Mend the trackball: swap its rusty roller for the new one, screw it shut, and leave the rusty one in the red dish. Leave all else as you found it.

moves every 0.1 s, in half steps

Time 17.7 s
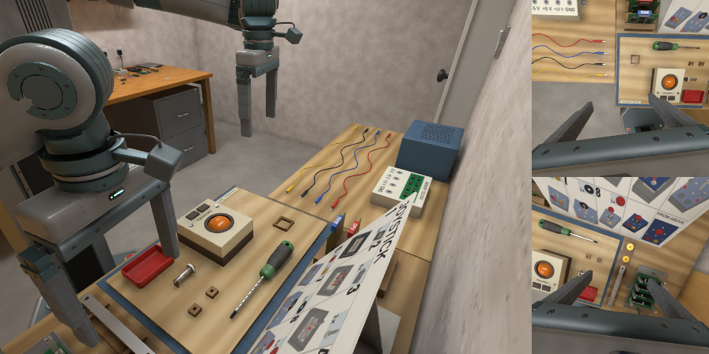C532 R459581313500600500459500409128e381545299 L498566421500600500459500409128e485508505

R498498500 L498498500
B500504500
B501513500
B503527500
B504540500
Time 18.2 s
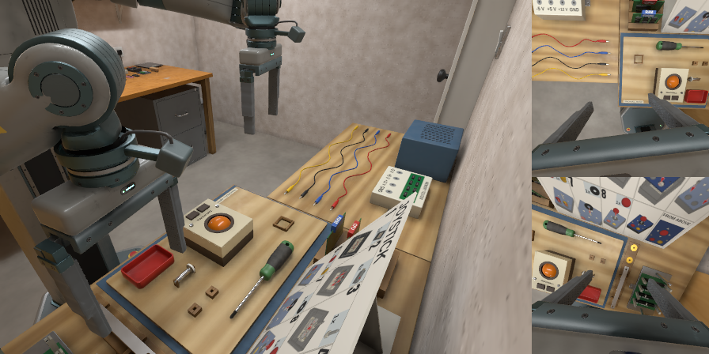C532 R462582318500600501459501409128e383545304 L500566426500600501459501409128e487508509

B505551500
B506559500
L498498504 B506564499
B506565499
B506563499
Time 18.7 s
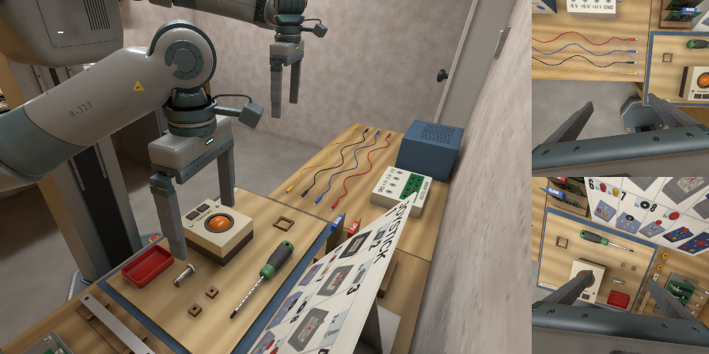C532 R478581347500600500459500409128e398545330 L517567455500600500459500409128e503508535

R496498500 B506559500
B505552500
B504542500
B503530500
B501516500
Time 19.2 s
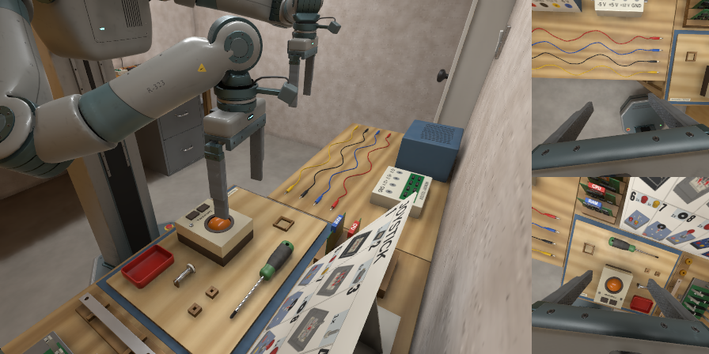C532 R490581367499600499459499409128e411545352 L529567475499600500459499409128e515508557

hold
hold
hold
hold
hold
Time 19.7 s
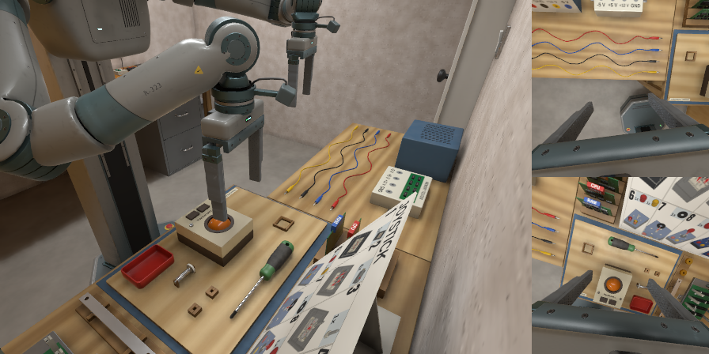C532 R489581366500600500458500409128e411545353 L528566474500600500459500409128e516508558

hold
hold
hold
hold
R500502498500494500460 L493496490498506498460
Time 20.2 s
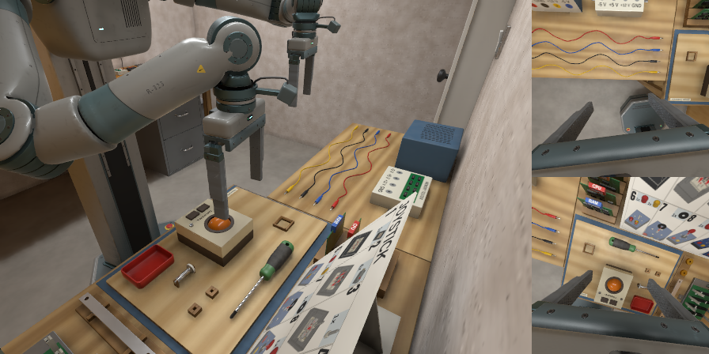C532 R489581367500600500459500409125e411545353 L528566474500600500459500409128e516508558

R504506496500486500460e499484488 L491496478494512498460
R508514492500472498460e497470476 L484494459488522497460
R509518486500462498472e494458466 L477492441484530495468
R511522483502454498500e494452462 L470490427480538495500
R513524479502452498500e498448464 L468488422478540495500
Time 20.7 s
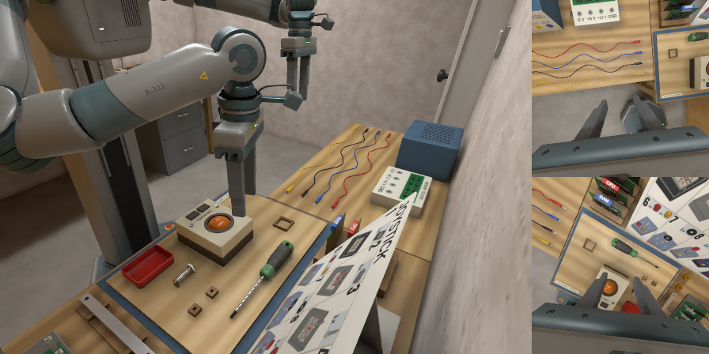C532 R491585364500600500480500402060e410539348 L525565464502600490442493419060e516509555

R513526479502450498500e501458474 L468488422478542495500
R513524481500450496500e501472484 L468488422478542493500
R513524483500450496500 L468488422478542493500
R513524483500450496500 L466488420478542493500
R515526481502450498500 L466486422478542495500
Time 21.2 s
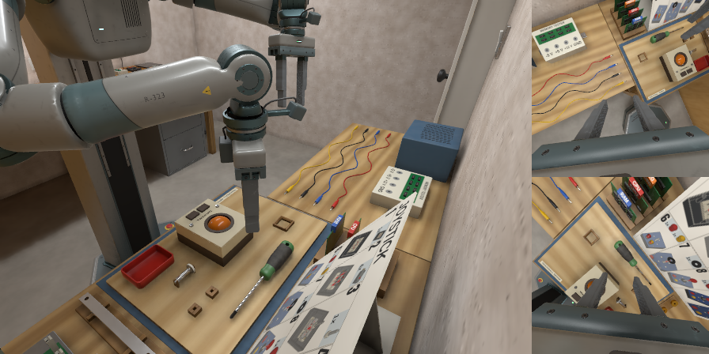C532 R494591360502600501516501401060e410533344 L519563448501597475421485441060e516511549

R515526483502450498500 L466486420478542495500
R515526483500452498500 L468486422478542495500
R513524483500452496500 L466486422476542493500
R513524481500450496500 L466486424476542493500
R513524481500450496500 L464486424476542493500
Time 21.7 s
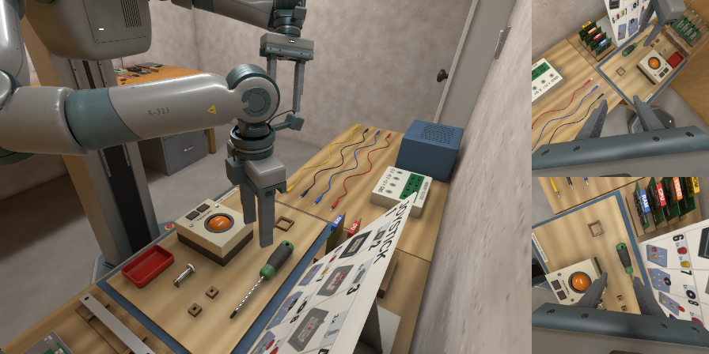C532 R498596356502600503549501413060e411532345 L512561431495592461406482470060e516515542

R513524481500450498500 L464486424478542495500
R513526483500450498500 L464486424478540495500
R513524483500450498500 L464486422478540493500
R513524483500452496500e517506513 L464486424478540493500e494512452
R511518487500460498500 L462486424478542493500e493512450
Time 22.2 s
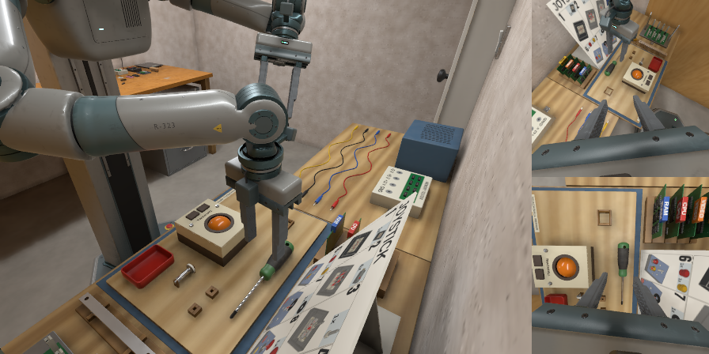C532 R501602352503600504576501435060e413532346 L505558415485585450401484502060e515518533

R508514492500470498500 L464486426476542493500e491512448
R504506496 L464486426476542495500
R500502498 L464486428476542495500
L462486426478542495500
L462484428478542493500
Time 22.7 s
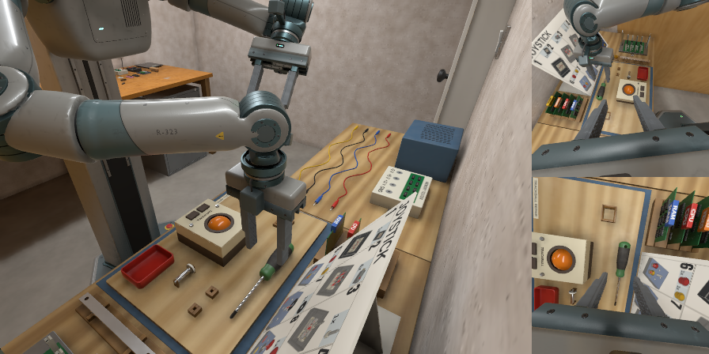C532 R502604351503600504582500443060e414532347 L499556401473578444405489531060e513521522

L462484428478540493500
L464486432478538493500
L469488446482532495500
L478490461486524497500
L487492479
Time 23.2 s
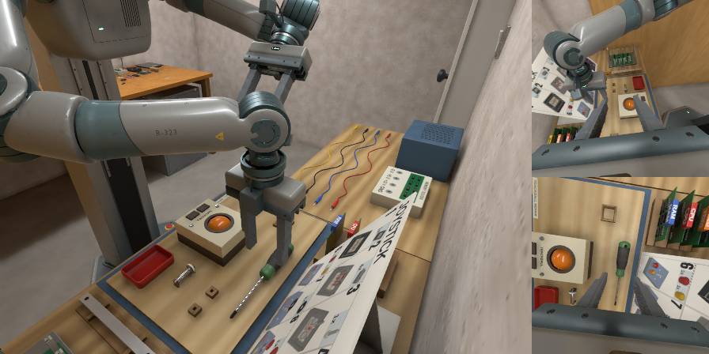C532 R502604351503600504582500443060e414532347 L492554387460571442417499556060e510523509

hold
hold
hold
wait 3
R498494506 L498498506
hold
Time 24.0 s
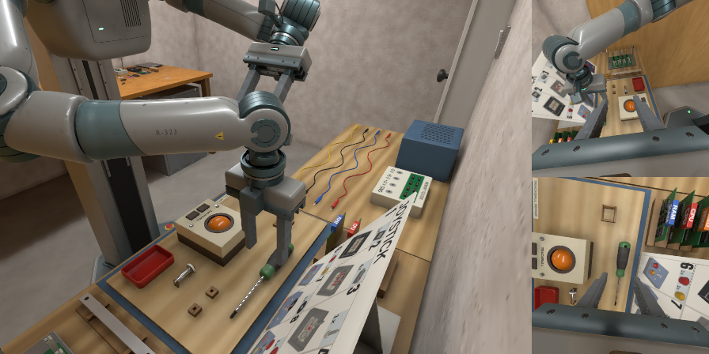C532 R502603351503600504582500443060e414532347 L492554386460571442417500556060e509523508

hold
hold
L498496504
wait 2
R500512502
R500528502
R500554502
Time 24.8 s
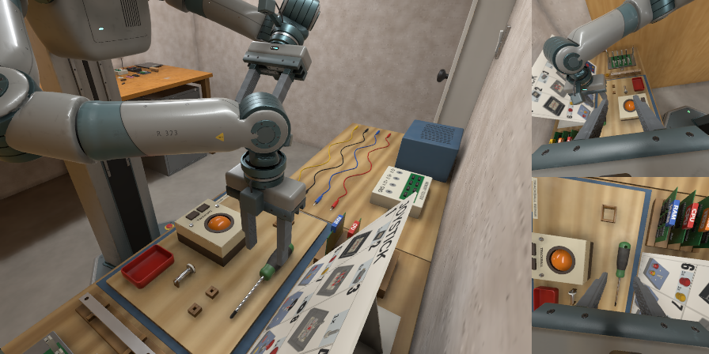C532 R502605351503600504582500443060e414533347 L492553386460571442417500556060e509523508

R500572502
R498576502
R500568502
R498546502
R498528504
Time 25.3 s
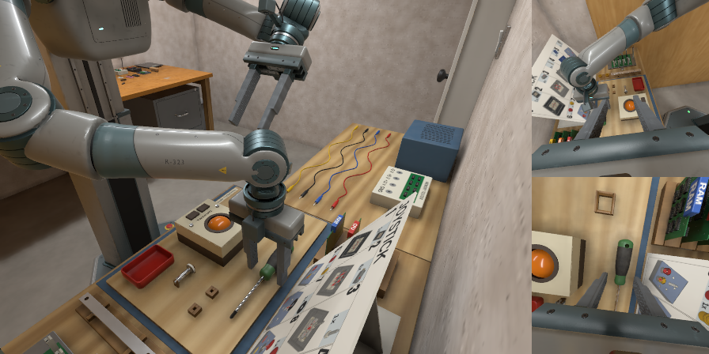C532 R502619351502600505582501443060e416539351 L492553386460571442417500556060e509523508

hold
hold
R498498502
R498498502500500498460
R498498502500500498460
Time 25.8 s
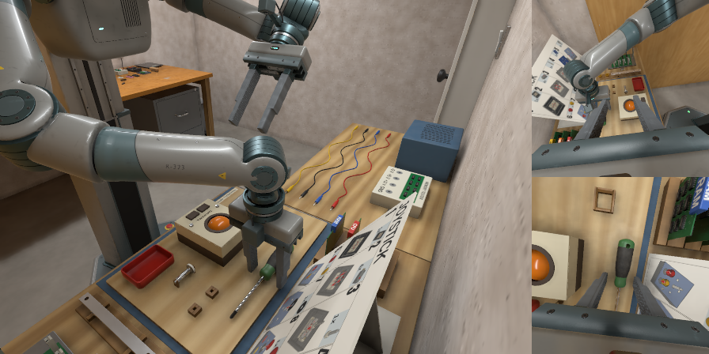C532 R502621352503600504582500443045e415539352 L492553386460571442417500556060e509523508

R498498502500500500460
R498496502500500500470
hold
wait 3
R500488502
R498478504
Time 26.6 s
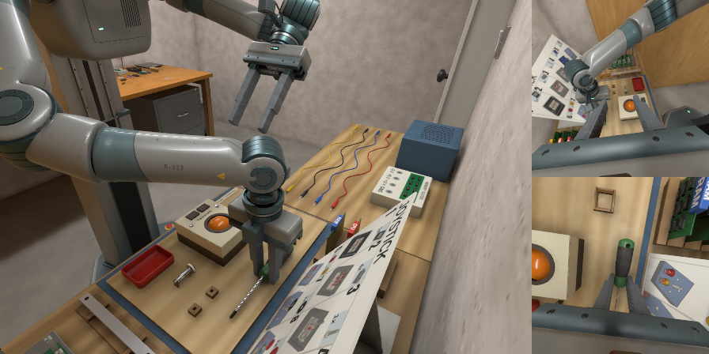C532 R502620351503600505582500443026e415539352 L492553386460571442417500556060e509523508

R496456506502500498500
R493438510508500494500
R487418517517498487500
R479408525527498483500
R475402529535500478500
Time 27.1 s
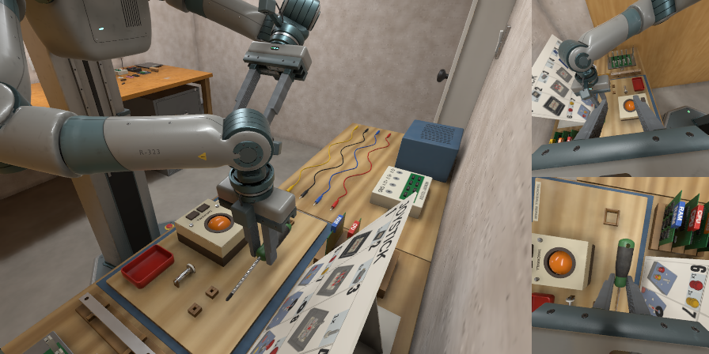C532 R500609353509599512583499444026e409537346 L492553386460571442417500556060e509523508

R472400533539500476500
R470400536539500474500
R464404540539500474500e418492464
R454412546539500474500
R445420551539498474500
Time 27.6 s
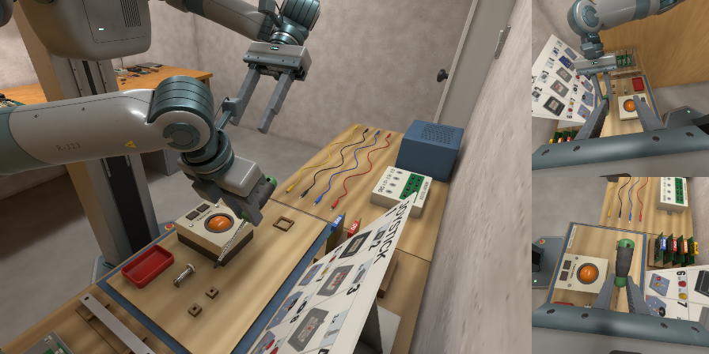C532 R493588361527588539582500443026e391535338 L492553386460571442417500556060e509523509

R439426555539498474500
R439432553537498474500
R450444545531500480500
R462458534523500485500
R479474521
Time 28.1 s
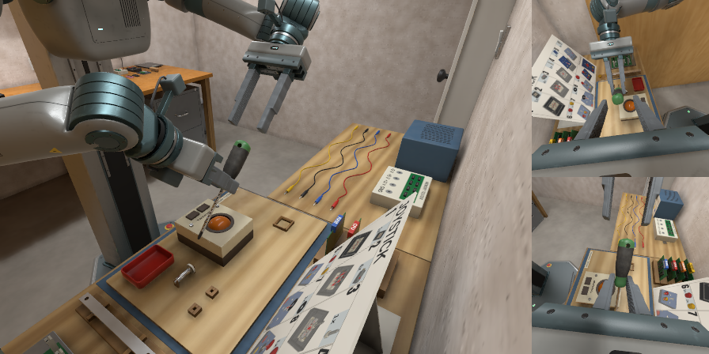C532 R482576370539572557583500444026e372536334 L492553386460571442417500556060e509523509

hold
R496494506
hold
hold
L494506496
L487518487
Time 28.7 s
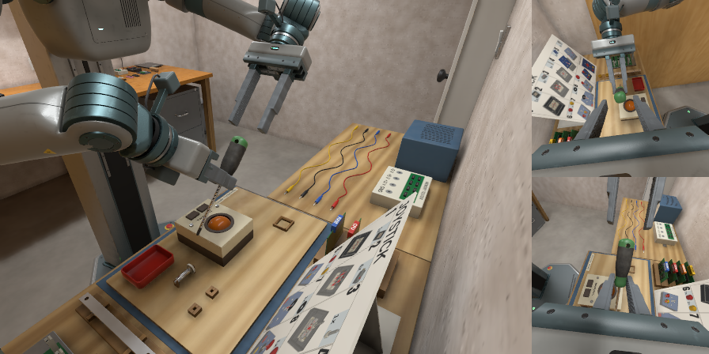C532 R482575371540571558583500444026e370536334 L492554386460571442417500556060e509523508

L479536473
L472550461498500500500
L466558454
L465560452
L468552458e474520457
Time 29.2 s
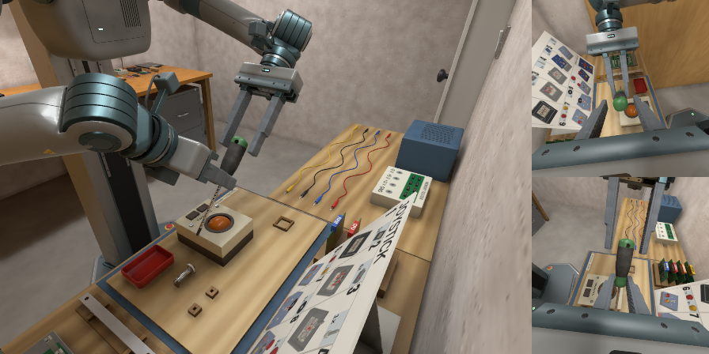C532 R482575371540571558583500444026e370536334 L487564378460570442418500557060e505528501

L474542467
L483528479
L489516489
hold
hold
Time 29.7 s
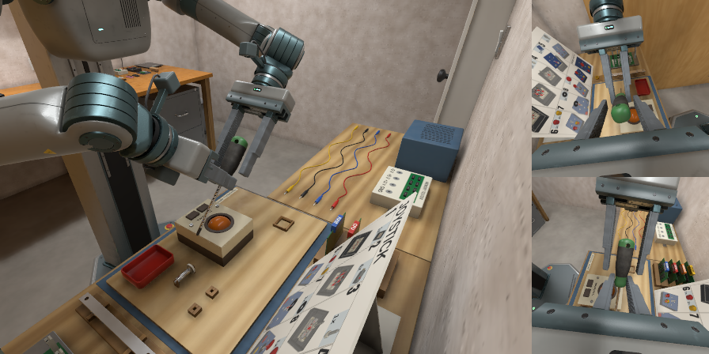C532 R482575371540571558583500444026e370536334 L483570373460570441417500556060e502531497

L496498502
L496498502500500498460
L498498502500500498460
L498496502500500500460
L500496504498500500490
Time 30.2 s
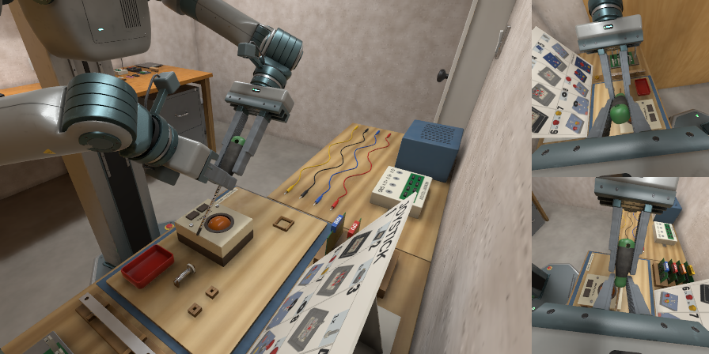C532 R482575371540571558583500444026e370537334 L483570373460571442417500556033e502530497

L500496504498500500490
L500496504498500500490
L498496502500500500500
hold
hold
hold
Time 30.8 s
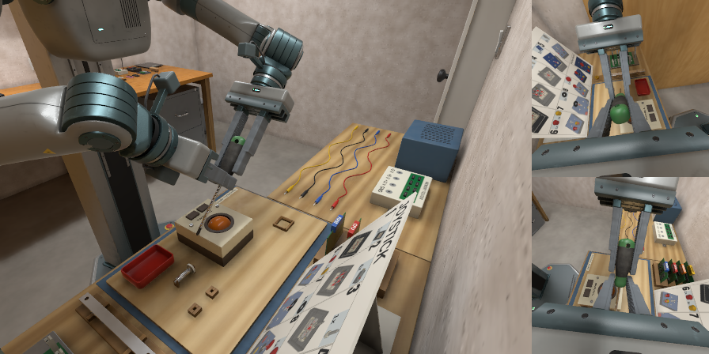C532 R482575371540571558583500444026e370536334 L483570373460571442418500557033e502531497

hold
L500496504
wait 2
R498498504500500500534 L500498504500502498500
R498498502 L500498504500502496500
R496492498 L498498504502504494500
R491484490 L498498504504506492500
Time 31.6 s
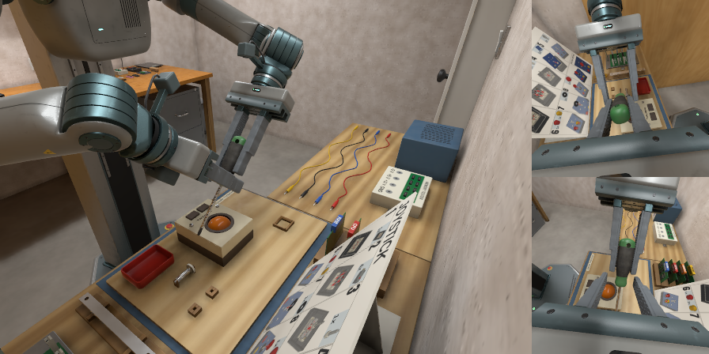C532 R482575371540571558583500444060e370536334 L483570373461572442418502557033e502530497

R479466473 L498498504503508490500
R466454458500504502500 L500498504505508488500
R455458442498512506500 L494496504503508488500
R445474437497520512500 L490494507505508488500
R438496433497530518500 L480490507505510486500
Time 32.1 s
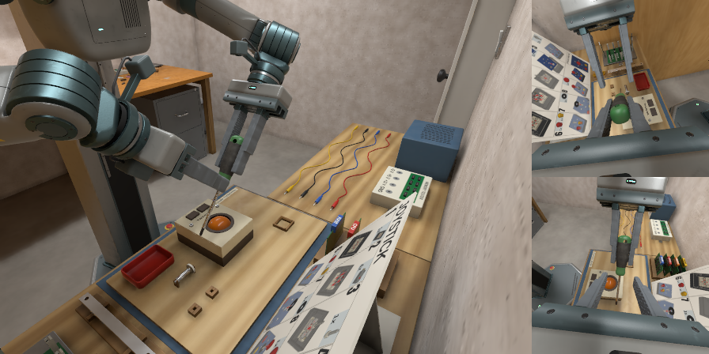C532 R475569362541572556579502439060e363530331 L483570373463576447422506562033e502527494

R436510431497536520500 L474484507507512484500
R434520429495542524500 L468484506509516478500
R434522427495542524500 L464486508513522473500
R434524427495542524500 L462488506516526469500
R432524427495542524500 L464490508518530467500
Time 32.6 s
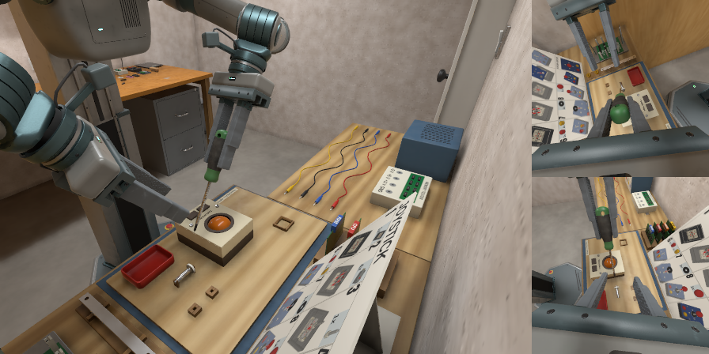C532 R462573346542580542558511420060e349521328 L477568374470585457431512572033e502519488

R432524427495542524500 L464492506520532467500
R430522429495542524500 L464494506520532467500
R432522429495542524500 L464496506520532469500
R435522433495542524500 L462498504523534471500
R447520445495542526500 L464500504523534471500
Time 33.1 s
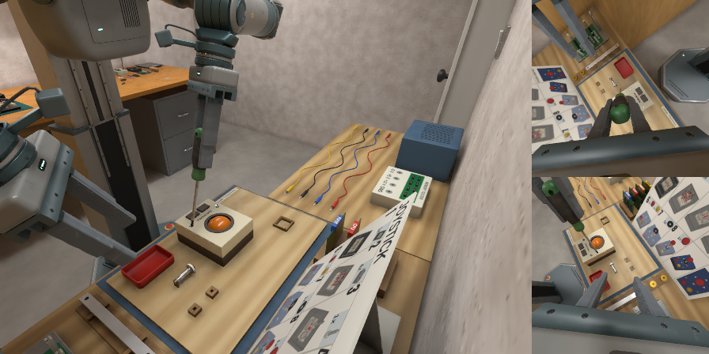C532 R449578331538588527529516406060e339511327 L469568374483596476453514587033e497508474

R460518460495542526500 L462502502525534473500
R475516477495542526500 L462502502525534475500
R485514489493542524500 L464504502525532477500
R492512496493542524500 L470504504521528481500
R494512498493542524500 L476504503515526485500
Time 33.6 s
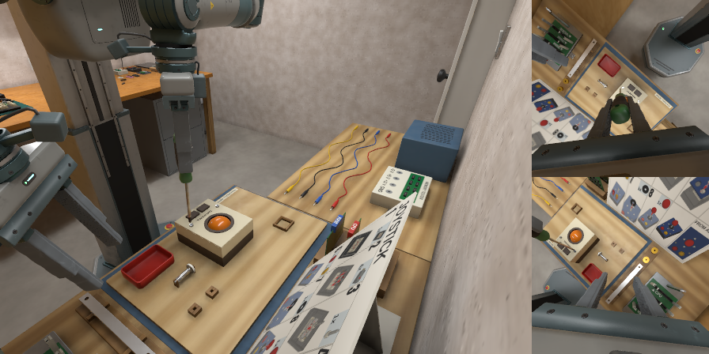C532 R443581325529595515500516401060e340511327 L463569374496600494475505597033e486501460

R494512500495544524500 L486500505510538491500e468484470
R494510498495544524500 L492498504504558496500e483486483
R494510500495542524500 L496498504500590498500e491490488
R492510500495542524500 L498498504500618500500
R492510500495542524500 L500498502500636500500
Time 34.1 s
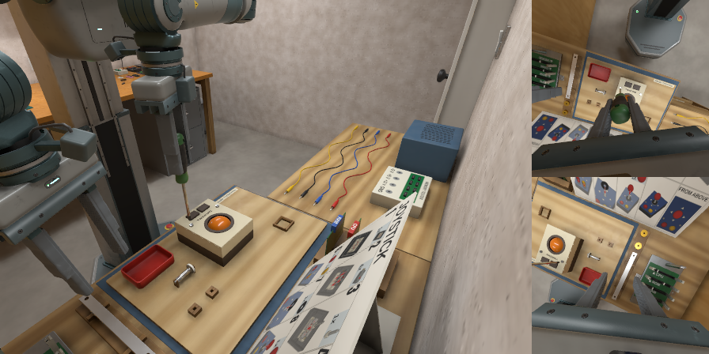C532 R442584324514599504465509407060e348516327 L460569374501600500524500597033e483498457

R492510500495540524500 L500496502500640500500
R494508500495534520500 L498496502500624500500e496488494
R494504502497524516500 L498496502500600500500
R496502502498514508500 L498496504500564500500
R496500502498506504500 L498498504
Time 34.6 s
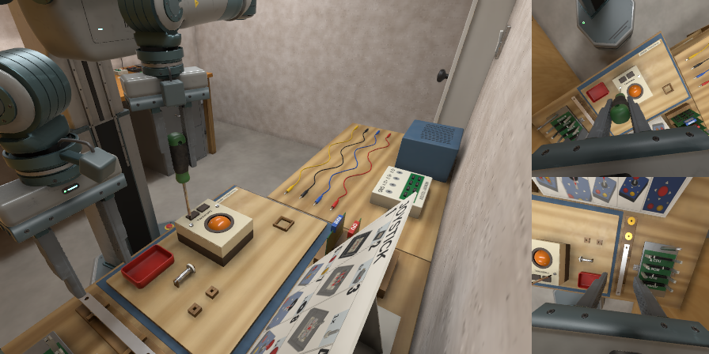C532 R441586324501600500445501416060e355521327 L460569374500600500585500553033e483496456

R498498502
hold
R500496502500500500500
hold
hold
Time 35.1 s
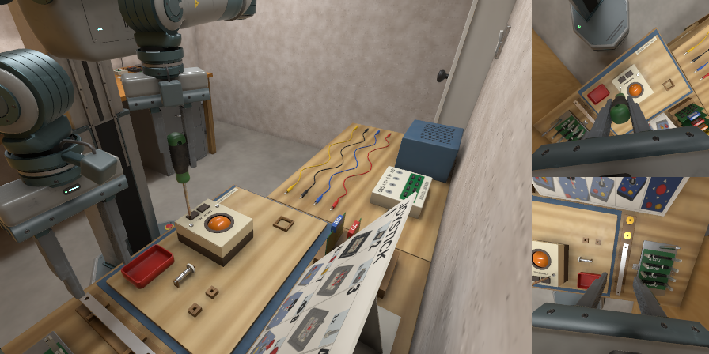C532 R441587324500600500444500417060e356521327 L460569374500600500589500545033e483496456

L498496504500502500500
hold
hold
hold
L500500500
L500502500
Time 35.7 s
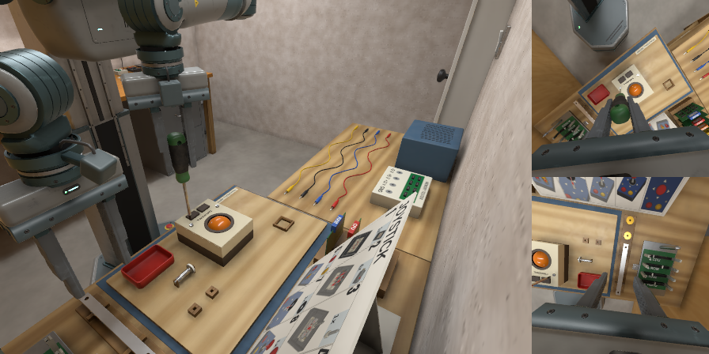C532 R441587324500600500444500417060e356521327 L460569374500600500590500544033e483496456

L498504500
L498506502
L498508502
L498512504
L498512504
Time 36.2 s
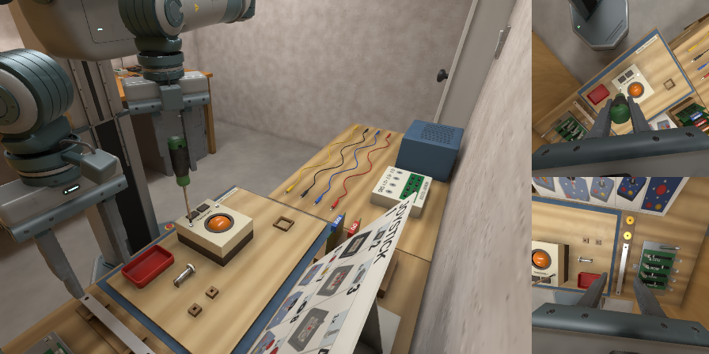C532 R441587324500600500444500417060e356521327 L460571373500600500590500545033e482497456

L498510504
L498508504
L498506506498494500500
L498506506498466500500
L498506504500430500500
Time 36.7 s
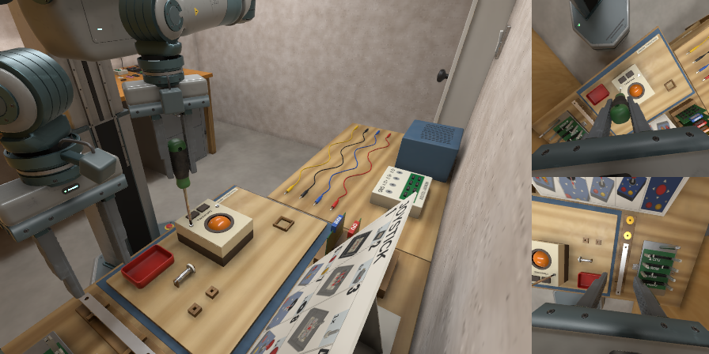C532 R441586324500600500444500417060e356521327 L460572374501600499587500548033e482498456

L500506504500394502500
L500506504500372502500e494512496
L500504504500360502500
L496504506498354500500
L496504504498352500500
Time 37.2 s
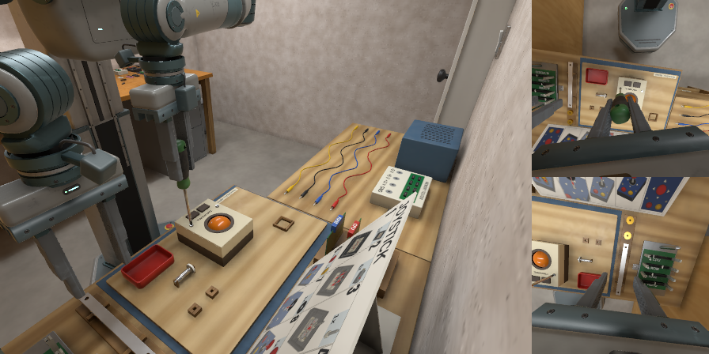C532 R441587324500600500444500417060e356521327 L461573374501600500521500598033e482500456

L496504504498352500500e494516498
L498504502498352502500
L498504502498350502500
L498504502498350502500e496516502
L498504504496350502500
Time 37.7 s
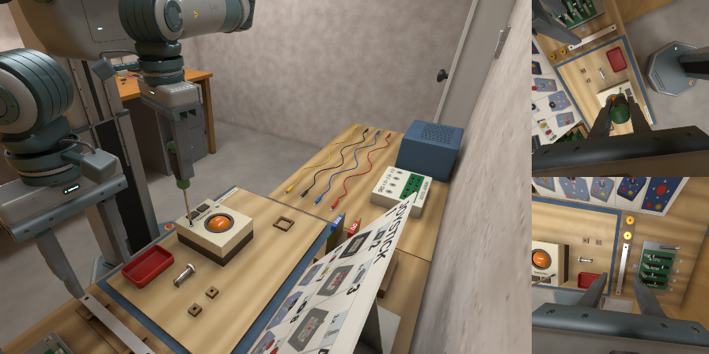C532 R441587324500600500444500417060e356521327 L460573374501600501426500567033e481503456

L498504504496352502500
L496504502496352500500
L496504502496352500500
L498504498498352500500e490522501
L498504500496352500500
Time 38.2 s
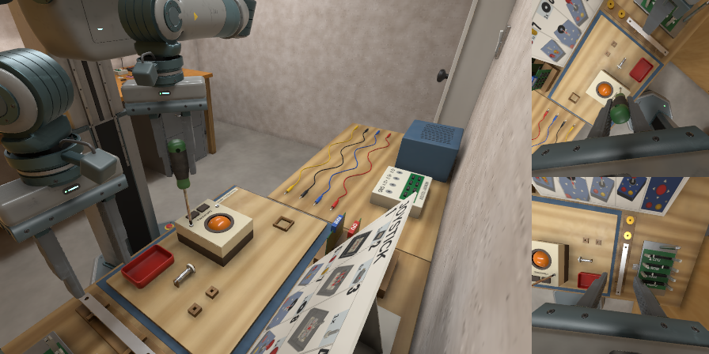C532 R441587324500600500444500417060e356521327 L460573374501600501402501480033e481507457

L498504500496352500500
L500504500496352500500e494524502
L500504502496352500500
L500504502496350500500
L502504500498352500500
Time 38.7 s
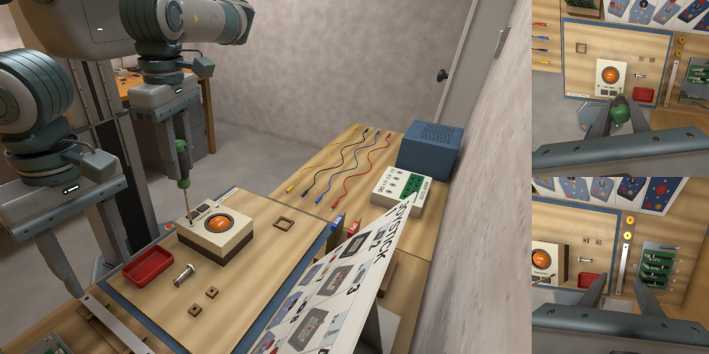C532 R441587324500600500444500417060e356521327 L460573374500600500477500403033e479511457

L502504500498364500500e488524499
L502504502498382500500
L500504502498420498500
L500504504498456498500
hold
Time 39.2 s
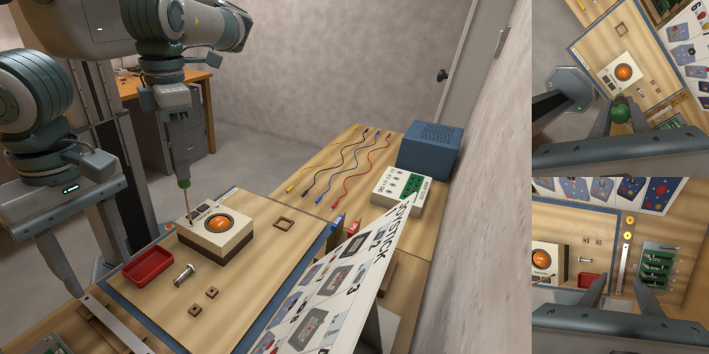C532 R441587324500600500444500417060e356521327 L460572374500600500549500413033e478515457

hold
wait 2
L500498502
L500492502
L500488502
L500486500500506498500
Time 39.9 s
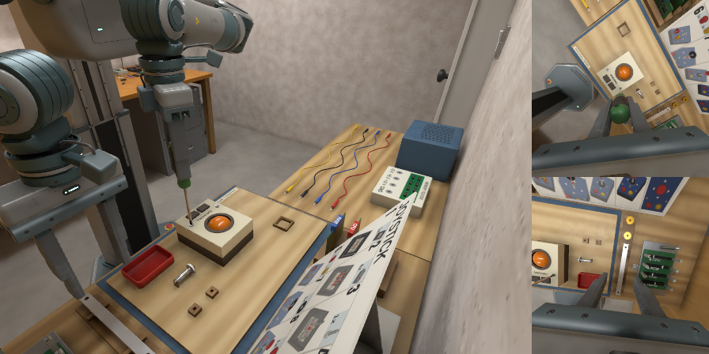C532 R441587324500600500444500417060e356521327 L460572374500600500551500414033e478515457

R498496504 L500488500500534498500
L496492504500568498500
L500496504500604500500e506476498
L498498504500628500500
L500498506500640500500
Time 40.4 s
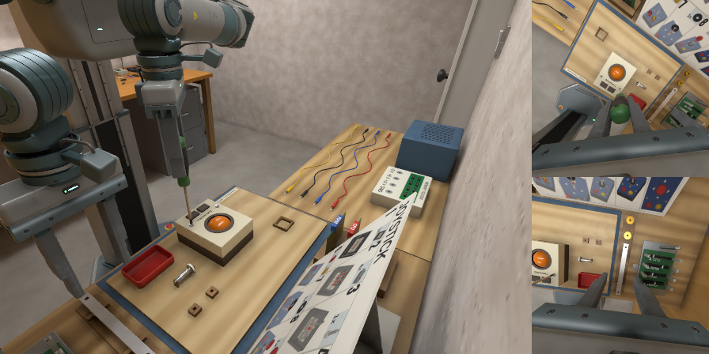C532 R441586324500600500444500417060e356521327 L460571374501600500504500400033e479511457

L498496506500644500500
L500496506500646500500e506474496
L500496502502646500500
L502496500502646500500
L500498504500646500500
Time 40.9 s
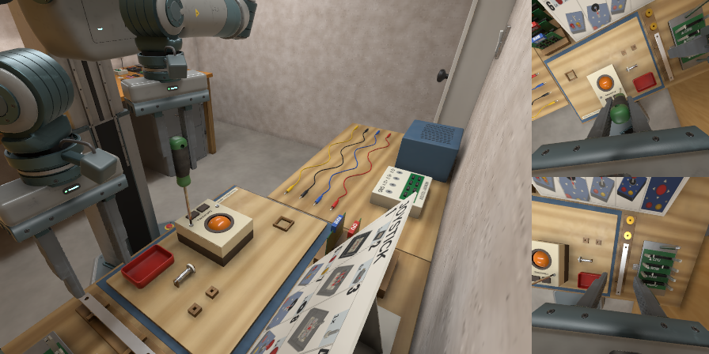C532 R441587324500600500444500417060e356521327 L460571374500600500416500445033e481507457

L500498504500646500500
L498498504500648498500e502480498
L498496504500648498500
L500496502500648500500
L500496502500646500500
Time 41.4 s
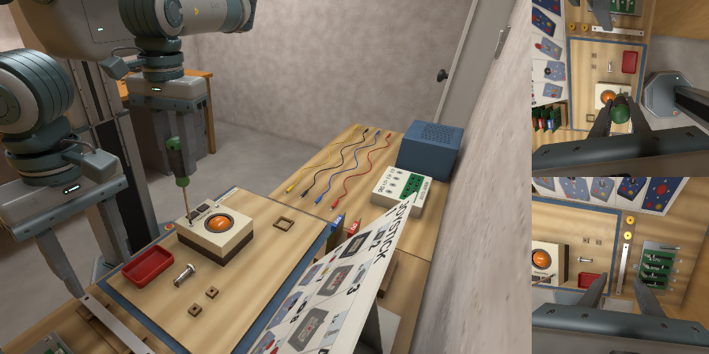C532 R441587324500600500444500417060e356521327 L460571374501600500411501545033e482503457

L500498502500646500500e498484494
L498498504500646498500
L498498504500648498500
L498496502500648500500
L500498502500648500500e496488494
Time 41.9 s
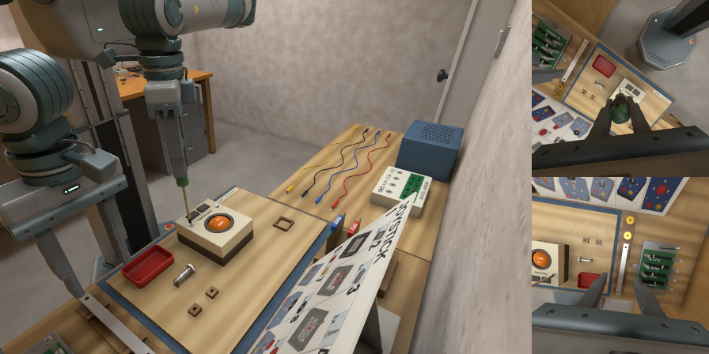C532 R441587324500600500444500417060e356521327 L460571374501600500493500600033e482500457

L498498502500646500500
L498498502500644500500
L498496502500634500500
L500498502500618500500
L500504502500580500500
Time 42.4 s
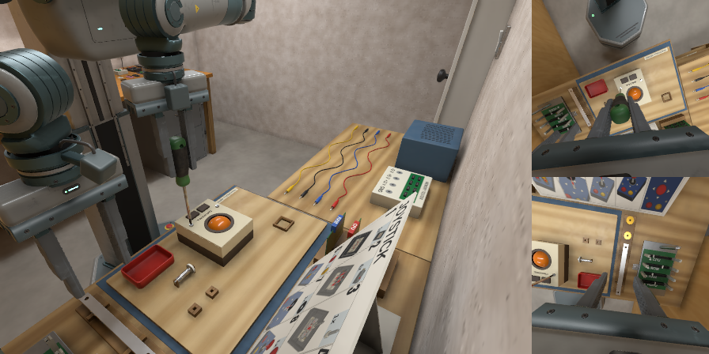C532 R441587324500600500444500417060e356521327 L460571373500600500579500561033e482499456

L498510504
L498512504
L498508504500498500500
L496504506498468498500e498498496
L498504506498432500500
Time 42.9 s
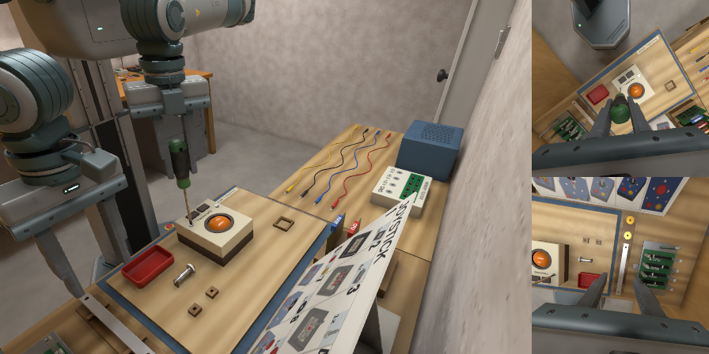C532 R441586324500600500444500417060e356521327 L460572373500600500587500549033e482499456

L498504506498396500500
L500504504500370502500
L500504504500358502500
L500504504500352502500e492514494
L500504502500352502500
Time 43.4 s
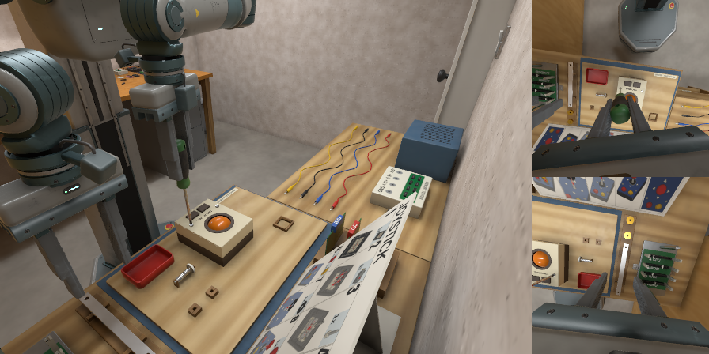C532 R441587324500600500444500417060e356521327 L461572374501600500531500595033e482501457

L498504506498350502500
L496504504498350500500
L496504504498350500500e494518496
L498504502498352502500
L498504502498352502500
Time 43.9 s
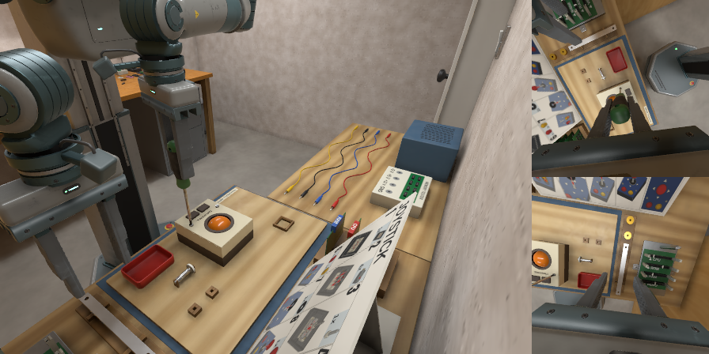C532 R441587324500600500444500417060e356521327 L460572374501600500434501575033e482503457

L498504502498350502500
L496504500498350500500e490520497
L496504500498350500500
L496504502496350500500
L498504502496350500500e494524500
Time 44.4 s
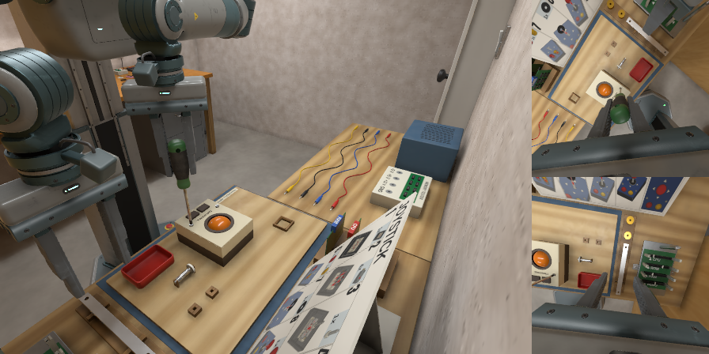C532 R441586324500600500444500417060e356521327 L460572374501600501402501480033e480507456

L498504502496350500500
L498504502496350500500
L500504502496352500500e492526500
L500504500498352500500
L500504500498352500500
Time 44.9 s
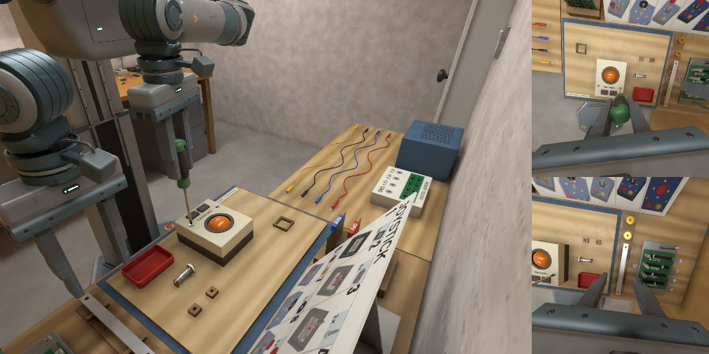C532 R441586324500600500444500417060e356521327 L460572374500600500477500403033e479511457

L502504500498362500500
L500504500498380498500e488522501
L500504502498418498500
hold
hold
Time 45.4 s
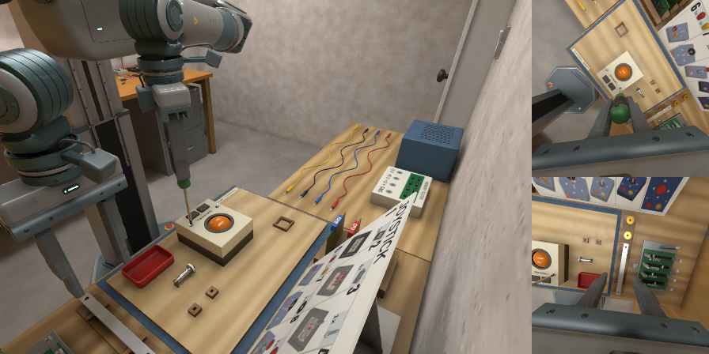C532 R441587324500600500444500417060e356521327 L460572374500600500549500413033e477515457

hold
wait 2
L500498502
L500492502e504484498
L500488502e506478498
L502486504498504500500e510474497
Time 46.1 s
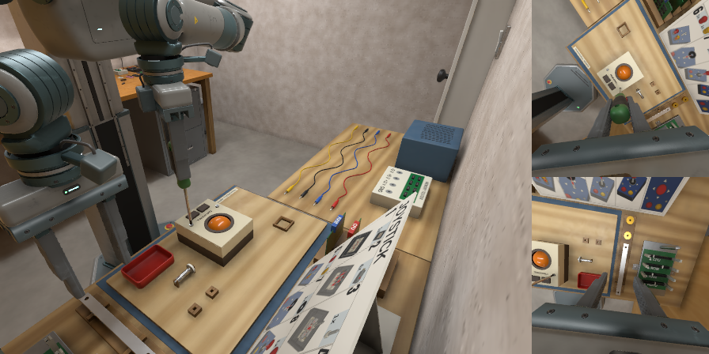C532 R441587324500600500444500417060e356521327 L460572374500600500550500414033e478514457

L498488504498532498500e506474494
L500492504500568500500e504476496
L498496504500604500500e504474494
L500496504500628500500
L500498504500640500500
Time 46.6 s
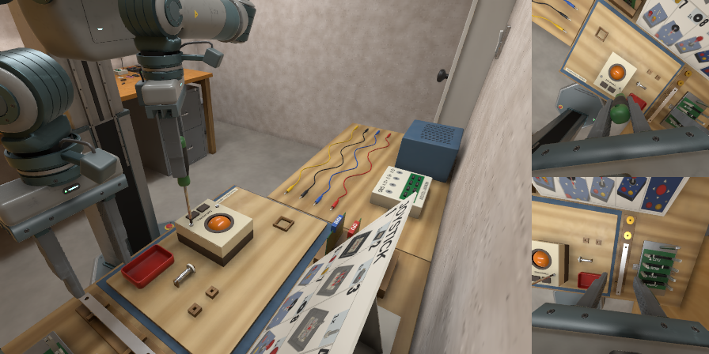C532 R441587324500600500444500417060e356521327 L460571374500600500504500400033e480509457

L500496504500644500500
L498498502502646500500
L500498502502646500500
L498496504500648498500e500478492
L498496504500646498500
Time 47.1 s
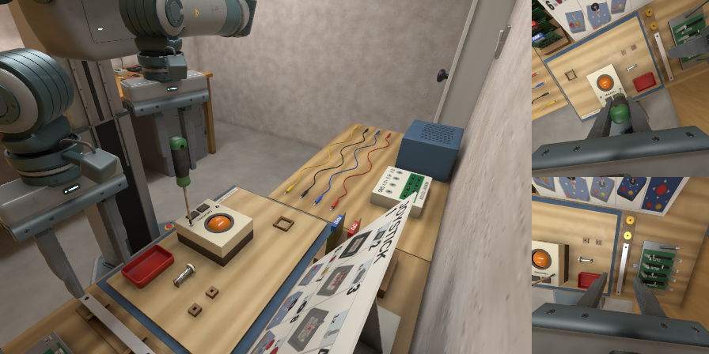C532 R441587324500600500444500417060e356521327 L460571374500600500416500445033e481505457

L500496504500648500500
L500498504500646500500
L500498502500648500500e498482494
L500498502500646500500
L498496504500644498500
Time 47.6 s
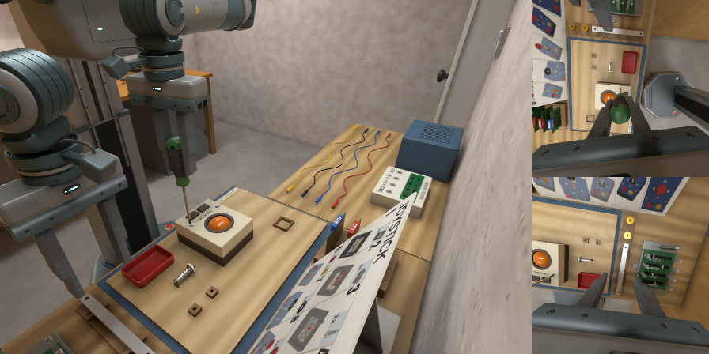C532 R441587324500600500444500417060e356521327 L460571374500600500406500535033e482501457

L500496502500642500500
L500496502500644500500
L502498502500646500500
L498498502500646498500
L496498502500646498500
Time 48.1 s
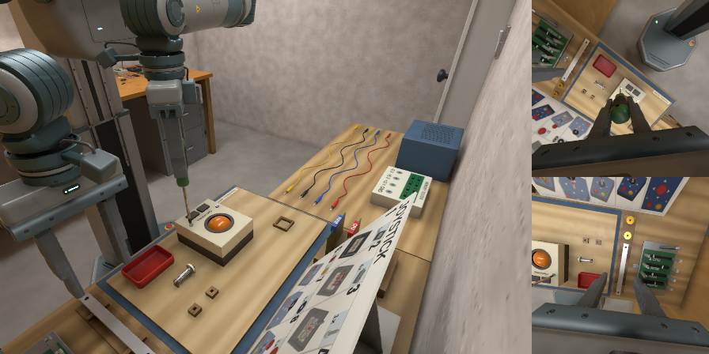C532 R441587324500600500444500417060e356521327 L461571373500600500491500600033e482500456

L496496504500646498500
L498496504500646500500
L498496504500636500500
L498498504500620500500e496494492
L498504502500584500500
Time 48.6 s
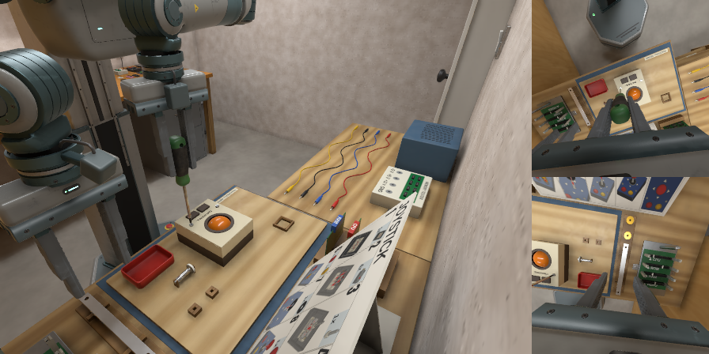C532 R441587324500600500444500417060e356521327 L460571374501600500578500562033e482499456

L498510502
L498512504
L498510504500500500500
L498504502500470500500
L500504504500436502500
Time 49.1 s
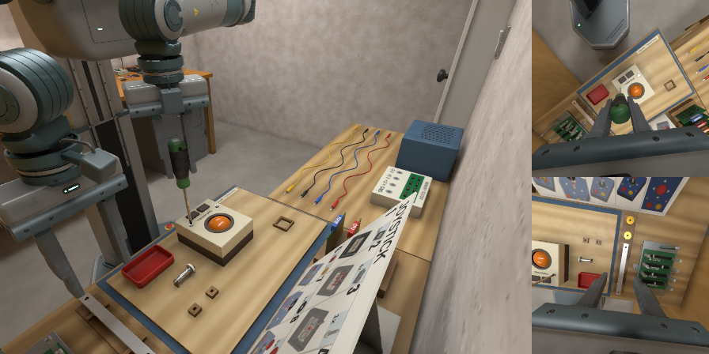C532 R441586324500600500444500417060e356521327 L460572374501600500589499546033e482499456

L500504506498398502500e498508496
L500504506498374502500
L496504506498358500500
L496504502500352500500
L498504502500352502500
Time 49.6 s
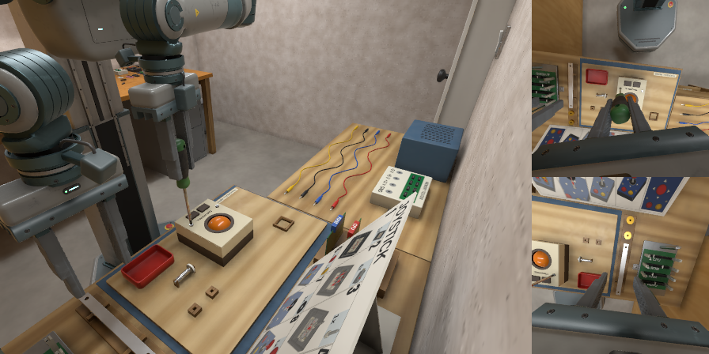C532 R441587324500600500444500417060e356521327 L460572374501600500523500597033e482501457

L498504504498352502500e494516496
L498504504498352502500
L498504504498354502500e498508500
L498504502498354502500
L498504502498354502500e498508502
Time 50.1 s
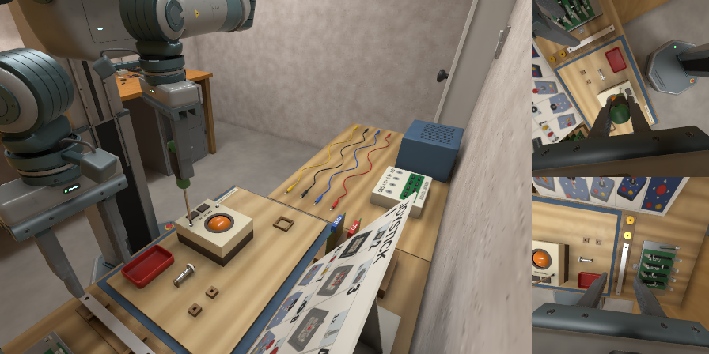C532 R441587324500600500444500417060e356521327 L461572374501600500429500570033e482503456

L496504502498352500500
L496504504496352500500
L496504504496350500500
L496504502496350500500e496518500
L500504500498350502500
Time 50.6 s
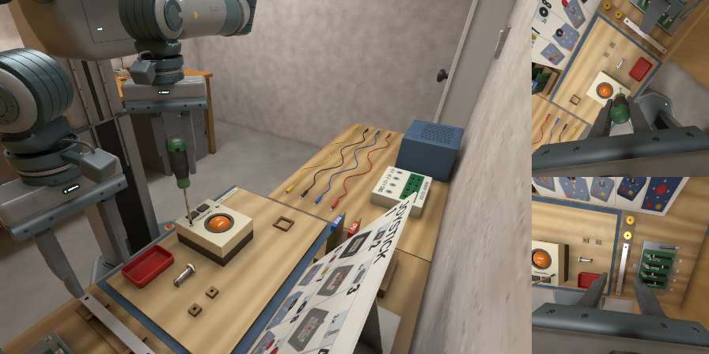C532 R441587324500600500444500417060e356521327 L460572374501600500403501474033e481505457

L500504500498350502500
L498504500498350500500
L496504502496350498500
L498504500498352498500e490524503
L500504502496352500500
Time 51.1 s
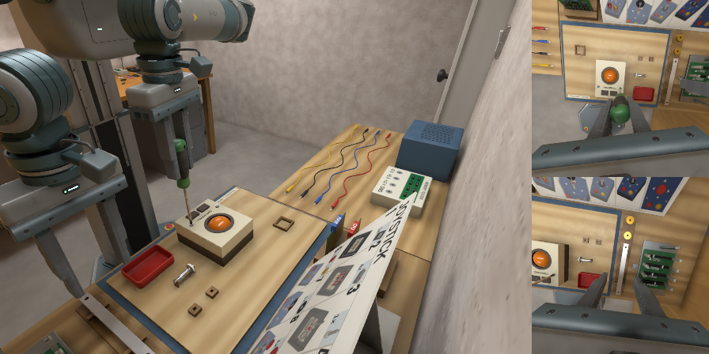C532 R441587324500600500444500417060e356521327 L460572374501600500474501404033e480509457

L500504500498360500500
L500504500498374500500
L500504502498410500500
hold
hold
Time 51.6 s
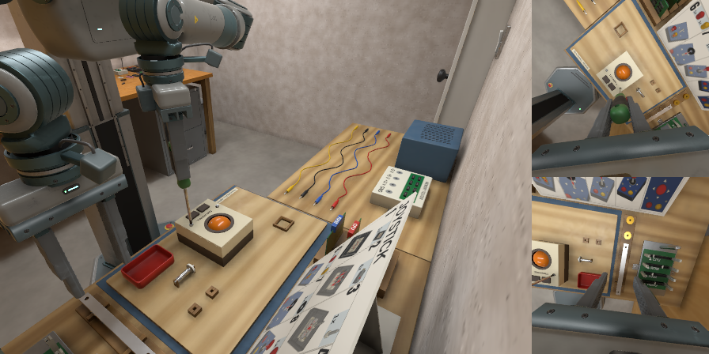C532 R441587324500600500444500417060e356521327 L460572374500600500548500412033e478513457

hold
hold
L500498502
L500492502
L500488502
L498486500500504498500e498484494
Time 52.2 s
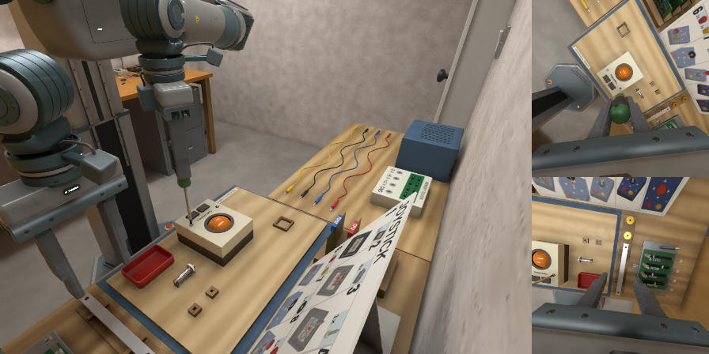C532 R441587324500600500444500417060e356521327 L460572374500600500550500414033e478513457

L498488504498532498500e504482496
L496492504500568498500e502480496
L500496506500604500500e504480496
L500496504500628500500
L500498504500640500500
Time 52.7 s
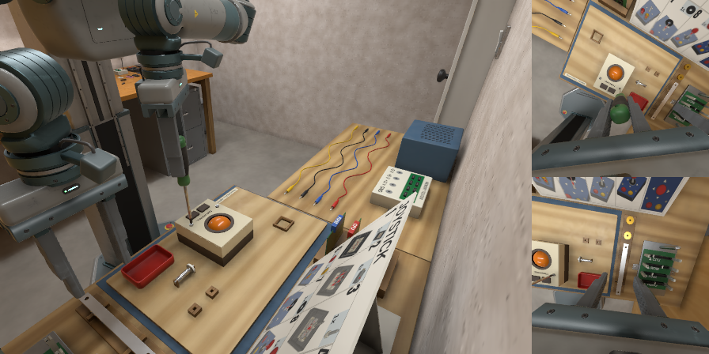C532 R441586324500600500444500417060e356521327 L460571374500600500494500400033e480510457

L500498506500644500500
L500496502502646500500e500476496
L500496502502646500500
L496498502502646498500
L496498504500646498500e502476496
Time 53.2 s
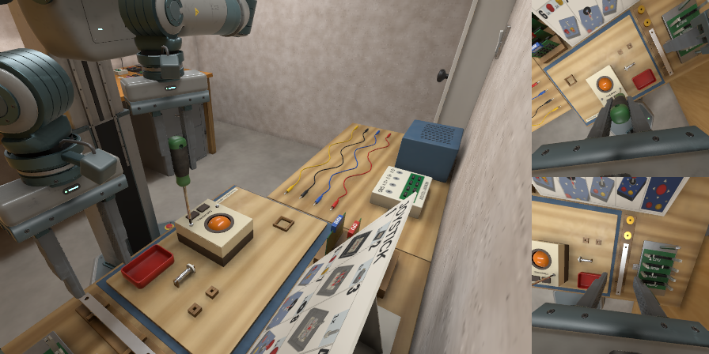C532 R441587324500600500444500417060e356521327 L460571374500600500411500454033e481506457

L500498504500648500500
L502496506500648500500
L502496504500648500500
L500496502500646500500
L500498502500646500500e496486492
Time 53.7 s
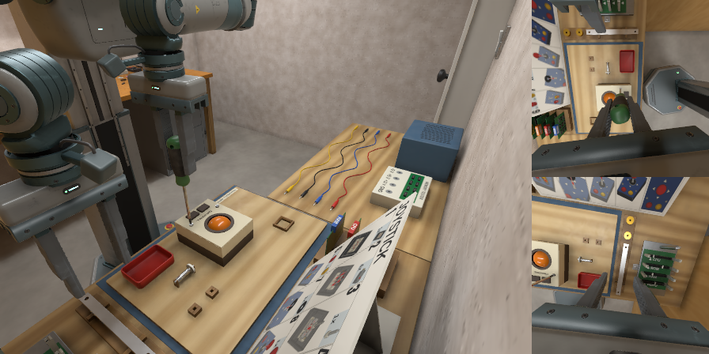C532 R441587324500600500444500417060e356521327 L460571374500600500416500554033e482502457

L500498502500646500500
L496498502500648498500
L498496502500648498500
L496496504500648498500e496488494
L500498504500646500500
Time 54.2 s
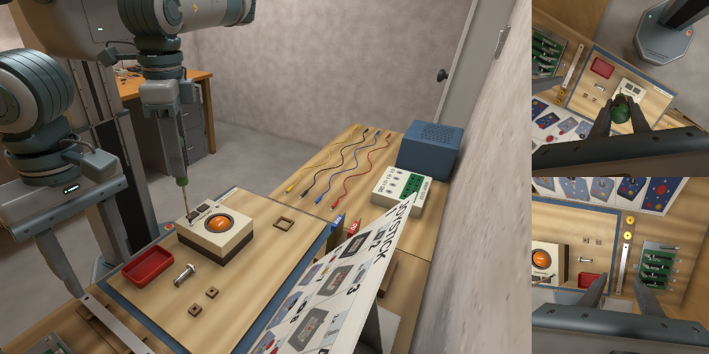C532 R441587324500600500444500417060e356521327 L460571374501600500504500600033e482500456

L498498504500646500500
L500498502500644500500
L500496502500634500500e496490494
L500498502500618500500
L498504502500580500500
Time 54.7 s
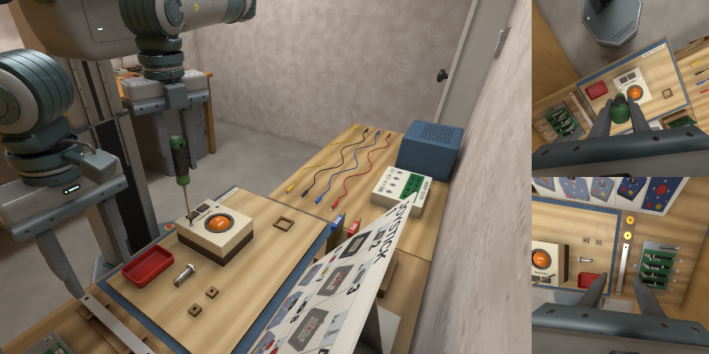C532 R441587324500600500444500417060e356521327 L460571374500600500579500561033e482498456

L498510504
L498512504500516500500
L498508504500498500500
L498504504500468500500
L498504504500430500500
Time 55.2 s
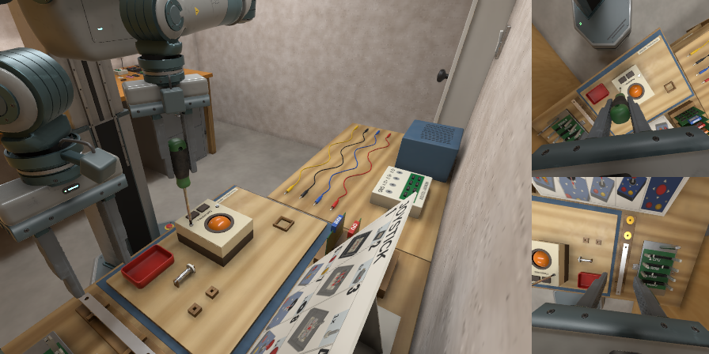C532 R441586324500600500444500417060e356521327 L460572374501600500585500552033e482498456

L498504504500394500500e494506496
L500504504500370502500
L500504504500358502500
L500504506498354502500
L496504506498352500500
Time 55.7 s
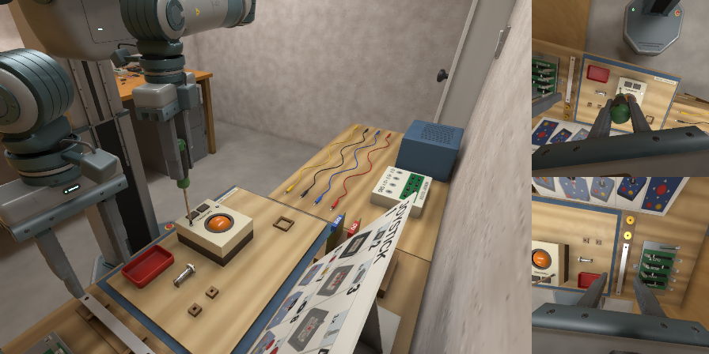C532 R441587324500600500444500417060e356521327 L461572374500600500521500598033e482500456

L496504506498350500500e496514498
L498504502500350502500
L498504500500350502500
L498504504498352502500
L496504502498350500500e494520500
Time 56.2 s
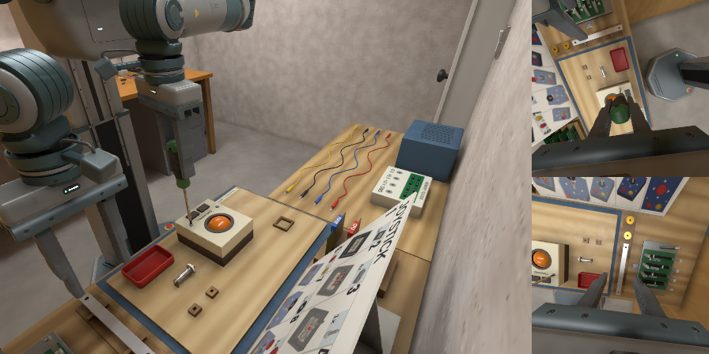C532 R441587324500600500444500417060e356521327 L460572374501600501426500567033e481502456

L496504504496350500500
L498504502498350502500
L496504500498352500500e492520500
L500504500498352502500
L498504500498350500500
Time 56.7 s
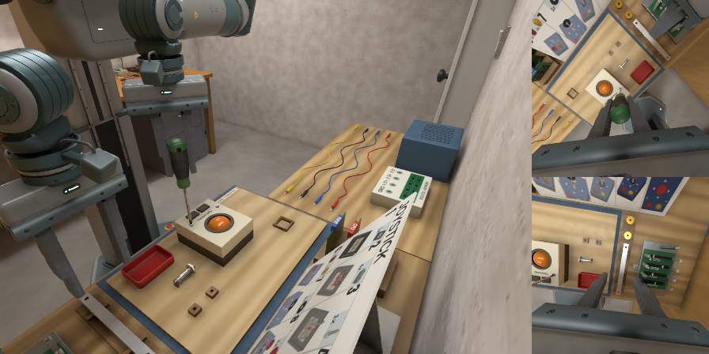C532 R441587324500600500444500417060e356521327 L460572374500600501408501461033e481505456

L498504502496350500500e496522502
L496504502496350498500
L500504504496350500500
L500504504496350500500
L500504500498352500500e488526501
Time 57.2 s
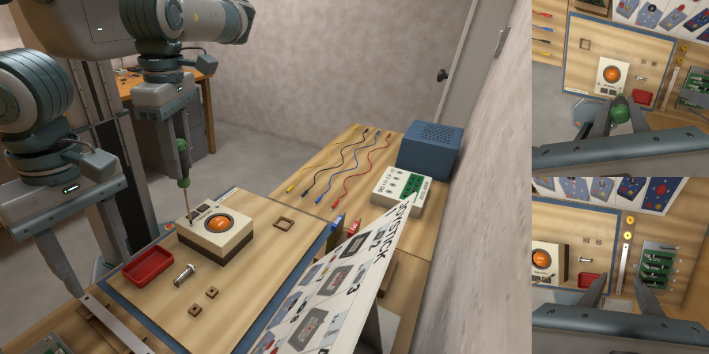C532 R441587324500600500444500417060e356521327 L460572374500600500488500401033e480510457

L500504502498364500500
L500504502498380500500
L500504502498418500500
hold
hold
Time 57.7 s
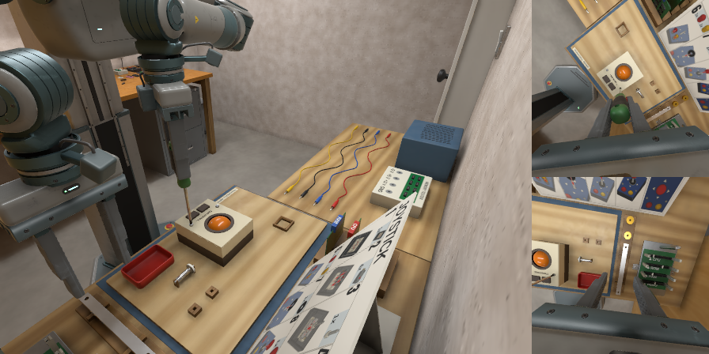C532 R441586324500600500444500417060e356521327 L460572374500600500550500413033e478514457

hold
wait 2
L500498504
L500492504
L500488502
L498486500500504498500
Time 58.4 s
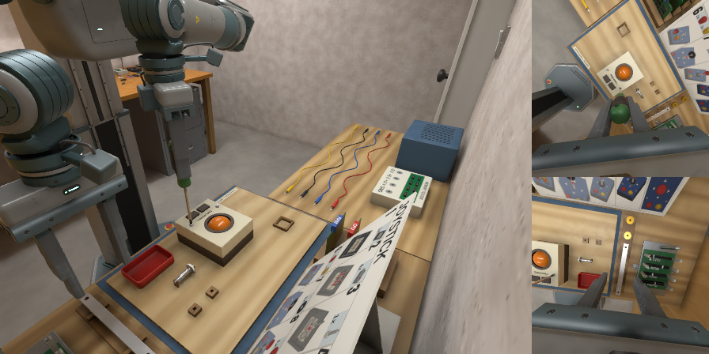C532 R441587324500600500444500417060e356521327 L460572374500600500551500414033e479514457

L498488500500532498500
L496492504500568498500e502478494
L500496504500604500500e506474496
L500496506500628500500
L500498506500640500500
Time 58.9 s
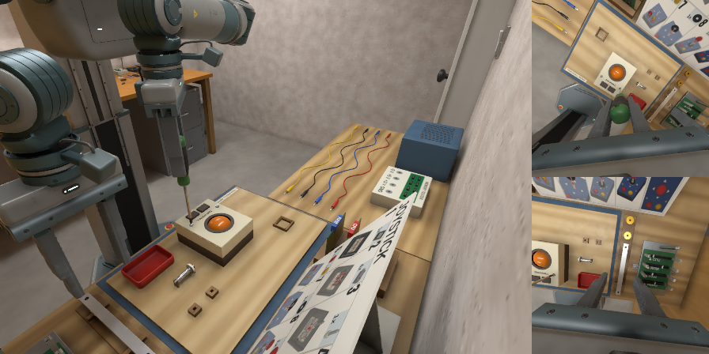C532 R441586324500600500444500417060e356521327 L460571374501600500514500401033e480510457

L500498506500644500500
L500498502502646500500e500476496
L500496500502646500500
L496496502502648498500
L500496504500646500500
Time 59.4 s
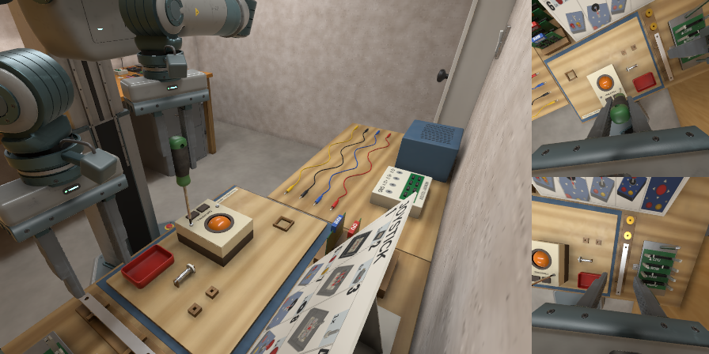C532 R441587324500600500444500417060e356521327 L460571374500600500416500445033e481506457

L500498504500648500500e502480498
L502498504500646500500
L500498504500648500500
L500496502500646500500
L500496502500648500500e498484496
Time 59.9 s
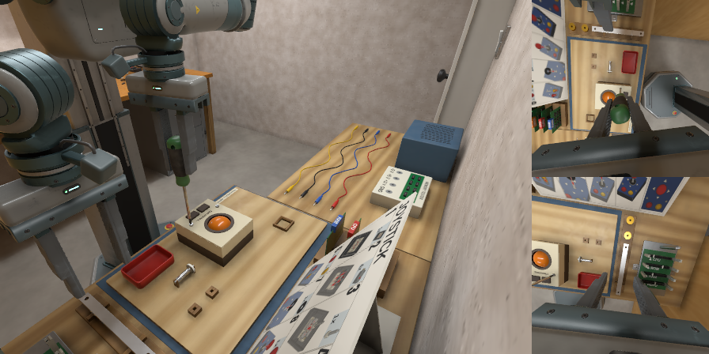C532 R441587324500600500444500417060e356521327 L460571374500600500410500545033e482502457

L498498504500646498500
L496498504500648498500
L498496502500646500500
L500496502500648500500e498484496
L500496502500646500500
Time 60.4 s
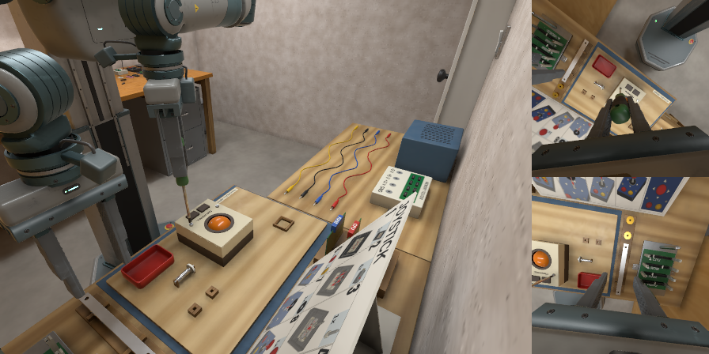C532 R441587324500600500444500417060e356521327 L460570374500600500493500600033e482500456

L500498502500648500500
L498498502500644500500
L498498502500634500500
L498498502500618500500
L498504504500580500500
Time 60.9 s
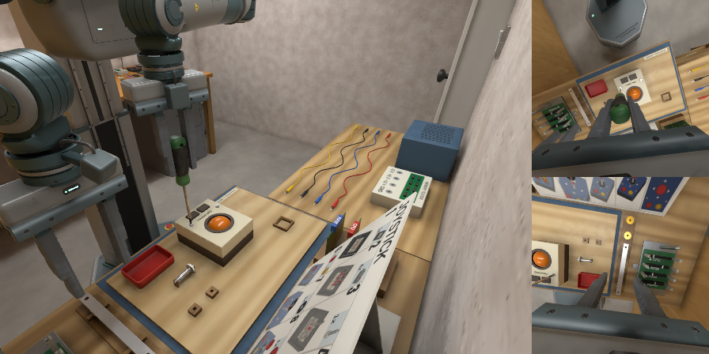C532 R441587324500600500444500417060e356521327 L460571373500600500579500561033e482498456

L498510504
L498512504500516500500
L498508504500498500500e494500494
L500504506498468500500
L500504506498432500500
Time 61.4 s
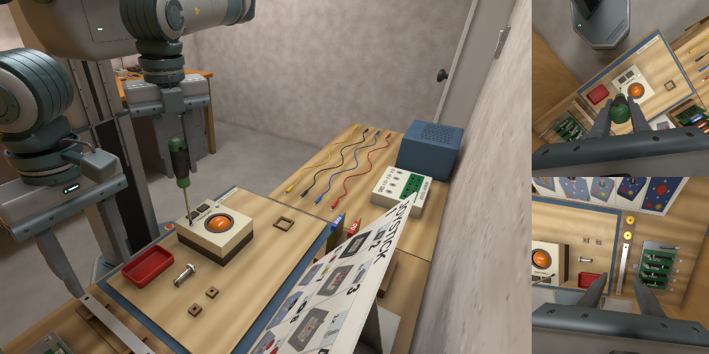C532 R441586324500600500444500417060e356521327 L460572374500600500587500549033e482498456

L500504502500394500500
L498504504500370500500
L498504504500358500500e492512494
L498504506498352500500
L500504506498352502500
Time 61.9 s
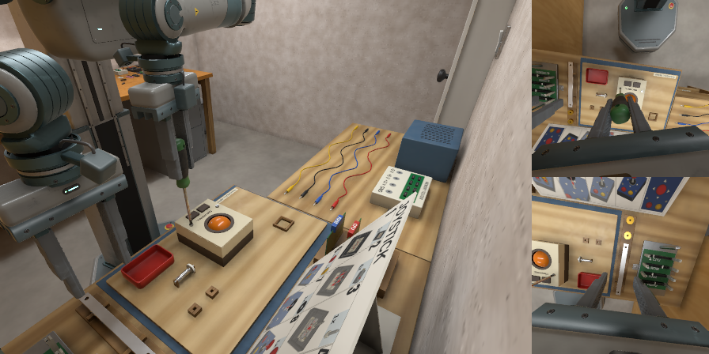C532 R441587324500600500444500417060e356521327 L460572374501600500521500598033e482500456

L498504504498350502500
L498504502500350502500e492514496
L498504502500350502500
L496504502498350500500
L496504502498350500500
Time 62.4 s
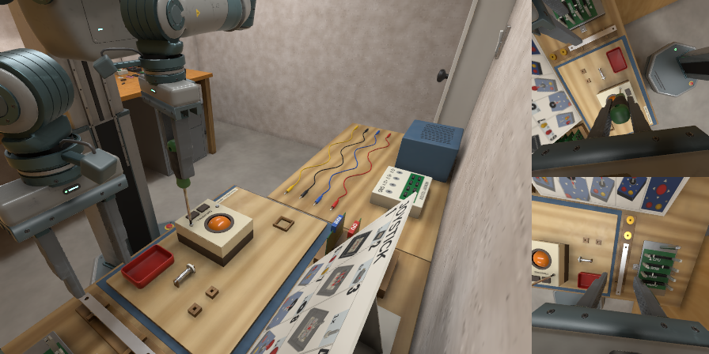C532 R441587324500600500444500417060e356521327 L461572374501600500426500567033e482502457

L496504502498350500500
L500504502498352502500e494518500
L496504502496352500500
L498504502496350500500
L498504500498350500500
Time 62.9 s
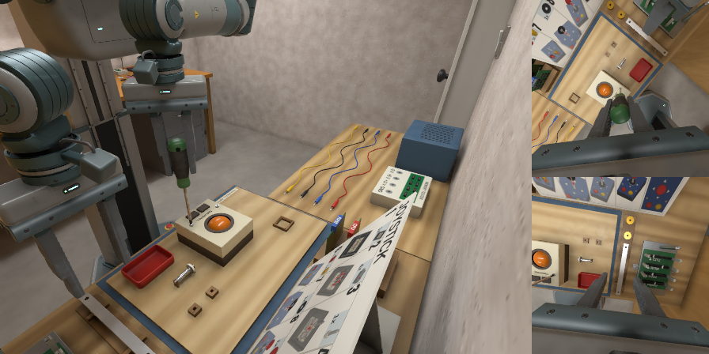C532 R441586324500600500444500417060e356521327 L460572374501600501404501470033e481506457

L498504500498350500500e490522499
L500504498498350500500
L500504502496350500500
L500504502496350500500
L502504504496352500500e494528502
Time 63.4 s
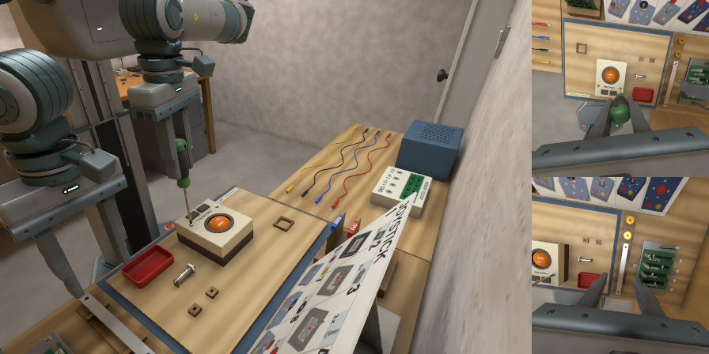C532 R441587324500600500444500417060e356521327 L460572374500600500478500403033e479510457

L502504502498364500500
L498504502498382498500
L498504500500418498500
hold
hold
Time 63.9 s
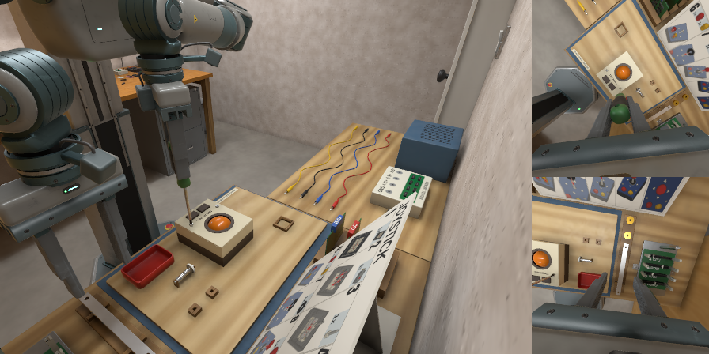C532 R441586324500600500444500417060e356521327 L460572374500600500549500413033e478514457

L502504504498494500500
hold
hold
hold
L498498502
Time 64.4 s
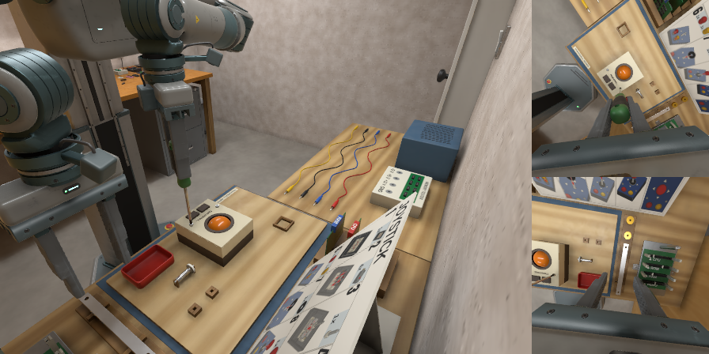C532 R441586324500600500444500417060e356521327 L460572374500600500551500414033e478514457

L498492502
L498488502
L498486502500504498500
L498488502500534498500
L498492504500568500500
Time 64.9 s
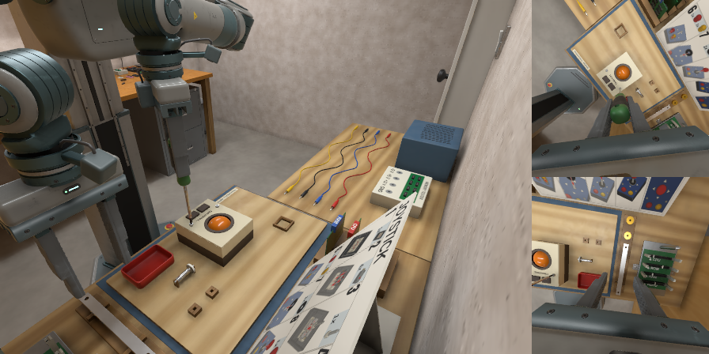C532 R441587324500600500444500417060e356521327 L460570374501600500543500410033e478513457

L498496504500604500500e506476496
L498496504500628500500
L500498504500640500500
L500496506500644500500
L498498504502646500500e502474496
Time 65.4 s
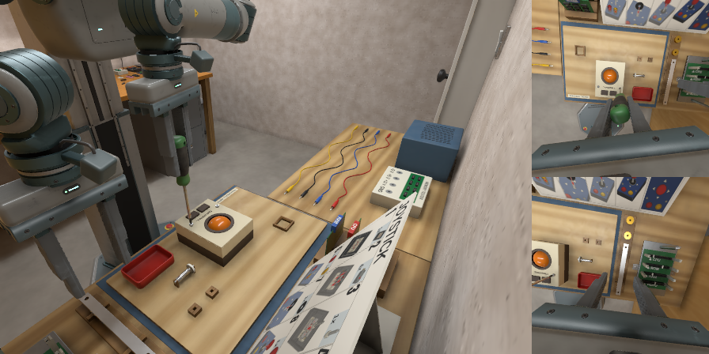C532 R441587324500600500444500417060e356521327 L460570374500600500455500411033e480509457

L500496504500646500500
L500496504500648500500
L500498504500646500500
L498498504500648498500e500480494
L498498504500646498500
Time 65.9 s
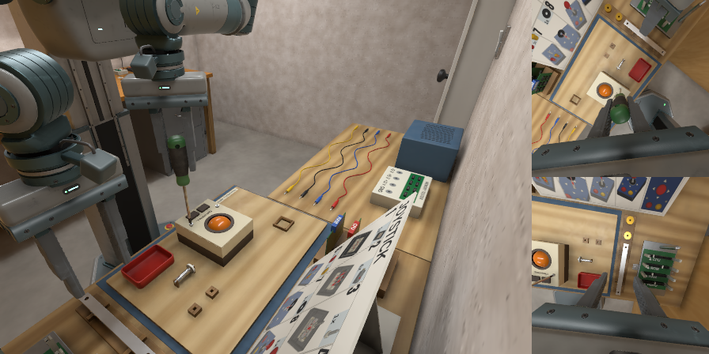C532 R441587324500600500444500417060e356521327 L460570374500600500400500494033e482505457

L498496504500648498500
L502496502500646500500
L500496502500648500500e498482494
L500498502500646500500
L498498502500648498500
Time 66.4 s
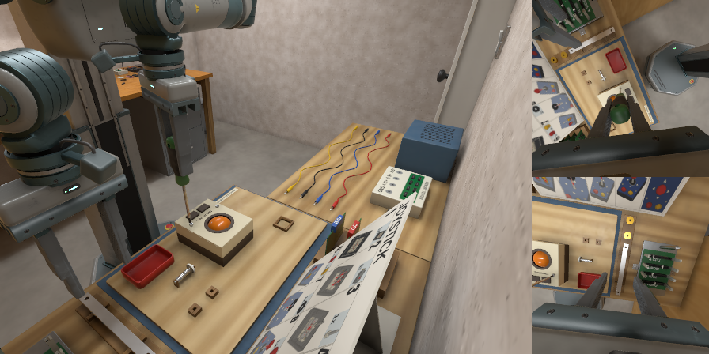C532 R441587324500600500444500417060e356521327 L460570374500600500444500583033e482501457

L498498502500646498500
L498496502500648498500
L500496502500646500500e496484492
L500496504500648500500
L500498504500644500500
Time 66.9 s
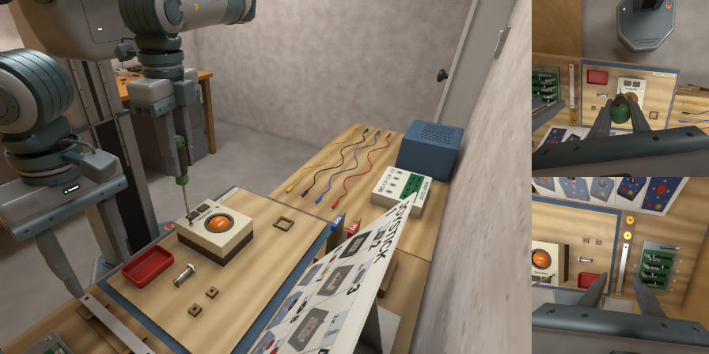C532 R441587324500600500444500417060e356521327 L460570374500600500544500590033e482498456

L498498502500634500500
L498498502500618500500
L498504502500580500500
L500510504
L500512504
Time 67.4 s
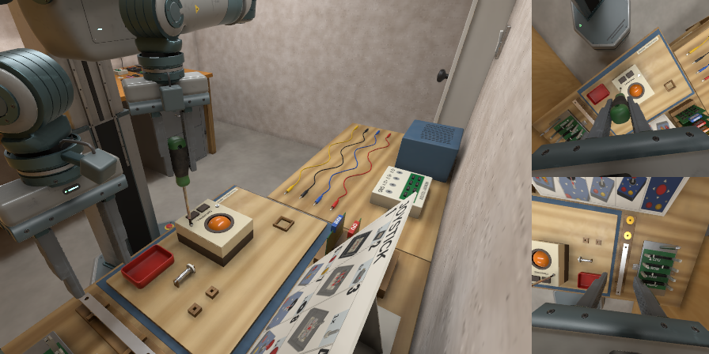C532 R441587324500600500444500417060e356521327 L460572374500600500589500546033e482498456

L500508504500498500500
L498504504500468500500
L498504504500432500500e494506496
L498504504500396500500
L496504504500372500500
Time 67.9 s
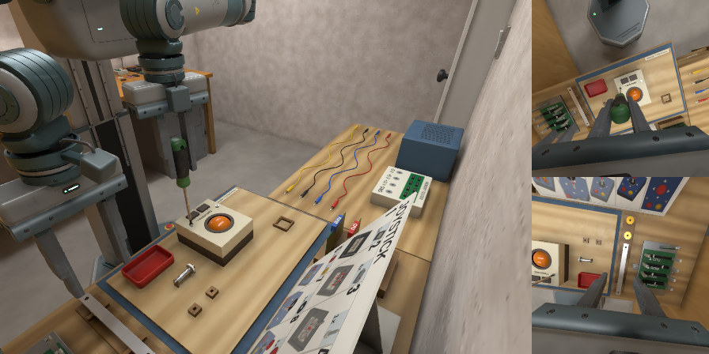C532 R441586324500600500444500417060e356521327 L460572374500600500566500575033e482499456

L496504504500358500500e492514496
L498504506498352502500
L498504506498350502500e496514496
L498504504498350502500
L498504502500350502500
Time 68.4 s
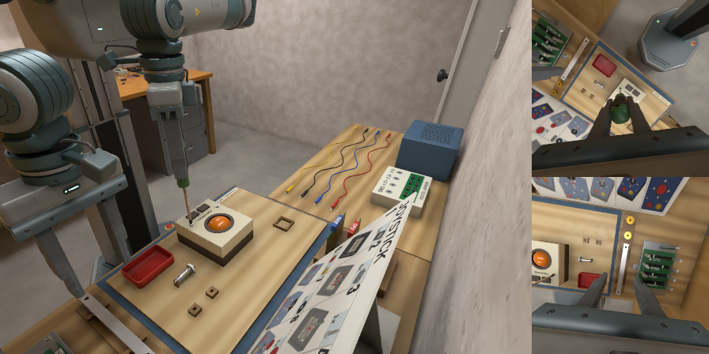C532 R441587324500600500444500417060e356521327 L461572374501600500470501595033e482501457

L498504502500352502500e492516498
L496504504498352502500
L494504502498350500500
L496504502498350500500
L498504502498350502500e492520496
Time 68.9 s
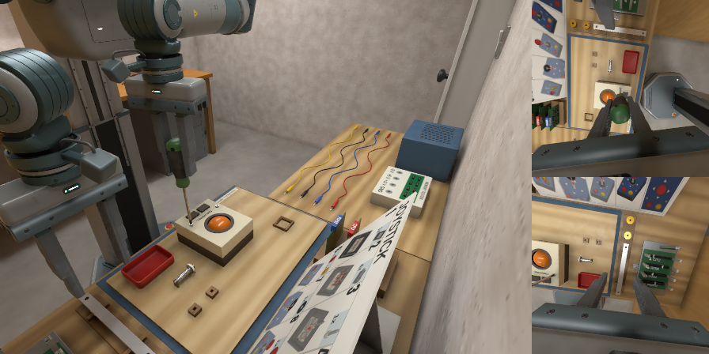C532 R441586324500600500444500417060e356521327 L460572374501600500405501532033e481504456

L498504502498350502500
L500504502498350502500
L496504502498350500500
L498504502498352500500e492524500
L498502502498352500500
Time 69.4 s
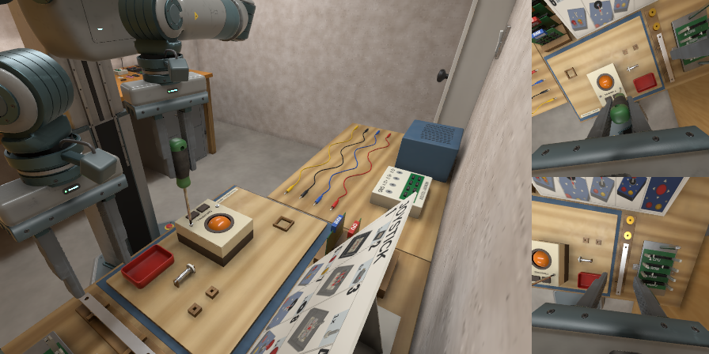C532 R441587324500600500444500417060e356521327 L460572374500600501432501427033e480508457

L498502502498352500500
L498502502498350500500
L498502502498352500500e488524499
L498502502498362500500
L498502502498380500500
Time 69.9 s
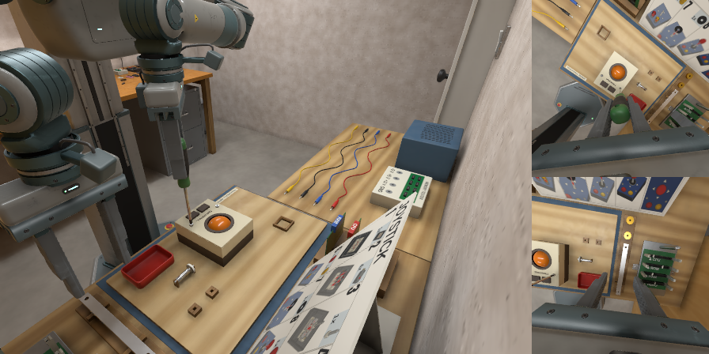C532 R441586324500600500444500417060e356521327 L460572374500600500517500402033e479513457

L498502504498418500500
hold
hold
L498502502500494500500
hold
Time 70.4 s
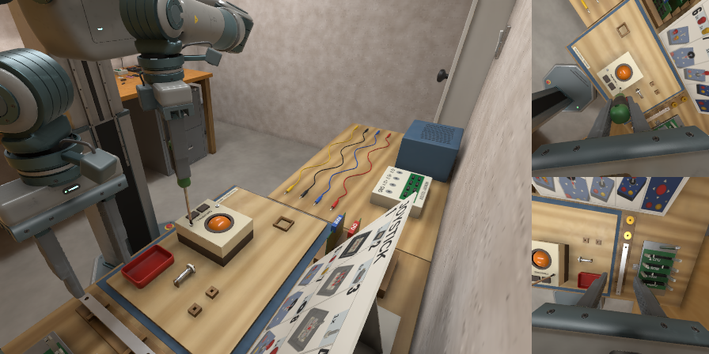C532 R441587324500600500444500417060e356521327 L460572374500600500551499414033e478515457

hold
hold
L498494504e500490494
L498486504e506476496
L500472506e512462495
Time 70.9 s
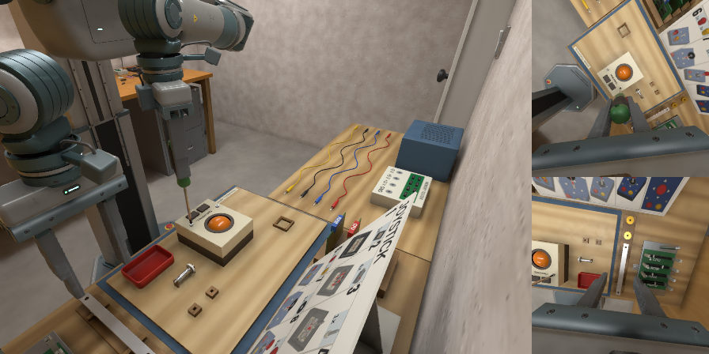C532 R441587324500600500444500417060e356521327 L460571374501600500551500414033e478514457

L504460508500502500500e514458499
L515466527500510500500
L531478549500520500500
L548496572500530500500
L558508583500534502500
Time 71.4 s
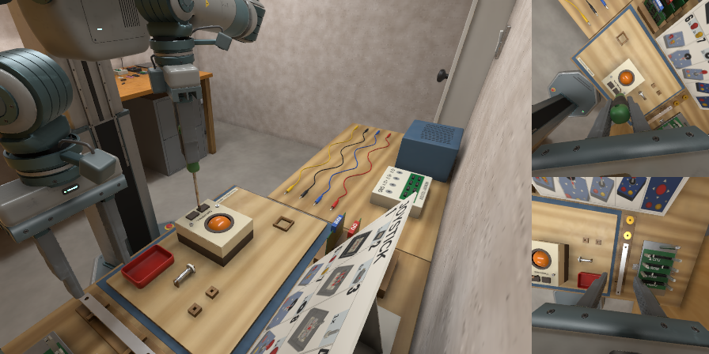C532 R441587324500600500444500417060e356521327 L465567381501600499541499409033e486509462

L554512579500532502500
L539510562502528500500
L522506537502538500500
L509502518502556500500
L504500508500588500500e510478503
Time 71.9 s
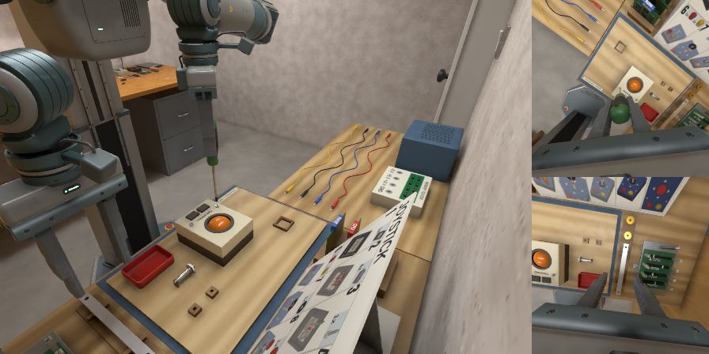C532 R441587324500600500444500417060e356521327 L472569391500600500512500401033e494512473

L502498504500616500500
L498496504500636498500
L498496504500644500500
L500496504500646500500
L500496504500646500500e504474496
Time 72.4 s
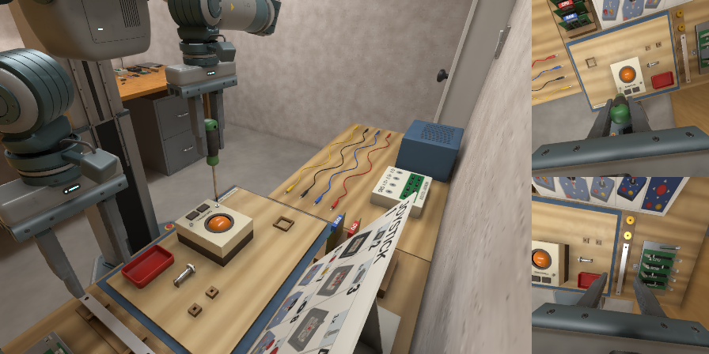C532 R441587324500600500444500417060e356521327 L472569391500600500426500433033e496507473

L500498502500646500500
L498498504500646498500
L496498502500648498500
L496498504500648498500
L500498504500648500500e500478492
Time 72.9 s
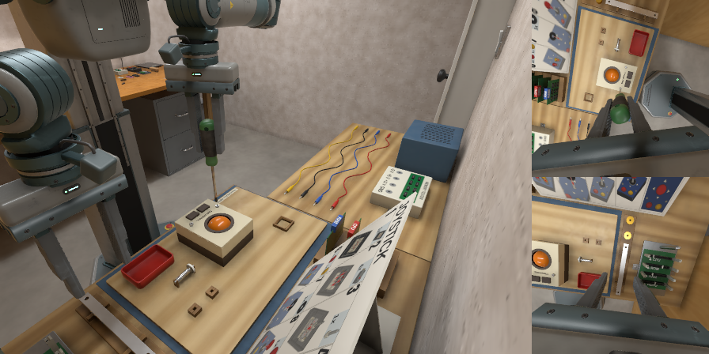C532 R441587324500600500444500417060e356521327 L472569391500600500405500530033e497503473

L500496502500646500500
L500496502500646500500
L498496502500646500500
L498498502500646500500
L498498502500644498500
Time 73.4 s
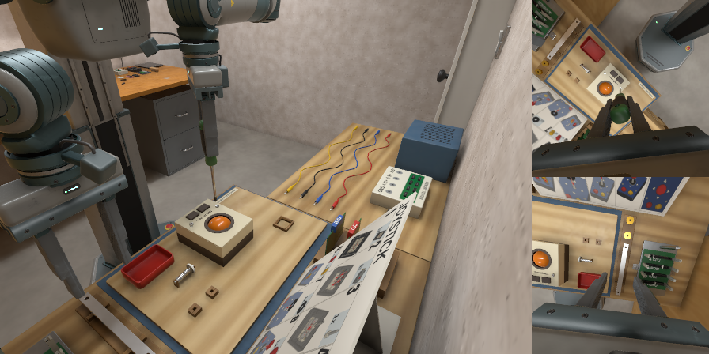C532 R441587324500600500444500417060e356521327 L472569391500600500478500597033e498499472

L498498502500644498500
L500496502500644500500
L498496504500646500500
L498496504500644500500
L498498504500626500500
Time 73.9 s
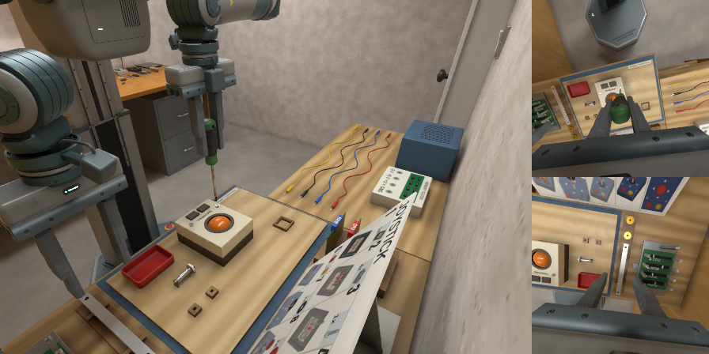C532 R441587324500600500444500417060e356521327 L472569391500600500564500577033e498497472

L498498504500600500500
L498498504500564500500
hold
hold
hold
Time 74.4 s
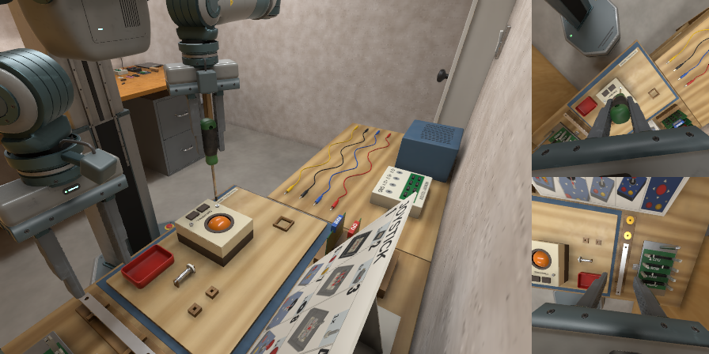C532 R441587324500600500444500417060e356521327 L472569391500600500592500540033e498497472

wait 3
L498500502
L498502502
L498506502
L500508502
L500512504
L500512504
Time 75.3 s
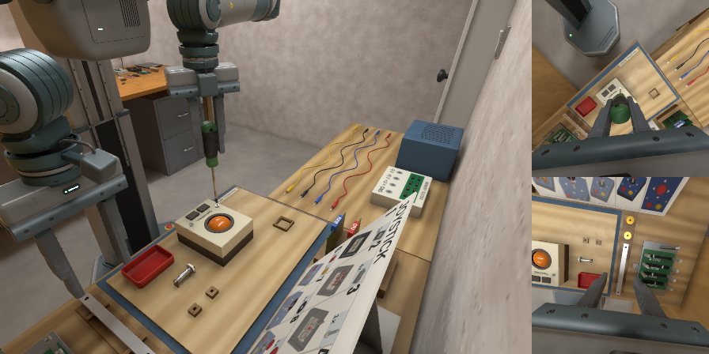C532 R441587324500600500444500417060e356521327 L472570391500600500592500540033e498498472

L498512504
L498510502
L498508502
L500506502500496500500
L500506502500468500500
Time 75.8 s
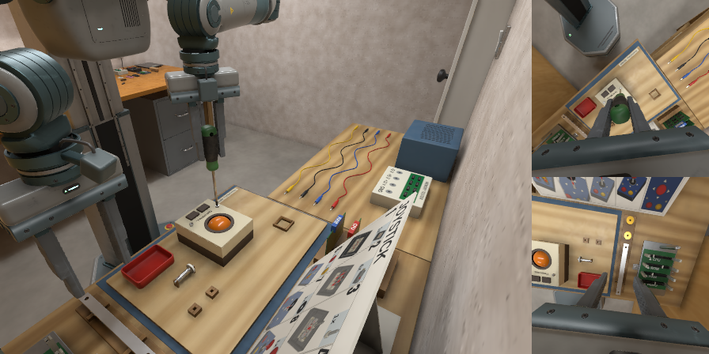C532 R441586324500600500444500417060e356521327 L472572391501600500592500540033e497499472

L498506504498432500500e498508498
L498506506498394500500
L498506504498372500500
L500504506498358502500
L500504502500354502500e494520498
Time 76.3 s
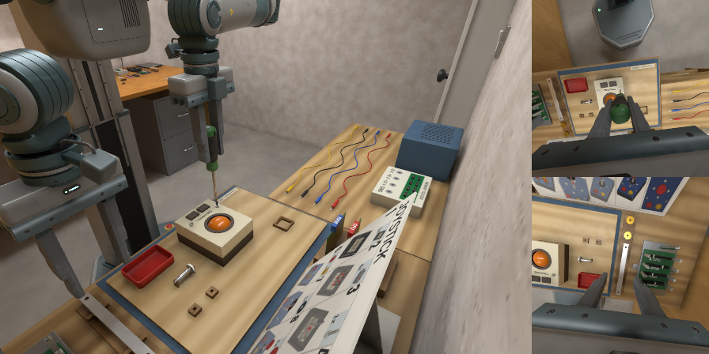C532 R441587324500600500444500417060e356521327 L472573391501600500546500589033e497501473

L500504504498352502500
L500504502500352502500
L496504504498352500500
L496504504498352500500e494522498
L496504504498352500500
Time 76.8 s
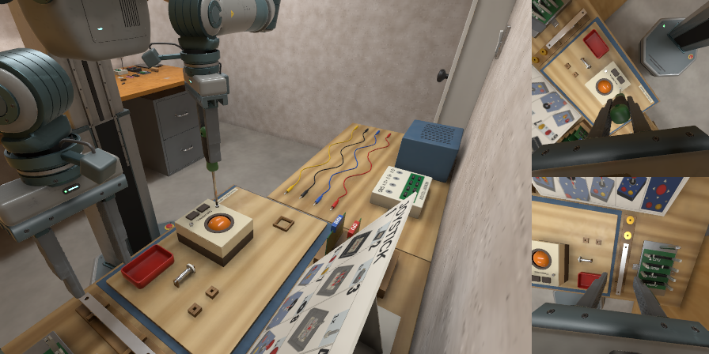C532 R441587324500600500444500417060e356521327 L472573391501600500456500590033e497505473

L498504502498350502500
L498504502498350502500
L498504502498350502500e492528498
L496504500498352500500
L498504500498352500500
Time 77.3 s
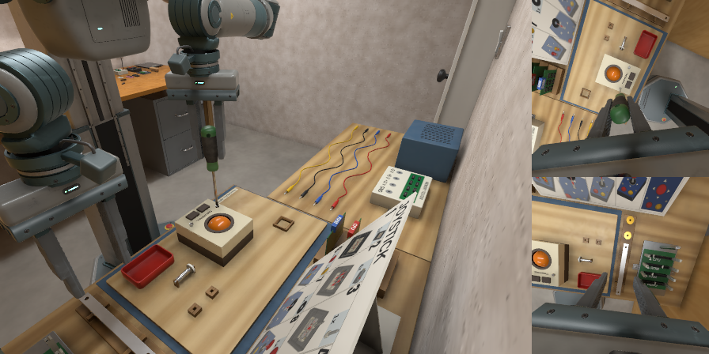C532 R441587324500600500444500417060e356521327 L472573391500600501400500507033e496509473

L498504500498352500500
L498504502496352500500
L500504502496352500500e490534503
L500504502496352500500
L500504500498350500500
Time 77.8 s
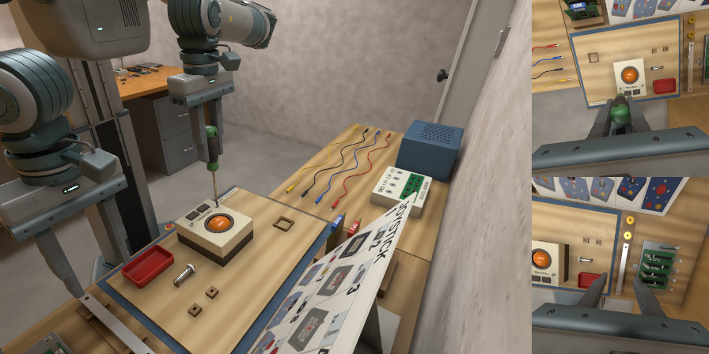C532 R441586324500600500444500417060e356521327 L472573391500600501444501417033e493515473

L500504500498352500500e486530497
L498504500498364498500e496508500
L498504500498382498500
L498504502498420498500
L502504502498456500500
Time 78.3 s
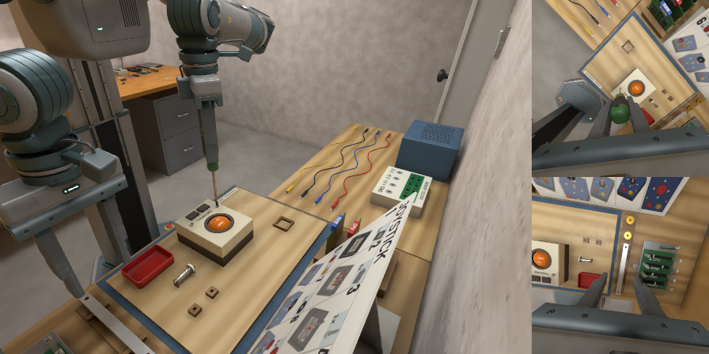C532 R441587324500600500444500417060e356521327 L472573391500600501539501408033e492518472

hold
hold
hold
L500496502e504490500
L500490502e510476501
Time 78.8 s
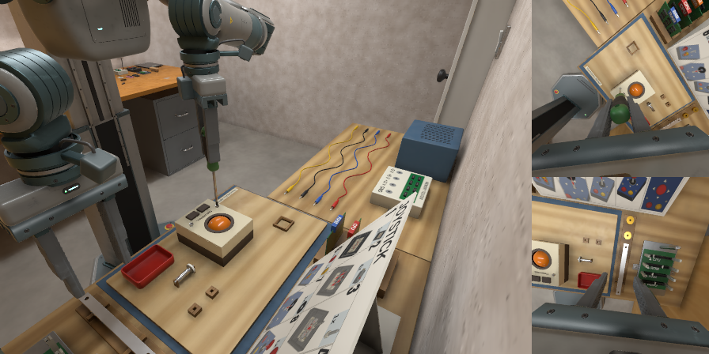C532 R441587324500600500444500417060e356521327 L472573391500600501545501411033e492518472

L500488502e512470501
L498486504498504498500e510470497
L498488506498534498500e508476498
L498492504500568500500e506476498
L498496504500604500500e506474496
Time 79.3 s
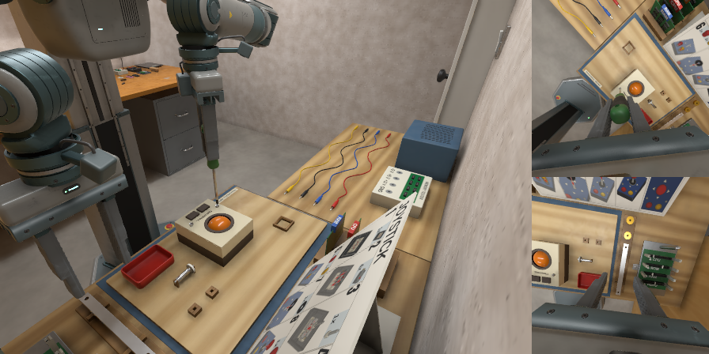C532 R441586324500600500444500417060e356521327 L472571391501600500532500405033e494513473

L500496504500628500500
L498498504500640500500
L500496504500644500500
L498498502502646500500
L500498504500646500500e504474494
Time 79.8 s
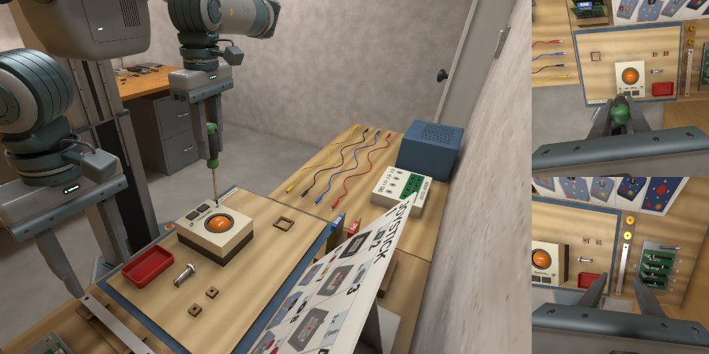C532 R441587324500600500444500417060e356521327 L472571391500600500450500414033e496508473

L500498504500648500500
L498496504500646498500
L498498504500646498500
L498496504500646498500
L500498502500648500500e502478498
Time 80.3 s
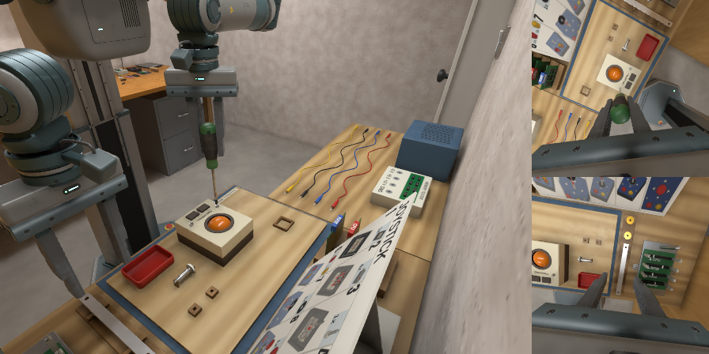C532 R441587324500600500444500417060e356521327 L472571391500600500400501510033e497504473

L500498504500648500500
L502498504500646500500
L502496502500642500500e498496496
L498496502500642498500
L496498502500644498500
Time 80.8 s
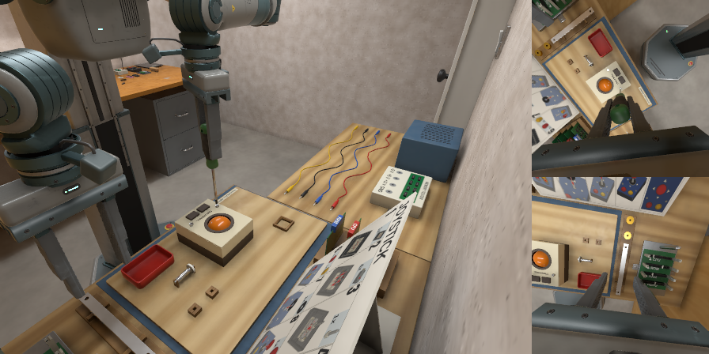C532 R441587324500600500444500417060e356521327 L472571391500600500457500590033e498501473

L496498502500646498500
L500498502500648500500
L500496502500648500500
L500496502500646500500e498482492
L500496500500636500500
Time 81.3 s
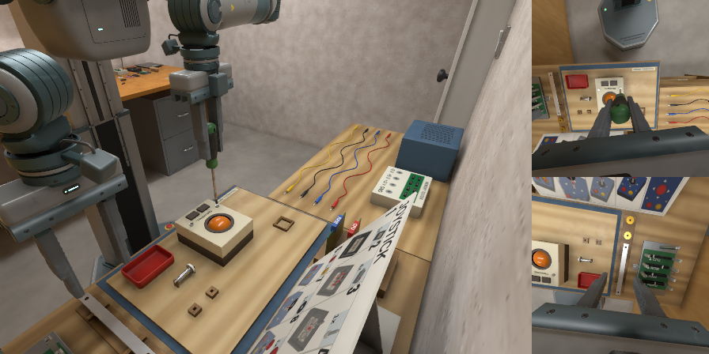C532 R441587324500600500444500417060e356521327 L472571391500600500547500588033e498499473

L500498502500620500500
L496504502500582500500
L498510502500546500500
L498512502
L498510502500502500500
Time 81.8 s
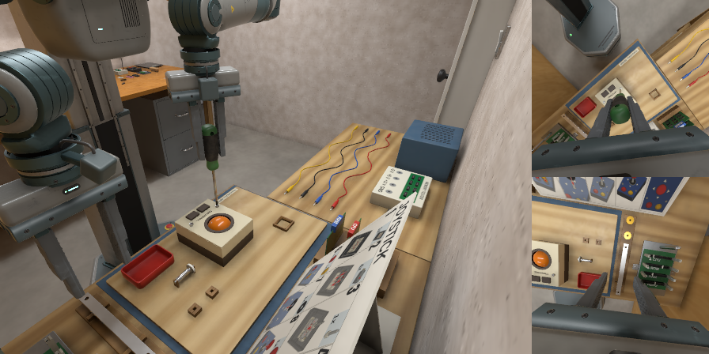C532 R441587324500600500444500417060e356521327 L472572391500600500592500540033e497498472

L500506506498470500500
L500504506498434500500
L498504506498398500500
L498504502500372500500e494514496
L498504502500358500500
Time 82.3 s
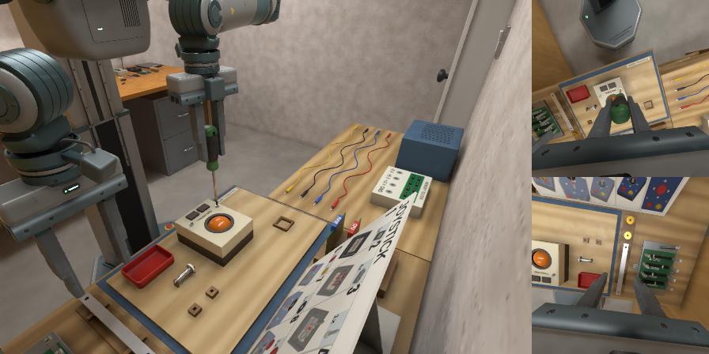C532 R441587324500600500444500417060e356521327 L472573391501600499564500576033e498500473

L500504502500352502500
L500504506498352502500
L496504504498352500500e496520500
L496504504498354500500
L496504502498354500500e496508496
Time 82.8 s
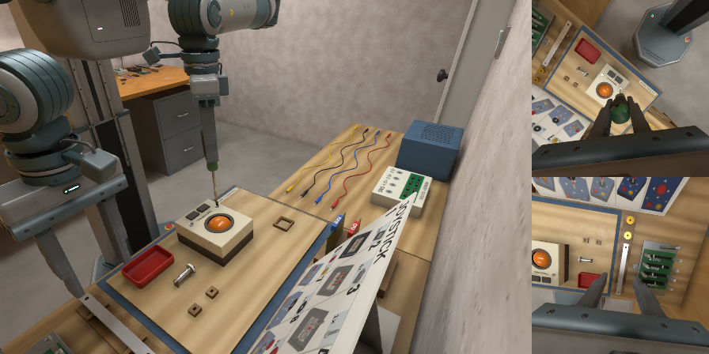C532 R441587324500600500444500417060e356521327 L472572391501600500477500597033e497503473

L498504502498354502500e498506498
L498504502498354502500
L500504502498352502500
L496504500498352500500
L496504502496350500500e496524502
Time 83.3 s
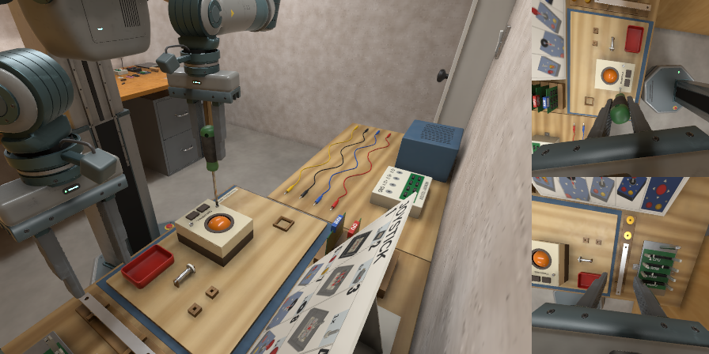C532 R441587324500600500444500417060e356521327 L472572391500600501402500521033e497504473

L498504504496350500500
L498504502496350500500
L498504502496352500500
L498504500498352500500e490528499
L498504500498350500500
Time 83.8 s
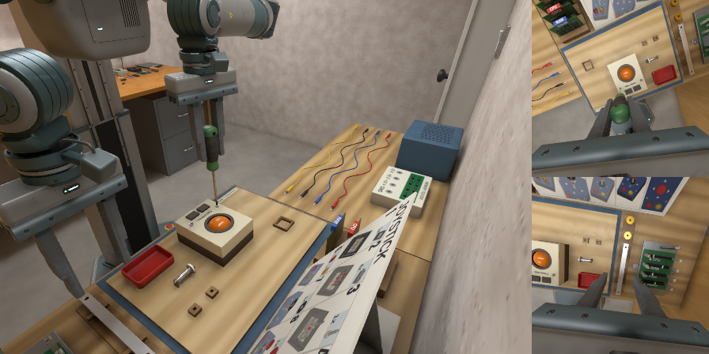C532 R441586324500600500444500417060e356521327 L472572391501600500432501427033e496509473

L500504500498350500500
L500504500498352500500
L500504502496362500500e490532501
L500504504496374500500
L500504504496410500500
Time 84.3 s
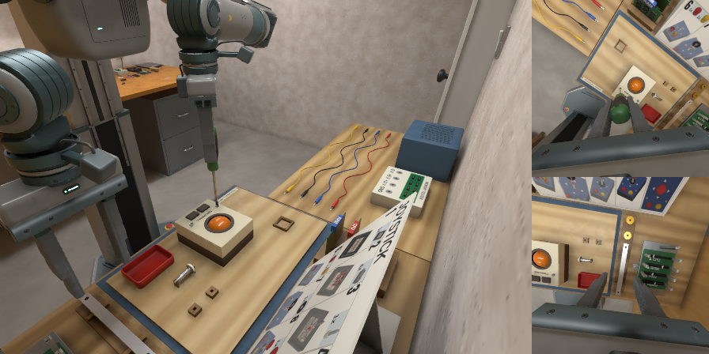C532 R441587324500600500444500417060e356521327 L472572391500600500525500403033e494515473

L500504502498448500500
hold
hold
L500504502
hold
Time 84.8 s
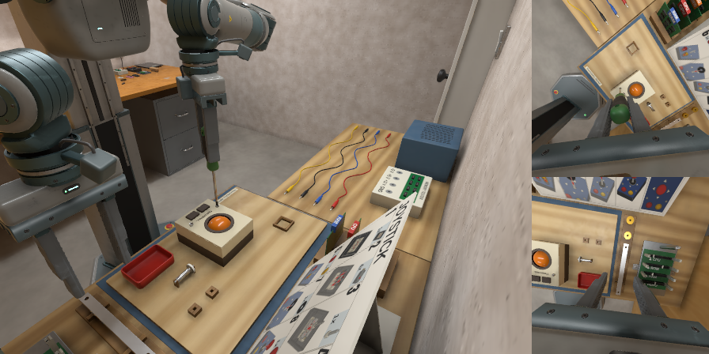C532 R441587324500600500444500417060e356521327 L472572391500600500545500411033e493516473

L500502502
L500496502
L500490502
L500488502
L502486504498512500500
L500490506498544500500
L500494504500580500500
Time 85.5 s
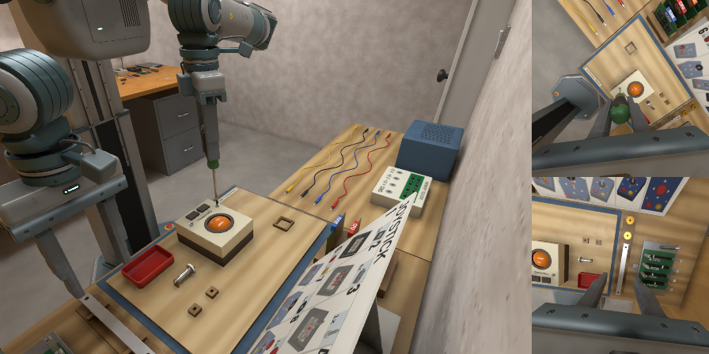C532 R441587324500600500444500417060e356521327 L472571391500600499539499408033e494515473

L496496504500612498500e508470496
L496498504500632498500
L498498504500642500500
L498498504502646500500
L500496502502646500500
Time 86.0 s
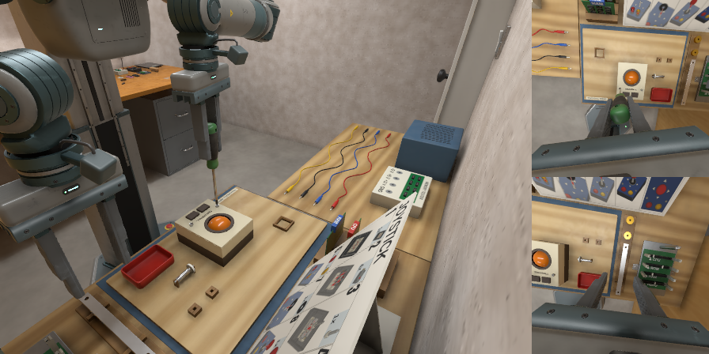C532 R441587324500600500444500417060e356521327 L472571391500600500453500412033e496510473

L500496504500646500500e504470492
L500496502500646500500
L502498504500646500500
L498498504500646498500
L498498504500646498500
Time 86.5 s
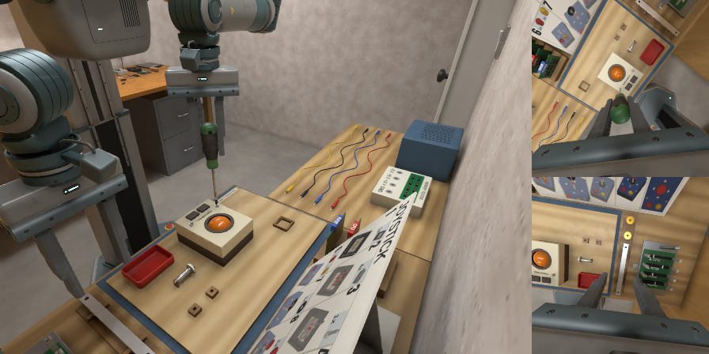C532 R441587324500600500444500417060e356521327 L472571391500600500400500496033e497505473

L498496504500648498500e502478496
L500496502500648500500
L500498504500648500500
L500498502500646500500
L500498502500646500500e500480496
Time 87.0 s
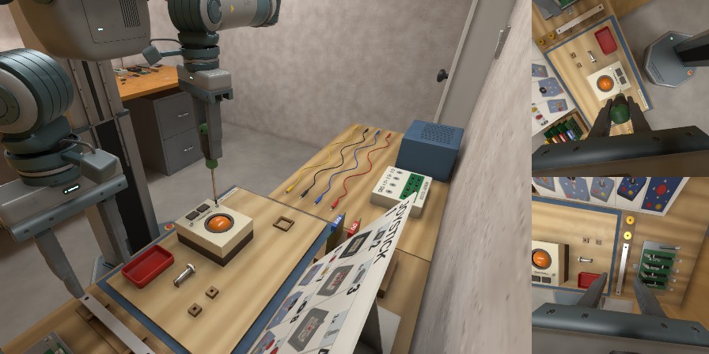C532 R441587324500600500444500417060e356521327 L472571391500600500438500578033e498501473

L500498502500646500500
L500496502500648500500
L500496500500648500500
L496496502500648498500
L496498502500642498500
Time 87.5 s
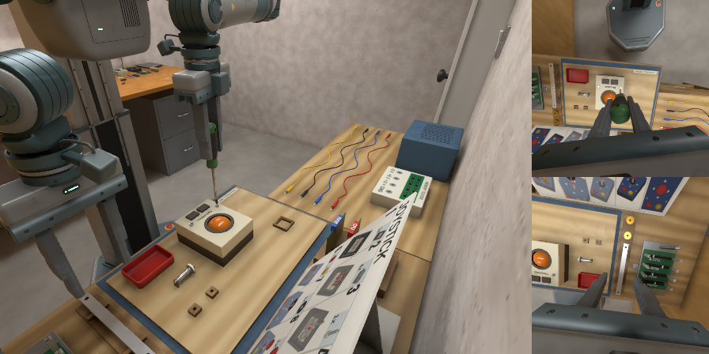C532 R441587324500600500444500417060e356521327 L472571391500600500545500589033e498498472

L498498502500630500500e498488496
L498500502500606500500
L498506502500568500500
L498510502
L498512504
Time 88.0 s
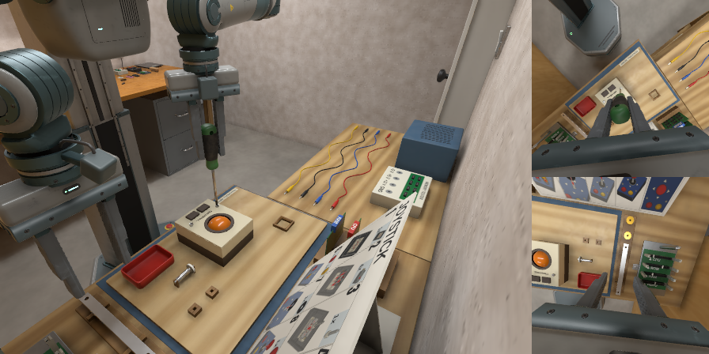C532 R441587324500600500444500417060e356521327 L472572391501600500591500541033e498497472

L500508504500490500500
L498504506498458500500
L498504506498420500500
L500504506498386502500
L500504502500366502500e496512498
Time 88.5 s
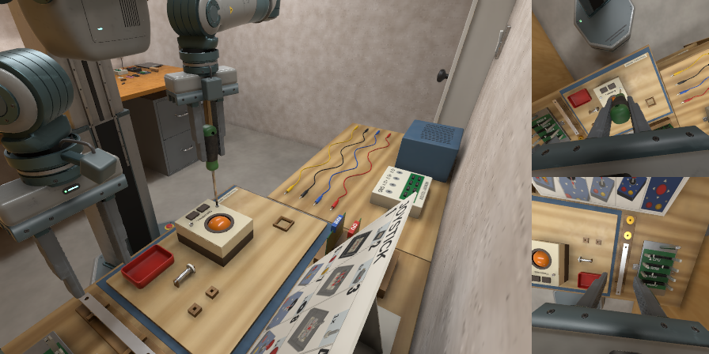C532 R441587324500600500444500417060e356521327 L472572391501600499578500562033e498498473

L500504502500356502500
L500504502500352502500
L496504504498350500500
L496504504498350500500
L498504504498350502500e496524500
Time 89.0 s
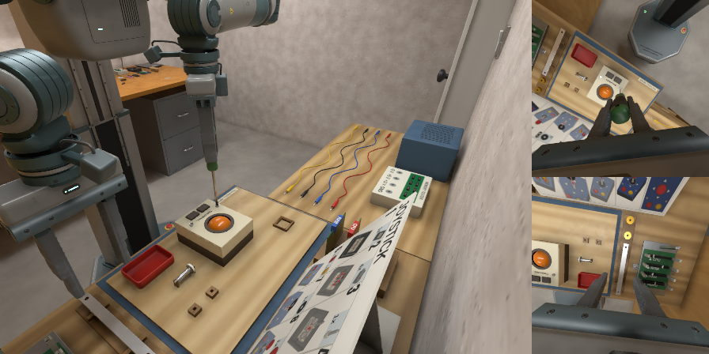C532 R441587324500600500444500417060e356521327 L472572391501600500479500598033e497501473

L498504502498352502500
L498504502498352502500
L496504502498352500500e494522498
L496504500498350500500
L496504504496350500500
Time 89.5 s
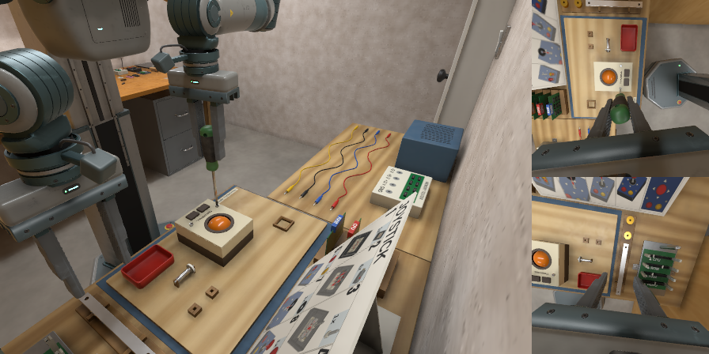C532 R441587324500600500444500417060e356521327 L472572391501600501405501532033e496504472

L496504502496350500500
L498504502496350500500e496526504
L500504502496350502500
L500504502496350502500
L498504498498350500500
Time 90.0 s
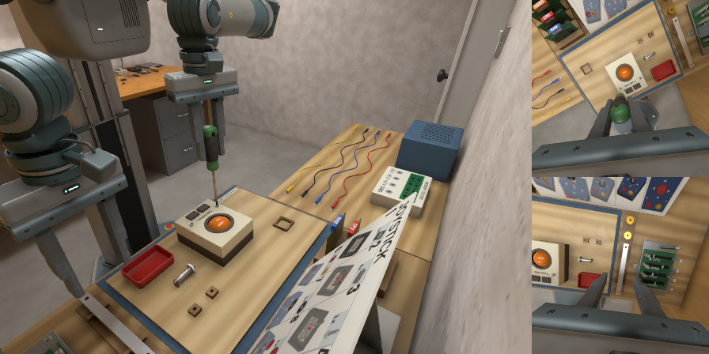C532 R441587324500600500444500417060e356521327 L472572391501600500419501442033e496509473

L498504500498352500500e488530499
L500504500498352500500
L500504502496356500500
L500504502496366500500
L502504502498390500500
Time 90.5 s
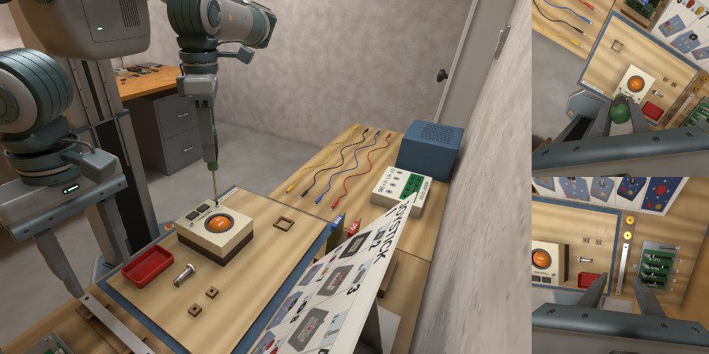C532 R441587324500600500444500417060e356521327 L472572391500600500517500401033e493515473

L500504502498430500500
L500504502498464500500
hold
hold
hold
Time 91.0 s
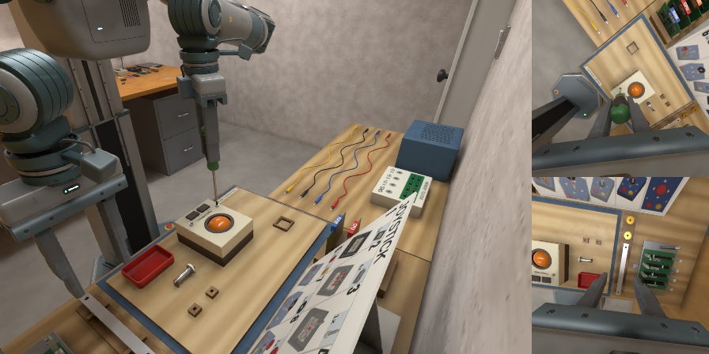C532 R441587324500600500444500417060e356521327 L472572391500600500546500411033e492518473

L500498502
L500492502e504490498
L500488502
L500486504498506500500
L498488504498534498500
L500492504500568500500
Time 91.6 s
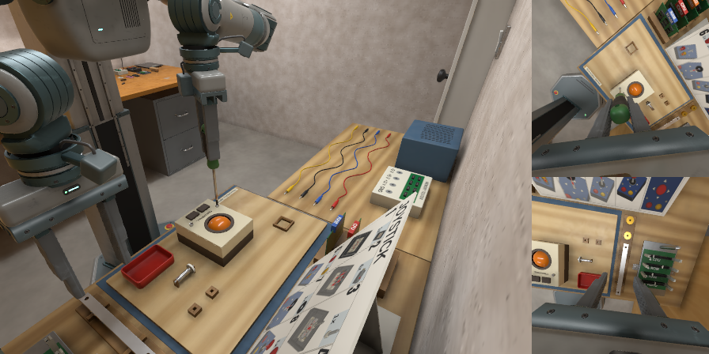C532 R441587324500600500444500417060e356521327 L472571391500600500542500409033e493516473

L500496504500604500500
L500498504500628500500
L498498504500640500500e508468498
L496496504500644498500
L496496506500646498500
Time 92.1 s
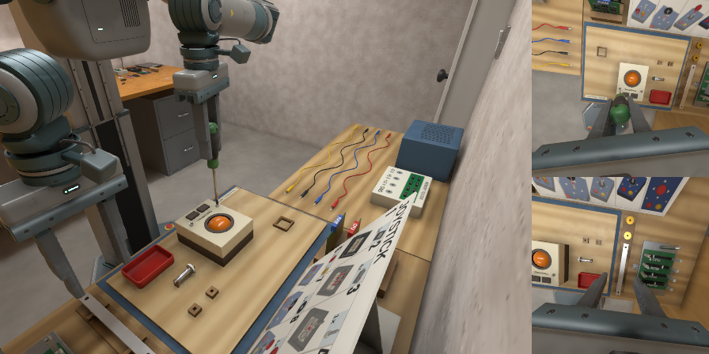C532 R441586324500600500444500417060e356521327 L472571391500600500459500409033e495511473

L500498504500646500500
L500498502502648500500
L502498504500646500500e504472492
L498498504500648498500
L498496504500646498500
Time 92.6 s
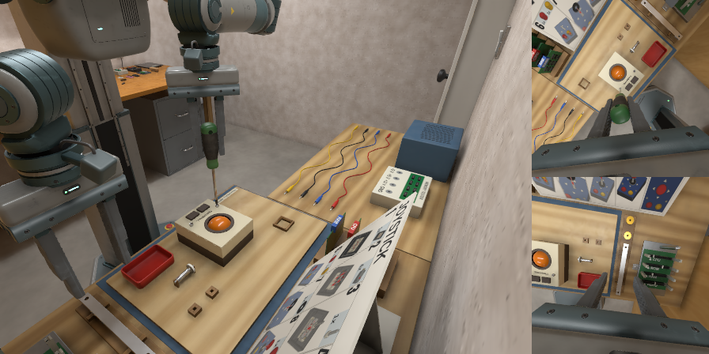C532 R441587324500600500444500417060e356521327 L472571391500600500402500479033e497505473

L500496502500648500500
L500496502500646500500
L500498502500646500500
L498498504500646498500e500482494
L498498504500648498500
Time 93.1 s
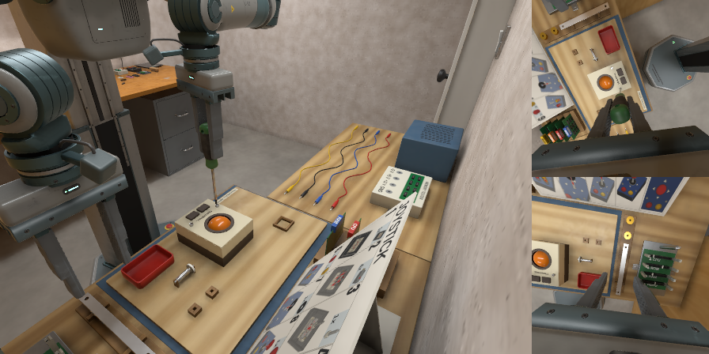C532 R441587324500600500444500417060e356521327 L472571391500600500440500580033e497502473

L500496500500648500500
L500498502500648500500e500482496
L500498502500646500500
L500498502500646500500
L498496502500646500500
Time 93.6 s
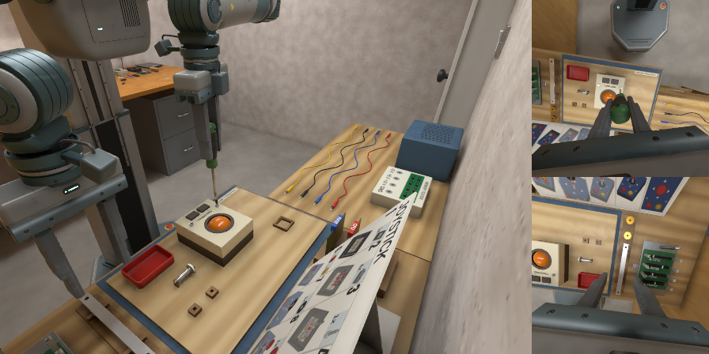C532 R441587324500600500444500417060e356521327 L472571391500600500540500592033e498498473

L498496502500636500500
L498498502500618500500
L498504502500580500500
L498510502e496498494
L498512502e496504496
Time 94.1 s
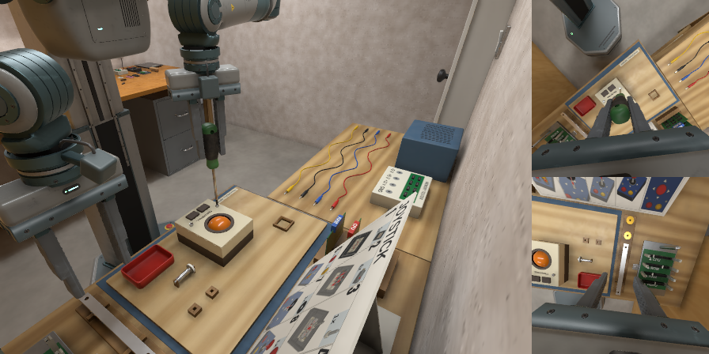C532 R441587324500600500444500417060e356521327 L472572391500600500591500541033e498498472

L498508504498498500500e498504496
L498504506498468500500e498508496
L498504506498432500500
L498504502500394500500
L500504504500370502500
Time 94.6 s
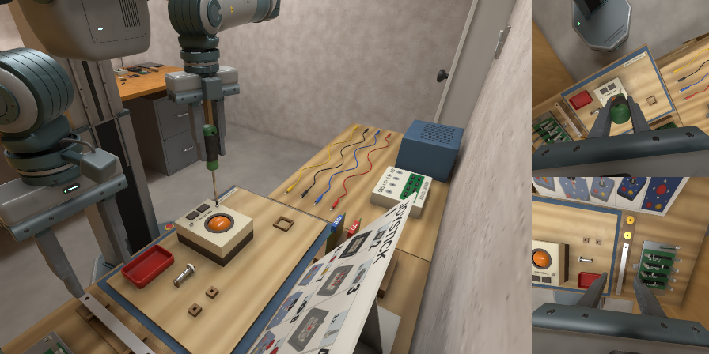C532 R441586324500600500444500417060e356521327 L472572391501600499576500565033e498498473

L500504502500358502500
L500504506498352502500e498520500
L496504504498352500500
L496504504498350500500
L496504504498350500500e496518500
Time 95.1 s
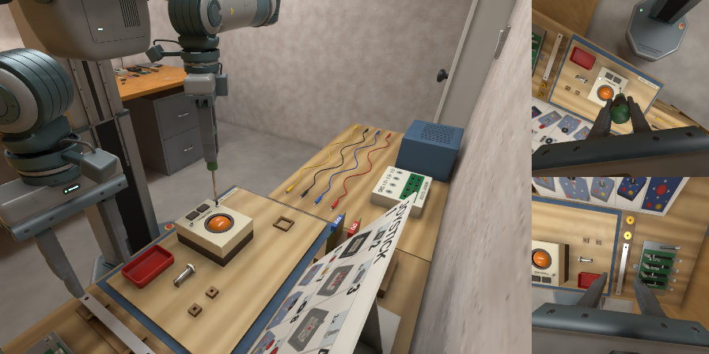C532 R441587324500600500444500417060e356521327 L472572391501600500486500599033e497501473

L498504504498350502500
L498504502498350502500
L498504502498352502500
L498504502498352502500e494524498
L500504502498350502500
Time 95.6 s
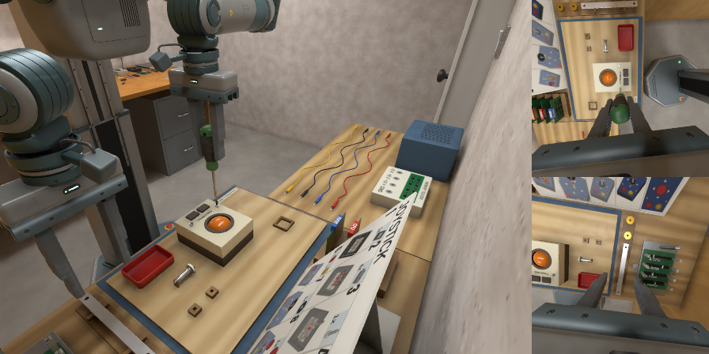C532 R441587324500600500444500417060e356521327 L472572391501600500407501538033e497505473

L500504500498350502500
L498504500498350500500
L498504500498350500500
L496504502496350498500e492530500
L498504502496350500500
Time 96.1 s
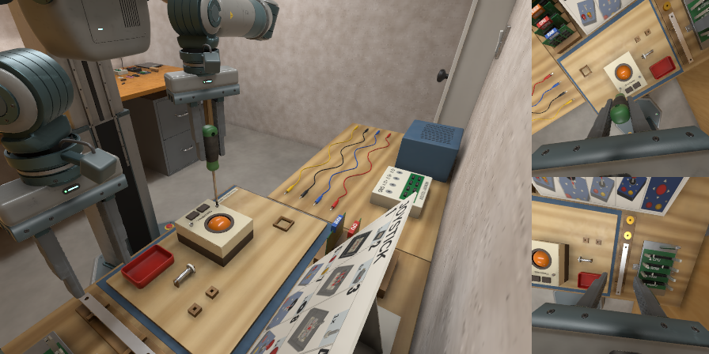C532 R441587324500600500444500417060e356521327 L472572391500600501421501439033e495510473

L498504502496352500500
L498504502496352500500
L500504500498352500500e486532497
L500504500498362500500
L500504500498380500500e498504500
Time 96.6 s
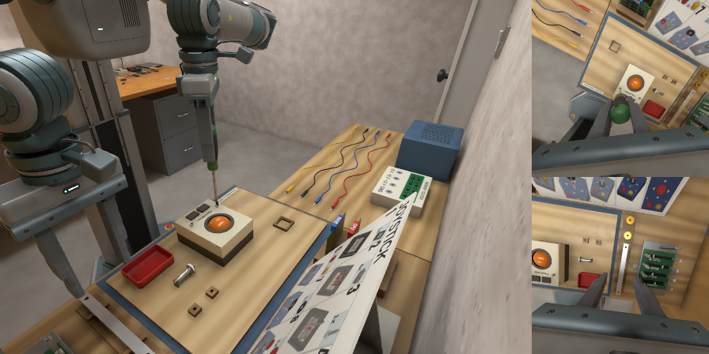C532 R441586324500600500444500417060e356521327 L472572391500600501512501401033e493516472

L500504502498418500500
hold
L500504502498482500500
hold
hold
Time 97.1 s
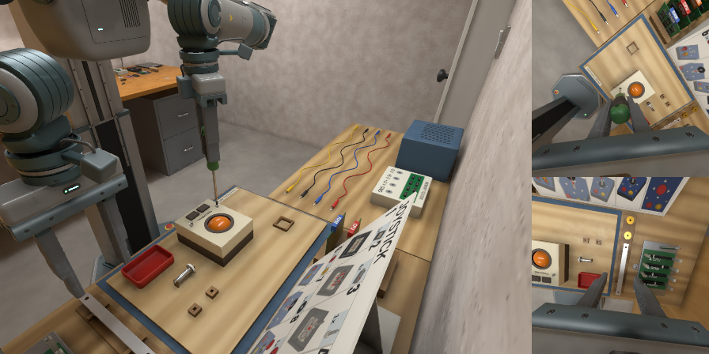C532 R441587324500600500444500417060e356521327 L472572391500600501545500411033e493515472

hold
L500498504e502494500
L500492504
L500488504
L500486504498504500500
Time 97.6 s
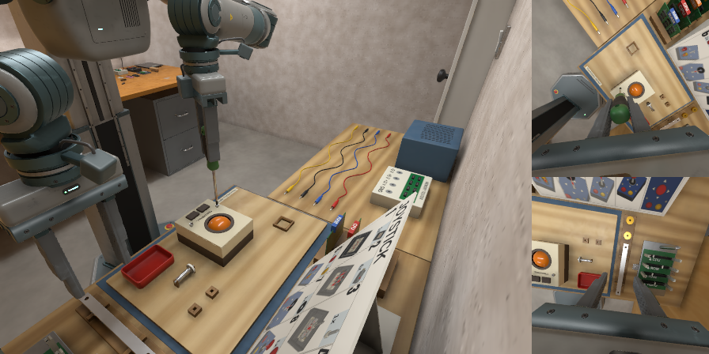C532 R441587324500600500444500417060e356521327 L472572391500600500546500411033e494514473

L498488504498534498500
L500492502500568500500
L500496502500606500500
L500498504500628500500e506472494
L500498504500640500500
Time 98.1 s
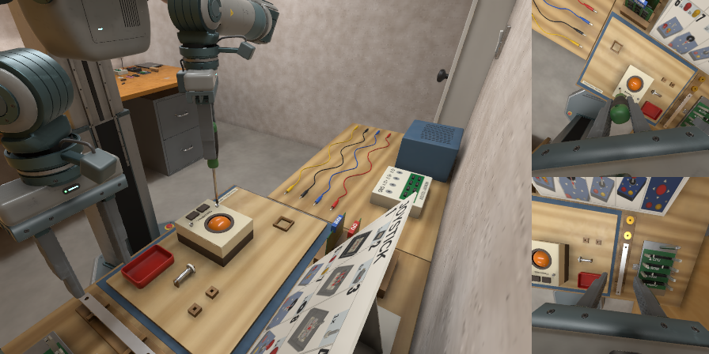C532 R441587324500600500444500417060e356521327 L472571391500600500498500400033e495511473

L496498504500644498500
L496496506500646498500
L496498504500646498500
L500496502502646500500e502472494
L500498502502646500500
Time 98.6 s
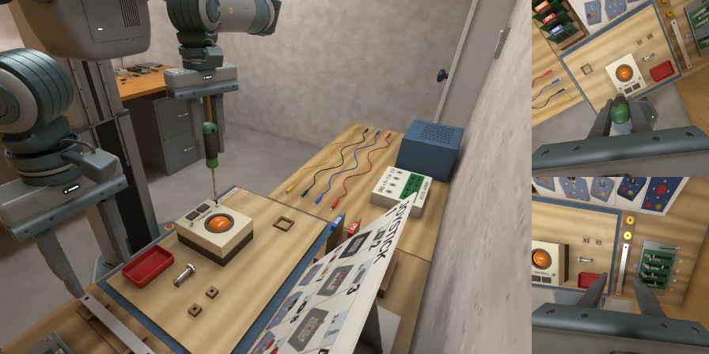C532 R441587324500600500444500417060e356521327 L472571391500600500413500450033e497506473

L502496502500648500500
L500498504500648500500
L500496502500648500500
L496498504500646498500e500480494
L498498504500646498500
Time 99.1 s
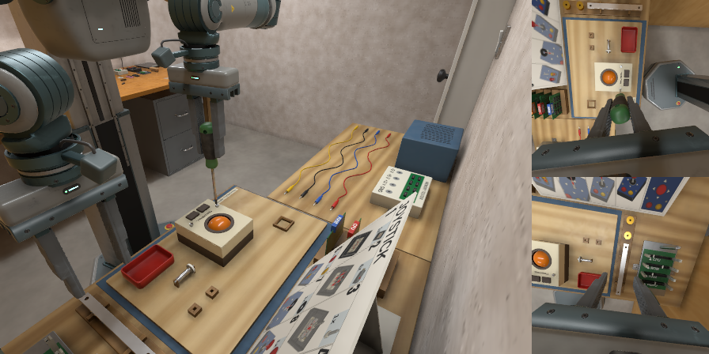C532 R441587324500600500444500417060e356521327 L472571391500600500413500550033e497502473

L498496502500646498500
L500496504500648500500
L500498504500648500500e500486496
L500498504500648500500
L500498502500646500500
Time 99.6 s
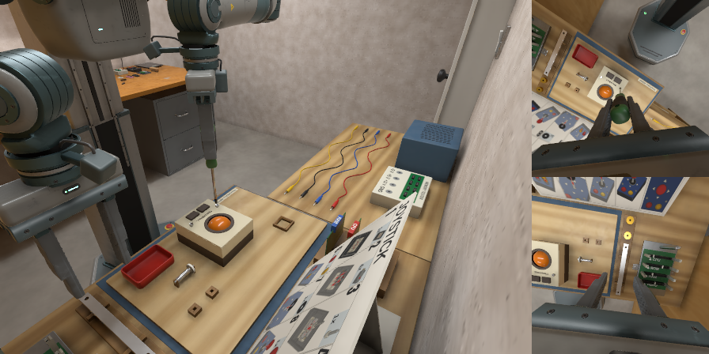C532 R441587324500600500444500417060e356521327 L472571391500600500489500599033e498498473

L500496502500646500500
L498498502500644500500e498490496
L498496502500636500500
L498498502500618500500
L498504502500580500500
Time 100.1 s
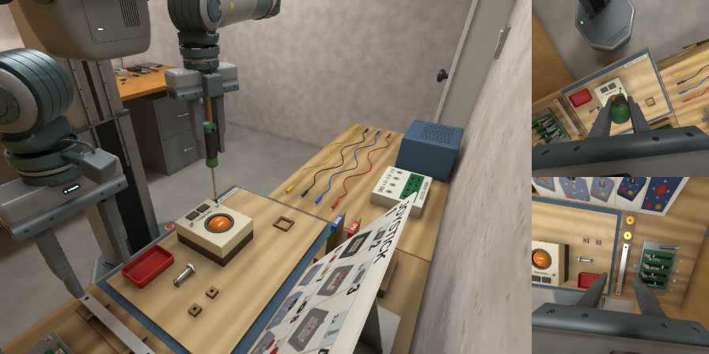C532 R441587324500600500444500417060e356521327 L472571391500600500583500556033e498496472

L500510502
L500512502
L500510506498498500500
L498504504500468500500
L498504504500432500500e498504500
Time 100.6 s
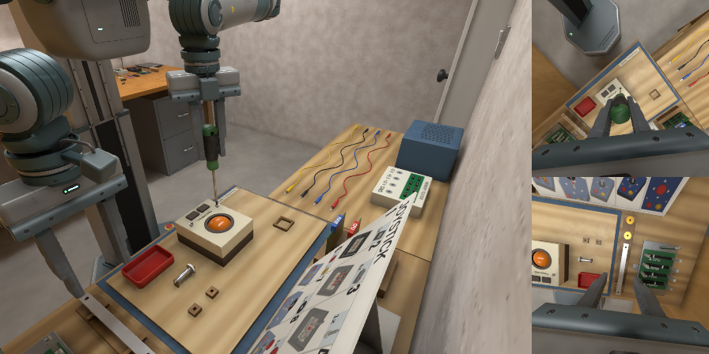C532 R441586324500600500444500417060e356521327 L472572391500600499590500544033e498497473

L498504504500396500500
L498504504500372500500
L498504504500358500500
L496504502500352500500
L498504506498350502500e498518500
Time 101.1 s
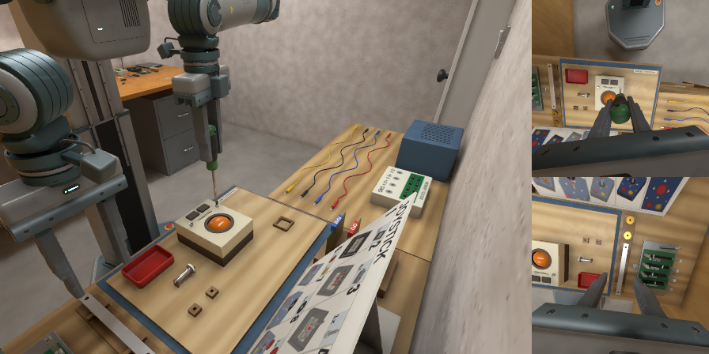C532 R441587324500600500444500417060e356521327 L472572391501600500527500596033e497499472

L498504504498350502500
L498504504498350502500
L498504504498350502500
L494504502498352500500e494522498
L494504502498352500500
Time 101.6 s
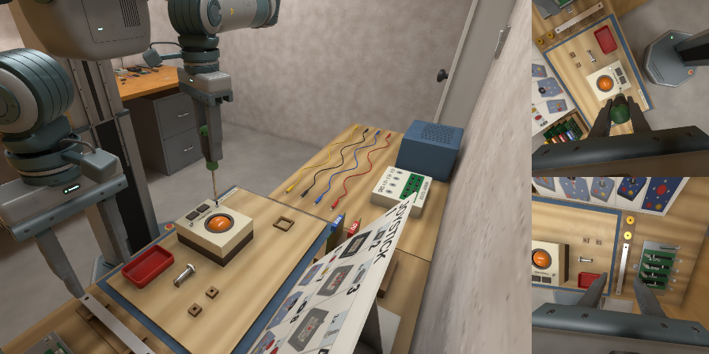C532 R441587324500600500444500417060e356521327 L472572391501600500430501572033e497502473

L498504502498352502500
L498504500498350502500e494524500
L500504500498350502500
L500504500498350502500
L498504502496350500500
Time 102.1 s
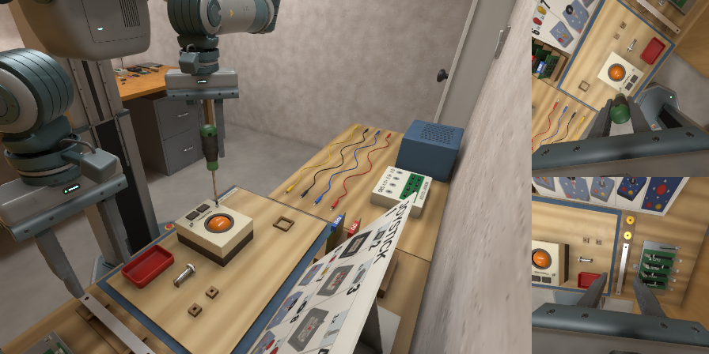C532 R441587324500600500444500417060e356521327 L472572391500600501403500476033e496506472

L498504502496350500500e494528500
L496504502496350498500
L500504500498350500500
L500504500498352500500
L500504500498354500500e490530501
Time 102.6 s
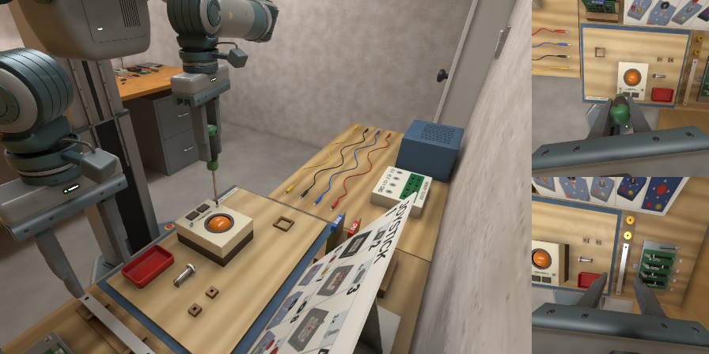C532 R441587324500600500444500417060e356521327 L472572391500600501472501404033e494511472

L502504502498364500500
L502504502498380500500
L498504502498418498500
L498504502498454498500
hold
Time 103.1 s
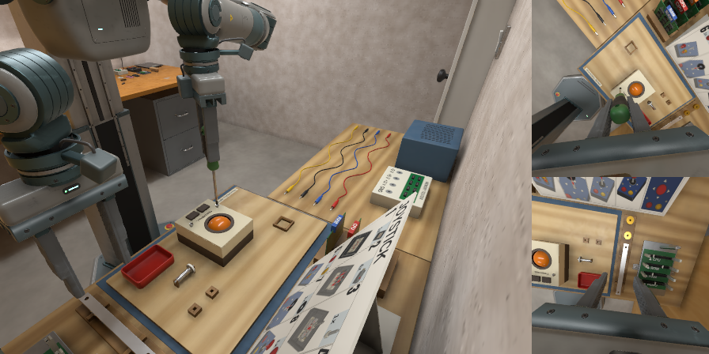C532 R441586324500600500444500417060e356521327 L472572391500600501544500410033e493516472

L500504504
hold
hold
L500498502
L500492502
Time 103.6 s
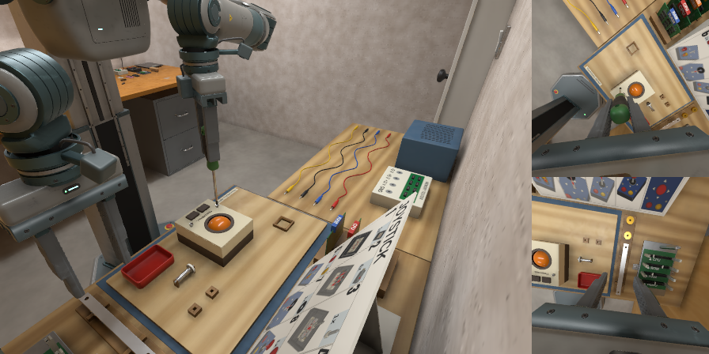C532 R441586324500600500444500417060e356521327 L472572391500600500546500411033e493516473

L500488502
L502486504498506500500
L500488504498534500500
L498494504500568500500
L498496504500604500500e506472496
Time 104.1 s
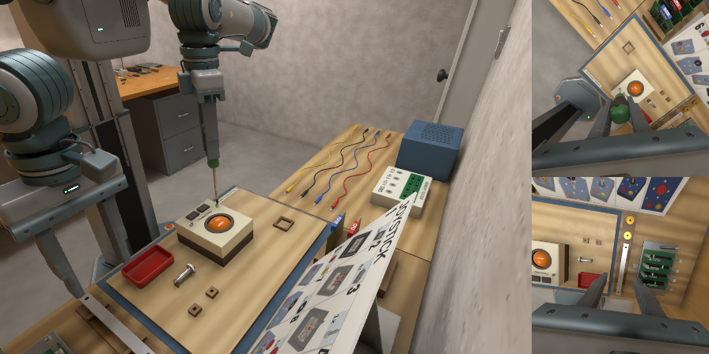C532 R441586324500600500444500417060e356521327 L472570391500600500532500405033e494514473

L498498504500628500500
L500496502500640500500
L498498504500644500500
L496496504500646498500e506470496
L496496504500646498500
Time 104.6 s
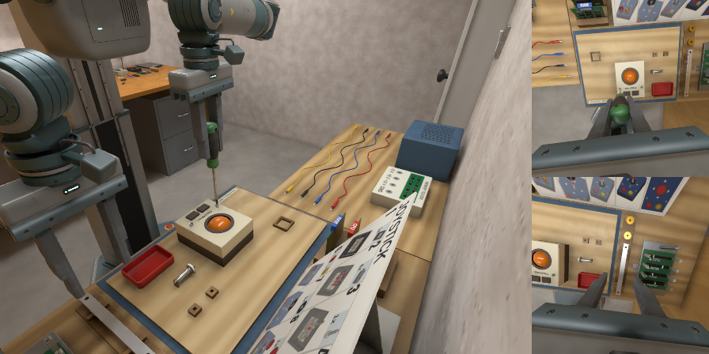C532 R441587324500600500444500417060e356521327 L472570391500600500441500419033e496509473

L498498504500648498500
L500498502502646500500
L500498504500646500500
L500498504500646500500e502478494
L500496504500648500500
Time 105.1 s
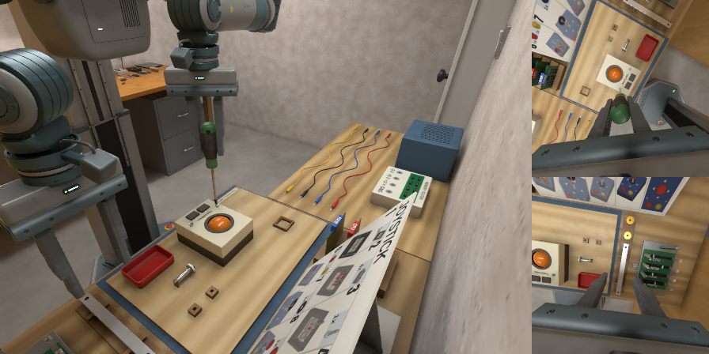C532 R441587324500600500444500417060e356521327 L472571391500600500400500510033e497504473

L498496504500648498500
L498496504500648498500
L498498504500646498500
L502496502500646500500e500482496
L500498502500646500500
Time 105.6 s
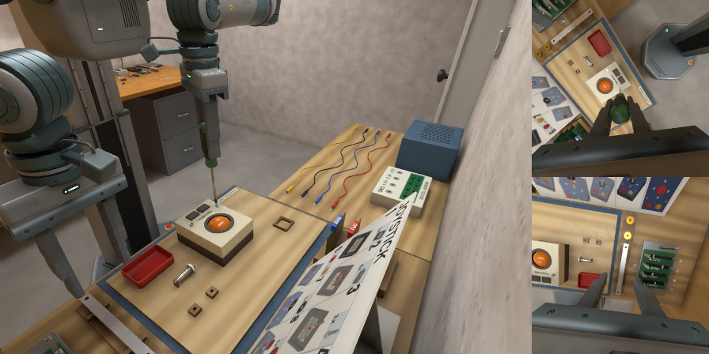C532 R441587324500600500444500417060e356521327 L472570391501600500459500591033e498501473

L500498502500648500500
L498498502500648500500
L500496502500648500500e498488494
L500496502500644500500
L500498502500634500500
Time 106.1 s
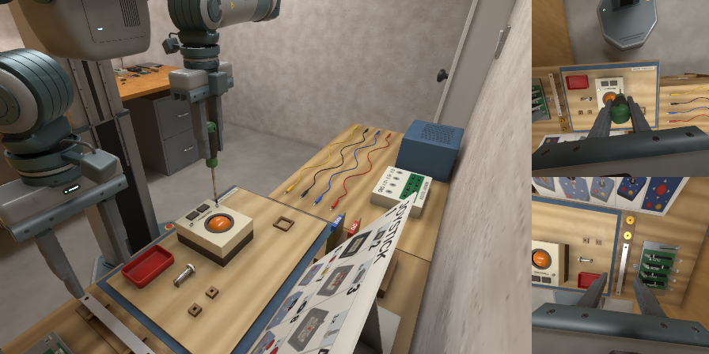C532 R441587324500600500444500417060e356521327 L472570391500600500549500587033e498498473

L498500502500618500500
L498504502500580500500
L498510502e496502496
L498512502e496504496
L498510506498498500500e498500494
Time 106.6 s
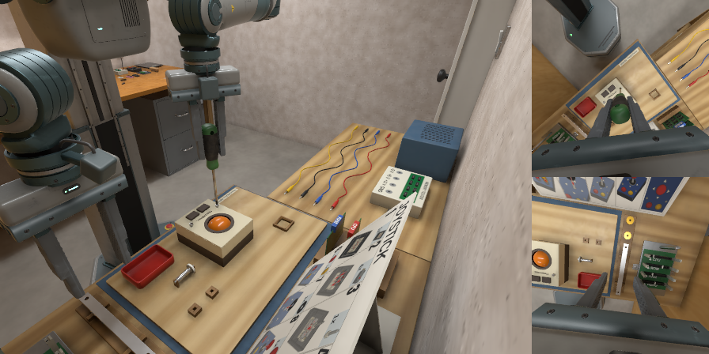C532 R441586324500600500444500417060e356521327 L472572391500600500591500541033e498497472

L498504506498468500500e498508496
L498504506498432500500
L498504504500396500500
L500504504500372502500e496514496
L500504504500358502500
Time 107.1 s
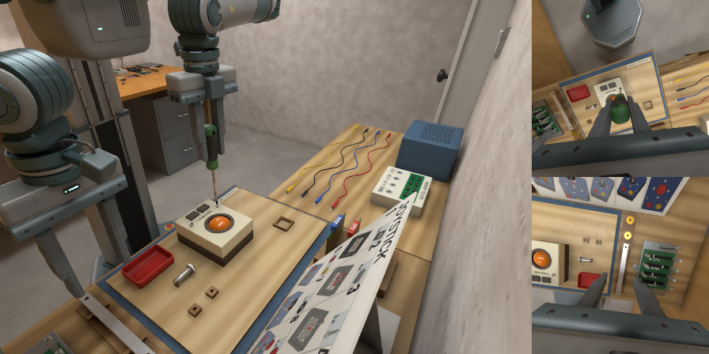C532 R441587324500600500444500417060e356521327 L472572391501600499563500578033e498498473

L500504504500352502500
L496504502500350500500
L496504502500350500500
L494504504498350500500e496520500
L498504504498350502500
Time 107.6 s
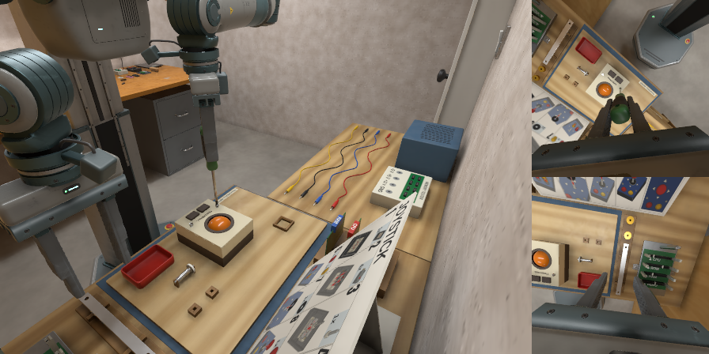C532 R441587324500600500444500417060e356521327 L472572391501600500465500594033e497501472

L498504502498352502500
L498504502498352502500
L498504502498352502500e494524498
L496504502498350500500
L498504500498350500500
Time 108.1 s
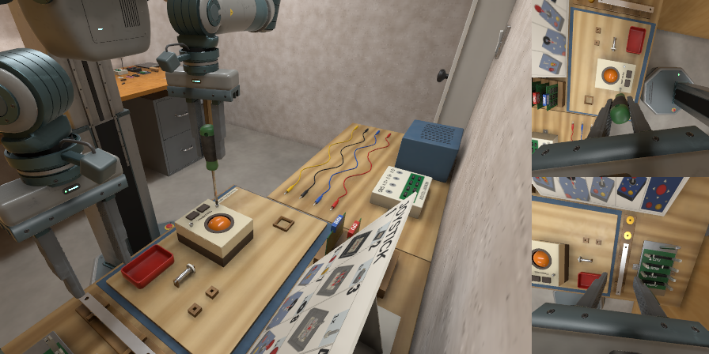C532 R441587324500600500444500417060e356521327 L472572391501600500402501518033e496505473

L498504500498350500500
L498504502496350500500e494526500
L498504502496350500500
L498504502496350500500
L498504502496352500500
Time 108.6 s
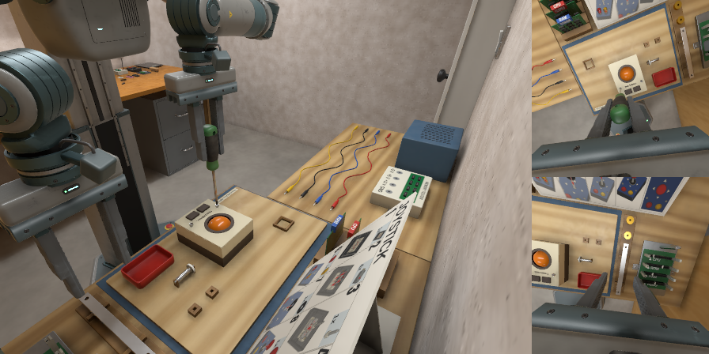C532 R441587324500600500444500417060e356521327 L472572391501600501436501424033e495510473

L500504500498352500500e488532499
L500504502498354500500
L500504502498362500500
L502504502498380500500
L500504502498418500500
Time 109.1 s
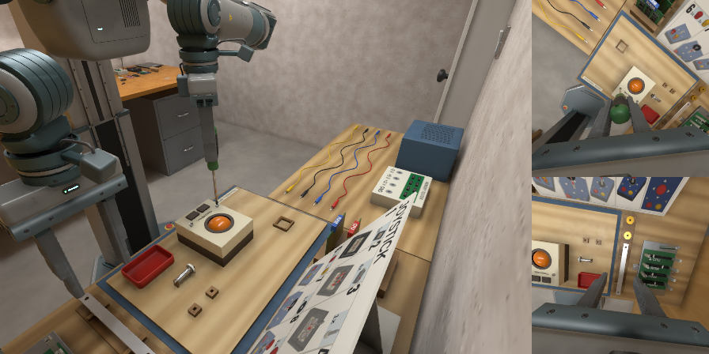C532 R441587324500600500444500417060e356521327 L472572391500600500528500404033e493516472

L500504504498454500500
L500504504
hold
hold
hold
L500496504
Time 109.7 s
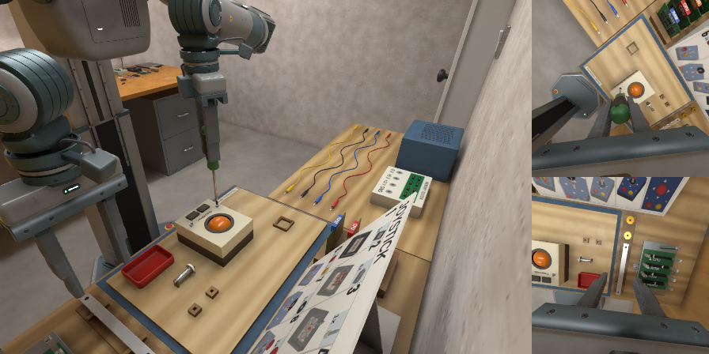C532 R441587324500600500444500417060e356521327 L472572391500600500546500411033e492517473

L500488504e504486498
R502498508 L504472506498502500500e514464499
R507498516500500500540 L508460508500504500500e520446501
R520502543500500500540 L523460519500512500500e527450513
R538508570500500500540 L538468534500522500500
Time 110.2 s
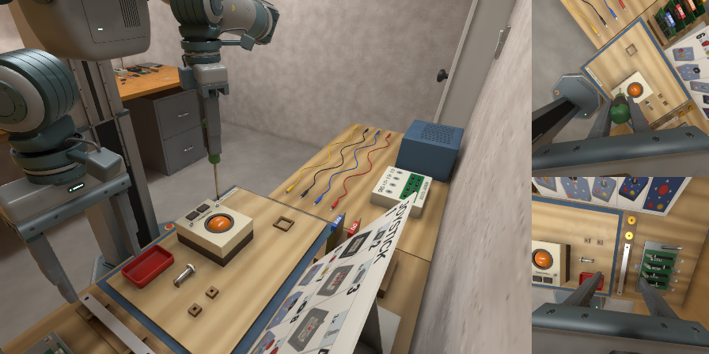C532 R442587326500600500444500417100e357522328 L473567392500600500544500410033e496511474

R555512599500500500528 L558482547500534500500
R564514615 L575490556500542500500
R570516625 L581498564500546500500
R571516627e594554531 L583500566500548500500
R571516629 L585500566500548500500
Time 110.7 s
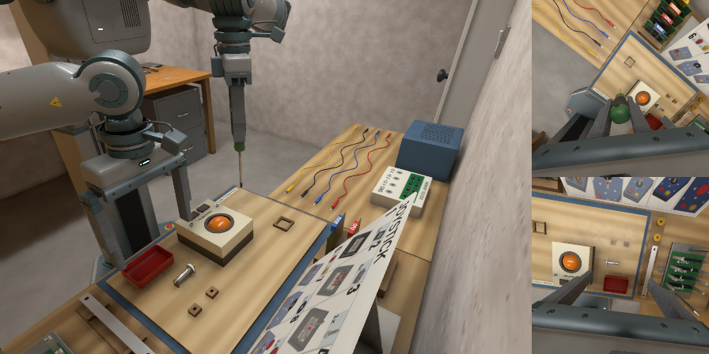C532 R455590348500600500444500417128e372532332 L488566402500600499517499401033e504508486

R569516629 L585498562502548500500
R569514627e602538541 L585498562502548500500
R566514623e600524539 L583498564500548498500
R557510601e586514534 L583500566500548498500
R542508578e566514531 L583500566500546498500
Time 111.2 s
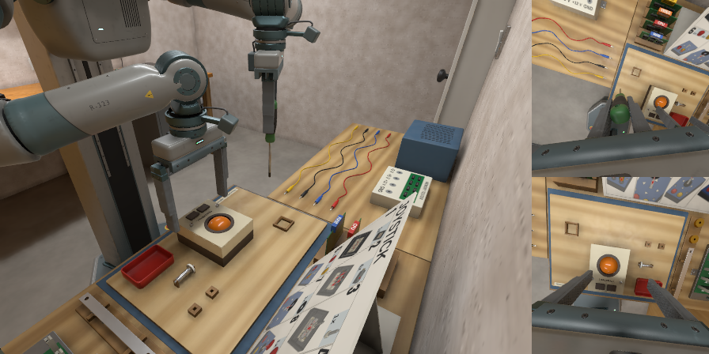C532 R469594373500600500444500417128e392540340 L505566415500600500483500402033e511506500

R524504547e539510520 L585500566500546500500
L585500564500548500500
L585498564500548500500
L583498564500548498500
L583498564500546498500e515486553
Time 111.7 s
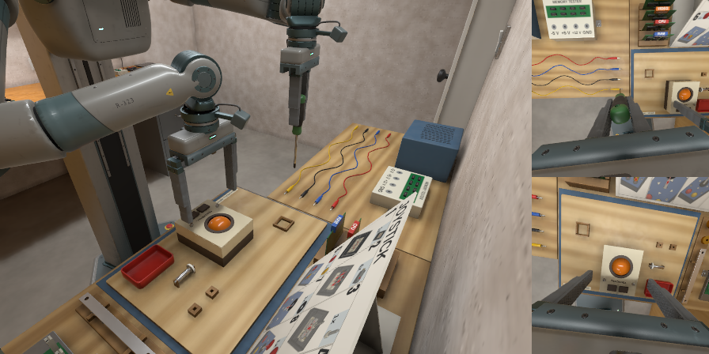C532 R472594378500600500444500417128e396541343 L523566428500600500451500413033e516504513

L579500560500546498500e512486545
L567500551500538500500e510486534
R498498502 L550500539500528500500
L527498523500516500500
hold
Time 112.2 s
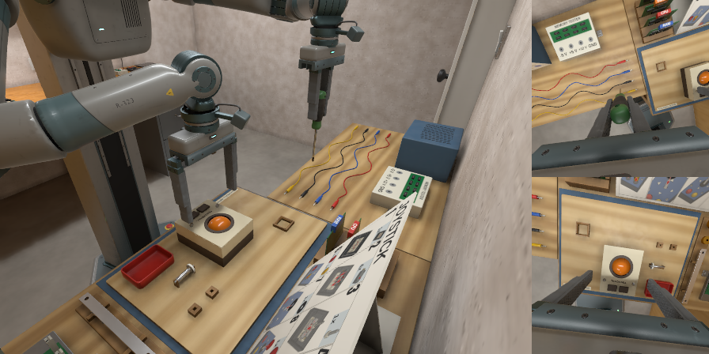C532 R472594379500600500444500417128e396541343 L536567437500600500431500428033e518502521

L502496504
hold
hold
R498512502 L498498502
R498530502
R498558502
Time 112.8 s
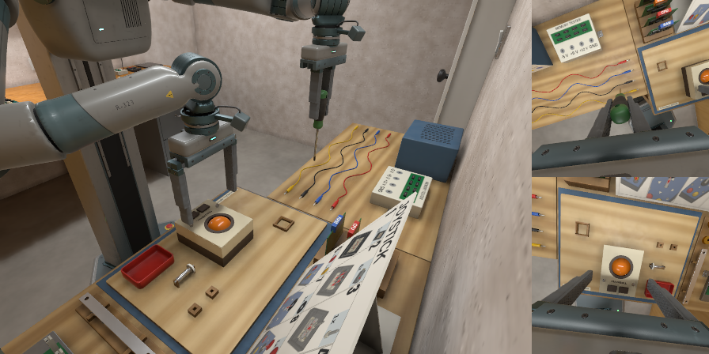C532 R472595378500600500444500417128e396542343 L537567438500600500430500428033e518501521

R500576500
R498582502
R500572502
R498552502
R500530502
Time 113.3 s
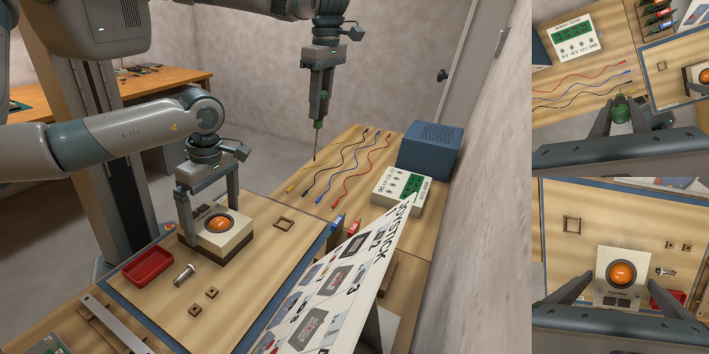C532 R472611378500600500444500417128e393547346 L537567438500600500430500428033e518501521

R498514502
hold
hold
R498498502500500500460
R498498502500500500460
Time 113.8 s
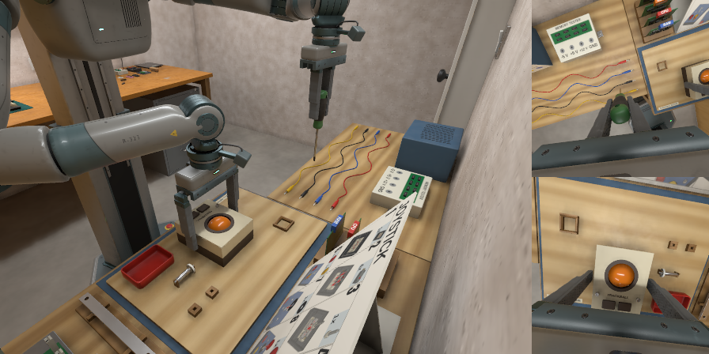C532 R472613378500600500444500417127e393548346 L537567438500600500430500428033e518501521

R498498502500500500460
R498498500498500500490
R498496500500500500490
R498494500500500500490
R498488500
R498472502
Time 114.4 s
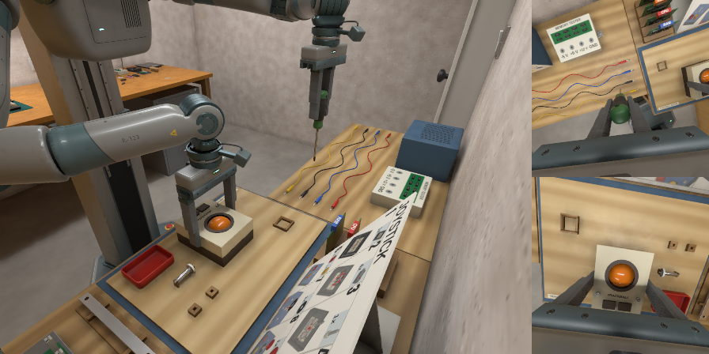C532 R472613378500600501444500417107e393548346 L537567438500600500430500428033e518502521

R498456502
R500436502
R500426502
R500430502
R498446502
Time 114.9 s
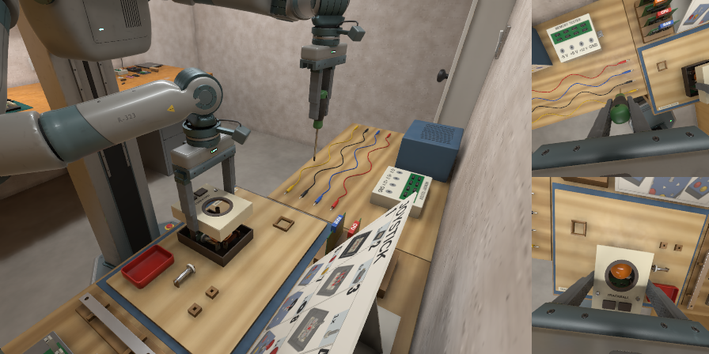C532 R472600378500600500444500417107e394544344 L537567438500600500430500428033e518501521

R498468502
R498482502
hold
hold
hold
R507498518
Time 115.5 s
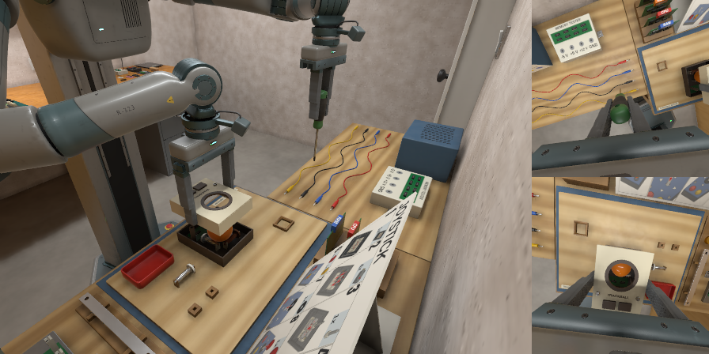C532 R472598378500600500444500417107e395543343 L537567438500600500430500428033e518501521

R518498537
R536498570e562510535
R551498598e586498540
R562498617e601496551
R564502621e601504563
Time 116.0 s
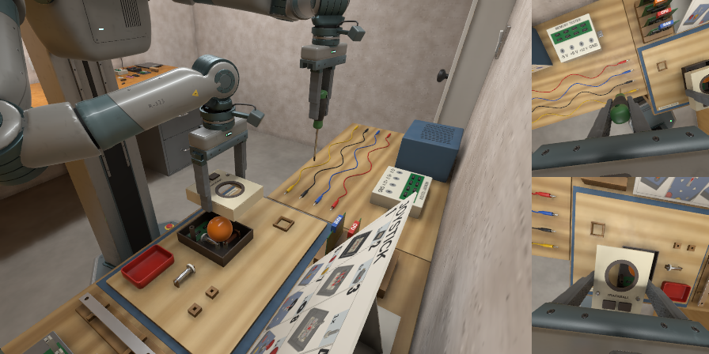C532 R478598389500600500444500417107e407543349 L537567438500600500430500428033e518501521

R558522609e584520570
R547546592500500498500e562530569
R533574564e533536556
R518590539
R509586520
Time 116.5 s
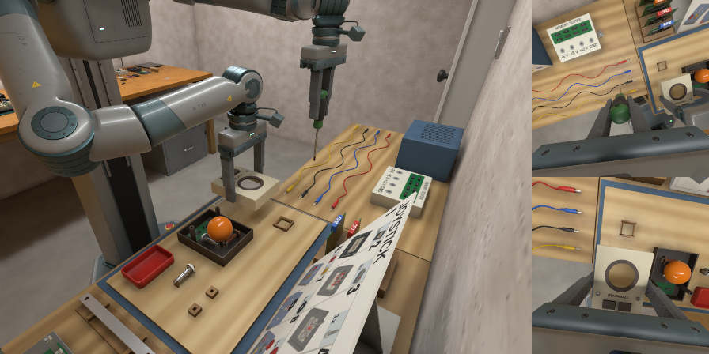C532 R489608409500600500444500417107e419549362 L537567438500600500430500428033e518501521

R500572508
R500546502
R498528502
hold
hold
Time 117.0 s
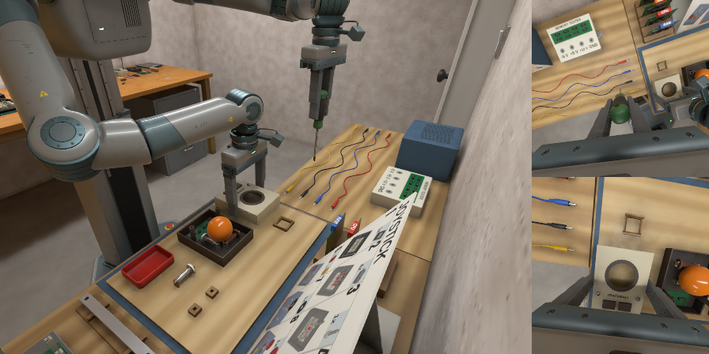C532 R489619410500600500444500417107e417553365 L537567438500600500430500428033e518501521

hold
R498498500
hold
R498498498
R498500498
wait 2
R498500500500500500521
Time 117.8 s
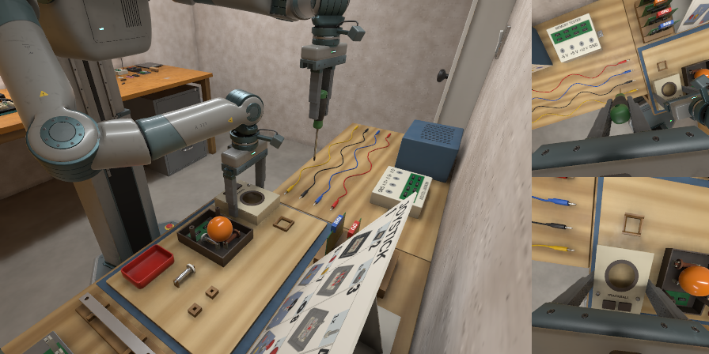C532 R489619410500600500444500417107e417553365 L537567438500600500430500428033e518501521

hold
hold
hold
R498496500
R498484500
R498470500
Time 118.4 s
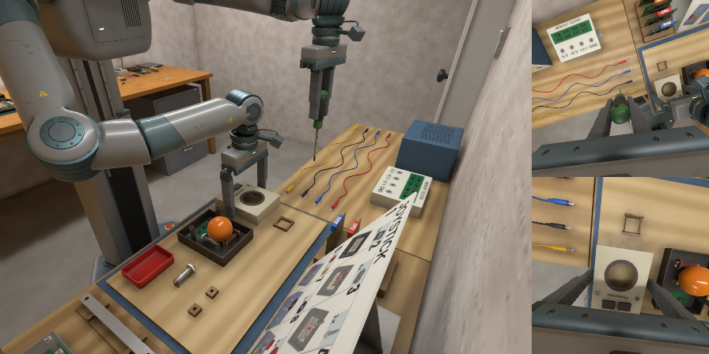C532 R489618410500600500444500417128e417553365 L537567438500600500430500428033e518501521

R498440500
R498416500
R494398492
R489398481e514444461
R478420453e495434440
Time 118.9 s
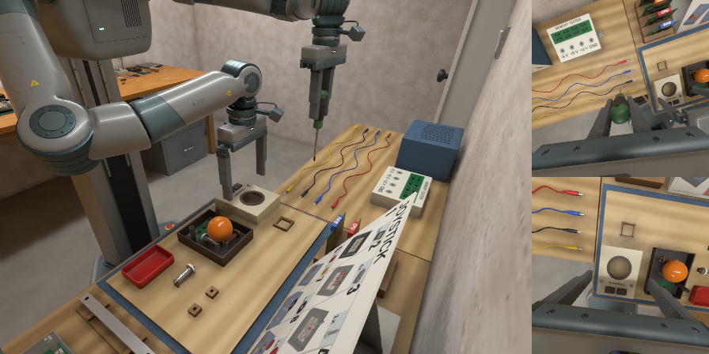C532 R488601408500600500444500417128e419547361 L537567438500600500430500428033e518501521

R466450426e470440429
R455482400
R450502386500500500462
R450516382
R450522388
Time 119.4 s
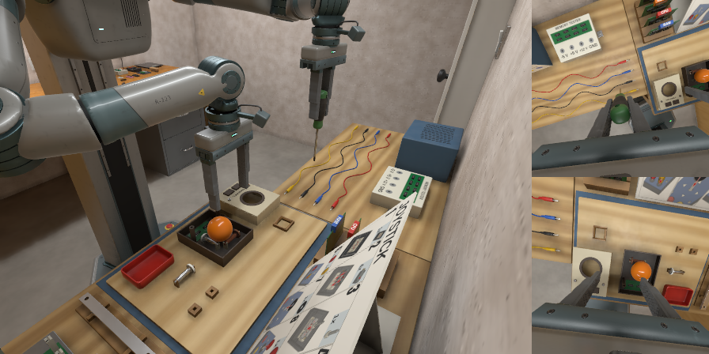C532 R480599387500600500444500417090e408539346 L537567438500600500430500428033e518501521

R459522408
R471516433
R482508463
hold
hold
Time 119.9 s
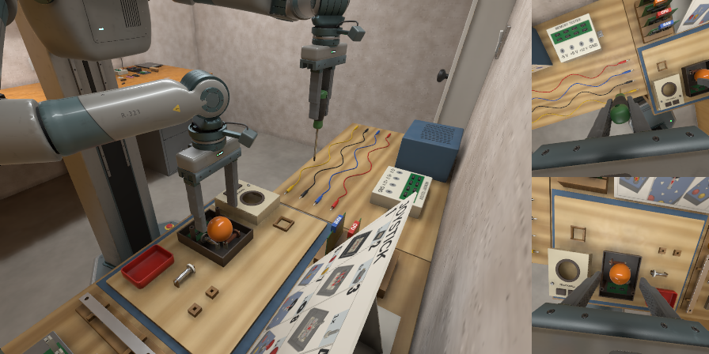C532 R475602376500600500444500417090e397537341 L537567438500600500430500428033e518501521

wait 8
R500498504
hold
hold
hold
R500512502
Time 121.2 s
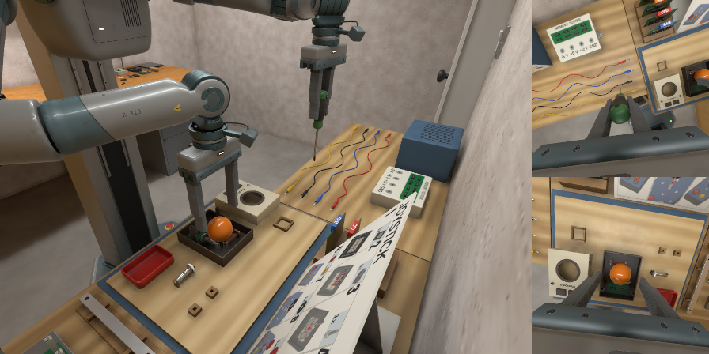C532 R475602376500600500444500417090e398537341 L537567438500600500430500428033e518501521

R500528502
R500548504
R500558502
R498550502
R498534502
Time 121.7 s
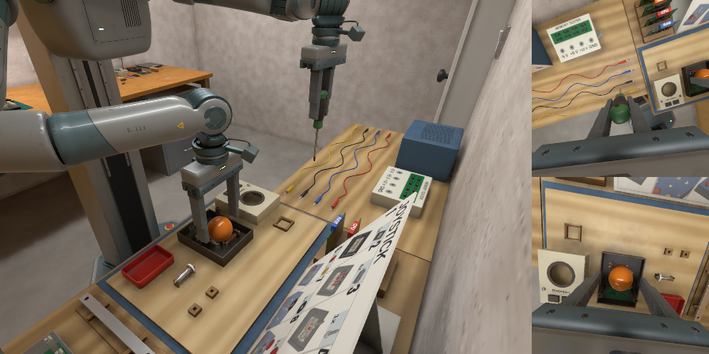C532 R476610376500600500444500417090e397540343 L537567438500600500430500428033e518501521

R500516502
hold
hold
R498498502500500500460
R498498502500500500460
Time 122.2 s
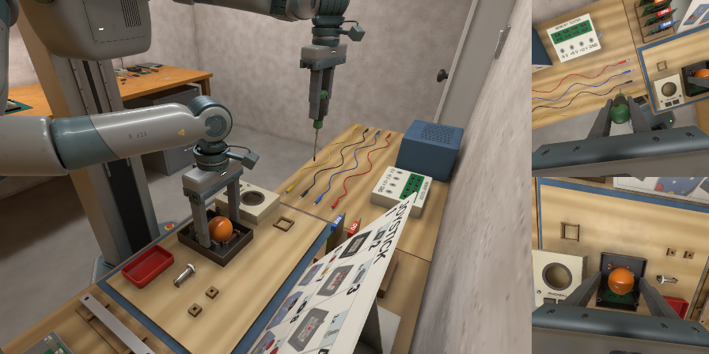C532 R476613376500600500444500417075e397541343 L537567438500600500430500428033e518501521

R498498502500500500460
R498498502500500500490
R498496502500500500490
R498492502500500500490
R498484502
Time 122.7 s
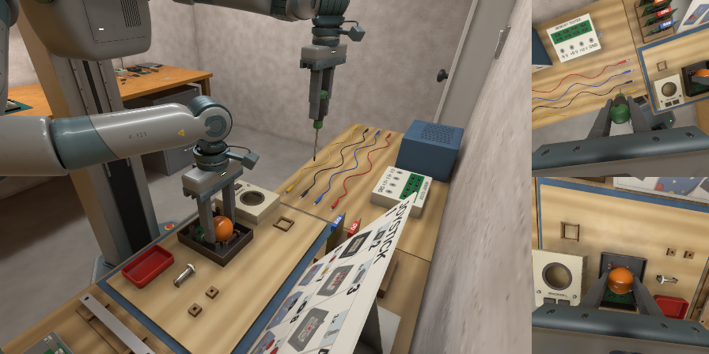C532 R476613376500600500444500417056e397541343 L537567438500600500430500428033e518501521

R498466502e510482491
R498452502
R500446500
R498450502
R500464502
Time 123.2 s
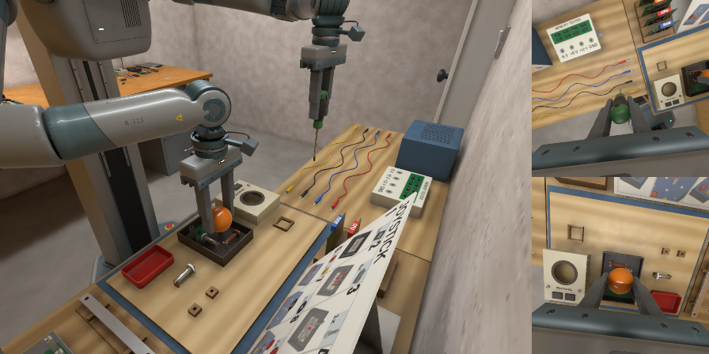C532 R476606376500600500444500417056e398538341 L537567438500600500430500428033e518501521

hold
hold
hold
hold
R512496509498496500500
R531496516498488500500
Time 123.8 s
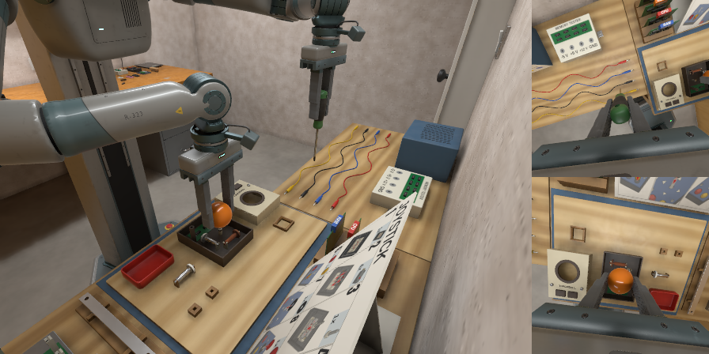C532 R476603376500600500444500417056e398537341 L537567438500600500430500428033e518501521

R562496529500478500500
R586498538500468500500
R607498547500460500500
R615498550498456498500
R617500550498454498500
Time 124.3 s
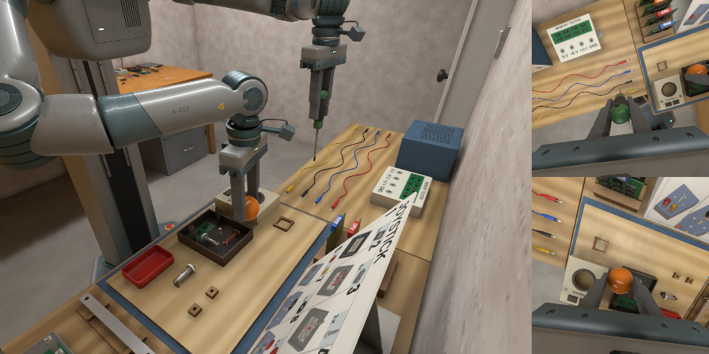C532 R493603384499600500464500407056e415536350 L537567438500600500430500428033e518501521

R611510548498456498500
R594530541500460498500
R572548532500466498500
R545556522500476498500
R523552511
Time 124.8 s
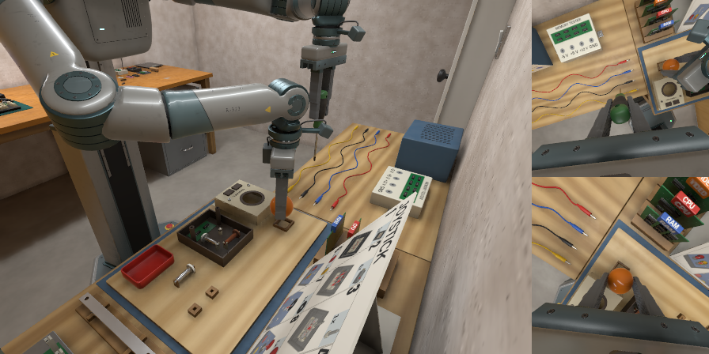C532 R512610392499600500490500400056e432536363 L537567438500600500430500428033e518501521

R506538504
R500524502
hold
R498504502
hold
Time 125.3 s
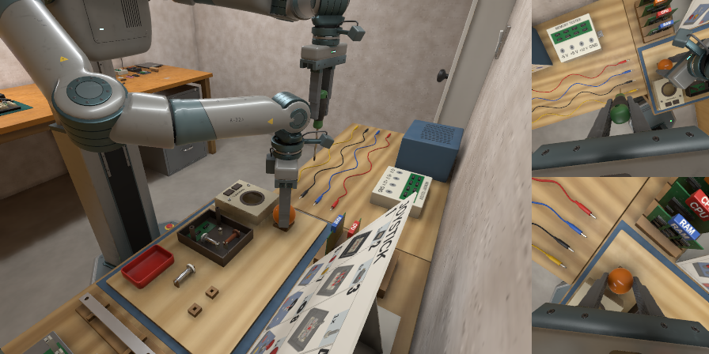C532 R513616392500600500492500400056e432538365 L537567438500600500430500428033e518501521

hold
R498500500500500500516
hold
hold
R498498502
R498490502
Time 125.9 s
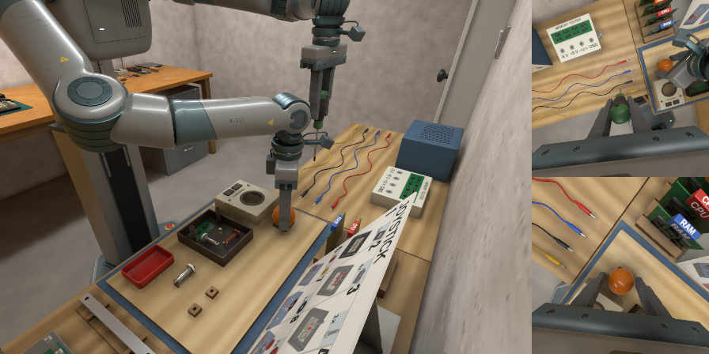C532 R513616392500600500492500400072e432538366 L537567438500600500430500428033e518501521

R498478502
R498456500500496500500e508478492
R496436500500492500500e507468484
R494424498500482500500e507460478
R492424498500470500500
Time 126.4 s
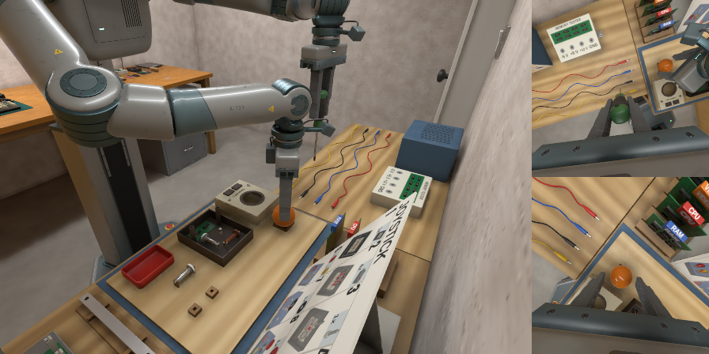C532 R513607392500600500496500400072e433534363 L537567438500600500430500428033e518501521

R482438493500460500500
R471456485500456500500
R457476478500454500500
R447490473500452500500
R440498469500452500500
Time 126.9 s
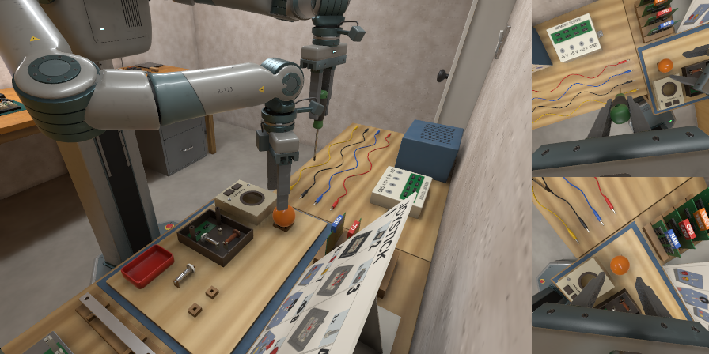C532 R508599390501600500523499403072e428529355 L537567438500600500430500428033e518501521

R436502467500452502500
R436506467500452502460
R436508469500452502460
R438510469500452500460
R438512469500454500488
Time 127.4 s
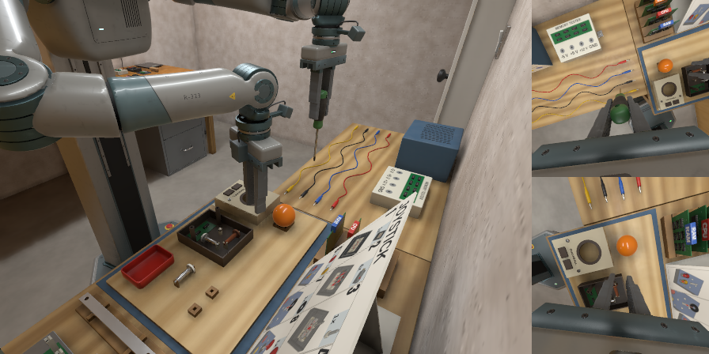C532 R496600382500600500555500416027e417528346 L537567438500600500430500428033e518501521

R438514467500454500500
R440516469500454500500
R447514473500458500500
R457510480500466502500
R471506487500478502500
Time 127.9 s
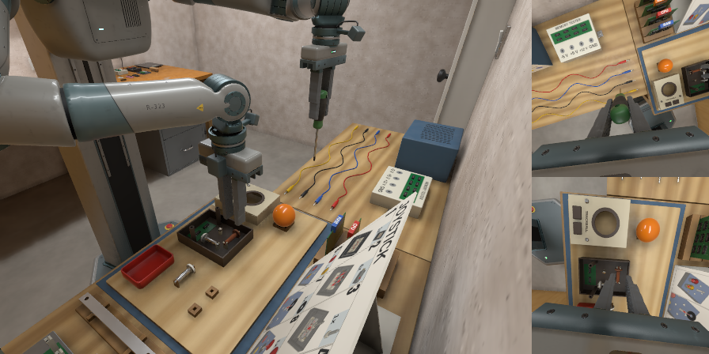C532 R483604375501600500580499440024e406527339 L537567438500600500430500428033e518501521

R484502495
hold
hold
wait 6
R500508502
R498522502
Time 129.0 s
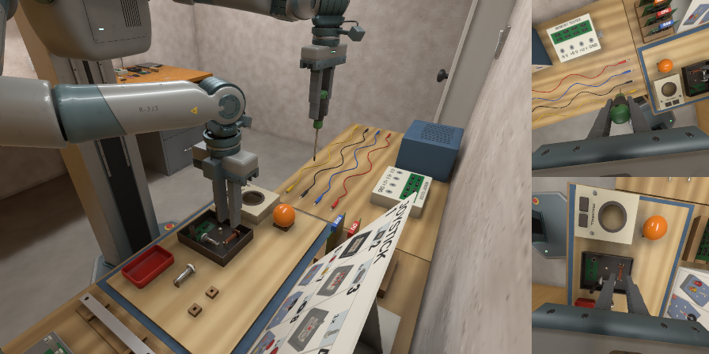C532 R481604374500600500583500444024e405527339 L537567438500600500430500428033e518501521

R498542500
R498556500e503520512
R498558500500500498500
R498552500
R498536502
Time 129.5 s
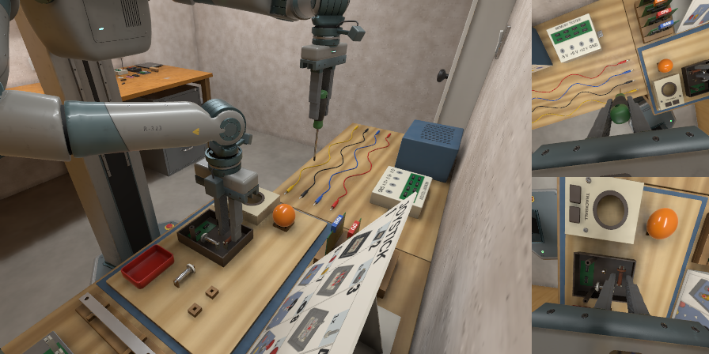C532 R481615374500600500583500444024e405531341 L537567438500600500430500428033e518501521

R500520502
R500508502
hold
R498500502
R498498502500500500476
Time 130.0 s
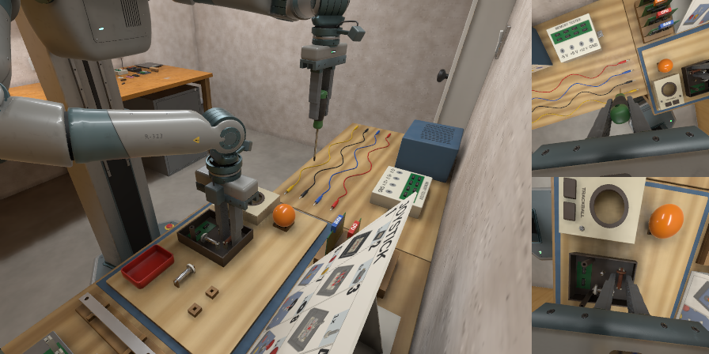C532 R482618374500600500583500443024e405532341 L537567438500600500430500428033e518501521

hold
R498498502
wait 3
R498494502
R498486502
R498466502
R496444502
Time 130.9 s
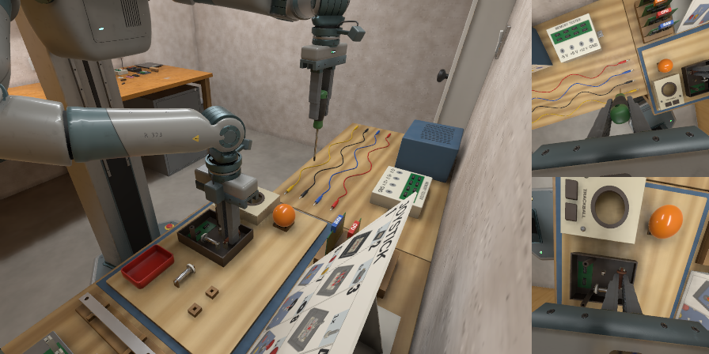C532 R481616374500600500583500444009e404532341 L537567438500600500430500428033e518501521

R490420499
R480408493502500498500
R451422480504500498500
R422448470506500498500
R398476457508500496500
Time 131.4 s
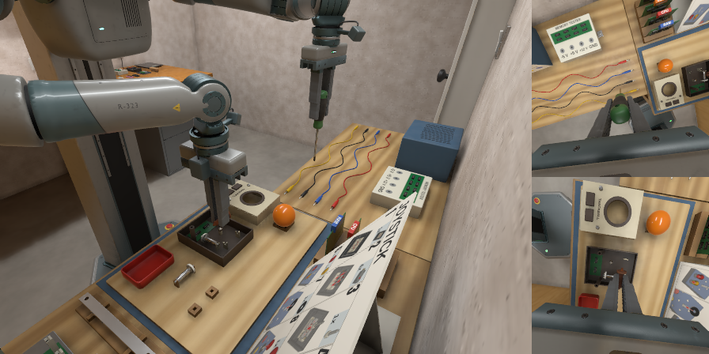C532 R475602372502600501582499443009e397525334 L537567438500600500430500428033e518501521

R381496452
R375510448506500496500
R375522450506500498500
R383536454506500498500
R398546459506500498500
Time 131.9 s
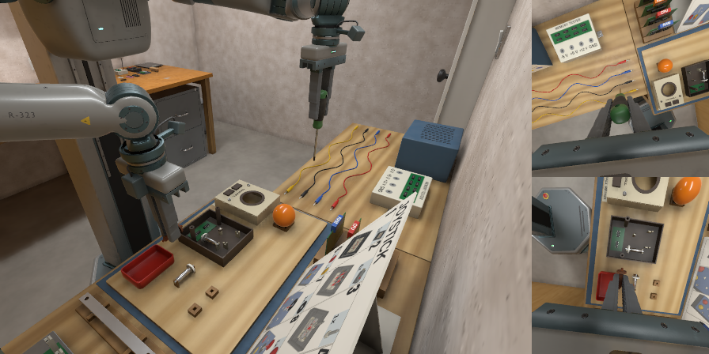C532 R453603362505600505583499443009e370519327 L536567437500600500430500428033e518501521

R422550468506500498500
R447546479504500498500
R471530489
hold
hold
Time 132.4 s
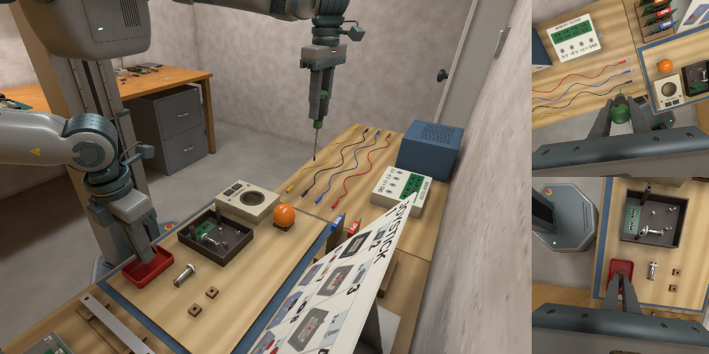C532 R440612356506599509582500443009e359518326 L537567438500600500430500428033e518501521

hold
hold
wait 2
R498506502498500500500
R498516502e512506501
R498530502
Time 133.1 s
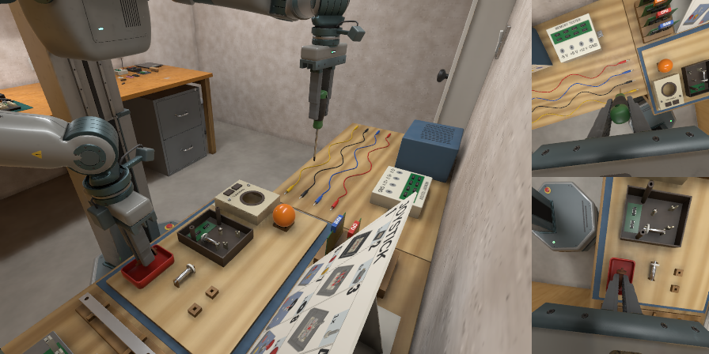C532 R440614356506600508583500443009e359518326 L537567438500600500430500428033e518501521

R498534502498500500500
R496530502
R498520502
R498510502498500500500
hold
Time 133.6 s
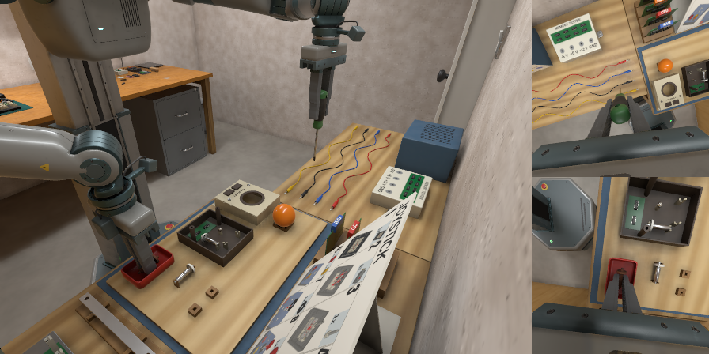C532 R440619356506600507583499443009e361520327 L537567437500600500430500428033e518501521

hold
hold
R500498504500500500515
hold
hold
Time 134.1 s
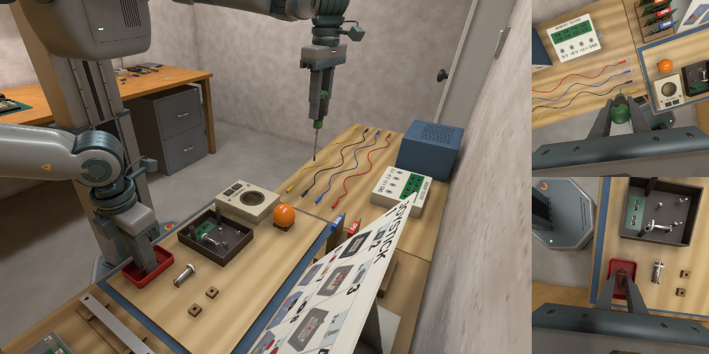C532 R440620356505600507583499443024e361521327 L537567438500600500430500428033e518501521

hold
R498490502
R498478502
R500452500
R502422500498500502500
R514410497496500502500
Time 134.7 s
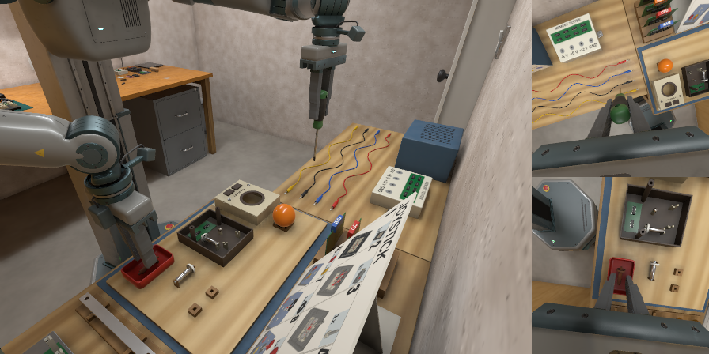C532 R440612356505600507582499443024e360518326 L537567437500600500430500428033e518501521

R532416492494500504500
R559446483492500506500
R589482473490498507500
R595508471492498506500
R583520476492498504500
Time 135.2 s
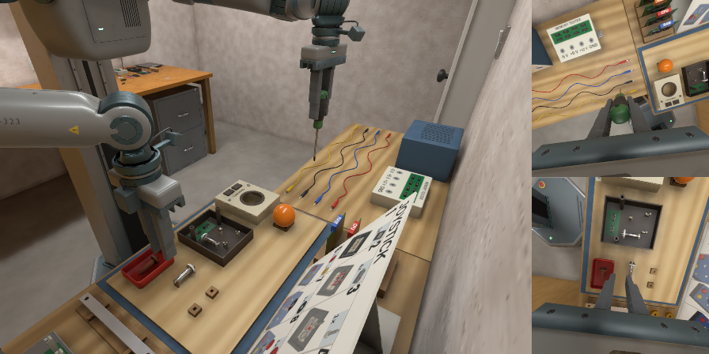C532 R454605351501600502583500444024e372518327 L537567438500600500430500428033e518501521

R555516485
R528510495
R510502499498500500500
hold
hold
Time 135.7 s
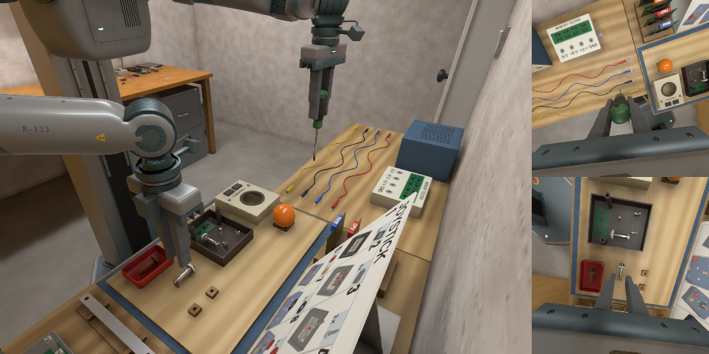C532 R460607350500600500583500444024e379521328 L536566438500600500430500428033e518501521

hold
hold
hold
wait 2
R498508502
R500520502500502500500e510506503
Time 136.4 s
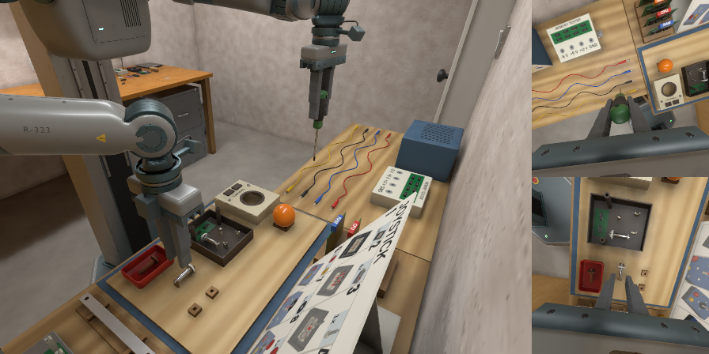C532 R460607350500600500583500444024e379521328 L537567438500600500430500428033e518501521

R500538502
R500550502
R498552504
R498546502
R498532502
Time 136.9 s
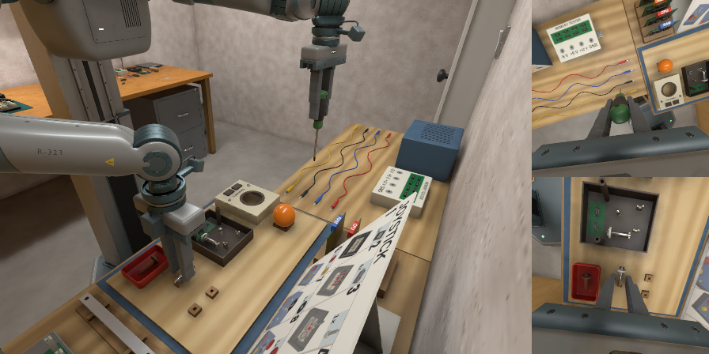C532 R460617350500600500583500444024e380525330 L537567438500600500430500428033e518501521

R500520502
hold
hold
hold
R498498502500500500476
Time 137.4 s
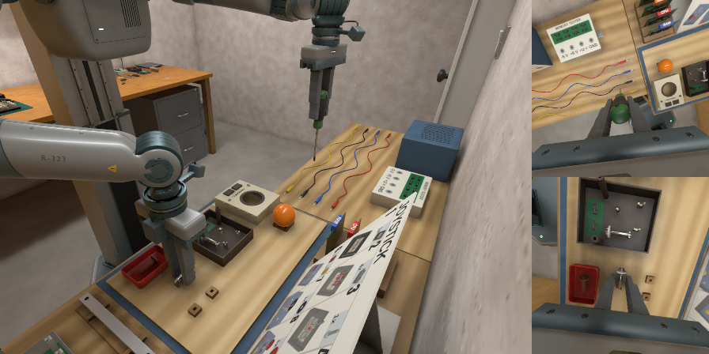C532 R460619350500600500583500444024e381526331 L537567438500600500430500428033e518501521

hold
hold
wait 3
R498492502
R498486502
R500468502
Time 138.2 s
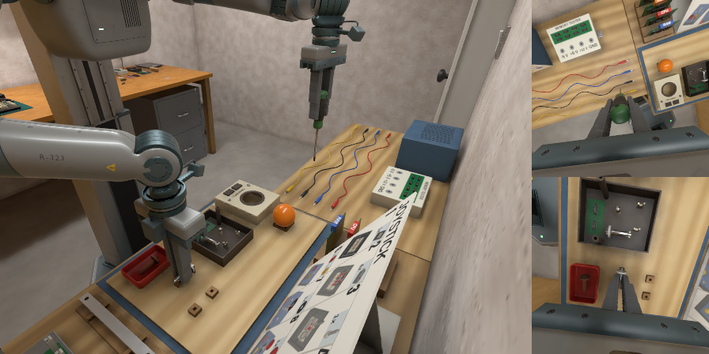C532 R460618350500600500583500444009e380526330 L537567438500600500430500428033e518501521

R500448504
R504424508
R511410515
R526422535
R545446556
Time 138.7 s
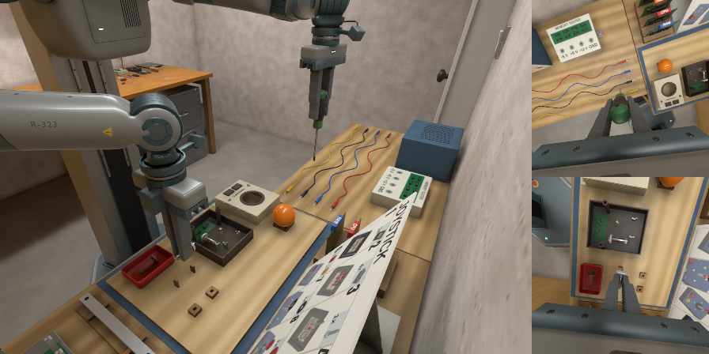C532 R462604352500600500583500444009e381521329 L536567438500600500430500428033e518501521

R566478579
R579502590e600528537
R581526592e602534545
R572542584
R555546565
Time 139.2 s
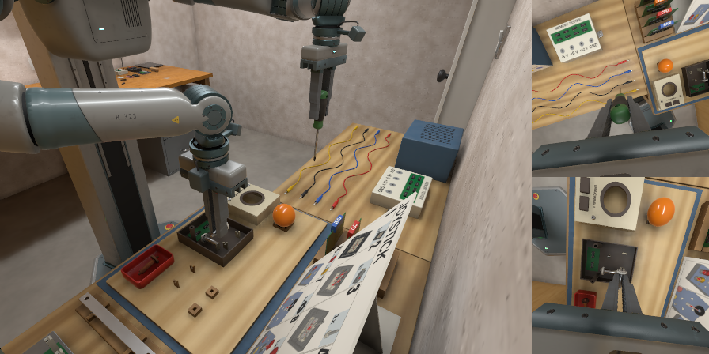C532 R476606368499600500583501444009e399526335 L537567438500600500430500428033e518501521

R536540544
R517526525
hold
hold
hold
hold
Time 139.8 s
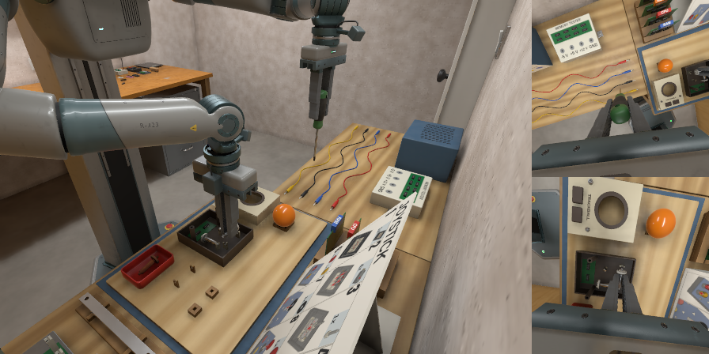C532 R481612374500600500583500444009e404530340 L537567438500600500430500428033e518501521

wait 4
R500504502498500500500
R500508502496500502500
R500514502
R500514504
R500512504
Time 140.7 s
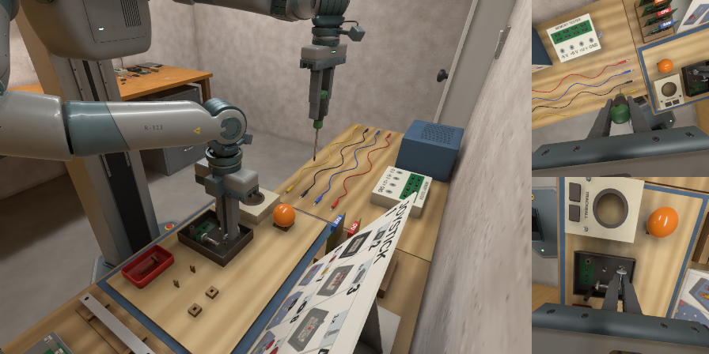C532 R481614374499600499583500444009e405531341 L537567438500600500430500428033e518501521

R502510506
R500510504
R500510504
R498512502
R498510502
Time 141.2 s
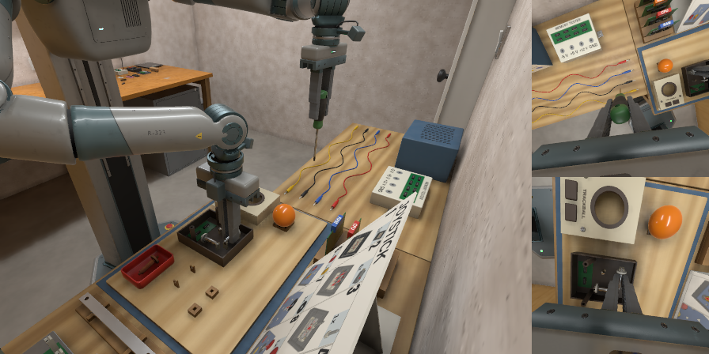C532 R482616374499600499583500444009e406532342 L537567438500600500430500428033e518501521

R498508500
hold
hold
R498498502
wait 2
R498498502498500500515
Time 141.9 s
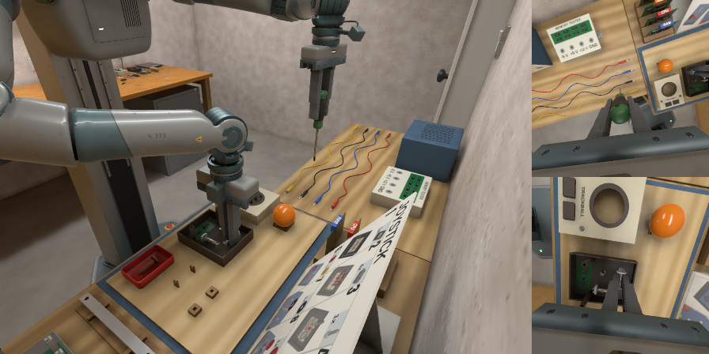C532 R482618374499600499583500444009e405533342 L537567438500600500430500428033e518501521

hold
hold
hold
R498490502
R498478502
R500458502500504500500
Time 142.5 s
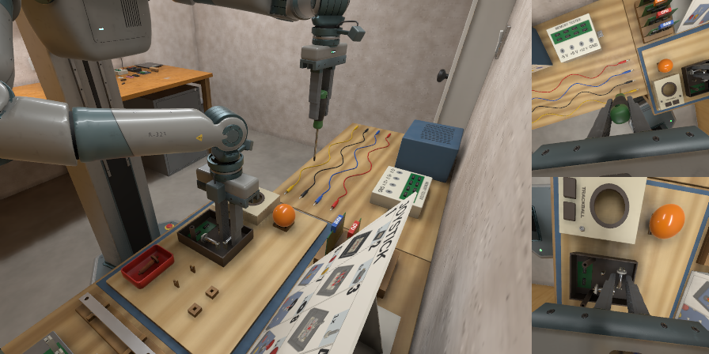C532 R481617374499600498583500444024e406532342 L537567438500600500430500428033e518501521

R500436502500510500500
R500420502502518500500
R500416504500530500500
R506424506500538500500
R515436511500544498500
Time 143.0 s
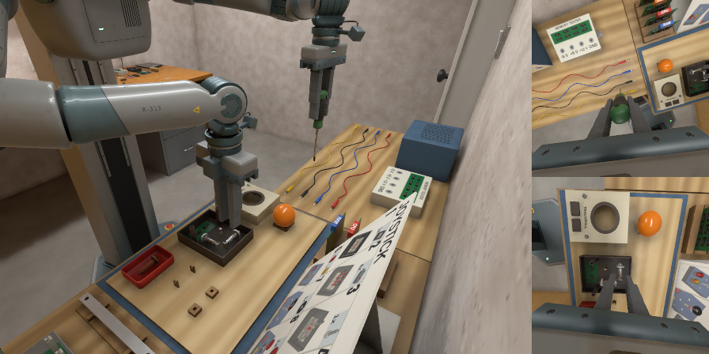C532 R482603374499600498574499432024e406527339 L537567438500600500430500428033e518501521

R529456519500546500540
R543476528500548500540
R556492535500548500538e558508535
R562500537500548498500
R564504539500548498500
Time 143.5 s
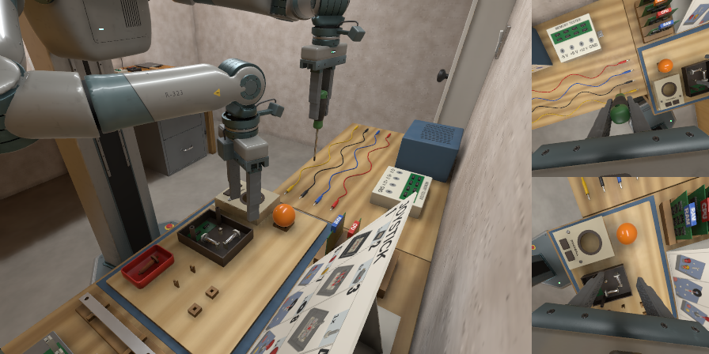C532 R491598379499600499547499412076e414528344 L537567438500600500430500428033e518501521

R564506539500548498500
R564510539500548498500
R564512539500546498500
R564516539500546498500
R562516537500546498500
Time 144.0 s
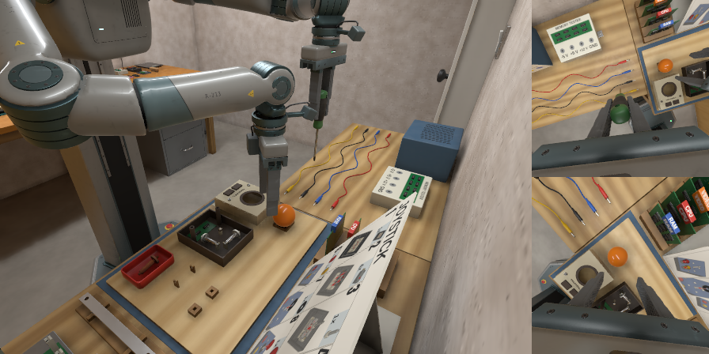C532 R504600387499600499515500401076e426531354 L537567438500600500430500428033e518501521

R554514533500542498500
R541510526500532498500
R527506517500522498500
R514502509
hold
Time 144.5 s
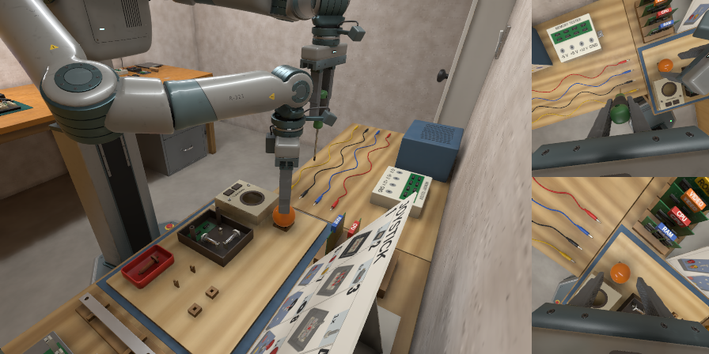C532 R513603392500600500493500400076e433533362 L537567438500600500430500428033e518501521

hold
hold
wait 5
R496498498
hold
hold
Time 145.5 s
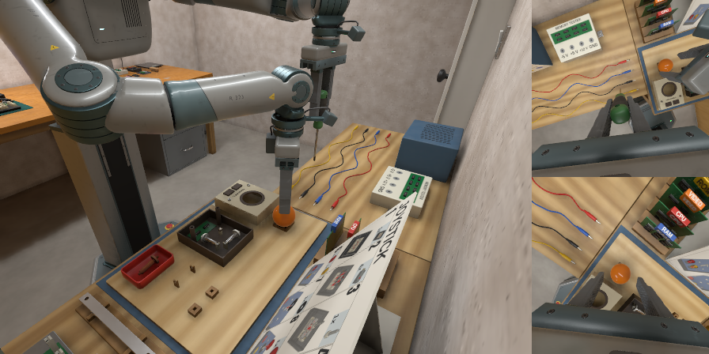C532 R513603392500600500492500400076e433533362 L537567438500600500430500428033e518501521

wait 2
R498508500
R498520498
R496540498
R496552498
R496556498
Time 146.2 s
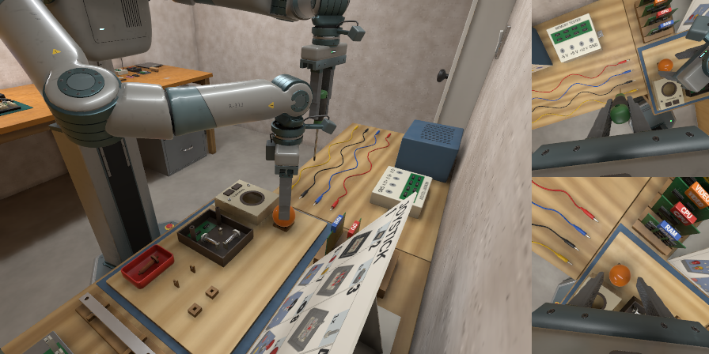C532 R513608391500600500492500400076e432535363 L537567438500600500430500428033e518501521

R496548498
R498534500
R498522502
hold
hold
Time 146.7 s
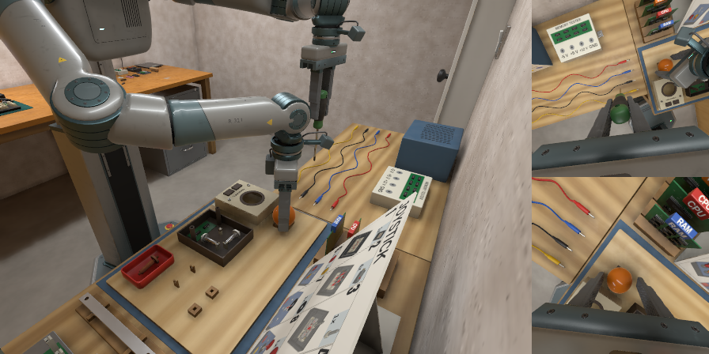C532 R513616391500600500492500400076e432539365 L537567438500600500430500428033e518501521

hold
R498498500500500500460
R498498500500500500460
R498498500500500500460
R498496500500500500490
R498496500500500500490
R498496500500500500490
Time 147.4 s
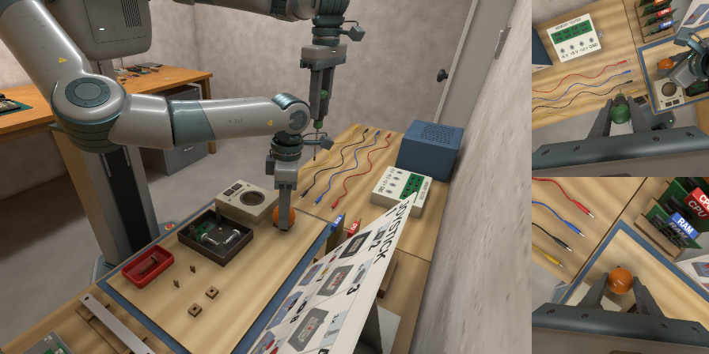C532 R513616391500600500492500400056e432539365 L537567438500600500430500428033e518501521

hold
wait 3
R498490502e506490500
R496480502
R496454502500502498500
R492432500500506500500
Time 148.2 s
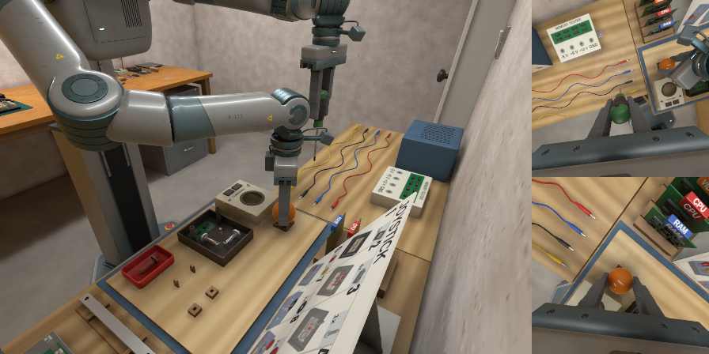C532 R512612391500600500492500400056e432537364 L537567438500600500430500428033e518501521

R482418493500516500500
R463418486500524500500
R433442475500534500500
R406468465500538500500
R386496456500542502500
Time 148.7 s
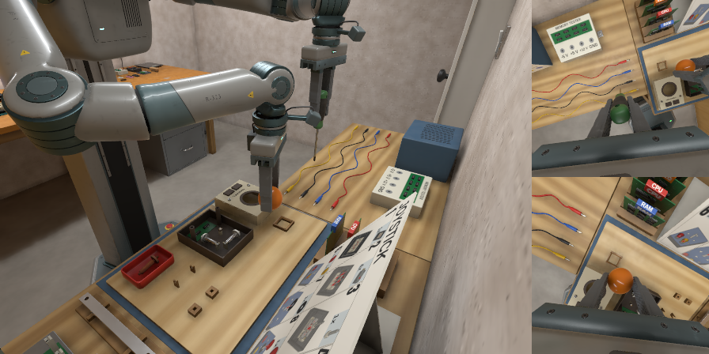C532 R504600388501600499475499403056e424534355 L537567438500600500430500428033e518501521

R379508452502542502500
R377518452502542502500e393516443
R384522456500540500500e393512449
R404520463500532500500
R429514474500524500500
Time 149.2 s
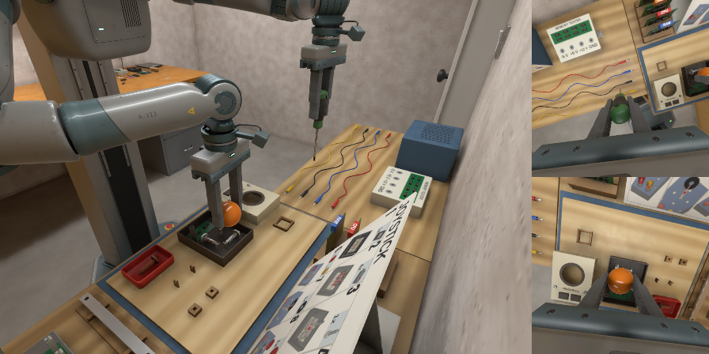C532 R479604377501600500447500415056e402538343 L537567438500600500430500428033e518501521

R459506486
R480502495500506502500
hold
hold
hold
hold
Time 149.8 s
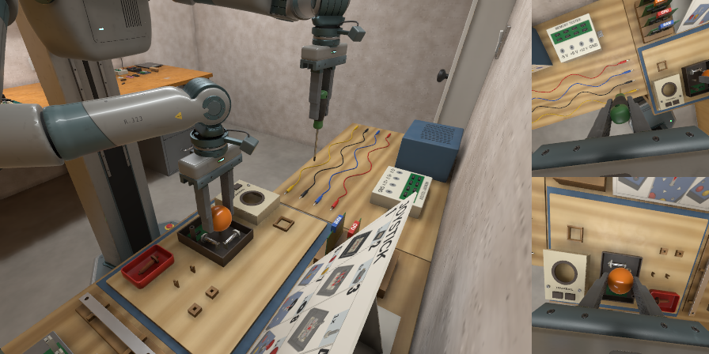C532 R475605376500600500444500417056e397538341 L537567438500600500430500428033e518501521

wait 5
R500496504
hold
hold
hold
R498508504
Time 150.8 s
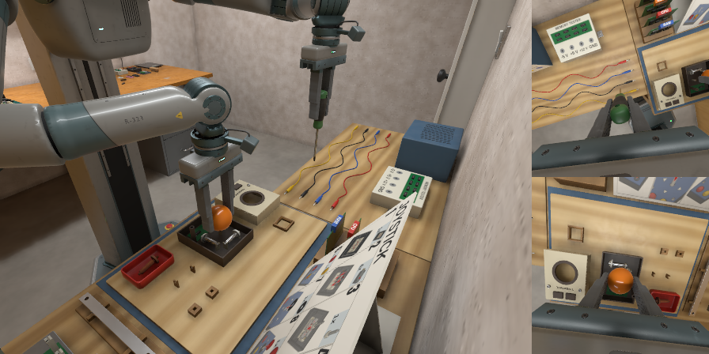C532 R476605376500600500444500417056e398538341 L537567438500600500430500428033e518501521

R496520506
R496534506
R496540504
R498534502
R498522502
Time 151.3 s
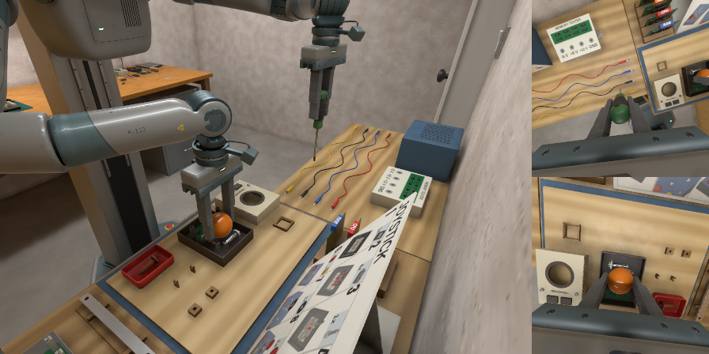C532 R475611377500600500444500417056e397541343 L537567438500600500430500428033e518501521

hold
R498502502
hold
hold
hold
R498498502500500500516
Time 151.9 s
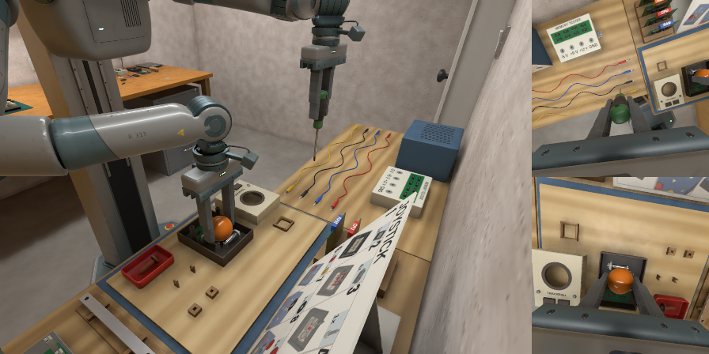C532 R475613376500600500444500417056e397541343 L537567438500600500430500428033e518501521

hold
hold
hold
R498490502
R498476502
R500450504
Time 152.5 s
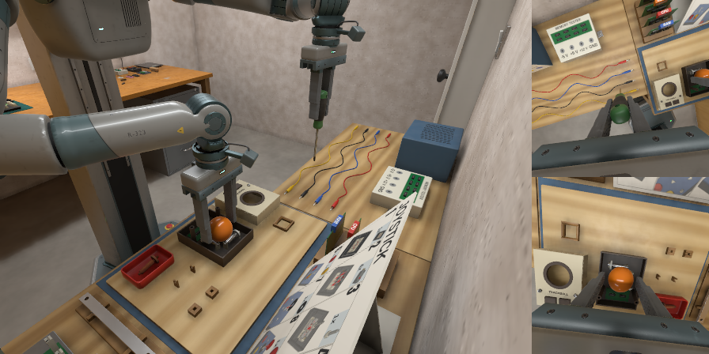C532 R475611377500600500444500417072e397541343 L537567438500600500430500428033e518501521

R500420506
R507408522500500500540
R516416547500500500540
R530446579500500500540
R543476606500500500520e585512548
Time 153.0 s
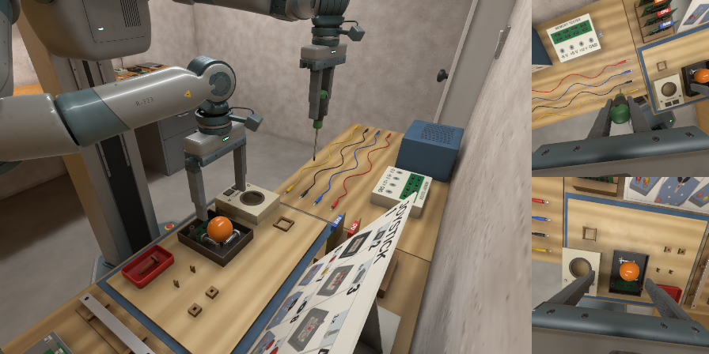C532 R478597384501600500444500417127e402537343 L536567438500600500430500428033e518501521

R550502624e593524565
R553518631e594528577
R546522620
R537520596
R523514563
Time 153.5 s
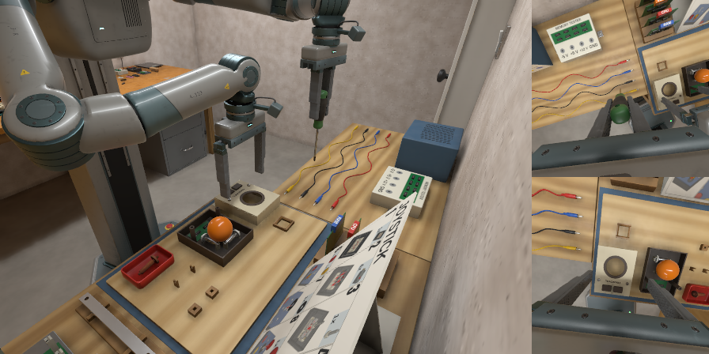C532 R488600408500600500444500417128e419542357 L537567438500600500430500428033e518501521

R512508533
hold
hold
hold
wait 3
R498512500
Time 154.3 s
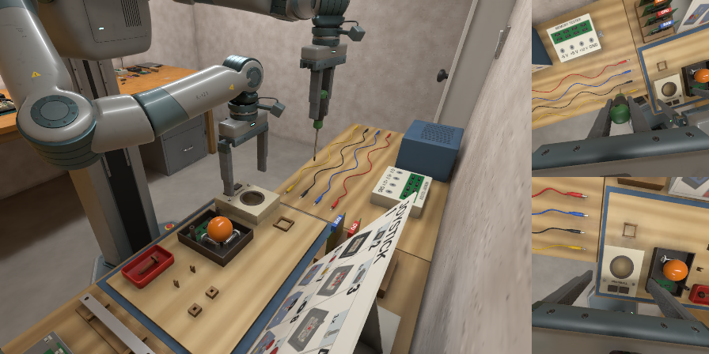C532 R489601410500600500444500417128e421544360 L537567438500600500430500428033e518501521

R498528500
R498556498
R500574500
R498578500
R498570500
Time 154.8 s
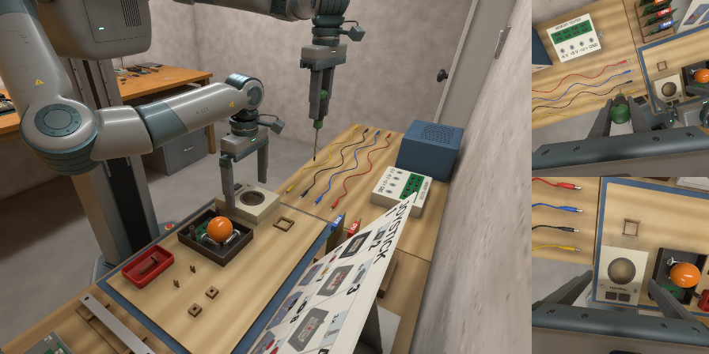C532 R489612410500600500444500417128e419548362 L537567438500600500430500428033e518501521

R498548500
R498530500
hold
hold
hold
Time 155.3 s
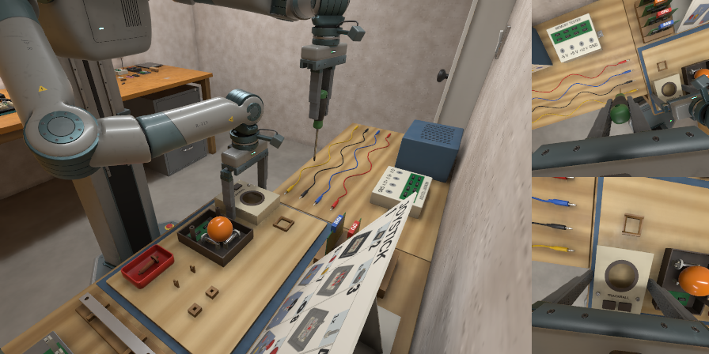C532 R489619410500600500444500417128e418551363 L537567438500600500430500428033e518501521

R498498500498500500460
R498498500500502500460
R498498500500500500460
R498498502500500500490
R498498502500500500490
R498498502500500500490
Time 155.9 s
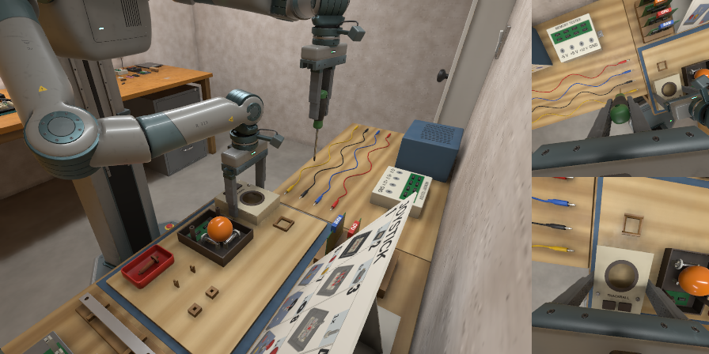C532 R489619410500600500443500417107e418551363 L537567438500600500430500428033e518501521

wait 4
R498488500
R498472500
R498442500
R498414500e519464481
R496392496
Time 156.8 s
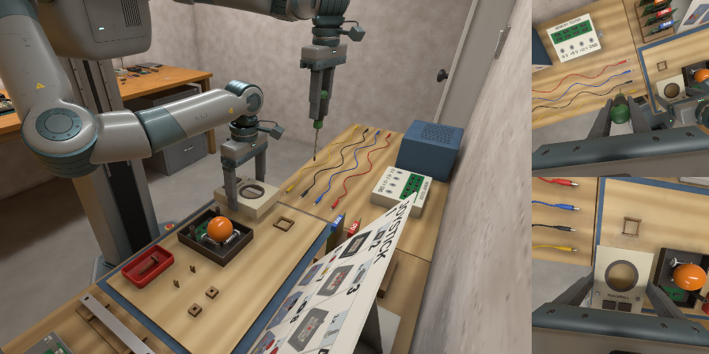C532 R489612410500600500443500418107e419548362 L537567438500600500430500428033e518501521

R491384488
R480400467
R465428442
R450466414
R439494395
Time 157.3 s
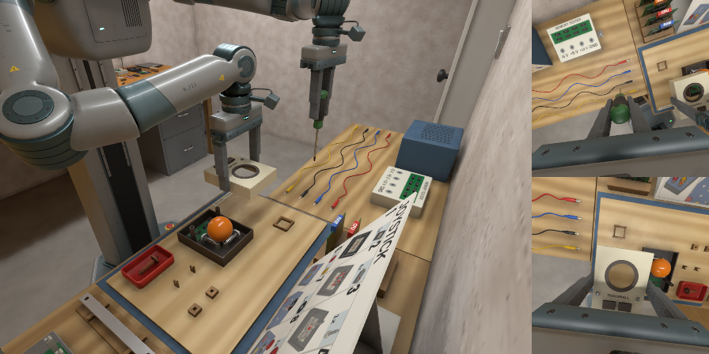C532 R485594402500600500444500417107e416540353 L537567438500600500430500428033e518501521

R434516385
R434526387
R445528409
R461522434
R478512463
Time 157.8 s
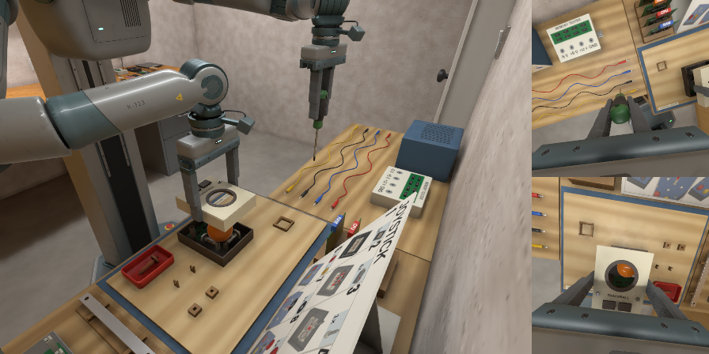C532 R473599381500600500444500417107e398538341 L536567437500600500430500428033e518501521

R489504483
R496500496498500500500
hold
hold
hold
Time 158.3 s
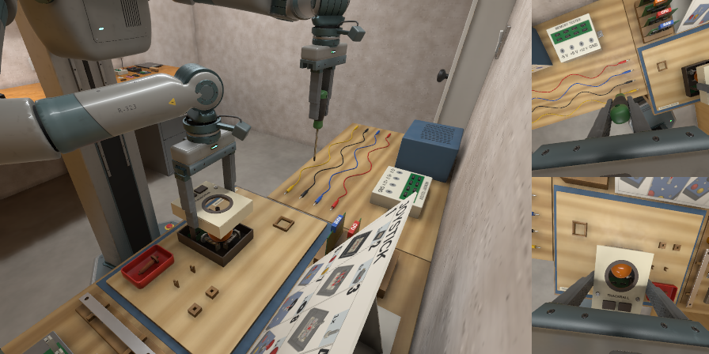C532 R472600378500600500443500418107e396537341 L537567438500600500430500428033e518501521

hold
R498506502e506498500
R498516502
R498534502
R500546502
R498552502
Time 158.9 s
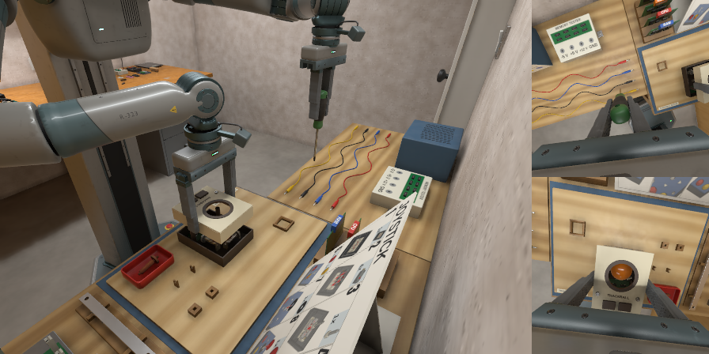C532 R472604379500600500444500417107e396539341 L537567438500600500430500428033e518501521

R498548502500500500500
R500536502
R500524502
R500514502
R498508502
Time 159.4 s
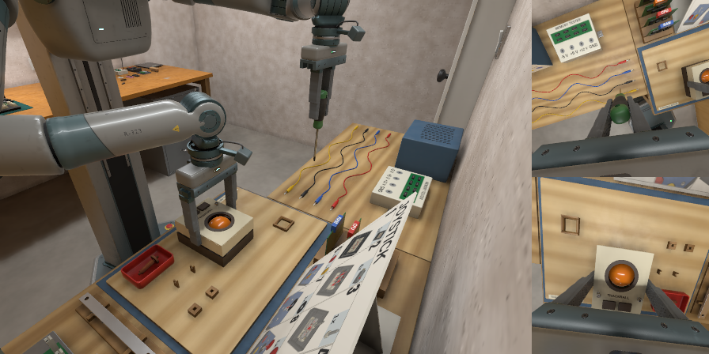C532 R472612378500600500444500417107e395542343 L537567438500600500430500428033e518501521

hold
R498502502
hold
L498498502
hold
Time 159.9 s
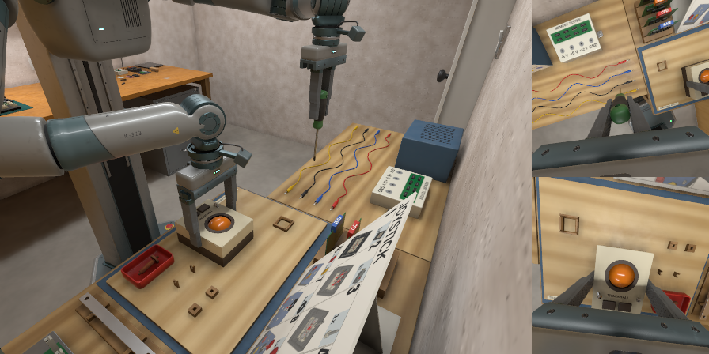C532 R472613378500600500444500417107e395542343 L537567438500600500430500428033e518501521

hold
R498498502500500500521 L498498502500498500500
R498496502 L498498502500496500500
R498492502 L498498502500490500500
R498480502 L498496502500486500500
R498456502 L494496498500484500500
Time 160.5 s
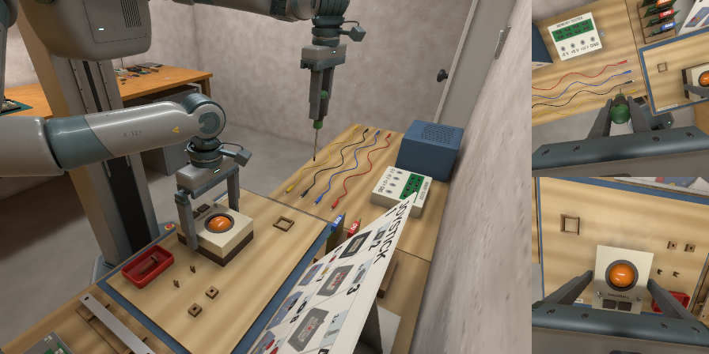C532 R472612379500600500444500417128e395542343 L537567438500600500434500425033e518502521

R496432500 L488496495500484500500
R491412488 L469498482500482500500
R481406473500500500460 L450500468500480500500
R465420446500500500460 L432500455500478500500
R450440422500500500460 L421500446500474500500
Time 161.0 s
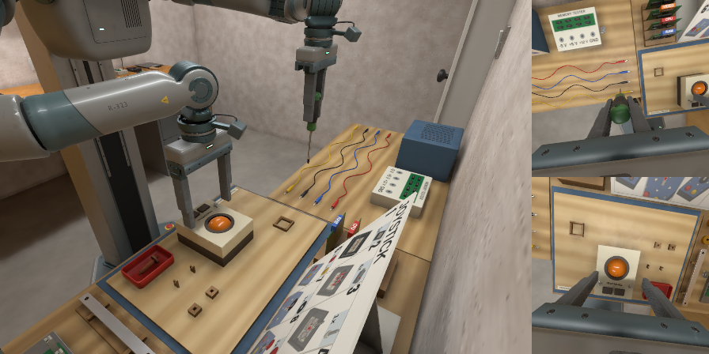C532 R471598376500600500444500417101e393535338 L532567434500600500443500418033e517503517

R437462401500500502472e424446454 L415498442500466500500
R432472389 L413498440500460500500
R430478385 L413498444498456500500
R430480385 L413500444498454500500e479510439
R430480385 L413500444498454500500
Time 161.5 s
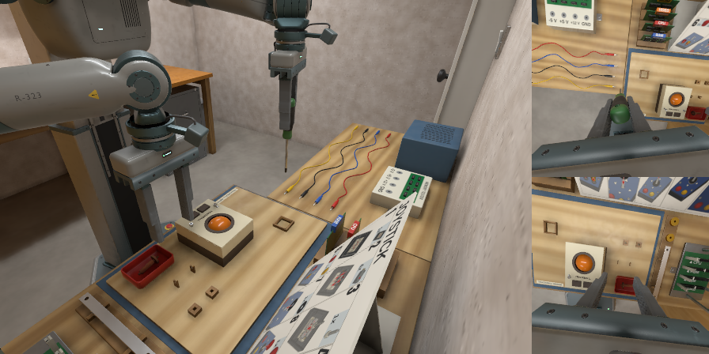C532 R457591352500600500444500417060e375524329 L513567420500600500469500405033e514506506

R430478385 L417500442500454502500
R430480385 L415500442500454502500
R434480391 L413500442500452500500
R445482411 L413500446498452500500
R459486434 L415498444498452500500
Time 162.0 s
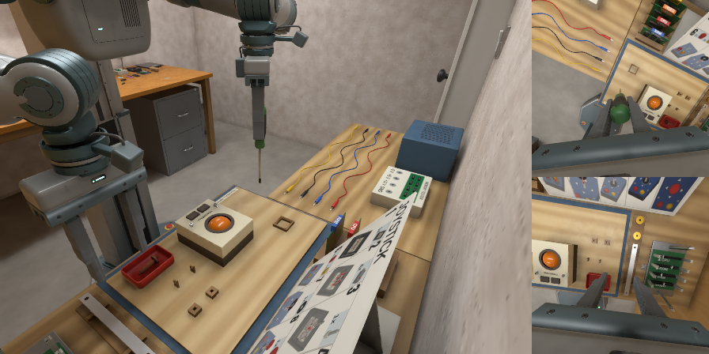C532 R444587329500600500444500417060e359514325 L496568408500600500502500400033e508508492

R476490463 L415498444498454500500
L415500442500454500500e454506426
L417500442500454500500
L419500446500456500500
L432498457498464500500
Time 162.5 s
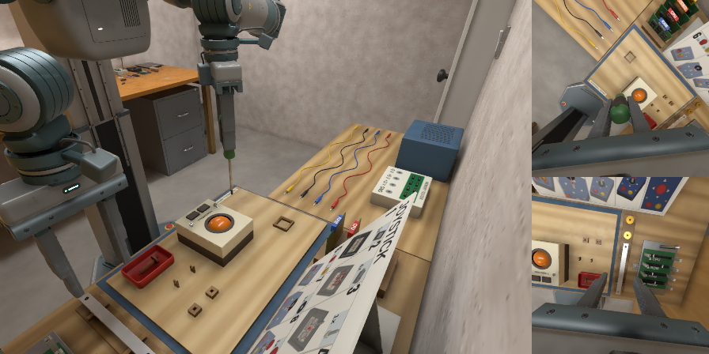C532 R441586324500600500444500417060e356512325 L479568395500600500534500406033e499510478

R498498504 L450498470498474500500
L471496483498484500500
hold
hold
hold
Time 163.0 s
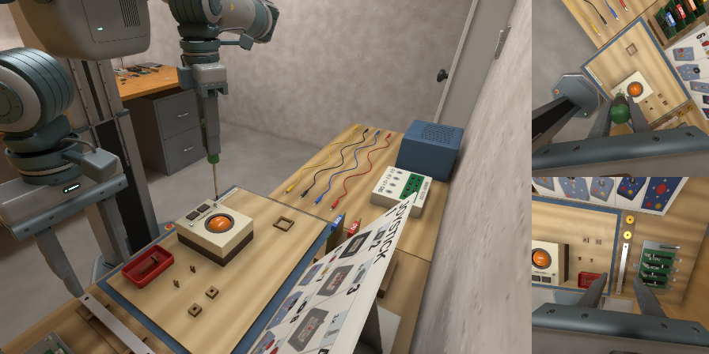C532 R441586324500600500444500417060e356512325 L472568391500600500546500411033e495511473

L498498504
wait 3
R500496502500496496500 L511496515
R500496502500488494500 L526496529
R502496504499478490500 L549494552
R504498508499470486460 L568494571
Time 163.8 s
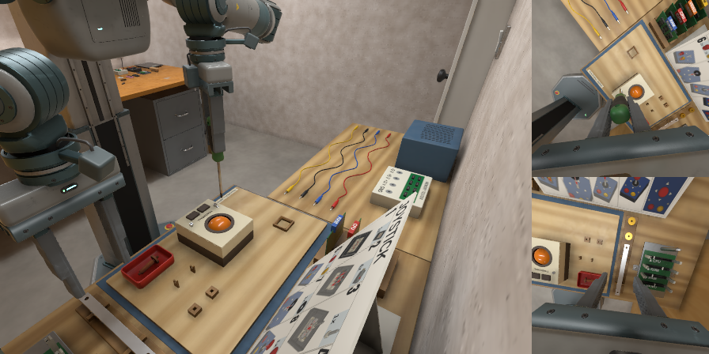C532 R441586324502600500448501414060e354512325 L476568394500600499545500411033e498512477

R511500523497462484460 L581494586e552500579
R520502545497458482461 L587494592e552496585
R532508570497458482500 L589494594e551492590
R539510592499458482500 L591492593
R546514608499458482500 L591492593
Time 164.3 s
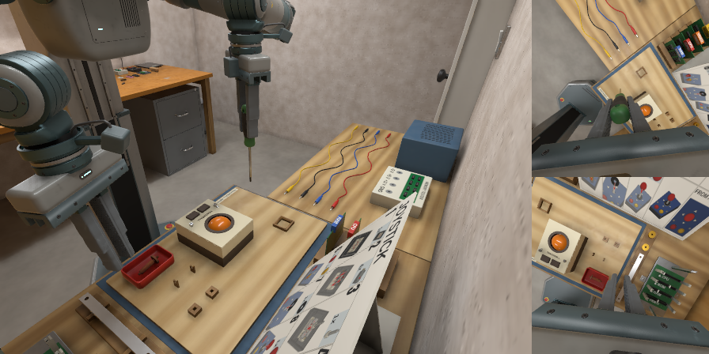C532 R446588333514599501474504403016e352512325 L493567412500600499545499411033e509511496

R548514614499458482500 L591492591
R548514618499456482500 L591492591
R548514618499458482500 L589494592
R548514618501456482500e541538510 L589494592
R546514618499458482500 L585494588
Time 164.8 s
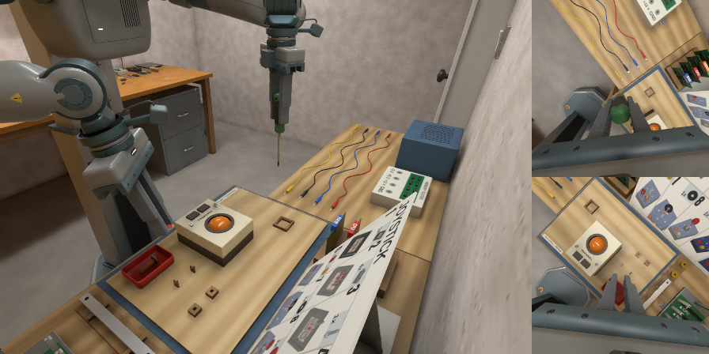C532 R454591354524597505502505400016e358520327 L510566429500600499545499411033e515510516

R546514618499458482500 L570494575
R546514618499458482500 L551494555e510486546
R546514616499458482500 L530496533
R544512610499460482500 L515496517
R535510592499466486500
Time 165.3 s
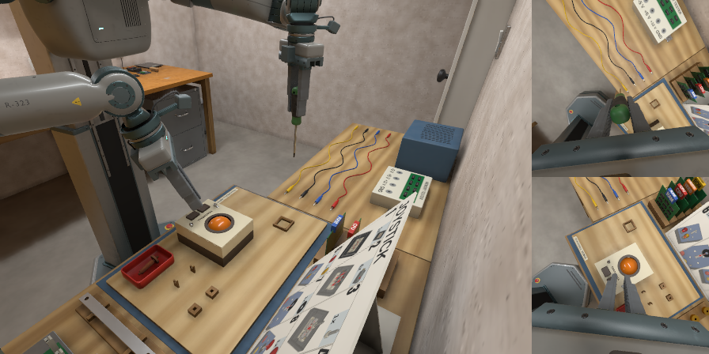C532 R465595380534593514535502406016e367529330 L522566441500600500545500411033e517508526

R526506569499476490500
R514502541500486494500
hold
hold
hold
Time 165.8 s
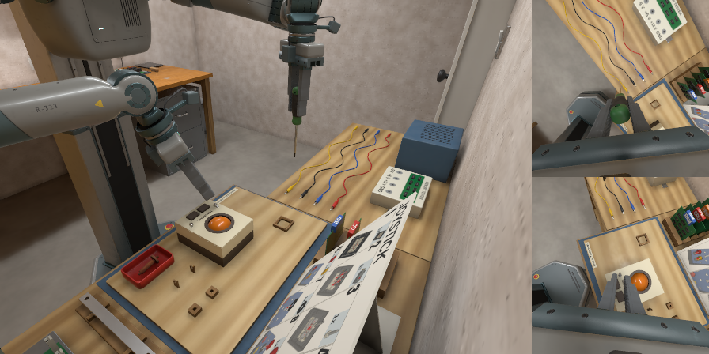C532 R468596389536591518545500411016e371533333 L523565441500600500545500411033e517508526

hold
L498498502
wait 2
R502504504500498500500
R504512506
R510526507
R514534509500498500500
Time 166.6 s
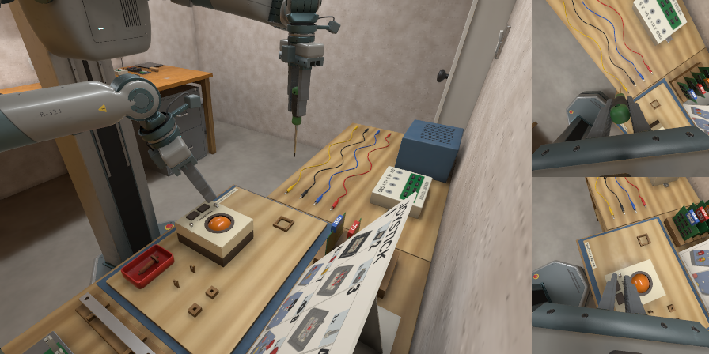C532 R469597389536591519546500411016e372534333 L522565441500600500545500411033e517508526

R515538511
R515534511
R508526508
R506516506
hold
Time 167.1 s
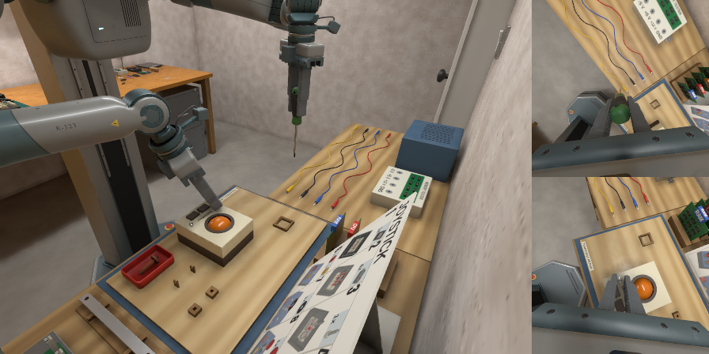C532 R472604390536591519547500412016e374538335 L522566441500600500545500411033e517508526

hold
hold
R498498502500500500484
hold
hold
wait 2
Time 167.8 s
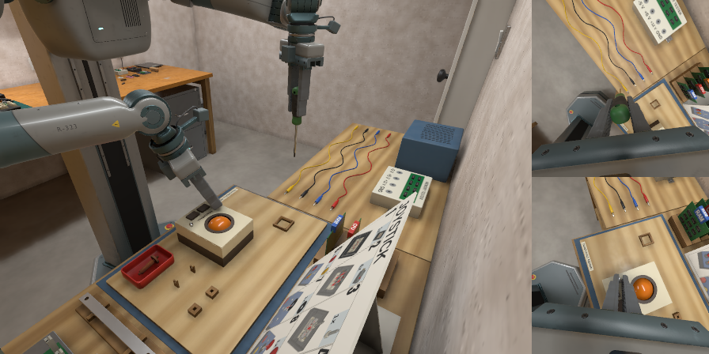C532 R472605391536591519547500412008e374538336 L522566441500600500545500411033e517508526

hold
R498498502498500504500
R500498502496500508500
R502496502491500514500
R502498504489500521500
R502498504485500527500
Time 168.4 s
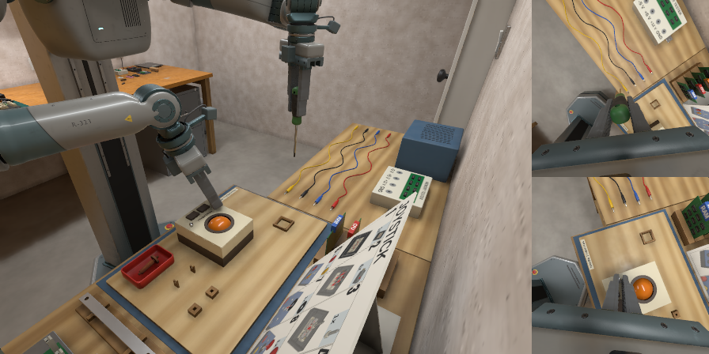C532 R472605391530594516547500412008e379538336 L522565441500600500545500411033e517508526

R502498504485500529500
R502498504484500531500
R502498504484500531500
R502496504484500531500
R500498504483500529500
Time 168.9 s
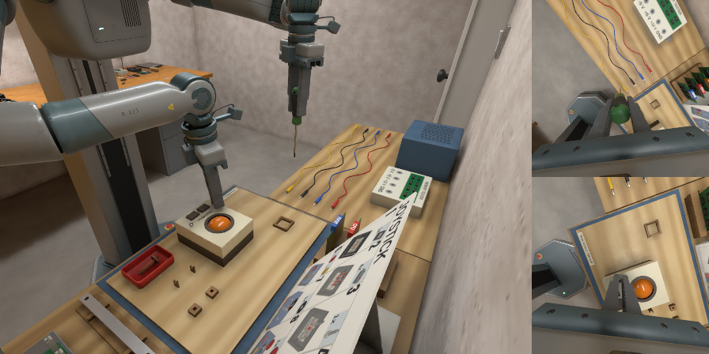C532 R473605391507600504547500412008e396538341 L523566441500600500545500411033e517508526

R500498502483500529500
R500500504485500527500
R500500504489500521500
R500502502493500514500
R498504502
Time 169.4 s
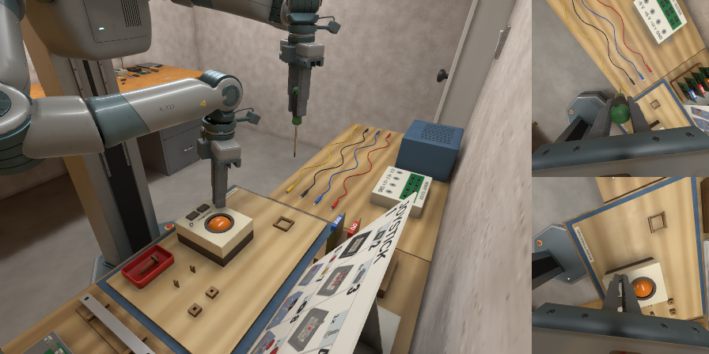C532 R473605391491600496547500412008e408538346 L523566441500600500545500411033e517508526

hold
hold
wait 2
R498498500498500500500
hold
hold
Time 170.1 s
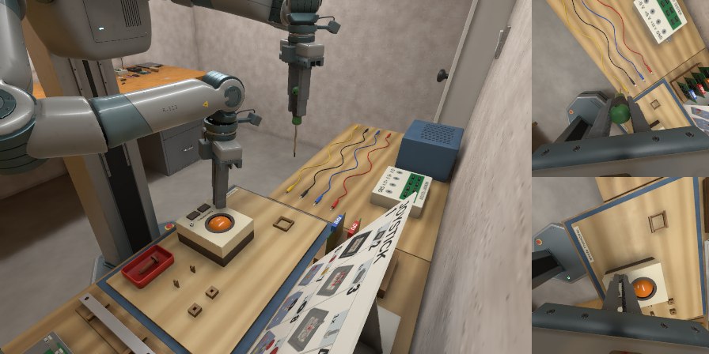C532 R473606391491599495547500412008e409538347 L523566441500600500545500411033e517508526

hold
R498498502500500500510
R498498502500500500508
hold
R498498502
R498494502
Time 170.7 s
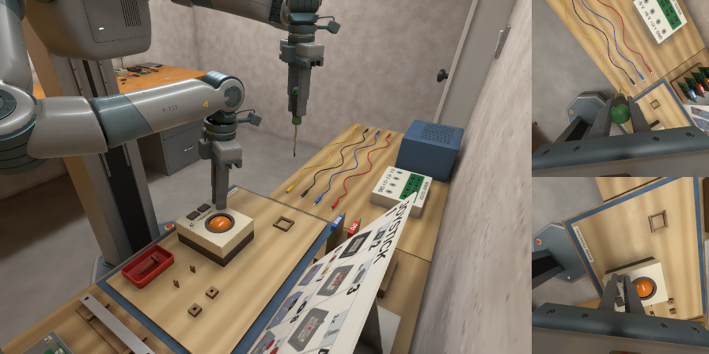C532 R473606391490599495547500412016e409538347 L522566441500600500545500411033e517508526

R498488502
R498470500
R498448500500502500500
R494428492500508500500e505466482
R485416481500516498500e498444466
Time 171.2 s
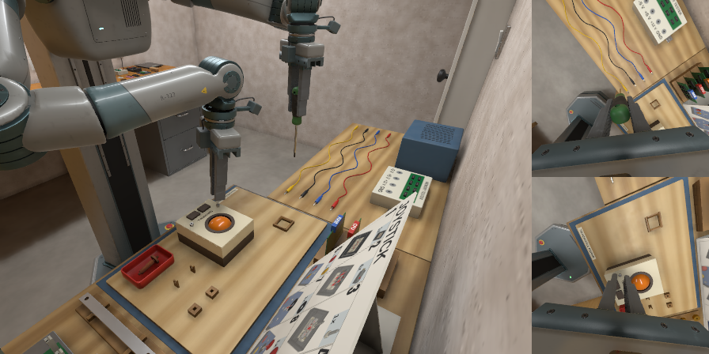C532 R473597391491599495545500411016e410535346 L523566441500600500545500411033e517508526

R474424461500526498540e480436453 L492498496
R463442438500536496540e453444448 L483498487
R456464418500542496536 L464498468
R451480404500546496500 L443500447
R447490399500548496500 L424502428
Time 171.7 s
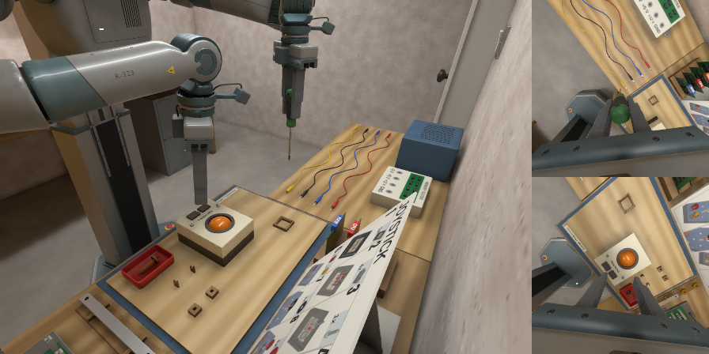C532 R466588376492600497519499402060e400525335 L517566436500600500545500411033e517509522

R445494395500548496500 L414504416
R445496395500548494500 L407502413
R447496395500546494500 L405502411500498500500e469504397
R449494396500546494500 L405502411
R449494396500546496500 L405502411
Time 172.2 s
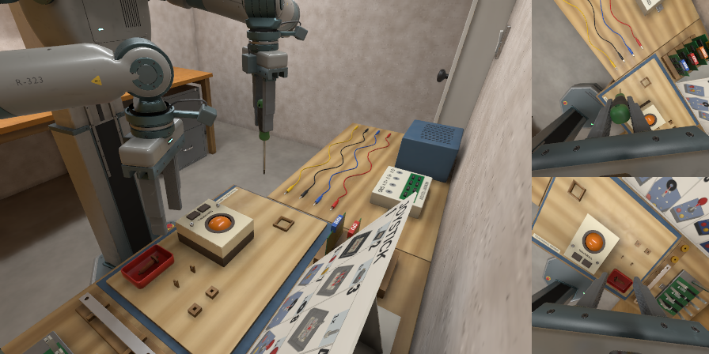C532 R456587356495600499489499401060e379520328 L500567419500600500546500411033e511511502

R447494397500548496500 L407504411
R447494397498548496500 L407502411
R447494397498546496500 L407502413
R449494398498546494500 L408502415e441496403
R455494410500540496500 L418502424
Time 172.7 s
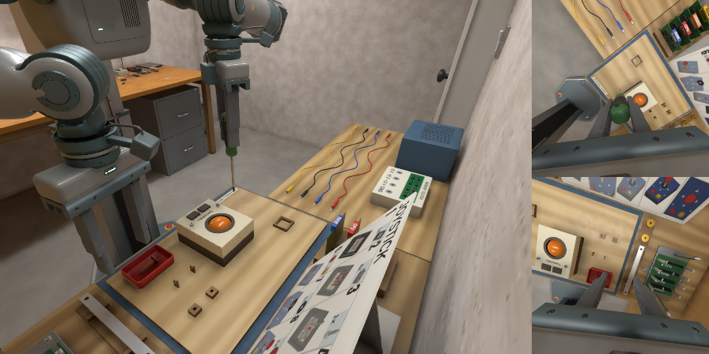C532 R445587332499600500454500411060e362514325 L480568398500600501546501411033e501512482

R464494430500532496500 L435502439
R476496453500520498500 L456500460
R489496479498510498500
hold
R498496502498502500500
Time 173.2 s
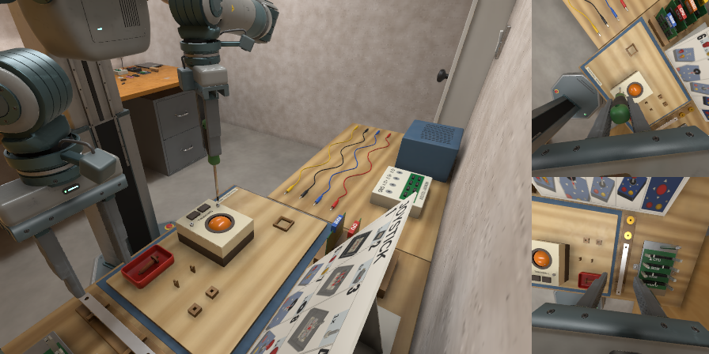C532 R441586324500600500444500417060e356510324 L473568391500600500546500411033e495511473

hold
hold
hold
hold
hold
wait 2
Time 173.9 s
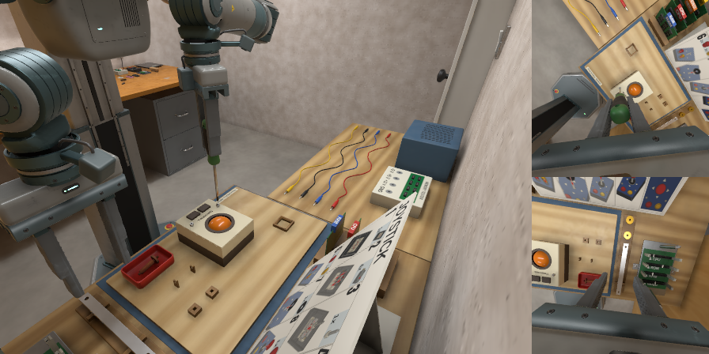C532 R441586324500600500443500418060e356510324 L473568391500600500546500411033e495511473

L498500506
L496502506
L496504506
L498506506
L498510504
L498512504
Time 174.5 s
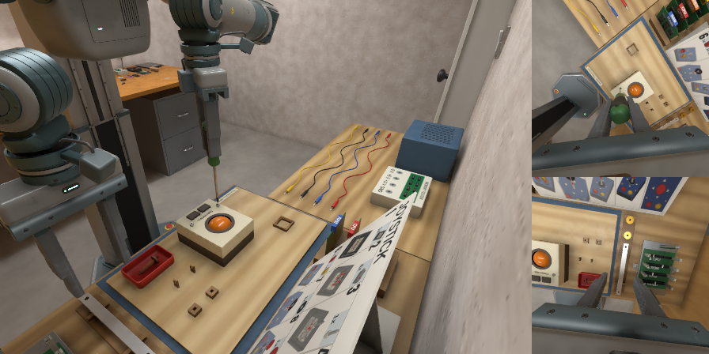C532 R441586324500600500443500418060e356510324 L473570391500600500546500411033e495512473

L498512502
L498510502
L500508504
L500506504500506500500
L500506504500534500500
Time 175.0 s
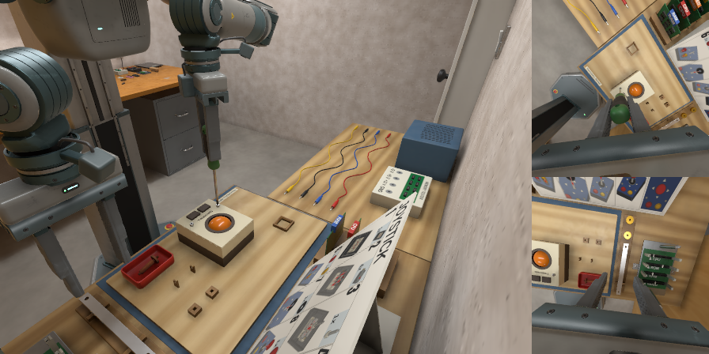C532 R441586324500600500443500418060e356510324 L472572391500600500546500411033e495513473

L500506502502568500500
L500506502502604500500e502480494
L498506504500628498500
L496504504500640498500
L498504502500646500500
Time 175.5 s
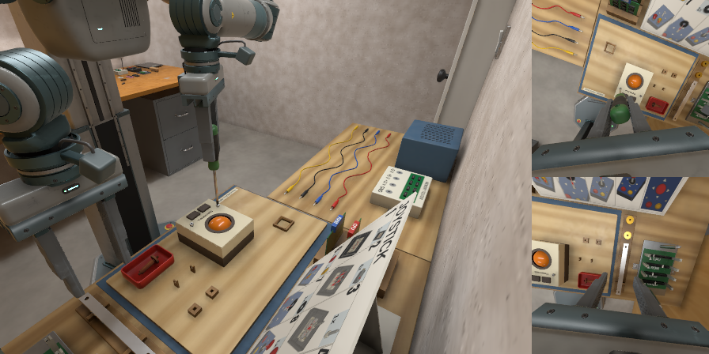C532 R441586324500600500443500418060e356510324 L472572391500600500479500402033e496510473

L500504504500648500500e504476496
L498504504500648500500
L498504504498648500500
L498504502500648500500
L498504502500648500500e502482498
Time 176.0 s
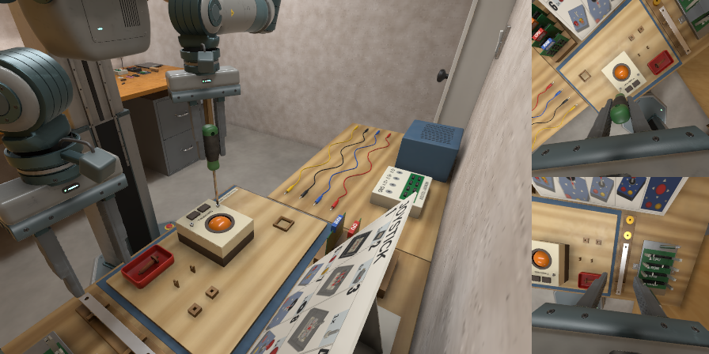C532 R441586324500600500443500418060e356510324 L472572391500600500405500468033e497505473

L496504502500648500500
L496504502500650500500
L498504502500650502500
L498504504500650502500e502488500
L498504504500648502500
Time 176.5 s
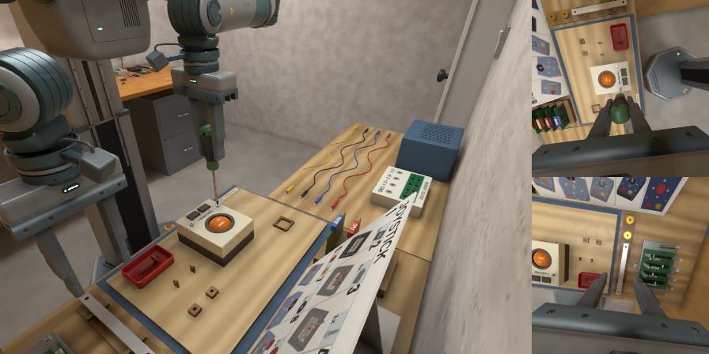C532 R441586324500600500443500418060e356510324 L472572391501600501425500566033e497501472

L496504504500648502500
L498504504500648502500e500486496
L498504504500648502500
L498504506500648502500
L498504506500648502500
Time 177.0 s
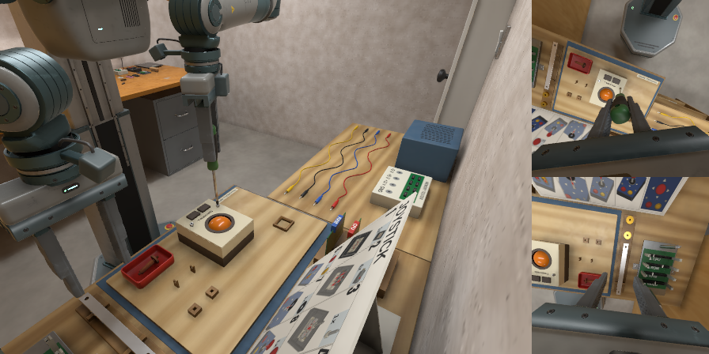C532 R441586324500600500443500418060e356510324 L473572391501600500519500598033e498498473

L496504504502646500500
L496504504502636500500
L496504504502618500500e496494494
L498504504502582502500
hold
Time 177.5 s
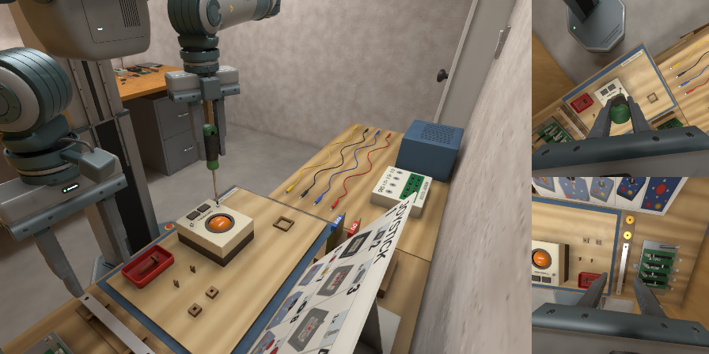C532 R441586324500600500443500418060e356510324 L472572391501600499588499547033e498496472

hold
hold
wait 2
L498498504
L498492504
L498488504
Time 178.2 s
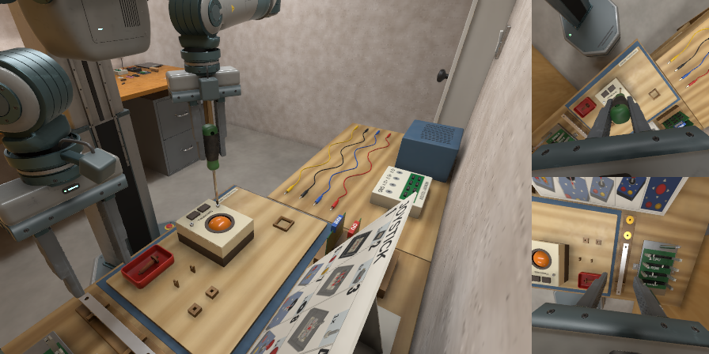C532 R441586324500600500443500418060e356510324 L472572391500600500592500540033e498496472

L496486506500494500500
L496488506500466500500
L498492504500432500500
L500496504500396500500e496506494
L500498502500372500500
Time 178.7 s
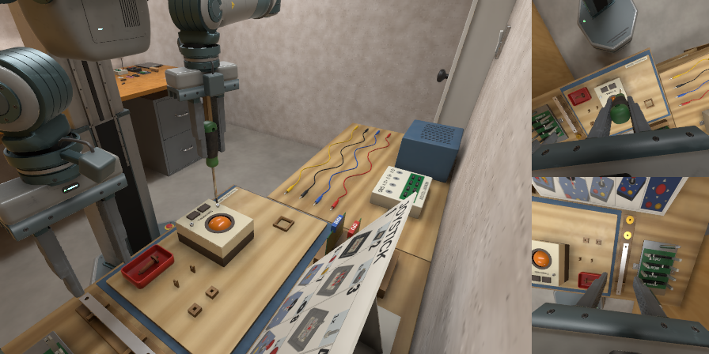C532 R441586324500600500443500418060e356510324 L472570391500600500569500572033e498496473

L500498502500360500500
L500498502500356500500e496510496
L498498502500354498500
L496498504500354498500
L496498502500354498500
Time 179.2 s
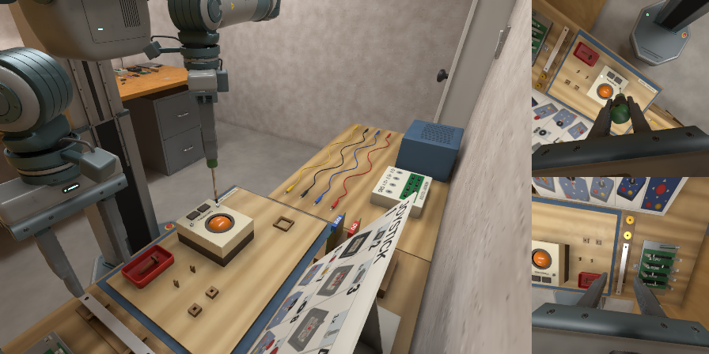C532 R441586324500600500443500418060e356510324 L472570391500600500474500597033e498498472

L498498504500354500500e496514498
L498498504498352500500
L500496504498352500500
L500498502500352500500e496514500
L498498504500354500500
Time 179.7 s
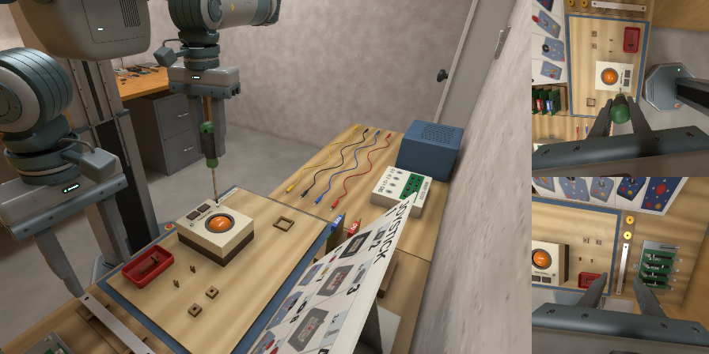C532 R441586324500600500443500418060e356510324 L472570391500600500407500536033e498501473

L498498504500354500500
L498498502500354500500e494516496
L500496502500352500500
L500498502500352500500
L498498502500352500500
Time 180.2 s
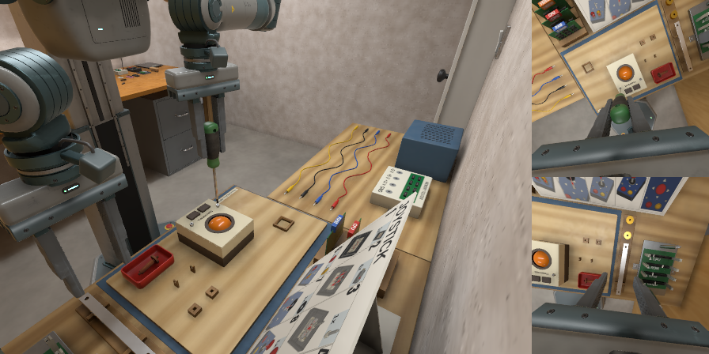C532 R441586324500600500443500418060e356510324 L472570391500600500422500438033e497504473

L498498504498354500500e494520498
L500498506498354500500
L500498506498356500500
L500498502500364500500
L498498502500382500500e490518493
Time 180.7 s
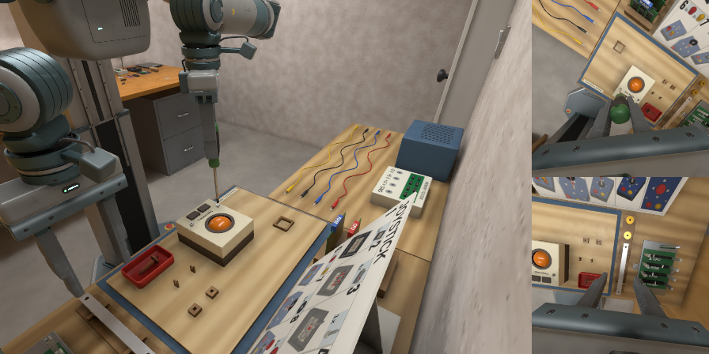C532 R441586324500600500443500418060e356510324 L473571391500600500521500402033e496509474

L498504500500420500500
L498510504
L500512504
L500508504500502500500
L498504504500532498500
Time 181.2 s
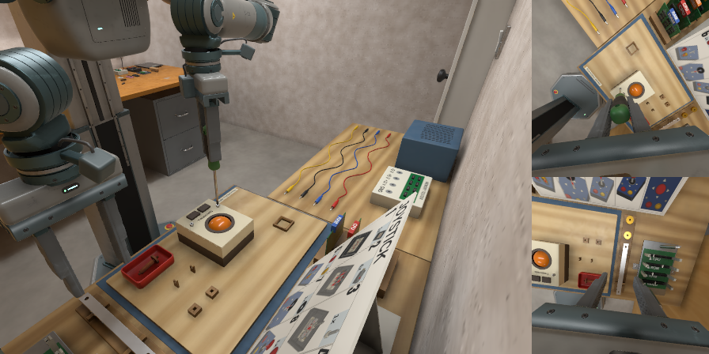C532 R441586324500600500443500418060e356510324 L472572391500600500544500410033e495511474

L498504504500568498500
L498504504500604498500
L500504502502628500500e502478494
L500504502502642500500
R500498502 L500504500502648500500
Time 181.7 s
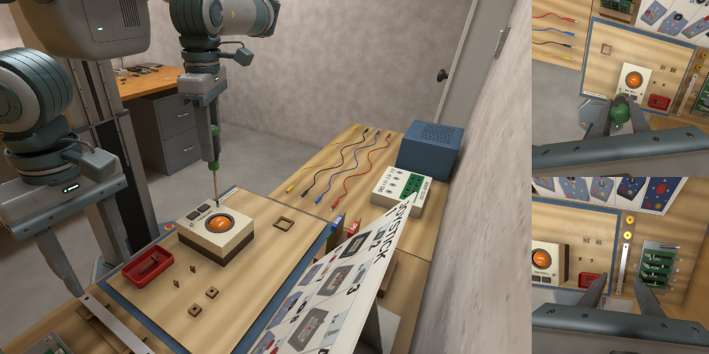C532 R441586324500600500443500418060e356510324 L472572391500600500470500405033e496508473

L500504502500650500500e502478496
L498504502500650500500
L498504504498648500500
L498504504498648500500
L498504504498650500500e502486496
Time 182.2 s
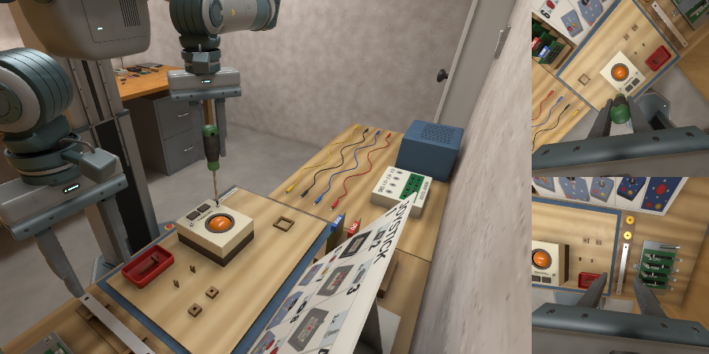C532 R441586324500600500443500418060e356510324 L473572391500600500402500478033e497504473

L496504502500650500500
L496504502500650500500
L496504502500650500500e500486498
L496504504500650500500
L498504504500650502500
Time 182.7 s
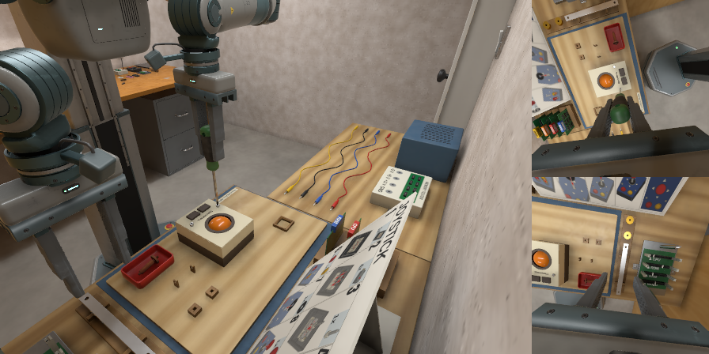C532 R441586324500600500443500418060e356510324 L472572391501600500432500573033e497500472

L498504504500648502500
L498504504500648502500e500490498
L498504504500648502500
L496504506500650500500
L496504504502650500500
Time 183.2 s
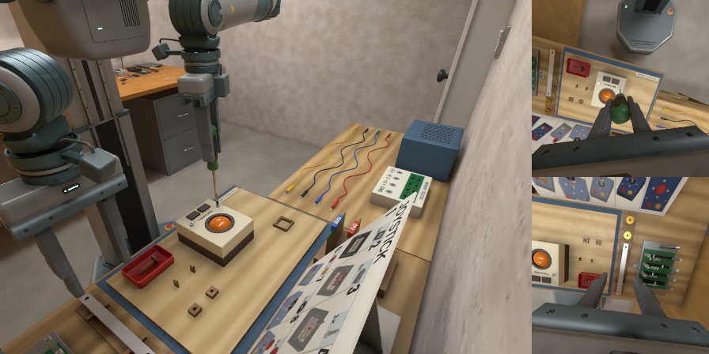C532 R441586324500600500443500418060e356510324 L472572391501600499529500596033e498497473

L496504504502648500500e496496494
L500504504502638502500
L500504504502620502500
L500504504502582502500
L498504504
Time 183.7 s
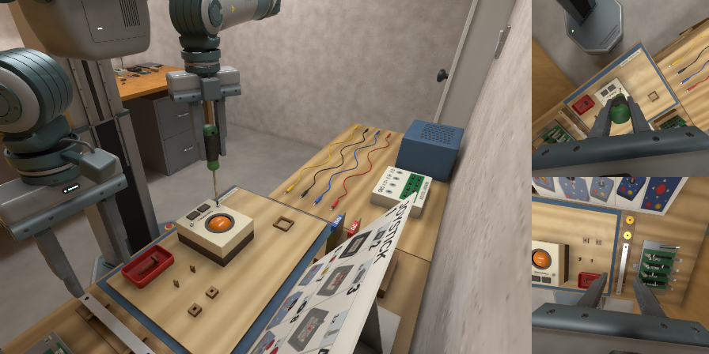C532 R441586324500600500443500418060e356510324 L473572391500600500590500544033e498496473

hold
hold
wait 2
L498498504
L498492504
L498488504
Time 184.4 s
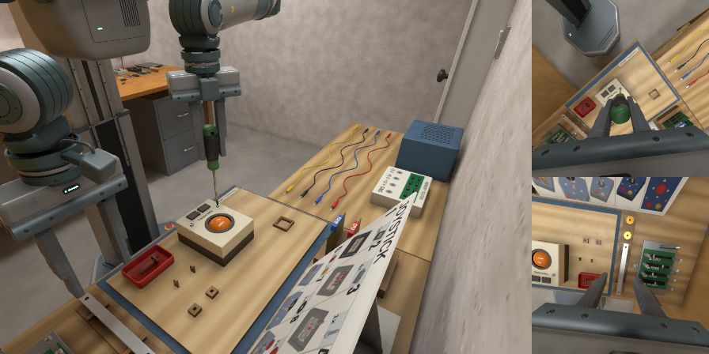C532 R441587324500600500443500418060e356510324 L473572391500600500592500540033e498496472

L498486506500496500500e500488498
L496488506500468500500e498488494
L498492504500432500500
L498496502500396500500
L500498502500372500500
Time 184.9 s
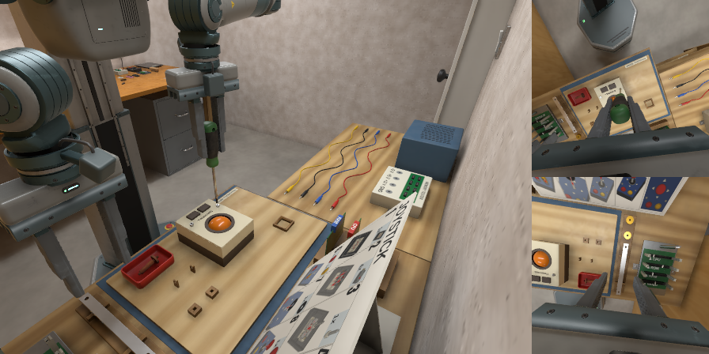C532 R441586324500600500443500418060e356510324 L472571391500600500569500572033e498494472

L500498502500360500500
L500498502500354500500e496510496
L498498504500354500500
L496498502500354498500
L496498502500354498500
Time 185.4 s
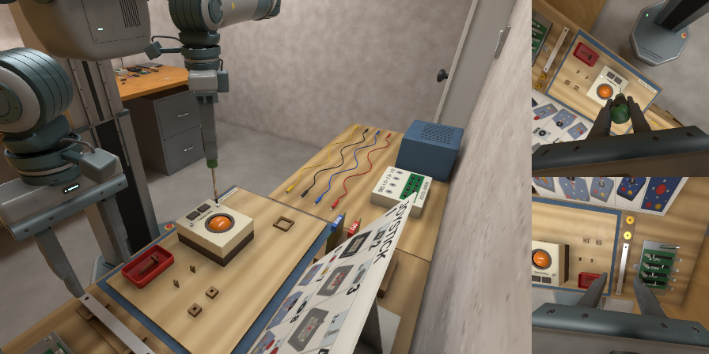C532 R441586324500600500443500418060e356510324 L472571391500600500474500597033e498497473

L496498502500352498500e494510494
L500498502500352500500
L498498506498352500500
L498498506498354500500e498514500
L500496502500354500500
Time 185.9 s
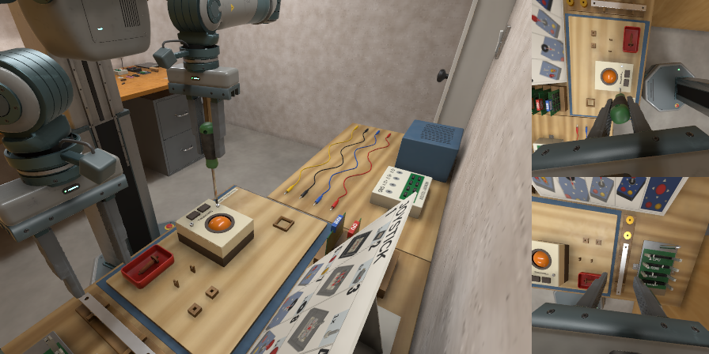C532 R441586324500600500443500418060e356510324 L472571391500600500404500527033e498499473

L500496502500354500500
L498496502500352500500e494516496
L498498502500352500500
L498498504498352500500
L500498504498354500500e496516498
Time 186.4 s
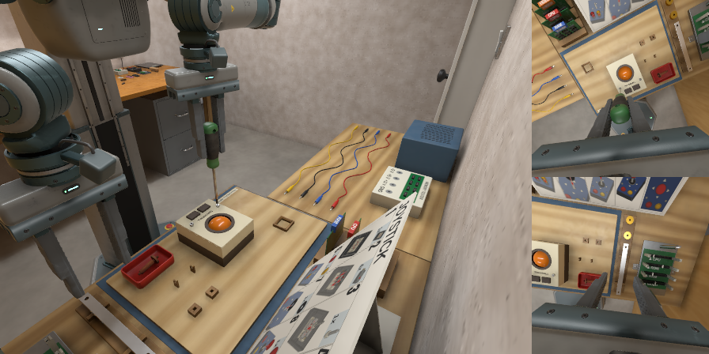C532 R441587324500600500443500418060e356510324 L472571391500600500429500430033e497503473

L500498504500354500500
L500498502500354500500
L498498502500354500500
L500498502500364500500e494518498
L498498506498382500500
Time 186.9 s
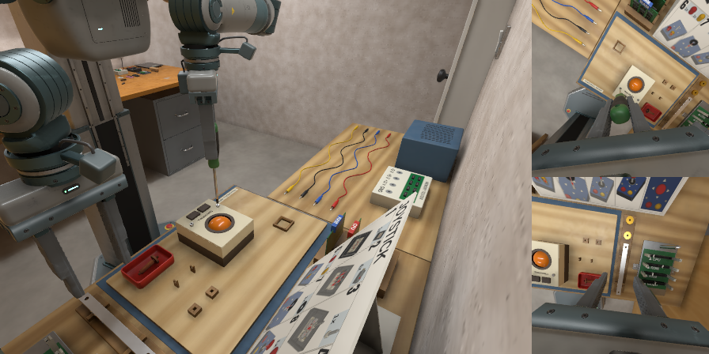C532 R441587324500600500443500418060e356510324 L472571391500600500521500402033e496507473

L500504506498420500500
L498510506
L500512504
L500510502500502500500
L496506502502534498500
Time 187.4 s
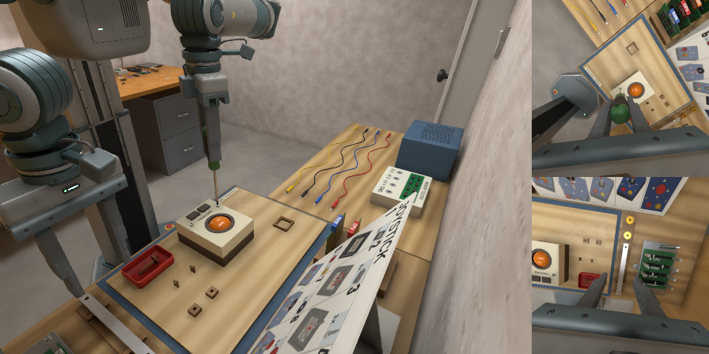C532 R441586324500600500443500418060e356510324 L472572391500600499546500411033e496509474

L498504502502568498500
L496504502502606498500
L500504502502628500500e502480498
L500504504500642500500
L500504504500646500500
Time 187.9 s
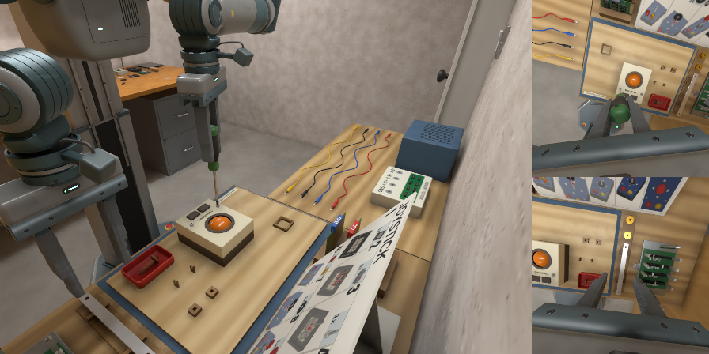C532 R441587324500600500443500418060e356511324 L472572391500600500479500402033e497506473

L498504504500648500500
L500504502500650500500e500480494
L500504502500650500500
L498504502500650500500
L498504502500650500500
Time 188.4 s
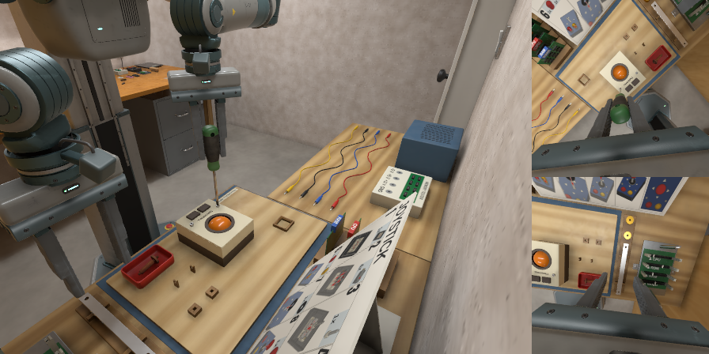C532 R441586324500600500443500418060e356510324 L473572391500600500402500478033e497502473

L498504502500650500500e498488494
L496504502500648500500
L496504502500648500500
L496504502500650500500e498490496
L496504504500650500500
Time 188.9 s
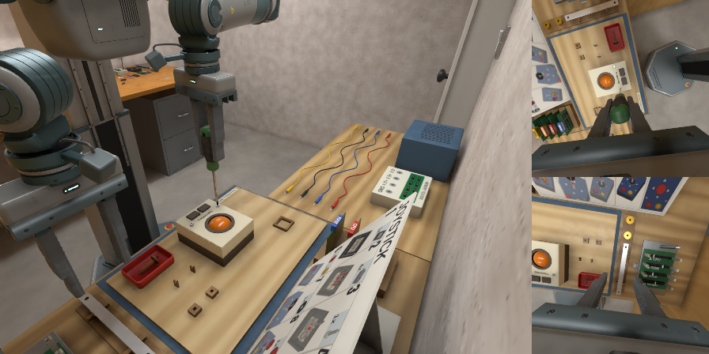C532 R441586324500600500443500418060e356510324 L472572391501600500432500573033e497499472

L496504504500650500500
L496504504500650500500e500492500
L498504504500650502500
L498504506500648502500
L500504506500648502500e500494498
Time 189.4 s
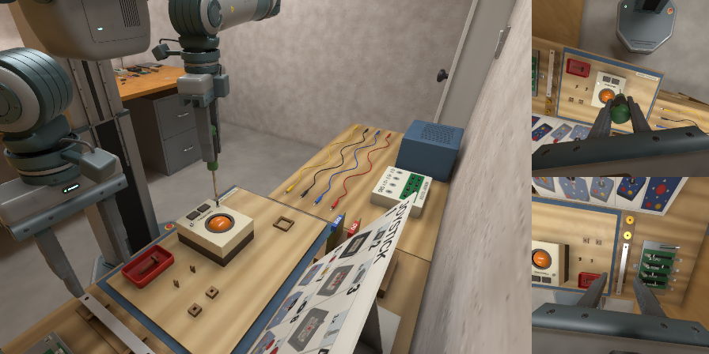C532 R441586324500600500443500418060e356510324 L472572391501600499529500596033e498497473

L496504504502646500500
L498504504502638500500
L498504504502620500500
L500504502502582502500
hold
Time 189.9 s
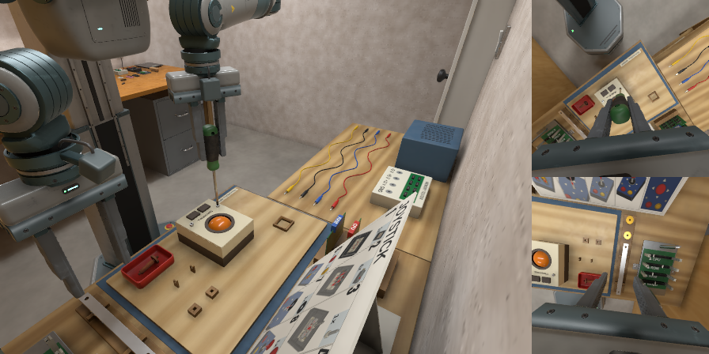C532 R441586324500600500443500418060e356510324 L473572391500600500590500544033e498495472

hold
L498504506500506500500
hold
hold
hold
L498498504
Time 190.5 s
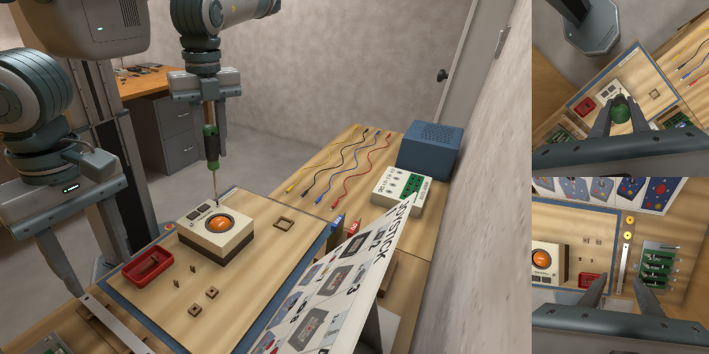C532 R441586324500600500443500418060e356510324 L473572391500600499592500540033e498495473

L498492504
L498488504
L498486504502496500500
L498488506500466500500e498490494
L498494504500432500500
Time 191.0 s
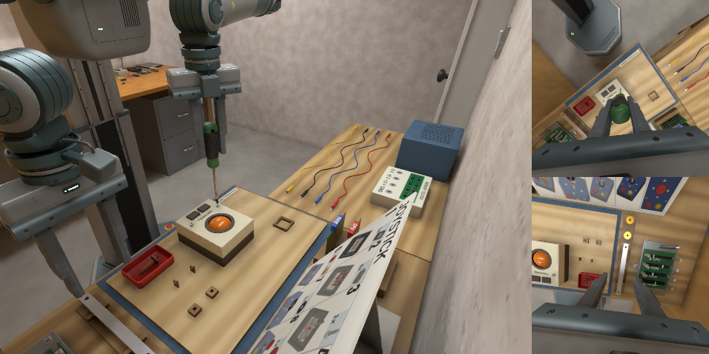C532 R441586324500600500443500418060e356510324 L472571392500600500588500548033e498494472

L498496502500396500500
L498498502500372500500
L498498502500360500500
L496498502500354498500e496508498
L496498502500354498500
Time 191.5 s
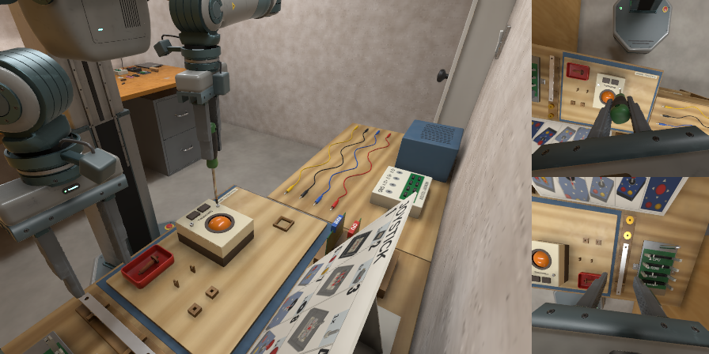C532 R441586324500600500443500418060e356511324 L472571391500600500515500599033e498496473

L496496502500354498500
L498498502500354500500e496512498
L498498502500352500500
L500498502500352500500e496510498
L500498502500352500500
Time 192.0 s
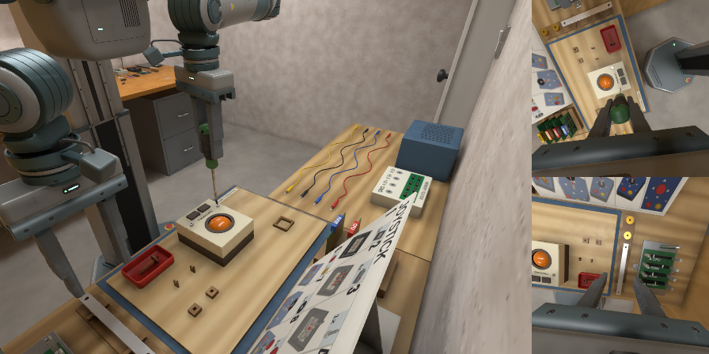C532 R441586324500600500443500418060e356510324 L472571391500600500422500563033e498497472

L500496502500354500500
L498498502500354500500e496510498
L498498502500354500500
L498498502500352498500
L500496502500352500500
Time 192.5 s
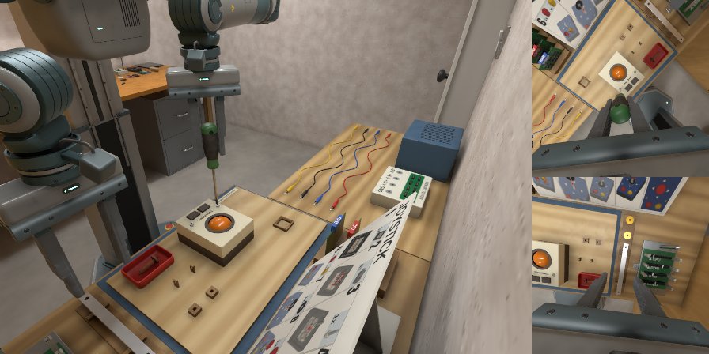C532 R441586324500600500443500418060e356510324 L472571391500600501406500465033e497499472

L500496506498352500500e498516498
L500498506498354500500
L498498506498354500500
L500498502500354500500e494516496
L500496502500354500500
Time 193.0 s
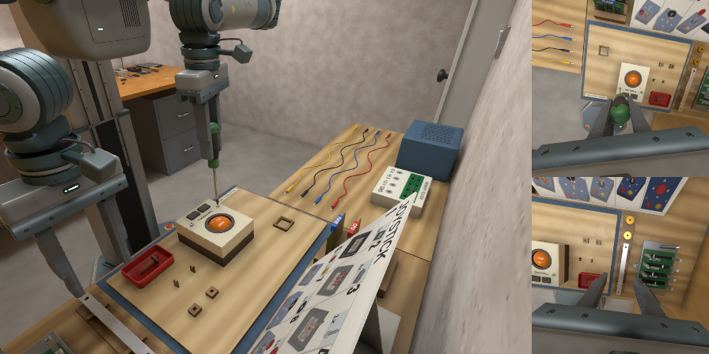C532 R441586324500600500443500418060e356510324 L473571391500600500483500401033e497503473

L500498504500364500500
L498500502500382500500
L500504502500420500500
L500510502
L498512502
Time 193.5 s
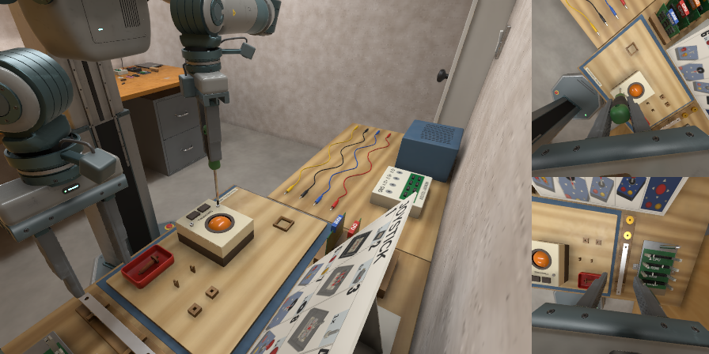C532 R441586324500600500443500418060e356511324 L473572391500600500546501411033e496507473

L496510504498502498500
L498506506498534498500e500494496
L498504502500570498500
L500504502500606500500
L500504502500628500500
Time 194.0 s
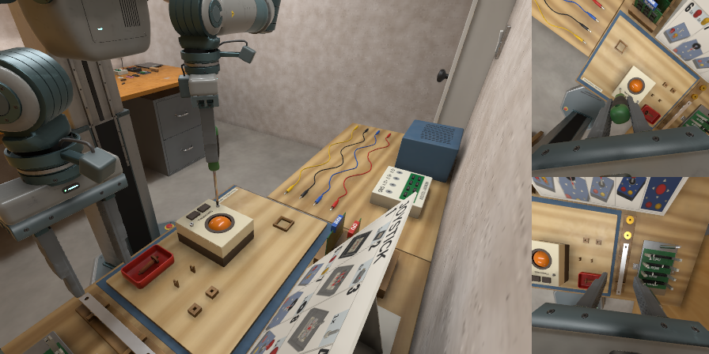C532 R441586324500600500443500418060e356510324 L472572391500600500509500400033e496505473

L498504502500642500500e502480498
L498504502500646500500
L498504502500648500500
L498504502500648500500
L496504502500650500500e500486498
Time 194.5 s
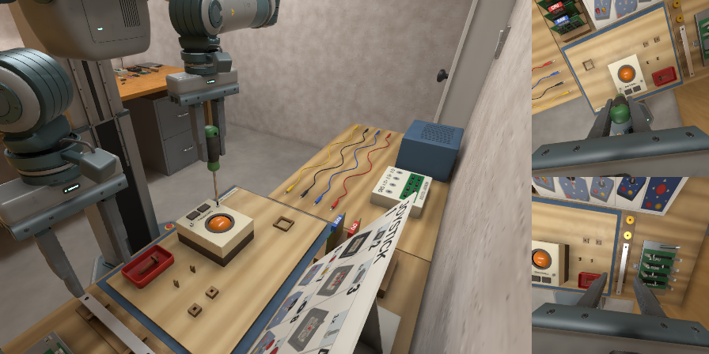C532 R441586324500600500443500418060e356510324 L472572391500600501420500440033e497502472

L498504504498650500500
L496504504498650500500
L496504506498650500500
L496504504500650500500e498490494
L498504504500650502500
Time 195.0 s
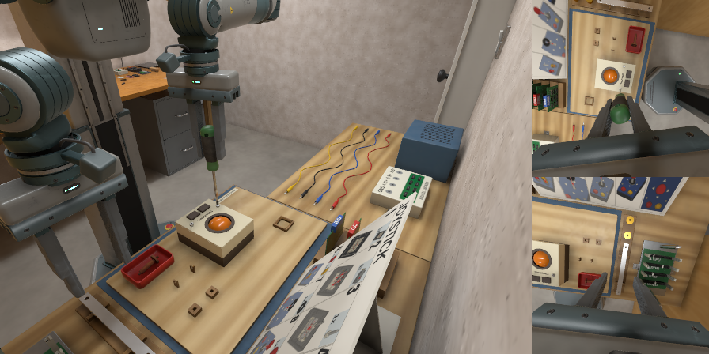C532 R441586324500600500443500418060e356510324 L472572391501600500408501540033e498499473

L498504502502650502500
L498504504500648502500
L496504504500648500500e498490494
L496504506500648500500
L496504506500650500500
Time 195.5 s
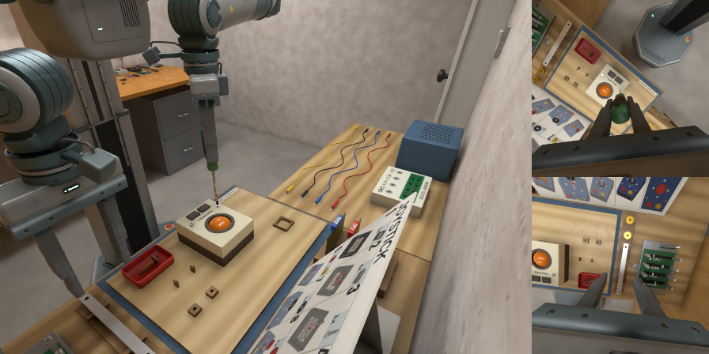C532 R441586324500600500443500418060e356510324 L472572391501600500488501599033e498496472

L498504504502650502500
L500504504502650502500
L500504504502648502500e496494492
L498504504502636500500
L498504504502620500500
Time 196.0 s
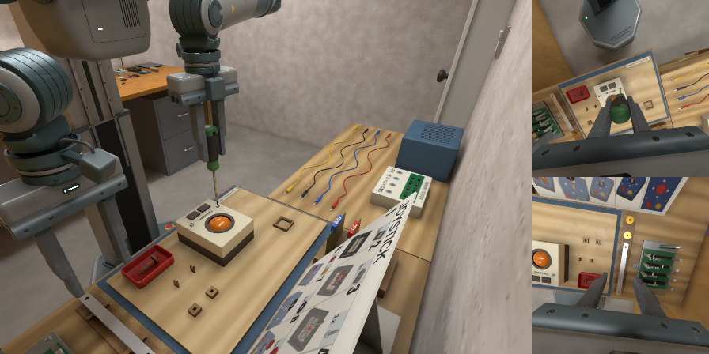C532 R441586324500600500443500418060e356510324 L472572391500600500572500570033e498494472

L498504506500582500500
hold
hold
hold
L498504504502502500500
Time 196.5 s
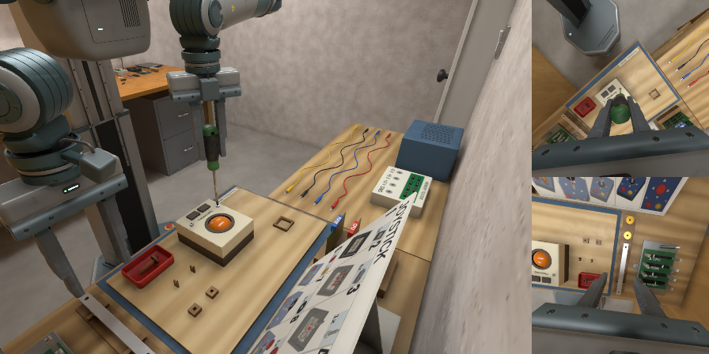C532 R441586324500600500443500418060e356510324 L472572391500600499591500540033e498494473

hold
hold
L498498504
L498492502
L498488502
L502486504500496502500
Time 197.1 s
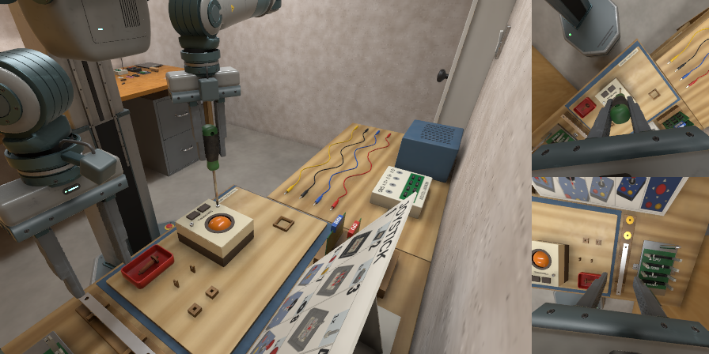C532 R441587324500600500443500418060e356511324 L472572391500600500592500540033e498494472

L498488504500466500500
L498494504500432500500
L498496504500396500500e496502494
L498498502500372500500
L500498502500360500500
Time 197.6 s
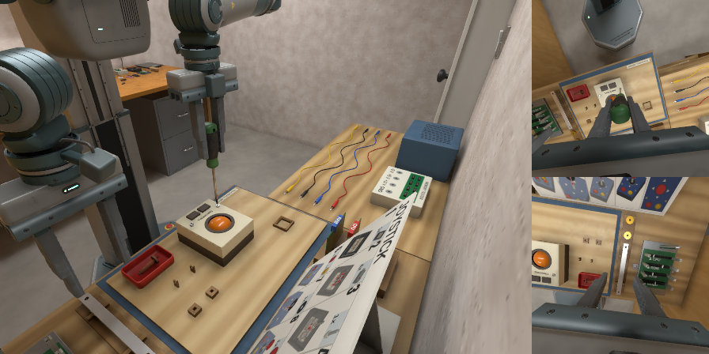C532 R441586324500600500443500418060e356510324 L472571391500600500562500578033e498494472

L498498502500354500500e496508496
L498498502500354500500
L498498502500354500500
L498498502500354500500e496508496
L498498502500354500500
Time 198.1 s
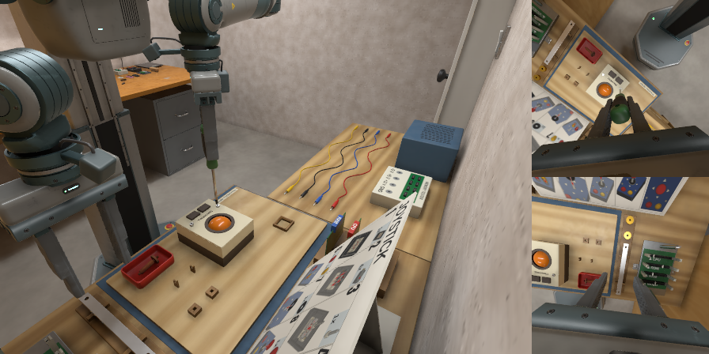C532 R441586324500600500443500418060e356510324 L472571391500600500474500597033e498496472

L496496502500352498500
L498496502500352500500
L498498502500352500500e496506496
L500498502500354500500
L500498502500354500500
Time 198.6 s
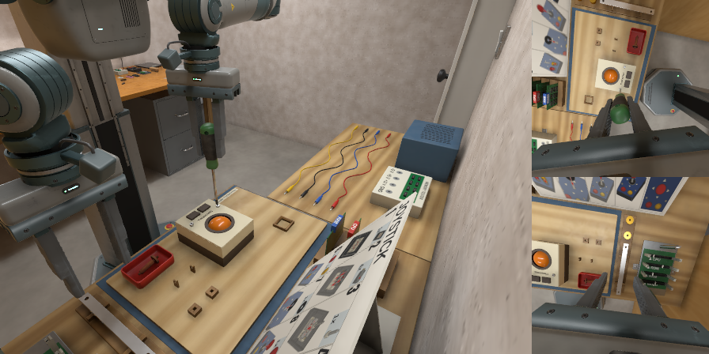C532 R441586324500600500443500418060e356510324 L472571391500600500404500526033e498497472

L500498502500354500500
L500498502500352500500
L500498502500352500500e496516500
L500498504500352500500
L496496504498354498500
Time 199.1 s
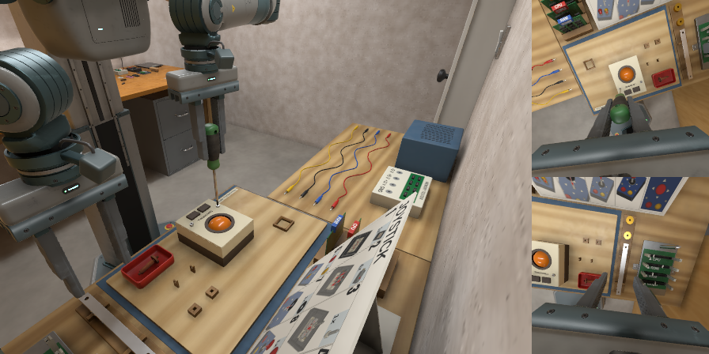C532 R441586324500600500443500418060e356510324 L473571391500600500436500423033e497500472

L500496504500354500500e496510496
L498498504500356500500
L500498502500364500500
L498500504498382500500
L498504504498420498500
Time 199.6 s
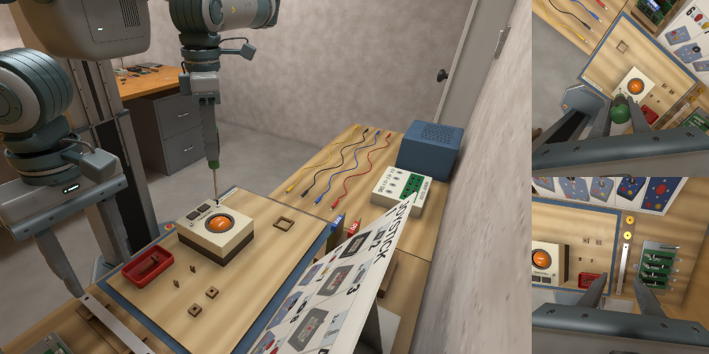C532 R441586324500600500443500418060e356510324 L473571391500600501521501402033e497503473

L498510506
L498512504500484500500
L500508504500502500500
L500506500500532500500
L500504500500570500500e498490494
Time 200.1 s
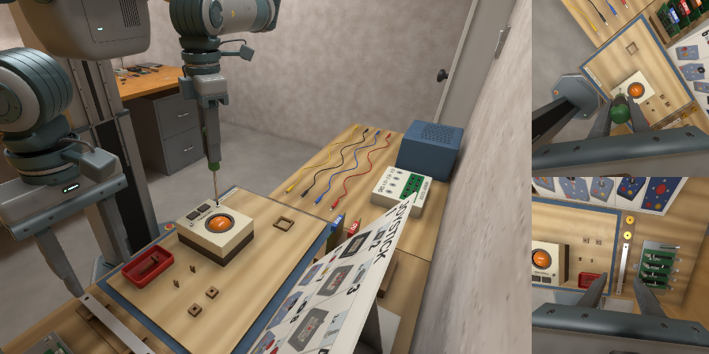C532 R441586324500600500443500418060e356510324 L472572391500600500545500411033e497504473

L500504500500606500500
L500504502498630500500
L500504502498642500500
L498504502498646500500e500486496
L498504502498648500500
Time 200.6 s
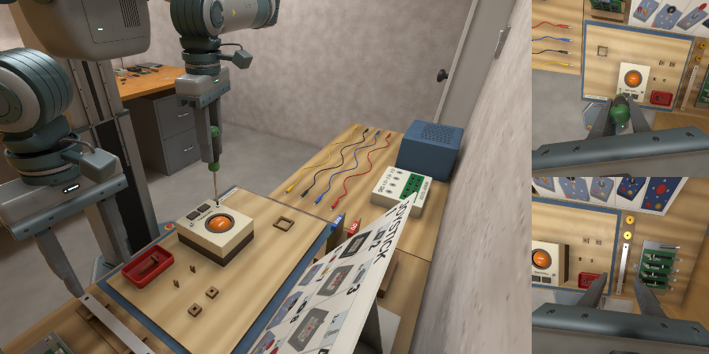C532 R441586324500600500443500418060e356511324 L473573391500600501460500408033e497502472

L496504502498650498500
L498504502498650500500
L498504502498650500500e500486496
L498504504498650500500
L496504504498650500500
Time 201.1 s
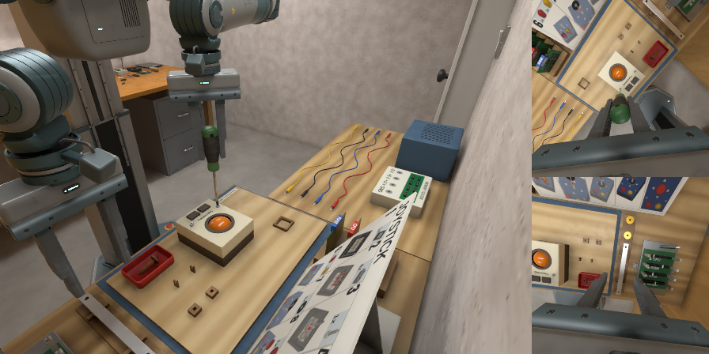C532 R441587324500600500443500418060e356510324 L472573391500600501401500489033e497498472

L496504504498648500500
L496504502500648500500
L496504502500650500500e496494492
L496504502500650500500
L498504502500650502500
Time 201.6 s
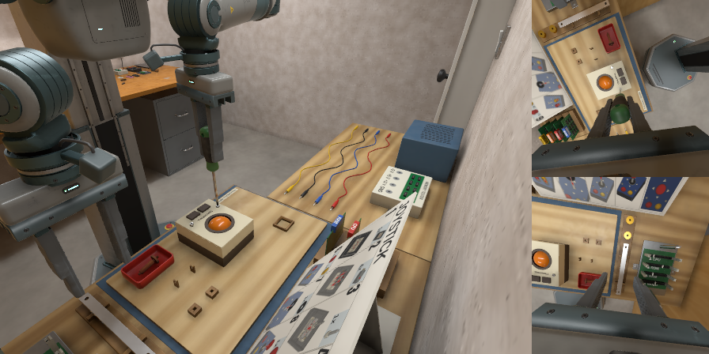C532 R441586324500600500443500418060e356510324 L472573391501600500440500580033e497496472

L498504504500650502500e500494500
L500504504500650502500
L500504504500650502500
L498504504500648500500
L498504504500646500500e498496496
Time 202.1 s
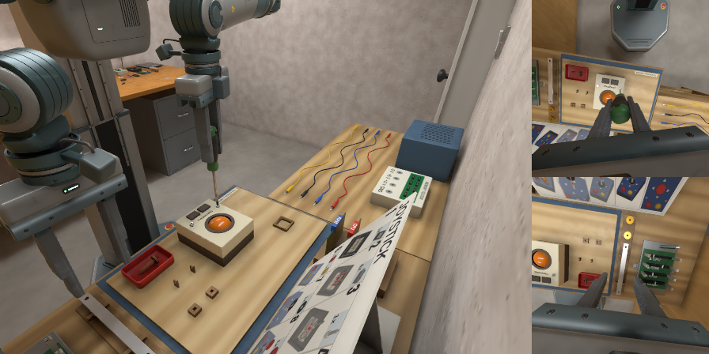C532 R441586324500600500443500418060e356510324 L473573391500600500529500596033e498495472

L498504504500636500500
L498504504500620500500
L498504504500582500500
hold
L498504504500518500500
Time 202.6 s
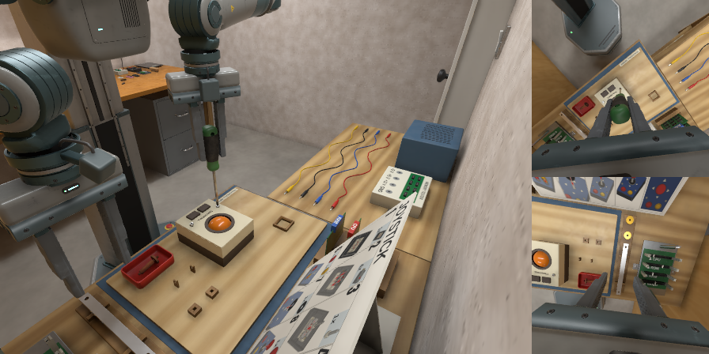C532 R441586324500600500443500418060e356511324 L472573391501600500591500542033e498494472

hold
hold
hold
L498498504
L498492504
L498488504
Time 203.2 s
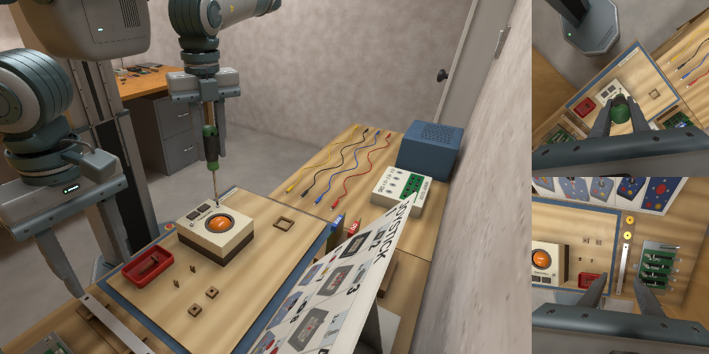C532 R441587324500600500443500418060e356511324 L472573391501600499592500540033e498494472

L500486504500494502500
L500488504500466502500
L498494502500432500500e496500496
L498496502500396500500
L498498502500372500500
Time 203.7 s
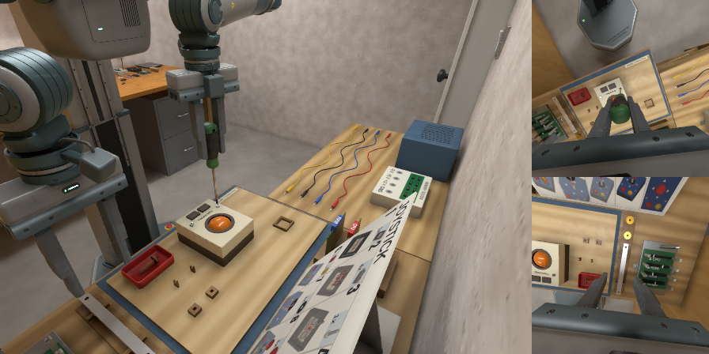C532 R441586324500600500443500418060e356510324 L472571391500600500575500566033e498493472

L498498502500360500500e496502494
L498498504500356500500
L498498504500354500500
L498496502500354500500
L498496502500352500500e494510492
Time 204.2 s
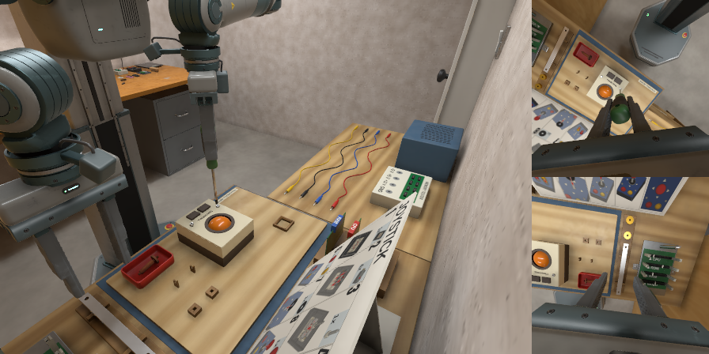C532 R441586324500600500443500418060e356511324 L472571391500600500485500599033e498494472

L498498502500352500500
L498498502500352500500e496506496
L498498502500354500500
L500498502500354500500
L498498502500354500500e494510492
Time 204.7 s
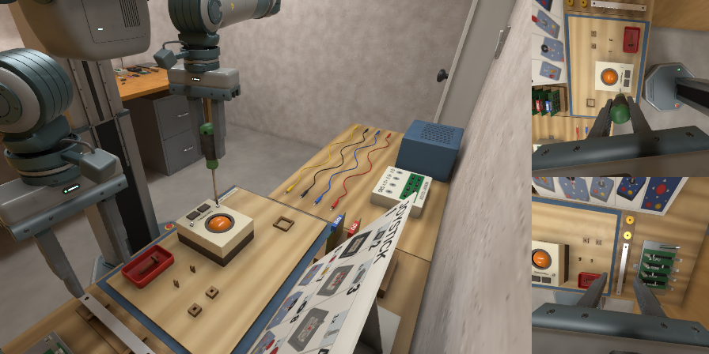C532 R441587324500600500443500418060e356510324 L472571391500600500404500527033e498496472

L498498502500352500500
L500496502500352500500
L500498502500352500500e496510496
L500498502500354500500
L500498502500354500500
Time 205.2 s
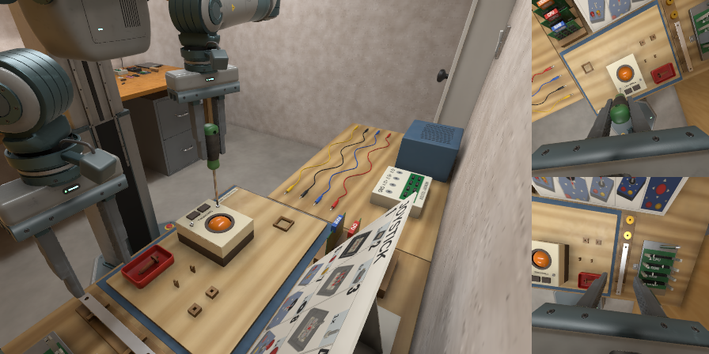C532 R441587324500600500443500418060e356511324 L472571391500600500429500430033e498498472

L498496504498354500500e498510498
L500498506498352500500
L500498504500354500500
L500498504500364500500
L500498502500382500500
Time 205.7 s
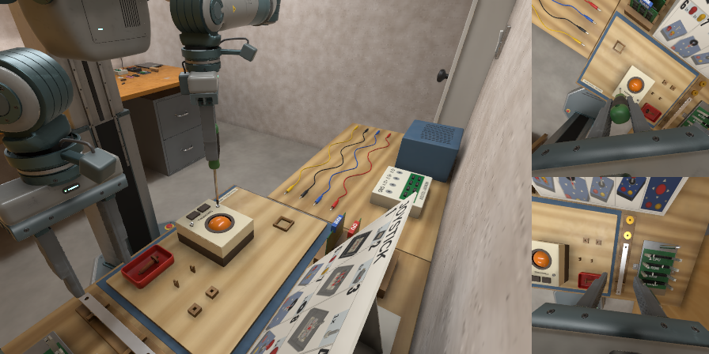C532 R441586324500600500443500418060e356510324 L473571391500600500521500402033e497500473

L496504502500422498500e494512496
L498510502500458500500
L500512502
hold
L500506502
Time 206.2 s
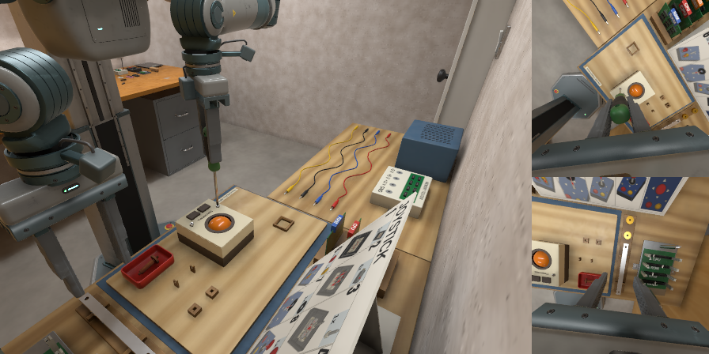C532 R441586324500600500443500418060e356510324 L473573391500600501546501411033e497502472

hold
hold
L498504504498518498500
L498504504498540498500
L500504504498580500500e500494496
L500504500500612500500
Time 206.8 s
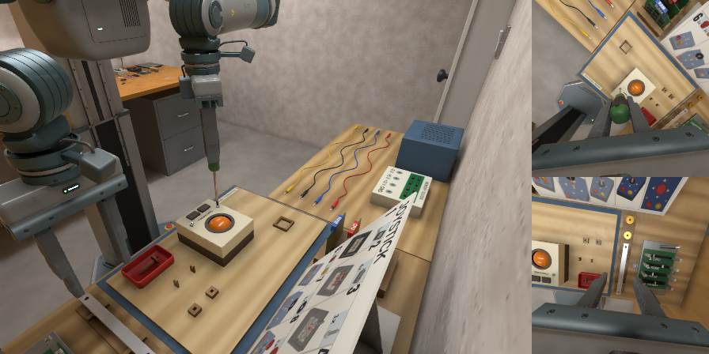C532 R441586324500600500443500418060e356510324 L472573391500600500522500402033e497502473

L500504500500636500500
L496504500500644498500e498486496
L498504502498648500500
L498504502498644500500
L498504502498622500500
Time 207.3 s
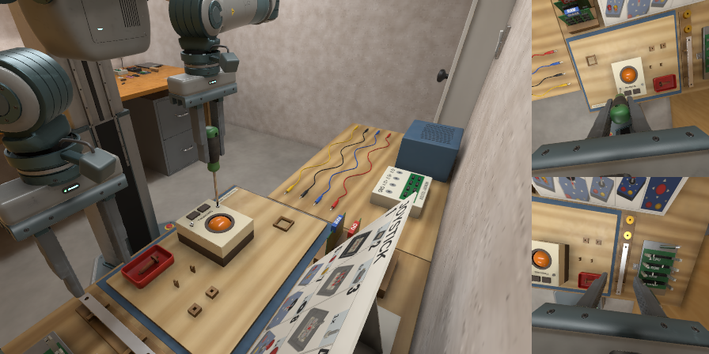C532 R441586324500600500443500418060e356510324 L472573391500600501430501428033e497499472

L498504502498594500500e500496500
L498504502498574500500
L498504502498564500500
L498504502498562500500
L498504504498562500500
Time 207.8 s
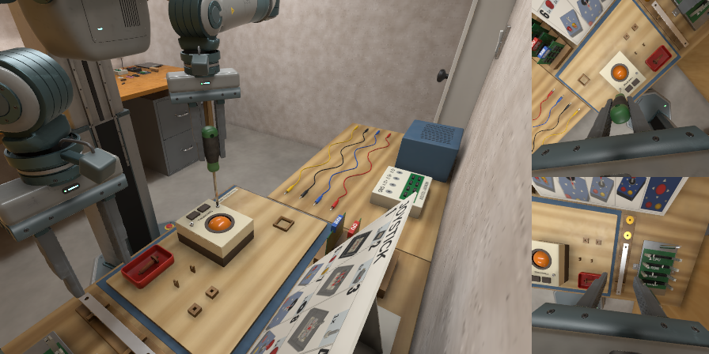C532 R441586324500600500443500418060e356510324 L472573391500600501404500472033e497498472

L498504504498564500500
L498504502498564500500e500496500
L496504500500564500500
L496504500500564500500
L496504500500564500500
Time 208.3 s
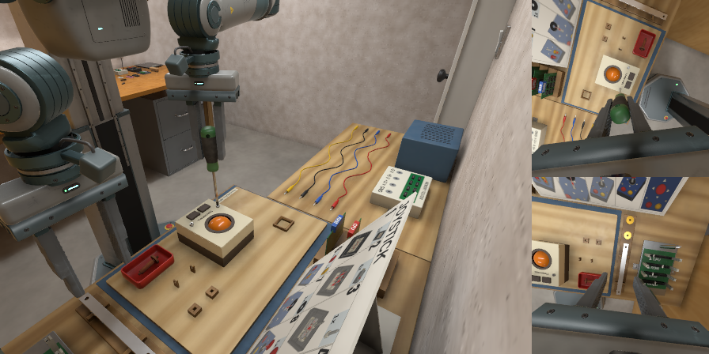C532 R441586324500600500443500418060e356510324 L472573391501600501401501511033e497496471

L500504504498562502500
L498504504498552502500
L498504504498540502500
L500498502500494500500
hold
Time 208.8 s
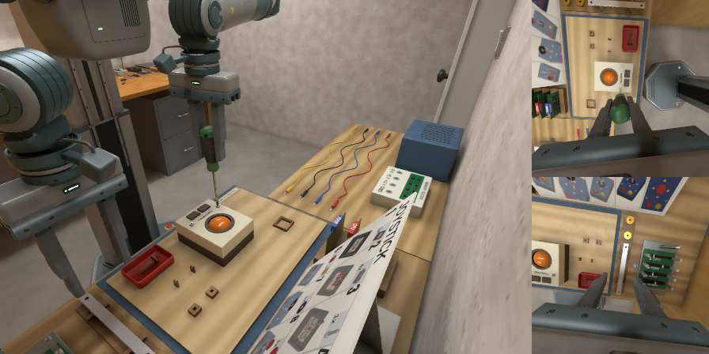C532 R441586324500600500443500418060e356510324 L472573391500600501407500536033e497496472

hold
hold
hold
L498490504
L498480504
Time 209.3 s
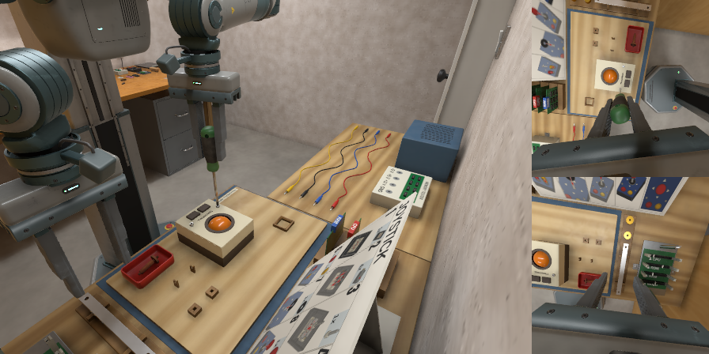C532 R441586324500600500443500418060e356510324 L472573391500600501405500532033e497497472

L498466502
L494460496500498500500
L481466479500490500500
L466478458500480500500
L449494439498472498500
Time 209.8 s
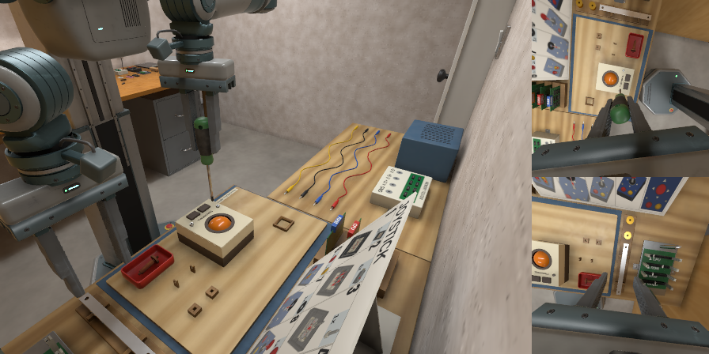C532 R441586324500600500443500418060e356510324 L469566387500600501403500525033e495493469

L442504423498466498500e428506428
L444510431496468498500e433506433
L459508444498470500500e441506447
L476504469498456500500e462504466
L489500487498436500500
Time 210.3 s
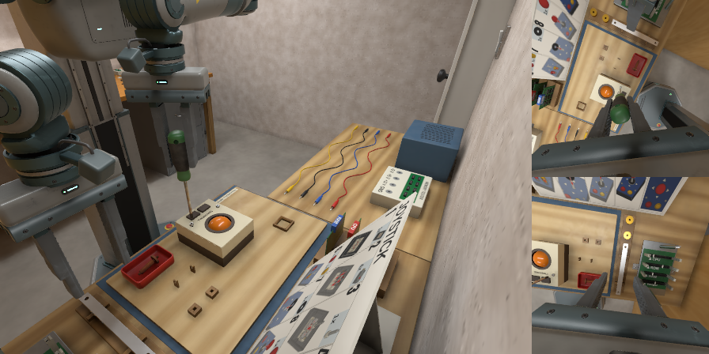C532 R441587324500600500443500418060e356510324 L461568374500600501400500499033e484494457

L496498498498404500500
L498496502498380500500
L498498504498362500500e496510498
L496496504498356500500
L496498506498354500500
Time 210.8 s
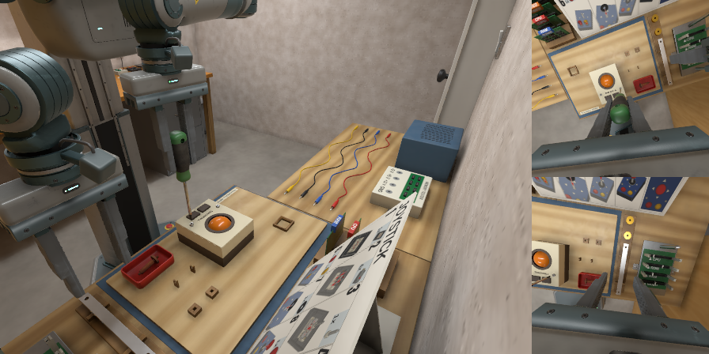C532 R441586324500600500443500418060e356510324 L461568374501600500429500430033e483496457

L498498502500354500500e492508496
L498498502500354500500
L500496502500356502500
L498496504498372500500e496506496
L500498504498394500500
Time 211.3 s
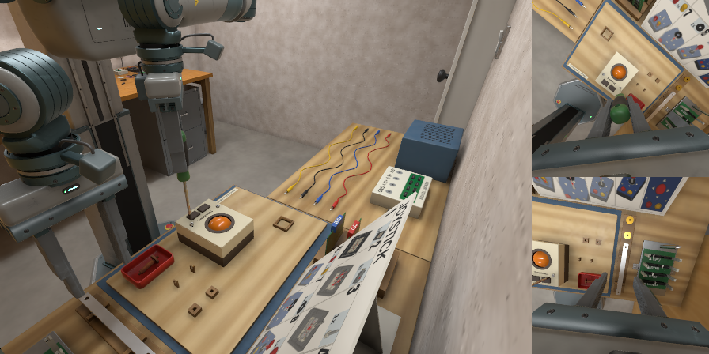C532 R441587324500600500443500418060e356510324 L460568374500600500530500404033e483498457

L500498506498430500500
hold
hold
hold
hold
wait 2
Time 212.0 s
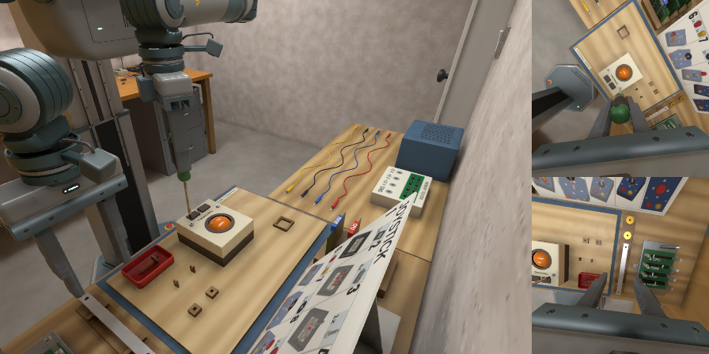C532 R441586324500600500443500418060e356510324 L461568374500600500551499414033e483498457

L500498502
L500502502
L498506502
L498508502
L498510502
L498512504
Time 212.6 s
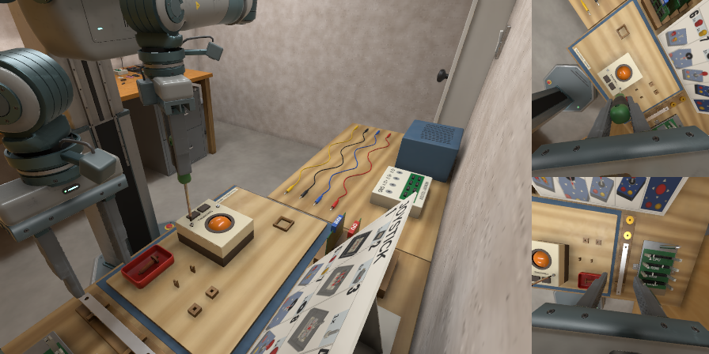C532 R441586324500600500443500418060e356510324 L461570374500600500550499414033e483499457

L498512504
L498510504
L498508504
L496506502500504498500
L496504502500532498500
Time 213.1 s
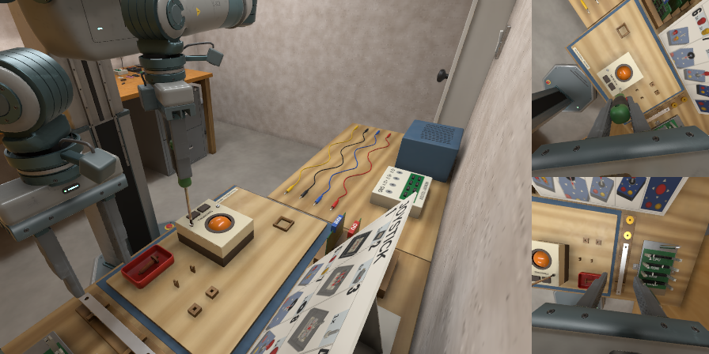C532 R441586324500600500443500418060e356510324 L460572374500600499550499413033e483500457

L500504500502568500500
L498504500502606500500e494494496
L498504500502628500500
L498504502500642500500
L498504502500646500500e498492498
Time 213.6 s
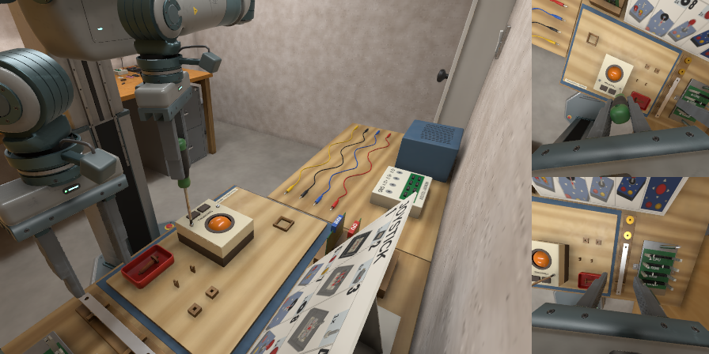C532 R441587324500600500443500418060e356510324 L460572374501600500484501401033e482499456

L500504502500648502500
L496504502500648500500
L496504502500648500500
L496504502500648500500e496496496
L498504502500650502500
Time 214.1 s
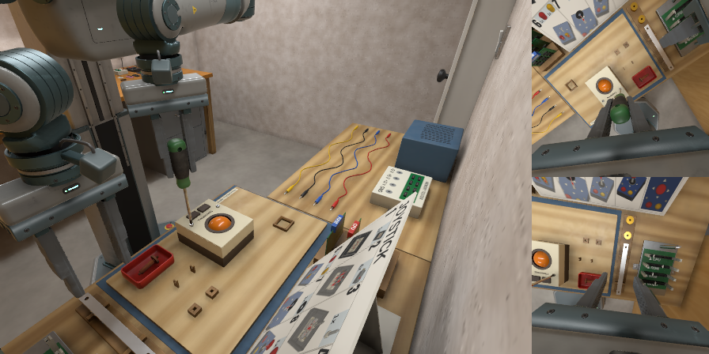C532 R441586324500600500443500418060e356510324 L460572374501600501407501463033e482497456

L498504504500650502500
L498504502500650502500e498500500
L494504504500648500500
L498504504500648502500
L494504504500648500500e500498502
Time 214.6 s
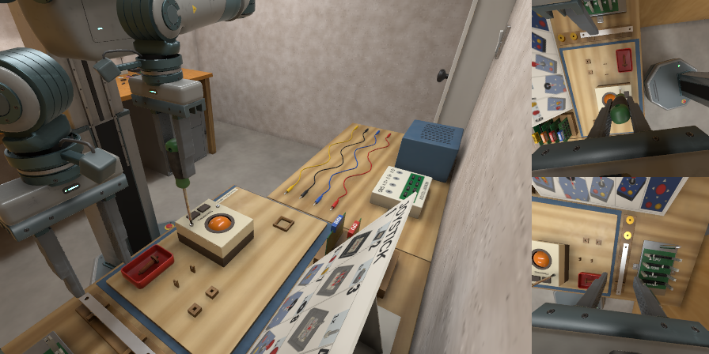C532 R441586324500600500443500418060e356510324 L460572374502600500422501562033e482496456

L498504506500648502500
L498504506500648502500
L498504506500648502500e502500502
L498504504502650502500
L500504502502650502500
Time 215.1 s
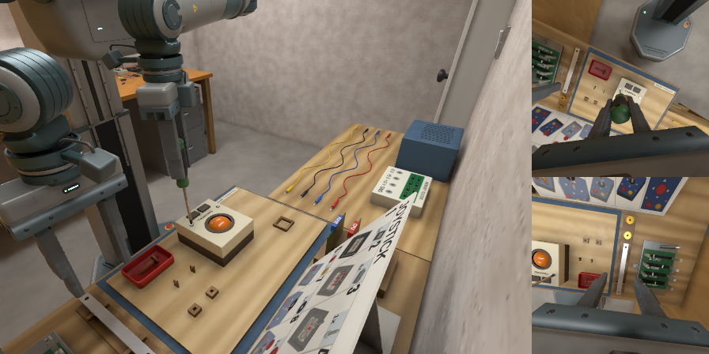C532 R441586324500600500443500418060e356510324 L460572374501600499503501600033e483494456

L498504504502648500500e496502496
L496504504502636500500
L498504506500618500500
L500504506500580502500
L500504506500544502500
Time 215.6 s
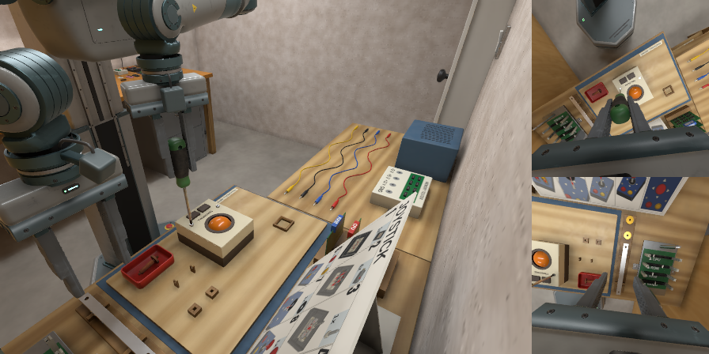C532 R441586324500600500443500418060e356511324 L460572374501600499586499551033e483494456

hold
hold
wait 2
L498498504
L498492504
L498488504
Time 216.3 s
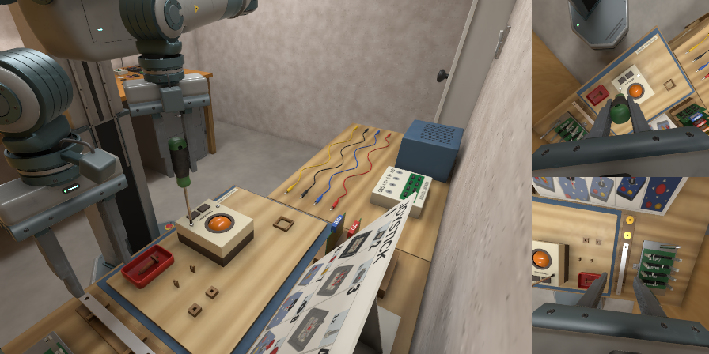C532 R441587324500600500443500418060e356511324 L460572374501600499590500545033e483494457

L496486502502494500500
L496488504500466500500e494492494
L498494502500432500500e492498494
L500496504498396500500
L498498504498372500500e496506498
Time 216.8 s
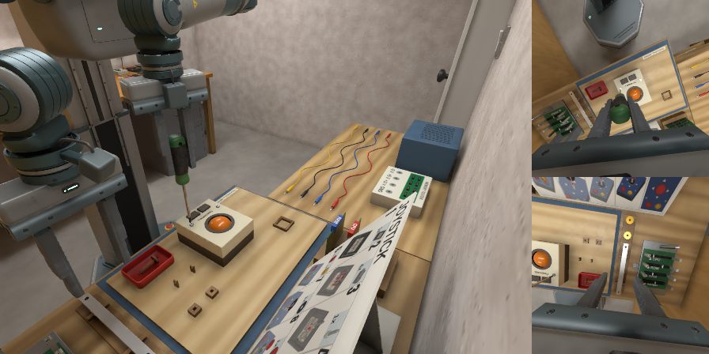C532 R441586324500600500443500418060e356510324 L460571374501600500572500569033e483493456

L498498504498360500500
L498498502500356500500e492500494
L500498502500354502500
L496498500500354500500
L498496504498352500500e496506496
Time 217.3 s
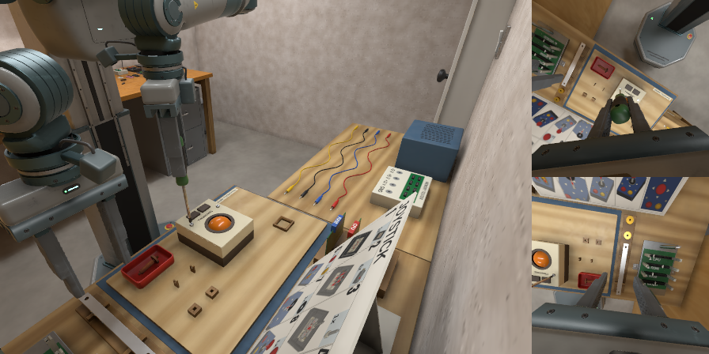C532 R441587324500600500443500418060e356510324 L460571374500600500479500598033e483494456

L498496504498354500500
L498498504498352500500e496506498
L500498502500354502500
L498498500500352500500e490504495
L498498500500354500500
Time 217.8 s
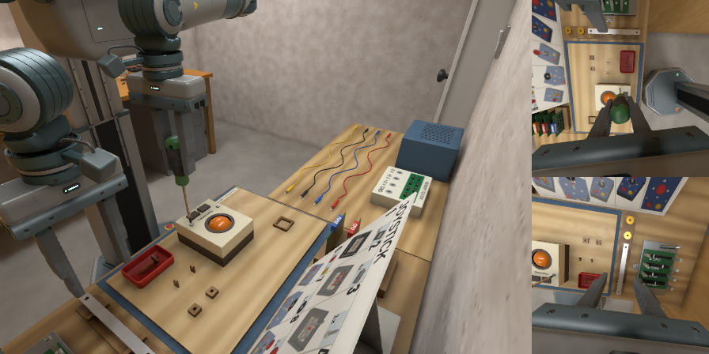C532 R441586324500600500443500418060e356510324 L460571374500600500405500532033e483495456

L500496504498352500500
L500496504498352500500e498506500
L500496504498352500500
L502498504498354502500e496504494
L502498502500354502500
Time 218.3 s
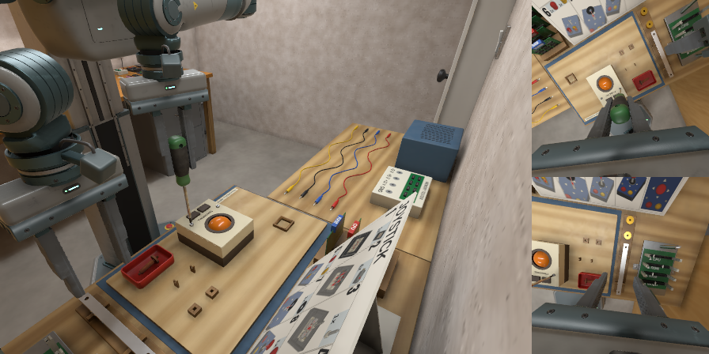C532 R441586324500600500443500418060e356510324 L460571374501600500425500434033e483496456

L498498504498354500500
L498498502500352500500e492510496
L498498506498354500500
L500496504498364500500e496504496
L500498506498384500500
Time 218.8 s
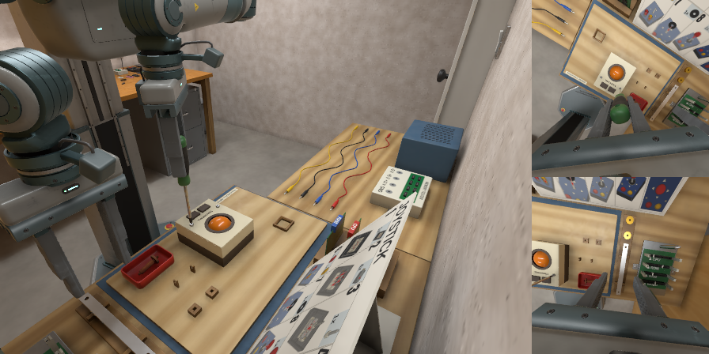C532 R441586324500600500443500418060e356510324 L460571374501600500518500402033e483497457

L498504502500422500500
L498510502500458500500
L498510502
L500508502500500500500
L500504506498532500500
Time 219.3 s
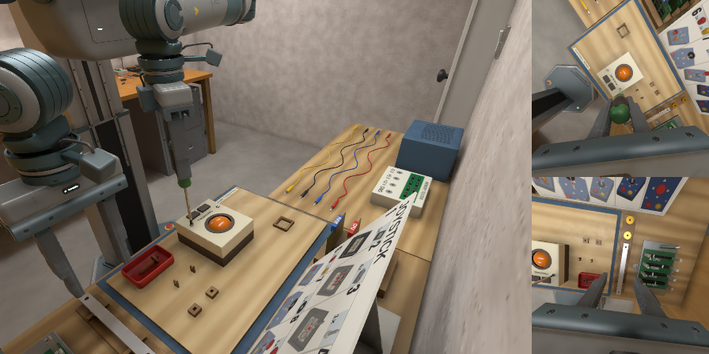C532 R441586324500600500443500418060e356510324 L460572374501600500550500413033e482498456

L498504502500568500500
L498504502500606500500e496496498
L500504502500630500500
L498504502500642500500
L498504502500648500500e496496496
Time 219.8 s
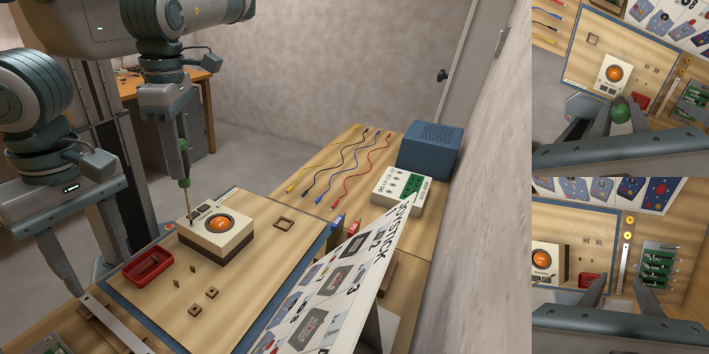C532 R441586324500600500443500418060e356510324 L460572374500600500485500401033e482498456

L498504502500648500500
L498504502500650500500
L498504502500650500500e496498496
L496504502500650500500
L496504502500650500500
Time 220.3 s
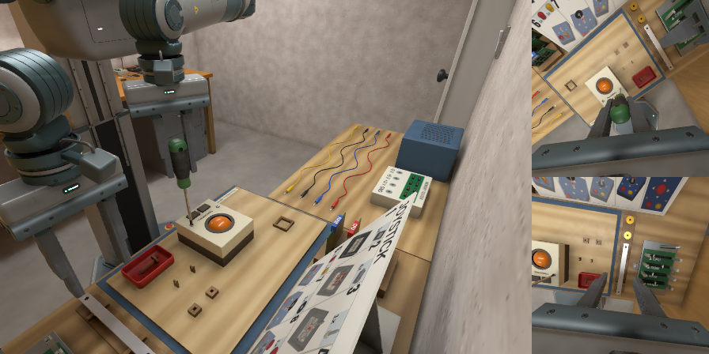C532 R441587324500600500443500418060e356510324 L460572374500600500411501454033e482496456

L496504502500650500500e496500498
L496504502500650500500
L496504504500648500500e498496498
L494504504500648500500
L498504504500650502500
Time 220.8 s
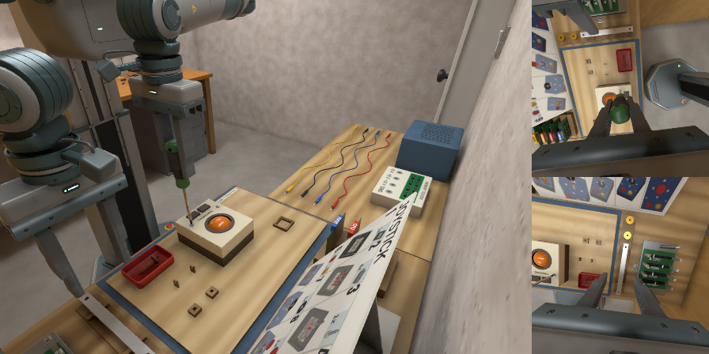C532 R441586324500600500443500418060e356510324 L460572374502600500421501562033e482495456

L498504504500650502500e500502500
L498504506500650502500
L498504504500650502500
L500504504500650502500e498502498
L500504502502650502500
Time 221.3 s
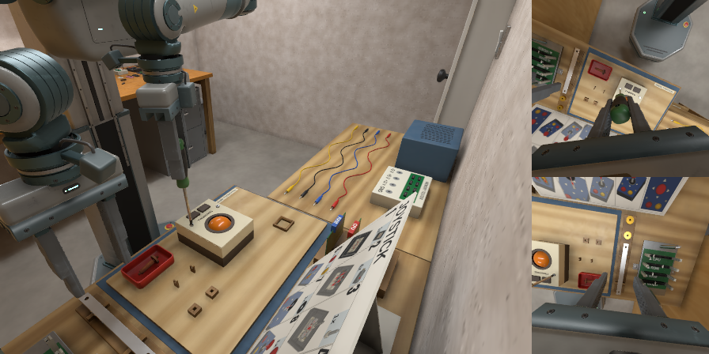C532 R441586324500600500443500418060e356510324 L460572374501600500504500600033e483494456

L498504506500646500500
L498504506500636500500
L498504506500620500500e498504498
L498504502502582500500
L496504502
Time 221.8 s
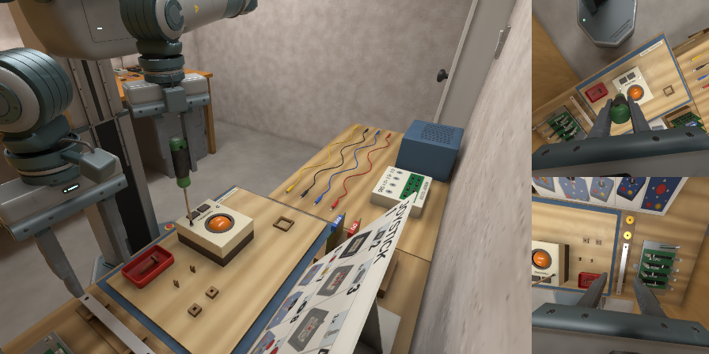C532 R441586324500600500443500418060e356510324 L460572374501600499586500551033e483494456

L496504504500518500500
L498504506
hold
hold
L498496504
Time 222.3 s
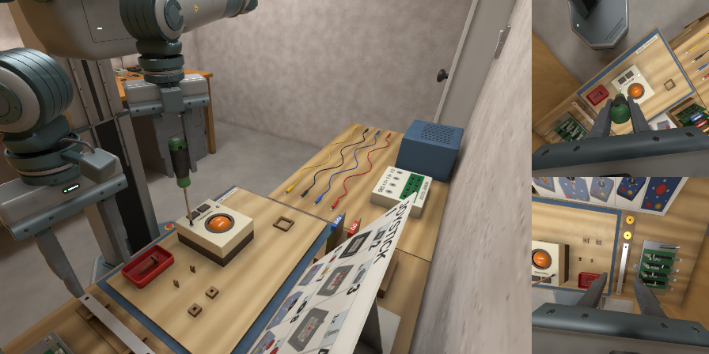C532 R441586324500600500443500418060e356510324 L460572374501600499590500545033e483494456

L498490504
L498488504
L498486504500494500500
L498490504500466500500
L498492502500430500500e492498492
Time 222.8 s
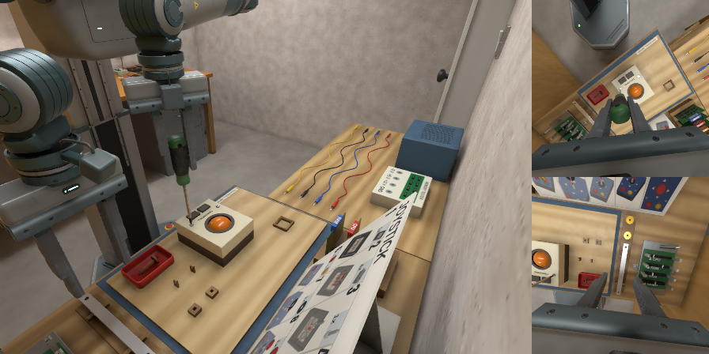C532 R441586324500600500443500418060e356510324 L460571374501600499587500548033e483493457

L498496502500396500500e492502494
L498496502500372500500
L496498504498360500500e496502496
L496498504498356500500
L498498504498354500500
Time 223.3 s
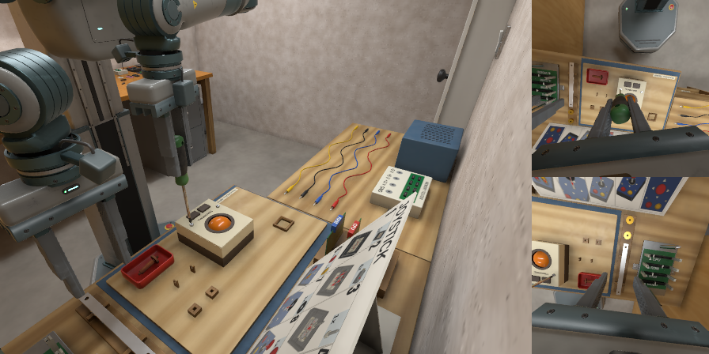C532 R441587324500600500443500418060e356510324 L460571374501600500521500598033e483493456

L502496502500354502500e492504492
L502498502500352502500
L498498500500352500500
L498498500500352500500e492502494
L498496504498354500500
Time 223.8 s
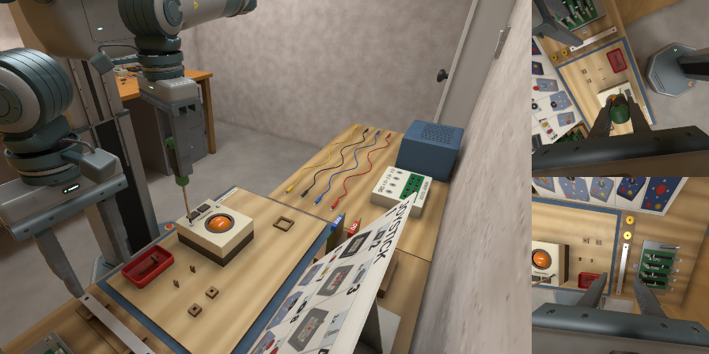C532 R441587324500600500443500418060e356510324 L460571374500600500426500567033e482494456

L498496504498354500500
L498496504498354500500
L498498502500352500500e490506493
L498498502500352500500
L498498500500352500500
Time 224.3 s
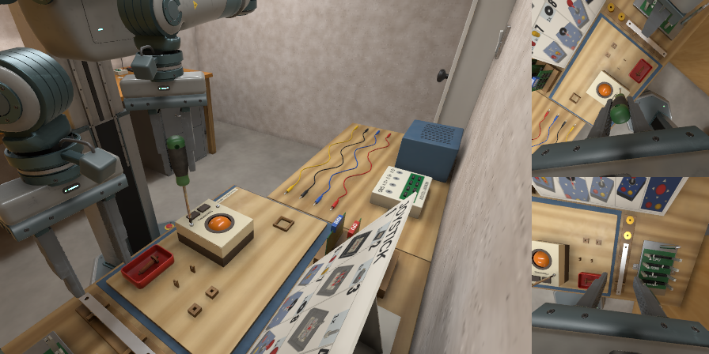C532 R441586324500600500443500418060e356510324 L460571374501600500402501480033e482494456

L498498504498354500500e496508498
L500498504498354500500
L502498504498354500500e498502500
L504498504498352502500
L500496504498354500500
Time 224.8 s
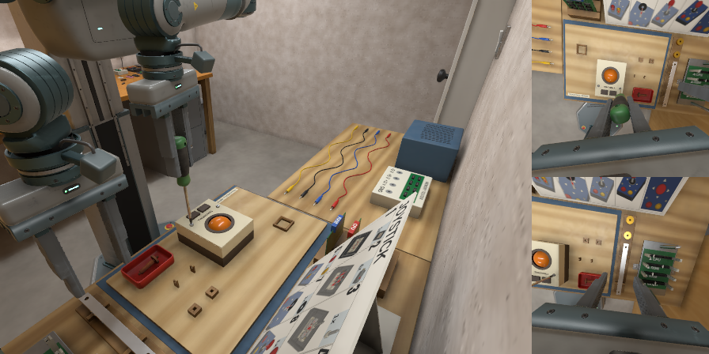C532 R441587324500600500443500418060e356510324 L460571374501600500478500403033e482495456

L498496504498364500500
L498498506498384500500e496508494
L498504506498420500500
L498510506
L498512504
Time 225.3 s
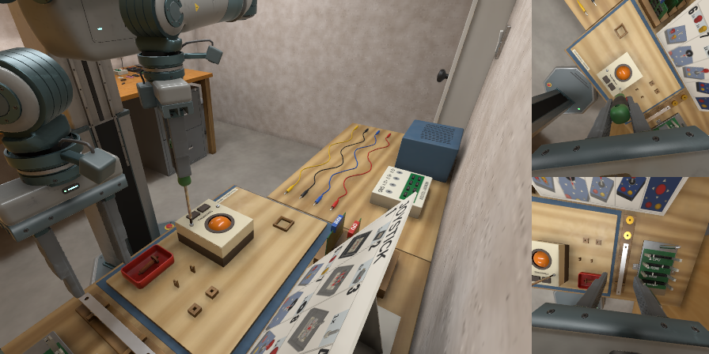C532 R441586324500600500443500418060e356510324 L460571374501600499549499413033e483497457

L498510502500502500500
L498504500502534500500
L498504500502568500500
L500504502500606500500e496496496
L498504504500628500500
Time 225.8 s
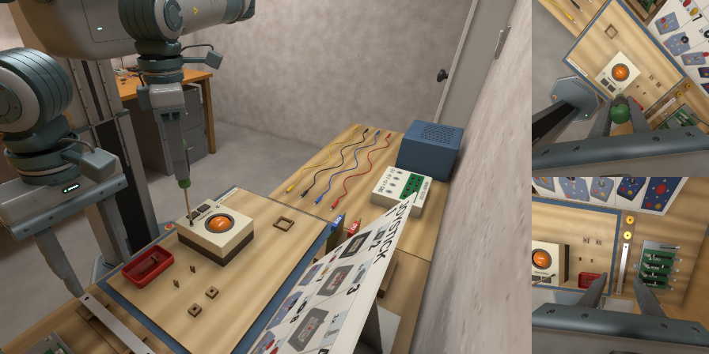C532 R441586324500600500443500418060e356510324 L460572374501600500523500403033e482497456

L498504502500642500500
L498504502500646500500
L498504502500648500500e496498496
L498504502500650500500
L498504502500650500500
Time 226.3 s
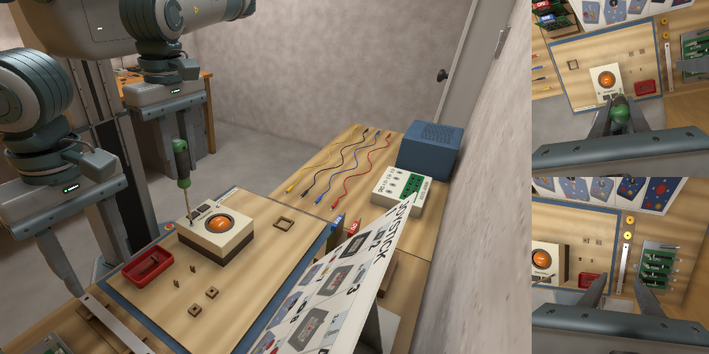C532 R441586324500600500443500418060e356510324 L460572374501600500430500429033e482496456

L498504502500650500500e496498496
L496504502500650500500
L496504504500650500500
L496504504500648500500
L496504504500648500500e498502498
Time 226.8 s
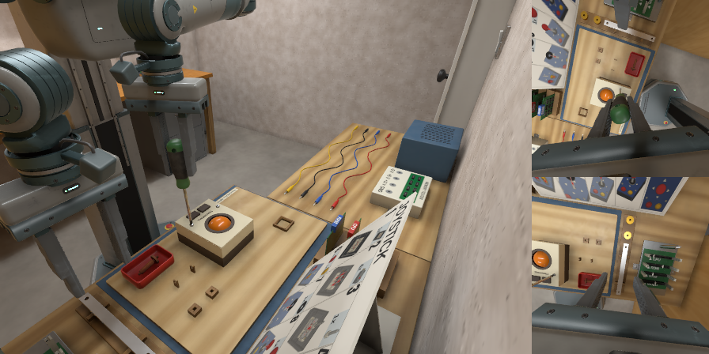C532 R441586324500600500443500418060e356510324 L460572374501600500403501525033e482495456

L498504504500648502500
L500504504500650502500
L498504502502650502500e494500496
L496504506500650500500
L496504504500650500500
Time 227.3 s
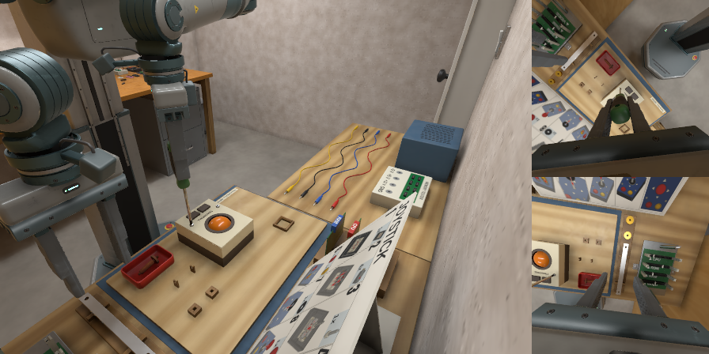C532 R441586324500600500443500418060e356510324 L460572374501600500473500596033e482494456

L496504506500650500500e498504498
L500504502502650502500
L498504504502646500500
L498504504502636500500e494500494
L498504506500618500500
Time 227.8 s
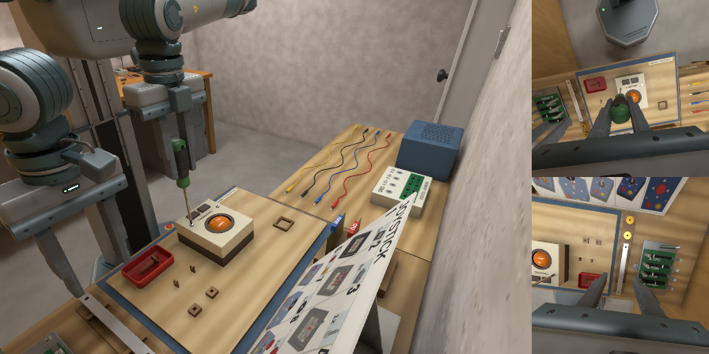C532 R441586324500600500443500418060e356510324 L460572374501600500568500573033e483494456

L500504506500582502500
hold
L500504504
L498504502502506500500
hold
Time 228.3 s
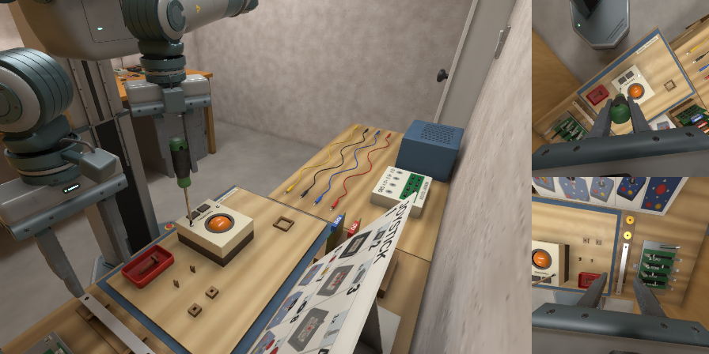C532 R441586324500600500443500418060e356510324 L461572374500600499589500545033e483493456

hold
hold
L498496504
L498490504
L498488504
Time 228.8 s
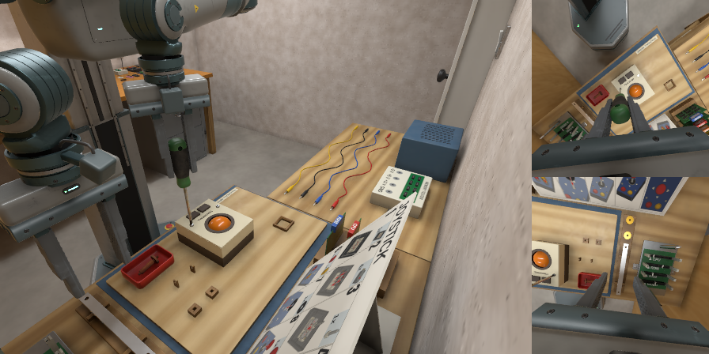C532 R441587324500600500443500418060e356510324 L460572374501600500589500545033e483493456

L498486504500496500500
L498488504500466500500
L498492506498432500500
L498496506498396500500e498500498
L498498504498372500500
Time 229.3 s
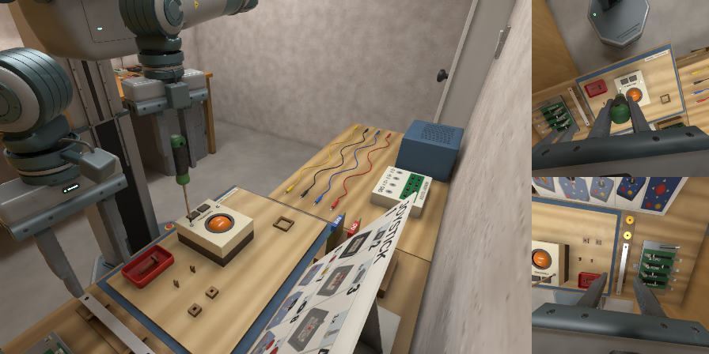C532 R441586324500600500443500418060e356510324 L460571374501600499566500576033e483493456

L498498500500360500500
L496498500500354500500e490500493
L496498500500354500500
L498496504498354500500
L498496504498354500500
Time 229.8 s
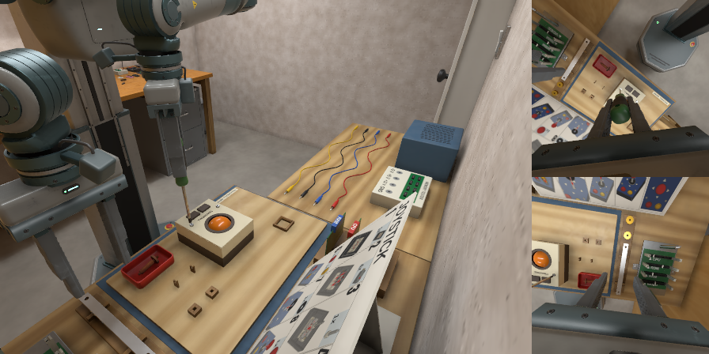C532 R441587324500600500443500418060e356510324 L460571374501600500469501595033e483493456

L498496504498354500500e496506498
L498498500500352500500
L498498500500352500500e490500495
L500498502500352502500
L500498504498354500500
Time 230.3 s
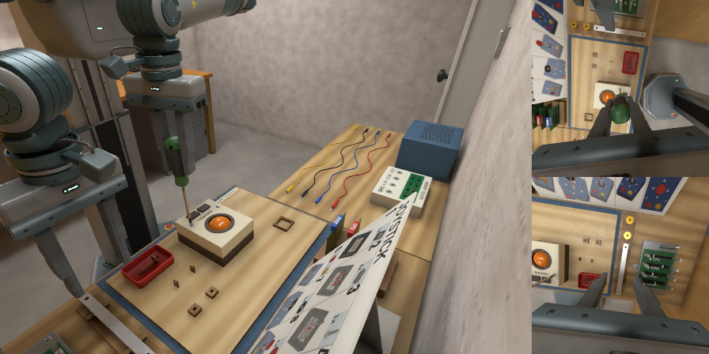C532 R441586324500600500443500418060e356510324 L460571374501600500402501521033e482493456

L500498504498354500500e496504496
L500498504498354500500
L498496504498352500500
L500496504498352502500e498504498
L500498504498352502500
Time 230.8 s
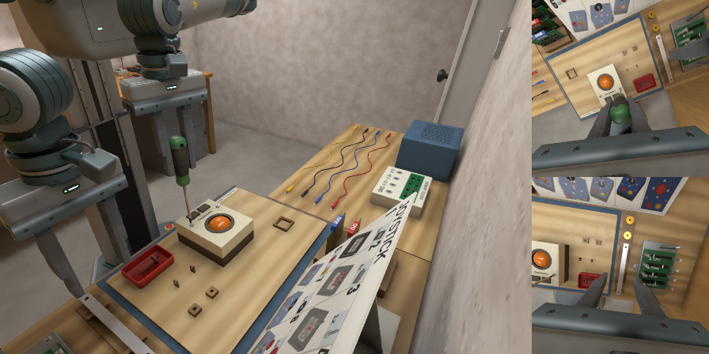C532 R441586324500600500443500418060e356510324 L460571374501600500432500427033e483494456

L502498504498352502500
L500498502500354500500e492502494
L500498502500356500500
L498496502500366500500
L498498506498382500500
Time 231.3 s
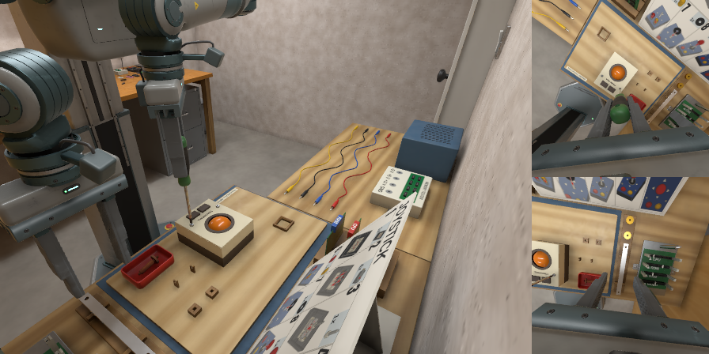C532 R441587324500600500443500418060e356510324 L460571374500600500526500403033e482494456

L498504506498420500500
L500510506
L500512504
L498508502500502500500
L500506502500532500500
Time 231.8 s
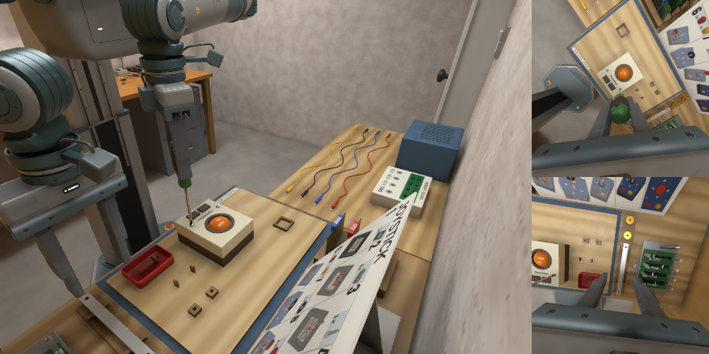C532 R441586324500600500443500418060e356510324 L460572374500600499550499413033e483496457

L496504502500568498500e492500492
L500504502500604500500
L500504502500628500500e494494492
L498504500502642500500
L496504502500648498500
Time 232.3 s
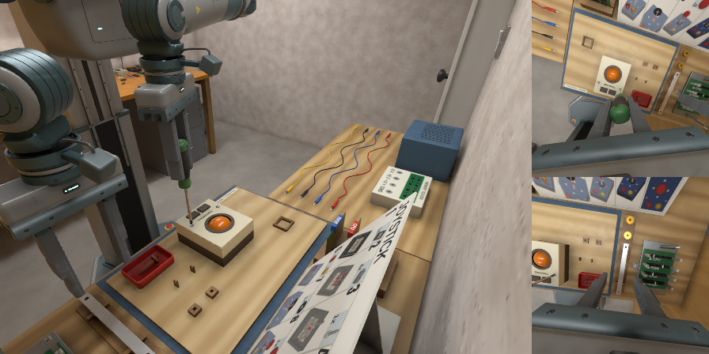C532 R441587324500600500443500418060e356510324 L461572374500600500485500401033e482495456

L496504502500650498500
L498504502500650500500e496502498
L498504504500648500500
L496504504500648500500e496496494
L496504502500648500500
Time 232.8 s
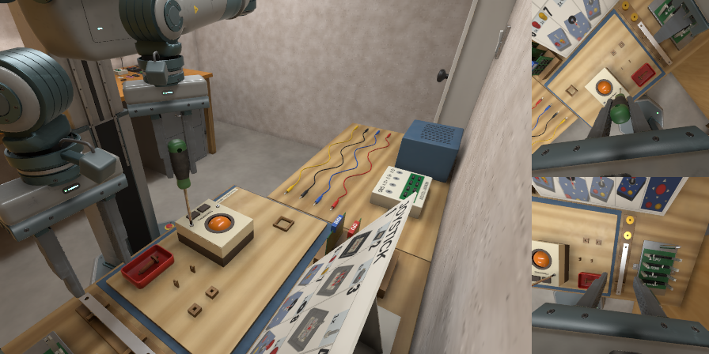C532 R441586324500600500443500418060e356510324 L460572374501600500404501473033e482495456

L496504504500650500500
L496504504500650500500
L496504504500650500500e498502498
L496504506500650500500
L496504502502650500500
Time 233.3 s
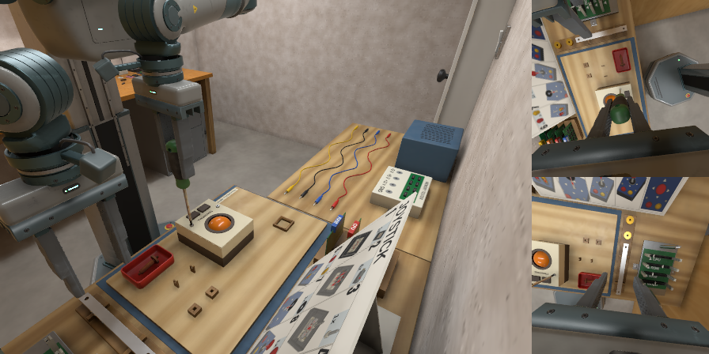C532 R441586324500600500443500418060e356511324 L460572374501600500421501562033e483494456

L496504504502650500500e494502494
L500504502502650502500
L500504502502648502500
L500504506500648502500e500502500
L498504506500648500500
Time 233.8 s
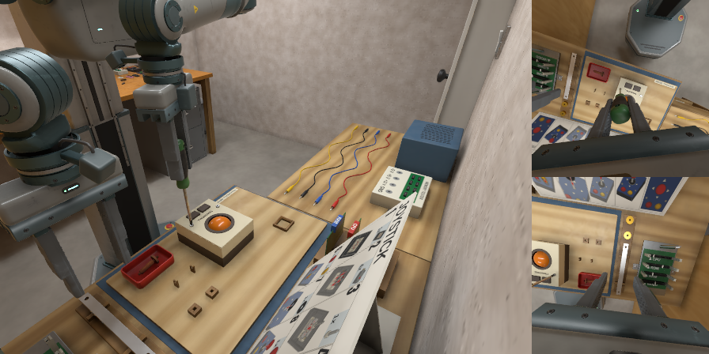C532 R441586324500600500443500418060e356511324 L460573374501600500524500597033e482494456

L498504506500648500500
L498504502502638500500
L498504502502620500500e494506498
L498504502502582500500
hold
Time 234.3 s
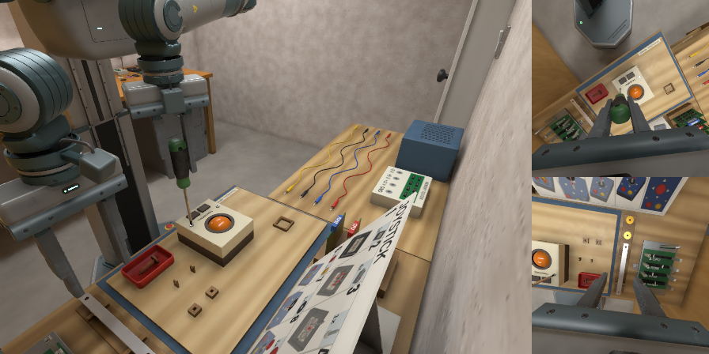C532 R441586324500600500443500418060e356510324 L460573374501600500588499548033e482493456

hold
hold
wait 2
L498496504
L498490504
L498488504
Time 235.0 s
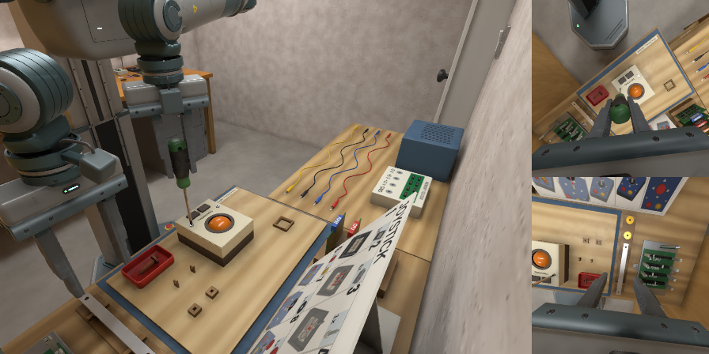C532 R441587324500600500443500418060e356510324 L460572374501600500589499545033e482493456

L502486504500496502500
L498490508498468500500
L500492506498432500500e500498500
L498496506498396500500e498498496
L498496502500372500500
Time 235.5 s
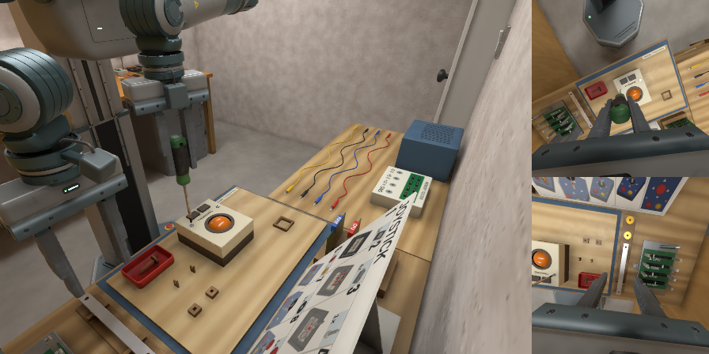C532 R441586324500600500443500418060e356510324 L460571374501600500572500569033e483492456

L496498502500360500500
L496498500500354500500e492502496
L496498504498354500500
L498498504498354500500
L498496504498354500500e496502498
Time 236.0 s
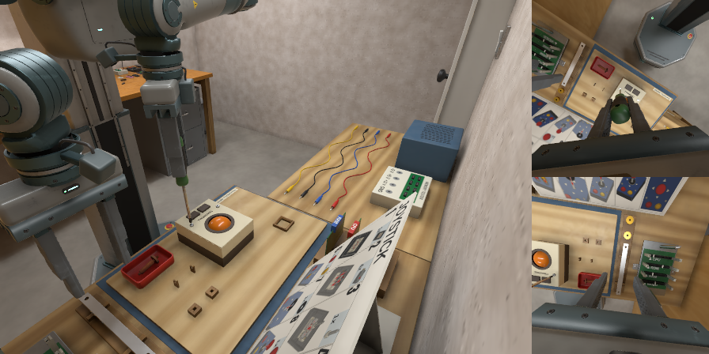C532 R441586324500600500443500418060e356511324 L460571374501600500480501598033e483492456

L498498500500352500500
L498498500500352500500
L496498500500352500500e490504493
L498498502498354500500
L500496502498354500500e496500496
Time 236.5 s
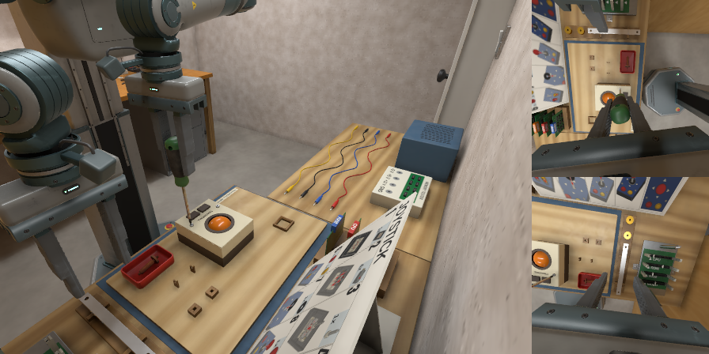C532 R441587324500600500443500418060e356511324 L460571374501600500405501531033e482493456

L500496504498354500500
L502496504498352502500
L502498504498352502500e496502494
L502498504498352502500
L500496502500354500500
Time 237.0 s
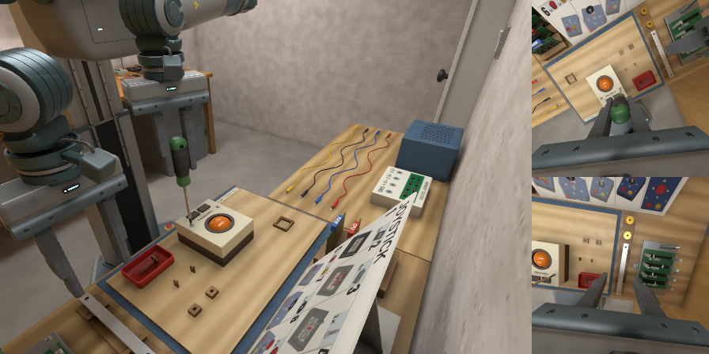C532 R441586324500600500443500418060e356510324 L460571374500600500425500434033e483493456

L500498502500354500500
L500498502500354500500e492506494
L500498504498354500500
L500496506498364500500
L498498506498382500500e498504498
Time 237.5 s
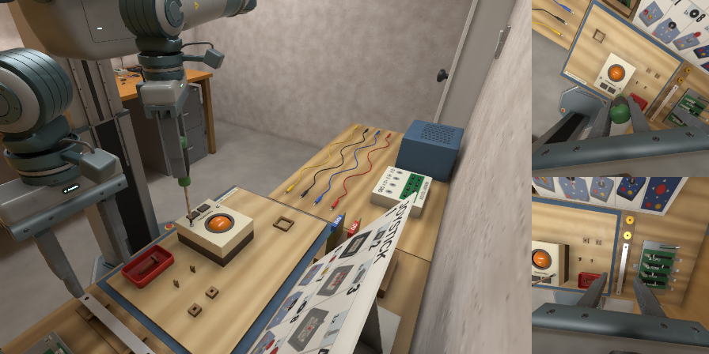C532 R441586324500600500443500418060e356510324 L461571374500600500518500402033e483494456

L498504504500420500500
L498510502500458500500
L498512502
L498510504498502500500
L500504504498534500500
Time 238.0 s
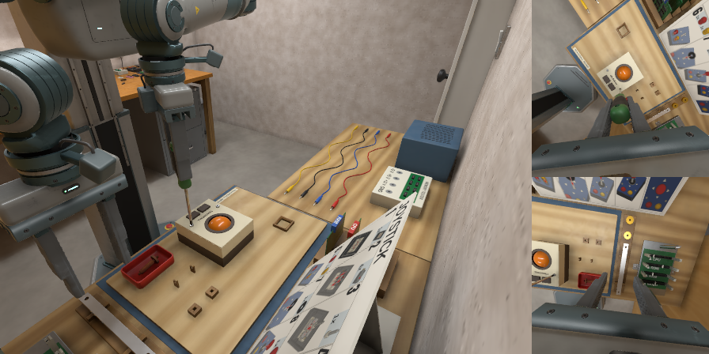C532 R441587324500600500443500418060e356510324 L460573374500600500550500414033e482495456

L498504502500568500500
L500504502500606500500e494498492
L496504502500628498500
L496504502500642498500
L496504502500648498500
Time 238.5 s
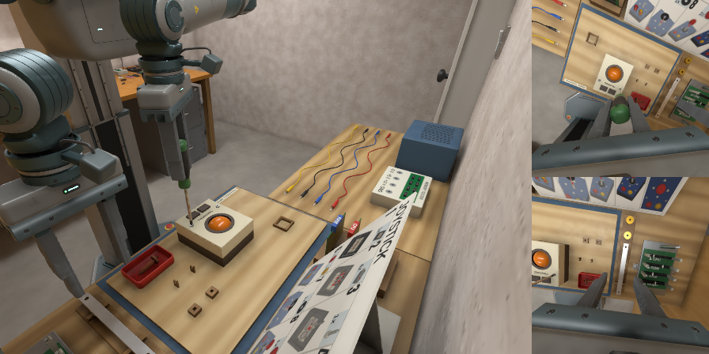C532 R441587324500600500443500418060e356511324 L460573374501600500485500401033e482494456

L498504502500650500500e494506494
L498504504500650500500
L496504504500648500500
L496504504500648500500e496500494
L496504500502648500500
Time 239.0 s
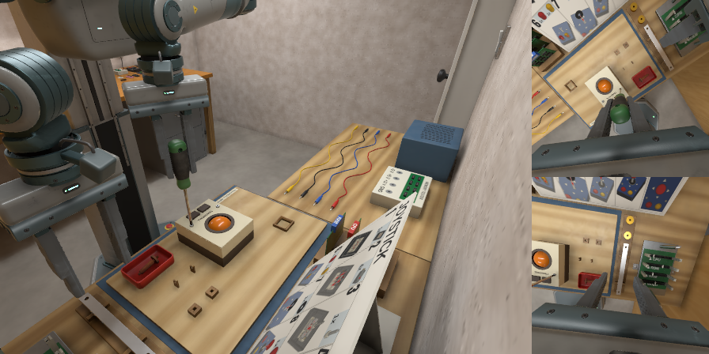C532 R441586324500600500443500418060e356510324 L460573374501600500407501463033e482494456

L496504502502650500500
L496504504500650500500e498502498
L498504504500650502500
L498504506500650502500
L500504506500650502500e498504496
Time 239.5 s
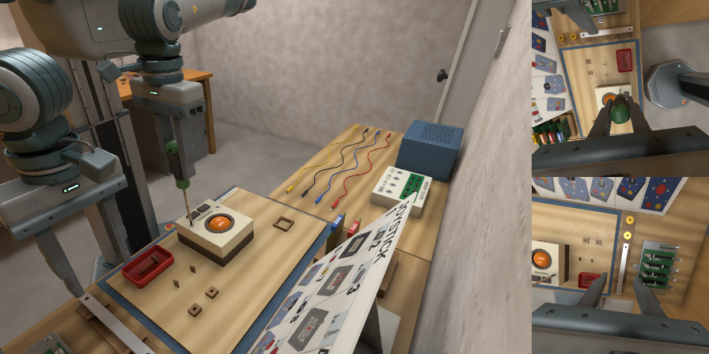C532 R441586324500600500443500418060e356510324 L460573374501600500421501562033e482493456

L498504506500650500500
L498504504502650500500
L498504502502648500500
L498504504502648500500e494502494
L498504506500648500500
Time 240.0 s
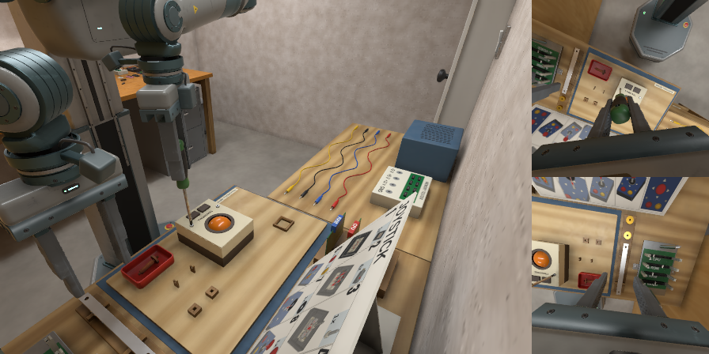C532 R441586324500600500443500418060e356510324 L460573374501600500504500600033e482493456

L498504506500648500500
L500504506500638500500
L500504502502620500500e492506494
L498504502502582500500
hold
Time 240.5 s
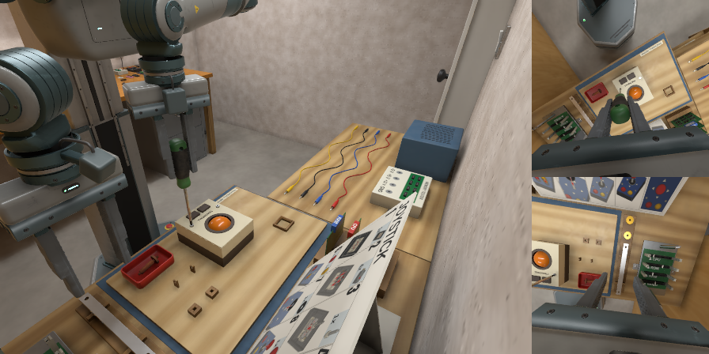C532 R441586324500600500443500418060e356510324 L460573374501600500586500551033e483493456

L498504504500518500500
hold
hold
hold
L498496504
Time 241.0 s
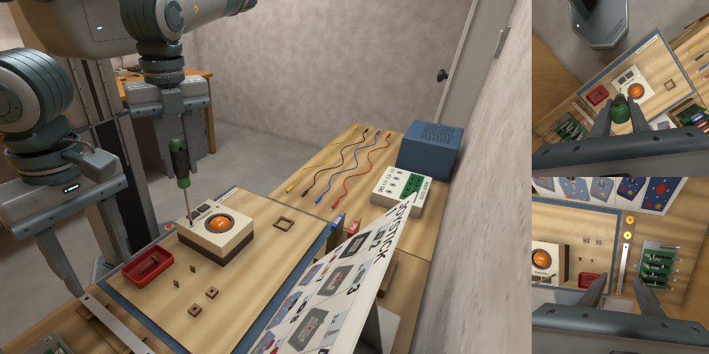C532 R441586324500600500443500418060e356510324 L460573374501600499590500545033e483493456

L498490504
L498488504
L498486504500494500500
L498488504500466500500
L498492504500432500500e494498494
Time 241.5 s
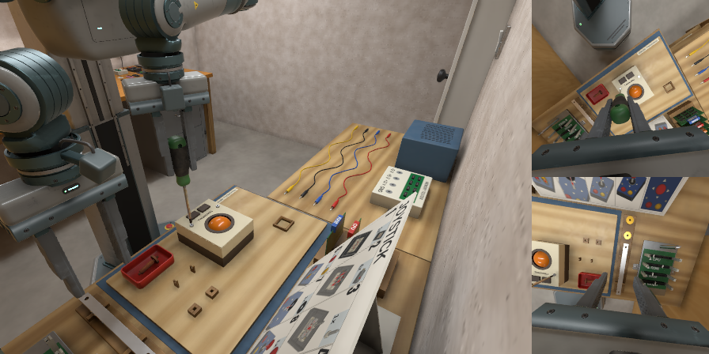C532 R441586324500600500443500418060e356510324 L460571374501600500585500553033e483492456

L498496502500396500500e494498498
L496498504498372500500
L496498504498360500500
L496498506498356500500e496504494
L498498502500354500500
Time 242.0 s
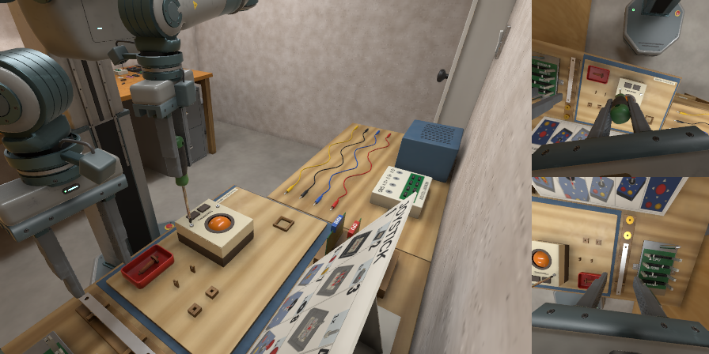C532 R441587324500600500443500418060e356510324 L460571374501600500511500599033e483492456

L498496500500354500500e490500493
L498496500500352500500
L498498502498352500500e494500494
L498498504498352500500
L498498504498354500500
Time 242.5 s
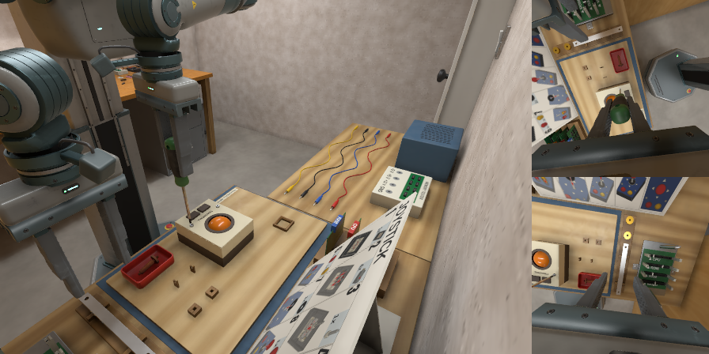C532 R441586324500600500443500418060e356510324 L460571374501600500419501559033e483492456

L500498504498354502500e496504494
L500498504498354502500
L500496502498352500500
L500496500500352500500e492504496
L498498500500352500500
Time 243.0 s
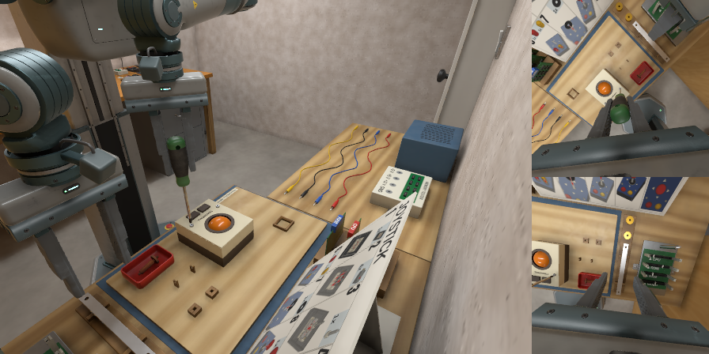C532 R441586324500600500443500418060e356510324 L460571374501600500408501460033e483492456

L498498500500354500500e492500496
L500498504498354500500
L502496504498354500500
L500496504498352500500e496504498
L502498506498354502500
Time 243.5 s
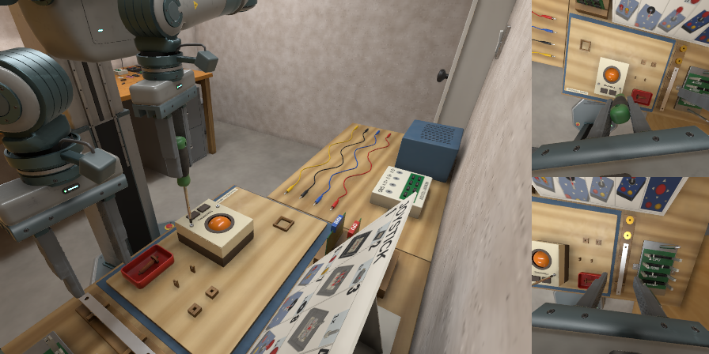C532 R441586324500600500443500418060e356511324 L460571374501600500488500401033e483492456

L498498504498364500500e496502498
L500500506498382500500
L500504502500420500500
L500508502
L498510502
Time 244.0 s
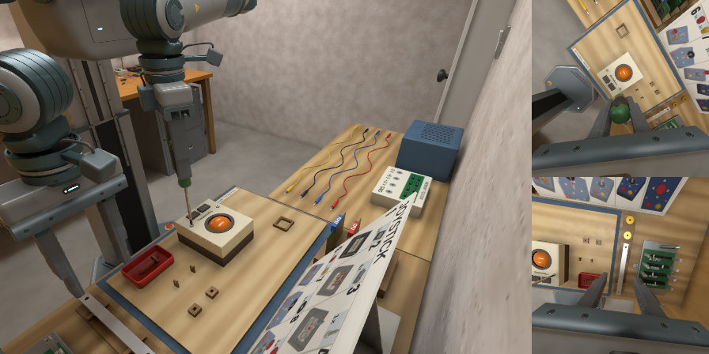C532 R441587324500600500443500418060e356510324 L460572374500600500550500413033e483493456

L498510502
hold
hold
L498504504498500500500
hold
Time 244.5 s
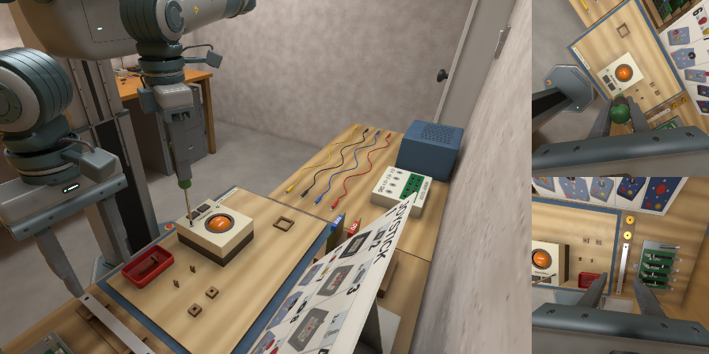C532 R441586324500600500443500418060e356510324 L460573374501600500551500414033e482494456

hold
hold
L498504502500518500500
L498504502500540500500e494498494
L498504502500578500500
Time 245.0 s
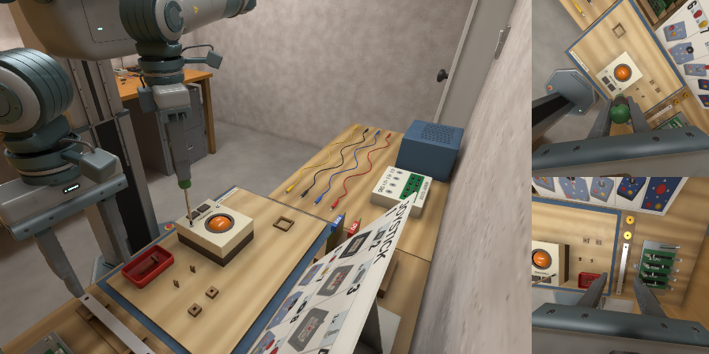C532 R441586324500600500443500418060e356510324 L460573374501600500544500410033e482494456

L498504502500612500500
L498504502500636500500
L496504502500646500500e496504498
L496504502500648500500
L496504502500644500500
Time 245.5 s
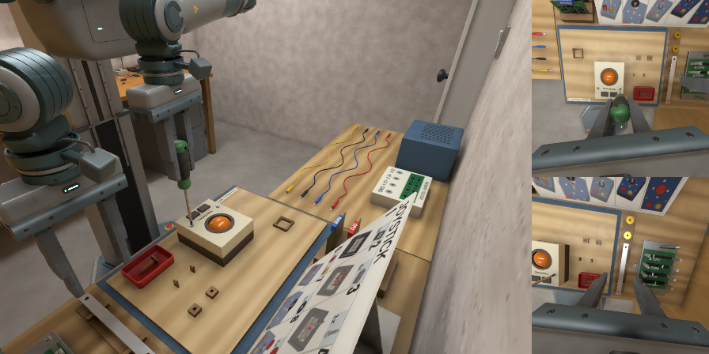C532 R441586324500600500443500418060e356510324 L460573374501600500450500414033e482493455

L496504502500620500500
L496504502500594500500e496504498
L496504502500574500500
L496504502500566500500
L498504502500564502500
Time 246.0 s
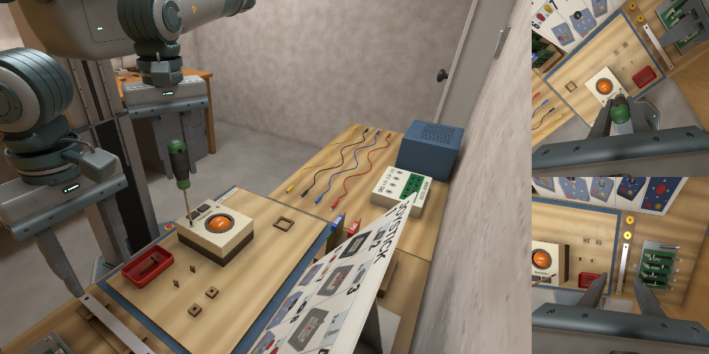C532 R441586324500600500443500418060e356510324 L460573374501600500409501459033e482493455

L498504502500564502500
L498504504498564502500e500500498
L496504504498562500500
L496504504498550500500
L496504502500538500500
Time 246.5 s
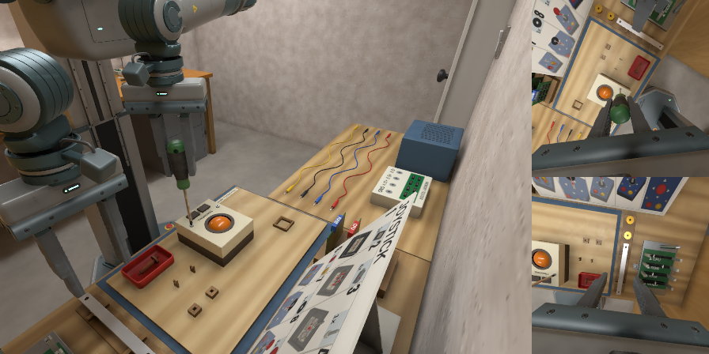C532 R441586324500600500443500418060e356510324 L460573374501600500400501495033e482492455

L498504502500530502500
L498498502500492500500
hold
hold
hold
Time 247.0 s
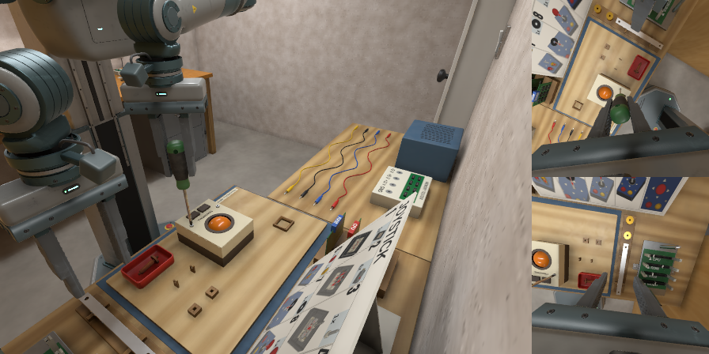C532 R441587324500600500443500418060e356510324 L460573374501600500400501496033e482492455

L498498504498500500500
R500498504500498498500 L498494504
R500498504500492496500 L500486504
R500498504502484492500 L500476502
R502496504501476486500 L502462504498502502500
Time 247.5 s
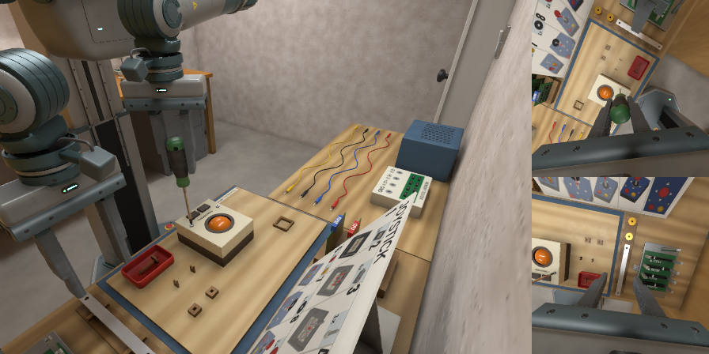C532 R441586324503600500448502415060e355510324 L460571374501600499400501496033e483492456

R504496504503468480500 L506458506494506504500
R504496506503462478500 L512460503488512507500
R506496506505460476500 L522472503481518511500
R506496506505460476500 L532482504473524515500
R506496506505460476500 L538492504469528518500e566524573
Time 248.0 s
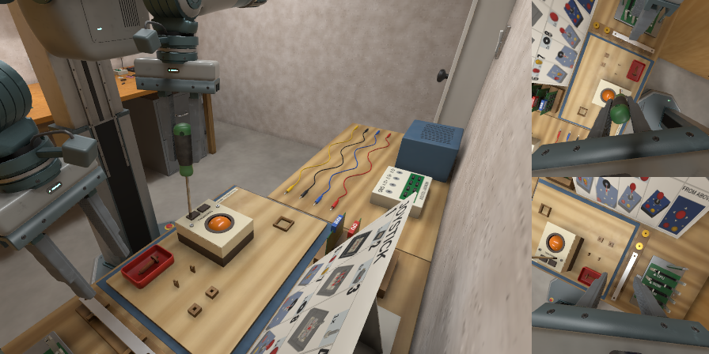C532 R442586325516599506470510405060e347507324 L463565374495599491400496506033e490490462

R506496506503460476500 L540496506465530518500
R504494506503458476500 L538498504465530516500
R502488506503458476500 L538502504463530514500
R502478506505460476500 L536504502463528514500
R504464508505460476500 L536506500463528512500
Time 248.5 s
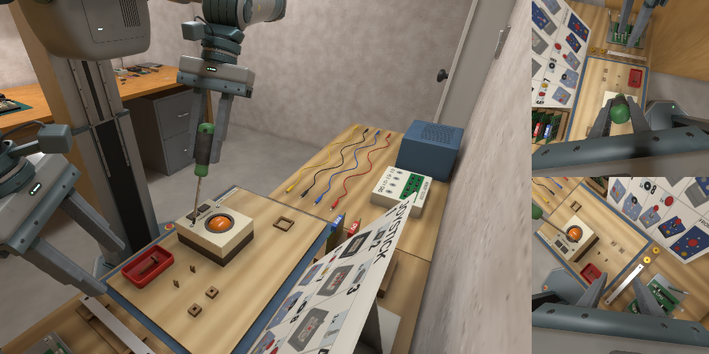C532 R443585325529594515501515401060e340503325 L471565374480593469405489529033e502499479

R509454512505460476500 L538508500461528512500
R517448521505460476500 L538512500458526510500
R528452537505458476500 L536514498458526508500
R545460554503458476500 L532514498458524506500
R558468567503458476500 L530512496462522506500
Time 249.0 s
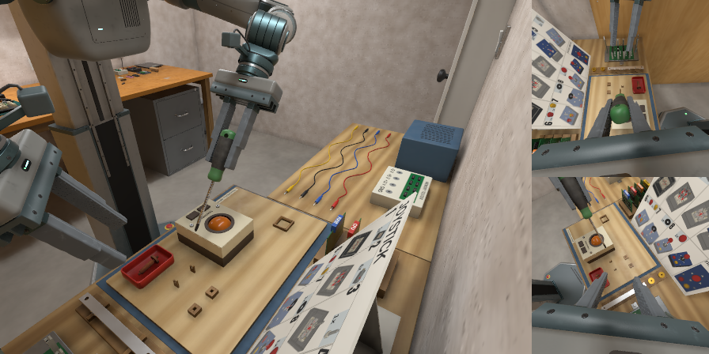C532 R449576331539587529535515408060e339501325 L480568373465578448414495551033e507513493

R566472575503460478500 L526512499468516504500
R568472579505460478500 L518508499478510503500
R568472581505460476500 L508502500488506501500
R566474581505458476500e562540499
R568474581505460476500e566540501
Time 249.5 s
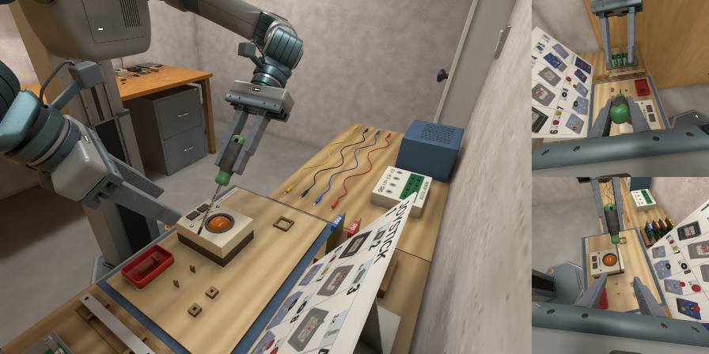C532 R463571347542579544563510423060e348509325 L483570373460571441417500556033e506522498

R568474581505460476500e572546504 L498496502
R566474579505460478500e574546506
R560476571503464478500e571544508
R547480558503472482500
R530486541501482488500
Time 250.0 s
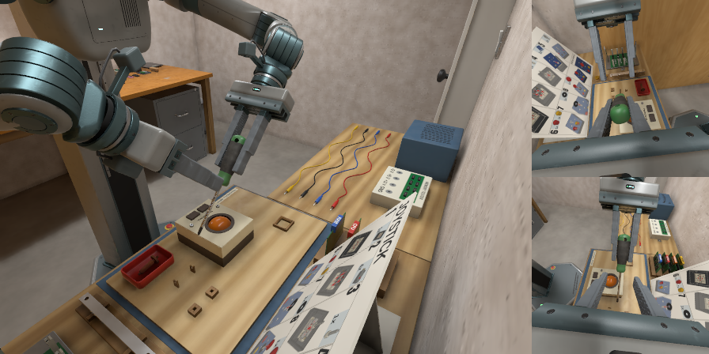C532 R474567360541572556580502440060e361517326 L483570373460571442417500556033e506522498

R515490523502490494500
hold
hold
hold
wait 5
R502504508
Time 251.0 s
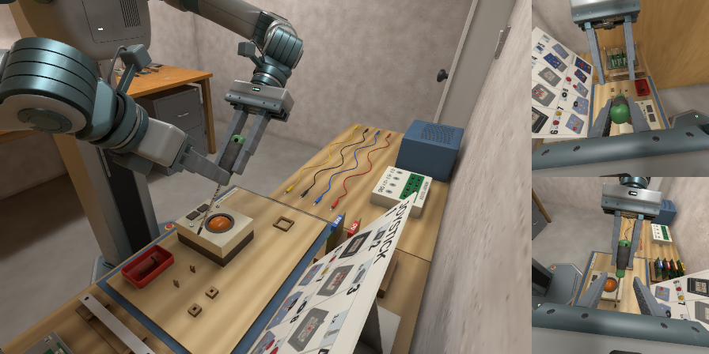C532 R476566363540571559582500443060e364518326 L483570373460571442417500556033e506521498

R507512516500500498500
R515526527502498498500
R522536535
R524538537
R522534535 L498500504498500500500
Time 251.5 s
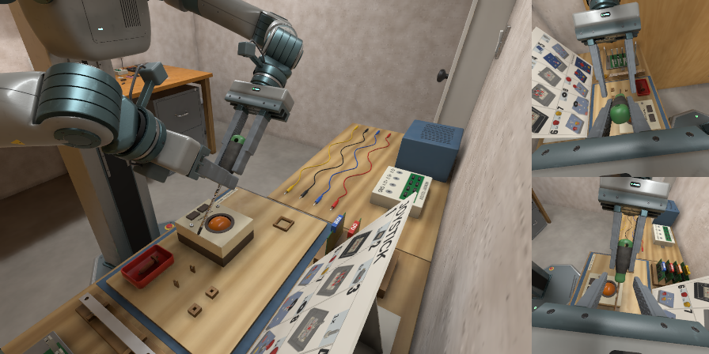C532 R480572368540570560583500444060e367523328 L483570373460571442417500556033e506521498

R513524525
R507514518 L498498504
R503506510
hold
hold
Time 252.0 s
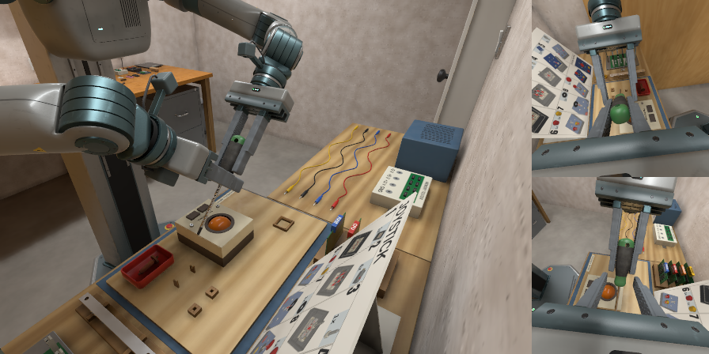C532 R482575371540570560583500444060e369525329 L483570373460570441417500556033e506522498

R500498502500500500460
R500496502500500500460
R498496504500500500460
R498496504500500498472
hold
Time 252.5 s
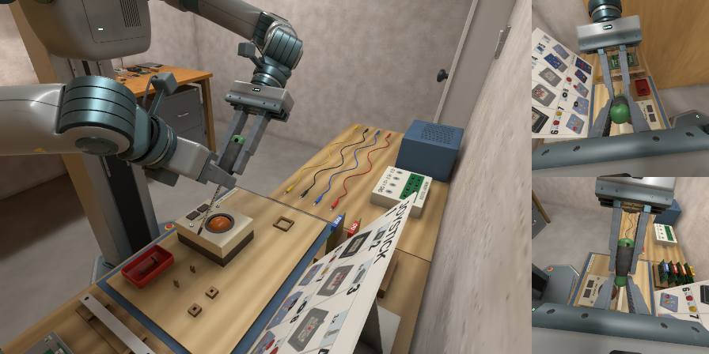C532 R482575371540570560583500444026e369525329 L483570373460570441417501556033e506522498

hold
hold
R500498502496500502500 L498498504500500502527
R498498500492500504500
R498500498484502509500 L500492508
R496502498479502513500 L507482516
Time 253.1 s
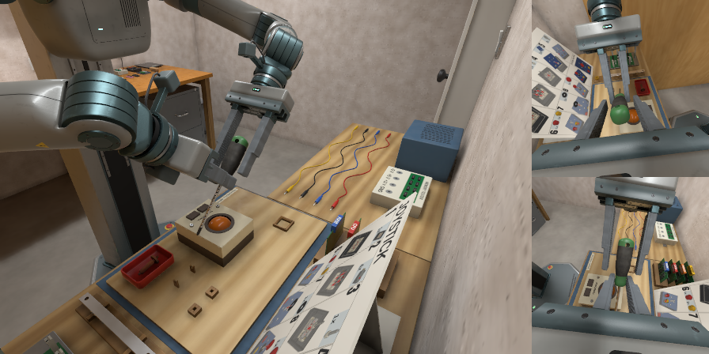C532 R482575370539571558583500444026e370524329 L483570373460570441417500556060e506522498

R494504498475500517500 L520460535e519476525
R494504498473500519500 L535438554e530462545
R496504496473500519500 L546418570
R500506494473500519500 L548412576
R509520486473500519500 L539422566500500500500
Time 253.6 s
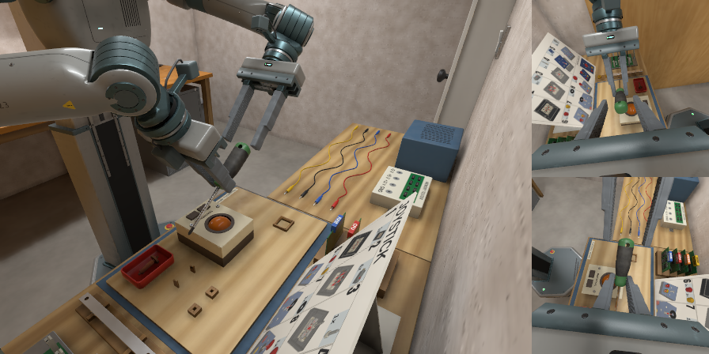C532 R481576369530584544583500444026e377521328 L489560381460570441417500556060e512515508

R525536475473500519500 L529442551
R544562464473500519500 L516464529
R560580453471502520500
R567592448471502520500
R567600446471500518500
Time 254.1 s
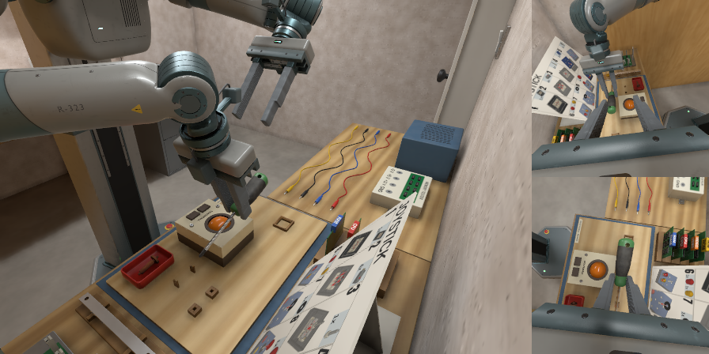C532 R490589361516595526582501443026e394523333 L494551389460570441417500556060e514511514

R560606451471500518500
R552610457471500518500e603524559
R540608466473500515500
R531600472479500511500
R519584483484500507500
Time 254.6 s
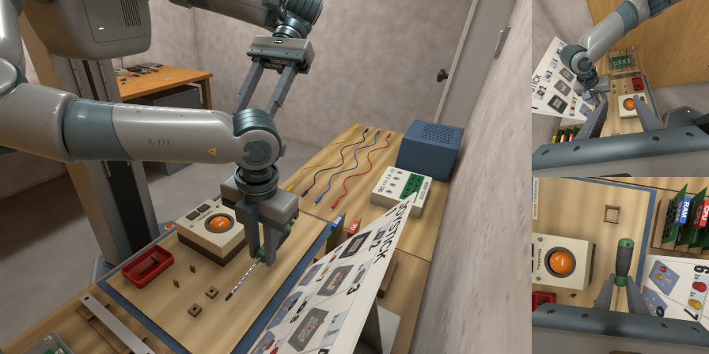C532 R500609353505599509583501444026e414529344 L494551389460570441417500556060e514511514

R510564491
R502540500
R498522500
hold
hold
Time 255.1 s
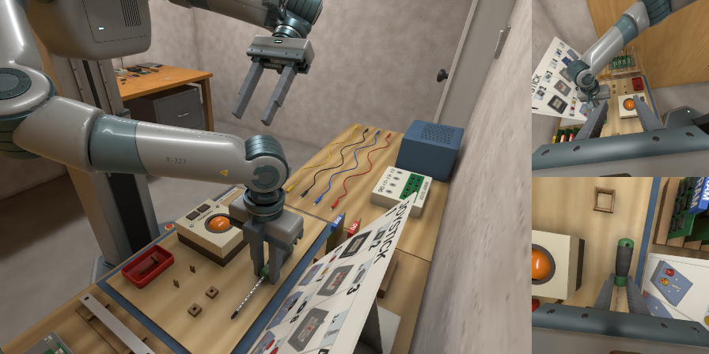C532 R502620351503600504582500443026e417532348 L493551389460570441417500556060e514511514

hold
R498500504500500500534
hold
hold
hold
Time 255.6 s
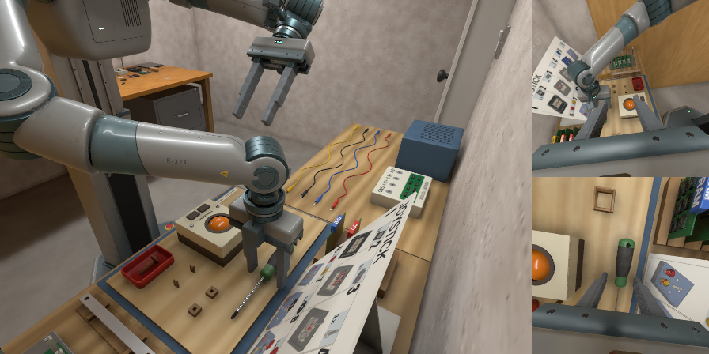C532 R502621351503600504582500443060e417532348 L494551389460570441417500556060e514511513

hold
R498486502
R498472502
R494446500
R488422497
R471402489
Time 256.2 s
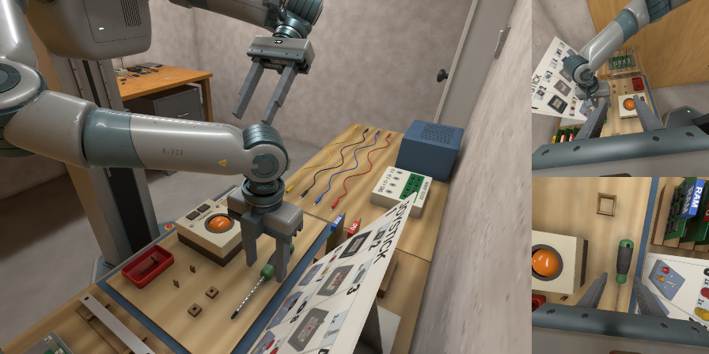C532 R501614351503600504582500443060e415530346 L494551389460570441417500556060e514511514

R457392482
R443390477e453450450
R441392475e450448453
R447412481e458454462
R459432486
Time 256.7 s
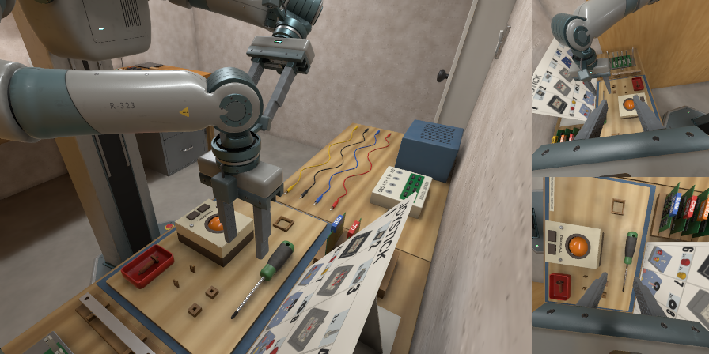C532 R492593346504600504582499443060e404520335 L493551389460570441417500556060e514511514

R476460495
R488480499
hold
hold
hold
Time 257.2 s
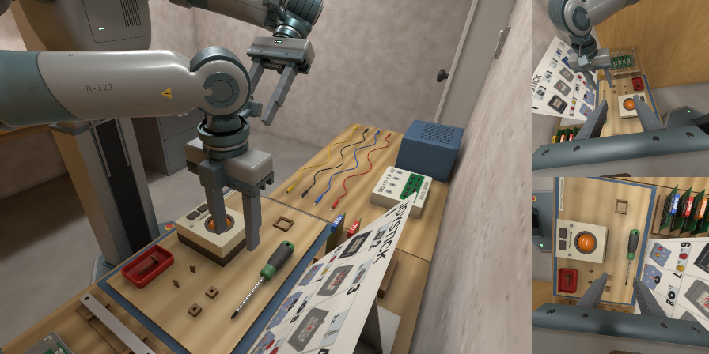C532 R489588345503600504582500443060e402517333 L494551389460570441417500556060e514511514

hold
hold
hold
hold
hold
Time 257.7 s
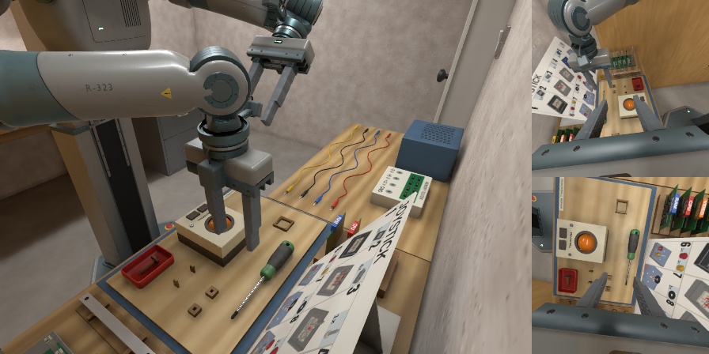C532 R489588345503600504582500443060e402517333 L494551389460570441417500556060e514511514

done
